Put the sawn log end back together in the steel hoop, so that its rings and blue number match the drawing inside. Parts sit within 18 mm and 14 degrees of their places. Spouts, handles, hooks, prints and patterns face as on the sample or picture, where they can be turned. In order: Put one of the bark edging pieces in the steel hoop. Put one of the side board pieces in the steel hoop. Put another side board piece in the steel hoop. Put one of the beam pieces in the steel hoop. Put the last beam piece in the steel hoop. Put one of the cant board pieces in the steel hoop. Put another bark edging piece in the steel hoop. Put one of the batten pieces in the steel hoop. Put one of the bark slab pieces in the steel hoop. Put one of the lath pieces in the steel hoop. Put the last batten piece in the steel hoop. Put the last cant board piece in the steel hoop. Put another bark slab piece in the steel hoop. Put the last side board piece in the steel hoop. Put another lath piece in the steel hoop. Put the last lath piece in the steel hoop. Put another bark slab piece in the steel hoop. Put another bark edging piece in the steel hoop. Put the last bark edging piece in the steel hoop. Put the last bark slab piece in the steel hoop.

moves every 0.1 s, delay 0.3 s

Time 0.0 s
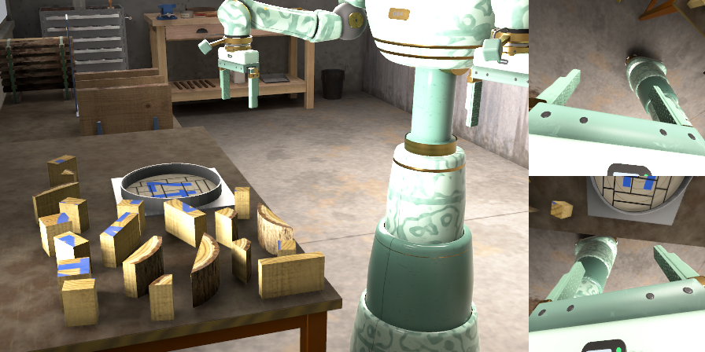C520 R477594639501600500441500581110e544547660 L588574497501600499441501580110e655495510

hold
R499500501
R496500504502497502500
R490499509504493504500
R483498514506489507500 L500499501
R475498519509484509500
R469496523512479511500
R462492526515475513500
R456487528519471515500
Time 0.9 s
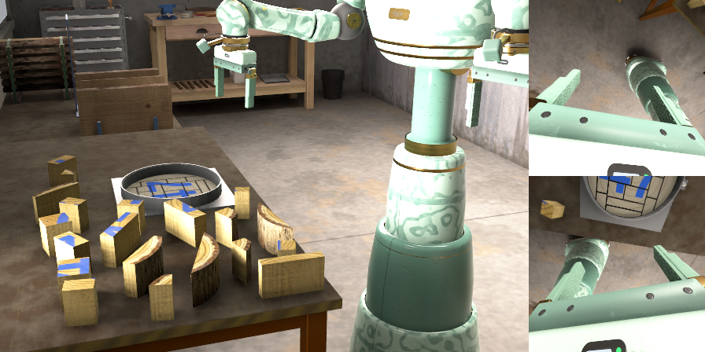C520 R472594642494600506433492574110e543547662 L588574497500600499441501580110e655495510

R451481528522467516500
R446476527527463516500
R443470524531461516500
R443464518535459516500e482494528
R444459512540458516500e483492528
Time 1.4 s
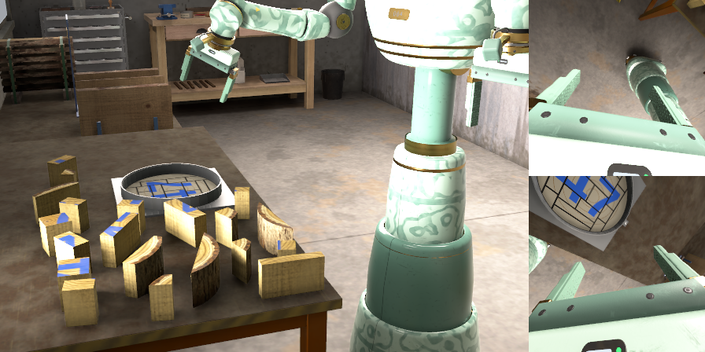C520 R450588657462589525413456524110e536547672 L588574497500600499441501580110e655495510

R448455504544457516500e482490530
R453454495548456515500e481487532
R460456488551457516500e481484533
R469460481554458517500e482481534
R479468476556459517500e482479533
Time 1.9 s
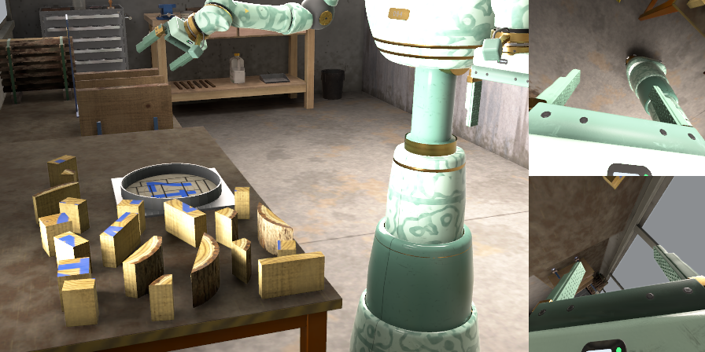C520 R419568665418551526449454427110e526543687 L588574497500600499441501580110e655495510

R488477474556459518500e483477532
R497487475556460518500e484475532
R506496479555461519500e485472531
R513505486553462519500e486470529
R518513494550462518500e488469526
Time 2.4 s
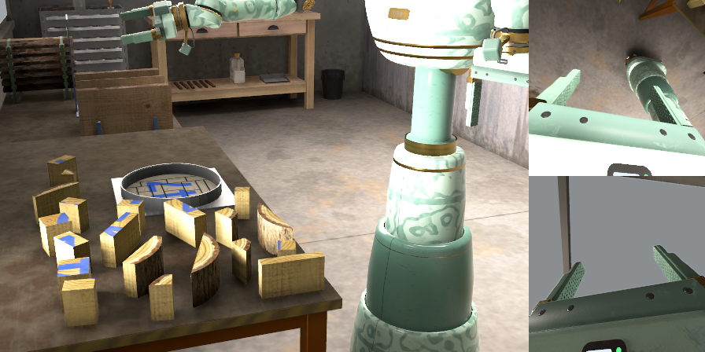C520 R403550654403515482523547415110e515532705 L588574497500600499441501580110e655495510

R523519503547462517500e489469524
R526521512544463516500e491469522
R527522520540465514500e492469519
R527522527536466512500e493470516
R527520531532467510500e493471513
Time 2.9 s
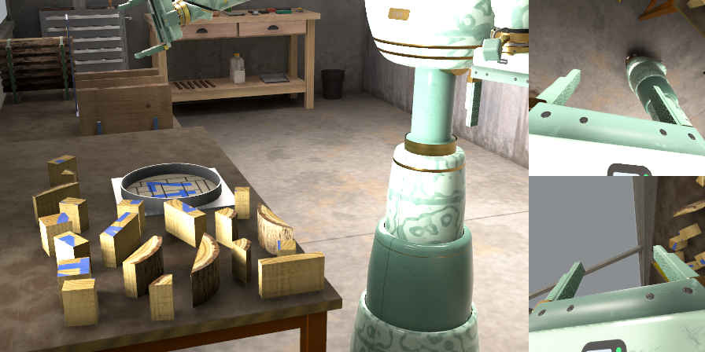C520 R410554649429527435522596516110e508516720 L588574497500600499441501580110e655495510

R526517535528470507500e494473511
R524513536524473505500e497476510
R521510535520476504500e497478508
R518507532516479502500
R515504526513483501500
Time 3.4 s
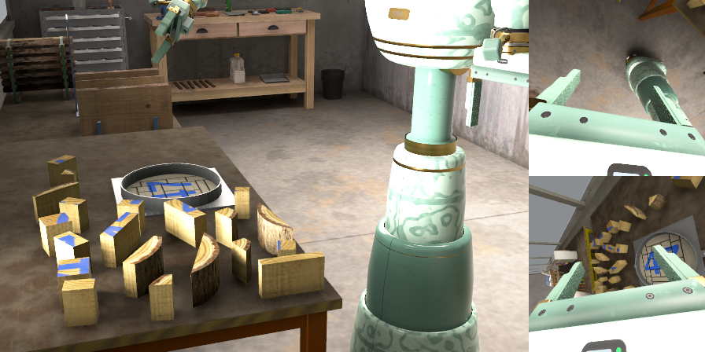C520 R425565664464561430472565571110e505500729 L588574497500600499441501580110e655495510

R511502520510488501500
R507501514506492500500
R504500507503496500500
hold
hold
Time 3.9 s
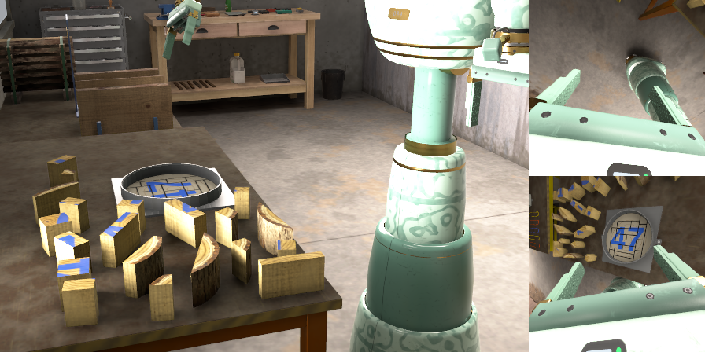C520 R434568680484579441443542571110e504491732 L588574497500600499441501580110e655495510

R502495497502500499500 L497495501
R506490492504500499500 L494488503
R511481484507499498500 L488478506
R516473476511499497500 L482469508
R520467470513499496500 L477462510
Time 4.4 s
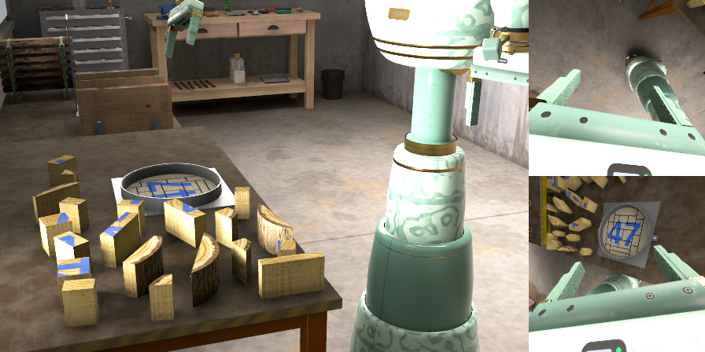C520 R435567681487581443441539570110e504489732 L588573497500600499441501580110e655495509

R523463467515499496500 L474457512
R523460467516499496500 L473455512
R523460467516500496500 L473455512501501500500
R523460467516500495500 L473454513
R522460467516499495500 L473455512
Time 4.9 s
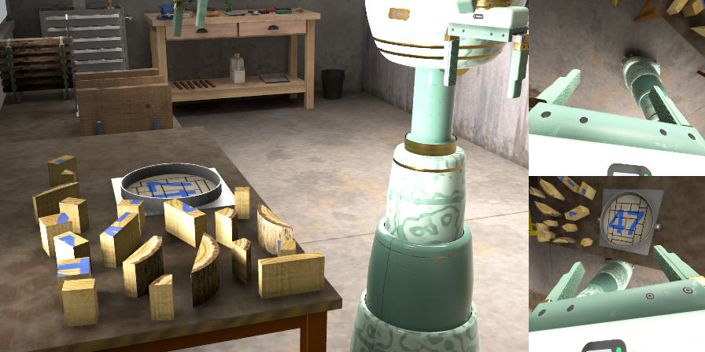C520 R444552667492592462441526577110e502480733 L577555502500600499440501580110e649493507

R520464469514499496500 L476460511
R517468473512499497500 L480466509
R513477481509499497500 L486476507500500500500
R508486489505499498500 L492485505
R505493496 L497493503
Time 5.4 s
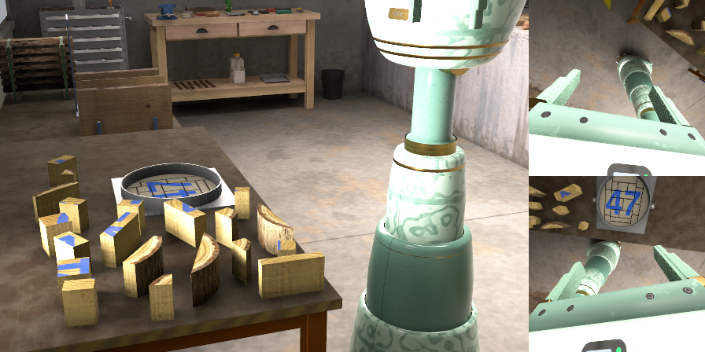C520 R456530650498600491442507581110e491489718 L562531509500600500441500581110e633488502

L500498501
hold
hold
R500500500501500500500
R500502500 L500501500
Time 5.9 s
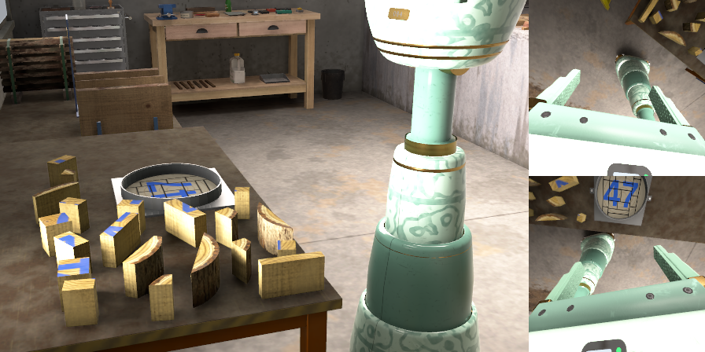C520 R460523644500600500441501581110e485486709 L558523511500600500441500581110e627485501

R501505500e499500501 L500504500e500502499
R501508500e499501503 L500508501e501503499
R500510500e500505502 L501511500e502505499
R500513500e500509501 L501513500e502508499
R501517500e500514502 L500517500e501513499
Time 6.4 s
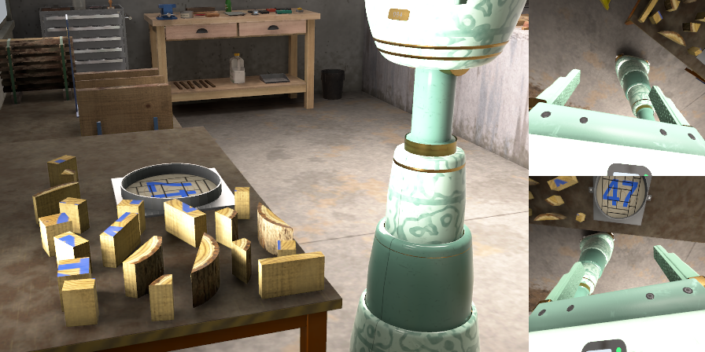C520 R460525644501600501441500581110e485486709 L557524511500600500441500581110e627485501

R501519500e500516502 L500520500e500515499
R500522501e500517502 L500522500e501517499
R500525500e500519502 L500525501e501519499
R500525500e500521501 L501525500e501520499
R500524500e500521501 L501524500e501520499
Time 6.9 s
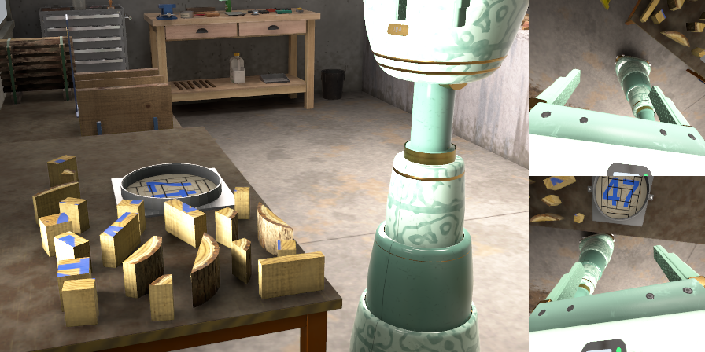C520 R460533644501600501441500581110e485492710 L558533510500600500441500581110e628491500

R501522500e500520501 L501521500e500519499
R501521500e500520501 L500521500e500519499
R500521500e500520501 L500521501e500519499
R500521500e500519501 L500521501e500519499
R500519500e500518501 L500519500e500518499
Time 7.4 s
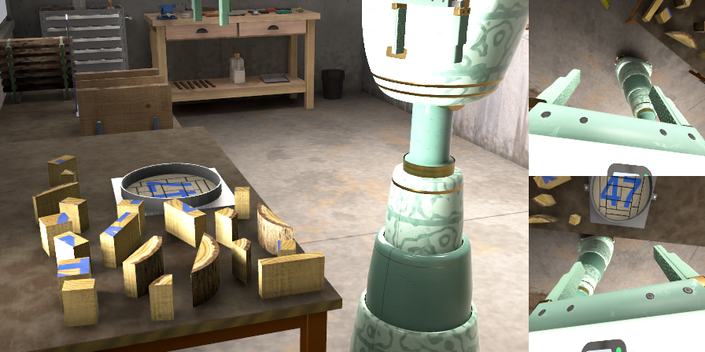C520 R460547644501600501441500581110e485503710 L558547510500600500441500581110e628502500

R500518501e500518501 L501518500e500518499
R500519501500500499500e500519501 L501520500e500519499
R501520500e499518501 L500520500e499518499
R500519500e499518501 L500519500e499518499
R500520500e499520501 L500520500e499519499
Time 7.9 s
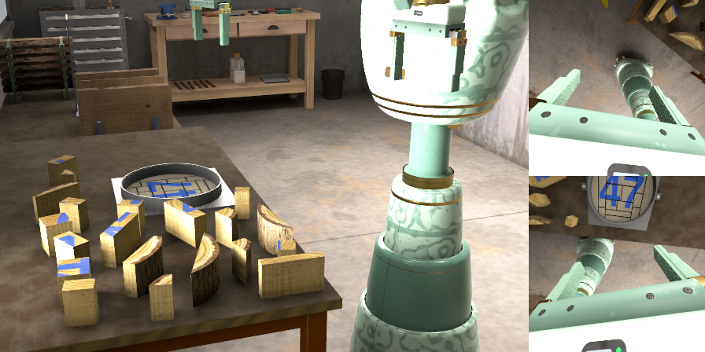C520 R460559644500600500441500581110e484514711 L558558510500600500441500581110e629512500

R500520500e499520501 L500520500e499520499
R500521500e499520501 L501521500e499520499
R501520500e499520501 L501520500e500519499
R501519500e499520501 L500519500e499519499
R500519500e499519501 L500519501e499518498
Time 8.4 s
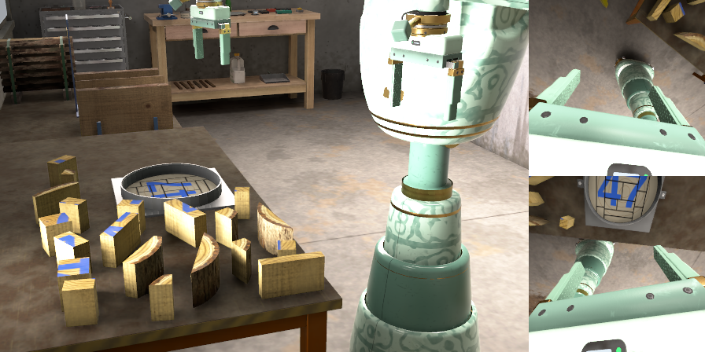C520 R460570644501600500441500581110e484525711 L557570510500600500441500581110e628523499

R500521500e499520501 L501521501e499519498
R500522500e499521501 L501522500e499521498
R500522501e499521501 L500522500e499522498
R500522501e499521501 L500522500e499521498
R501521500e499520501 L500521500e499520498
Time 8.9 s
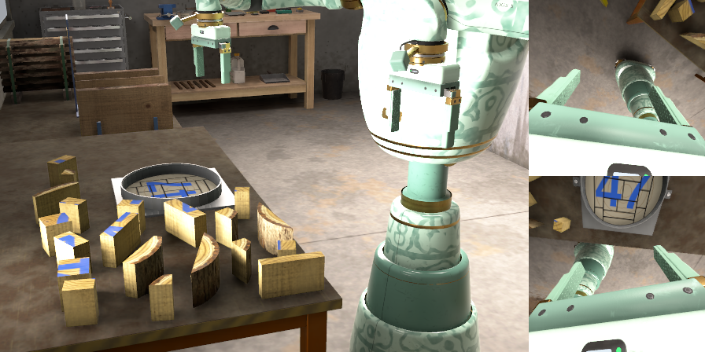C520 R460582643501600500441501581110e483536711 L558581511500600500441500581110e628534498

R501519500e498519500 L500519500e499519498
R500520500e498520500 L501520500e499520498
R500521500e498520500 L501521500e499520498
R500520500e498519501 L500520500e499519498
R500520500e498519501 L500520500e498519497
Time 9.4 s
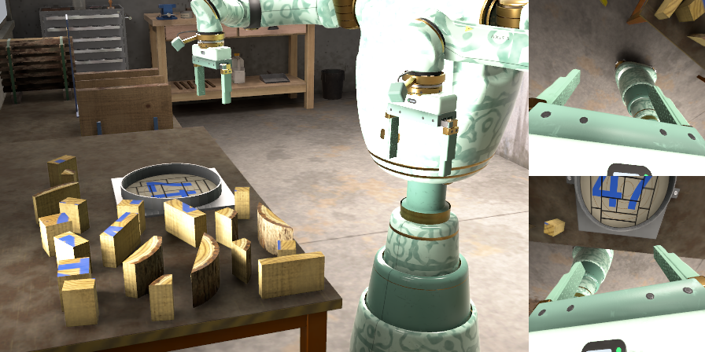C520 R460594644501600500441500581110e482547712 L557593510500600500441500581110e628545497

R501521500e498521501 L501521501e499521497
R501522500e498522501 L500521501e499521497
R500522501e498521501 L500521500e498521497
R500521501e498521501 L501522500e499522497
R500520500e498521501 L501521500e499521497
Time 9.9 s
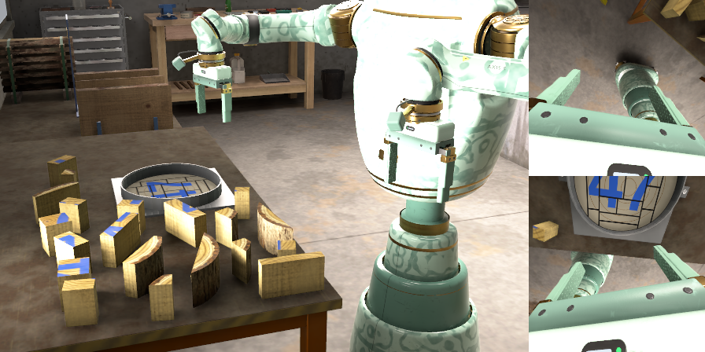C520 R460605643501600500441500581110e481559712 L558605511500600500441500581110e628557496

R501517500e498520500 L500517500e498519497
R501515500e498517501 L500514501e498517497
R500512501e498514501 L501511501e499514497
R500508501e499510501 L501508500e499509498
R501504500e499505499 L501505500
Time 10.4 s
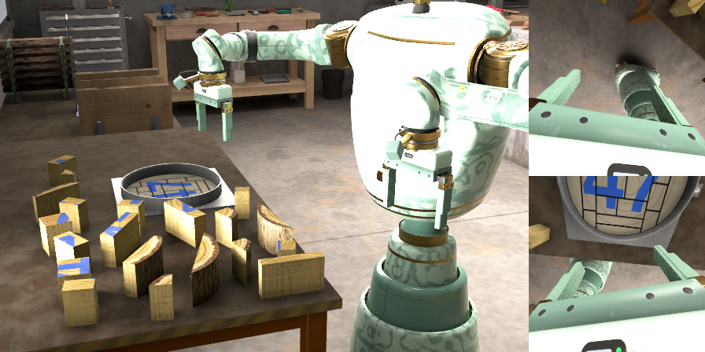C520 R460617644501600500441500581110e480570712 L557617510500600500441500581110e628568494

hold
hold
hold
hold
B501499499
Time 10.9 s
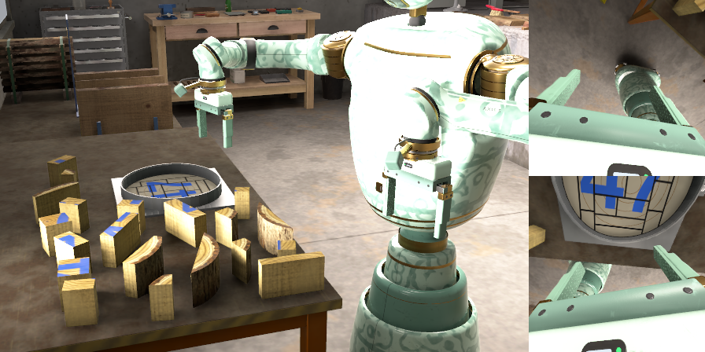C520 R460621644501600500441500581110e480575713 L558620511500600500441500581110e628573493

B503498497
B506496494
B509493491
B512491488
B515489484
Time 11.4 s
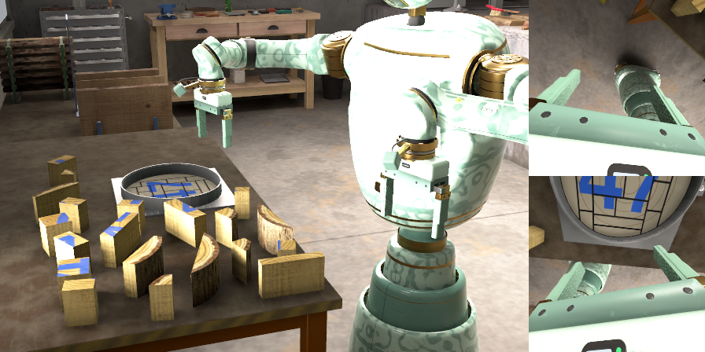C520 R459621644501600500442500581110e479575713 L556621511500600500441500581110e626573493

B518486482
B520484480
B522483477
B524482475
B525481474
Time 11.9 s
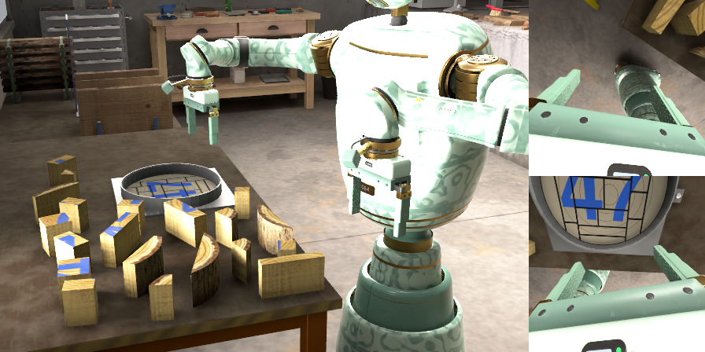C520 R450621652501600500446500584110e474575719 L539621513500600500446500584110e610573492

B526480473
B527479471
B528478471
B529477471
B528478471
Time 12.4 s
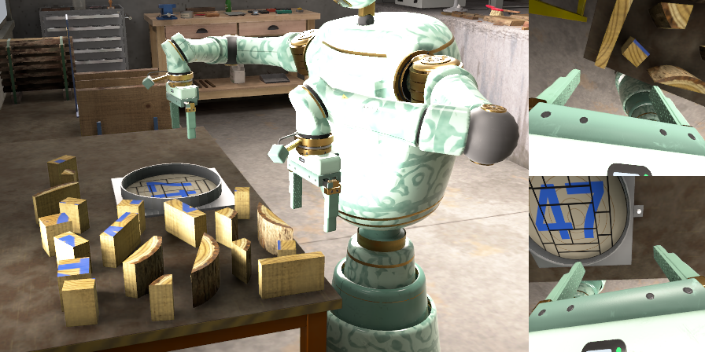C520 R435621668501600500455500589110e467575731 L510621520500600500455500589110e580573492

B527479471
B527479472
B526480473
B524481475
B522483477
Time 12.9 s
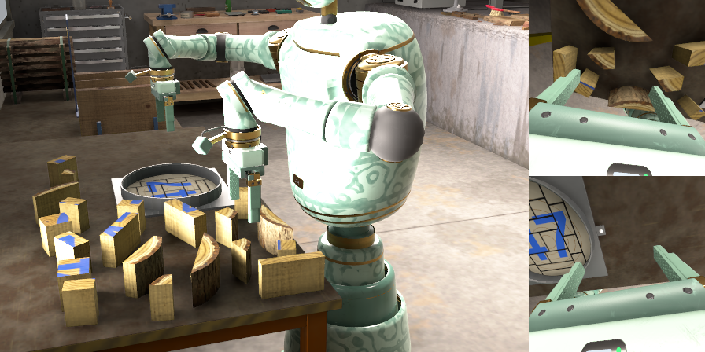C520 R421621687501600500466500594110e459575746 L478621532500600500465500594110e544573495

R501499500500500501500 B521485479
B518486481
B516488484
B513490487
B510493490
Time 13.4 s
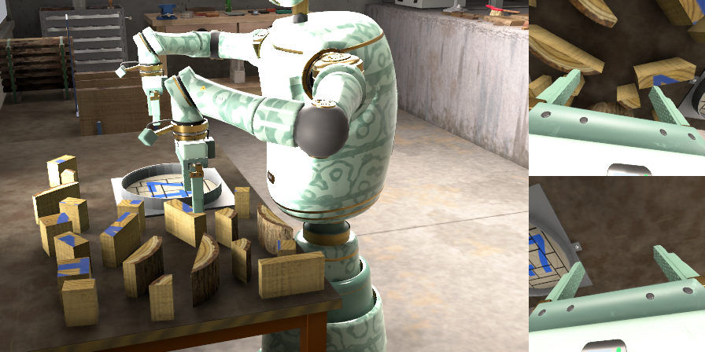C520 R410621703501600500474500597110e454575759 L454621544500600500474500597110e515573502

B507495493
B504497496
hold
hold
hold
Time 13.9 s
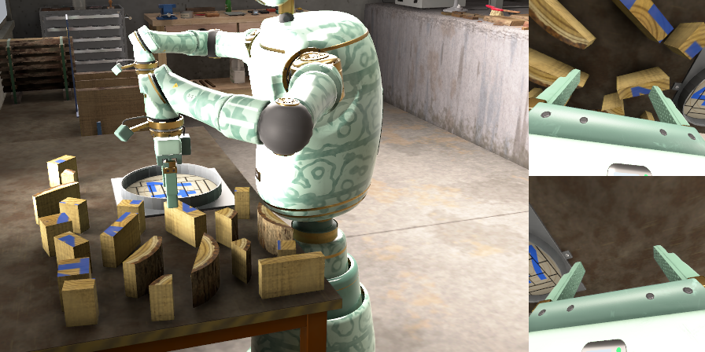C520 R406621711501600500478500598110e452575766 L443621550500600500478500598110e501573506

R501500500
hold
hold
hold
L501500493500500500460
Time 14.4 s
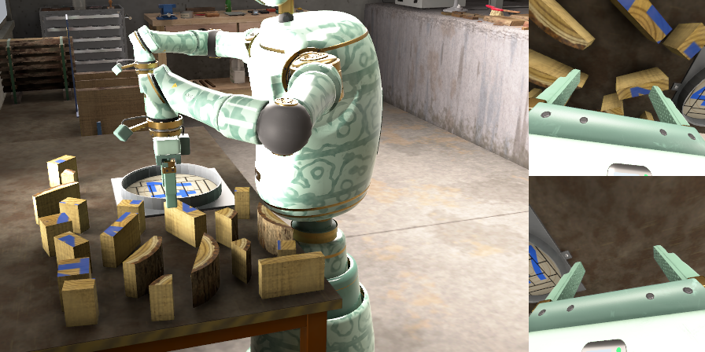C520 R406621711501600500479500598110e452575766 L443621550500600500478500598110e500573506

L502501483500501500460
L503502468500502500460
L504504454500502500500
L505505443500503500500
L506505436500503500500
L506505433500503501500
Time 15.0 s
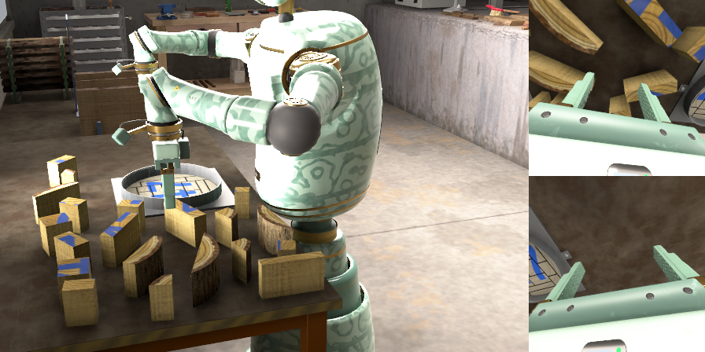C520 R406621711501600500479500598110e452575766 L444621542500600500480500598068e505573505

L506506433499503501500
L506508439499503500500
L504511448499503500500
L502510464
L502508479499501500500
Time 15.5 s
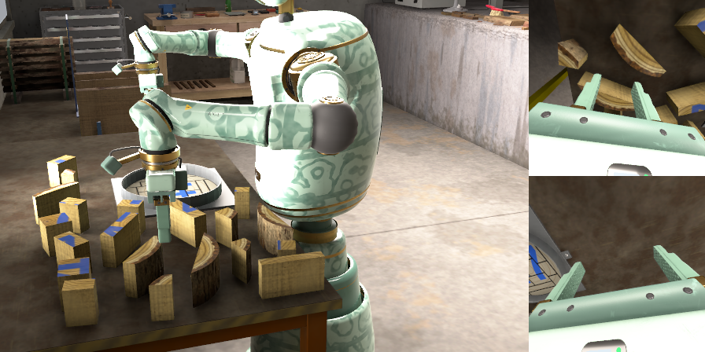C520 R407621711501600500479500598110e452575766 L447624507500600501485499599049e519572503

L501504490
hold
hold
L500500501
hold
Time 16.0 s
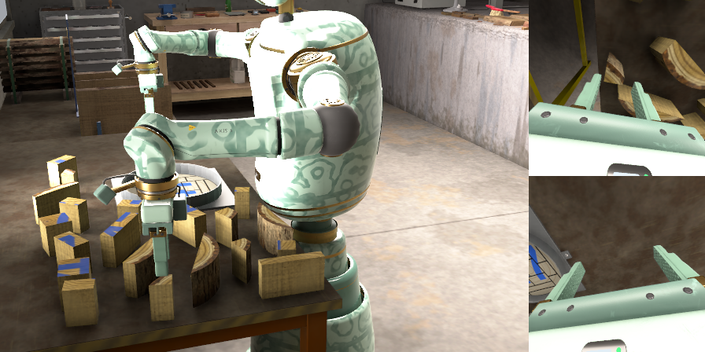C520 R406621711501600500479500598110e452575766 L449629489500600500489500599049e519573504

hold
L502501500
L504504499
L504508499
L503512499500499500500
L502516500
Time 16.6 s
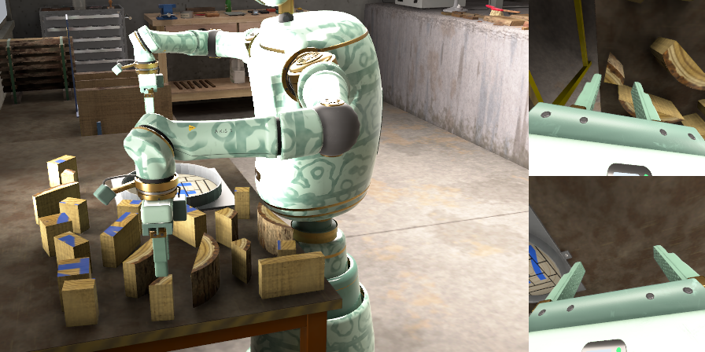C520 R406621711501600500479500598110e452575766 L449629489500600500489500599049e520573504

L501518500
L501512500
L501505500
L500501500
L500500500
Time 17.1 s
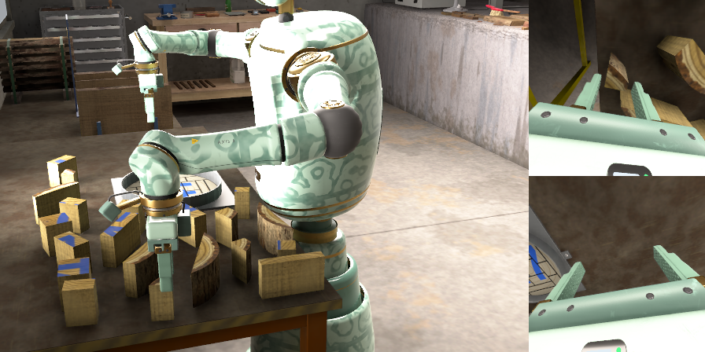C520 R406621711501600500479500598110e452575766 L450637489500600500488500599049e520574504

hold
L501499500500500500460
L500499500500500500460
L500500500500500500460
L500500500500500500490
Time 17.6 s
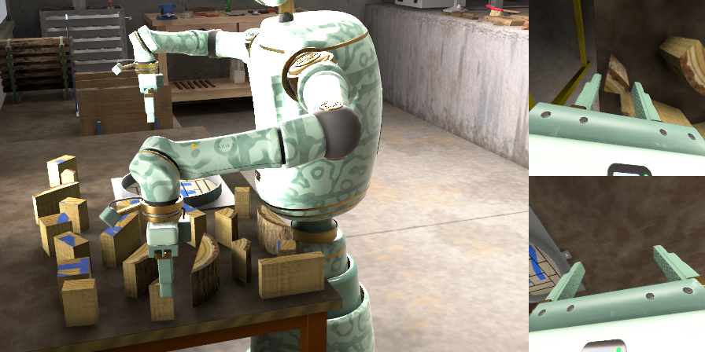C520 R406621711501600500479500598110e452575766 L450639489500600500488500599049e520574504

L501500500500500500490
L501500500500500500490
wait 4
L500490502
L499479505
L496464516
L492453529500499500500
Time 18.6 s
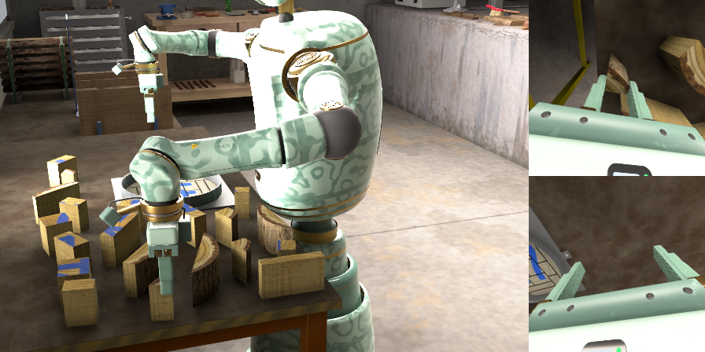C520 R406621711501600500479500598110e452575766 L450638489500600500488500599034e520574504

L489455543
L486463554500498500500
L484478560e476497501
L483491562501498500500e469498503
L483497563501498500500e467500504
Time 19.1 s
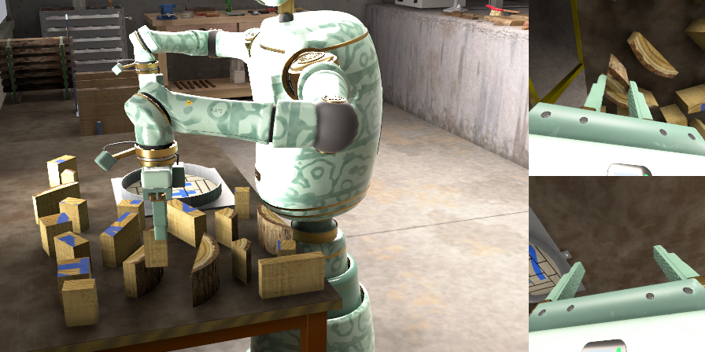C520 R407621711501600500479500598110e452575766 L446617504500600499486501599034e519571503

L484500564501498500500
L483500563
L483499563501498500500
L484500563
L484500564500498500500
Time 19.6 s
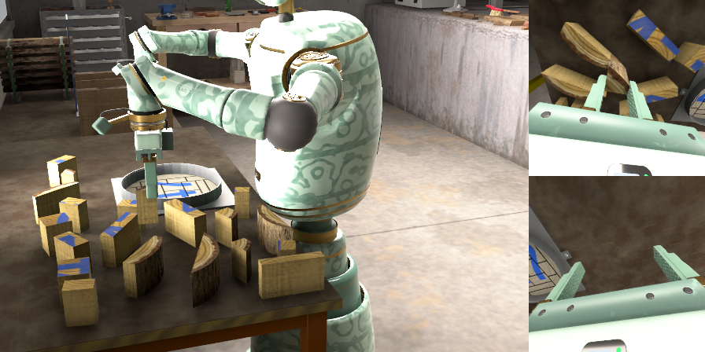C520 R406621711501600500479500598110e452575766 L436614538500600499482501598034e502571505

L483499563500498500500
L483499563501498500500
L484500563501498500500e454498538
L483500563501498500500e457499542
L483500563501498501500e460497547
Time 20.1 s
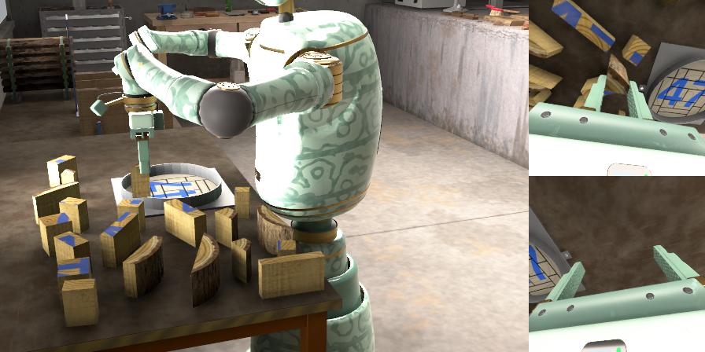C520 R406621711501600500479500598110e452575766 L427613573500600499479501598034e475568517

L483499563501498501500e465496549
L483499563501498501500e469497553
L483500563501498501500e474498556
L483500563e478498560
L484500562501498501500e484499559
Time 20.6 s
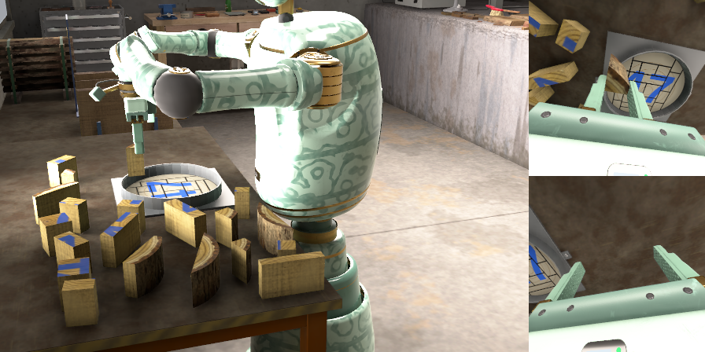C520 R406621711501600500479500598110e452575766 L417613608500600499475501597034e452566541

L485501556e489501557
L487502548501499501500e495503549
L491504534501499501500
L495505521
L498503509
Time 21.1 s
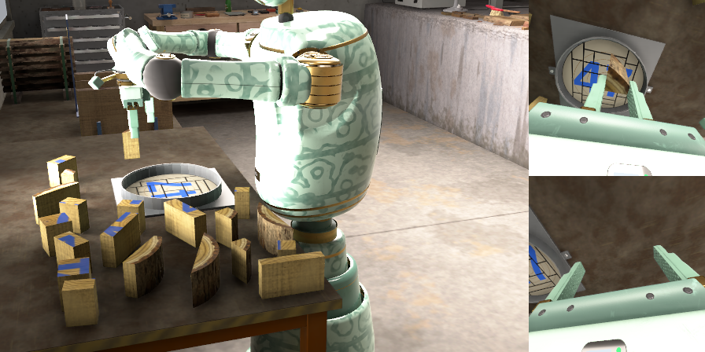C520 R406621711501600500479500598110e452575766 L408614640500600499472501596034e442565574

hold
L500499500
hold
L500500500
L500504500500499499500
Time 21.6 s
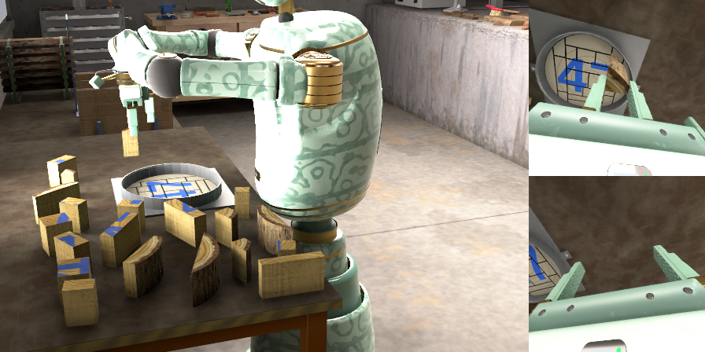C520 R406621711501600500479500598110e452575766 L406616648499600500471500596034e441566585

L500509501
L500513501
L501515500
L502516499
L502516499
L501514500
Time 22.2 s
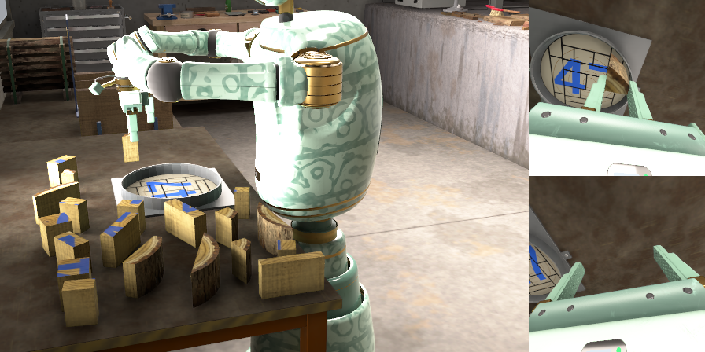C520 R406621711501600500479500598110e452575766 L406620648501600500470500595034e441568586

L502513500
L501514500
L500515500
L499516500
L499515500
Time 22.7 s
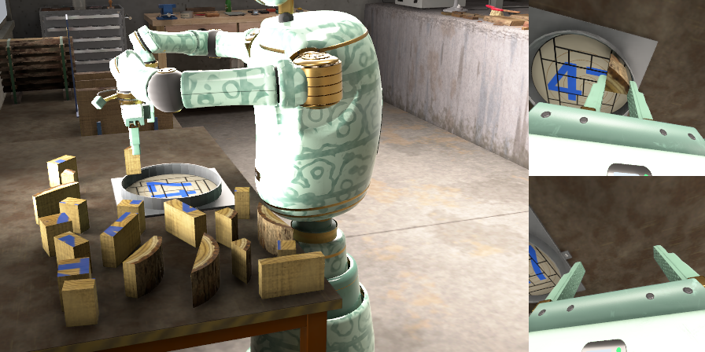C520 R406621711501600500479500598110e452575766 L406629648500600500470500595034e441574585

L500510500
L500504500
hold
L501500500500500500510
L501500500500500500505
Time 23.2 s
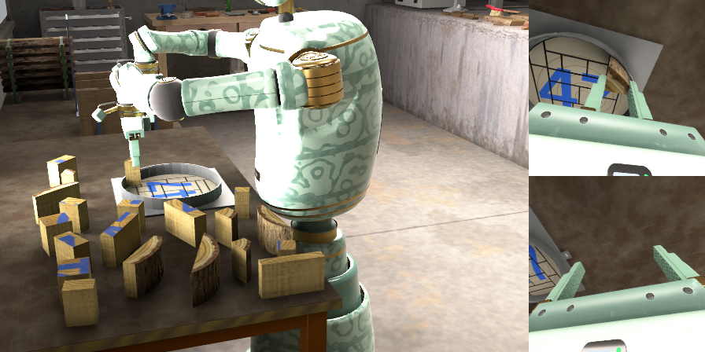C520 R406621711501600500479500598110e452575766 L406636648500600500470500595034e442579586

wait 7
L501499500
hold
hold
L500490500
L500481499
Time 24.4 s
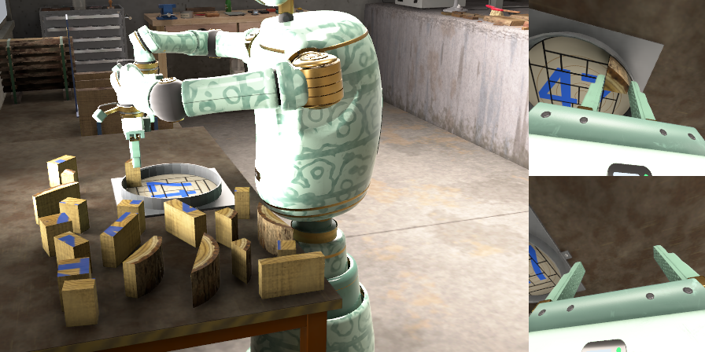C520 R406621711501600500479500598110e452575766 L406637648500600500470500595039e442579586

L500475498
L501475495500501500500
L500484484500504500500
L498494472500507500510e501503473
L496499457500510500500
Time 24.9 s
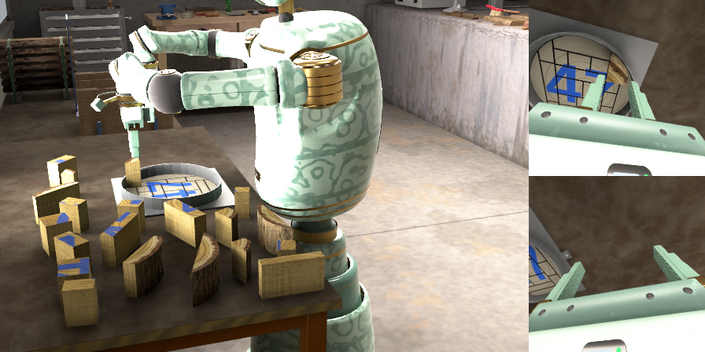C520 R406621711501600500479500598110e452575766 L406628648500600500470500596039e441575585

L496500446500513500500
L496500440500515500500
L496500438500516500500
L496500437500516499500e516510455
L496500437499516499500e519510459
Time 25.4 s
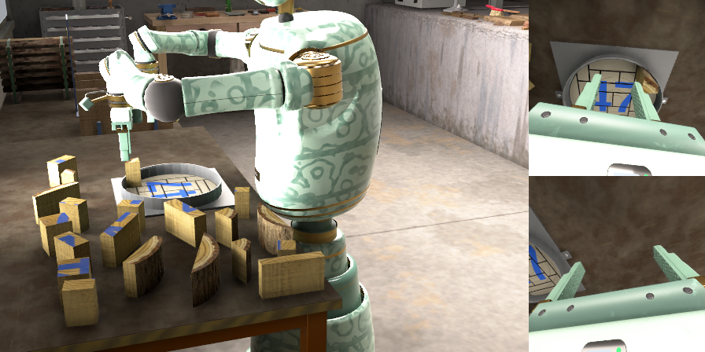C520 R406621711501600500479500598110e452575766 L404625626500600500488500599049e443574568

L496501438499516500500e520509463
L496500437499516500500
L496500437500515500500
L495500438500515500500
L496500438499516500500
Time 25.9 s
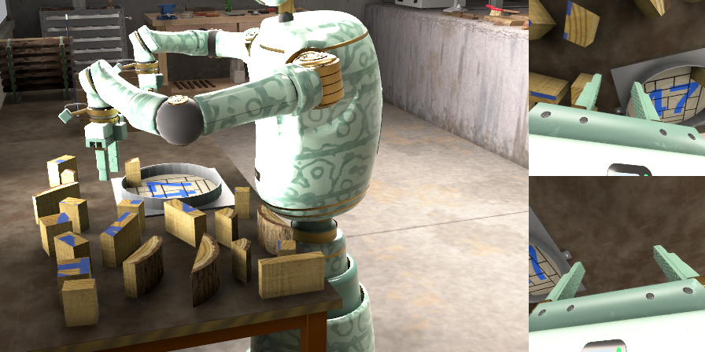C520 R406621711501600500479500598110e452575766 L402626591500600500519500598049e452579543

L496500438499516500500
L495499438500515500500e516507485
L496501439499515500500
L496504445499514501500
L497506454500512501500
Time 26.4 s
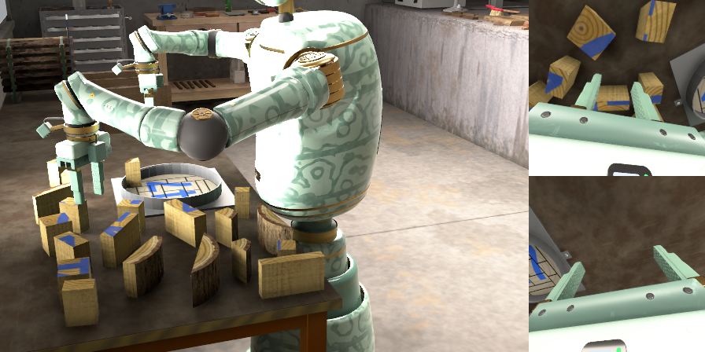C520 R406621711501600500479500598110e452575766 L399626556500600500548499588049e464582528

L498507467499508500500
L498507481499505500500
L498504492
hold
hold
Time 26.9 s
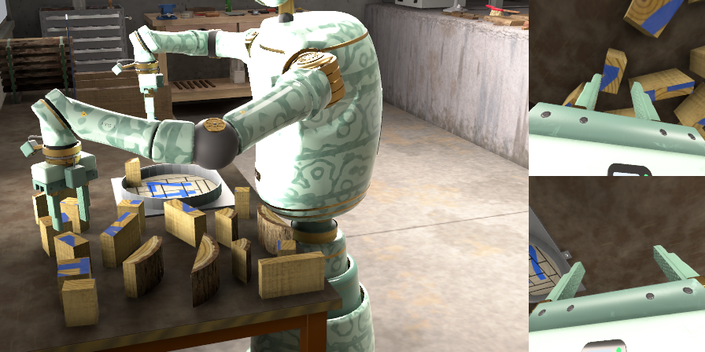C520 R406621711501600500479500598110e452575766 L398629531501600500565499576049e469585524

hold
hold
hold
L500499501
hold
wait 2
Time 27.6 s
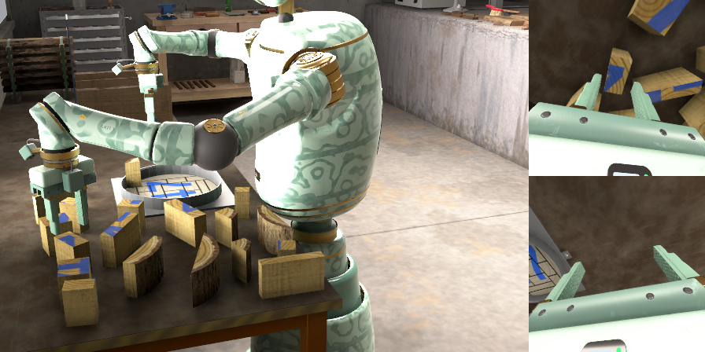C520 R406621711501600500479500598110e452575766 L398629530501600500566500575049e469586525

L501507500500501500500
L501515500
L501519500
L501518500499500501500
L501512500
L500505500
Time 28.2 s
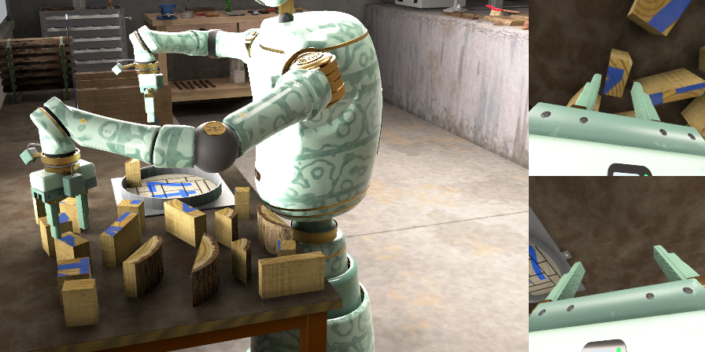C520 R406621711501600500479500598110e452575766 L398633530501600500567499574049e469588525

hold
hold
L501499500500500500460
L501499500500500500460
L501500500500500500460
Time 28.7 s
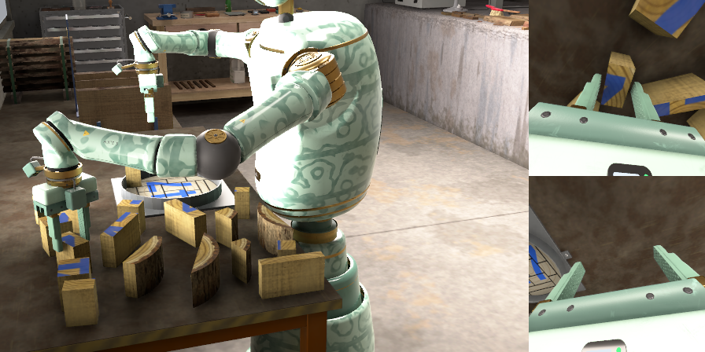C520 R406621711501600500479500598110e452575766 L398639530500600499567501574049e469591525

L500500500
hold
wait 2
L501490500
L501479500
L501464501
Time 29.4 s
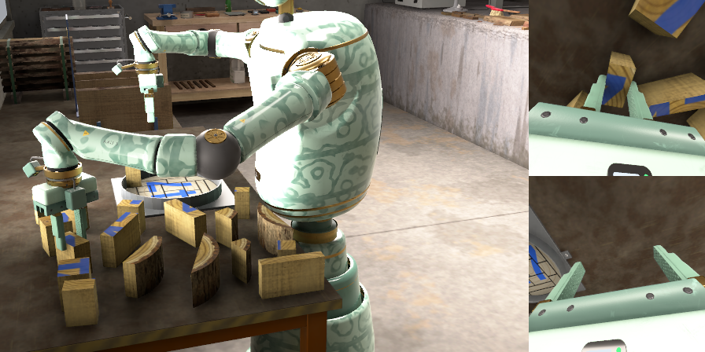C520 R406621711501600500479500598110e452575766 L398638530500600499567500574034e469591525

L501453505500499500500
L503453517500496500500
L505461530500493500500
L507477544500489500500
L509491556501487499500
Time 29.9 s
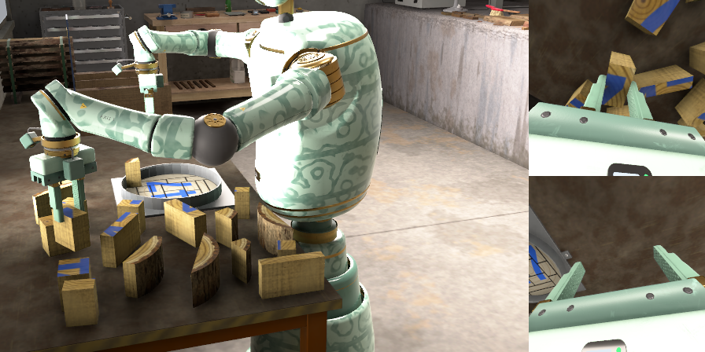C520 R406621711501600500479500598110e452575766 L398622532500600499566501576034e469583524

L511497562501485499500
L512499565501484500500e486494513
L512499566501484500500e482493518
L511499566501484500500e480491522
L511499565501484500500e479490525
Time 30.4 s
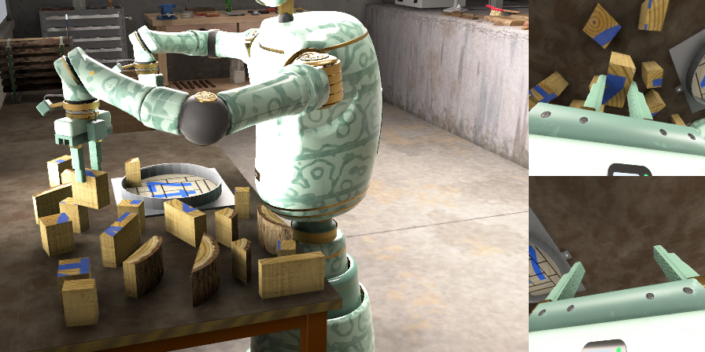C520 R406621711501600500479500598110e452575766 L402613560500600499546501589034e465574526

L512500565501485500500e478489530
L512500566500485500500e477489535
L511499566500484500500e478488539
L511499565501484500500e480489542
L512498565501484500500e482488547
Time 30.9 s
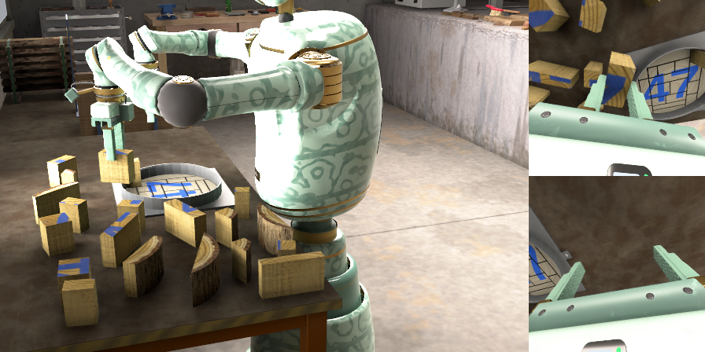C520 R406621711501600500479500598110e452575766 L408613595499600499518501598034e454569538

L512499565501485500500e485489549
L511500564501485500500e489490550
L510500558501486501500e492492550
L509501550500488501500e497495542
L507503535501491500500
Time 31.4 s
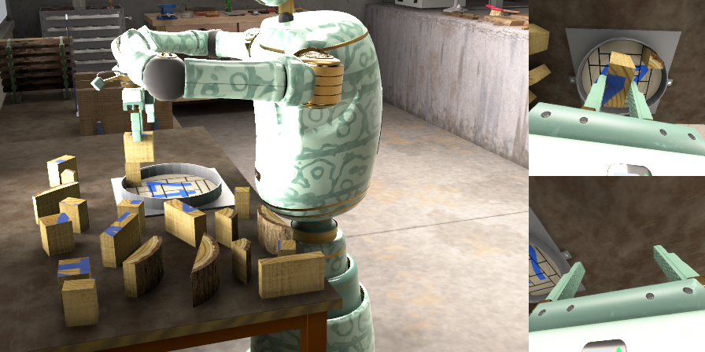C520 R406621711501600500479500598110e452575766 L414613631500600499488501599034e444562563

L504504521501495500500
L501503509
L501501503
hold
hold
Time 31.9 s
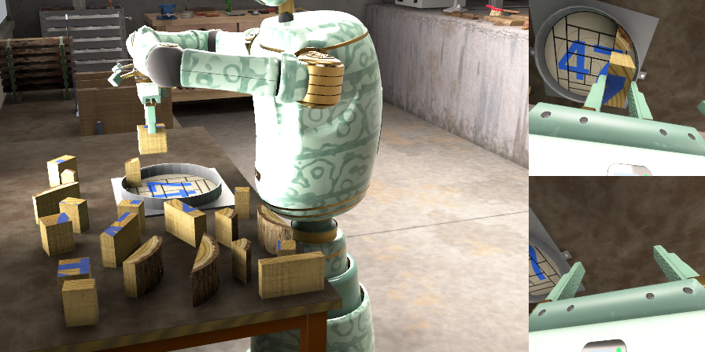C520 R406621711501600500479500598110e452575766 L417615651500600499471501596034e442560583

hold
hold
L500499499
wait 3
L501505500500499500500
L501510500
L500513500
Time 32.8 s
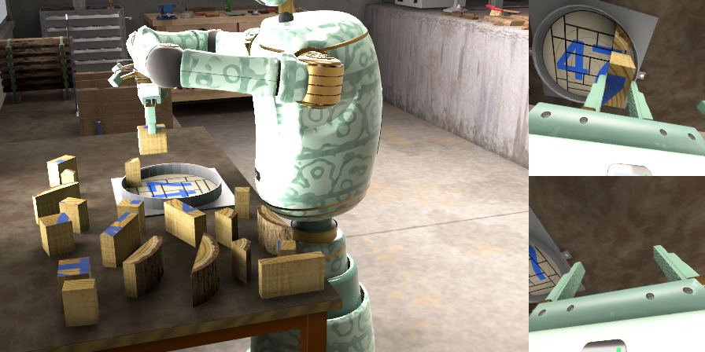C520 R406621711501600500479500598110e452575766 L417615652500600500471500596034e442561584

L500515500
L501518500501499501500
L500520500
L500522499500500500500
L499521499
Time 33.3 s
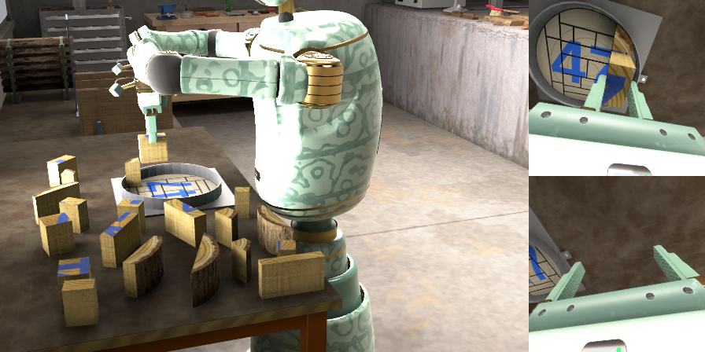C520 R406621711501600500479500598110e452575766 L417622652500600500470500595034e441564584

L499519500
L499517499
L499511499
L500505500
L500501500
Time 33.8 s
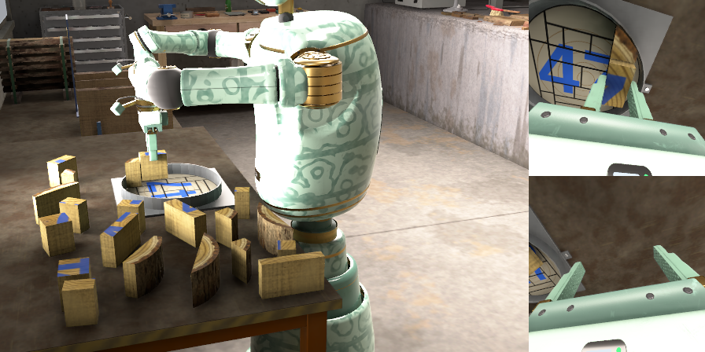C520 R406621711501600500479500598110e452575766 L416634651499600500470500595034e441572584

L500500500500500500510
L501500500500500500505
hold
hold
hold
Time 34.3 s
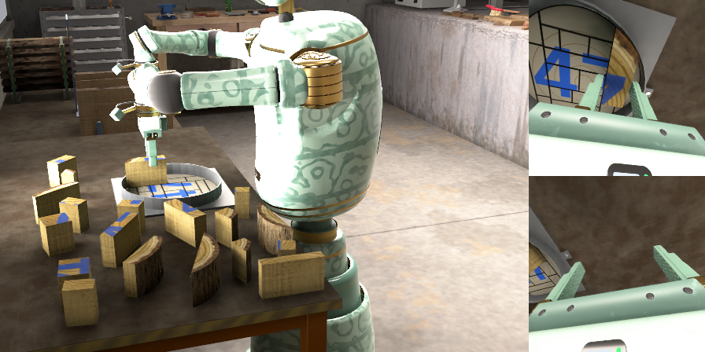C520 R406621711501600500479500598110e452575766 L416637651499600500470500595044e441574584

hold
L500490500
L500480499
L501475498
L501475495e500488494
L500484483
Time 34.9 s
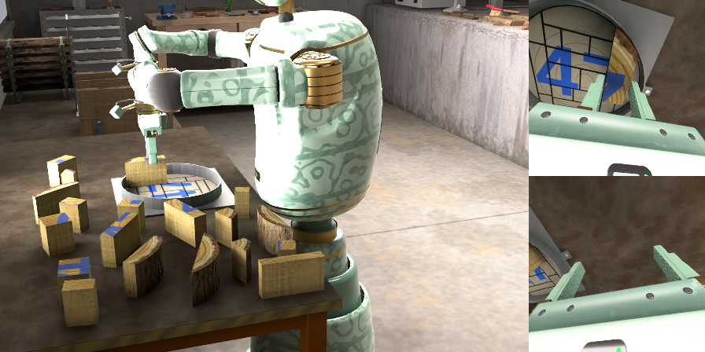C520 R406621711501600500479500598110e452575766 L416634651499600500470500595039e441573584

L499495470500501500506
L499500456
L500500444500501499500
L500499438500502499500
L499500435e518504444
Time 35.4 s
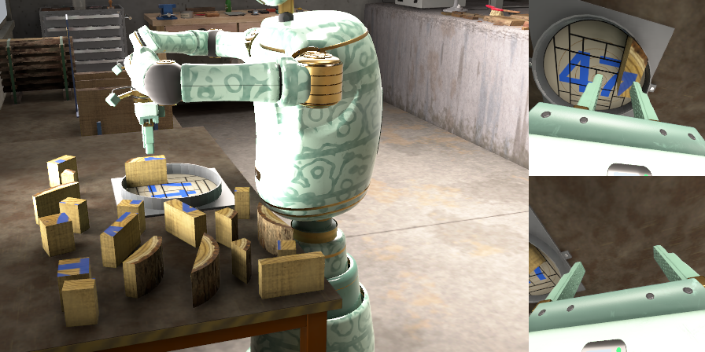C520 R406621711501600500479500598110e453574766 L416626642499600500471500596045e441568576

L499500435499501500500e522506447
L499500435499502500500
L499500435
L499500434499501499500
L499500434499502500500
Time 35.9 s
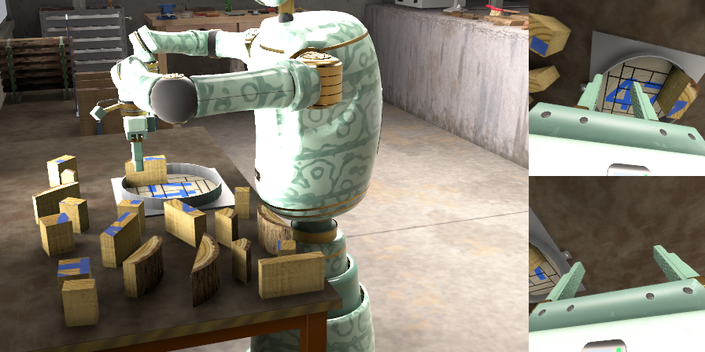C520 R406621711501600500479500598110e452575766 L415626607499600500473499596045e450569546

L499500435
L499500435500501500500e532507472
L499500435500501499500
L500500435499502500500
L499500436
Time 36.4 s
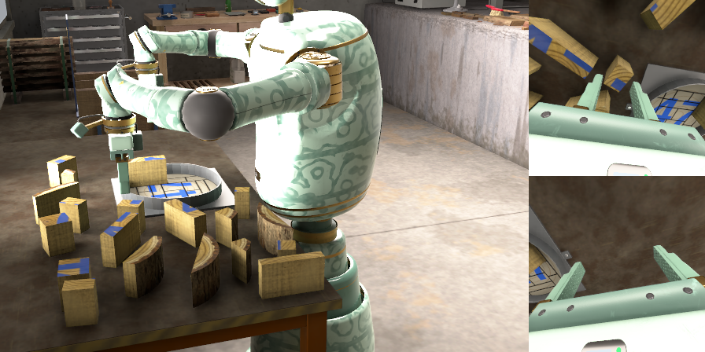C520 R406621711501600500479500598110e452575766 L415626570499600500476500597045e467571523

L499499436499501500500
L499499436499502500500
L499500436
L499500435500501500500
L499500435500501500500
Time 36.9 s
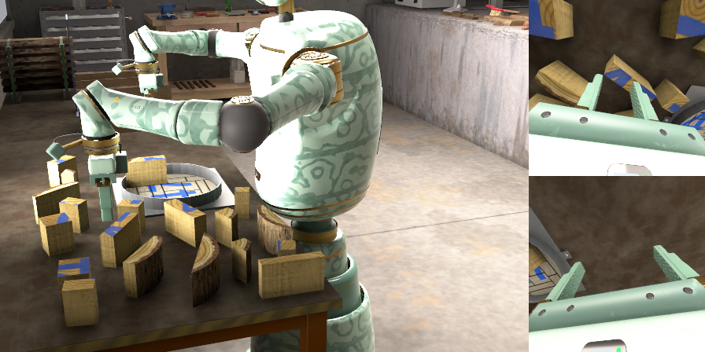C520 R406621711501600500479500598110e453575766 L414626534500600500479500598045e483573513

L498501437499501500500
L498503443
L498506452499501501500
L499507466
L499507480498501500500
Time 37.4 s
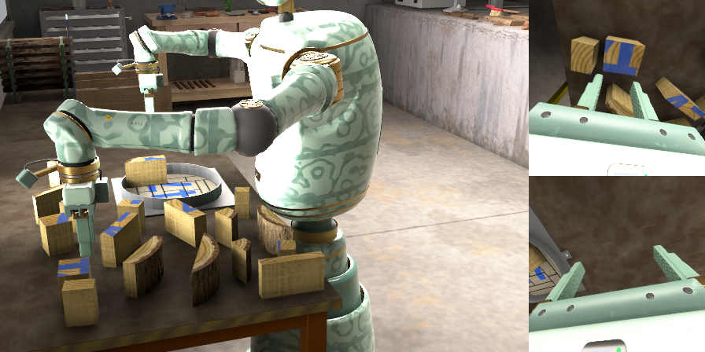C520 R406621711501600500479500598110e453575766 L414626498501600501481499598045e486574511

L499504492
hold
hold
hold
L500500500
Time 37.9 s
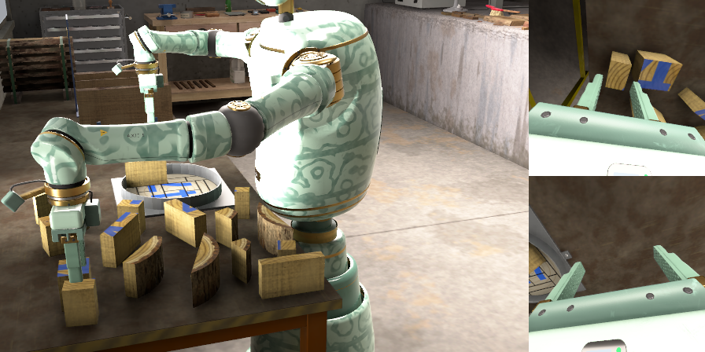C520 R406621711501600500479500598110e452575766 L414629485501600500483500599045e480576514

hold
L499503500
L499510500
L499516501
L499518501
L500515500
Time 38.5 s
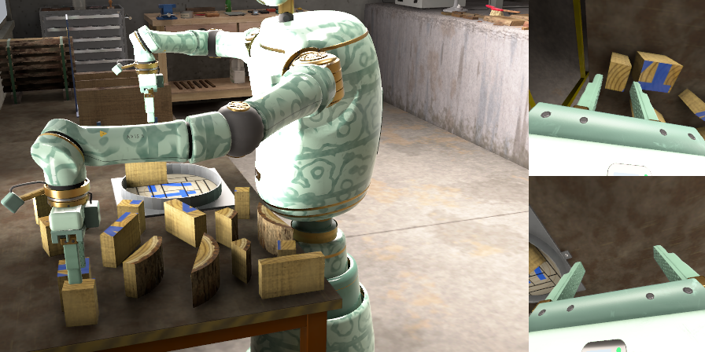C520 R406621711501600500479500598110e452575766 L414631485500600499483501599045e480576515

L501508500
L500503500
hold
hold
L501499501500501500460
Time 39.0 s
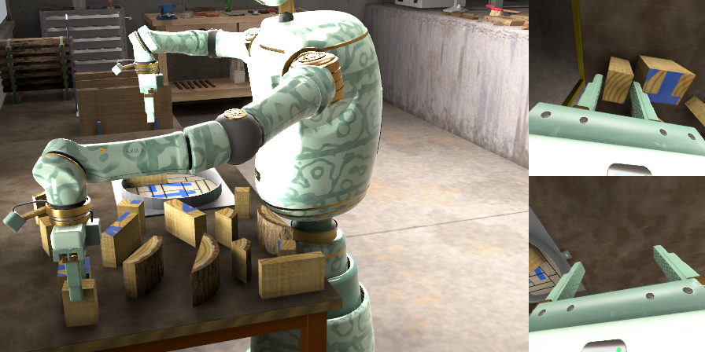C520 R406621711501600500479500598110e452575766 L414638485501600499483501599045e479580515

L501499501500501500460
L501500500501500500460
hold
L500500500
hold
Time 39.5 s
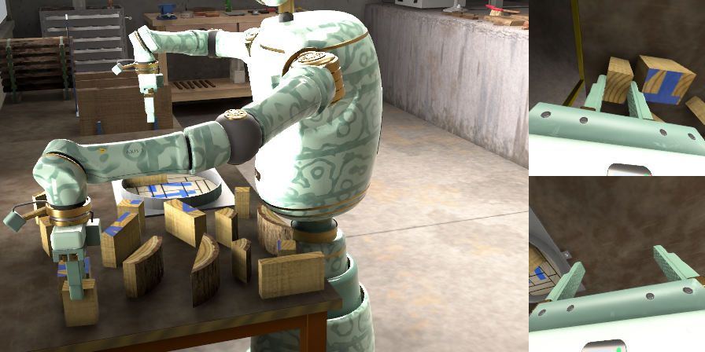C520 R406621711501600500479500598110e452575766 L414638485500600499484501599034e479580515

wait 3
L500491500
L501479500
L501463500
L501452501
L502454507499503500500
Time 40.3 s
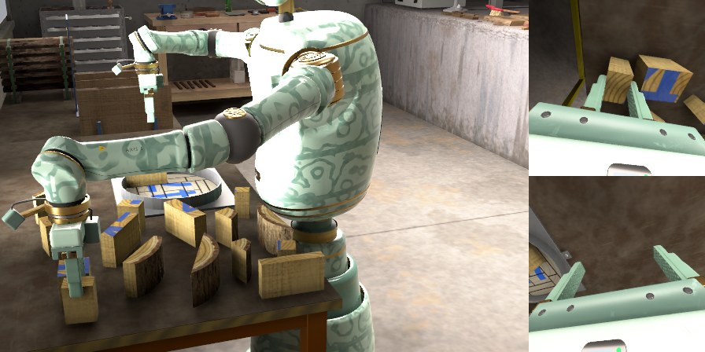C520 R406621711501600500479500598110e452575766 L413636485501600500484500599034e479579516

L502463515499508500500
L504478529500515500500
L505491543501522500500
L507499555501528499500
L507500562501531499500
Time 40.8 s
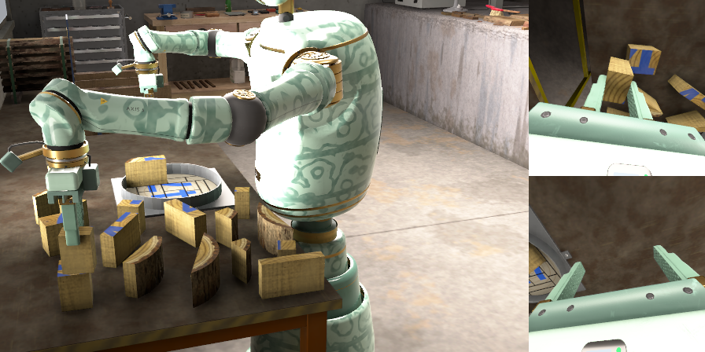C520 R406621711501600500479500598110e452575766 L414614490500600499492501600034e481571513

L508500565501532500500e504501498
L508501566501533500500e499499500
L508501566501533499500e491501504
L508500565500533499500
L508500566501533500500
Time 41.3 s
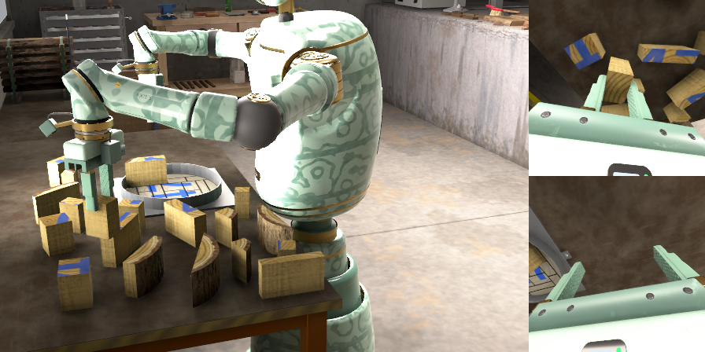C520 R406621711501600500479500598110e452575766 L417613522499600499546501589034e488572510

L508501566501533500500
L507500565501533499500
L507500565500533499500
L508500566500533500500
L508500566501533500500e466507530
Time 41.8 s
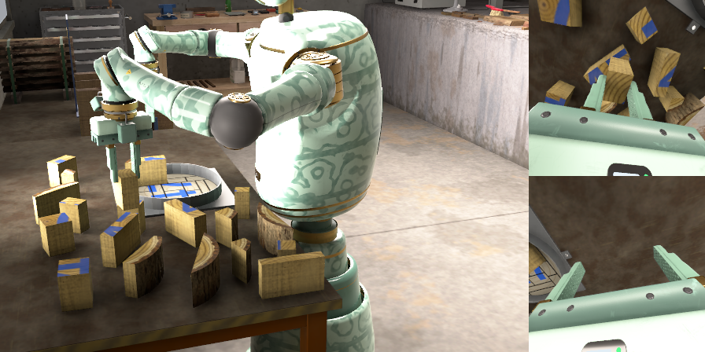C520 R406621711501600500479500598110e452575766 L421613557499600499589501545034e480572514

L508500565501532500500e465508535
L508500564501532500500e466506540
L508499564501532500500e467506546
L508499564501532500500
L508500564500532500500
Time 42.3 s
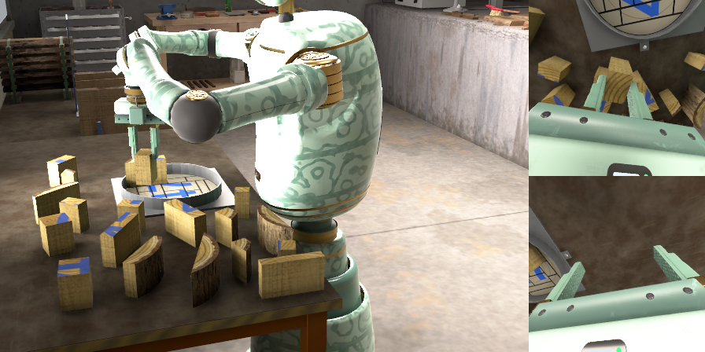C520 R406621711501600500479500598110e452575766 L425613593499600499599501484034e461574530

L507500564500532500500
L507499565501532500500e483511560
L507499563501532500500
L507501557501529500500e493504554
L506503549501524501500e498502545
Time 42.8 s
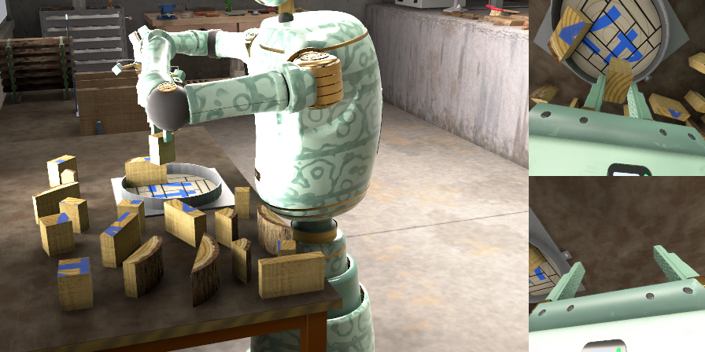C520 R406621711501600500479500598110e452575766 L428613629500600499570499429034e445576558

L504504534501517501500e500501532
L503504520501511500500e500499518
L501503509
hold
hold
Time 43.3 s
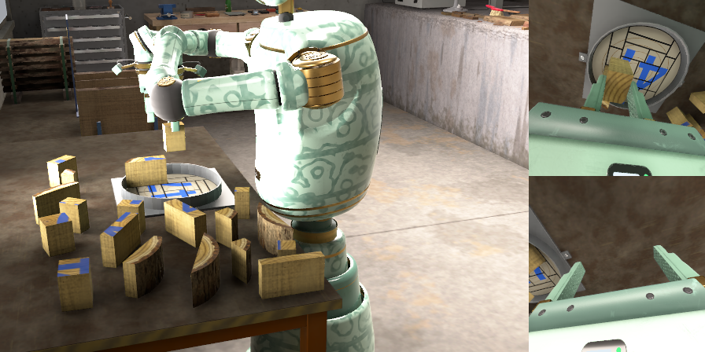C520 R406621711501600500479500598110e452575766 L432615655500600499532500405034e442579585

hold
L500505499
L500510499500500501500
L500514499
L501516499
L501518500
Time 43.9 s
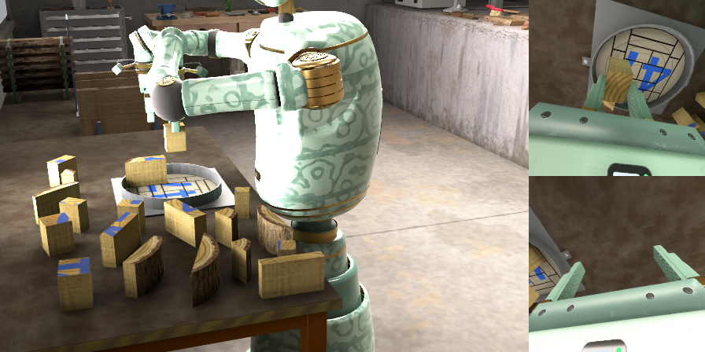C520 R406621711501600500479500598110e452575766 L432616656500600500530500405034e442580587

L500520500
L500522500
L500521499
L499519499e506519501
L498517499
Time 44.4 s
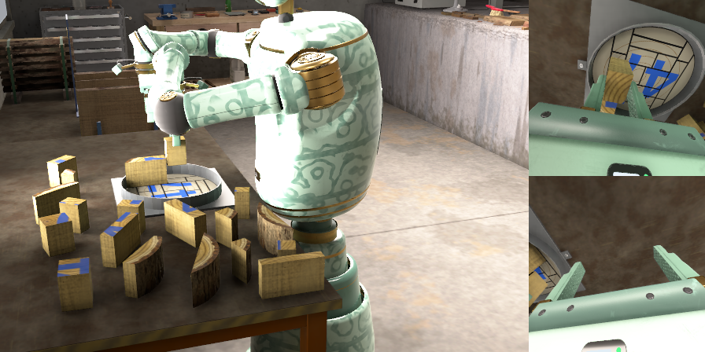C520 R406621711501600500479500598110e452575766 L431626656499600500530500405034e443588586

L498511500
L499505500
L500502500
L501501500500500500510
L501500500500500500505
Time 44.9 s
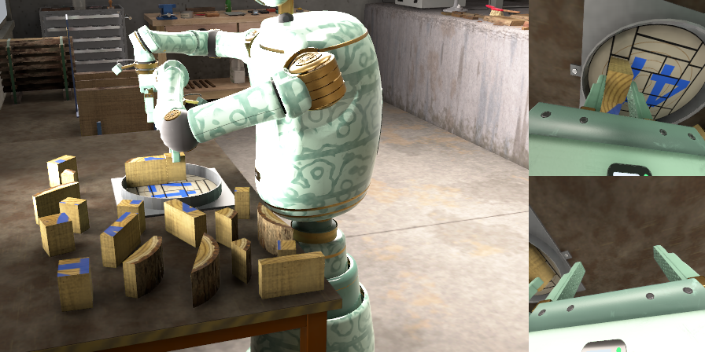C520 R406621711501600500479500598110e452575766 L431636656499600500530500405034e446597587

hold
hold
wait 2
L500490499
L500480499
L500475498
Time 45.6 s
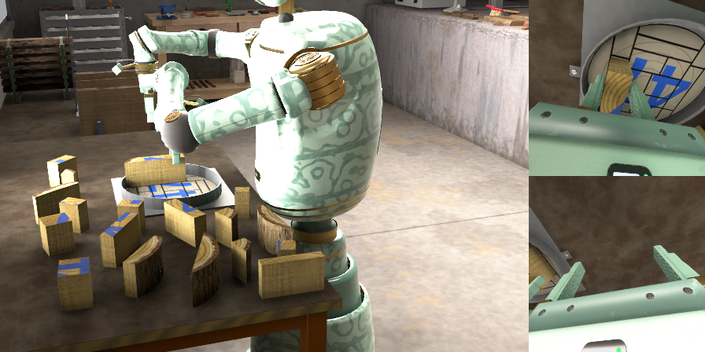C520 R406621711501600500479500598110e452575766 L431637656499600500530500405039e447597587

L499475496
L494485487500499500500
L489495476500498500528e500499480
L483499463500497499500e502504470
L478500453500496499500e504504463
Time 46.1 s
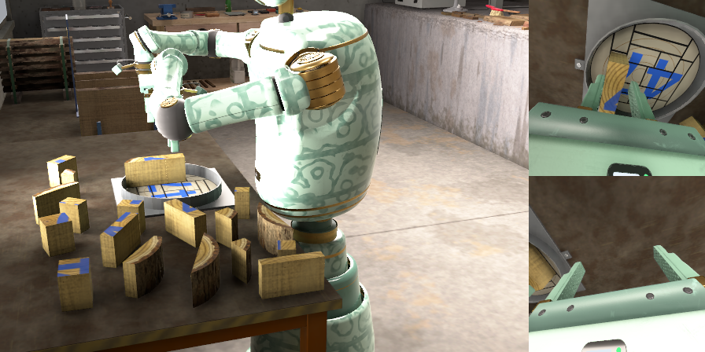C520 R406621711501600500479500598110e452575766 L430627655499600500530500405039e444589585

L475500448499496500500e506503461
L475499448499496500500e508503462
L475500447500496500500
L475500447500496500500
L475499447499496500500
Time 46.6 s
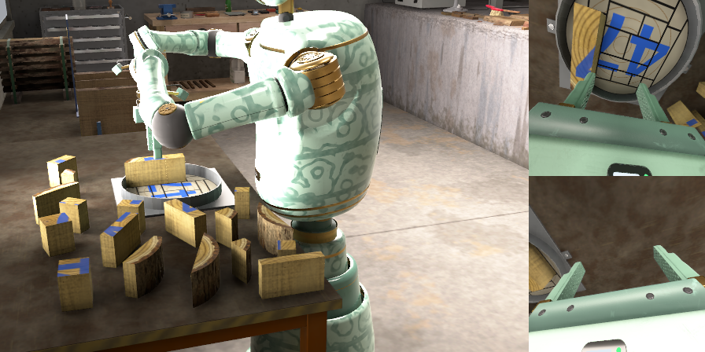C520 R406621711501600500479500598110e453575766 L420626633499600500536500407067e445589568

L474499447499496501500
L474500447500495501500e511505480
L475500447500495500500e509505484
L475500447499496500500
L474500447499496500500
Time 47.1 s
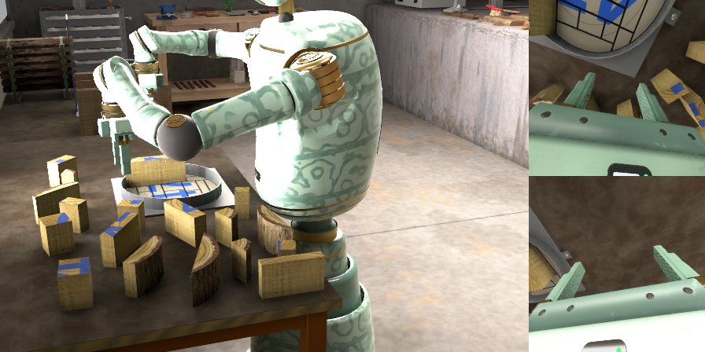C520 R406621711501600500479500598110e452575766 L406626604499600500543500410067e451590551

L474499447500496501500
L475500448500496501500
L478504453499496501500
L481507460499496501500
L486507472
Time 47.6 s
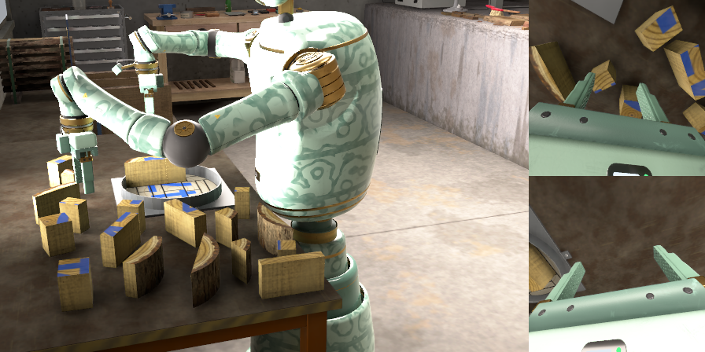C520 R406621711501600500479500598110e452575766 L391626574500600500550500413067e454591544

L491506484499499501500
L495503494
hold
L500499501
hold
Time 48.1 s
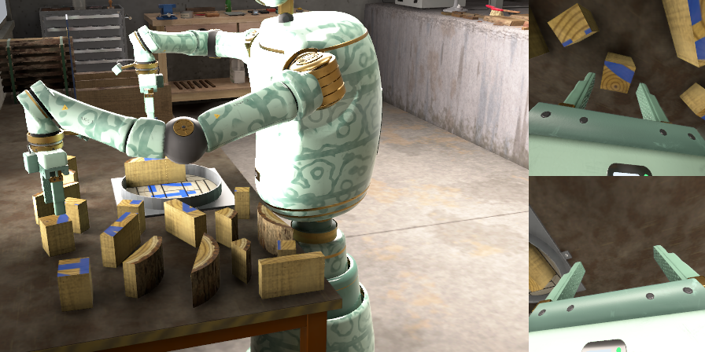C520 R406621711501600500479500598110e452575766 L383629554500600500555500416067e453590546

L501501500
L501507500
L502513501
L502518501500499499500
L501519500
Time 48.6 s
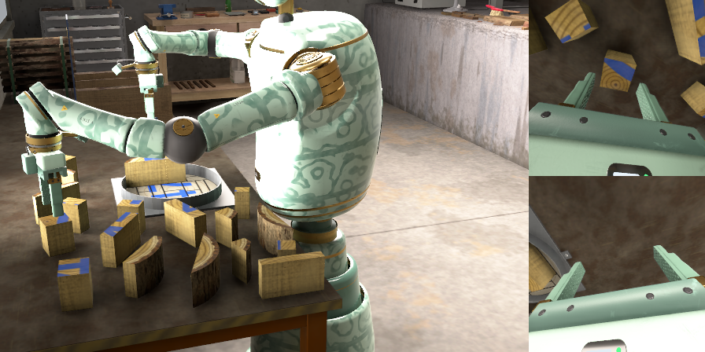C520 R406621711501600500479500598110e452575766 L382630554500600499555500416067e453590546

L500512500
L500505500
hold
hold
L501500500500500501460
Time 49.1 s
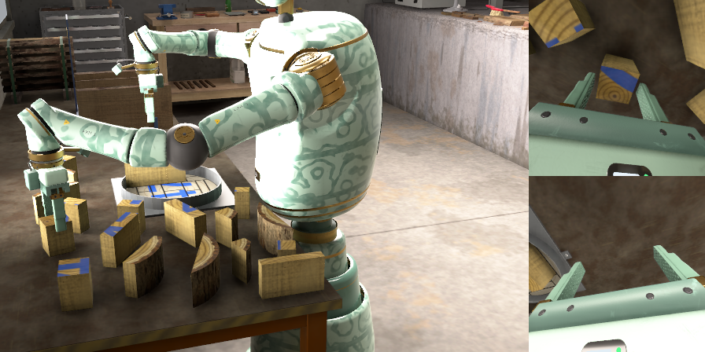C520 R406621711501600500479500598110e452575766 L382638554501600499555499417067e453594548

L501500500500500500460
L501499500500500500460
L500499500500500500490
L500499500500500500490
L500499500500500500490
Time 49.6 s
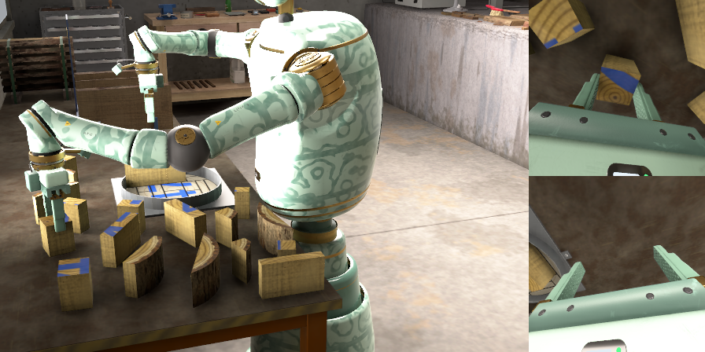C520 R406621711501600500479500598110e452575766 L383639554500600499555499417052e454594547

hold
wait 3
L501490500
L501478501
L504464507500498500500
L508453514500494500500
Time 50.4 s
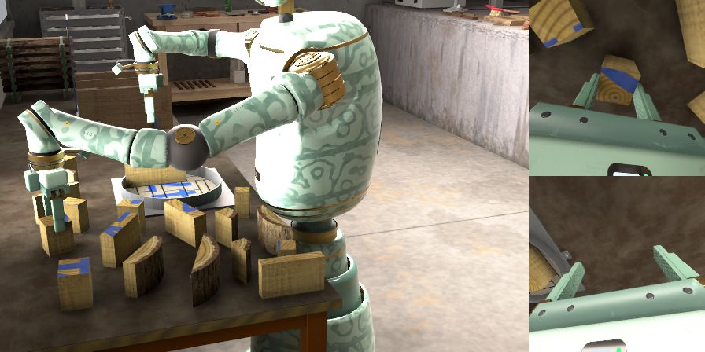C520 R406621711501600500479500598110e452575766 L382639554500600499555499417052e454594548

L514453526500489500500
L521461538500484500500e502472486
L528477548500480500500e503476487
L532491554501477499500
L533498557501476499500
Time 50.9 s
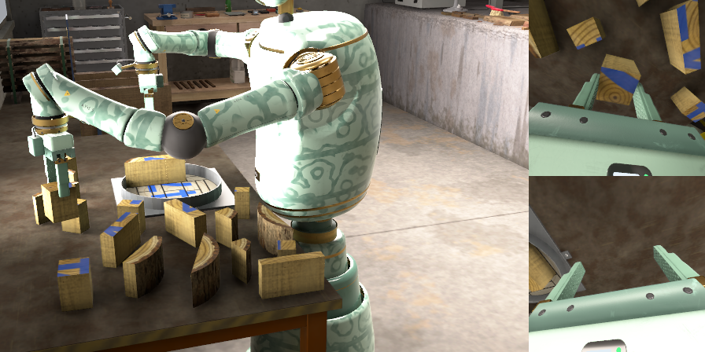C520 R406621711501600500479500598110e452575766 L386619561499600499563500422052e453586544

L532500558501476499500
L533500558501476499500
L533499558501476499500
L533499558501476499500
L532499558501476500500e487486527
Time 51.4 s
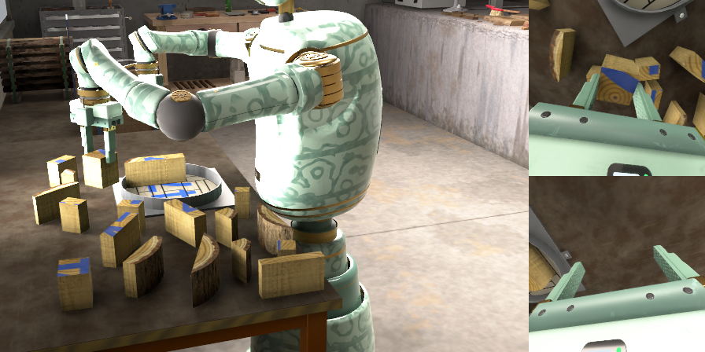C520 R406621711501600500479500598110e452575766 L401613590499600499589500455052e452576542

L532500558501476500500e486487534
L532500557501476500500e488484536
L529500551501478500500e490485537
L525501544500482500500
L518504531501487499500
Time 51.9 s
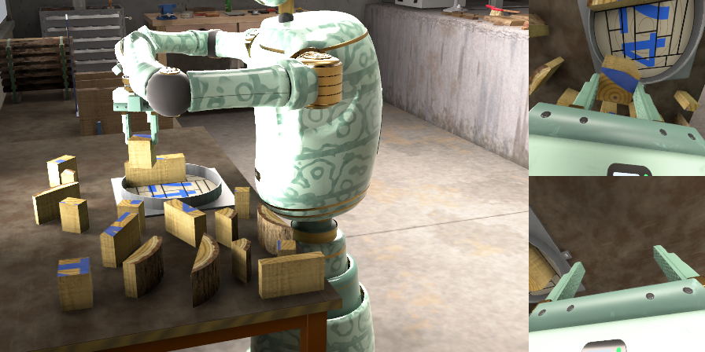C520 R406621711501600500479500598110e452575766 L419613622499600499600501500052e446567555

L511505519501492500500
L505502509501496500500
hold
hold
hold
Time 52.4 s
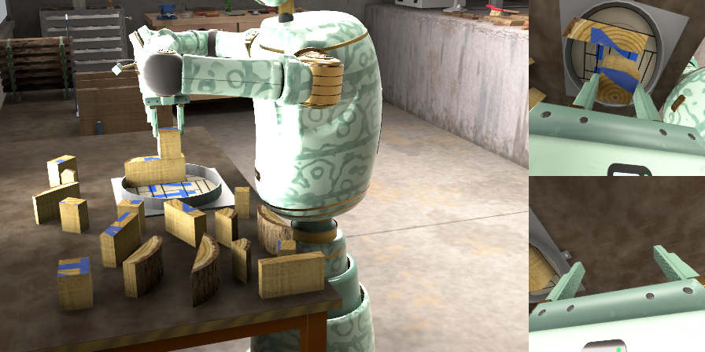C520 R406621711501600500479500598110e452575766 L430615642499600499596501529052e442562571

L500505500
L500511500500501500500
L500514500
L501516500
L501518500
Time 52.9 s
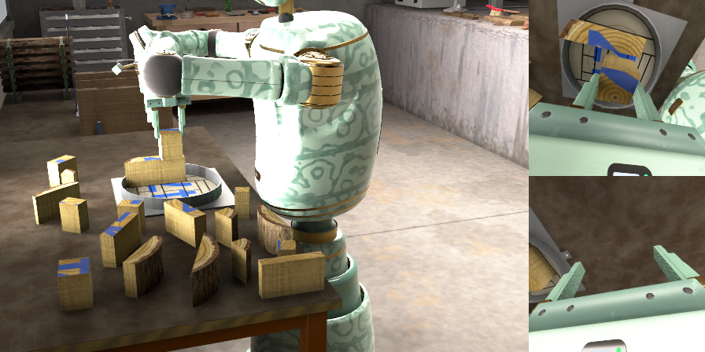C520 R406621711501600500479500598110e452575766 L430617643499600500595501530052e442562572

L501520500
L500521500
L500521501e501519501
L500520502e501518503
L500517503e501514504
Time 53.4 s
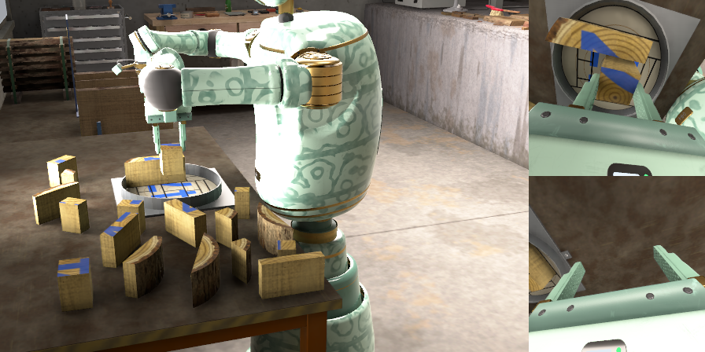C520 R406621711501600500479500598110e452575766 L430628643500600500596500529052e442570572

L500511502e500509503
L500505500500500500500
hold
L501500500500500500510
L501500500500500500505
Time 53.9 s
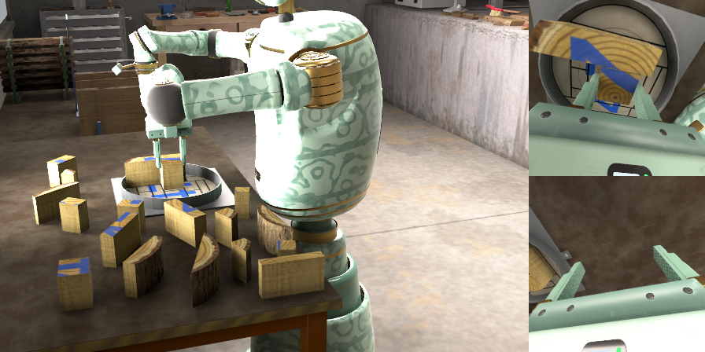C520 R406621711501600500479500598110e452575766 L430637644500600500596501529052e442578573

hold
hold
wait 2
L500490500
L500480500
L500475498
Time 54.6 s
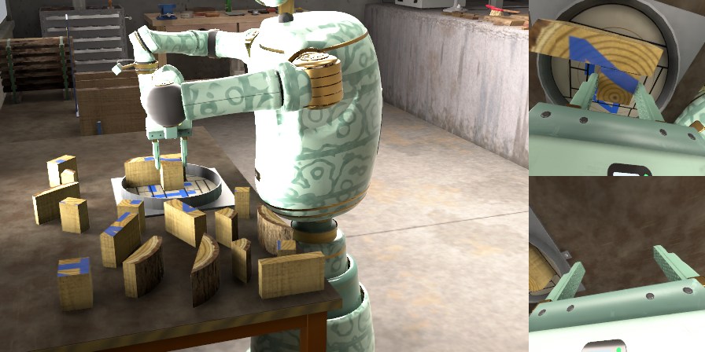C520 R406621711501600500479500598110e452575766 L430637644500600500596500529057e442578573

L500476495
L498485485
L496494473500500500510
L493499458e509504462
L492500447e514506453
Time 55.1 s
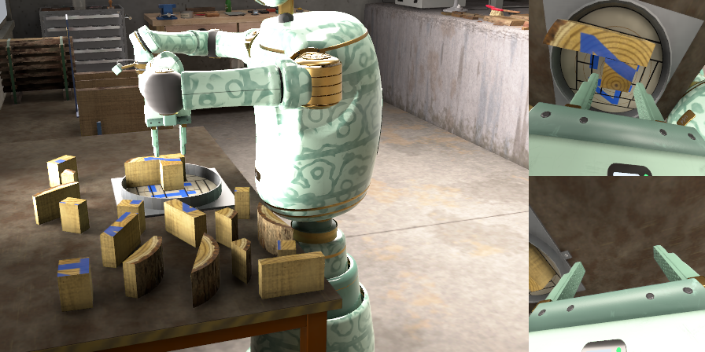C520 R406621711501600500479500598110e452575766 L429627643499600500596501529057e442571572

L491500441499501500500e518505451
L490499440
L490500440
L491500439500501499500
L491500439
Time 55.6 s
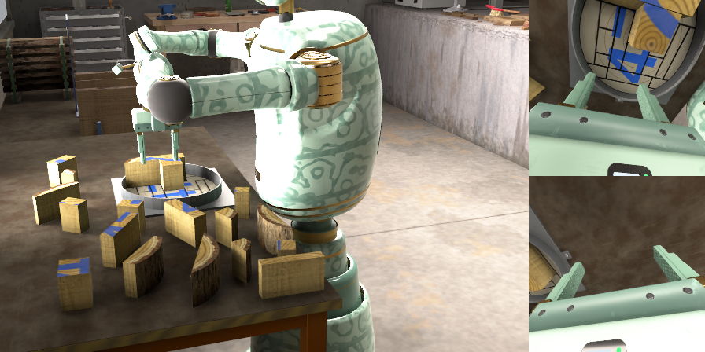C520 R406621711501600500479500598110e452575766 L426626619499600500596501529067e448572550

L490499439
L490500439
L490500440499501500500e528507475
L490500440
L491500440
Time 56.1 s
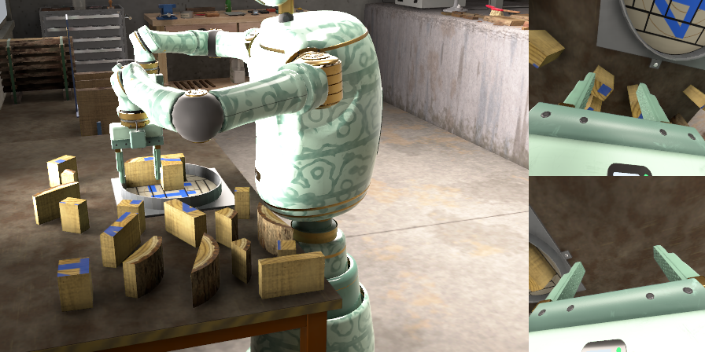C520 R406621711501600500479500598110e452575766 L420626585500600500596500528067e464574527

L490499440
L490499440
L490499440500501501500
L490499440
L490500440
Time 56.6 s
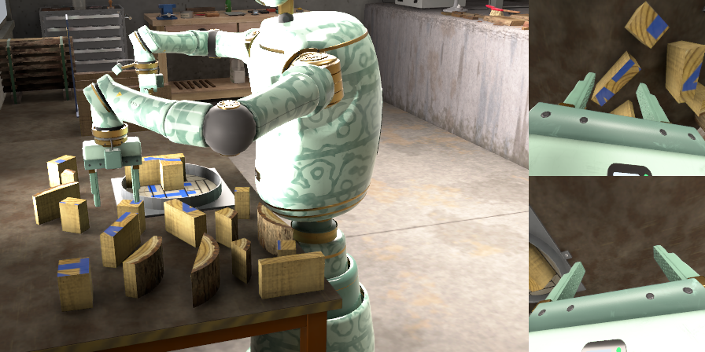C520 R406621711501600500479500598110e452575766 L415626551501600500596500527067e478576516

L490501440
L491503446
L492506455499501500500
L494508469
L496507481
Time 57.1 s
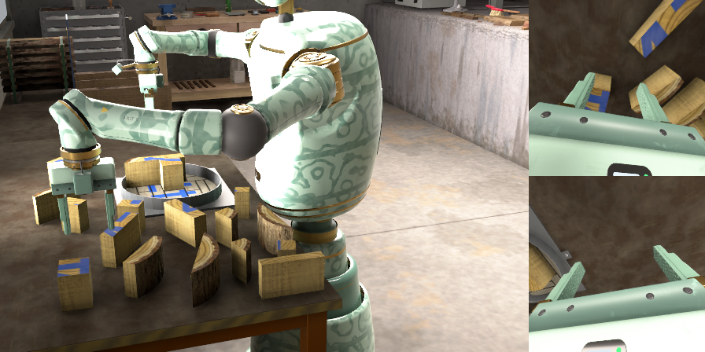C520 R406621711501600500479500598110e452575766 L410626517500600500597499526067e481577514

L497503492
L499500499
hold
hold
hold
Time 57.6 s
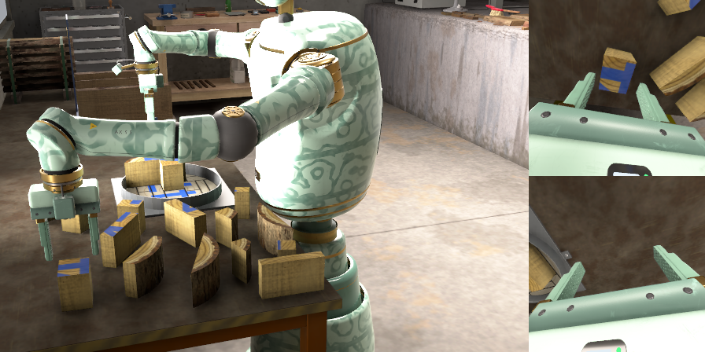C520 R406621711501600500479500598110e452575766 L407629501501600500597499525067e477578516

hold
L500507500
L500514500500500501500
L500518500
L500519500
L500513501
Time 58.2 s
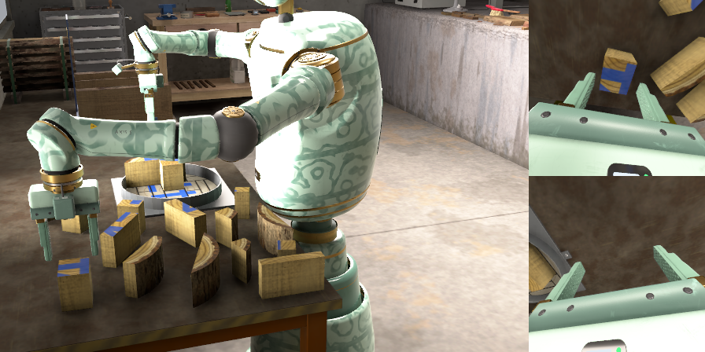C520 R406621711501600500479500598110e452575766 L407631501501600500597499525067e477579516

L500505501
hold
hold
L501500500500499500460
L501500500500499500460
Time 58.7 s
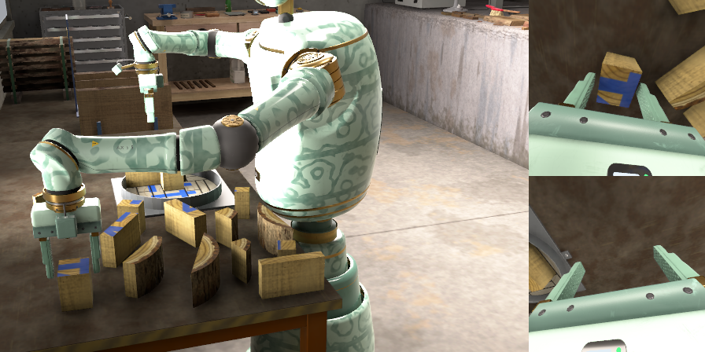C520 R406621711501600500479500598110e452575766 L407638501500600500597500525067e478583517

L500500500500500500460
L500499500
L500499500500500500460
L501499500500500500490
L501499500500500500490
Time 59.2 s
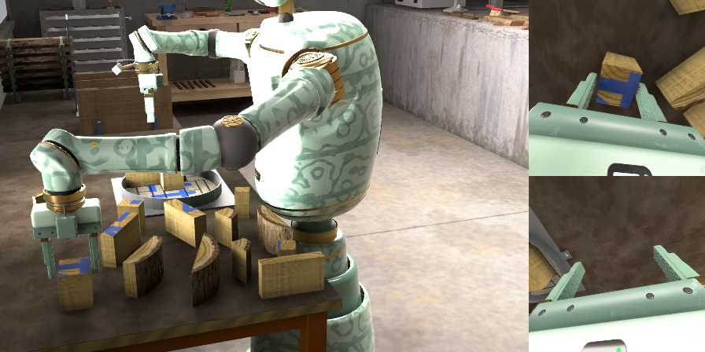C520 R406621711501600500479500598110e452575766 L407639501500600500597500525052e478583517

L500499500500500500490
L500499500
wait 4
L501490502
L502478505
L504463515
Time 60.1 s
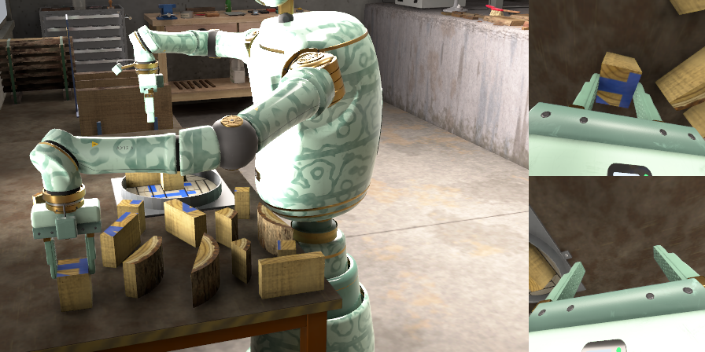C520 R406621711501600500479500598110e452575766 L407639501500600500597500525052e478583517

L507452527
L510453541
L512462552
L513478558500499499500
L514491561
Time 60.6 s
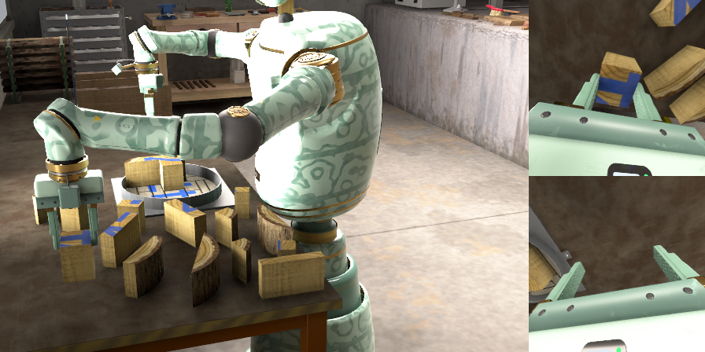C520 R406621711501600500479500598110e452575766 L408624508500600499597501525052e480577514

L514498562
L514499561501499500500
L514499561
L514499562
L514500562
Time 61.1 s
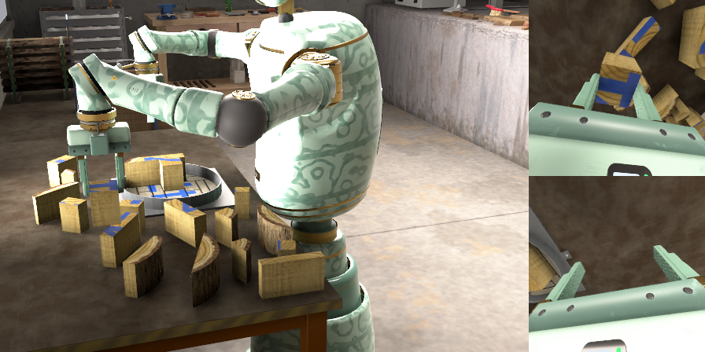C520 R406621711501600500479500598110e452575766 L415613539499600498596501526052e481571513

L514500562501499500500
L514500561
L514499561
L514499562
L514499562501499499500
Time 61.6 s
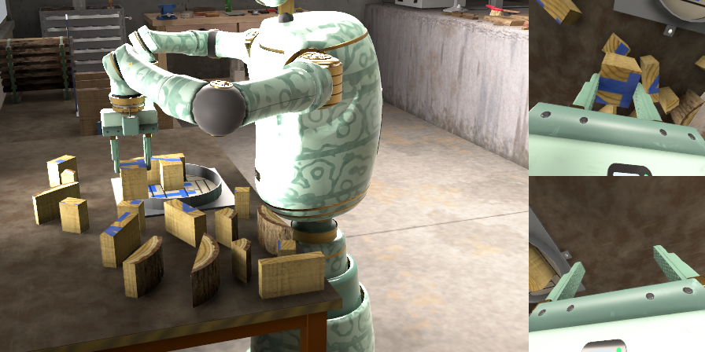C520 R406621711501600500479500598110e452575766 L422614573499600499596501528052e471567520

L514499561
L514500560501499500500
L513500555e477496543
L512501547
L508504534
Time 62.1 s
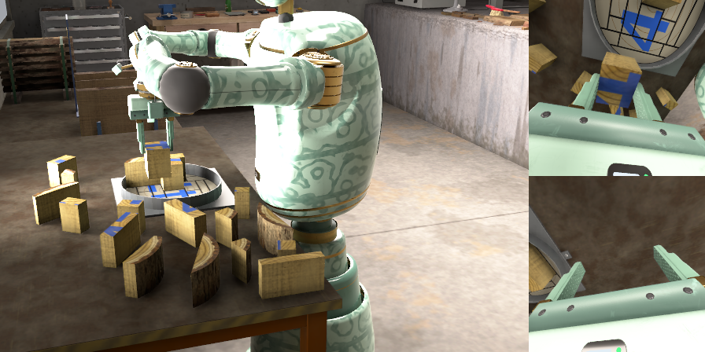C520 R406621711501600500479500598110e452575766 L429614606499600499596501529052e454562539

L505505521
L503503510
hold
hold
hold
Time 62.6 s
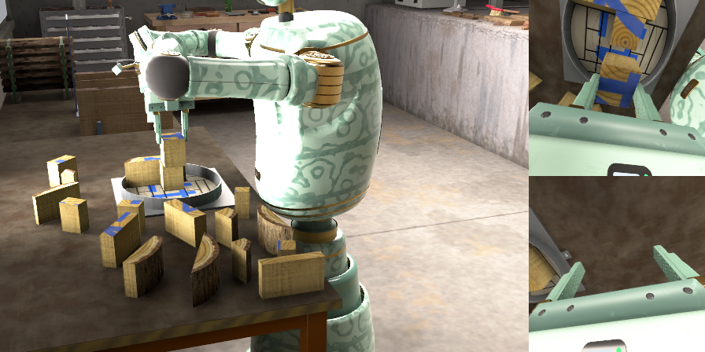C520 R406621711501600500479500598110e452575766 L434615628499600500596501529052e446561557

L500504500
L500509500
L500512500
L501515500
L501518500
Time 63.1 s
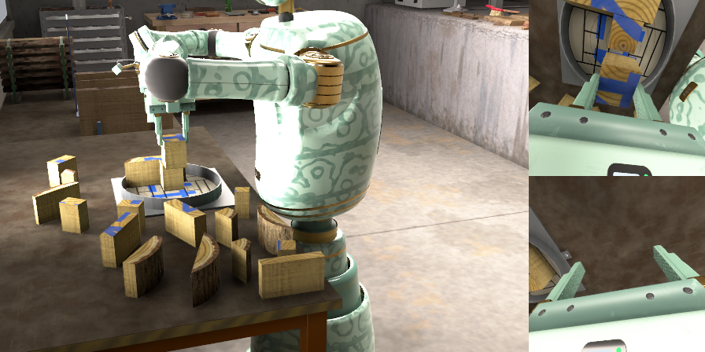C520 R406621711501600500479500598110e452575766 L434617629499600500596501530052e445561557

L501520500
L500521501
L500521501e500520502
L500519502500499500500
L500517502
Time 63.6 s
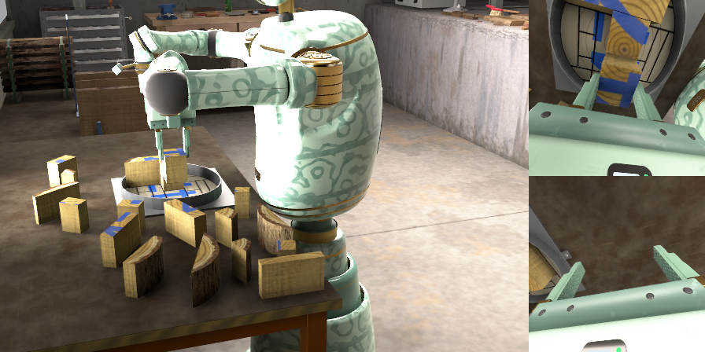C520 R406621711501600500479500598110e452575766 L434627629499600500596501529052e445568557

L500511501
L501505500
hold
L500500500500500500510
L500500500500500500505
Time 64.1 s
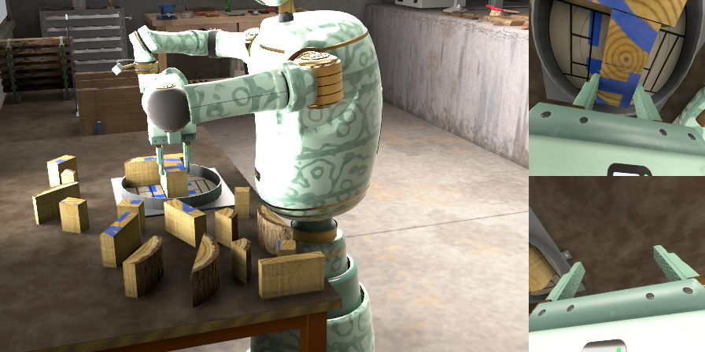C520 R406621711501600500479500598110e452575766 L434636630499600500595501530052e445577558

hold
hold
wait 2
L501490500
L501480500
L500475498
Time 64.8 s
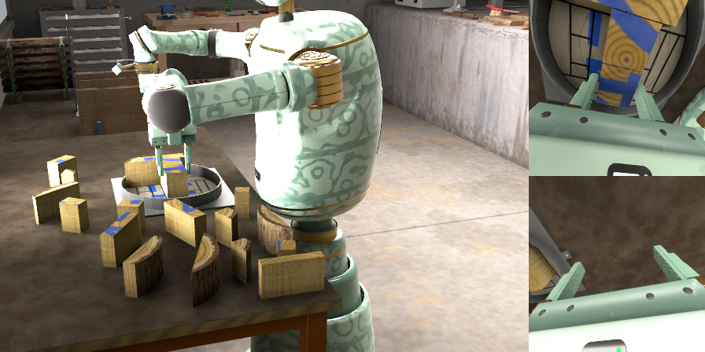C520 R406621711501600500479500598110e452575766 L434637630499600500595501530057e445577558

L499475495500501500500
L498484486500503500500
L495495475500505500486
L492499461500507500500e514508467
L490499451500509500500e520511460
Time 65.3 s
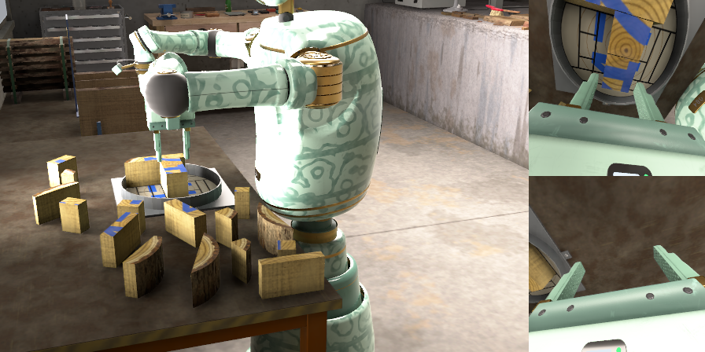C520 R406621711501600500479500598110e452575766 L433626628499600500596501529057e445569557

L489500446499510500500
L489500445499510500500
L489500444500511499500
L488500443500511500500
L488500444499510500500
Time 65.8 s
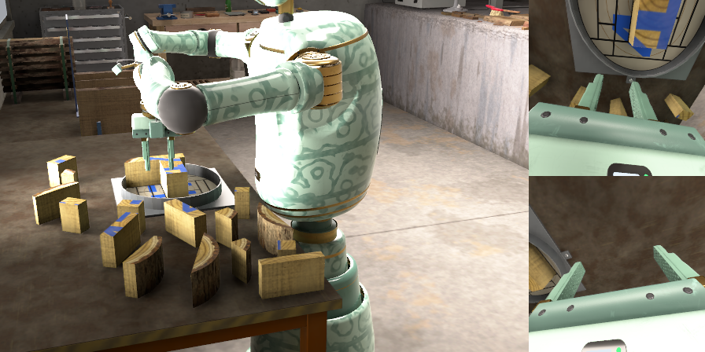C520 R406621711501600500479500598110e452575766 L428626603499600500599501514043e454572538

L489499444499510500500
L489500445499510500500
L488500445499510500500
L489504450499510500500
L491507457500508501500
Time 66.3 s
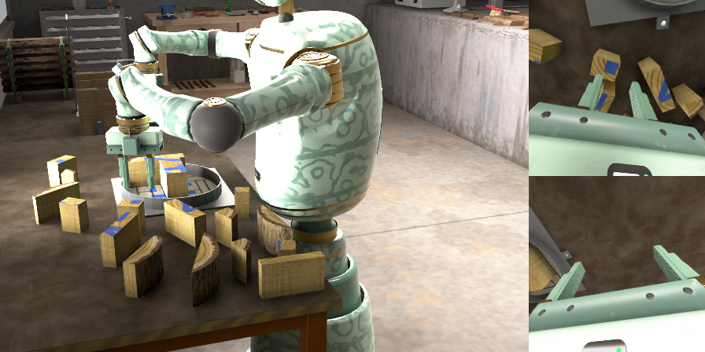C520 R406621711501600500479500598110e452575766 L422626572500600500600500493043e471576521

L494507470500505501500
L497506483499503500500
L499503493499502500500
hold
hold
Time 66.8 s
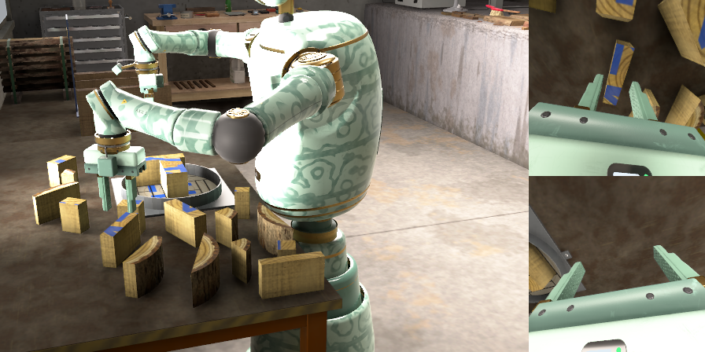C520 R406621711501600500479500598110e452575766 L417629549500600500598500479043e480579515

hold
hold
L500500501
hold
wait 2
L501505500
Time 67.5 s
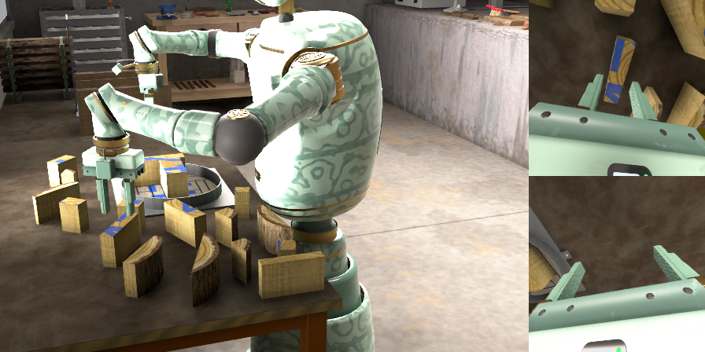C520 R406621711501600500479500598110e452575766 L417629548500600499597500478043e481580514

L501511500
L501514500
L500514500
L500510500e502509501
L501504500
hold
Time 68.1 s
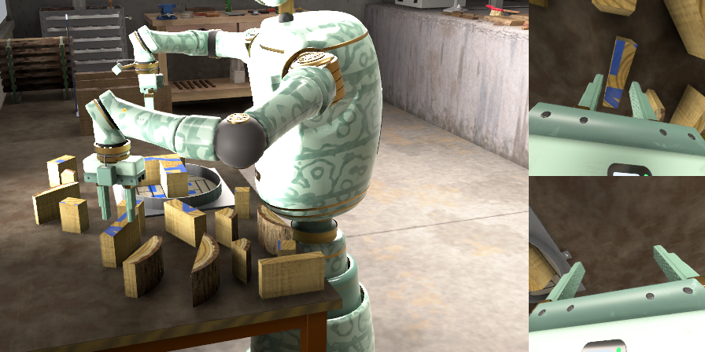C520 R406621711501600500479500598110e452575766 L417633548500600499597500478043e481582515

hold
L500500500500500500460
L500500500500500500460
L500499500500500500468
hold
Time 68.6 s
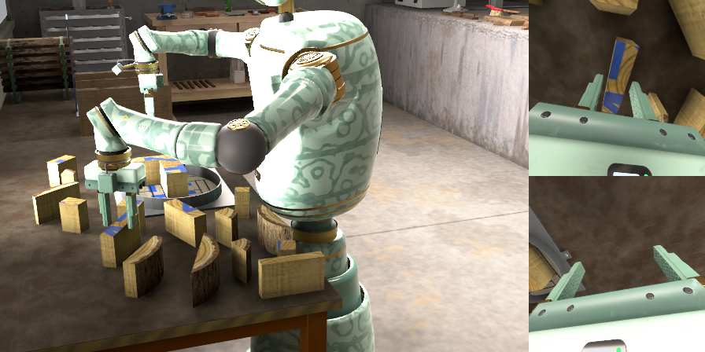C520 R406621711501600500479500598110e452575766 L417636548500600499597500478043e481584515

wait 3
L501499500
hold
hold
L501489500
L501478500
L500464501
L501453505500499500500
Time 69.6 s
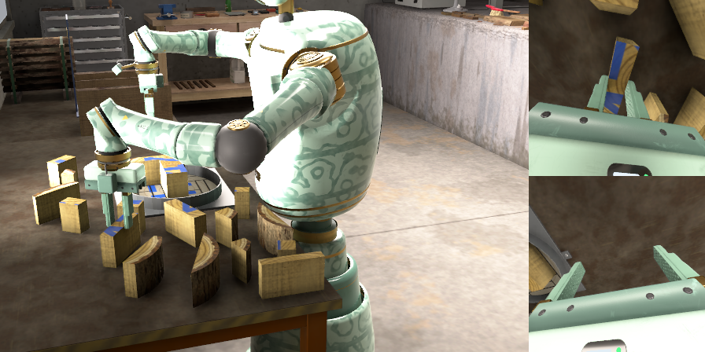C520 R406621711501600500479500598110e452575766 L417636548500600499597500478028e481584515

L501453515500497500500
L502462527500496500500
L503478540500493500500
L503491550500491500500
L503497556500490500500
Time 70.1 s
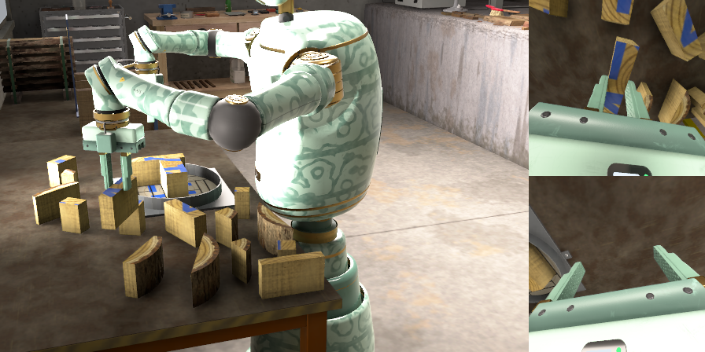C520 R406621711501600500479500598110e452575766 L417615552500600499598500481028e479573515

L503499558501490500500
L504499558501490500500
L504499558500490500500
L503499558500490500500e471493536
L503499558501489500500
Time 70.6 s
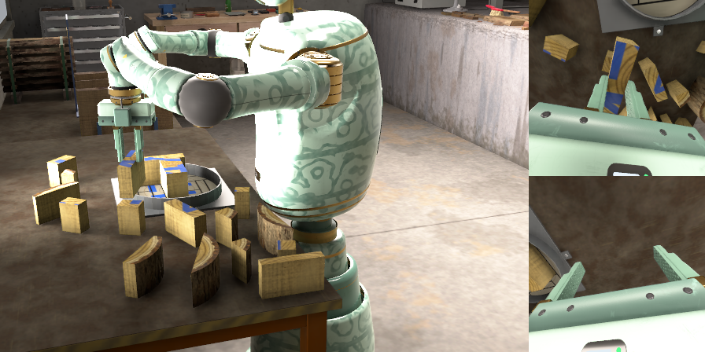C520 R406621711501600500479500598110e452575766 L419611581500600499600500499028e466566525

L504499558501489501500
L504499557501490501500
L503500552501491500500
L502501544501492500500
L502503531501495501500
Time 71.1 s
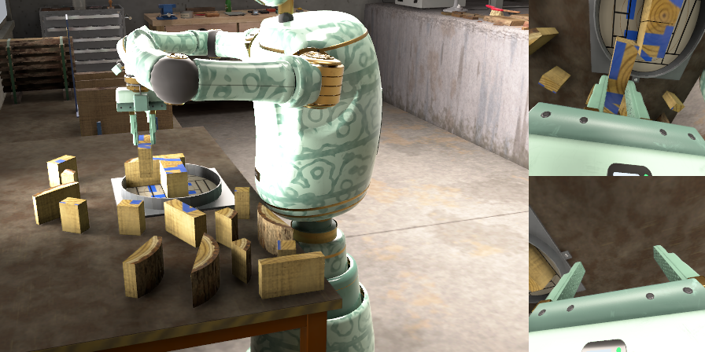C520 R406621711501600500479500598110e452575766 L420611614499600499598501519028e451560545

L501504518501497501500
L500502508
hold
L500499500500500500500
hold
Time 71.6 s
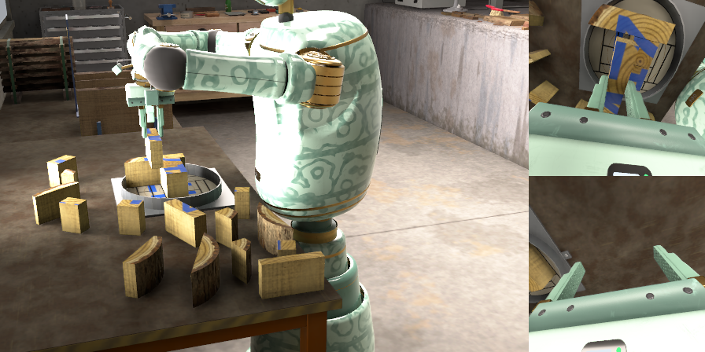C520 R406621711501600500478500598110e452575766 L421613632499600500596501529028e444557563

L501500500
L501505499
L501510499500500499500
L500514499e498514501
L500515500
L498518500501499497500
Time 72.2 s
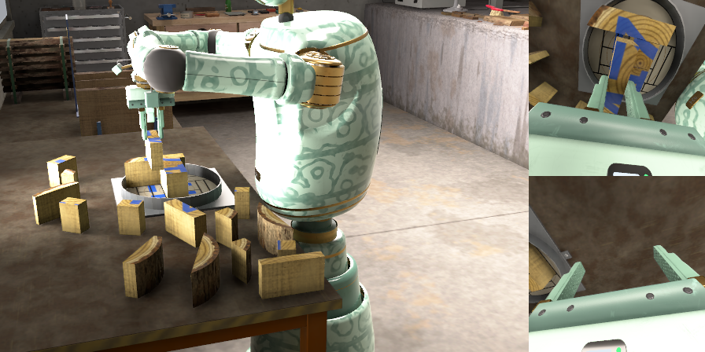C520 R406621711501600500479500598110e452575766 L421615632499600500596501529028e444558563

L497520499502500493500
L496520499503500491500
L496520500503500492500
L498519501502500493500
L499516502502500494500
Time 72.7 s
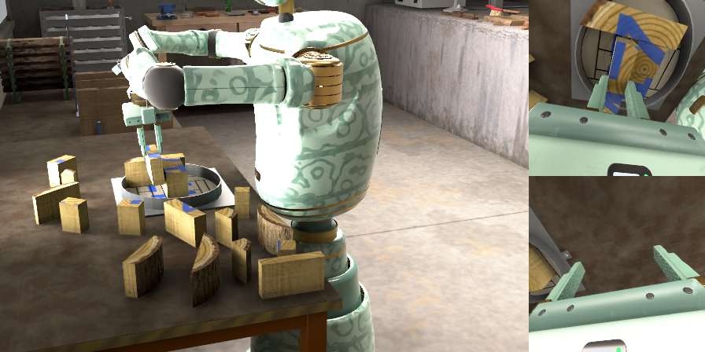C520 R406621711501600500479500598110e452575766 L420625631507600502595492530028e443567563

L500510502
L501505501
L501502500500500500500
L501500500500500500510
L500499500500500500505
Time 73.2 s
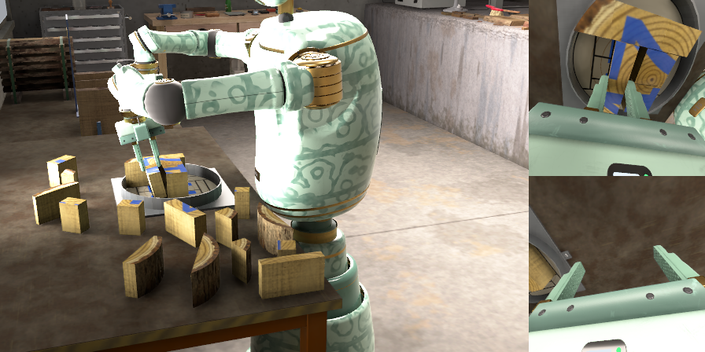C520 R406621711501600500479500598110e452575766 L419634632518598505594481529028e443576565

hold
L502499500
L505499500
L507498501
L508498502
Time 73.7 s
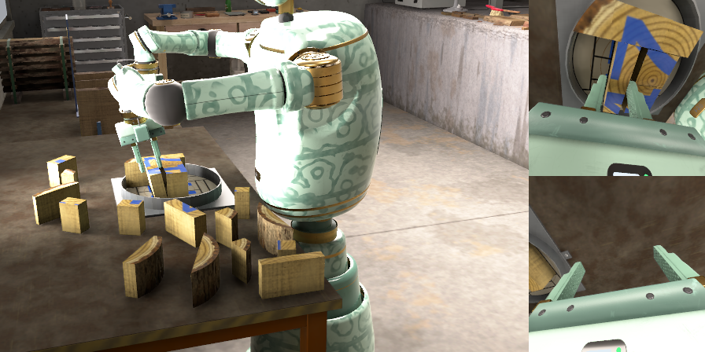C520 R406621711501600500479500598110e452575766 L419634632518598505594481529033e443576566

L506499502
hold
hold
L501490500
L501481500
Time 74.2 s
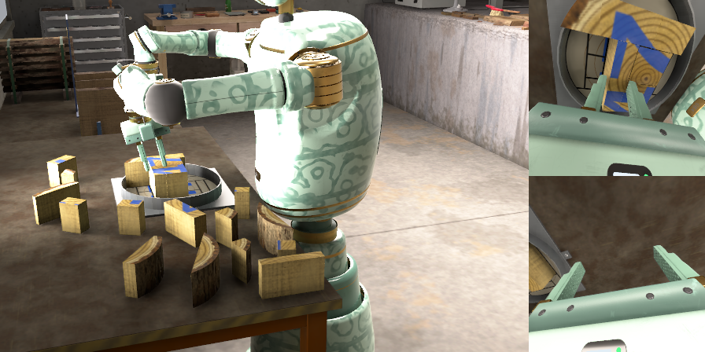C520 R406621711501600500479500598110e452575766 L422634633518598505594482529033e443575565

L499479500498500505500
L498481499497500510500
L498488499497500512500
L498496499497500511500
L498500500498500506500
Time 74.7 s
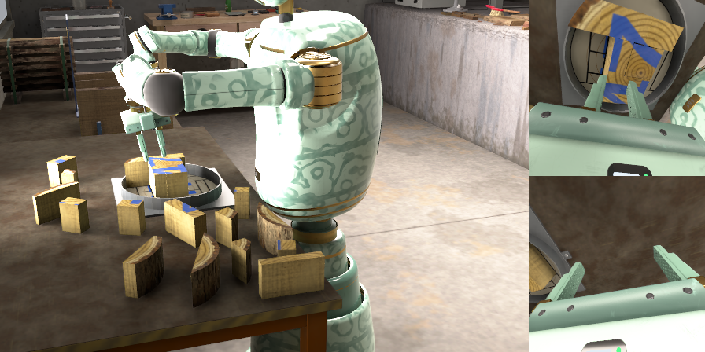C520 R406621711501600500479500598110e452575766 L422627633512599504595487530033e443570565

L499500500499500502500
hold
hold
L501499500 B499498502
B498493508
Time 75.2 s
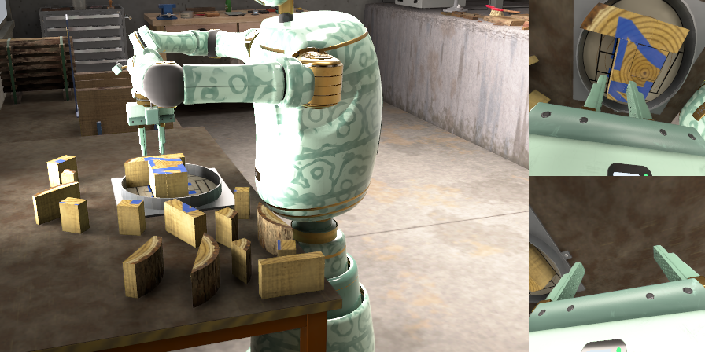C520 R406621711501600500479500598110e452575766 L421625633500600500595500530033e443566564

B496485517
B493477526
B491470533
B490465539
B490461543
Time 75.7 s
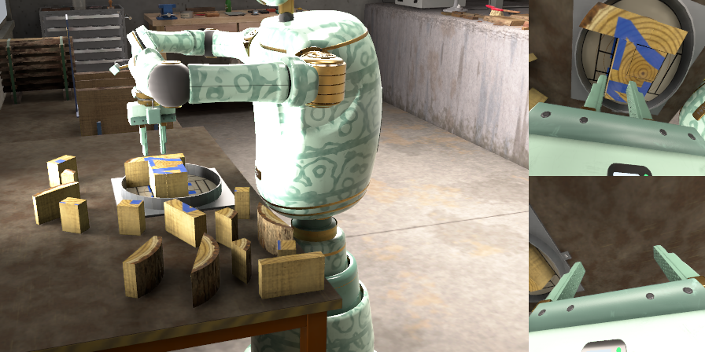C520 R404621711501600500475500597110e449575768 L421625633500600500594500533033e446566565

B489459546
B489458547
B489459546
B490462542
B491466538
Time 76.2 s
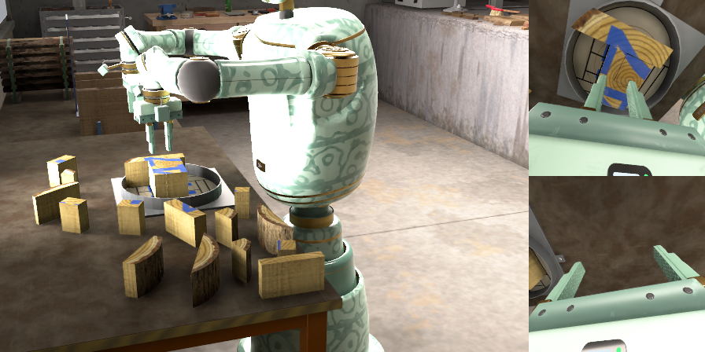C520 R395621713501600500460500591110e432575776 L425625639500600500588500548033e459566575

B492471532
B493478525
B496486516
B498493507
hold
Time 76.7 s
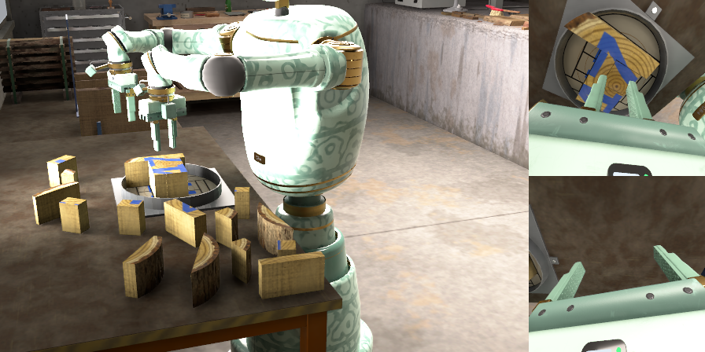C520 R387621713501600500447500585110e412575780 L427625644500600500580500561033e471566586

hold
hold
hold
R498507495500495500473 L503502494500500500516
R495514489500489500500 L508504487
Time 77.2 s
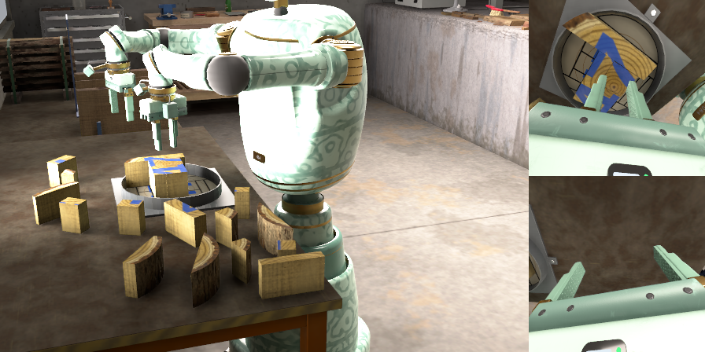C520 R386621713501600500445500583110e409575781 L427625645500600500578500562033e473566589

R490512479500479500500 L514503474500499500500
R485506469500470501500 L520500463
R481502462500462501500 L526499454500498500500
R479499457500457501500 L529500449
R478499455499455501500 L530500446500499500500
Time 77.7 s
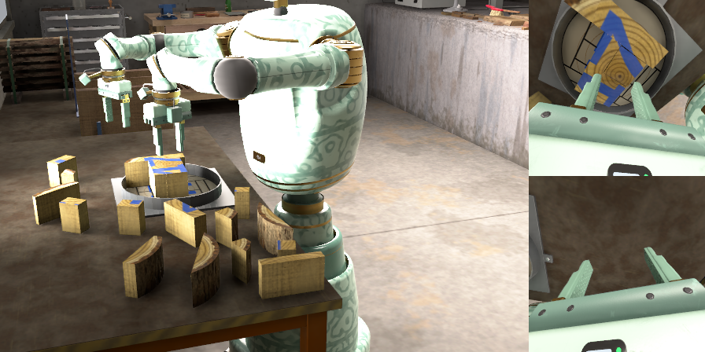C520 R382626706501600500426501568083e406578776 L432626637500600500578500563049e477567583

R478499455499455501500 L530500446500498499500
R478499455500455501500 L530499446499498499500e550505474
R477499455500455501500 L530499446
R477499455499455501500e500513443 L530500446500498500500
R477500456499455502500 L530500446
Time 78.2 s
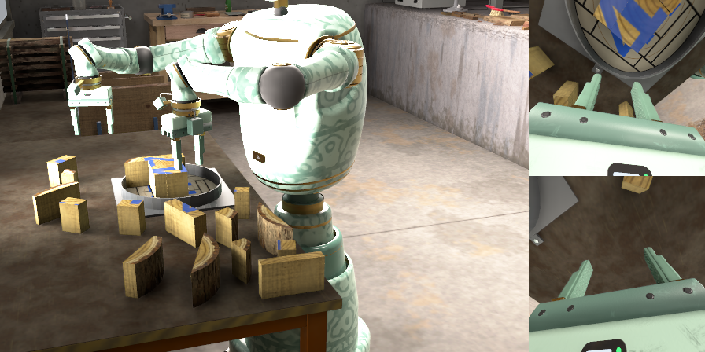C520 R370626682501600500400501491083e396586751 L447626608499600500576500565049e501567564

R480504461499460502500 L530500447499498499500
R483506466499466501500 L529500448499498499500
R488507477500475501500 L526503453
R493506486500485502500 L523507459500499500500
R496503494499493502500 L517508472
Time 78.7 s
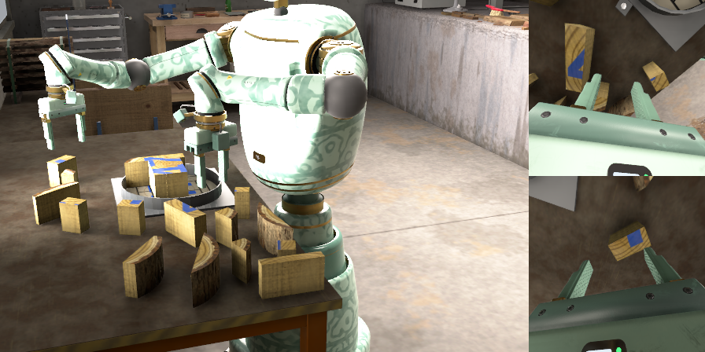C520 R358628659502600500438501422083e397590720 L464626578500600500574501568049e530570555

L509506483499499500500
L504503493
R500499500 L501500498
hold
hold
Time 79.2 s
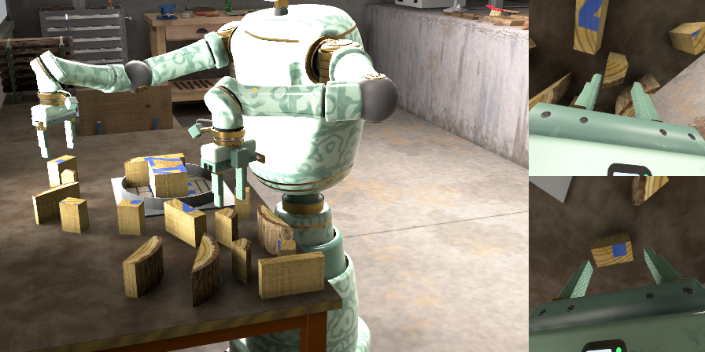C520 R356630654501600500456500410083e399590709 L473629561500600500572500569049e545572555

hold
hold
R500499501
L500500501
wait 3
L499501501
L497503501500501500500
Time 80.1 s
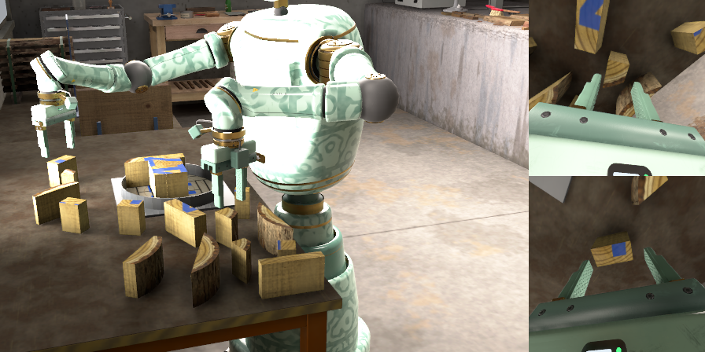C520 R356630653500600500455500411083e399590709 L473629561500600499572501569049e545572555

L498507501
L499512501
L499516501
L499517500
L500512500
L500505500500500500500
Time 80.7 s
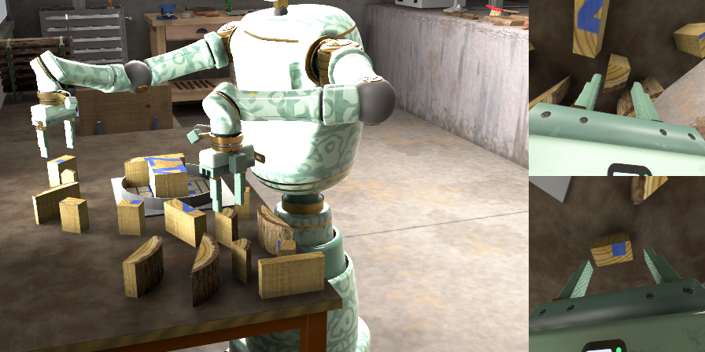C520 R355630653500600500455500411083e399590709 L472633561500600499573501568049e544574555

hold
hold
L501499501500500500460
L501499500500500500460
L501500500500500500466
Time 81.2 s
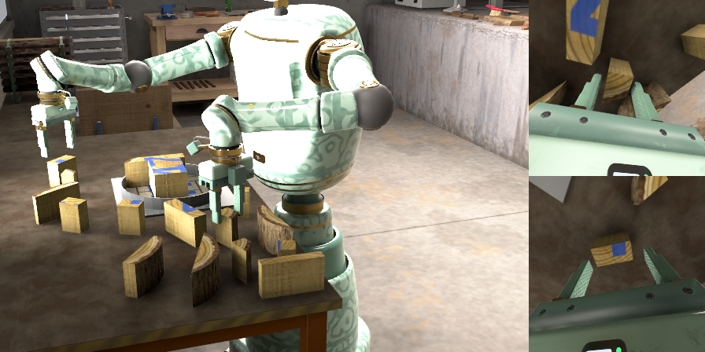C520 R356630653500600500455500411083e399590709 L472638561500600499573500568049e543576555

hold
hold
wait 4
L500490502
L499479505500499500500
L496464515500495500500
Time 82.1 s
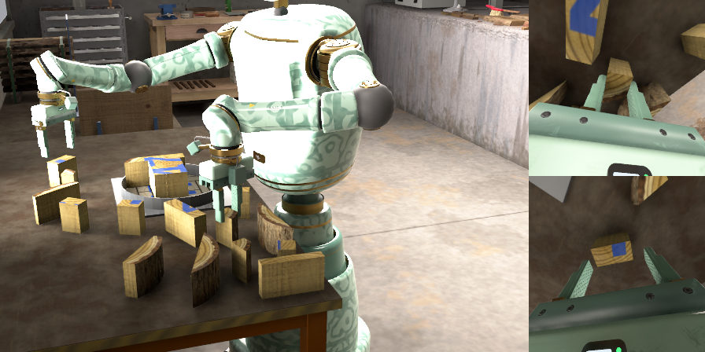C520 R356630653500600500455500411083e399590709 L472638561500600499573500568034e544576555

L492453527500491500500
L488454540500487499500
L485462551500483499500
L483478557500482500500
L483491559501481500500
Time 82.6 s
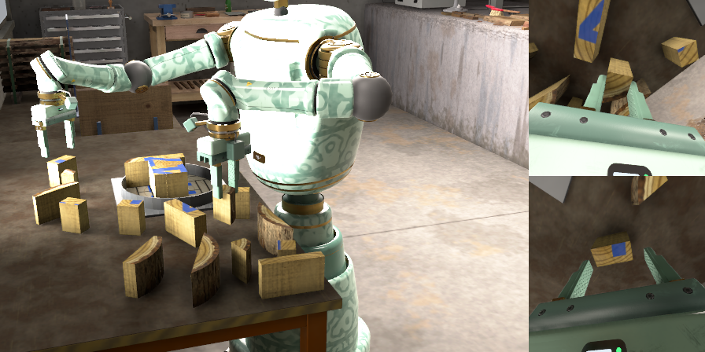C520 R356630653500600500455500411083e399590709 L470624568500600499568501574034e541570555

L483497560501480500500
L483499560500480500500
L483500561500481500500
L483500561501481501500
L483500560501481501500
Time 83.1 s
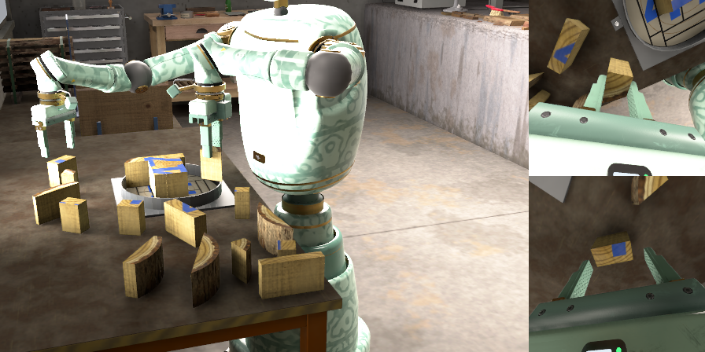C520 R356630653500600500455500411083e399590709 L461613598500600499538501592034e520559557

L483499560501480500500
L483499560501480500500
L483500559501481501500
L485501554501483501500
L487502546501485501500
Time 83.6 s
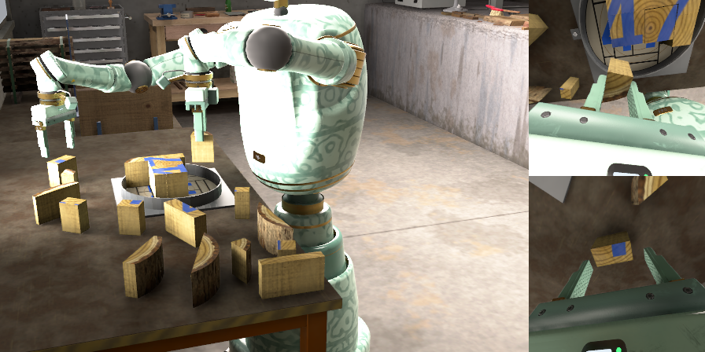C520 R356630653500600500455500411083e399590709 L451613631500600499502501600034e492549573

R501499500 L491504533500489501500
L495505520500494500500e488503517
L498503510501497500500
hold
hold
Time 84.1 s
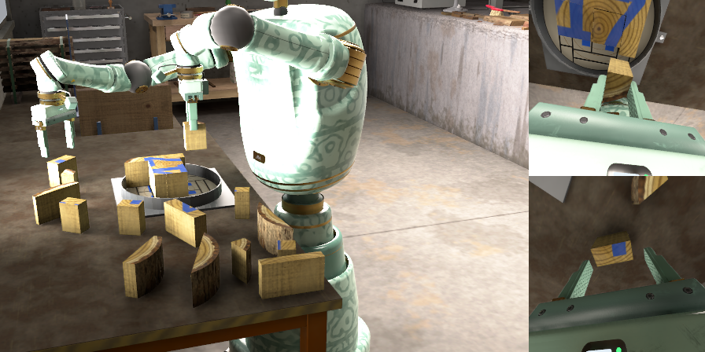C520 R355630654500600500455500411083e399590709 L443614657500600499473501596034e475542594

hold
L500504501
L500510501500500501500
L501513501
L501515500
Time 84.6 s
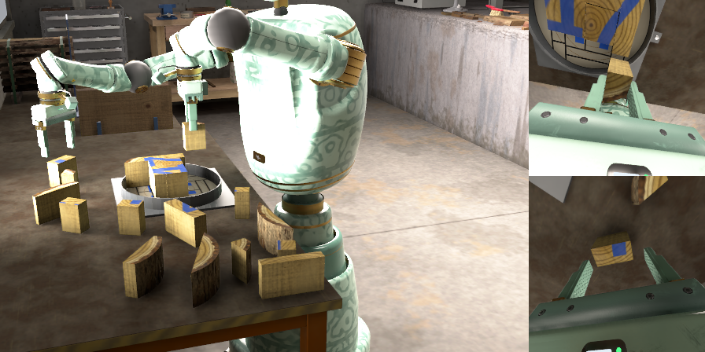C520 R356630654500600500455500411083e399590709 L442615659500600500470500596034e473544596

L500516500
L500516499
R501501503500501500500 L500515499
R502502505 L500513500
R502505505 L500513500
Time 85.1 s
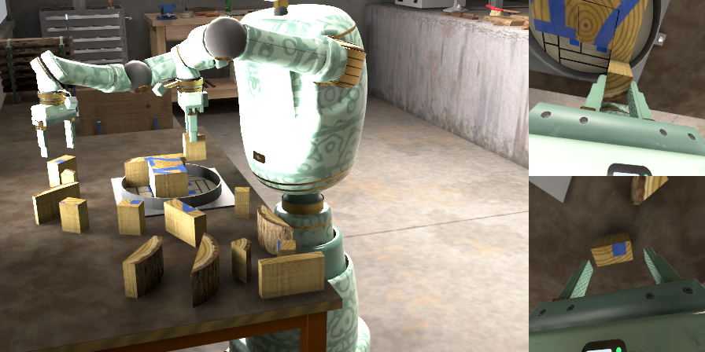C520 R356630653500600500455500411083e399590709 L442624659499600500470500596034e471548596

R501509503 L501515500
R501513502 L501516501
R501514501 L501515502
R501509501500501500500 L501510501
R501504500 L501504500
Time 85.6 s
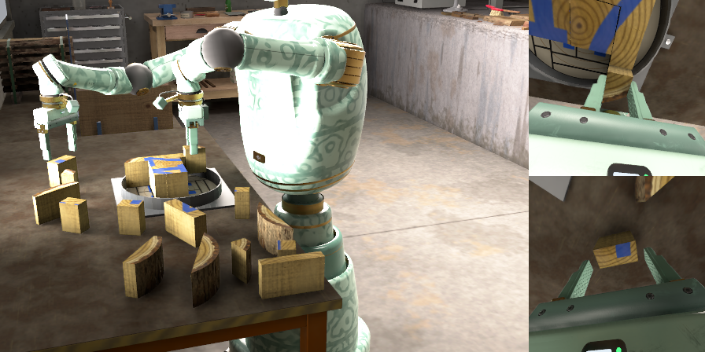C520 R356633655500600500454500411083e399592711 L442632659499600500470500596034e470554596

L500501500
hold
hold
R500499501500500500460 L501500500500500500510
R500499501500500500460 L501500500500500500505
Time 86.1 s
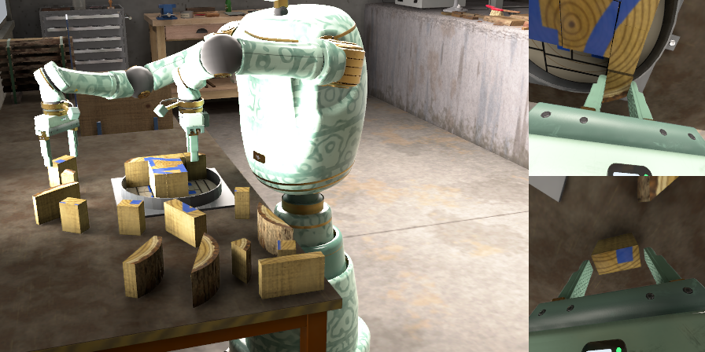C520 R356637655501600500454500411083e400594712 L442637659499600500470500596034e469557597

R501499500500500500460
R501499500500500500490
R501499500500500500490
R500499500500500500490
hold
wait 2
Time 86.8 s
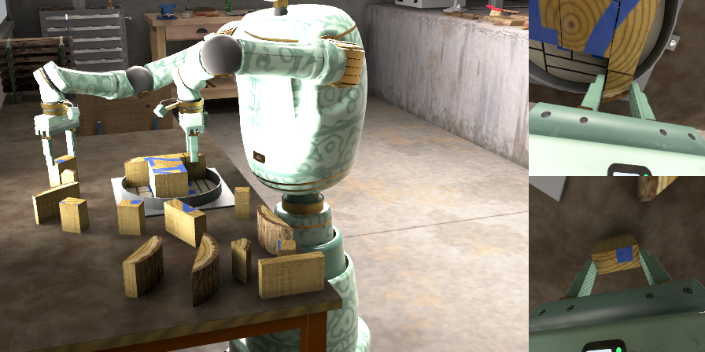C520 R356637656501600500454500411068e400594712 L442637659499600500470500596039e469557597

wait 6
R503490500500501501500 L501490500
R506478500500504500500 L501480500
R516463499500512500500 L502475498500501500500e505487496
R528453497500521500500 L502476495500502500500
R542454495500531499500 L503484485500506500500
R553462494500540499500 L505494472500511500514
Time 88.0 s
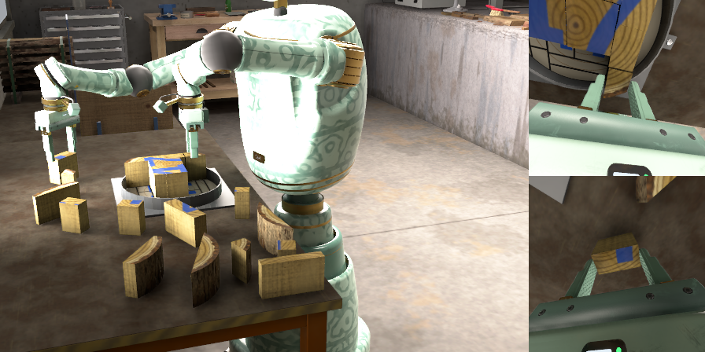C520 R357632655500600500451500413068e399593712 L442632659499600500470500595039e470554596

R560478493500545498500 L507499458500516500500
R562491493500547498500 L509500447500520500500
R562497493500548498500e498479503 L510500441500522500500
R562499494500548498500e500480496 L510500439499523500500
R563500493500547498500e502477489 L510500439499523499500
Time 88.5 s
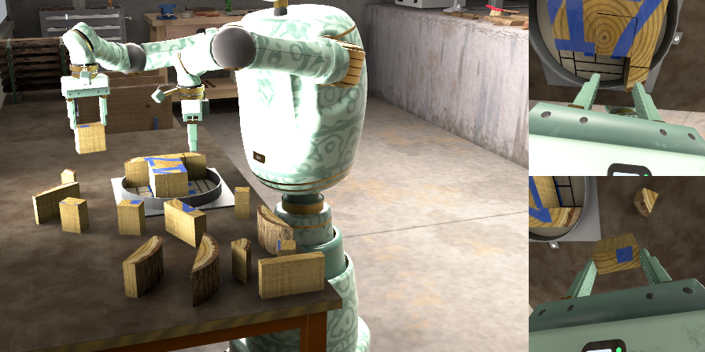C520 R381612652499600499409499459068e394577721 L444625647499600500487500599053e478553585

R563499493500547499500e504473483 L510500438499524499500
R562499493500547499500e506472479 L510501438499524500500
R561499493500547499500e509472475 L510500438499523500500
R556500494500543499500 L510499438499523500500
R548502495499536499500 L510500438499524500500
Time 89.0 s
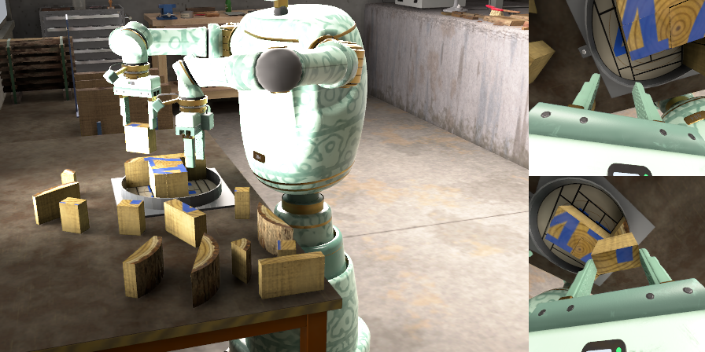C520 R414612649499600500411499546068e394565718 L450626613500600500530500595053e502560564

R534503496499526499500 L509500438499524500500
R520504498500516499500 L509500438499523500500
R509503499500508499500 L509500438499523500500
L509500438499523500500
R501499500 L509499438500523500500
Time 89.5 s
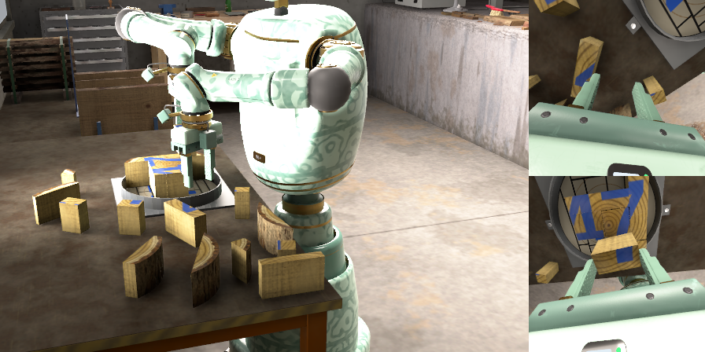C520 R441612645499600500464500593068e400552705 L455626579500600500569500572053e524567556

L510499438500524500500
L510500438499524501500
L509501439499523501500
L508504445499521501500
L506507453499518501500
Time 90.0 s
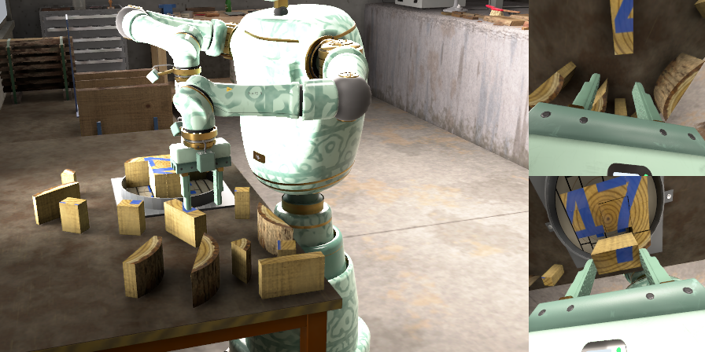C520 R444613645500600500471500596068e401551703 L461626544501600501594499535053e532572555

L504507467498513500500
L503506481498507500500
L501503491499503500500
L500501497
hold
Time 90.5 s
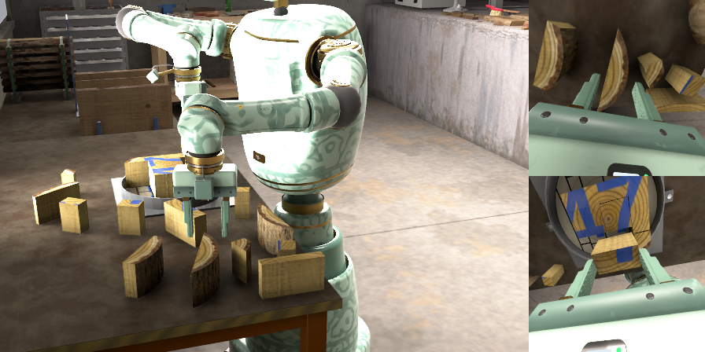C520 R444613645500600500471500596068e401551703 L466628517500600501600500499053e527575555

hold
hold
hold
R500504500
R500510500500501501500
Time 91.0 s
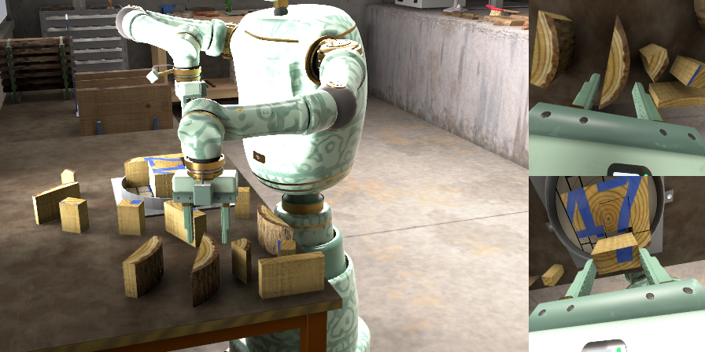C520 R444613645500600500471500596068e401551703 L466629515501600500600500497053e525576556

R500514500
R500516500e499515496
R501518500502500500500
R501519499503500501500 L500500501
R500520498504500501500 L500505500
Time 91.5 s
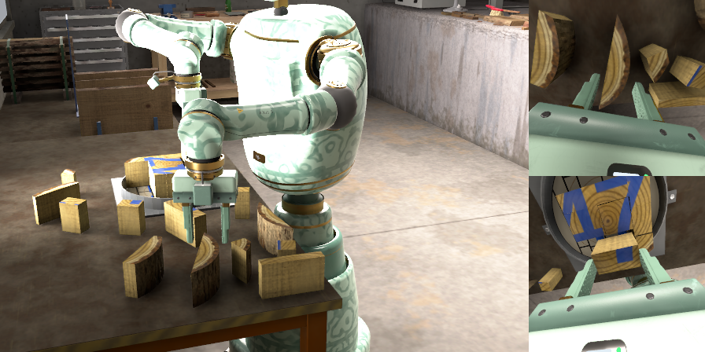C520 R444618645499600500472500596068e400553702 L466629515500600500600500497053e525576556

R499520499504500501500 L500510500
R498518500503500501500 L500513500
R497516500502500501500 L500513500
R498511501 L500509501
R500505501 L500504501
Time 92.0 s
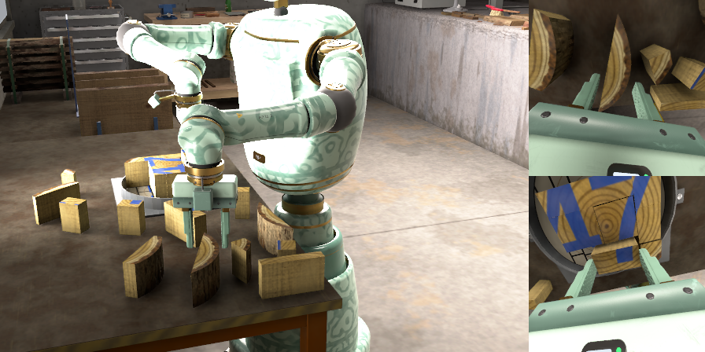C520 R443630644498600507472493596068e401560698 L466633515500600500600500497053e525577556

hold
L501499500499500500500
R500500500501500500510 L501500500499500500460
R500500500501500500505 L501500501500500500460
L500499501500500500462
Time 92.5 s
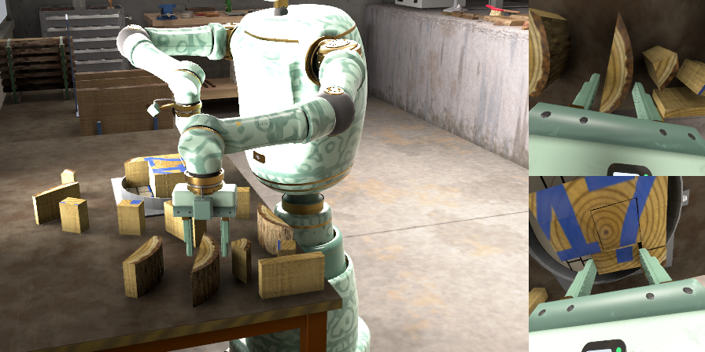C520 R443634644497600508472491595068e402564697 L466636515500600500600500497053e525579556

hold
hold
R500499502
R500499503
R500499504
R499499505
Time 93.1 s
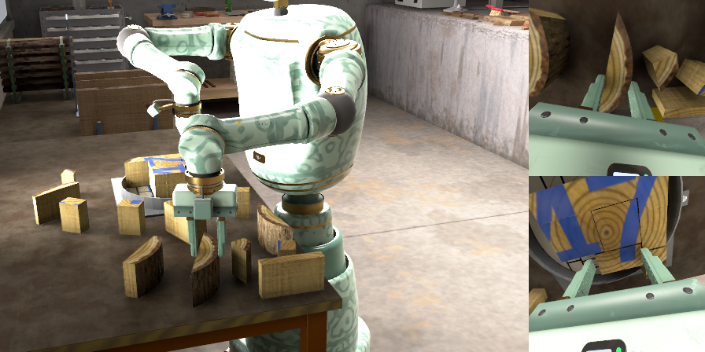C520 R442634644497600509472491595073e402564696 L466636515501600499600499497038e525579556

R499499504
hold
hold
R500491500 L500490502
R500480501e499489504 L499478505500499500500
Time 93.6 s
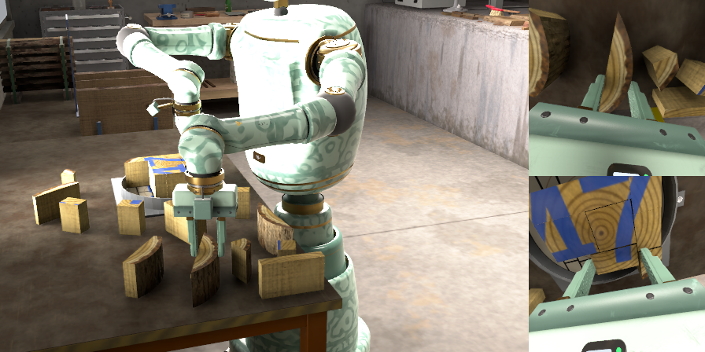C520 R442634646497600509472491595073e401563698 L466636515501600499600499497038e525579556

R500472502 L497463515500495501500
R497470505 L493452527500490501500
R490480511499500500500 L489453540500485500500e506475498
R480492519 L486461551501482499500e504476500
R469498528499500500500 L484477557501480499500e500483501
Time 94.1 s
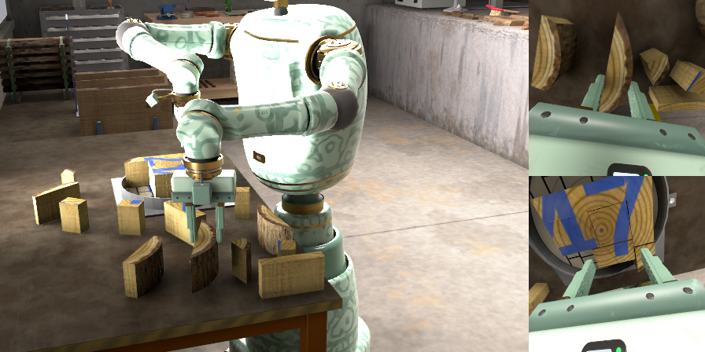C520 R442626646497600509472491595073e401558699 L465627518500600499600500500038e527575555

R462499535499500500500 L483490560501479500500
R458500539499500499500e487511557 L484497560501478500500
R456500540499500499500 L484499560501478500500
R455500540499500500500 L483499560501478500500
R456500541499500500500 L483498560501478500500
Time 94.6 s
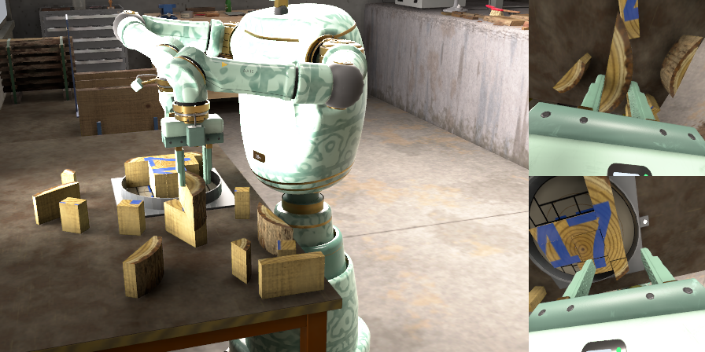C520 R428621658498600507472493596073e395556718 L457611545500600499594501534038e528565555

R456500541498500500500 L484498560500478500500
R456499540 L484499560500479500500
R455499540499500500500 L484499560501479500500
R456500539499500500500 L484499560501479500500
R461500536499500500500 L484499559500479500500
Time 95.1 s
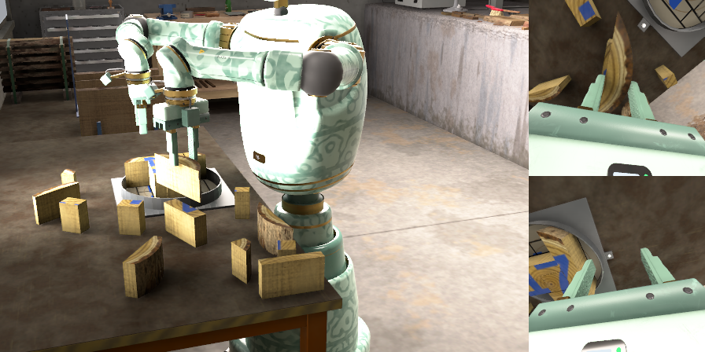C520 R404621680499600503471497596073e395562751 L447611577500600499572501569038e517559558

R467500531499500500500 L484499559500478500500
R476499522 L483499559501478501500
R486499513 L483499559501479501500
R494500505 L484499559500479500500
L484498559500478501500
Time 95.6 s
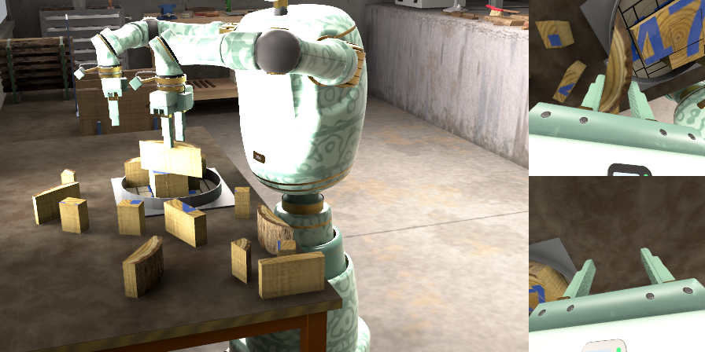C520 R381621701500600500471500596073e401566770 L438611610500600499538501592038e496550569

L484498559501479501500
R501499500 L484499558501479501500
L485500553500481501500
L487501546500484500500
L491503533501488501500
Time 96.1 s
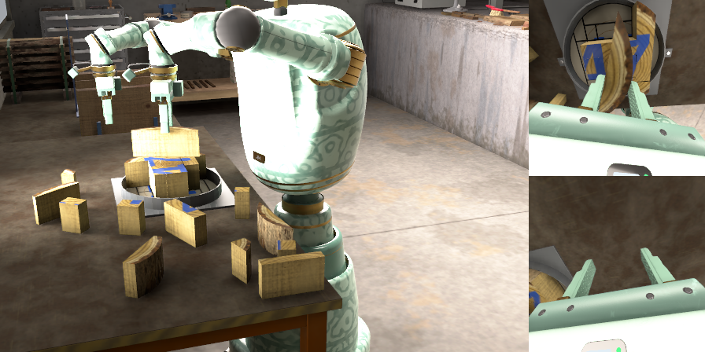C520 R377621704500600501471499596073e402566772 L428611643500600499498501600038e477542591

L495504519501493501500
L497502508
hold
hold
hold
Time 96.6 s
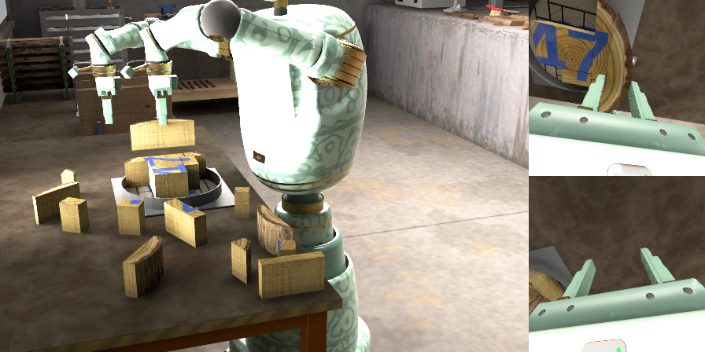C520 R377621704500600501471499596073e402566772 L422613664500600499471501596038e468540611

L501504500500499500500
L501510500
L501514500
L501515500
L501516498
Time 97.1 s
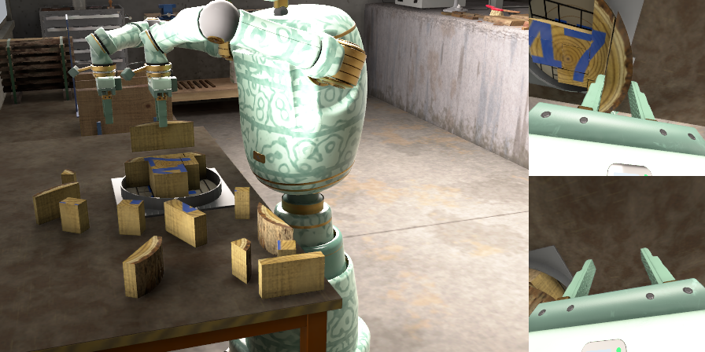C520 R377621704500600501471499596073e402566772 L422614664500600500470500596038e468541611

L501515497
L502514497
L502513498
L501513499
L500513500
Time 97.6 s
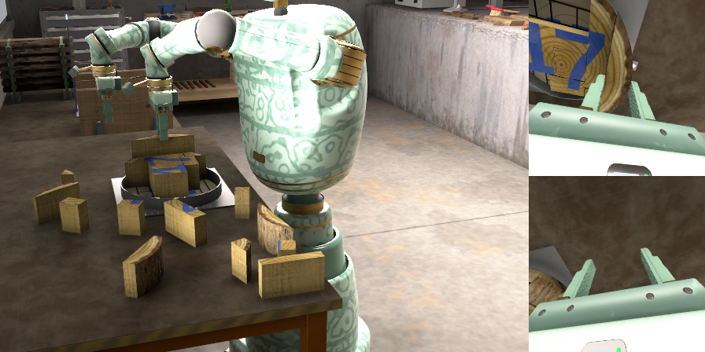C520 R377621704500600501471499596073e402566772 L422624663500600499470500596038e466546610

L501512500
L501510500
L501506500
L500503500
L501501500
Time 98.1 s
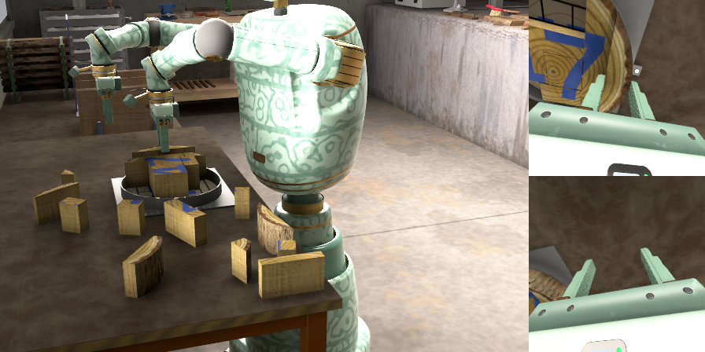C520 R377621704500600501471499596073e402566772 L422631663500600499470500596038e465551610

L501500500500499500510
L501500500500499500505
hold
hold
L500499500
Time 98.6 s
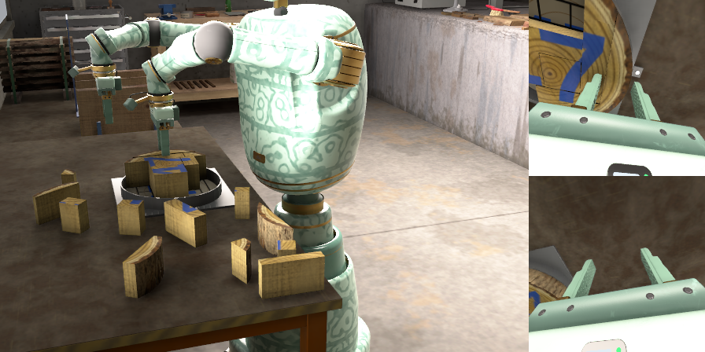C520 R377621704500600501471499596073e402566772 L422633663500600499470500595048e464552610

hold
hold
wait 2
L501491500
L502482499
L504482494500501501500
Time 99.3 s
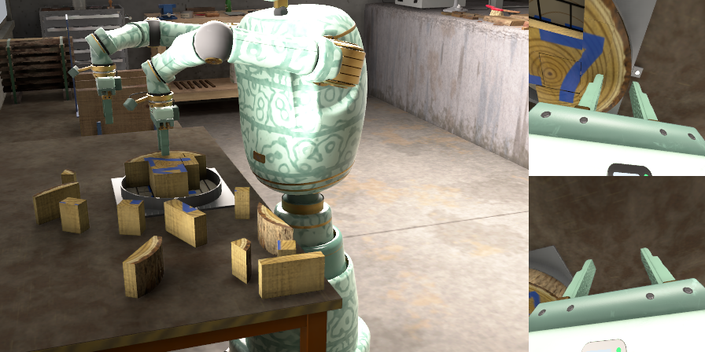C520 R377621704500600501471499596073e402566772 L422633663500600499470500595043e464552610

L508486487500501500511
L515493473500502500500
L522498460500502500500
L528500450500503500500
L531500445500503499500
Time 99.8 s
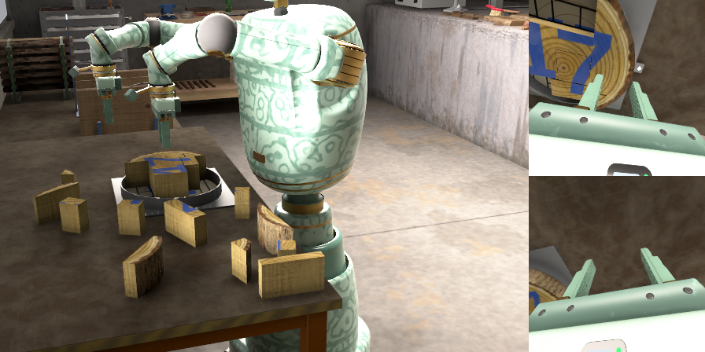C520 R377621704500600501471499596073e402566772 L424626660499600500471500596052e467547607

L532499443500503499500
L533500442500504500500
L534500442500504499500
L533500441499503499500
L533500441499503499500
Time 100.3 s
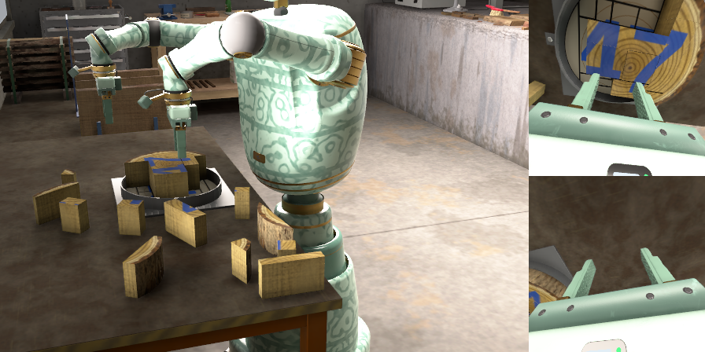C520 R377621704500600501471499596073e402566772 L439626633499600500476500597054e483545581

L533500442499504499500
L533500442499504499500
L533500441499503499500
L533500441499503500500
L533500442499503500500
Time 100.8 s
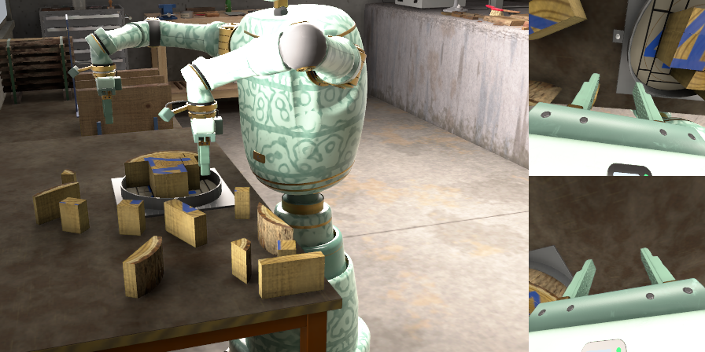C520 R377621704500600501471499596073e402566772 L457626601499600500483500599054e514549561

L533500441499503499500
L532500441499504499500
L532500441500504499500
L533500441500503499500
L533500441499503500500
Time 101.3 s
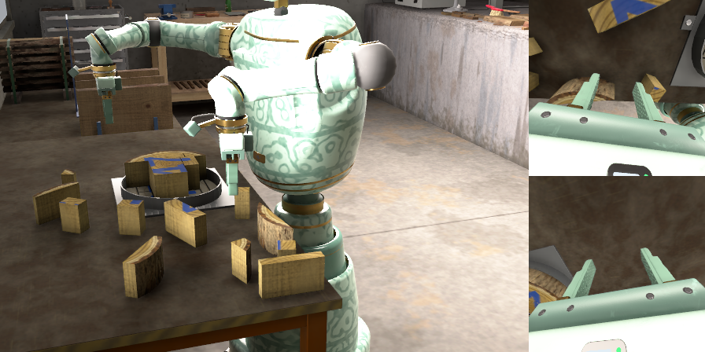C520 R377621704500600501471499596073e402566772 L475626569499600500489500599054e546557556

L533501442499503500500
L530504448499503499500
L525507455499503499500
L518508467
L511506480499501500500e500498499
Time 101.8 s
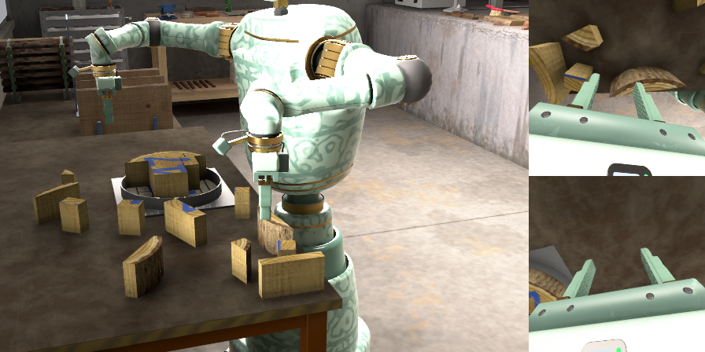C520 R377621704500600501471499596073e402566772 L494626537499600501496499600054e562564559

L506503491
L502500497
hold
hold
L500505500499500499500
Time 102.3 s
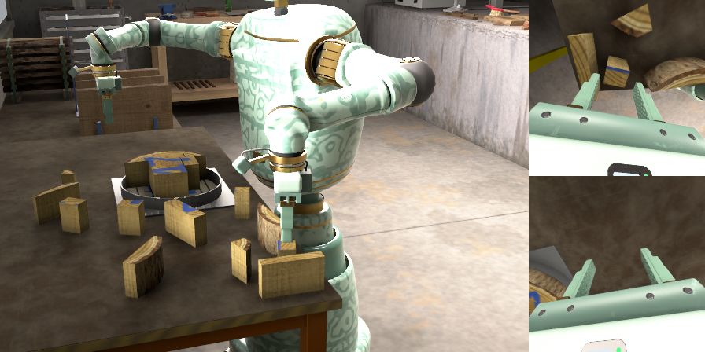C520 R377621704500600501471499596073e402566772 L502629522500600500499500600054e564565559

L500511500
L500514500
L500514500
L500510500
hold
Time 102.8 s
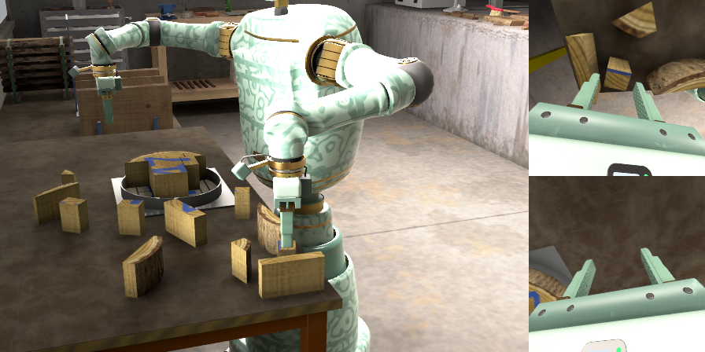C520 R377621704500600501471499596073e402566772 L502633521501600499499501600054e563565559

L500500501
L501500501500500500460
L501500500500500500460
L500500500500500500460
hold
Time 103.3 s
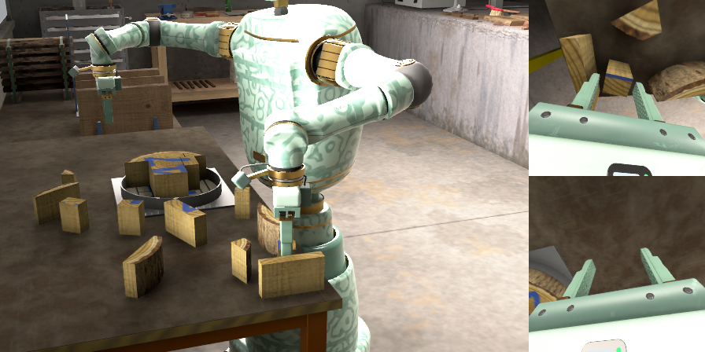C520 R377621704500600501471499596073e402566772 L502636521501600499499501600053e562566558

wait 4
L500490502500501500500
L497479505500503500500
L490464513500509500500
L483453523500516500500
L475454534500524500500
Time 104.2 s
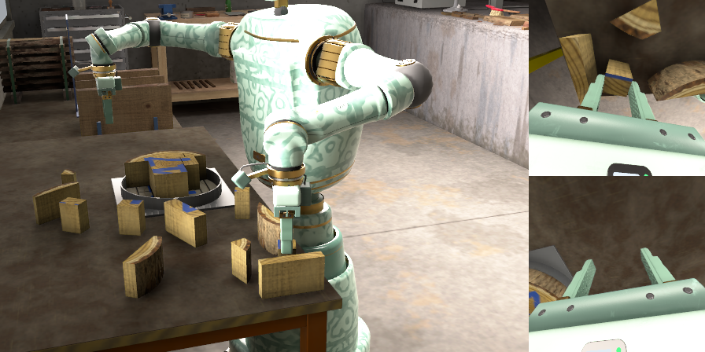C520 R377621704500600501471499596073e402566772 L502635522501600499500501600039e562566559

L467463543501531500500e483484497
L463478548501534499500e476482496
L462491551500535499500
L461498551500535500500
L461499551501535500500
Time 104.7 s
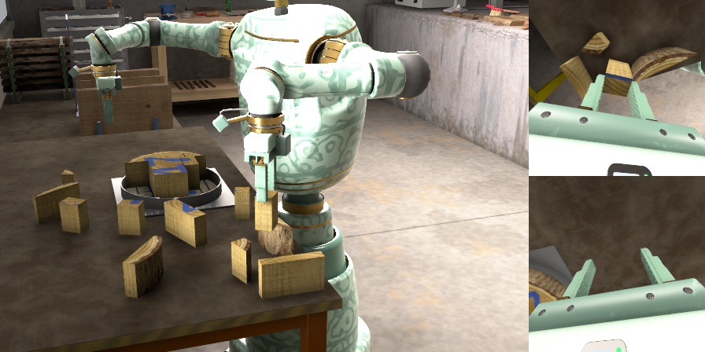C520 R377621704500600501471499596073e402566772 L490613536500600499535501594039e559560558

L462499552501536500500
L461500552501536501500
L461500551501535500500
L461500551501535500500e449493507
L461500552501536501500e448494512
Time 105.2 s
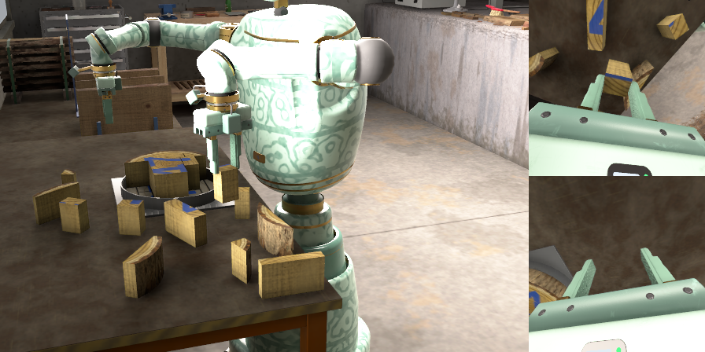C520 R377621704500600501471499596073e402566772 L469611564501600498586500551039e540554556

L461500552501536501500e447500515
L462499551501535500500
L461499551501535500500
L461500552500536501500
L462500552500536501500
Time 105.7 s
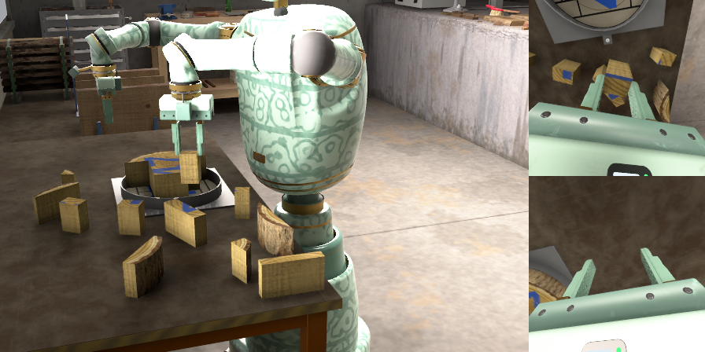C520 R377621704500600501471499596073e402566772 L447611592501600499599499486039e512551561

L462500552501535501500
L462500551501535501500
L465501546501532501500
L470502540501527501500
L479504529500519501500
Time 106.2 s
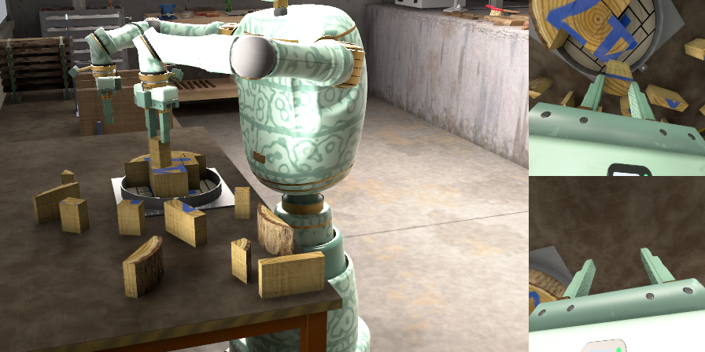C520 R377621704500600501471499596073e402566772 L426611620501600499569499427039e484555577

L488505517500512501500
L495504508
hold
hold
hold
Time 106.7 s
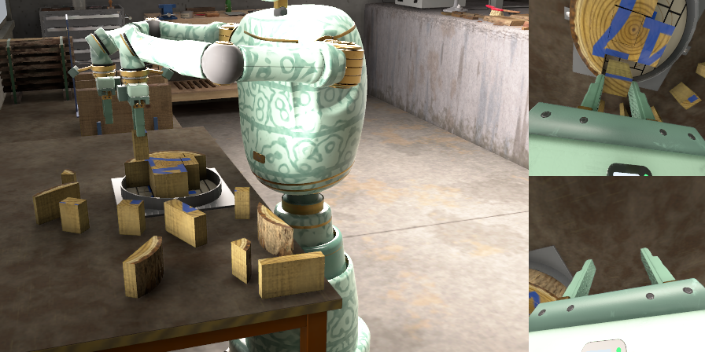C520 R377621704500600501471499596073e402566772 L412613638500600499531499405039e469562595

L500504501500501500500
L500510501
L501514500
L501515499501500501500
L501517498503500501500
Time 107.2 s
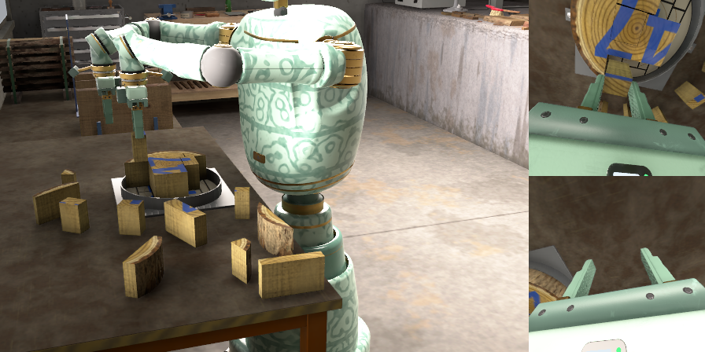C520 R377621704500600501471499596073e402566772 L411615639500600499529499404039e469563595

L501520497505500502500
L502521497506500502500
L503520499507500502500
L503519500506500502500
L503517500505500501500
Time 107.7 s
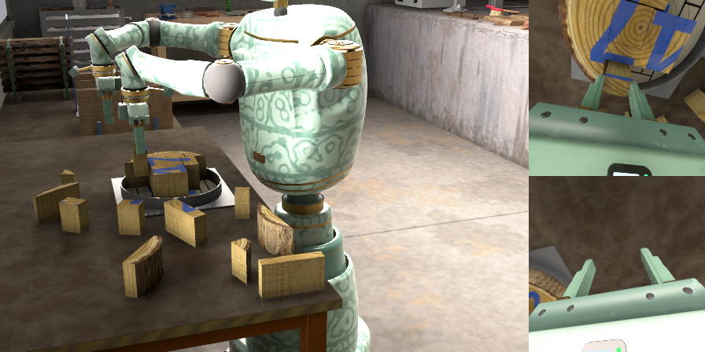C520 R377621704500600501471499596073e402566772 L412625638498600505529505404039e470571592

L502511501
L501505500
hold
L501500501500500501510
L500500501500500501505
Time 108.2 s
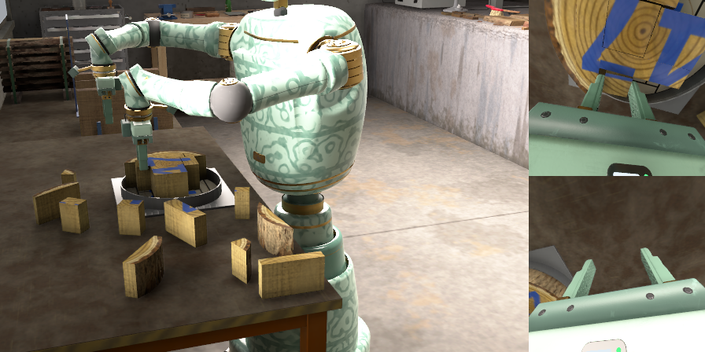C520 R377621704500600501471499596073e402566772 L413634637496599513529514405039e474580588

L500499500
hold
hold
L500499501
L500499503
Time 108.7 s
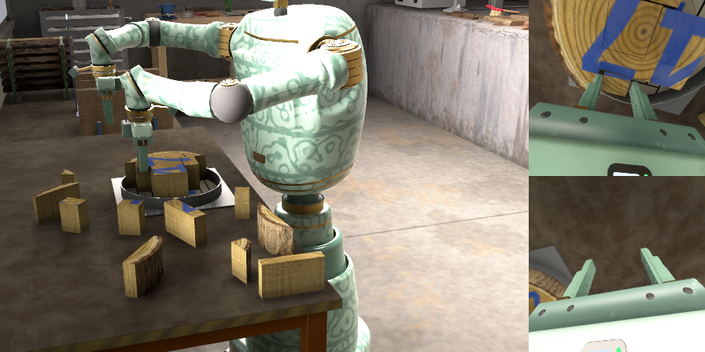C520 R377621704500600501471499596073e402566772 L413634638495599513529514405044e474581588

L499499506
L499499507
L499499505
L500499502
hold
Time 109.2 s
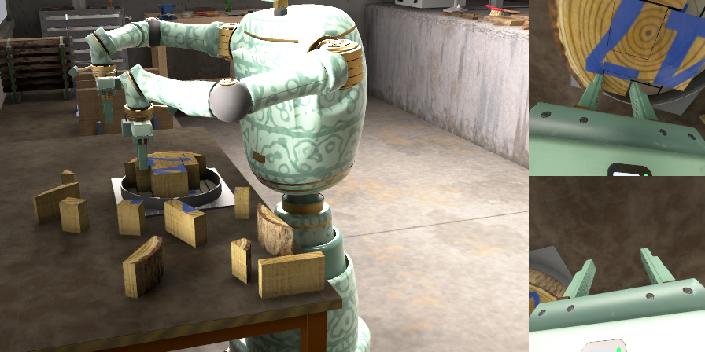C520 R377621704500600501471499596073e402566772 L412634639495599513529514405044e473581589

hold
L500490500e500490499
L501482499500499500500
L502481494500497499500
L501485486500493499519
L501491473498486499500
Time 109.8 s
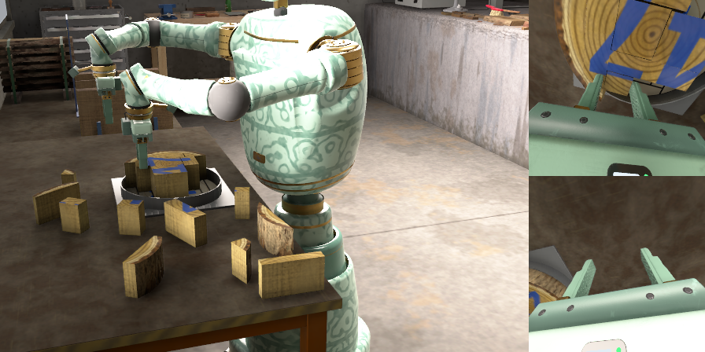C520 R377621704500600501471499596073e402566772 L412632640495599513529514405044e473579590

L503498461497480499500
L504500451497476499500
L504499445497473498500
L505499442498471497500
L505500443498471497500
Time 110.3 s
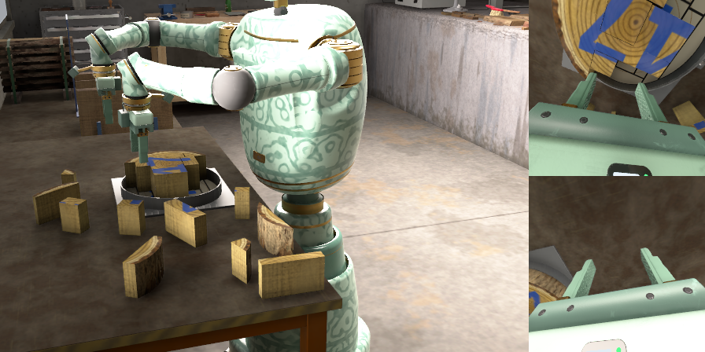C520 R377621704500600501471499596073e402566772 L413626628494599510548511413063e477573584

L505500443497471497500
L505500444497471496500
L504503449498474497500
L504507457499479498500
L503507470499485498500
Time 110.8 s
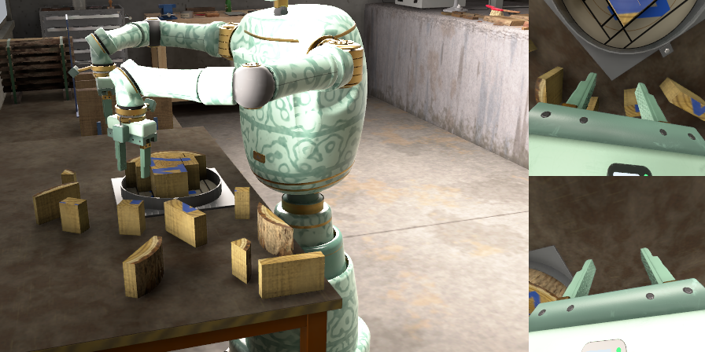C520 R377621704500600501471499596073e402566772 L415626597496600502587505451063e486569573

L502506483499491499500
L501503493500496499500
hold
hold
hold
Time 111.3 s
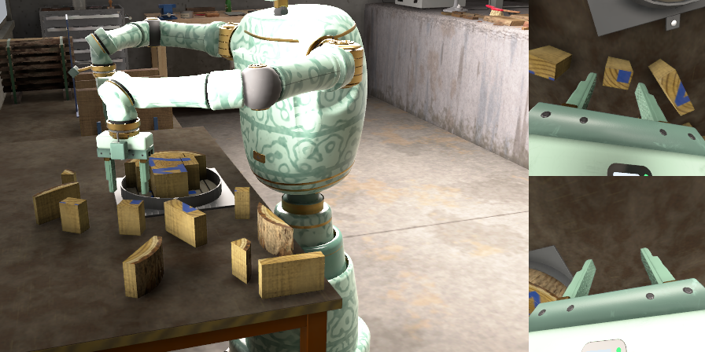C520 R377621704500600501471499596073e402566772 L417629576500600500599500485063e489570571

hold
L501505500499500501500
L501511500
L501514500
L501514501
L500509501
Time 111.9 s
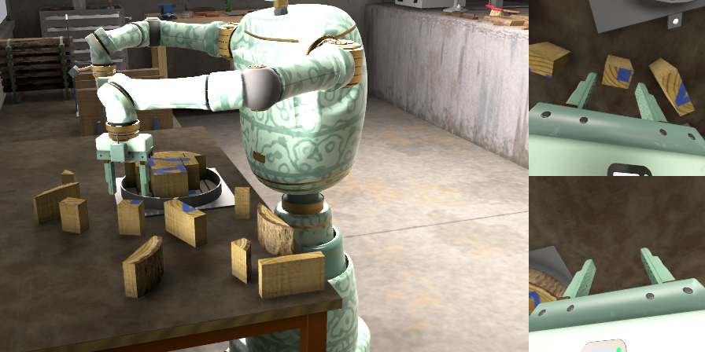C520 R377621704500600501471499596073e402566772 L417630576500600499599500486063e489570571

L500504500
L501501500
hold
hold
L500499500500500500460
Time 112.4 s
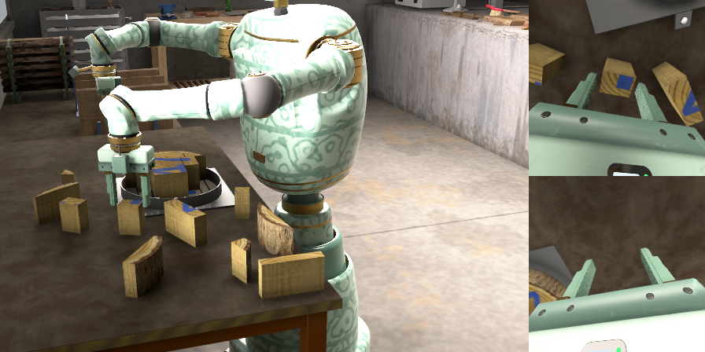C520 R377621704500600501471499596073e402566772 L417636576500600499599500486063e489574571

L500499500500500500460
L500499500500500500460
L500499500500500500490
L501499501500500500490
L501499501500500500490
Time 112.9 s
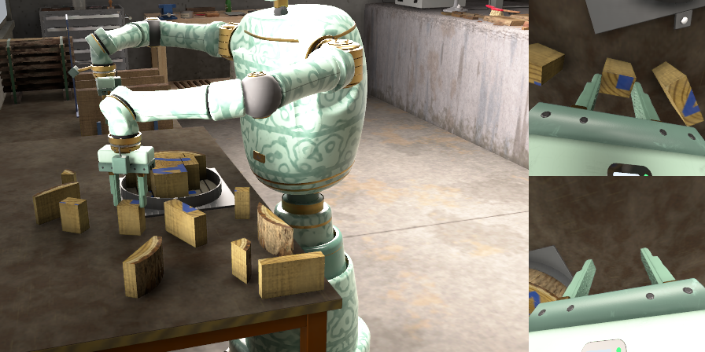C520 R377621704500600501471499596073e402566772 L417636576500600499599500486048e489574571

hold
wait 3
L501490501500499500500e501491499
L503479504500496500500
L507464512500488500500
L512453520500479500500
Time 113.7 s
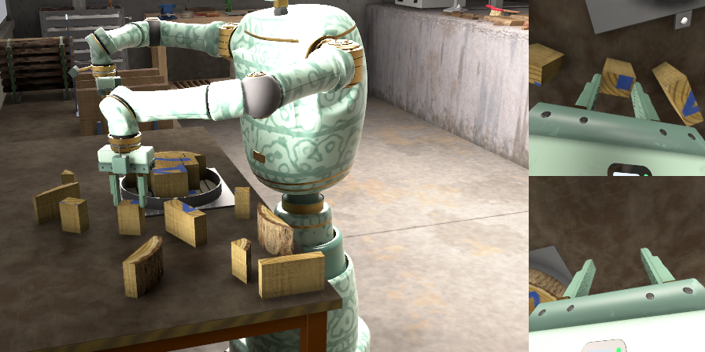C520 R377621704500600501471499596073e402566772 L417636576500600499599500486048e489574571

L517454530500468500500
L522462539500459500500
L525477543501454500500e509463502
Re500499500 L526491544501453500500e506467505
L526498545501453500500e502471509
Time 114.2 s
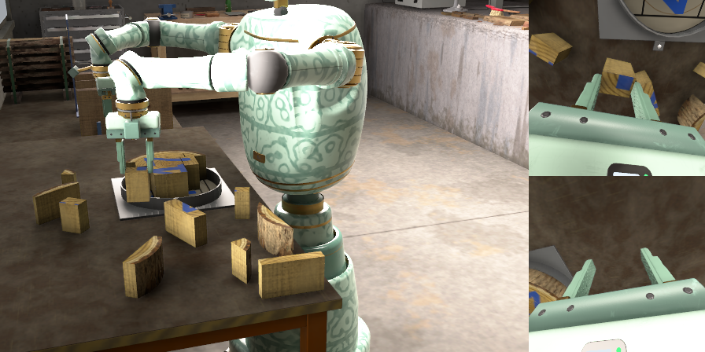C520 R377621704500600501471499596073e402566772 L422617585499600499598501518048e493559569

L525499545501452500500
L525499545501452499500
L526499545501453500500
L524501541501457500500
L520502534501463500500
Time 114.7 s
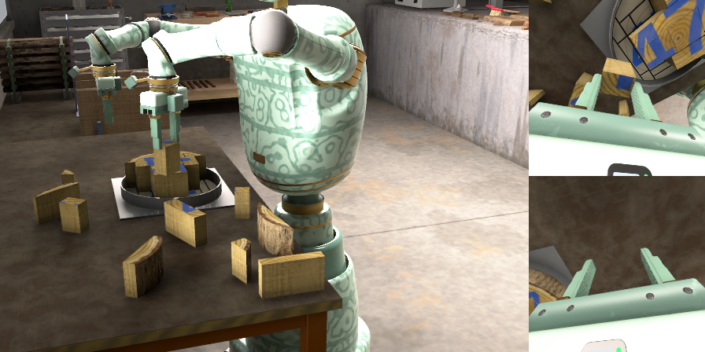C520 R377621704500600501471499596073e402566772 L435611609498600498548502588048e496541572

L513504524501474500500
L508505515501484500500
L504503507
L502500502500498500500
hold
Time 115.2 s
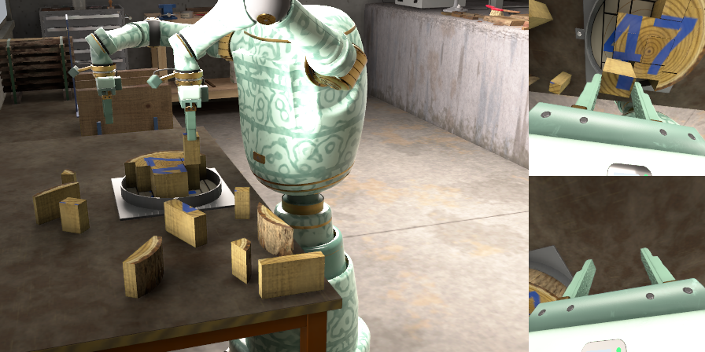C520 R377621704500600501471499596073e402566772 L446612629499600499477501597048e494527583

hold
L500505500
L500510500500501499500
L500513500
L500515500501500500500
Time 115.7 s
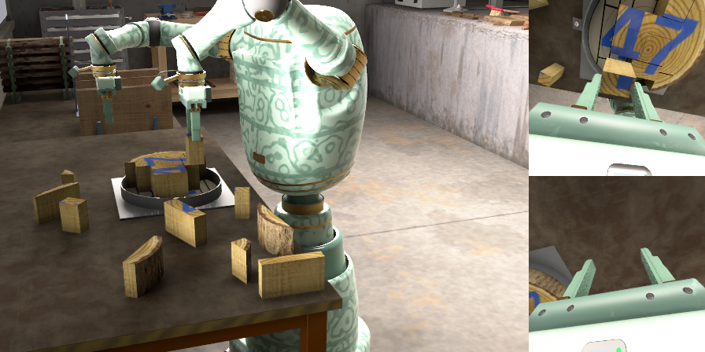C520 R377621704500600501471499596073e402566772 L447613630499600499470501596048e493526584

L501518499503500501500
L501520497505500502500
L501520497505500502500
L500520498505500502500
L499519499505500502500
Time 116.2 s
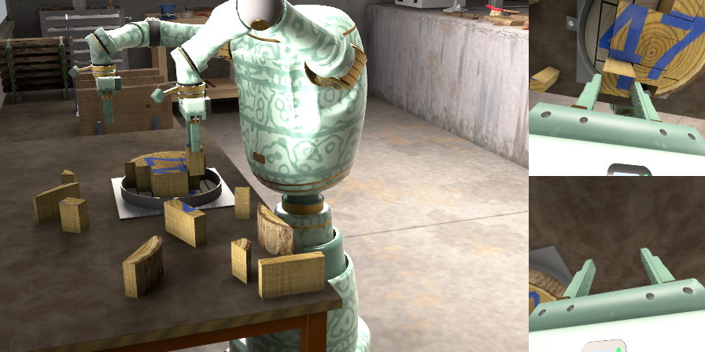C520 R377621704500600501471499596073e402566772 L447621630500600501471499596048e490532583

L498516499504500501500
L499510499
L500505500
L500502501
L500500501500500500510
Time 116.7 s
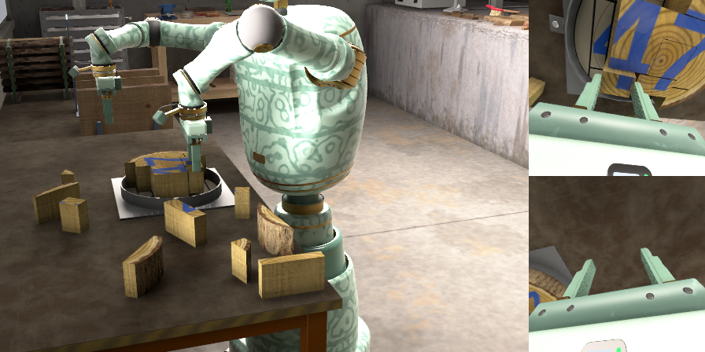C520 R377621704500600501471499596073e402566772 L446632629497599510472489595048e490542577

L500499500501500500505
hold
L500500501
L500499503
L499499506
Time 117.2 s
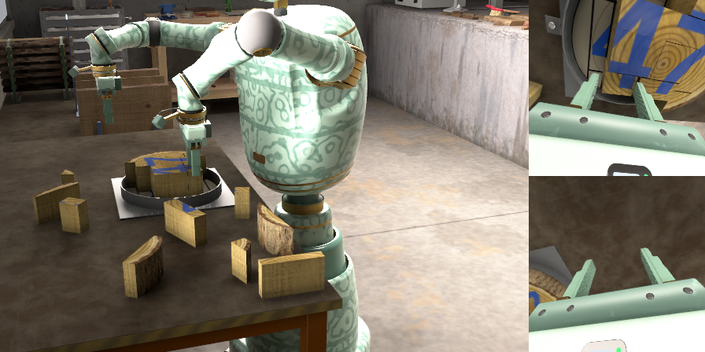C520 R377621704500600501471499596073e402566772 L446634629497599511472488595053e490543576

L499499507
hold
hold
hold
L500490500
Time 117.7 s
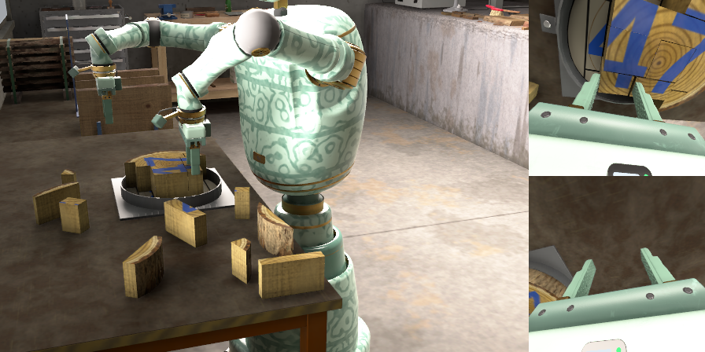C520 R377621704500600501471499596073e402566772 L445634631497599511471488595053e488543578

L501482500
L504481495
L507485487499500500483
L512492474
L518497462499500500500
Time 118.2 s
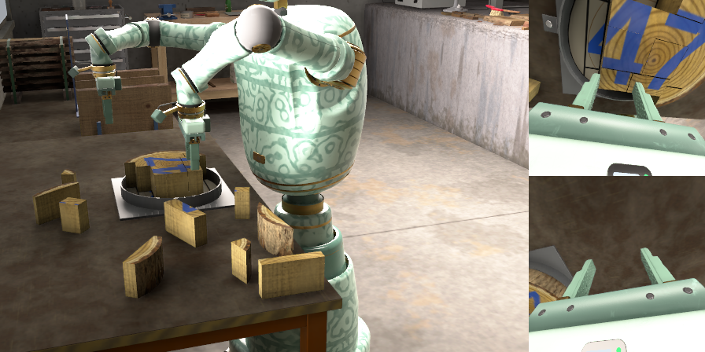C520 R377621704500600501471499596073e402566772 L445630631497599511471488595053e490540578

L522499453499500500500
L525500447498500499500
L526500445e550512476
L527500446498501499500e552520478
L527500445e552526482
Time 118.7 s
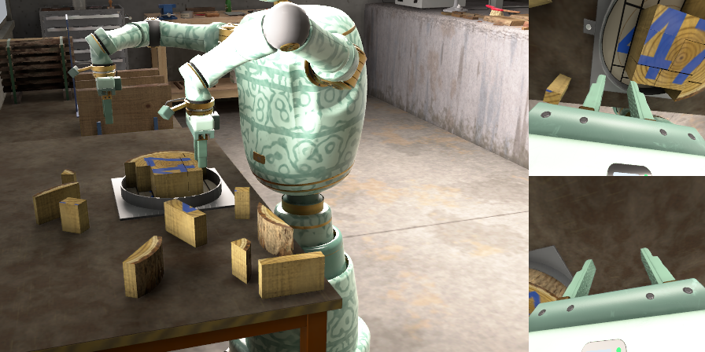C520 R377621704500600501471499596073e402566772 L453626614496599510471489595036e506540568

L526500444498500499500e550523488
L526500444497500499500e547520493
L526500444e541521497
L527500444498500499500
L526501444497500499500
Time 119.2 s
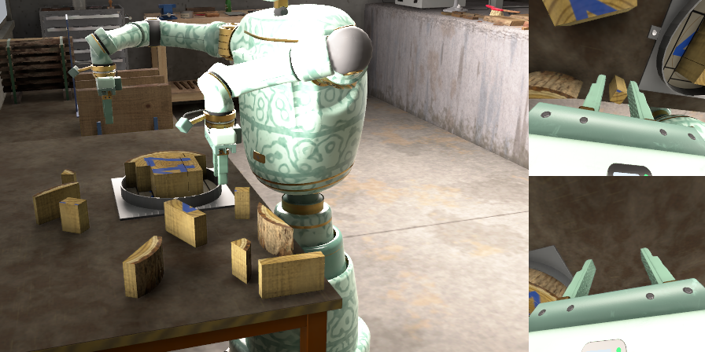C520 R377621704500600501471499596073e402566772 L468626584497600508472492596036e535550557

L526500444
L526500444498500499500
L526500444498500499500
L526500444497500499500
L526499443
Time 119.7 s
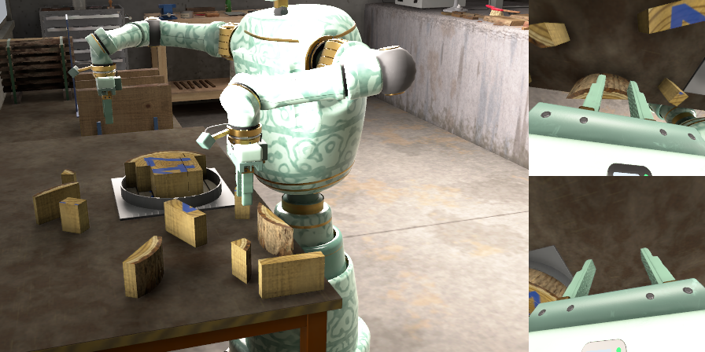C520 R377621704500600501471499596073e402566772 L482626553498600504472495596036e555560557

L526500445497500499500
L523503450
L520507457e493498498
L514507469498501500500
L508505481
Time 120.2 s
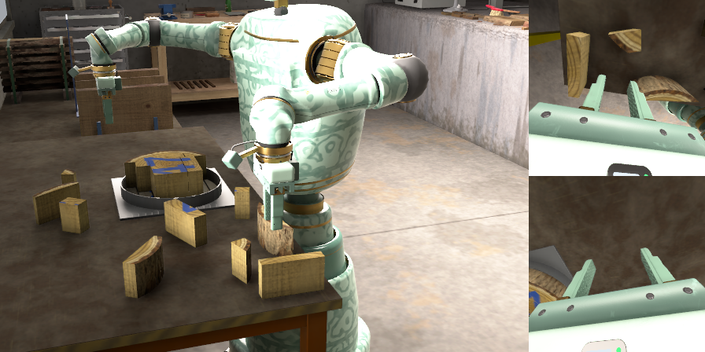C520 R377621704500600501471499596073e402566772 L497626523500600502472498596036e560563558

L503503491
hold
hold
hold
L501505500499499500500
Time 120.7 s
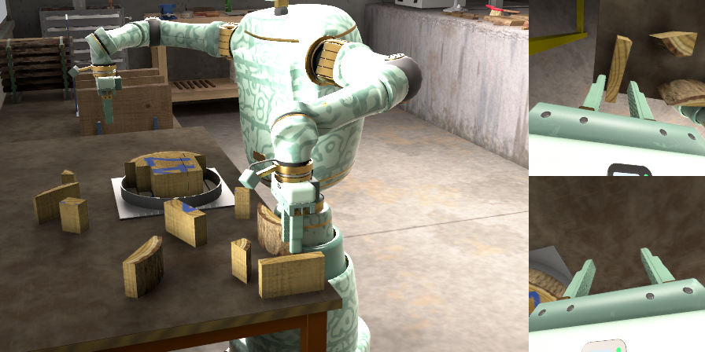C520 R377621704500600501471499596073e402566772 L504629508500600500473500596036e556563557

L501511500
L500514500
L500513500
L500508500500499500500
L500504500
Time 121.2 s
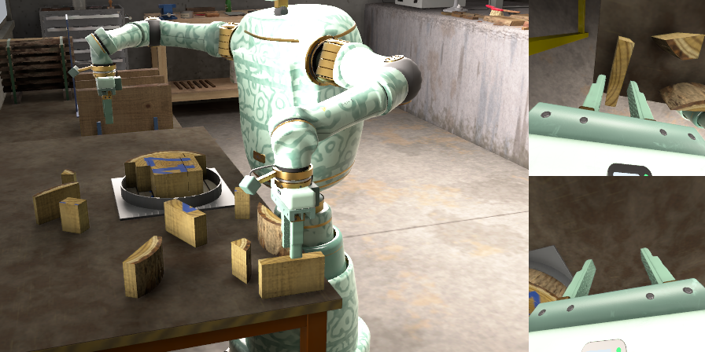C520 R377621704500600501471499596073e402566772 L504633508500600499473501596036e556564557

hold
hold
L501499500500500500464
hold
hold
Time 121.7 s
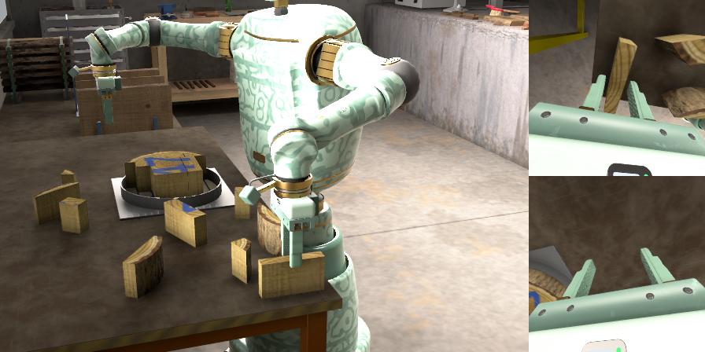C520 R377621704500600501471499596073e402566772 L504636508500600499472501596036e555565557

hold
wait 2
L500495501
L500490501
L500481500
L500473500
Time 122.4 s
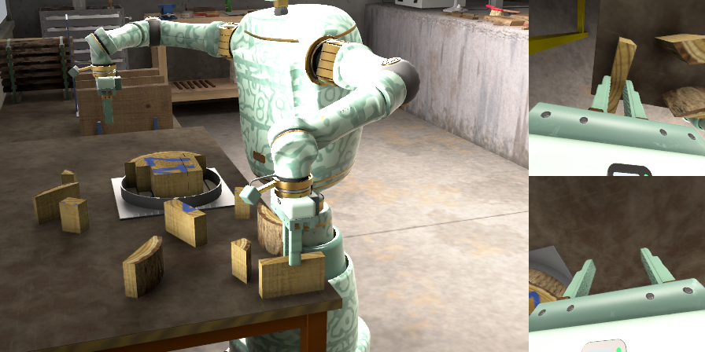C520 R377621704500600501471499596073e402566772 L504636508500600499472501596021e555565557

L500467501
L501464501
L501466501
L500471500
L500479500
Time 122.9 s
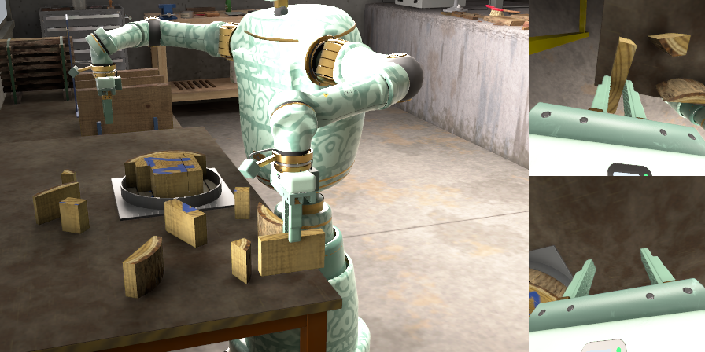C520 R377621704500600501471499596073e402566772 L504623508500600499471501596021e557563557

L500487500
L500494500
hold
hold
B500499503
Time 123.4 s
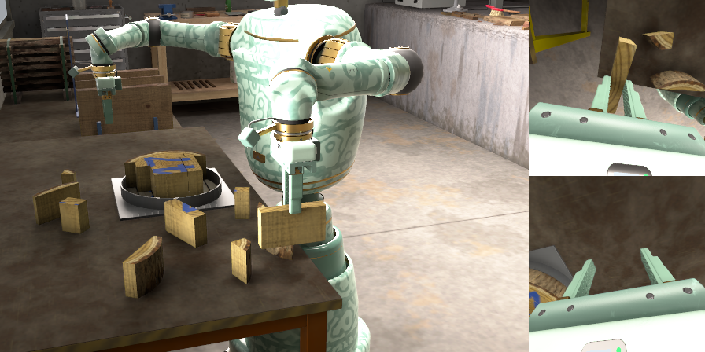C520 R377621704500600501471499596073e402566772 L504611508500600499471501596021e557559557

B500496512
B500493525
B501489537
B501485548
B501482558
B501481565
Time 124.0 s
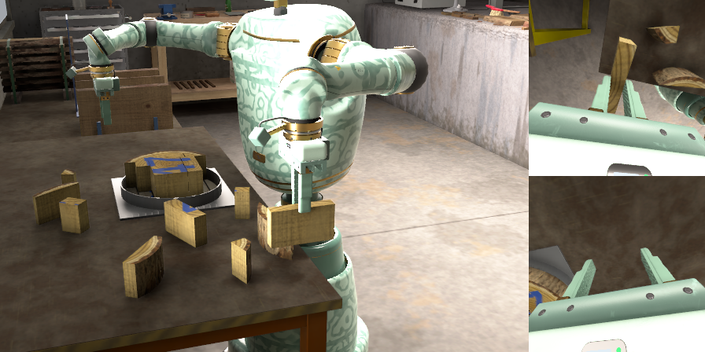C520 R376621700500600501468499595073e399566769 L510611509500600499468501595021e561559560

B502479570
B502478573
B502478573
B502479571
B501480566
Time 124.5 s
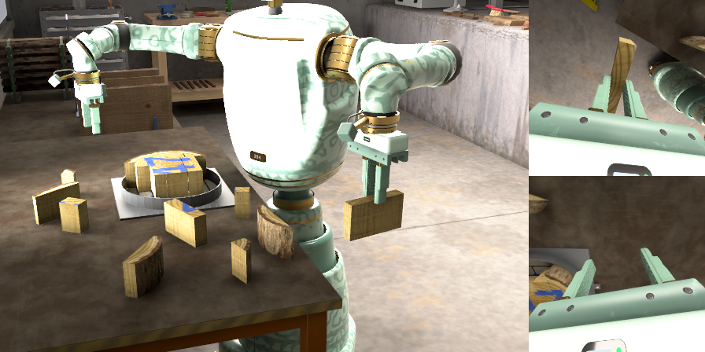C520 R372621674500600501447499585073e378566747 L546611519500600499447501585021e584559581

B501482560
B501485551
B501488540
B501492528
B500496516
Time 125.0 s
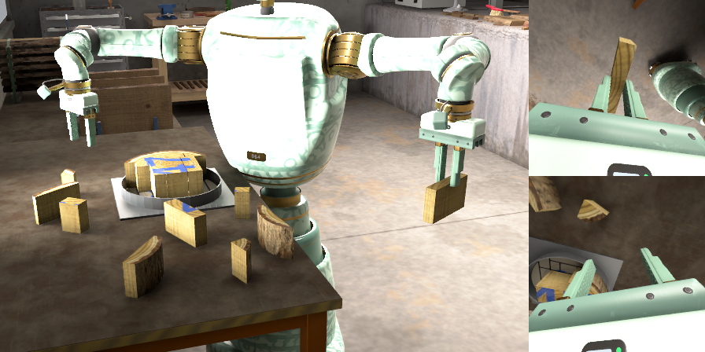C520 R374621645500600501427499568073e361566716 L583611541500600500427501568021e603559610

hold
hold
hold
hold
hold
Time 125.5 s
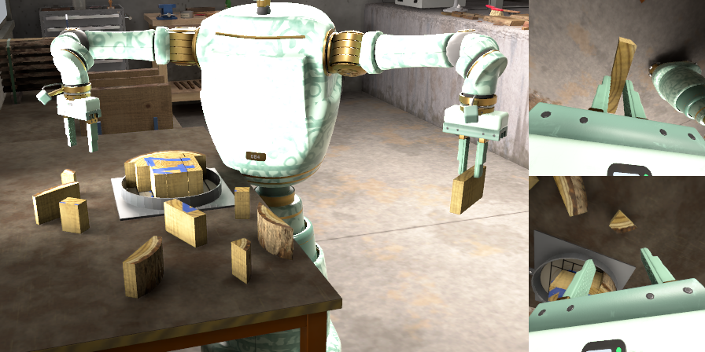C520 R377621635500600501420499561073e358566704 L595611551501600500421501561021e609559622

hold
R499500495500500500466 L494500504500503500500
R497502488 L487500509500506500500
R495504477 L476500516500510500500
R493504466 L464499523500516500500
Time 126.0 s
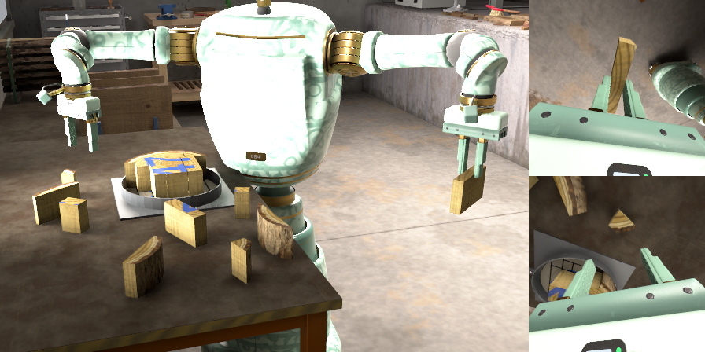C520 R377621634500600501421499561073e358566705 L594611551501600500421501561021e609559622

R491506457 L455499529500520500500
R490508452499501500500 L450500533501522500500
R490510455 L448500535501523501500
R491512462 L447499535501524501500
R494511473 L447499535501524501500e490491490
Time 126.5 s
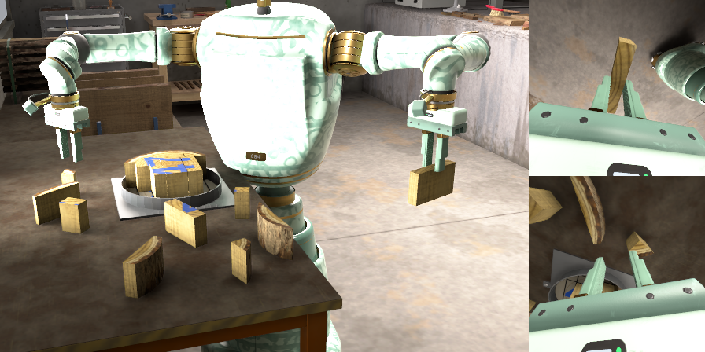C520 R373624617500600501421499561039e361567690 L576611562501600499441502581021e611561625

R496509484 L446499535500524500500e487488486
R498505493 L446499535500523500500e483489482
R500501498 L447500535501523501500e479487480
L447499535501524501500
L447499535500524500500
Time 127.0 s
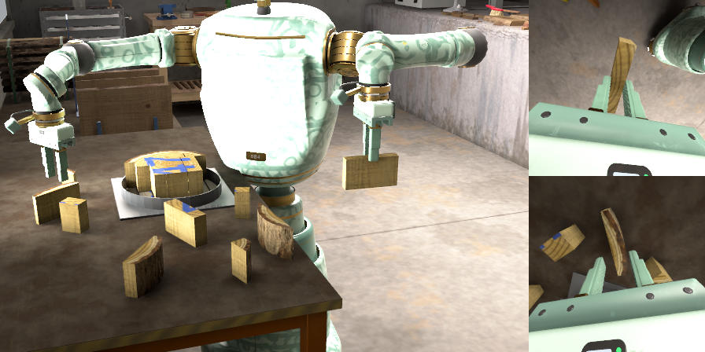C520 R370630601500600501421500561039e368570674 L546611581501600498483502598021e608558621

L446499535500524500500
L446499535501524501500
L446500535501524501500
L447500535501523501500
L446499535501523501500
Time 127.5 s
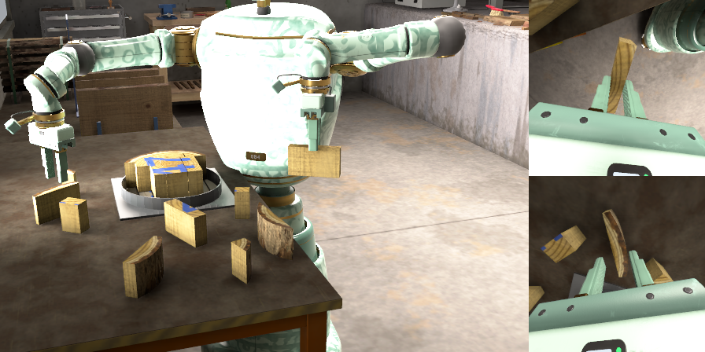C520 R370630601500600500421500561039e368571673 L517611599501600498528502596021e591550608

L446499535500523501500
L446500535500524501500
L446499535500524501500
L446499535501524501500
L447500535501523501500
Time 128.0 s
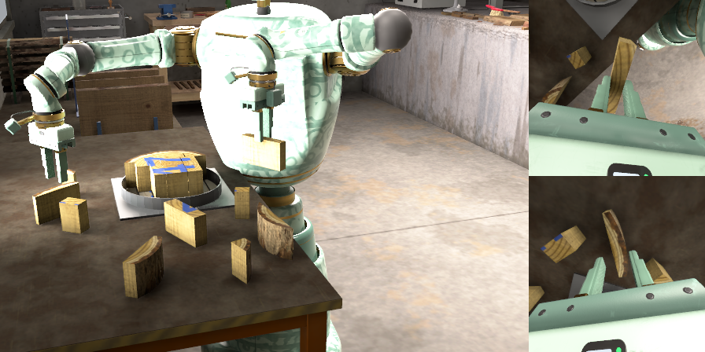C520 R370630601500600500421500561039e368571673 L487611618500600498566502575021e559545597

L452501532500521501500
L459501528500518501500
L471503520500513501500
L482505512500508501500
L492503506
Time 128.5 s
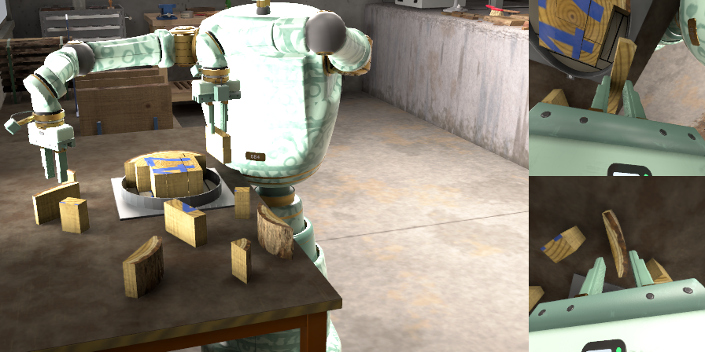C520 R370630601500600500421500561039e368571673 L460612636499600499592501540021e525546600

hold
hold
L500499500
L499500500
L499505501501501500500
L498510501
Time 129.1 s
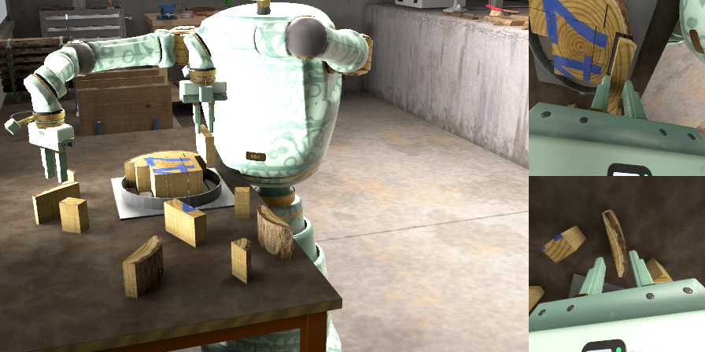C520 R370630601500600500421500561039e368571673 L453613640498600499595502531021e515549603

L499513500
R500500501 L500515500
R499501502500501500500 L502518501498500504500
R499502503 L504520502497500508500
R500505503 L505520502498500509500
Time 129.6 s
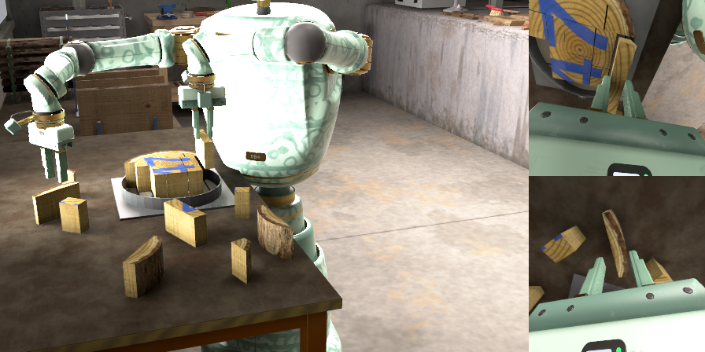C520 R370630601500600500421500561039e368571673 L452617640498600500595502530021e514552603

R500508502500501500500 L504521503498500508500
R500511502 L502519503498500507500
R500513502 L500516504498500506500
R500509501 L500511503499500504500
R500503500 L500505501
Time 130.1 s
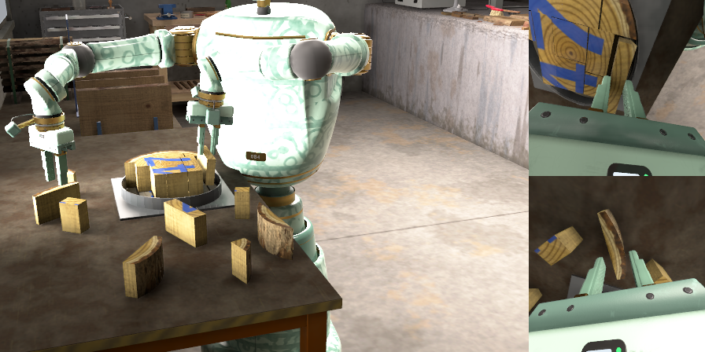C520 R369633602500600500422500563039e368572674 L454629641486599496594515530021e517561600

L501502500
hold
R501500500500500500461 L500500500500500500510
R501500500 L500500500500500500505
hold
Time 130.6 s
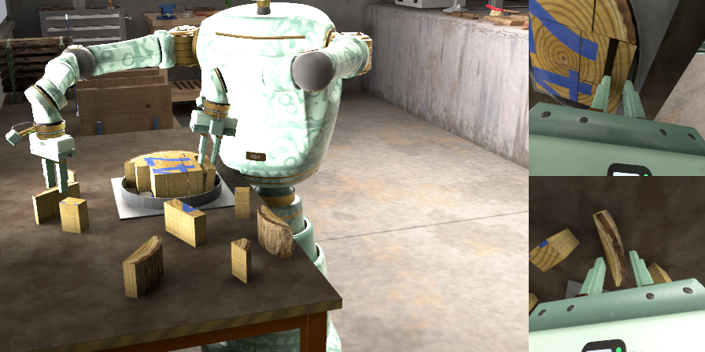C520 R369637602500600500422500563039e368574674 L453634642480598494593521529021e518566599

hold
hold
L499499500
L497498500
L494497499
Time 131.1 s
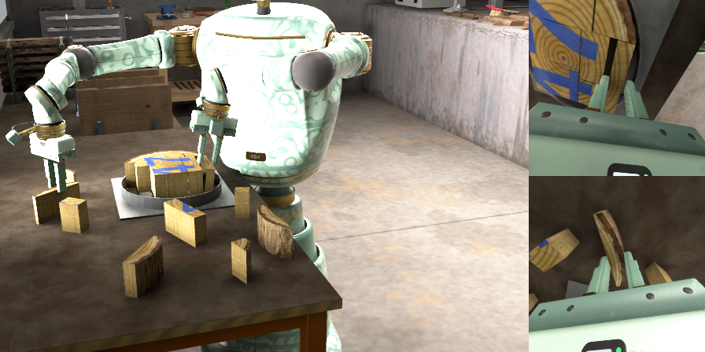C520 R369637602500600500422500563024e368574674 L453634642480598494593521529026e518566599

L492497498
hold
L499500500
L500500500
hold
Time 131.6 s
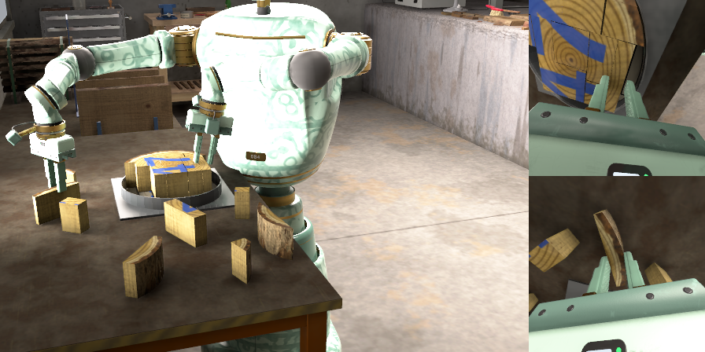C520 R369637602500600500422500563024e368574674 L451634641480598494593521529026e517566600

R500498501 L500498500
R501490501500499500500 L500490500
R503479502500496500500 L500482499
R510464504500488500500 L500481494500499499500
R516453507500479500500 L500485485500498498519
R524453510500469500500 L499492470501495498500
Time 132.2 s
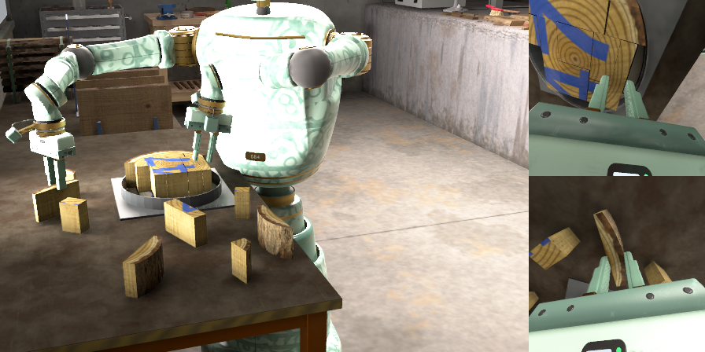C520 R370634602500600501421500562024e368573674 L450631641480598494593521529026e517565600

R531462514501461500500 L499498456501492497500
R534477515501456500500 L499500444501491496500
R535491515501454500500 L498500438502490495500
R535498516501453499500 L497500436502489495500
R536499516500453499500 L497500435502489495500
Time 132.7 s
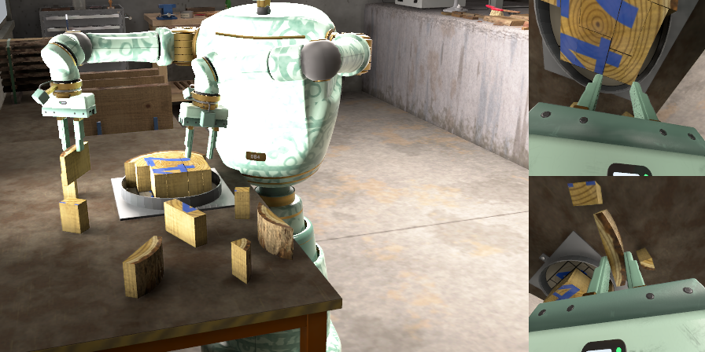C520 R382612607499600500401499511024e366564678 L450626625485599494591516538045e522561598

R536499516500453500500 L497499435502489496500
R536500516500453500500 L497500436502490496500
R536500515500454499500 L497504442502491496500
R535500516501454499500 L497507451501492497500
R535499516501454500500 L498507466500494498500
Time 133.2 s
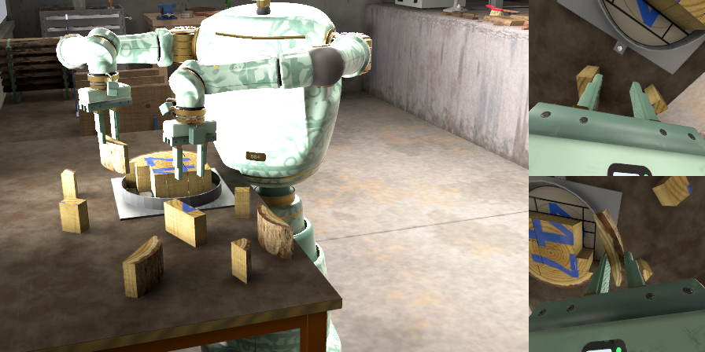C520 R401611616499600500429500429024e365567678 L449626588495600498582505556045e524564597

R536499516500454500500 L499506480499496499500
R536499516500454500500 L499504491
R535499516500455500500e511512484 L499501498
R535499516500455499500
R535500516500454499500
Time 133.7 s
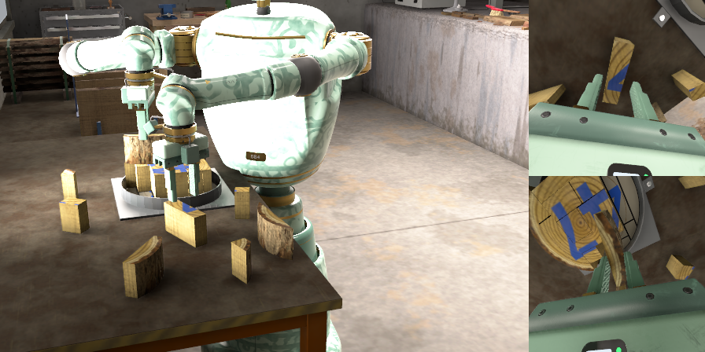C520 R421611624500600500511500401024e368571673 L448629568500600501575499566045e512569602

R535500515500454500500 L500499501500500500500
R535499515500455500500e518503479
R535499516501455500500e519499479
R535499516501455500500e522500478
R531500514500459499500e521500481
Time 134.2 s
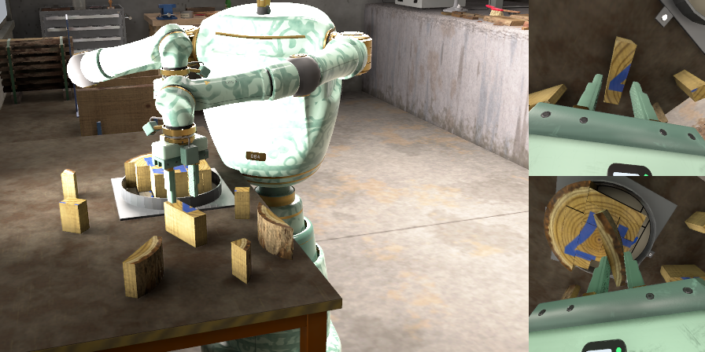C520 R440611633500600500584500446024e376576663 L448629568500600500575500566045e511569602

R526502512500465499500e518501485
R518503508500476499500e514504490
R512504505500486500500
R506503503500493500500
hold
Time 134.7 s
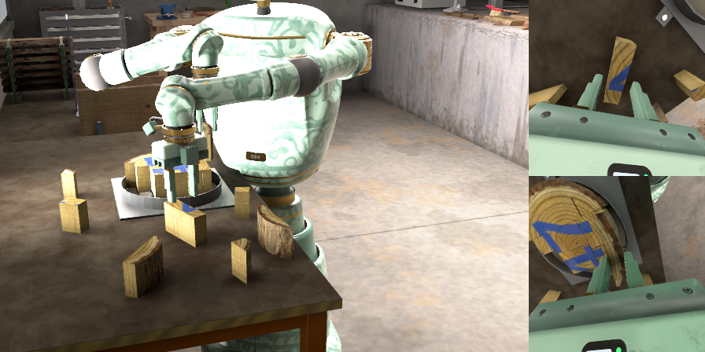C520 R457612640500600501598500519024e387576652 L448629568500600500575500566045e511570602

L500500500
hold
R500500500
R500505500
R499510501
R499514501
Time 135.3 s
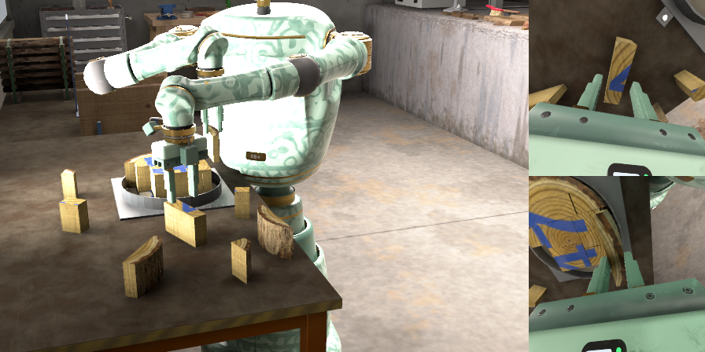C520 R459613641500600501596499528024e390578650 L448629568500600500575500566045e511570602

R500516500
R499516501
R498515502
R498514502
R498513501 L501500501
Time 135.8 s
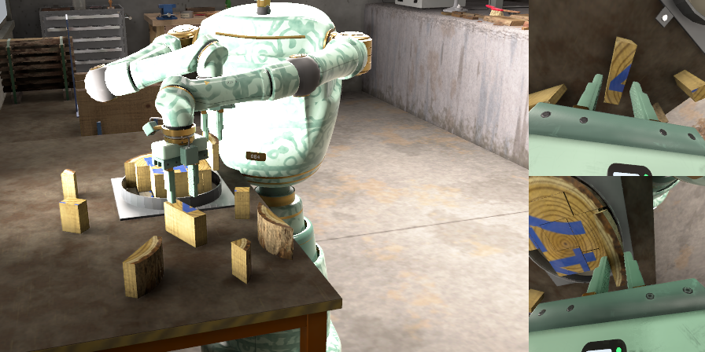C520 R459619641500600501596499528024e390584652 L448629568500600500575500566045e511570602

R499513501e500518506 L502505501
R500514501e501519506 L502510500
R501513501 L501513500
R501510501 L501514501
R500506501 L501509501
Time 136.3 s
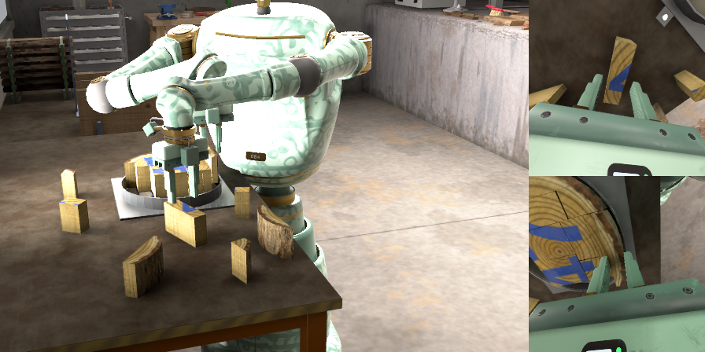C520 R458628641500600501596499528024e389593655 L448630568500600500575500566045e512570602

R500504501 L500503501
L500501501
hold
hold
R500499501500500500510 L500499500500500500460
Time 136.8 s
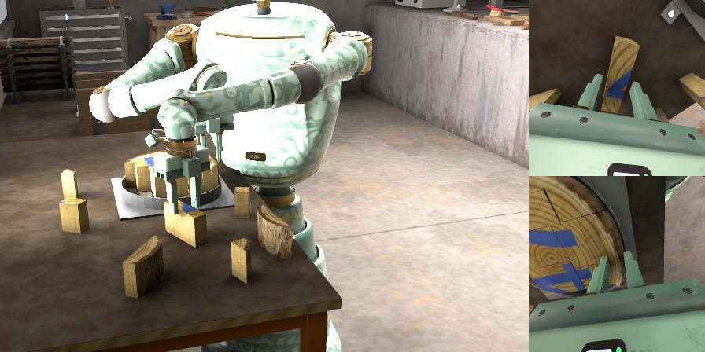C520 R458633641500600501596500528024e390598657 L449636568500600500575500566045e512573602

R500500501500500500505 L500499500500500500460
L500499501500500500460
L500500501500500500490
L500500501500500500490
R500499500 L500500500500500500490
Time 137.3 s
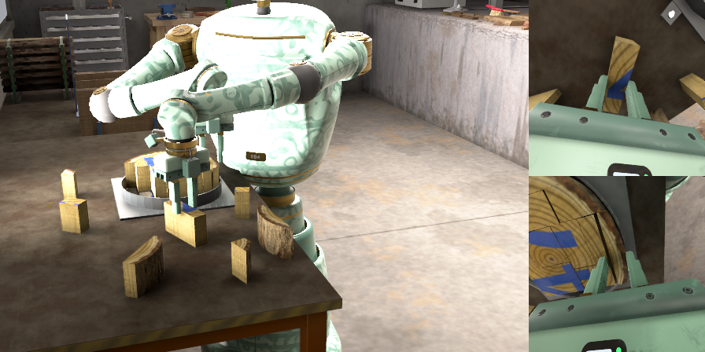C520 R458633642500600501596500528029e390598657 L449636568500600500576500566030e512573602

hold
hold
hold
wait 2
R500491501
R500482500500501500500
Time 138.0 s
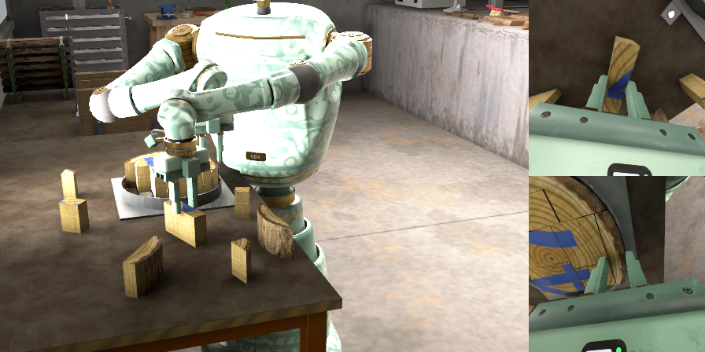C520 R458633642500600501596500528029e389598657 L449636568500600500575500566030e511573602

R496482496499505500500
R489487491500510500519
R478493482500518500500
R468497473500527500500
R460499467500534500500e480497518
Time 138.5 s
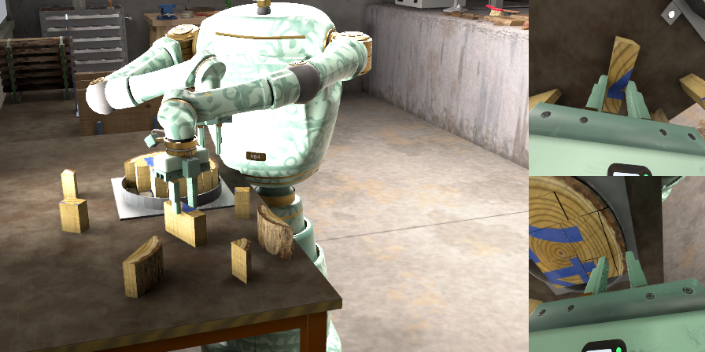C520 R456627640500600500597500523029e388592655 L448636568500600500576500566030e511573602

R456500463500539500500e483497517
R454500461500541500500e486494514
R453499460499541501500e490493510
R453500461499541501500
R453500461500540500500 L500498501
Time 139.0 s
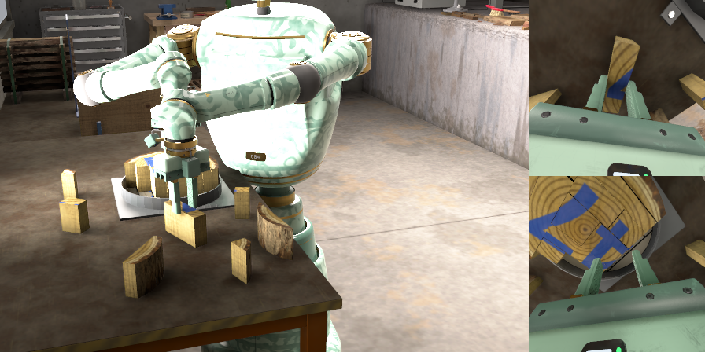C520 R436626623501600501593500463048e379588663 L448636568500600500575500566030e512573602

R453500461500540500500 L500490502500499500500
R453500461499541501500 L500479505500496500500
R453499461499541502500 L498464517500489500500
R455499461499540501500 L494452529500481500500
R459503465499536501500 L492452543500472500500e506459500
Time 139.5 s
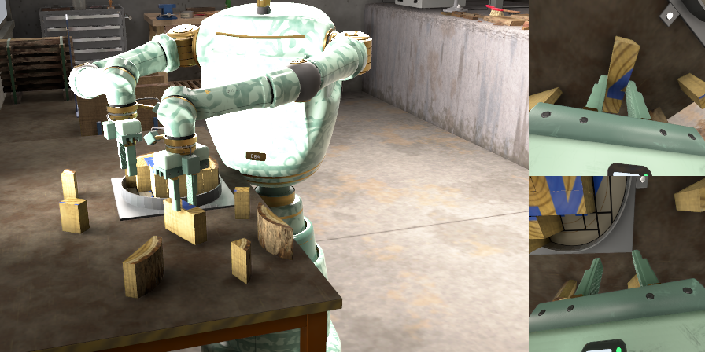C520 R409627601501600501540501408048e376584665 L448634568500600500574500567030e512572602

R465507470499531501500 L490461555500464500500e502456505
R475507479499522501500 L490477561501459499500
R486506488499513501500 L489490562501458500500
R494504494499506501500 L490499557501461500500
L492501549501467500500
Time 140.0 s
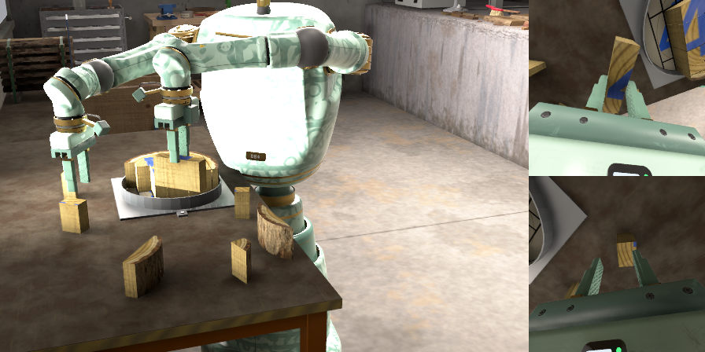C520 R387629583501600501473501404048e384580655 L444612589500600499533501594030e516554602

L494503535501477500500
L496504522500486500500
L498503510500493500500
hold
hold
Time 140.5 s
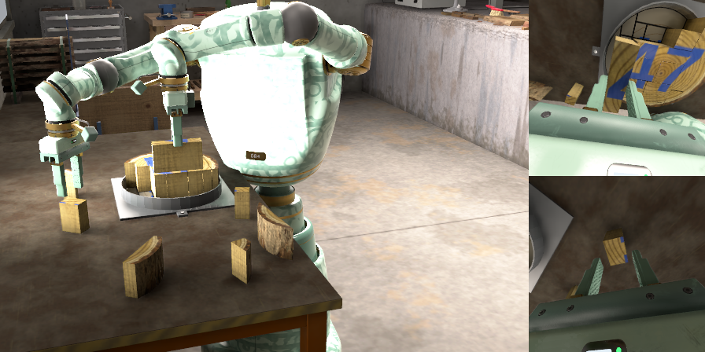C520 R384630580501600500466500406048e388579652 L439612615500600500474500597030e510542608

hold
hold
L501504502
L501509502
L500512501
L500515501
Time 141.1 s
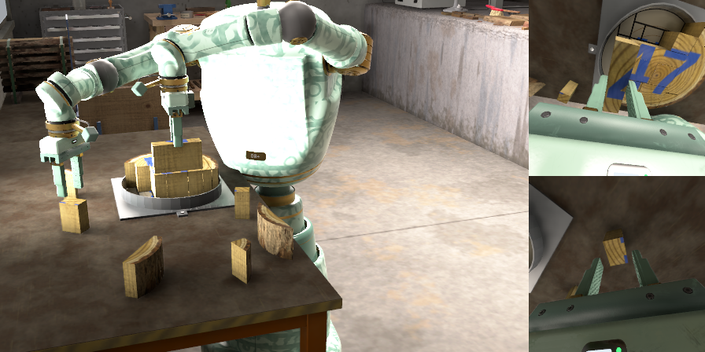C520 R384630580500600500466500406048e387579653 L439613616500600500470500596030e509542609

L501518499503500501500
R500500501 L502519497507500503500
R501505500 L502520496509500503500
R502510500 L502520497508500503500
R501513501 L501519498507500502500
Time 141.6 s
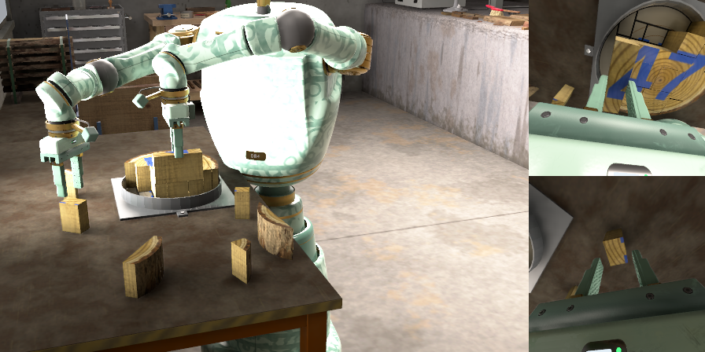C520 R384630580500600500466500406048e387579653 L439621616499600501471498596030e509547608

R500513501 L501516499506500502500
R500509501 L501510500
R500504501 L501505500501500500500e500501500
hold
hold
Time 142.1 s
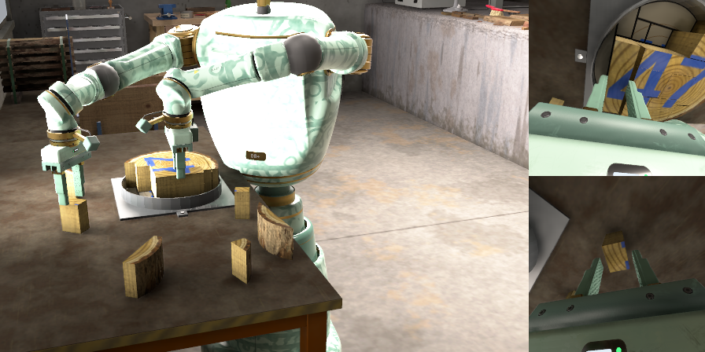C520 R384636580501600500466500406048e388582653 L440633614495599516471483594030e512559602

hold
R501499500500501500460 L501500501500500500510
R501499500500501500460 L500500501500500500505
R501499501500500500467
R500499501
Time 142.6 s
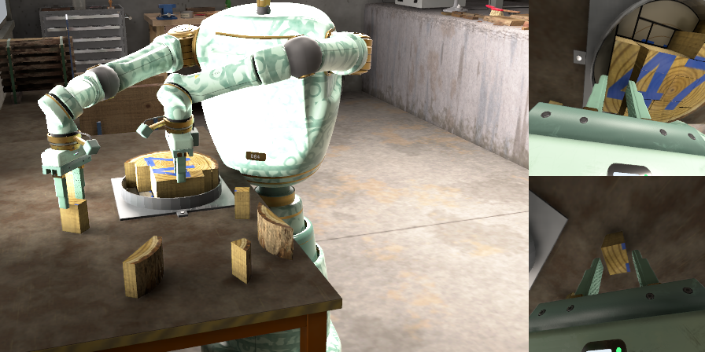C520 R384637580500600500466500406048e388583653 L440634614494598517471482594030e512559602

L500499501
L500499503
L499498505
L498498508
L498498508
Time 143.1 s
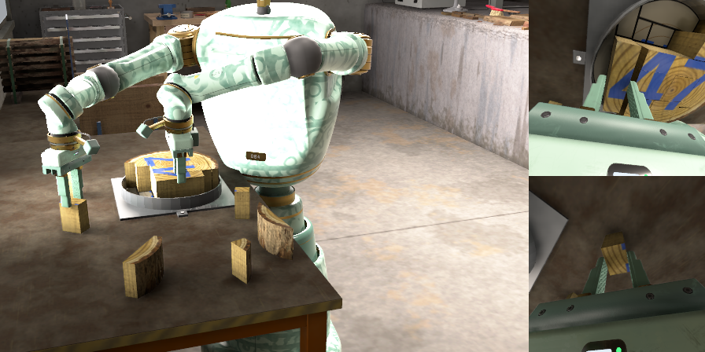C520 R384637581501600500465501406033e388583653 L440634615495598517471482594035e512559603

hold
hold
L501500501
hold
hold
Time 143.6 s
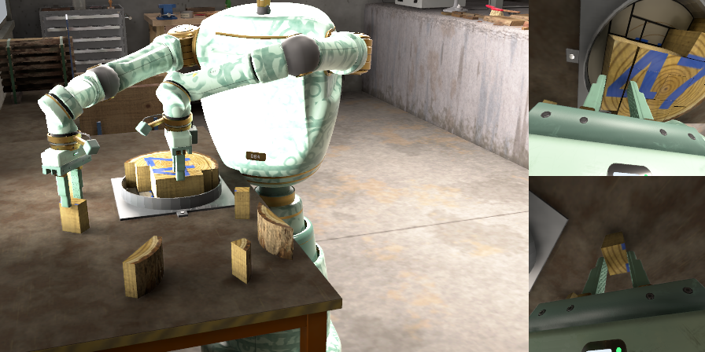C520 R384637581501600500465501406033e388583653 L439634617494598517471482594035e511559603

R501490501500499500500 L500490500
R502478503500496500500 L500480500
R506463509500489500500 L502472501
R510454516500480500500 L506469500
R515454524500470500500 L516479495499500500500
R519462530501462500500 L528492490498500499500
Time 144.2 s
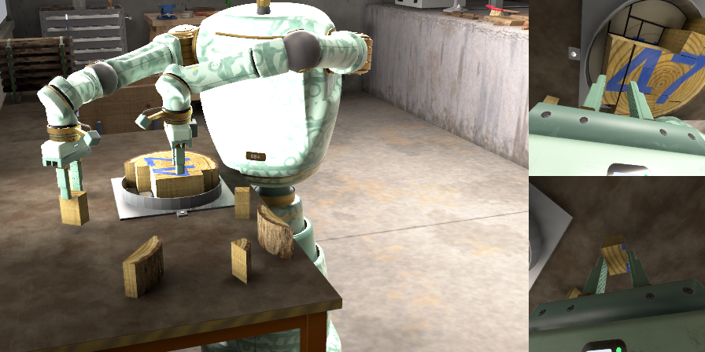C520 R385630581500600500470501405033e387581653 L439628617494598517471482594035e512556603

R521478532501458500500 L542498484497500499500
R522491533501456500500 L553499481496500499500e547487488
R522498535501455500500 L559500479496500498500
R522500535501456499500 L562500478496500498500
R522500534501456499500 L563500478496500498500
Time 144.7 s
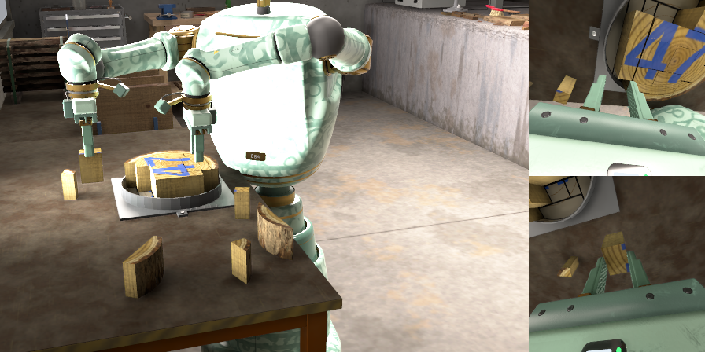C520 R394612595500600500534500406033e377575662 L454621612495599513471486595035e524549600

R522500534501455500500e490502514 L562500477496501498500
R522500535501455500500e489498515 L562500477496501498500
R522500534501456499500e492500513 L561500478496500497500
R520501531501460499500e494500511 L556500480496500497500
R517502527501466500500e495500509 L548500483497500498500
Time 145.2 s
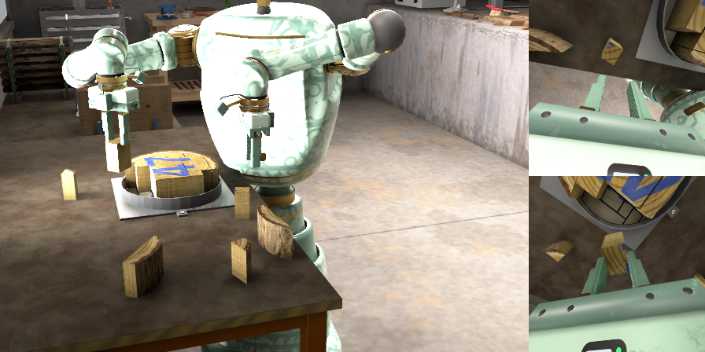C520 R406612614500600500593500464033e370578672 L488621599497600506471494596035e556545597

R512504519501476500500e497503506 L534500488498500499500
R507506511501485499500e499505503 L521500493
R503504505500493499500 L509500496499500498500
hold
hold
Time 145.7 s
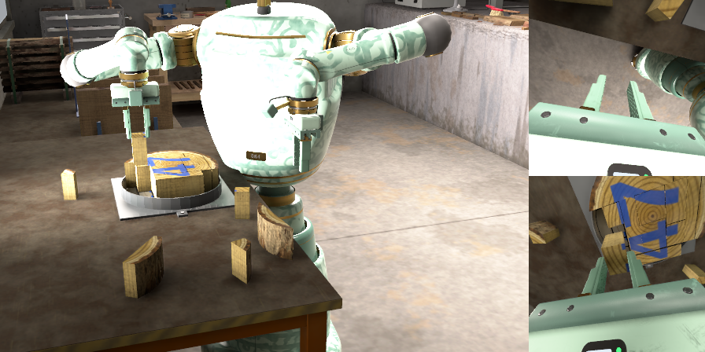C520 R415613628500600500597500525033e367579678 L513621590499600500471500596035e582548603

hold
hold
hold
R501505501
R502511501
R501514500
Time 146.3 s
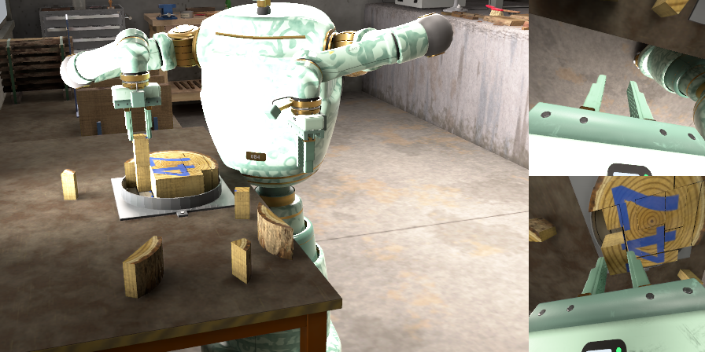C520 R415613628501600500596499528033e366580678 L514621590500600499471501596035e583548604

R500516500
R498518500501499497500
R496520500502499494500
R496521500502500493500
R497520500502500493500
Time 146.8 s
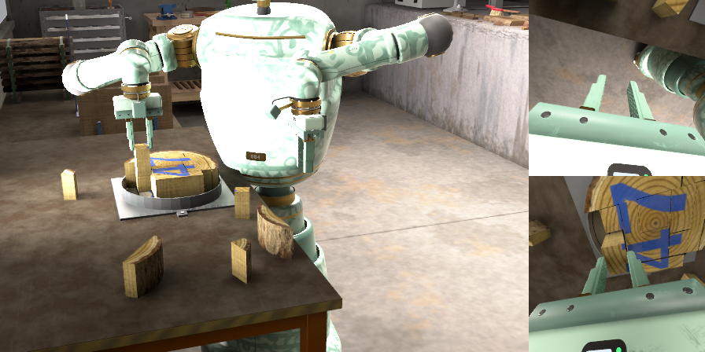C520 R415621628502600501596498528033e367585679 L514621590500600499471501596035e583548604

R498518502502500493500
R498516503502500494500
R499511502
R500506501500501499500
hold
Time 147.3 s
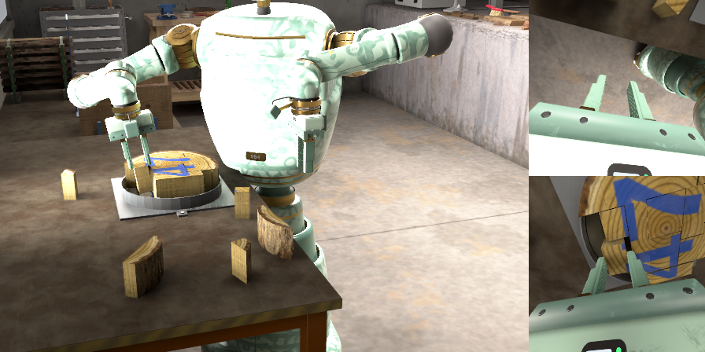C520 R413632628515599505595484528033e368595684 L514621590500600499471501596035e583548604

R500500501500500500510
R500500501500500500505
hold
hold
hold
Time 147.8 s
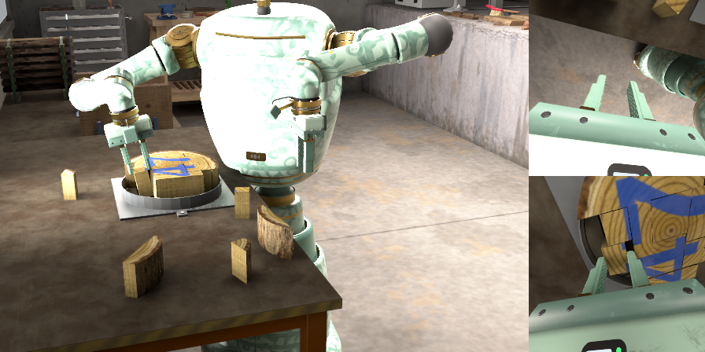C520 R413635629517598506594482528043e368598686 L514621590500600499471501596035e583548604

R502499500
R504499501
R506498502
R508498503
hold
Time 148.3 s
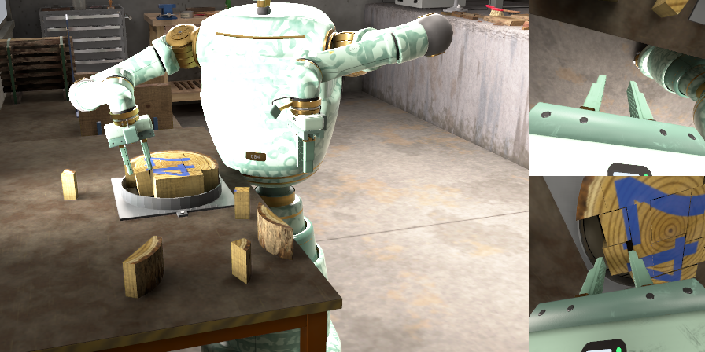C520 R414635629517598506594482528038e368598686 L514621590500600499471501596035e583548604

R502499501
hold
hold
R500491500 L506500499
R501482500e499492495 L514500496
R507481498 L525500491
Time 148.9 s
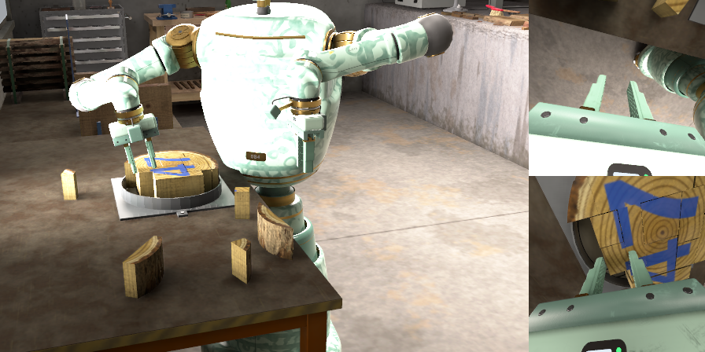C520 R416634630517598506594482528038e368598685 L514621590500600499471501596035e583548604

R514485493500502501510 L535500487
R526491486499504503500 L540500486
R538497480499506503500 L539500486500500500500
R548499475499507503500 L528500490
R553500471499508504500 L516499494
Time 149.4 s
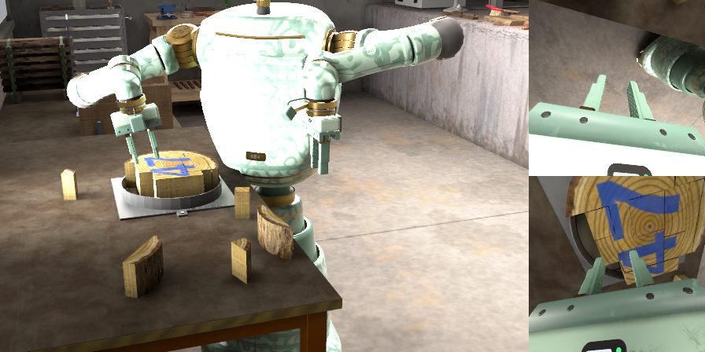C520 R419627628516598505595483527048e369594681 L524621586500600499471501596035e592551608

R555500470499508505500 L508499497
R556499470499508505500e549494456
R557499471499508504500
R556500471498508504500
R550503474498508504500
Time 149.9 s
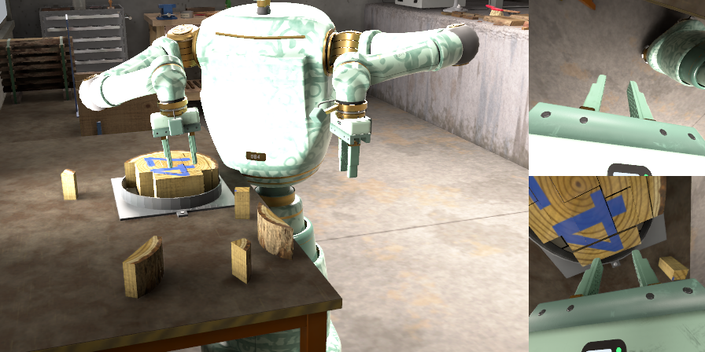C520 R445627614509600503599491514048e386590657 L538621581500600500471500596035e601555615

R543507478499507503500
R530507484499504501500
R518506491499502501500
R508504496
hold
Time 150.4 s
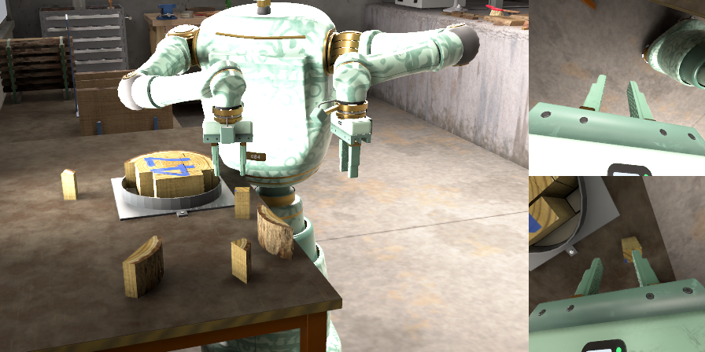C520 R474628599500600501600500499048e415586640 L538621581500600499471501596035e601555615

hold
hold
R499505500500501499500
R499511501
R500514501
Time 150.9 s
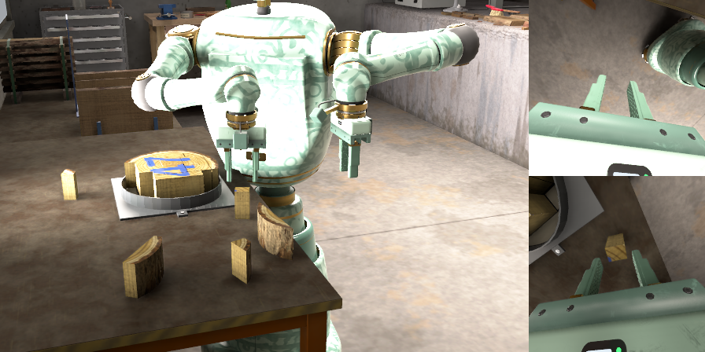C520 R479630596499600501600501497048e421586638 L538621581500600500471501596035e601555615

R500514501
R500509500
R500504500
hold
hold
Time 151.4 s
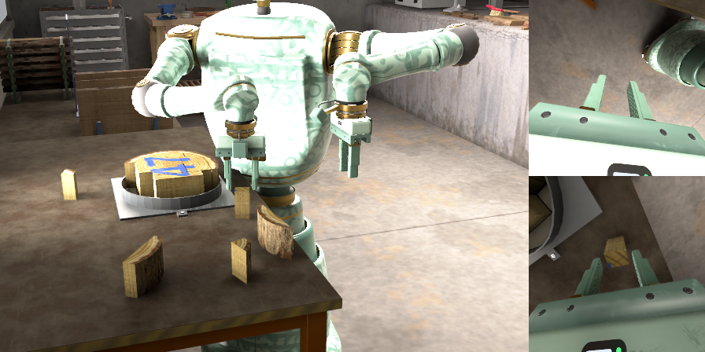C520 R478636596500600501600500496048e421590640 L538621581500600500471501596035e601555615

R500499501499500500460
R500499501499500500460
R500500500500500500467
R500500500
hold
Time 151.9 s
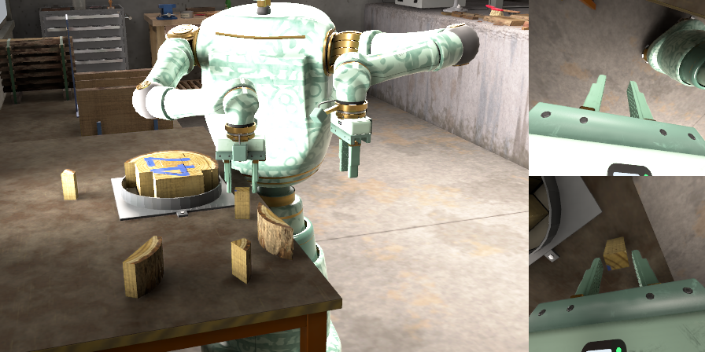C520 R478637596500600500600500496033e421591640 L538621581500600500471501596035e601555615

hold
R500496500
R500490500e500497499
R500481501
R500474501
R500467501
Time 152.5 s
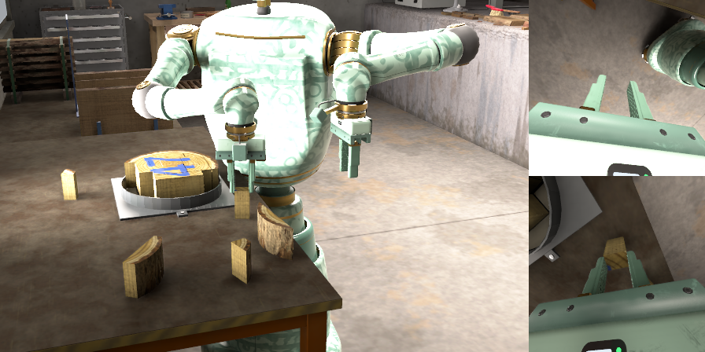C520 R478636596500600500600500496033e421591640 L538621581500600500471501596035e601555615

R500464501
R500466501
R500471500
R500479500
R500488501
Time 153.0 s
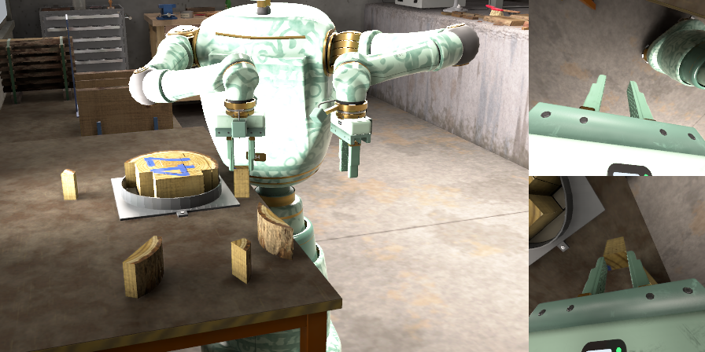C520 R478621596500600500600500496033e420580637 L538621581500600500471501596035e601555615

R500494501
hold
hold
hold
B500501497
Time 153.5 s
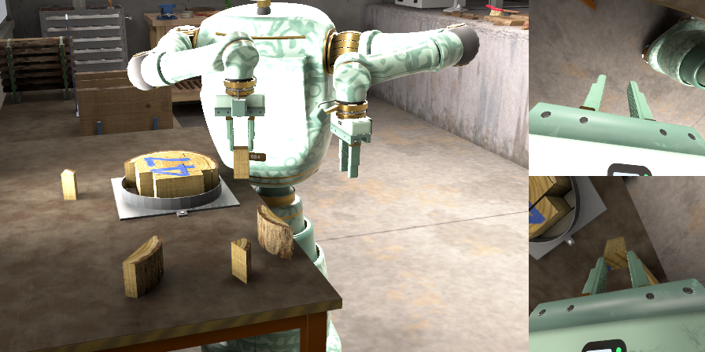C520 R478611596500600500600500496033e420572637 L538621581500600500471501596035e601556615

B502505488
B504511476
B506517463
B507522452
B509526443
B511530435
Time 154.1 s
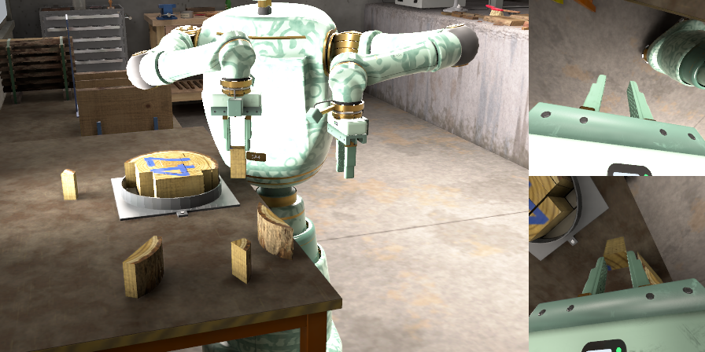C520 R476611596500600500600500493033e419572638 L535621578500600499474501597035e599555609

B512532430
B512533427
B512533426
B512532428
B512530432
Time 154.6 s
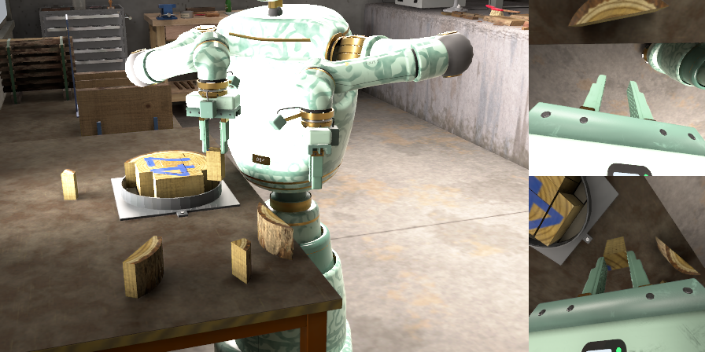C520 R462611593500600500595500470033e417572647 L516621562500600499497501600035e585555578

B510528438
B509524447
B507519457
B505514468
B503509481
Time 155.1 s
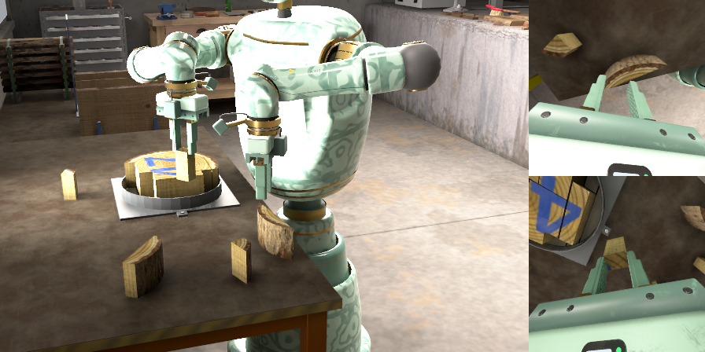C520 R445612593500600500584500446033e416572658 L489621550500600500524500597035e560555546

B501504493
hold
hold
hold
hold
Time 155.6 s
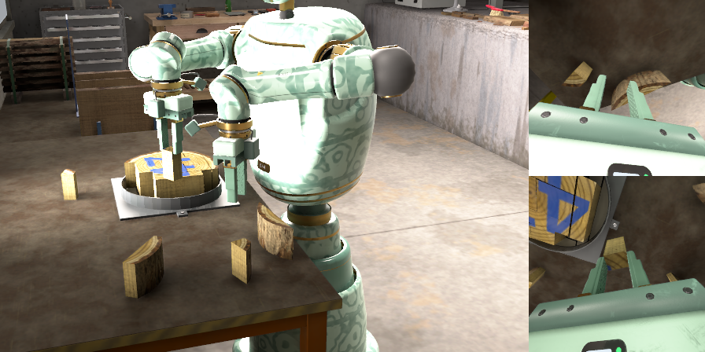C520 R439612595500600500578500437033e417572662 L477621547500600500534500594035e548555536

hold
hold
R499500503500505500500 L496507498500496500515
R496500505500512500500 L491514493500490500500
R492500508500522500500 L483512487500481500500
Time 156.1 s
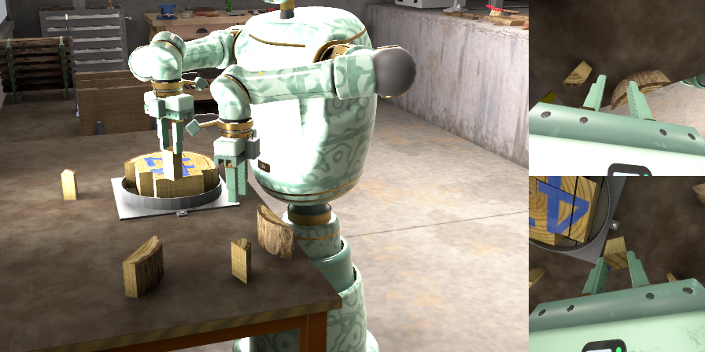C520 R439611595500600500578500437033e417572662 L478621547500600499534501594035e548555536

R490500512500531500500 L475506482500472500500
R487499516500539500500 L469502477500465500500
R485499518500544500500 L465500474499461500500
R485499519500546499500 L463499473499459501500
R485499518500547499500 L463499472499458501500
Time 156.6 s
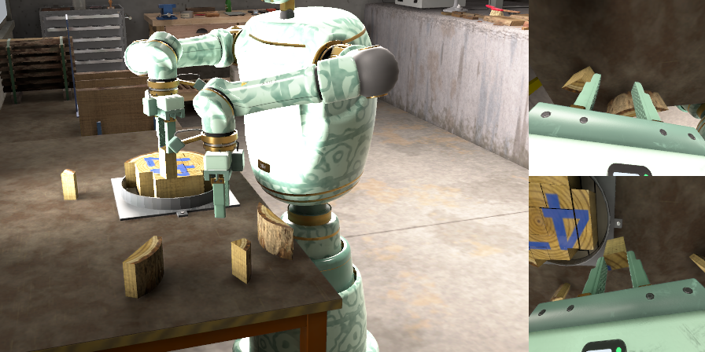C520 R435612599500600500547500412033e413569666 L469626540501600500499500600050e541555536

R485499518500547500500e490486520 L463498472500458501500
R485499518500547500500 L463499472500460501500
R485499518501547500500 L466503475499464500500e461514512
R485499518501546500500 L472506479499468500500e466521511
R487500516500541500500 L481508485499477501500e475516509
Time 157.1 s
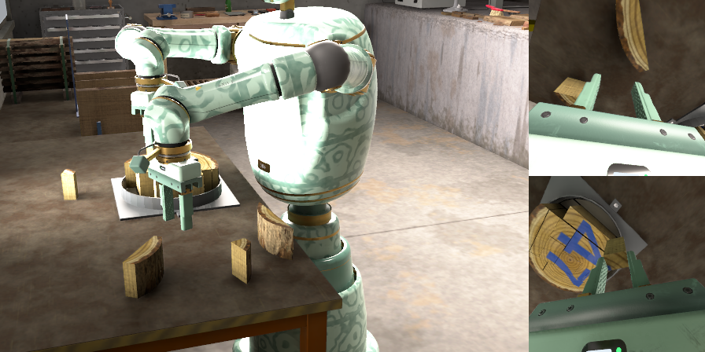C520 R426612609500600499460499408033e406560678 L448626524500600500428500570050e519553539

R489501514500535500500 L489506491499486501500e483508507
R492503511500525500500 L495502496
R495504506500515500500
R499503502500507500500 L500500500
R500501501
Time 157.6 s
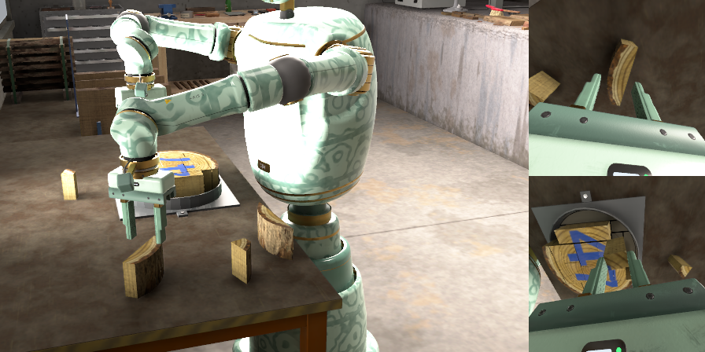C520 R419612618499600500407500462033e403552688 L437629516500600500405500532050e502561545

hold
hold
R500504501
R499510501
R499514501
R500515500500500499500 L500499500500499500500
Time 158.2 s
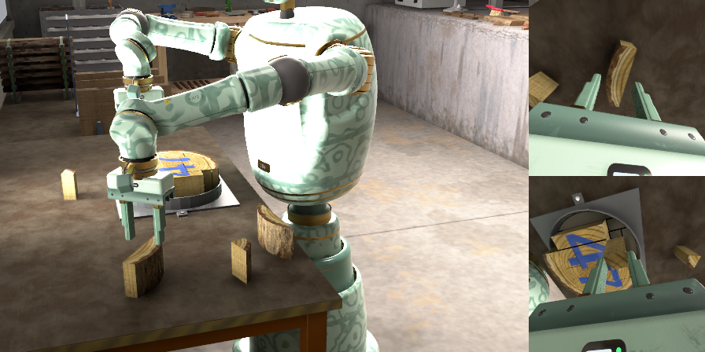C520 R418614619499600500404500472033e403552690 L437629516500600500405500532050e502561545

R499518500501500497500
R497520499502500494500 L501500501
R496521500502500492500 L500505501
R497520501502500492500 L499510500
R499518502502500493500 L500513501
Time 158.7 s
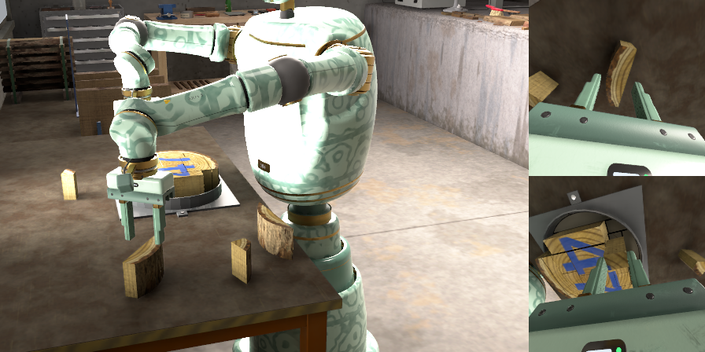C520 R417622619502600501404502471033e402558689 L437629515500600500405500531050e502561545

R500516502501500495500 L501514501
R500511502 L501509500
R500506502500500499500 L500503500
hold
R501500500
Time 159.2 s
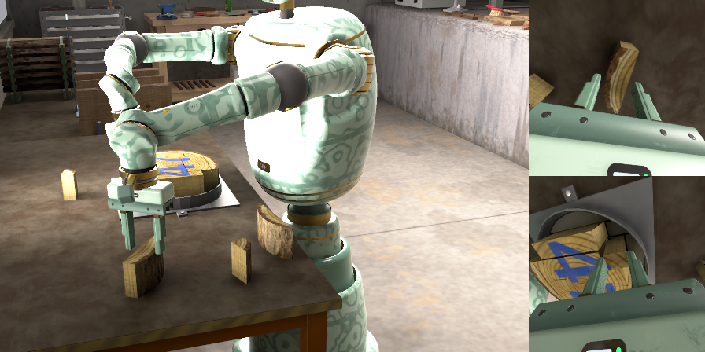C520 R416633619516599505405516472033e401567688 L437635516500600500405500531050e501564545

R501499500500500500510 L501500500500500500460
R501499500500500500505 L501500500500500500460
L500499501500500500464
hold
hold
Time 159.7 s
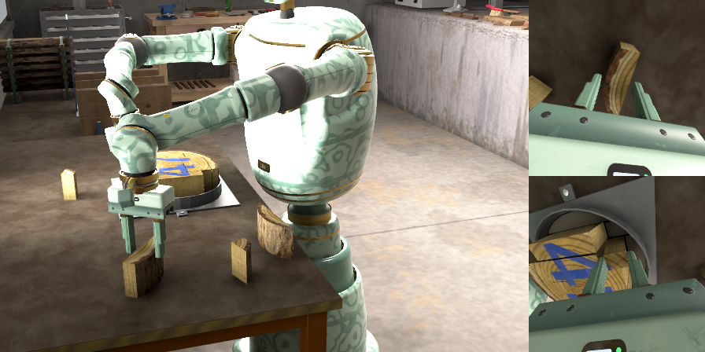C520 R416635620517598505406517472034e401569688 L436636516500600500405500532036e501565545

R502499501
R504499502
R506499503
R508498503
hold
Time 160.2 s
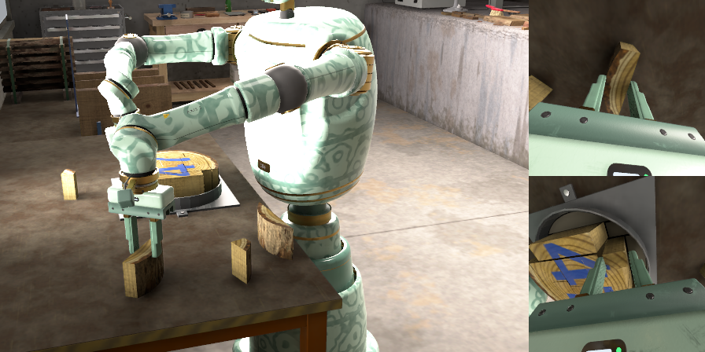C520 R416634620517598505406517472038e401568688 L436636516500600500405500531036e501565545

R502499501
hold
hold
R501490500 L500490502
R501480500 L499479505500503500500
R500472502 L497463515500510500500
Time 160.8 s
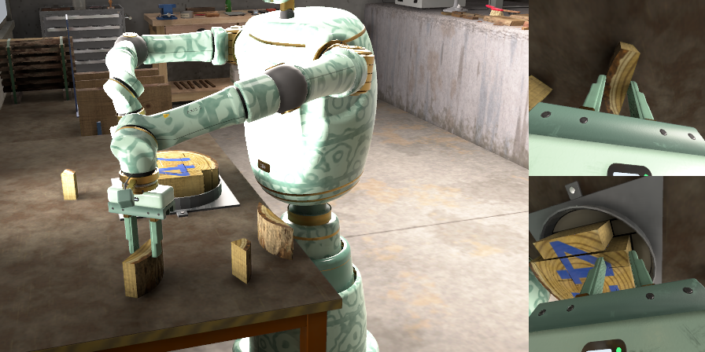C520 R419634621517598505406517472038e401568689 L436636516500600500405500532036e501565545

R498470505 L494452528500517500500
R492479514500500501500 L489453541500526500500
R485492524500500502500 L486461552500533500500e496476507
R476498536500500503500 L484476559500537500500e491482509
R470499545499500503500 L484490561500539500500
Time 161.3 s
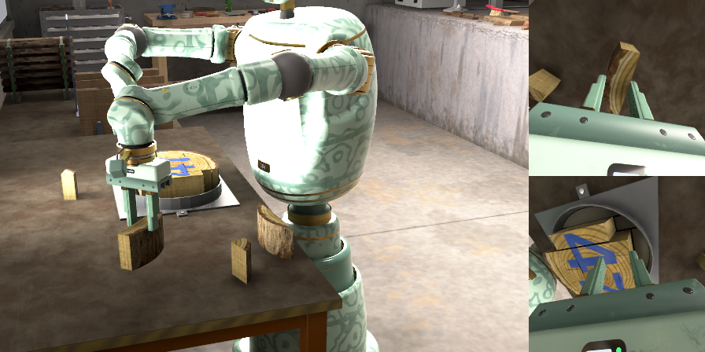C520 R418623621516599505406517472038e401561691 L435622522500600499411500545036e503557545

R467500549499500503500 L484497561501539500500
R466500550499500504500 L484499560501538500500
R466500551499500504500 L484500560500538500500
R465499552499500504500 L484499560500538500500
R465499552500500504500 L484498560500538500500
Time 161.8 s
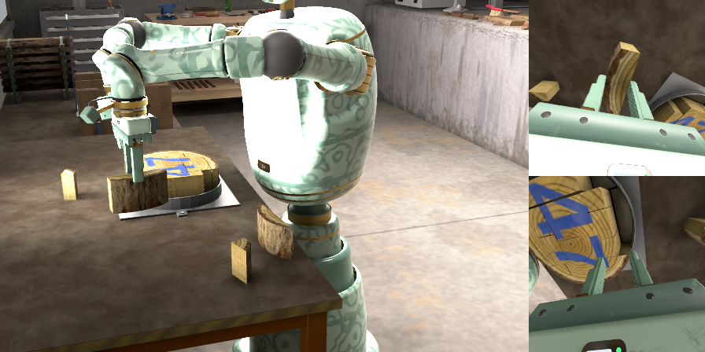C520 R404621641511599503405512472038e397560712 L426611553500600499460500592036e498550550

R466500550500500504500 L484499559500538500500
R470500545499500504500 L484499558500538500500
R474500539500500504500 L485500559501538500500
R482500528500500503500 L485499559501538500500
R489499516 L485499558500537500500
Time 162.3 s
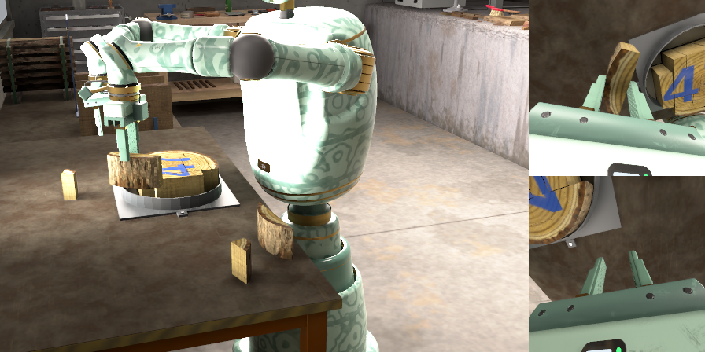C520 R385621670504600501404504472038e401563740 L416611586500600499533501594036e484553561

R496499507 L486500552500534501500
L488502545500529501500
L492504531500520501500
L496504518500512501500
L499502507500505500500
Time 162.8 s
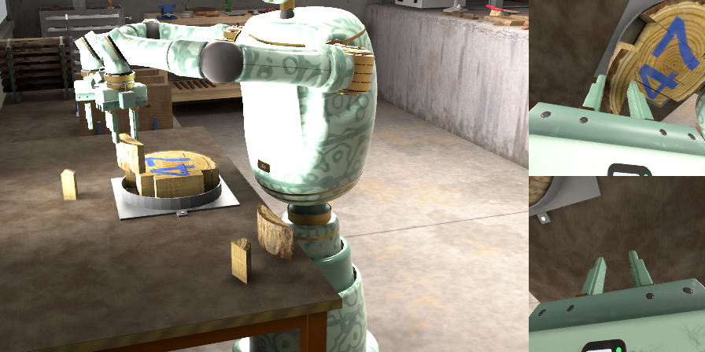C520 R376621683500600500404500472038e405565750 L407611618500600499587500550036e469558581

L500500502500501500500
hold
hold
L501505498
L501511498
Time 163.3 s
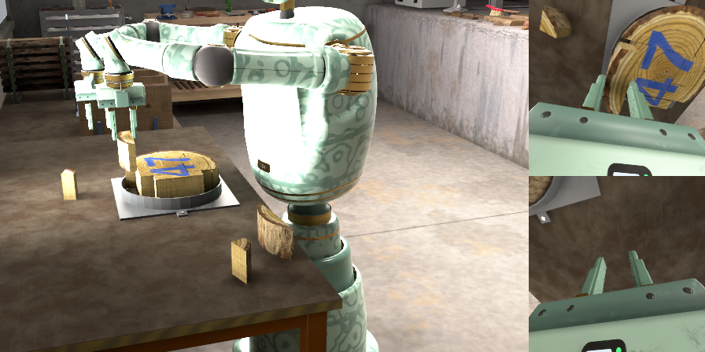C520 R376621683500600500404500472038e405565750 L405613628500600499596500530036e466561589

L501514499
L501515500e500506499
L502515502
L502515503
L502514504
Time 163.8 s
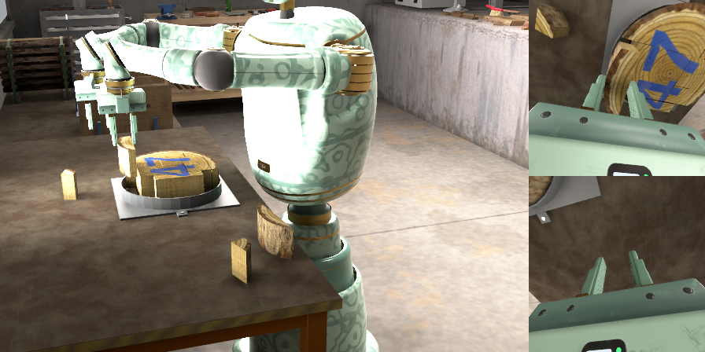C520 R376621683500600500404500472038e405565750 L405617628500600499595501530036e466564589

L502513503
L501513502
L501514500
L500512500
L500510500
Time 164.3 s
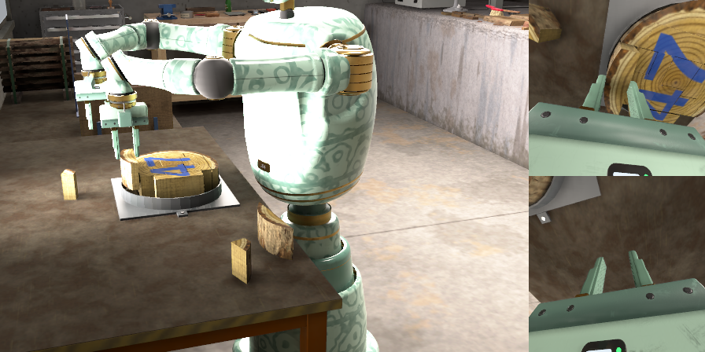C520 R376621683500600500404500472038e405565750 L405626629500600499595501530036e466568589

L500506500
L501503500
L501501500
L500500500500500500510
L500499500500500500505
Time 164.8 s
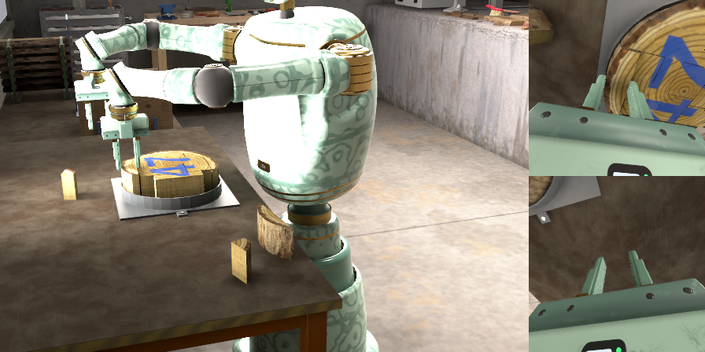C520 R376621683500600500404500472038e405565750 L405633629500600499595500530036e466572589

hold
L501500500
hold
hold
hold
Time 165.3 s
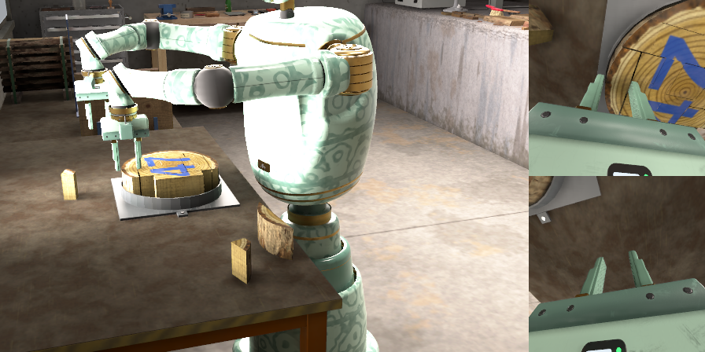C520 R376621683500600500404500472038e405565750 L405633629500600499595500530041e466573589

R499500494500501500507 L501490500
R498501485500502500500 L501482499
R496502471500504500500 L504482494
R494503459500507500500 L510487487500499500504
R493504448500509500500 L518493476500497500500
R492504441500509501500 L525497465500497500500
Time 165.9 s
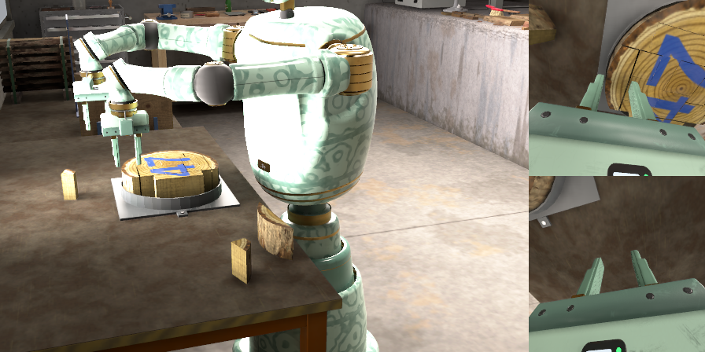C520 R375621680500600500404500473045e404565747 L405629629500600499595501530041e466571589

R492505438500509501500 L532499455501496500500
R492505440499510501500 L537500450501495499500
R493508445499509501500 L538500448500495499500
R494510453499507501500 L538499448500495499500
R496510467499505501500 L539500448500495499500
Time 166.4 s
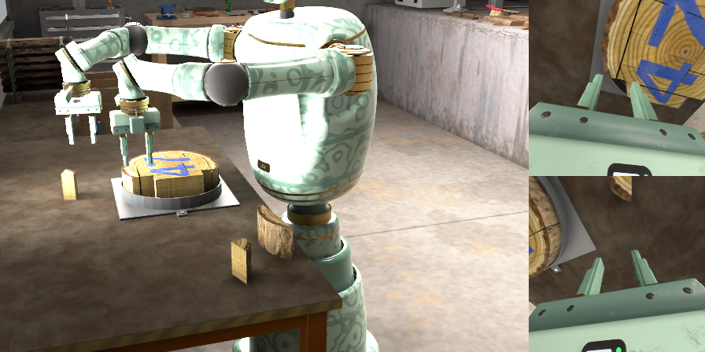C520 R371624651501600501401501488045e397565719 L416626613499600500594501535045e475567570

R497508481500503501500 L539500448500495499500
R498504492500502501500 L538500448499496499500
L538500448499496499500
L538500448500495499500
L538499447500495499500
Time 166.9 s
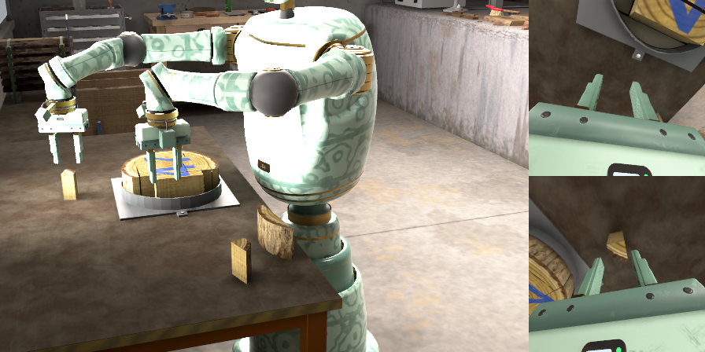C520 R368629629500600501400500500045e399568694 L437626584499600500590501543045e499567546

R501499500 L538500447500495499500
L538500448500495499500
R500499500 L538500448499495500500
L537501449499495500500
L534504454500496499500
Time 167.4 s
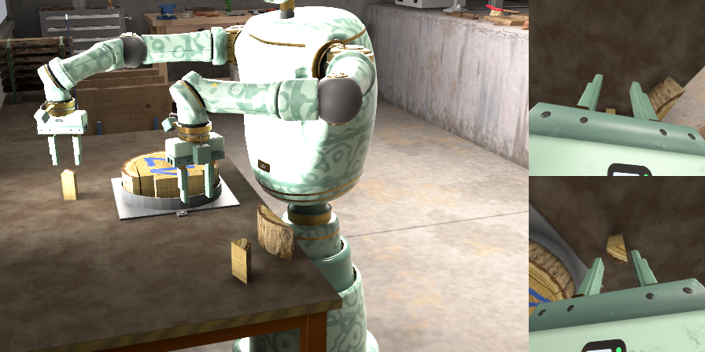C520 R368630629500600501400500501045e399568694 L458626555500600500586500551045e528568535

L529506460500496499500
L520507472
L512506484499499500500
L506503493499499500500
hold
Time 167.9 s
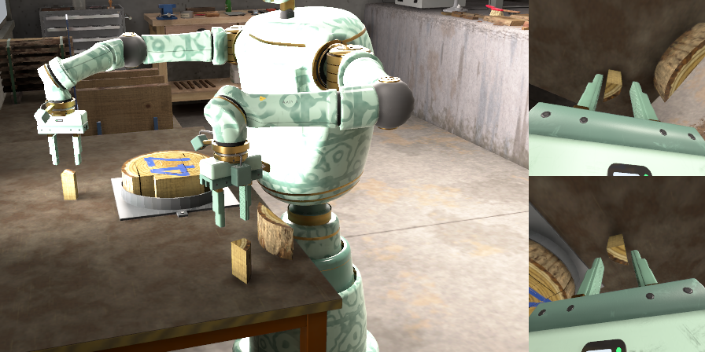C520 R368630629500600501400500501045e399568694 L478628529500600500581500559045e550570535

hold
hold
hold
R501505500
R501511500
R500514501 L500500500
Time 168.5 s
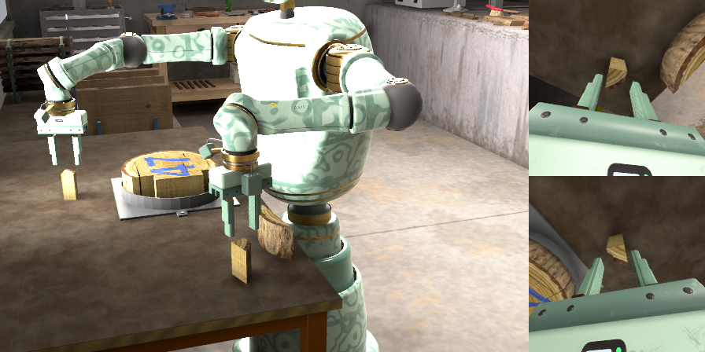C520 R368630629500600501400500501045e399568694 L481629524500600500580500560045e552571535

R500513501e500504500
R500509500
R500504500
hold
hold
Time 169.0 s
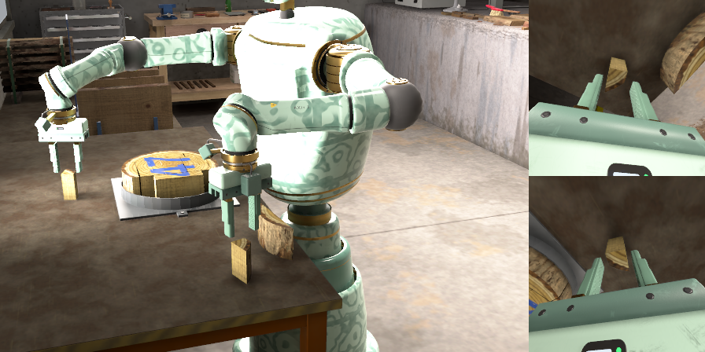C520 R368636629500600501400500501045e399571693 L481629524500600500580500560045e552571535

R501499501499500500460
R501499500500500500460
R500500500500500500470
hold
hold
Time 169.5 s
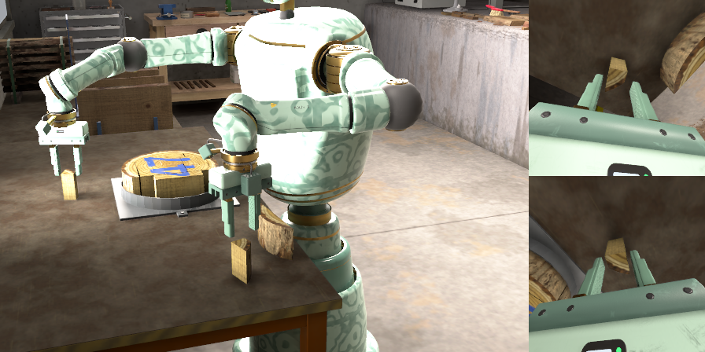C520 R368637629500600500400500501030e399571694 L481629524500600500580500560045e552571535

hold
R502490501
R506479501500502500500
R516464499500507500500
R528453498500511500500
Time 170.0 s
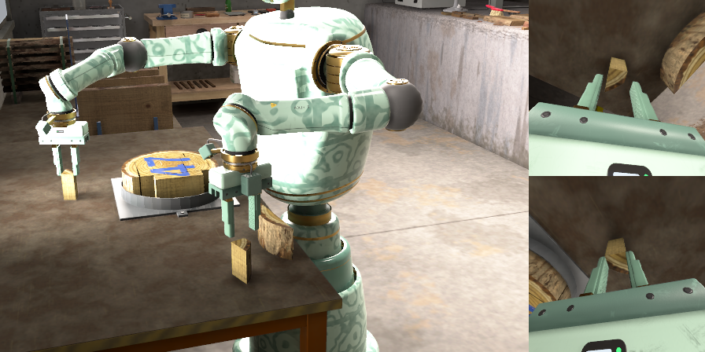C520 R368636629500600500400500501030e399572693 L481629524500600500580500560045e552571535

R543454497500517499500
R554462497500522499500
R560477497501524499500e506467503
R562491497501525499500e507472498
R563498496500526499500e509475493
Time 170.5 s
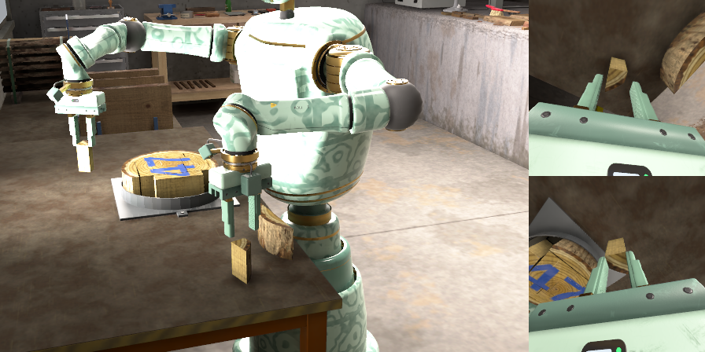C520 R383616627499600500403499523030e399559698 L481629524500600500580500560045e552571535

R563500496500526498500e510477489
R562499496500525499500
R563499496500525499500
R563499496500526499500
R562500496500526499500
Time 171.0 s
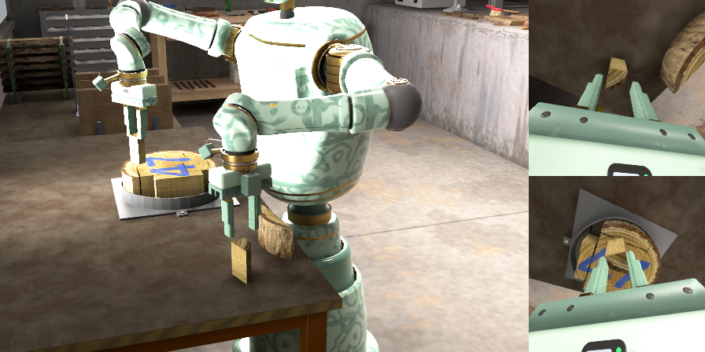C520 R417611625500600500424500565030e403543696 L481629524500600500580500560045e552571535

R557501496500523499500
R548502497500519499500
R534504498499514499500
R521505499499509500500
R510503500
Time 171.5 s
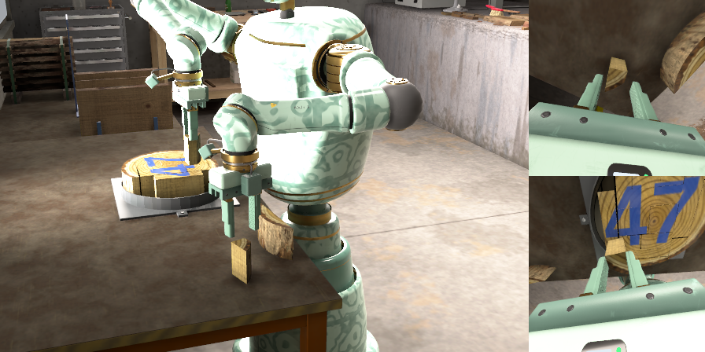C520 R449612623500600500461499592030e415530683 L481629524500600500580500560045e552571535

hold
R501500500500500499500
hold
hold
R501504500
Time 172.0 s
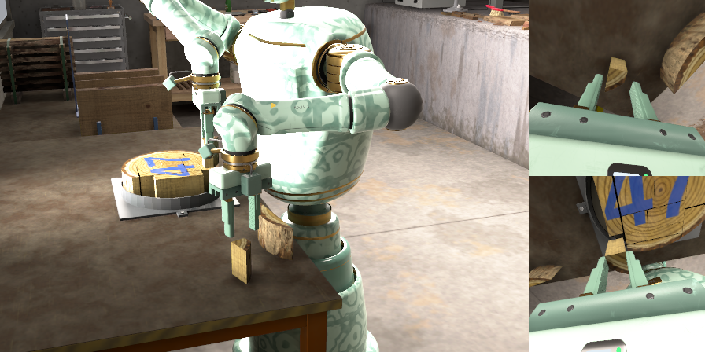C520 R457613622500600500472500596030e421526677 L481629524500600500580500560045e552571535

R501510500
R501514500
R500515500
R498516501
R497516502
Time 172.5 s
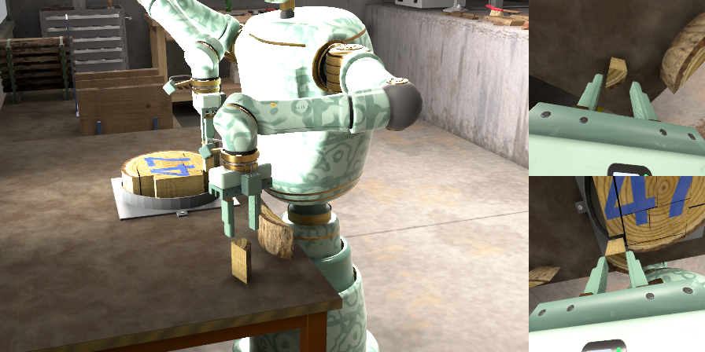C520 R457617622500600500472500596030e420528676 L481629524500600500580500560045e552571535

R498515502
R498513502500500500500 L500500501
R499514502 L500505501
R500514501 L499510502
R500513501 L499514501
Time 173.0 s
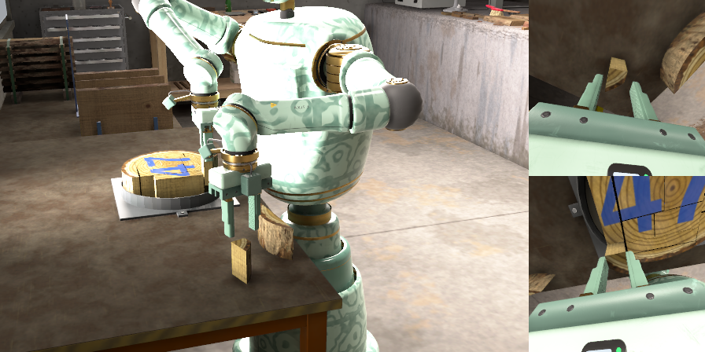C520 R456626623500600500472500596030e419533673 L481629524500600500580500560045e552571535

R500511501 L500514501
R500506501 L501509501
R500503501 L501504501
hold
hold
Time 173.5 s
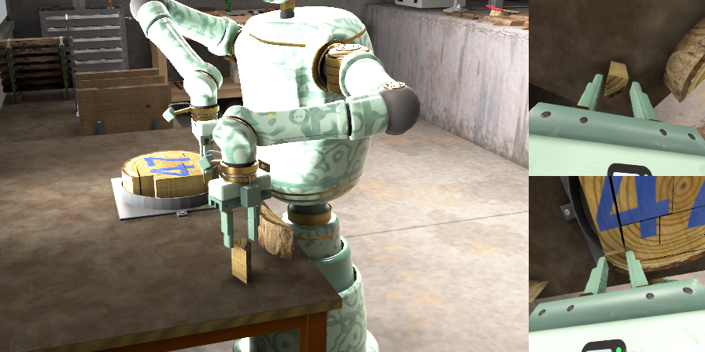C520 R456633623500600500472500596030e418537671 L480636525500600500580500560045e551572535

R500500500500500500510 L500499500500501500460
R500500500500500500505 L500499500500501500460
L500499500500500500467
hold
hold
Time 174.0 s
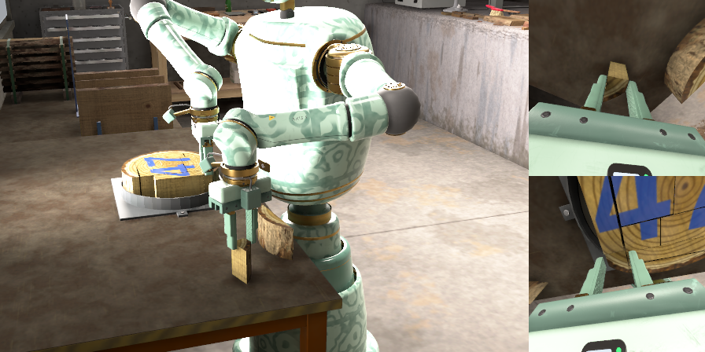C520 R456634623500600500472500596040e418538671 L481636525500600500581500559030e552573535

hold
R501490501 L499490502500501500500
R501480501 L497479505500503500500
R499473502 L492464514500508500500
R497472505 L484453524500514500500e487482498
R491481514 L475454536500522500500
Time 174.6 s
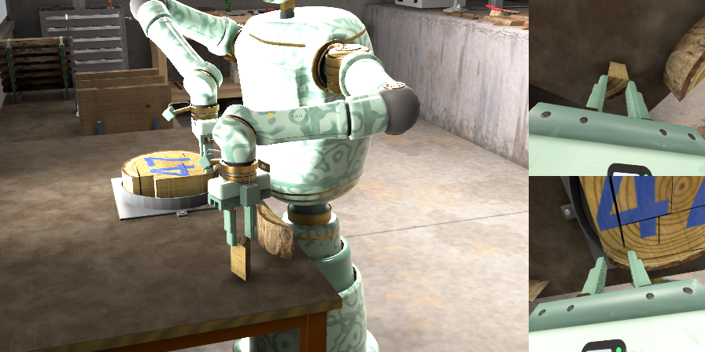C520 R456631623500600500472500596035e418537671 L480633525500600500581500558030e551572535

R483493524 L469462545500528500500
R474498536 L466478550500532500500
R468500546 L465491552500533500500
R465500552 L464497553500532500500
R464500553e482508566 L464499553501532500500
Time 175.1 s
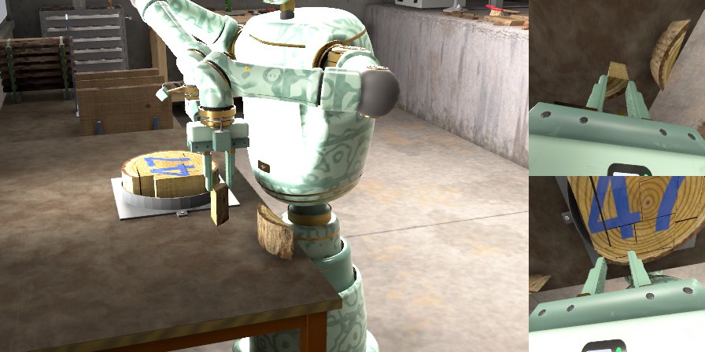C520 R450621631500600500472500596035e416530681 L467612543500600499597501523030e541564535

R463500553e487512570 L465500552501533500500
R463500554e495515572 L465500551500533501500
R464500554e500526576 L465500552500532501500
R464500553e505542578 L464499552500532501500
R463500553e514547574 L464500552500532500500
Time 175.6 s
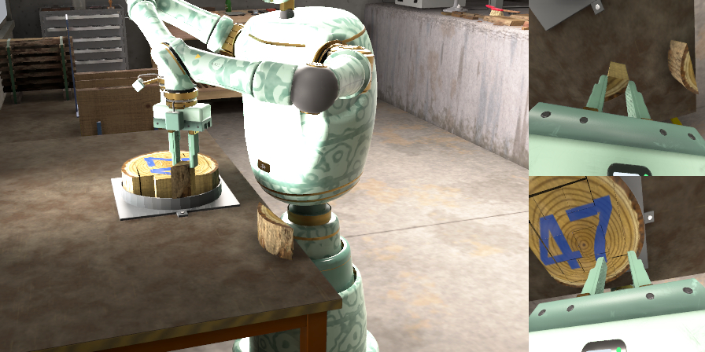C520 R430621659501600499472501596035e405533716 L447611572500600500592499460030e514563539

R462500553e523543564 L465500550500532500500
R466500549e526536551 L469500545501529501500
R472500542e524529537 L474502539501524501500
R480500529 L481505527500517501500
R487500517 L488505515500510501500
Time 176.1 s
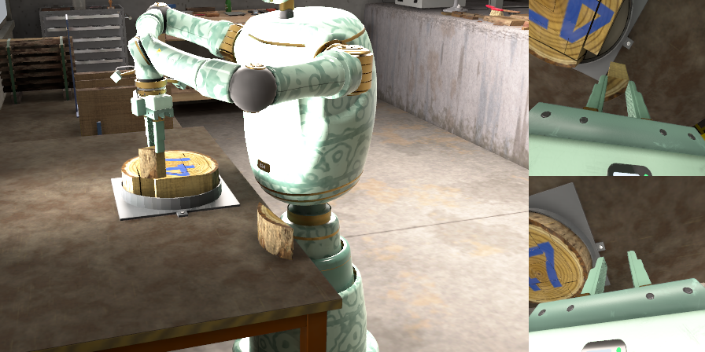C520 R410621688501600499472501596035e411554758 L428611601501600499552499414030e487567556

R494499508 L495503505500505501500
L499501501
hold
R500500500
hold
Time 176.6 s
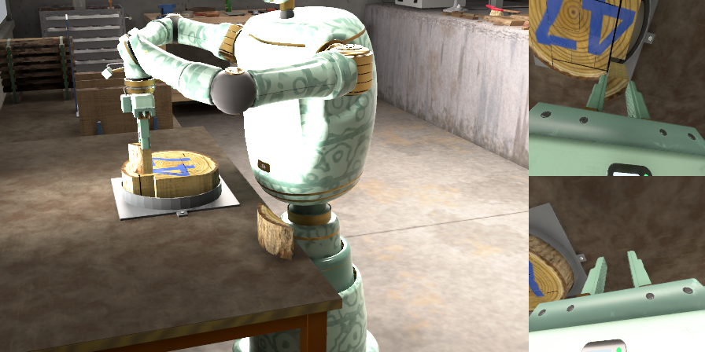C520 R402621700501600500472500596035e420563770 L420613611500600499530499405030e476571568

hold
hold
R501500499
hold
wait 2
L501504499
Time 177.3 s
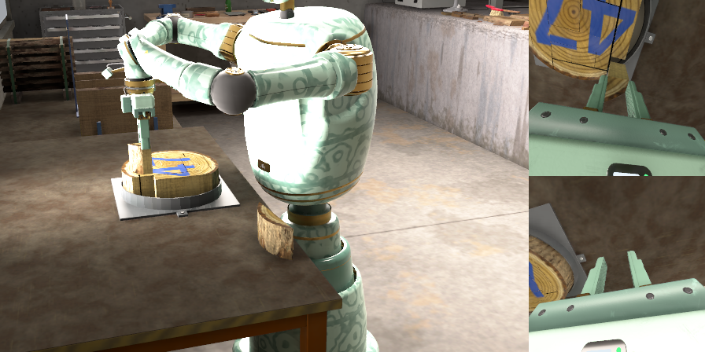C520 R402621700501600500472500596035e420563770 L420613611500600499530499405030e476571568

L501510499
L501514499500499501500
L501515499
L502516501
L502516503
L502515503
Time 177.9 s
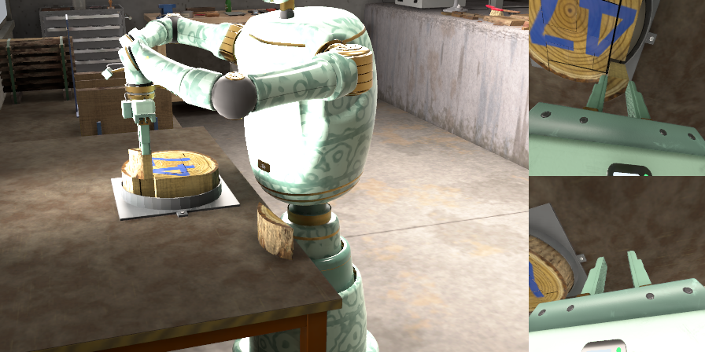C520 R402621700501600500472500596035e420563770 L420617611499600499531499405030e477574567

L502513503
L501513502
L500514501
L500513500
L500510500
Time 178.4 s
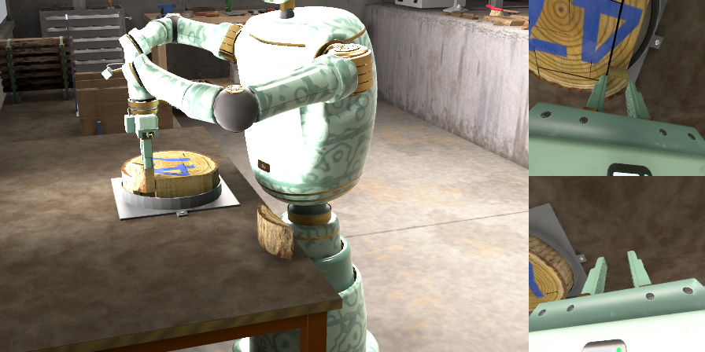C520 R402621700500600500472500596035e420563770 L421626612499600499531500405030e477580567

L501507500
L501504500
hold
L500500500500500500510
L500499500500500500505
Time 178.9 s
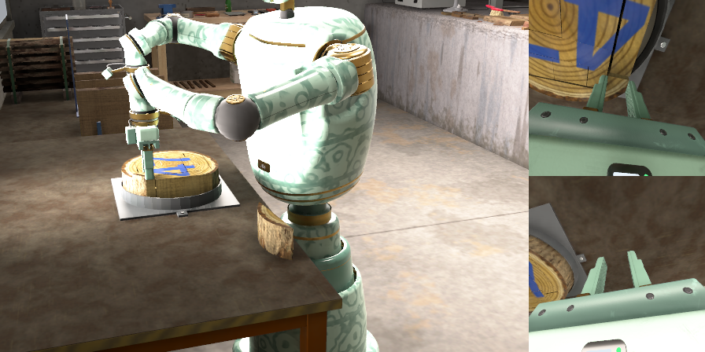C520 R402621700500600500472500596035e420563770 L421633612499600499531500405030e478585568

hold
hold
hold
hold
L501491500
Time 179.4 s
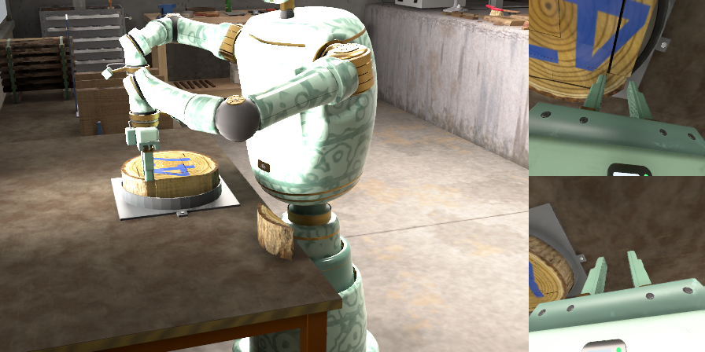C520 R402621700500600500472500596035e420563770 L421633612499600499531500405035e478585568

L501483500
L505482496500497500500
L512486491501492499510
L522493483501485500500
L532498475500479500500
L541499469500474499500
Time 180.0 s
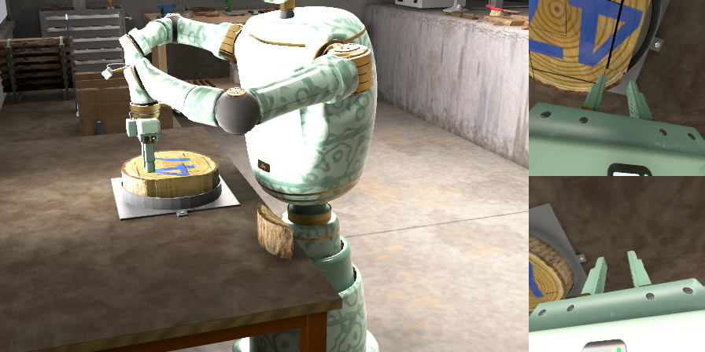C520 R402621700501600500472500596035e420563770 L422627611499600499534500406035e478581567

L545500465500470499500
L547500463500468499500
L548500463500468499500
L548500463500468499500e554495474
L547500463500468499500
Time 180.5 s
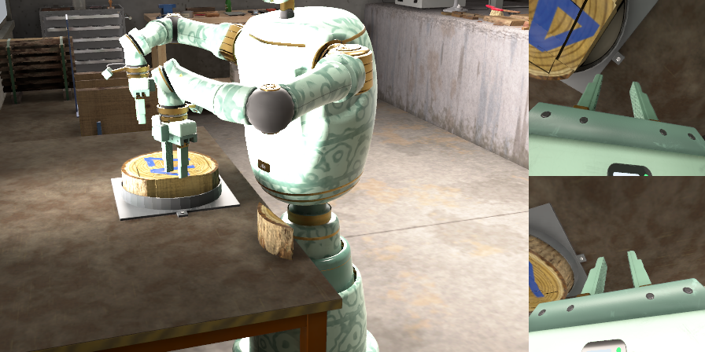C520 R402621700501600500472500596035e420563770 L442626595499600500573501432045e495576550

L548500463500468499500
L548500463500469499500
L548500463500469499500
L546501464500469499500
L542504467500471499500
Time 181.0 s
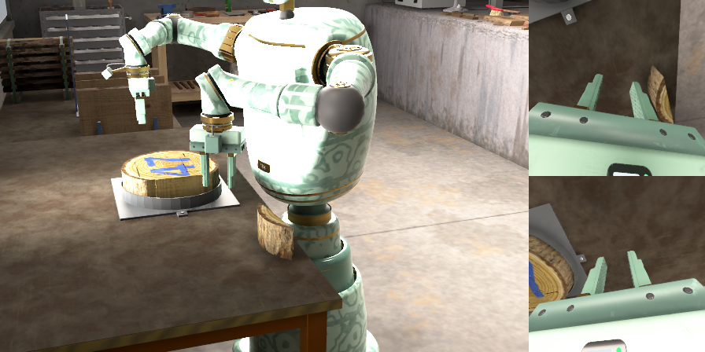C520 R402621700501600500472500596035e420563770 L469626575499600500599501486045e526572536

L537507471500475499500
L526508480500483499500
L515507488500490500500
L507504494500495500500
hold
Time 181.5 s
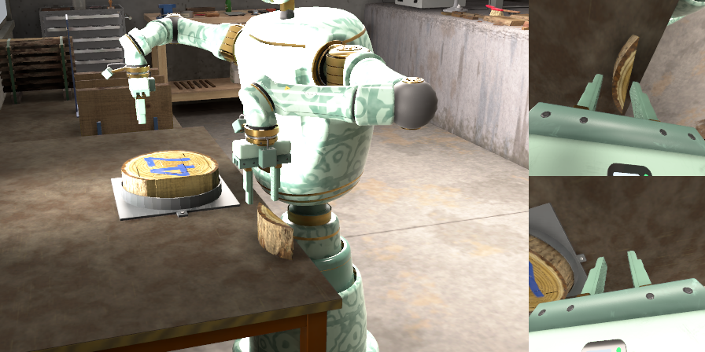C520 R402621700501600500472500596035e420563770 L491628557499600500592501538045e559571537

hold
hold
hold
L500505500
L500511501
L500514501
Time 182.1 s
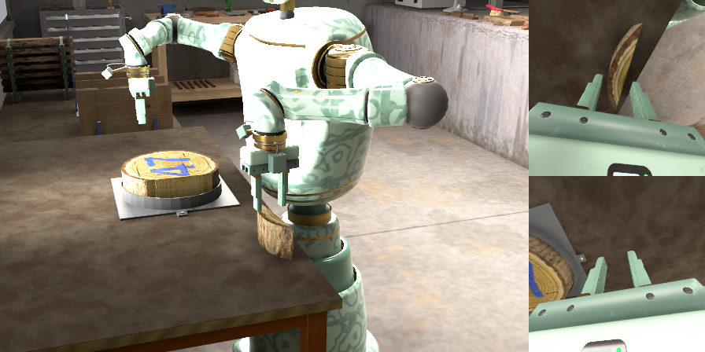C520 R402621700500600500472500596035e420563770 L494629555499600500590501544045e565571538

L500514500
L500509500
L501504501
hold
hold
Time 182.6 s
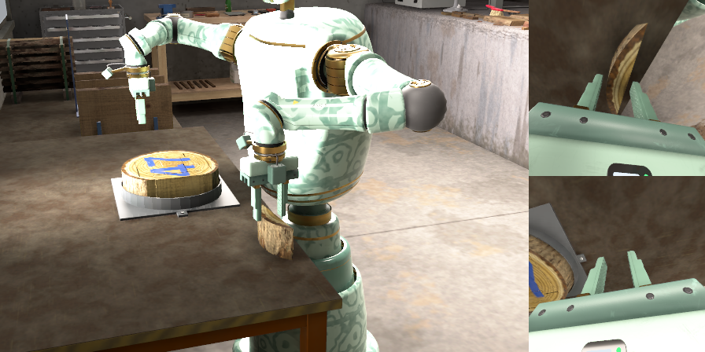C520 R402621700500600500472500596035e420563770 L494636555499600500590500544045e564572538

L500500500500501500460
L500500500500501500460
L500500500500500500460
hold
hold
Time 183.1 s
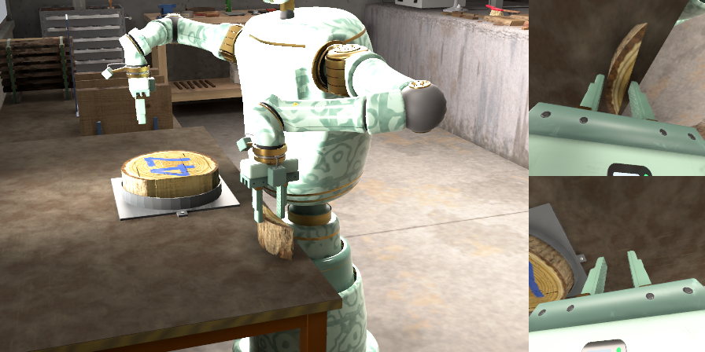C520 R402621700500600500472500596035e420563770 L494636555499600500590501543030e564573538

hold
L499490501500499500500
L497479504500497500500
R500499501 L490464511499492500500
L481453520500485500500
L470454531500477500500e454480491
L463462538500471500500e442476493
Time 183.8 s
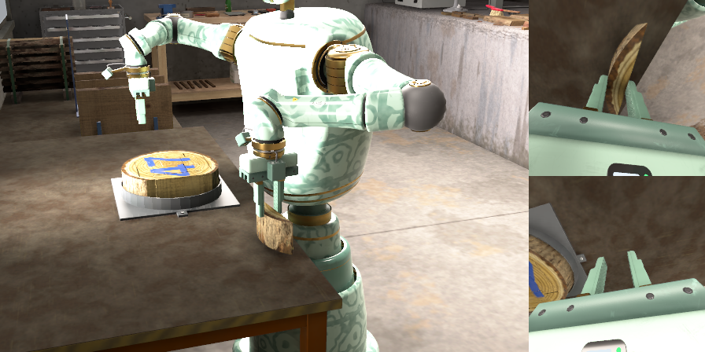C520 R402621699500600500472500596035e420563770 L493632556499600500589501545030e563572538

L459477542501468500500e436476499
L458491544501467500500
L458498545500467500500
L457499545500467501500
L457499545501466501500
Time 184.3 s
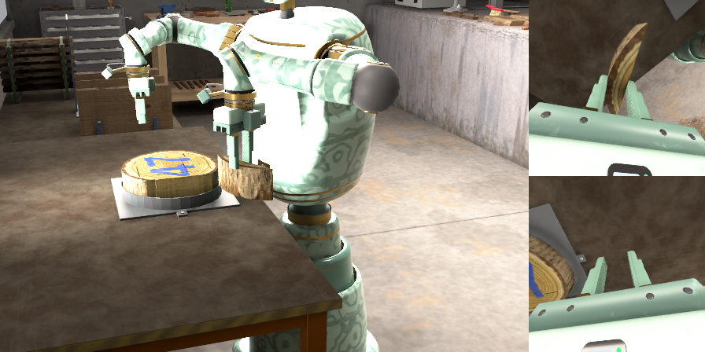C520 R402621700500600500472500596035e420563770 L476612573499600500560501580030e538561535

L458499544501467501500
L462500540501470501500
L468502534501474501500
L477504524500482501500
L486504515500489501500
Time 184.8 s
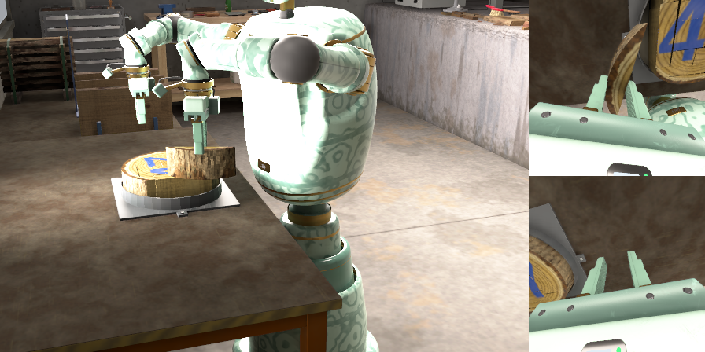C520 R402621700500600501472500596035e420563770 L453611597500600499501501600030e503550546

L494503507
hold
L500499500
hold
L500500500
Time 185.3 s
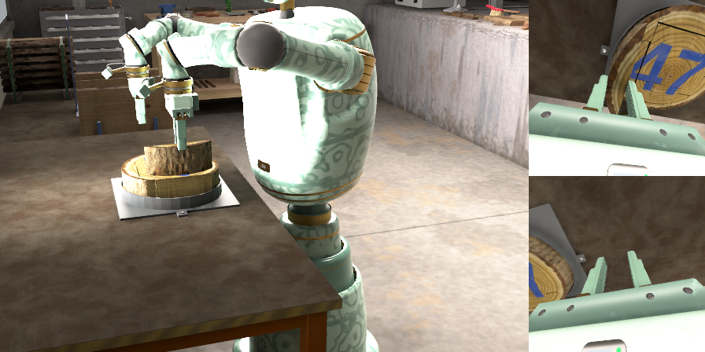C520 R402621700500600500472500596035e420563770 L442613609499600499471500596030e490547557

L500504500
L500509500
L500513501
L500516501
L500516501e497515498
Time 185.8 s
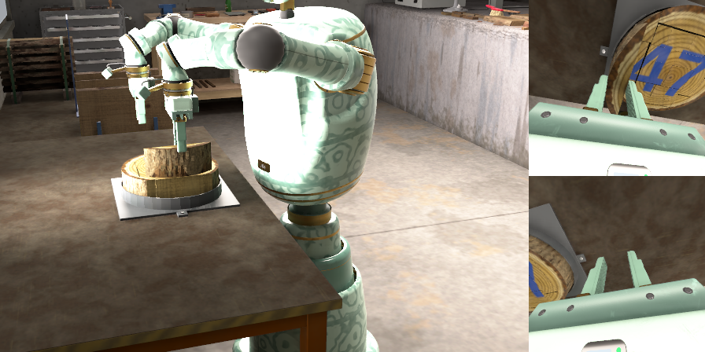C520 R402621700500600500472500596035e420563770 L441615609499600500471500596030e490548556

L500516503
L500514503
L500513502
L500513501
L501514500
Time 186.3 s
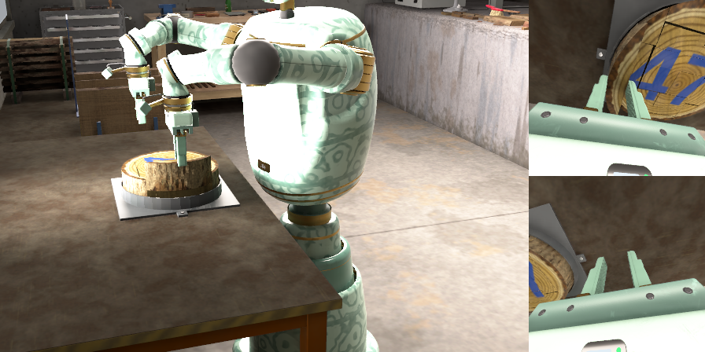C520 R402621700500600500472500596035e420563770 L441624610499600500471500596030e488554556

L501513500
L500510500
L500506500
L501503500
L501501500
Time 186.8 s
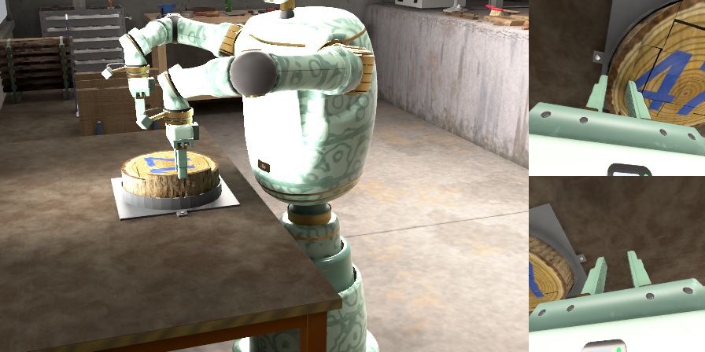C520 R402621700500600500472500596035e420563770 L441632610499600500471500596030e487560556

L501500500500500500510
L500499500500500500505
hold
hold
L501500500
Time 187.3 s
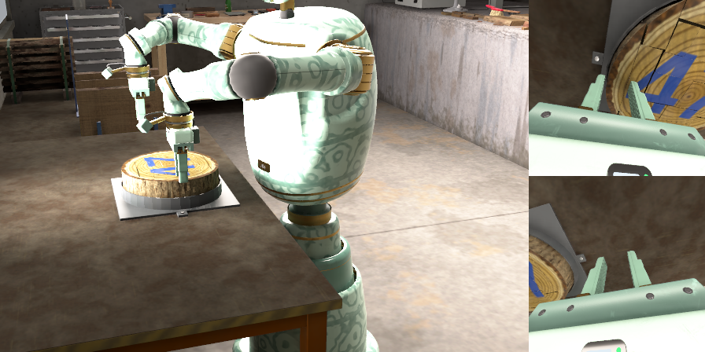C520 R402621700500600500472500596035e420563770 L441633610499600500471500596040e486561556

hold
hold
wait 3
R501500500500500500540 L500490500
R501500500500500500540 L500479500
R500499500500500500540 L502465499
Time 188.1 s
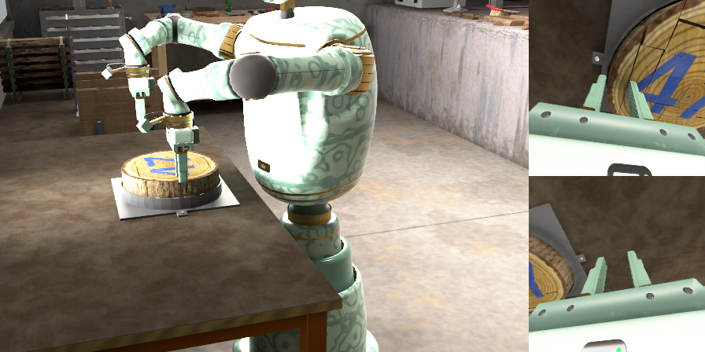C520 R402621700500600500472500596035e420563770 L441633610499600500471500596035e487561556

R500499500500500500529 L504455497500500500540
L511459489500500500540
L520470480500500500540
L529484469500500500525
L537495461
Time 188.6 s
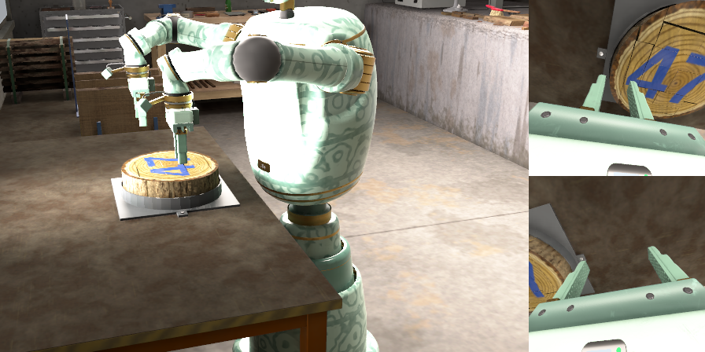C520 R402621700501600500472500596100e420563770 L441619609499600500471500596049e489551556

L541500457
L542501456e557513474
L539501460
L533501466
L523501476
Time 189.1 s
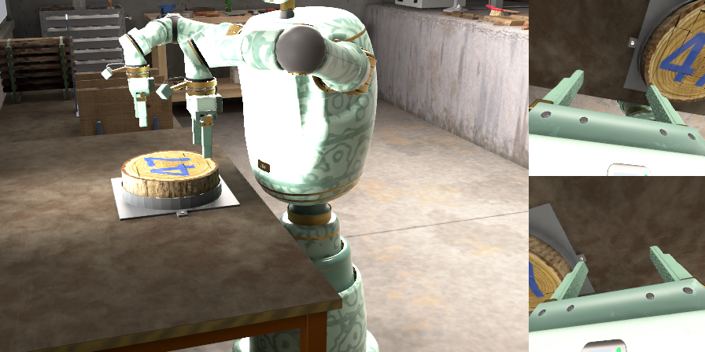C520 R402621700501600500472500596100e420563770 L458610592498600500471499596100e512547543

L515501485
L507501493
L502500498
hold
hold
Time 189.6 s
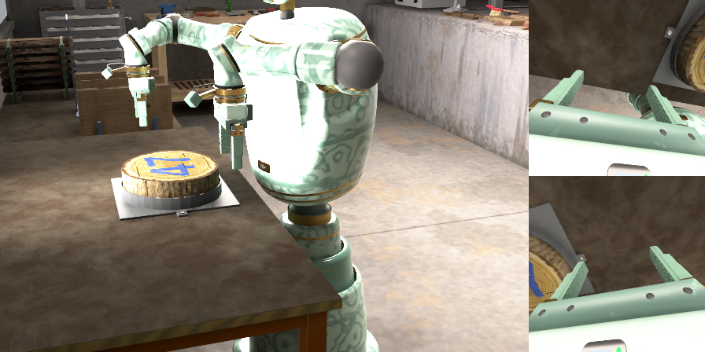C520 R402621700501600500472500596100e420563770 L473611576498600500471499596100e535553536

hold
hold
hold
hold
hold
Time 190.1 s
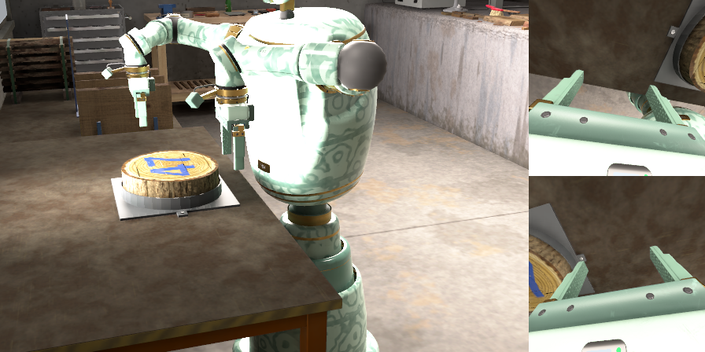C520 R402621700501600500472500596100e420563770 L474611575499600500471500596100e535553536

hold
hold
hold
hold
hold
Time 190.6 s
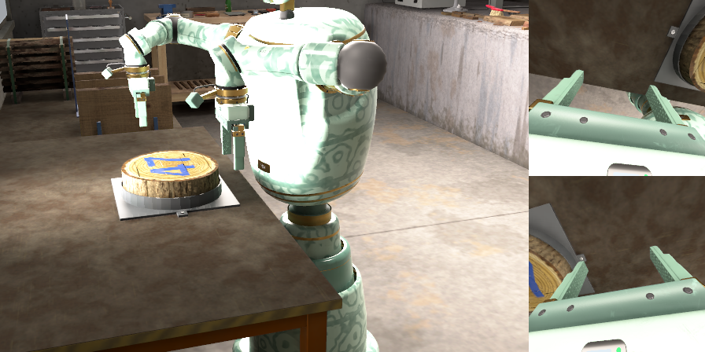C520 R402621700501600500472500596100e420563770 L474611575499600500471500596100e535553536

done
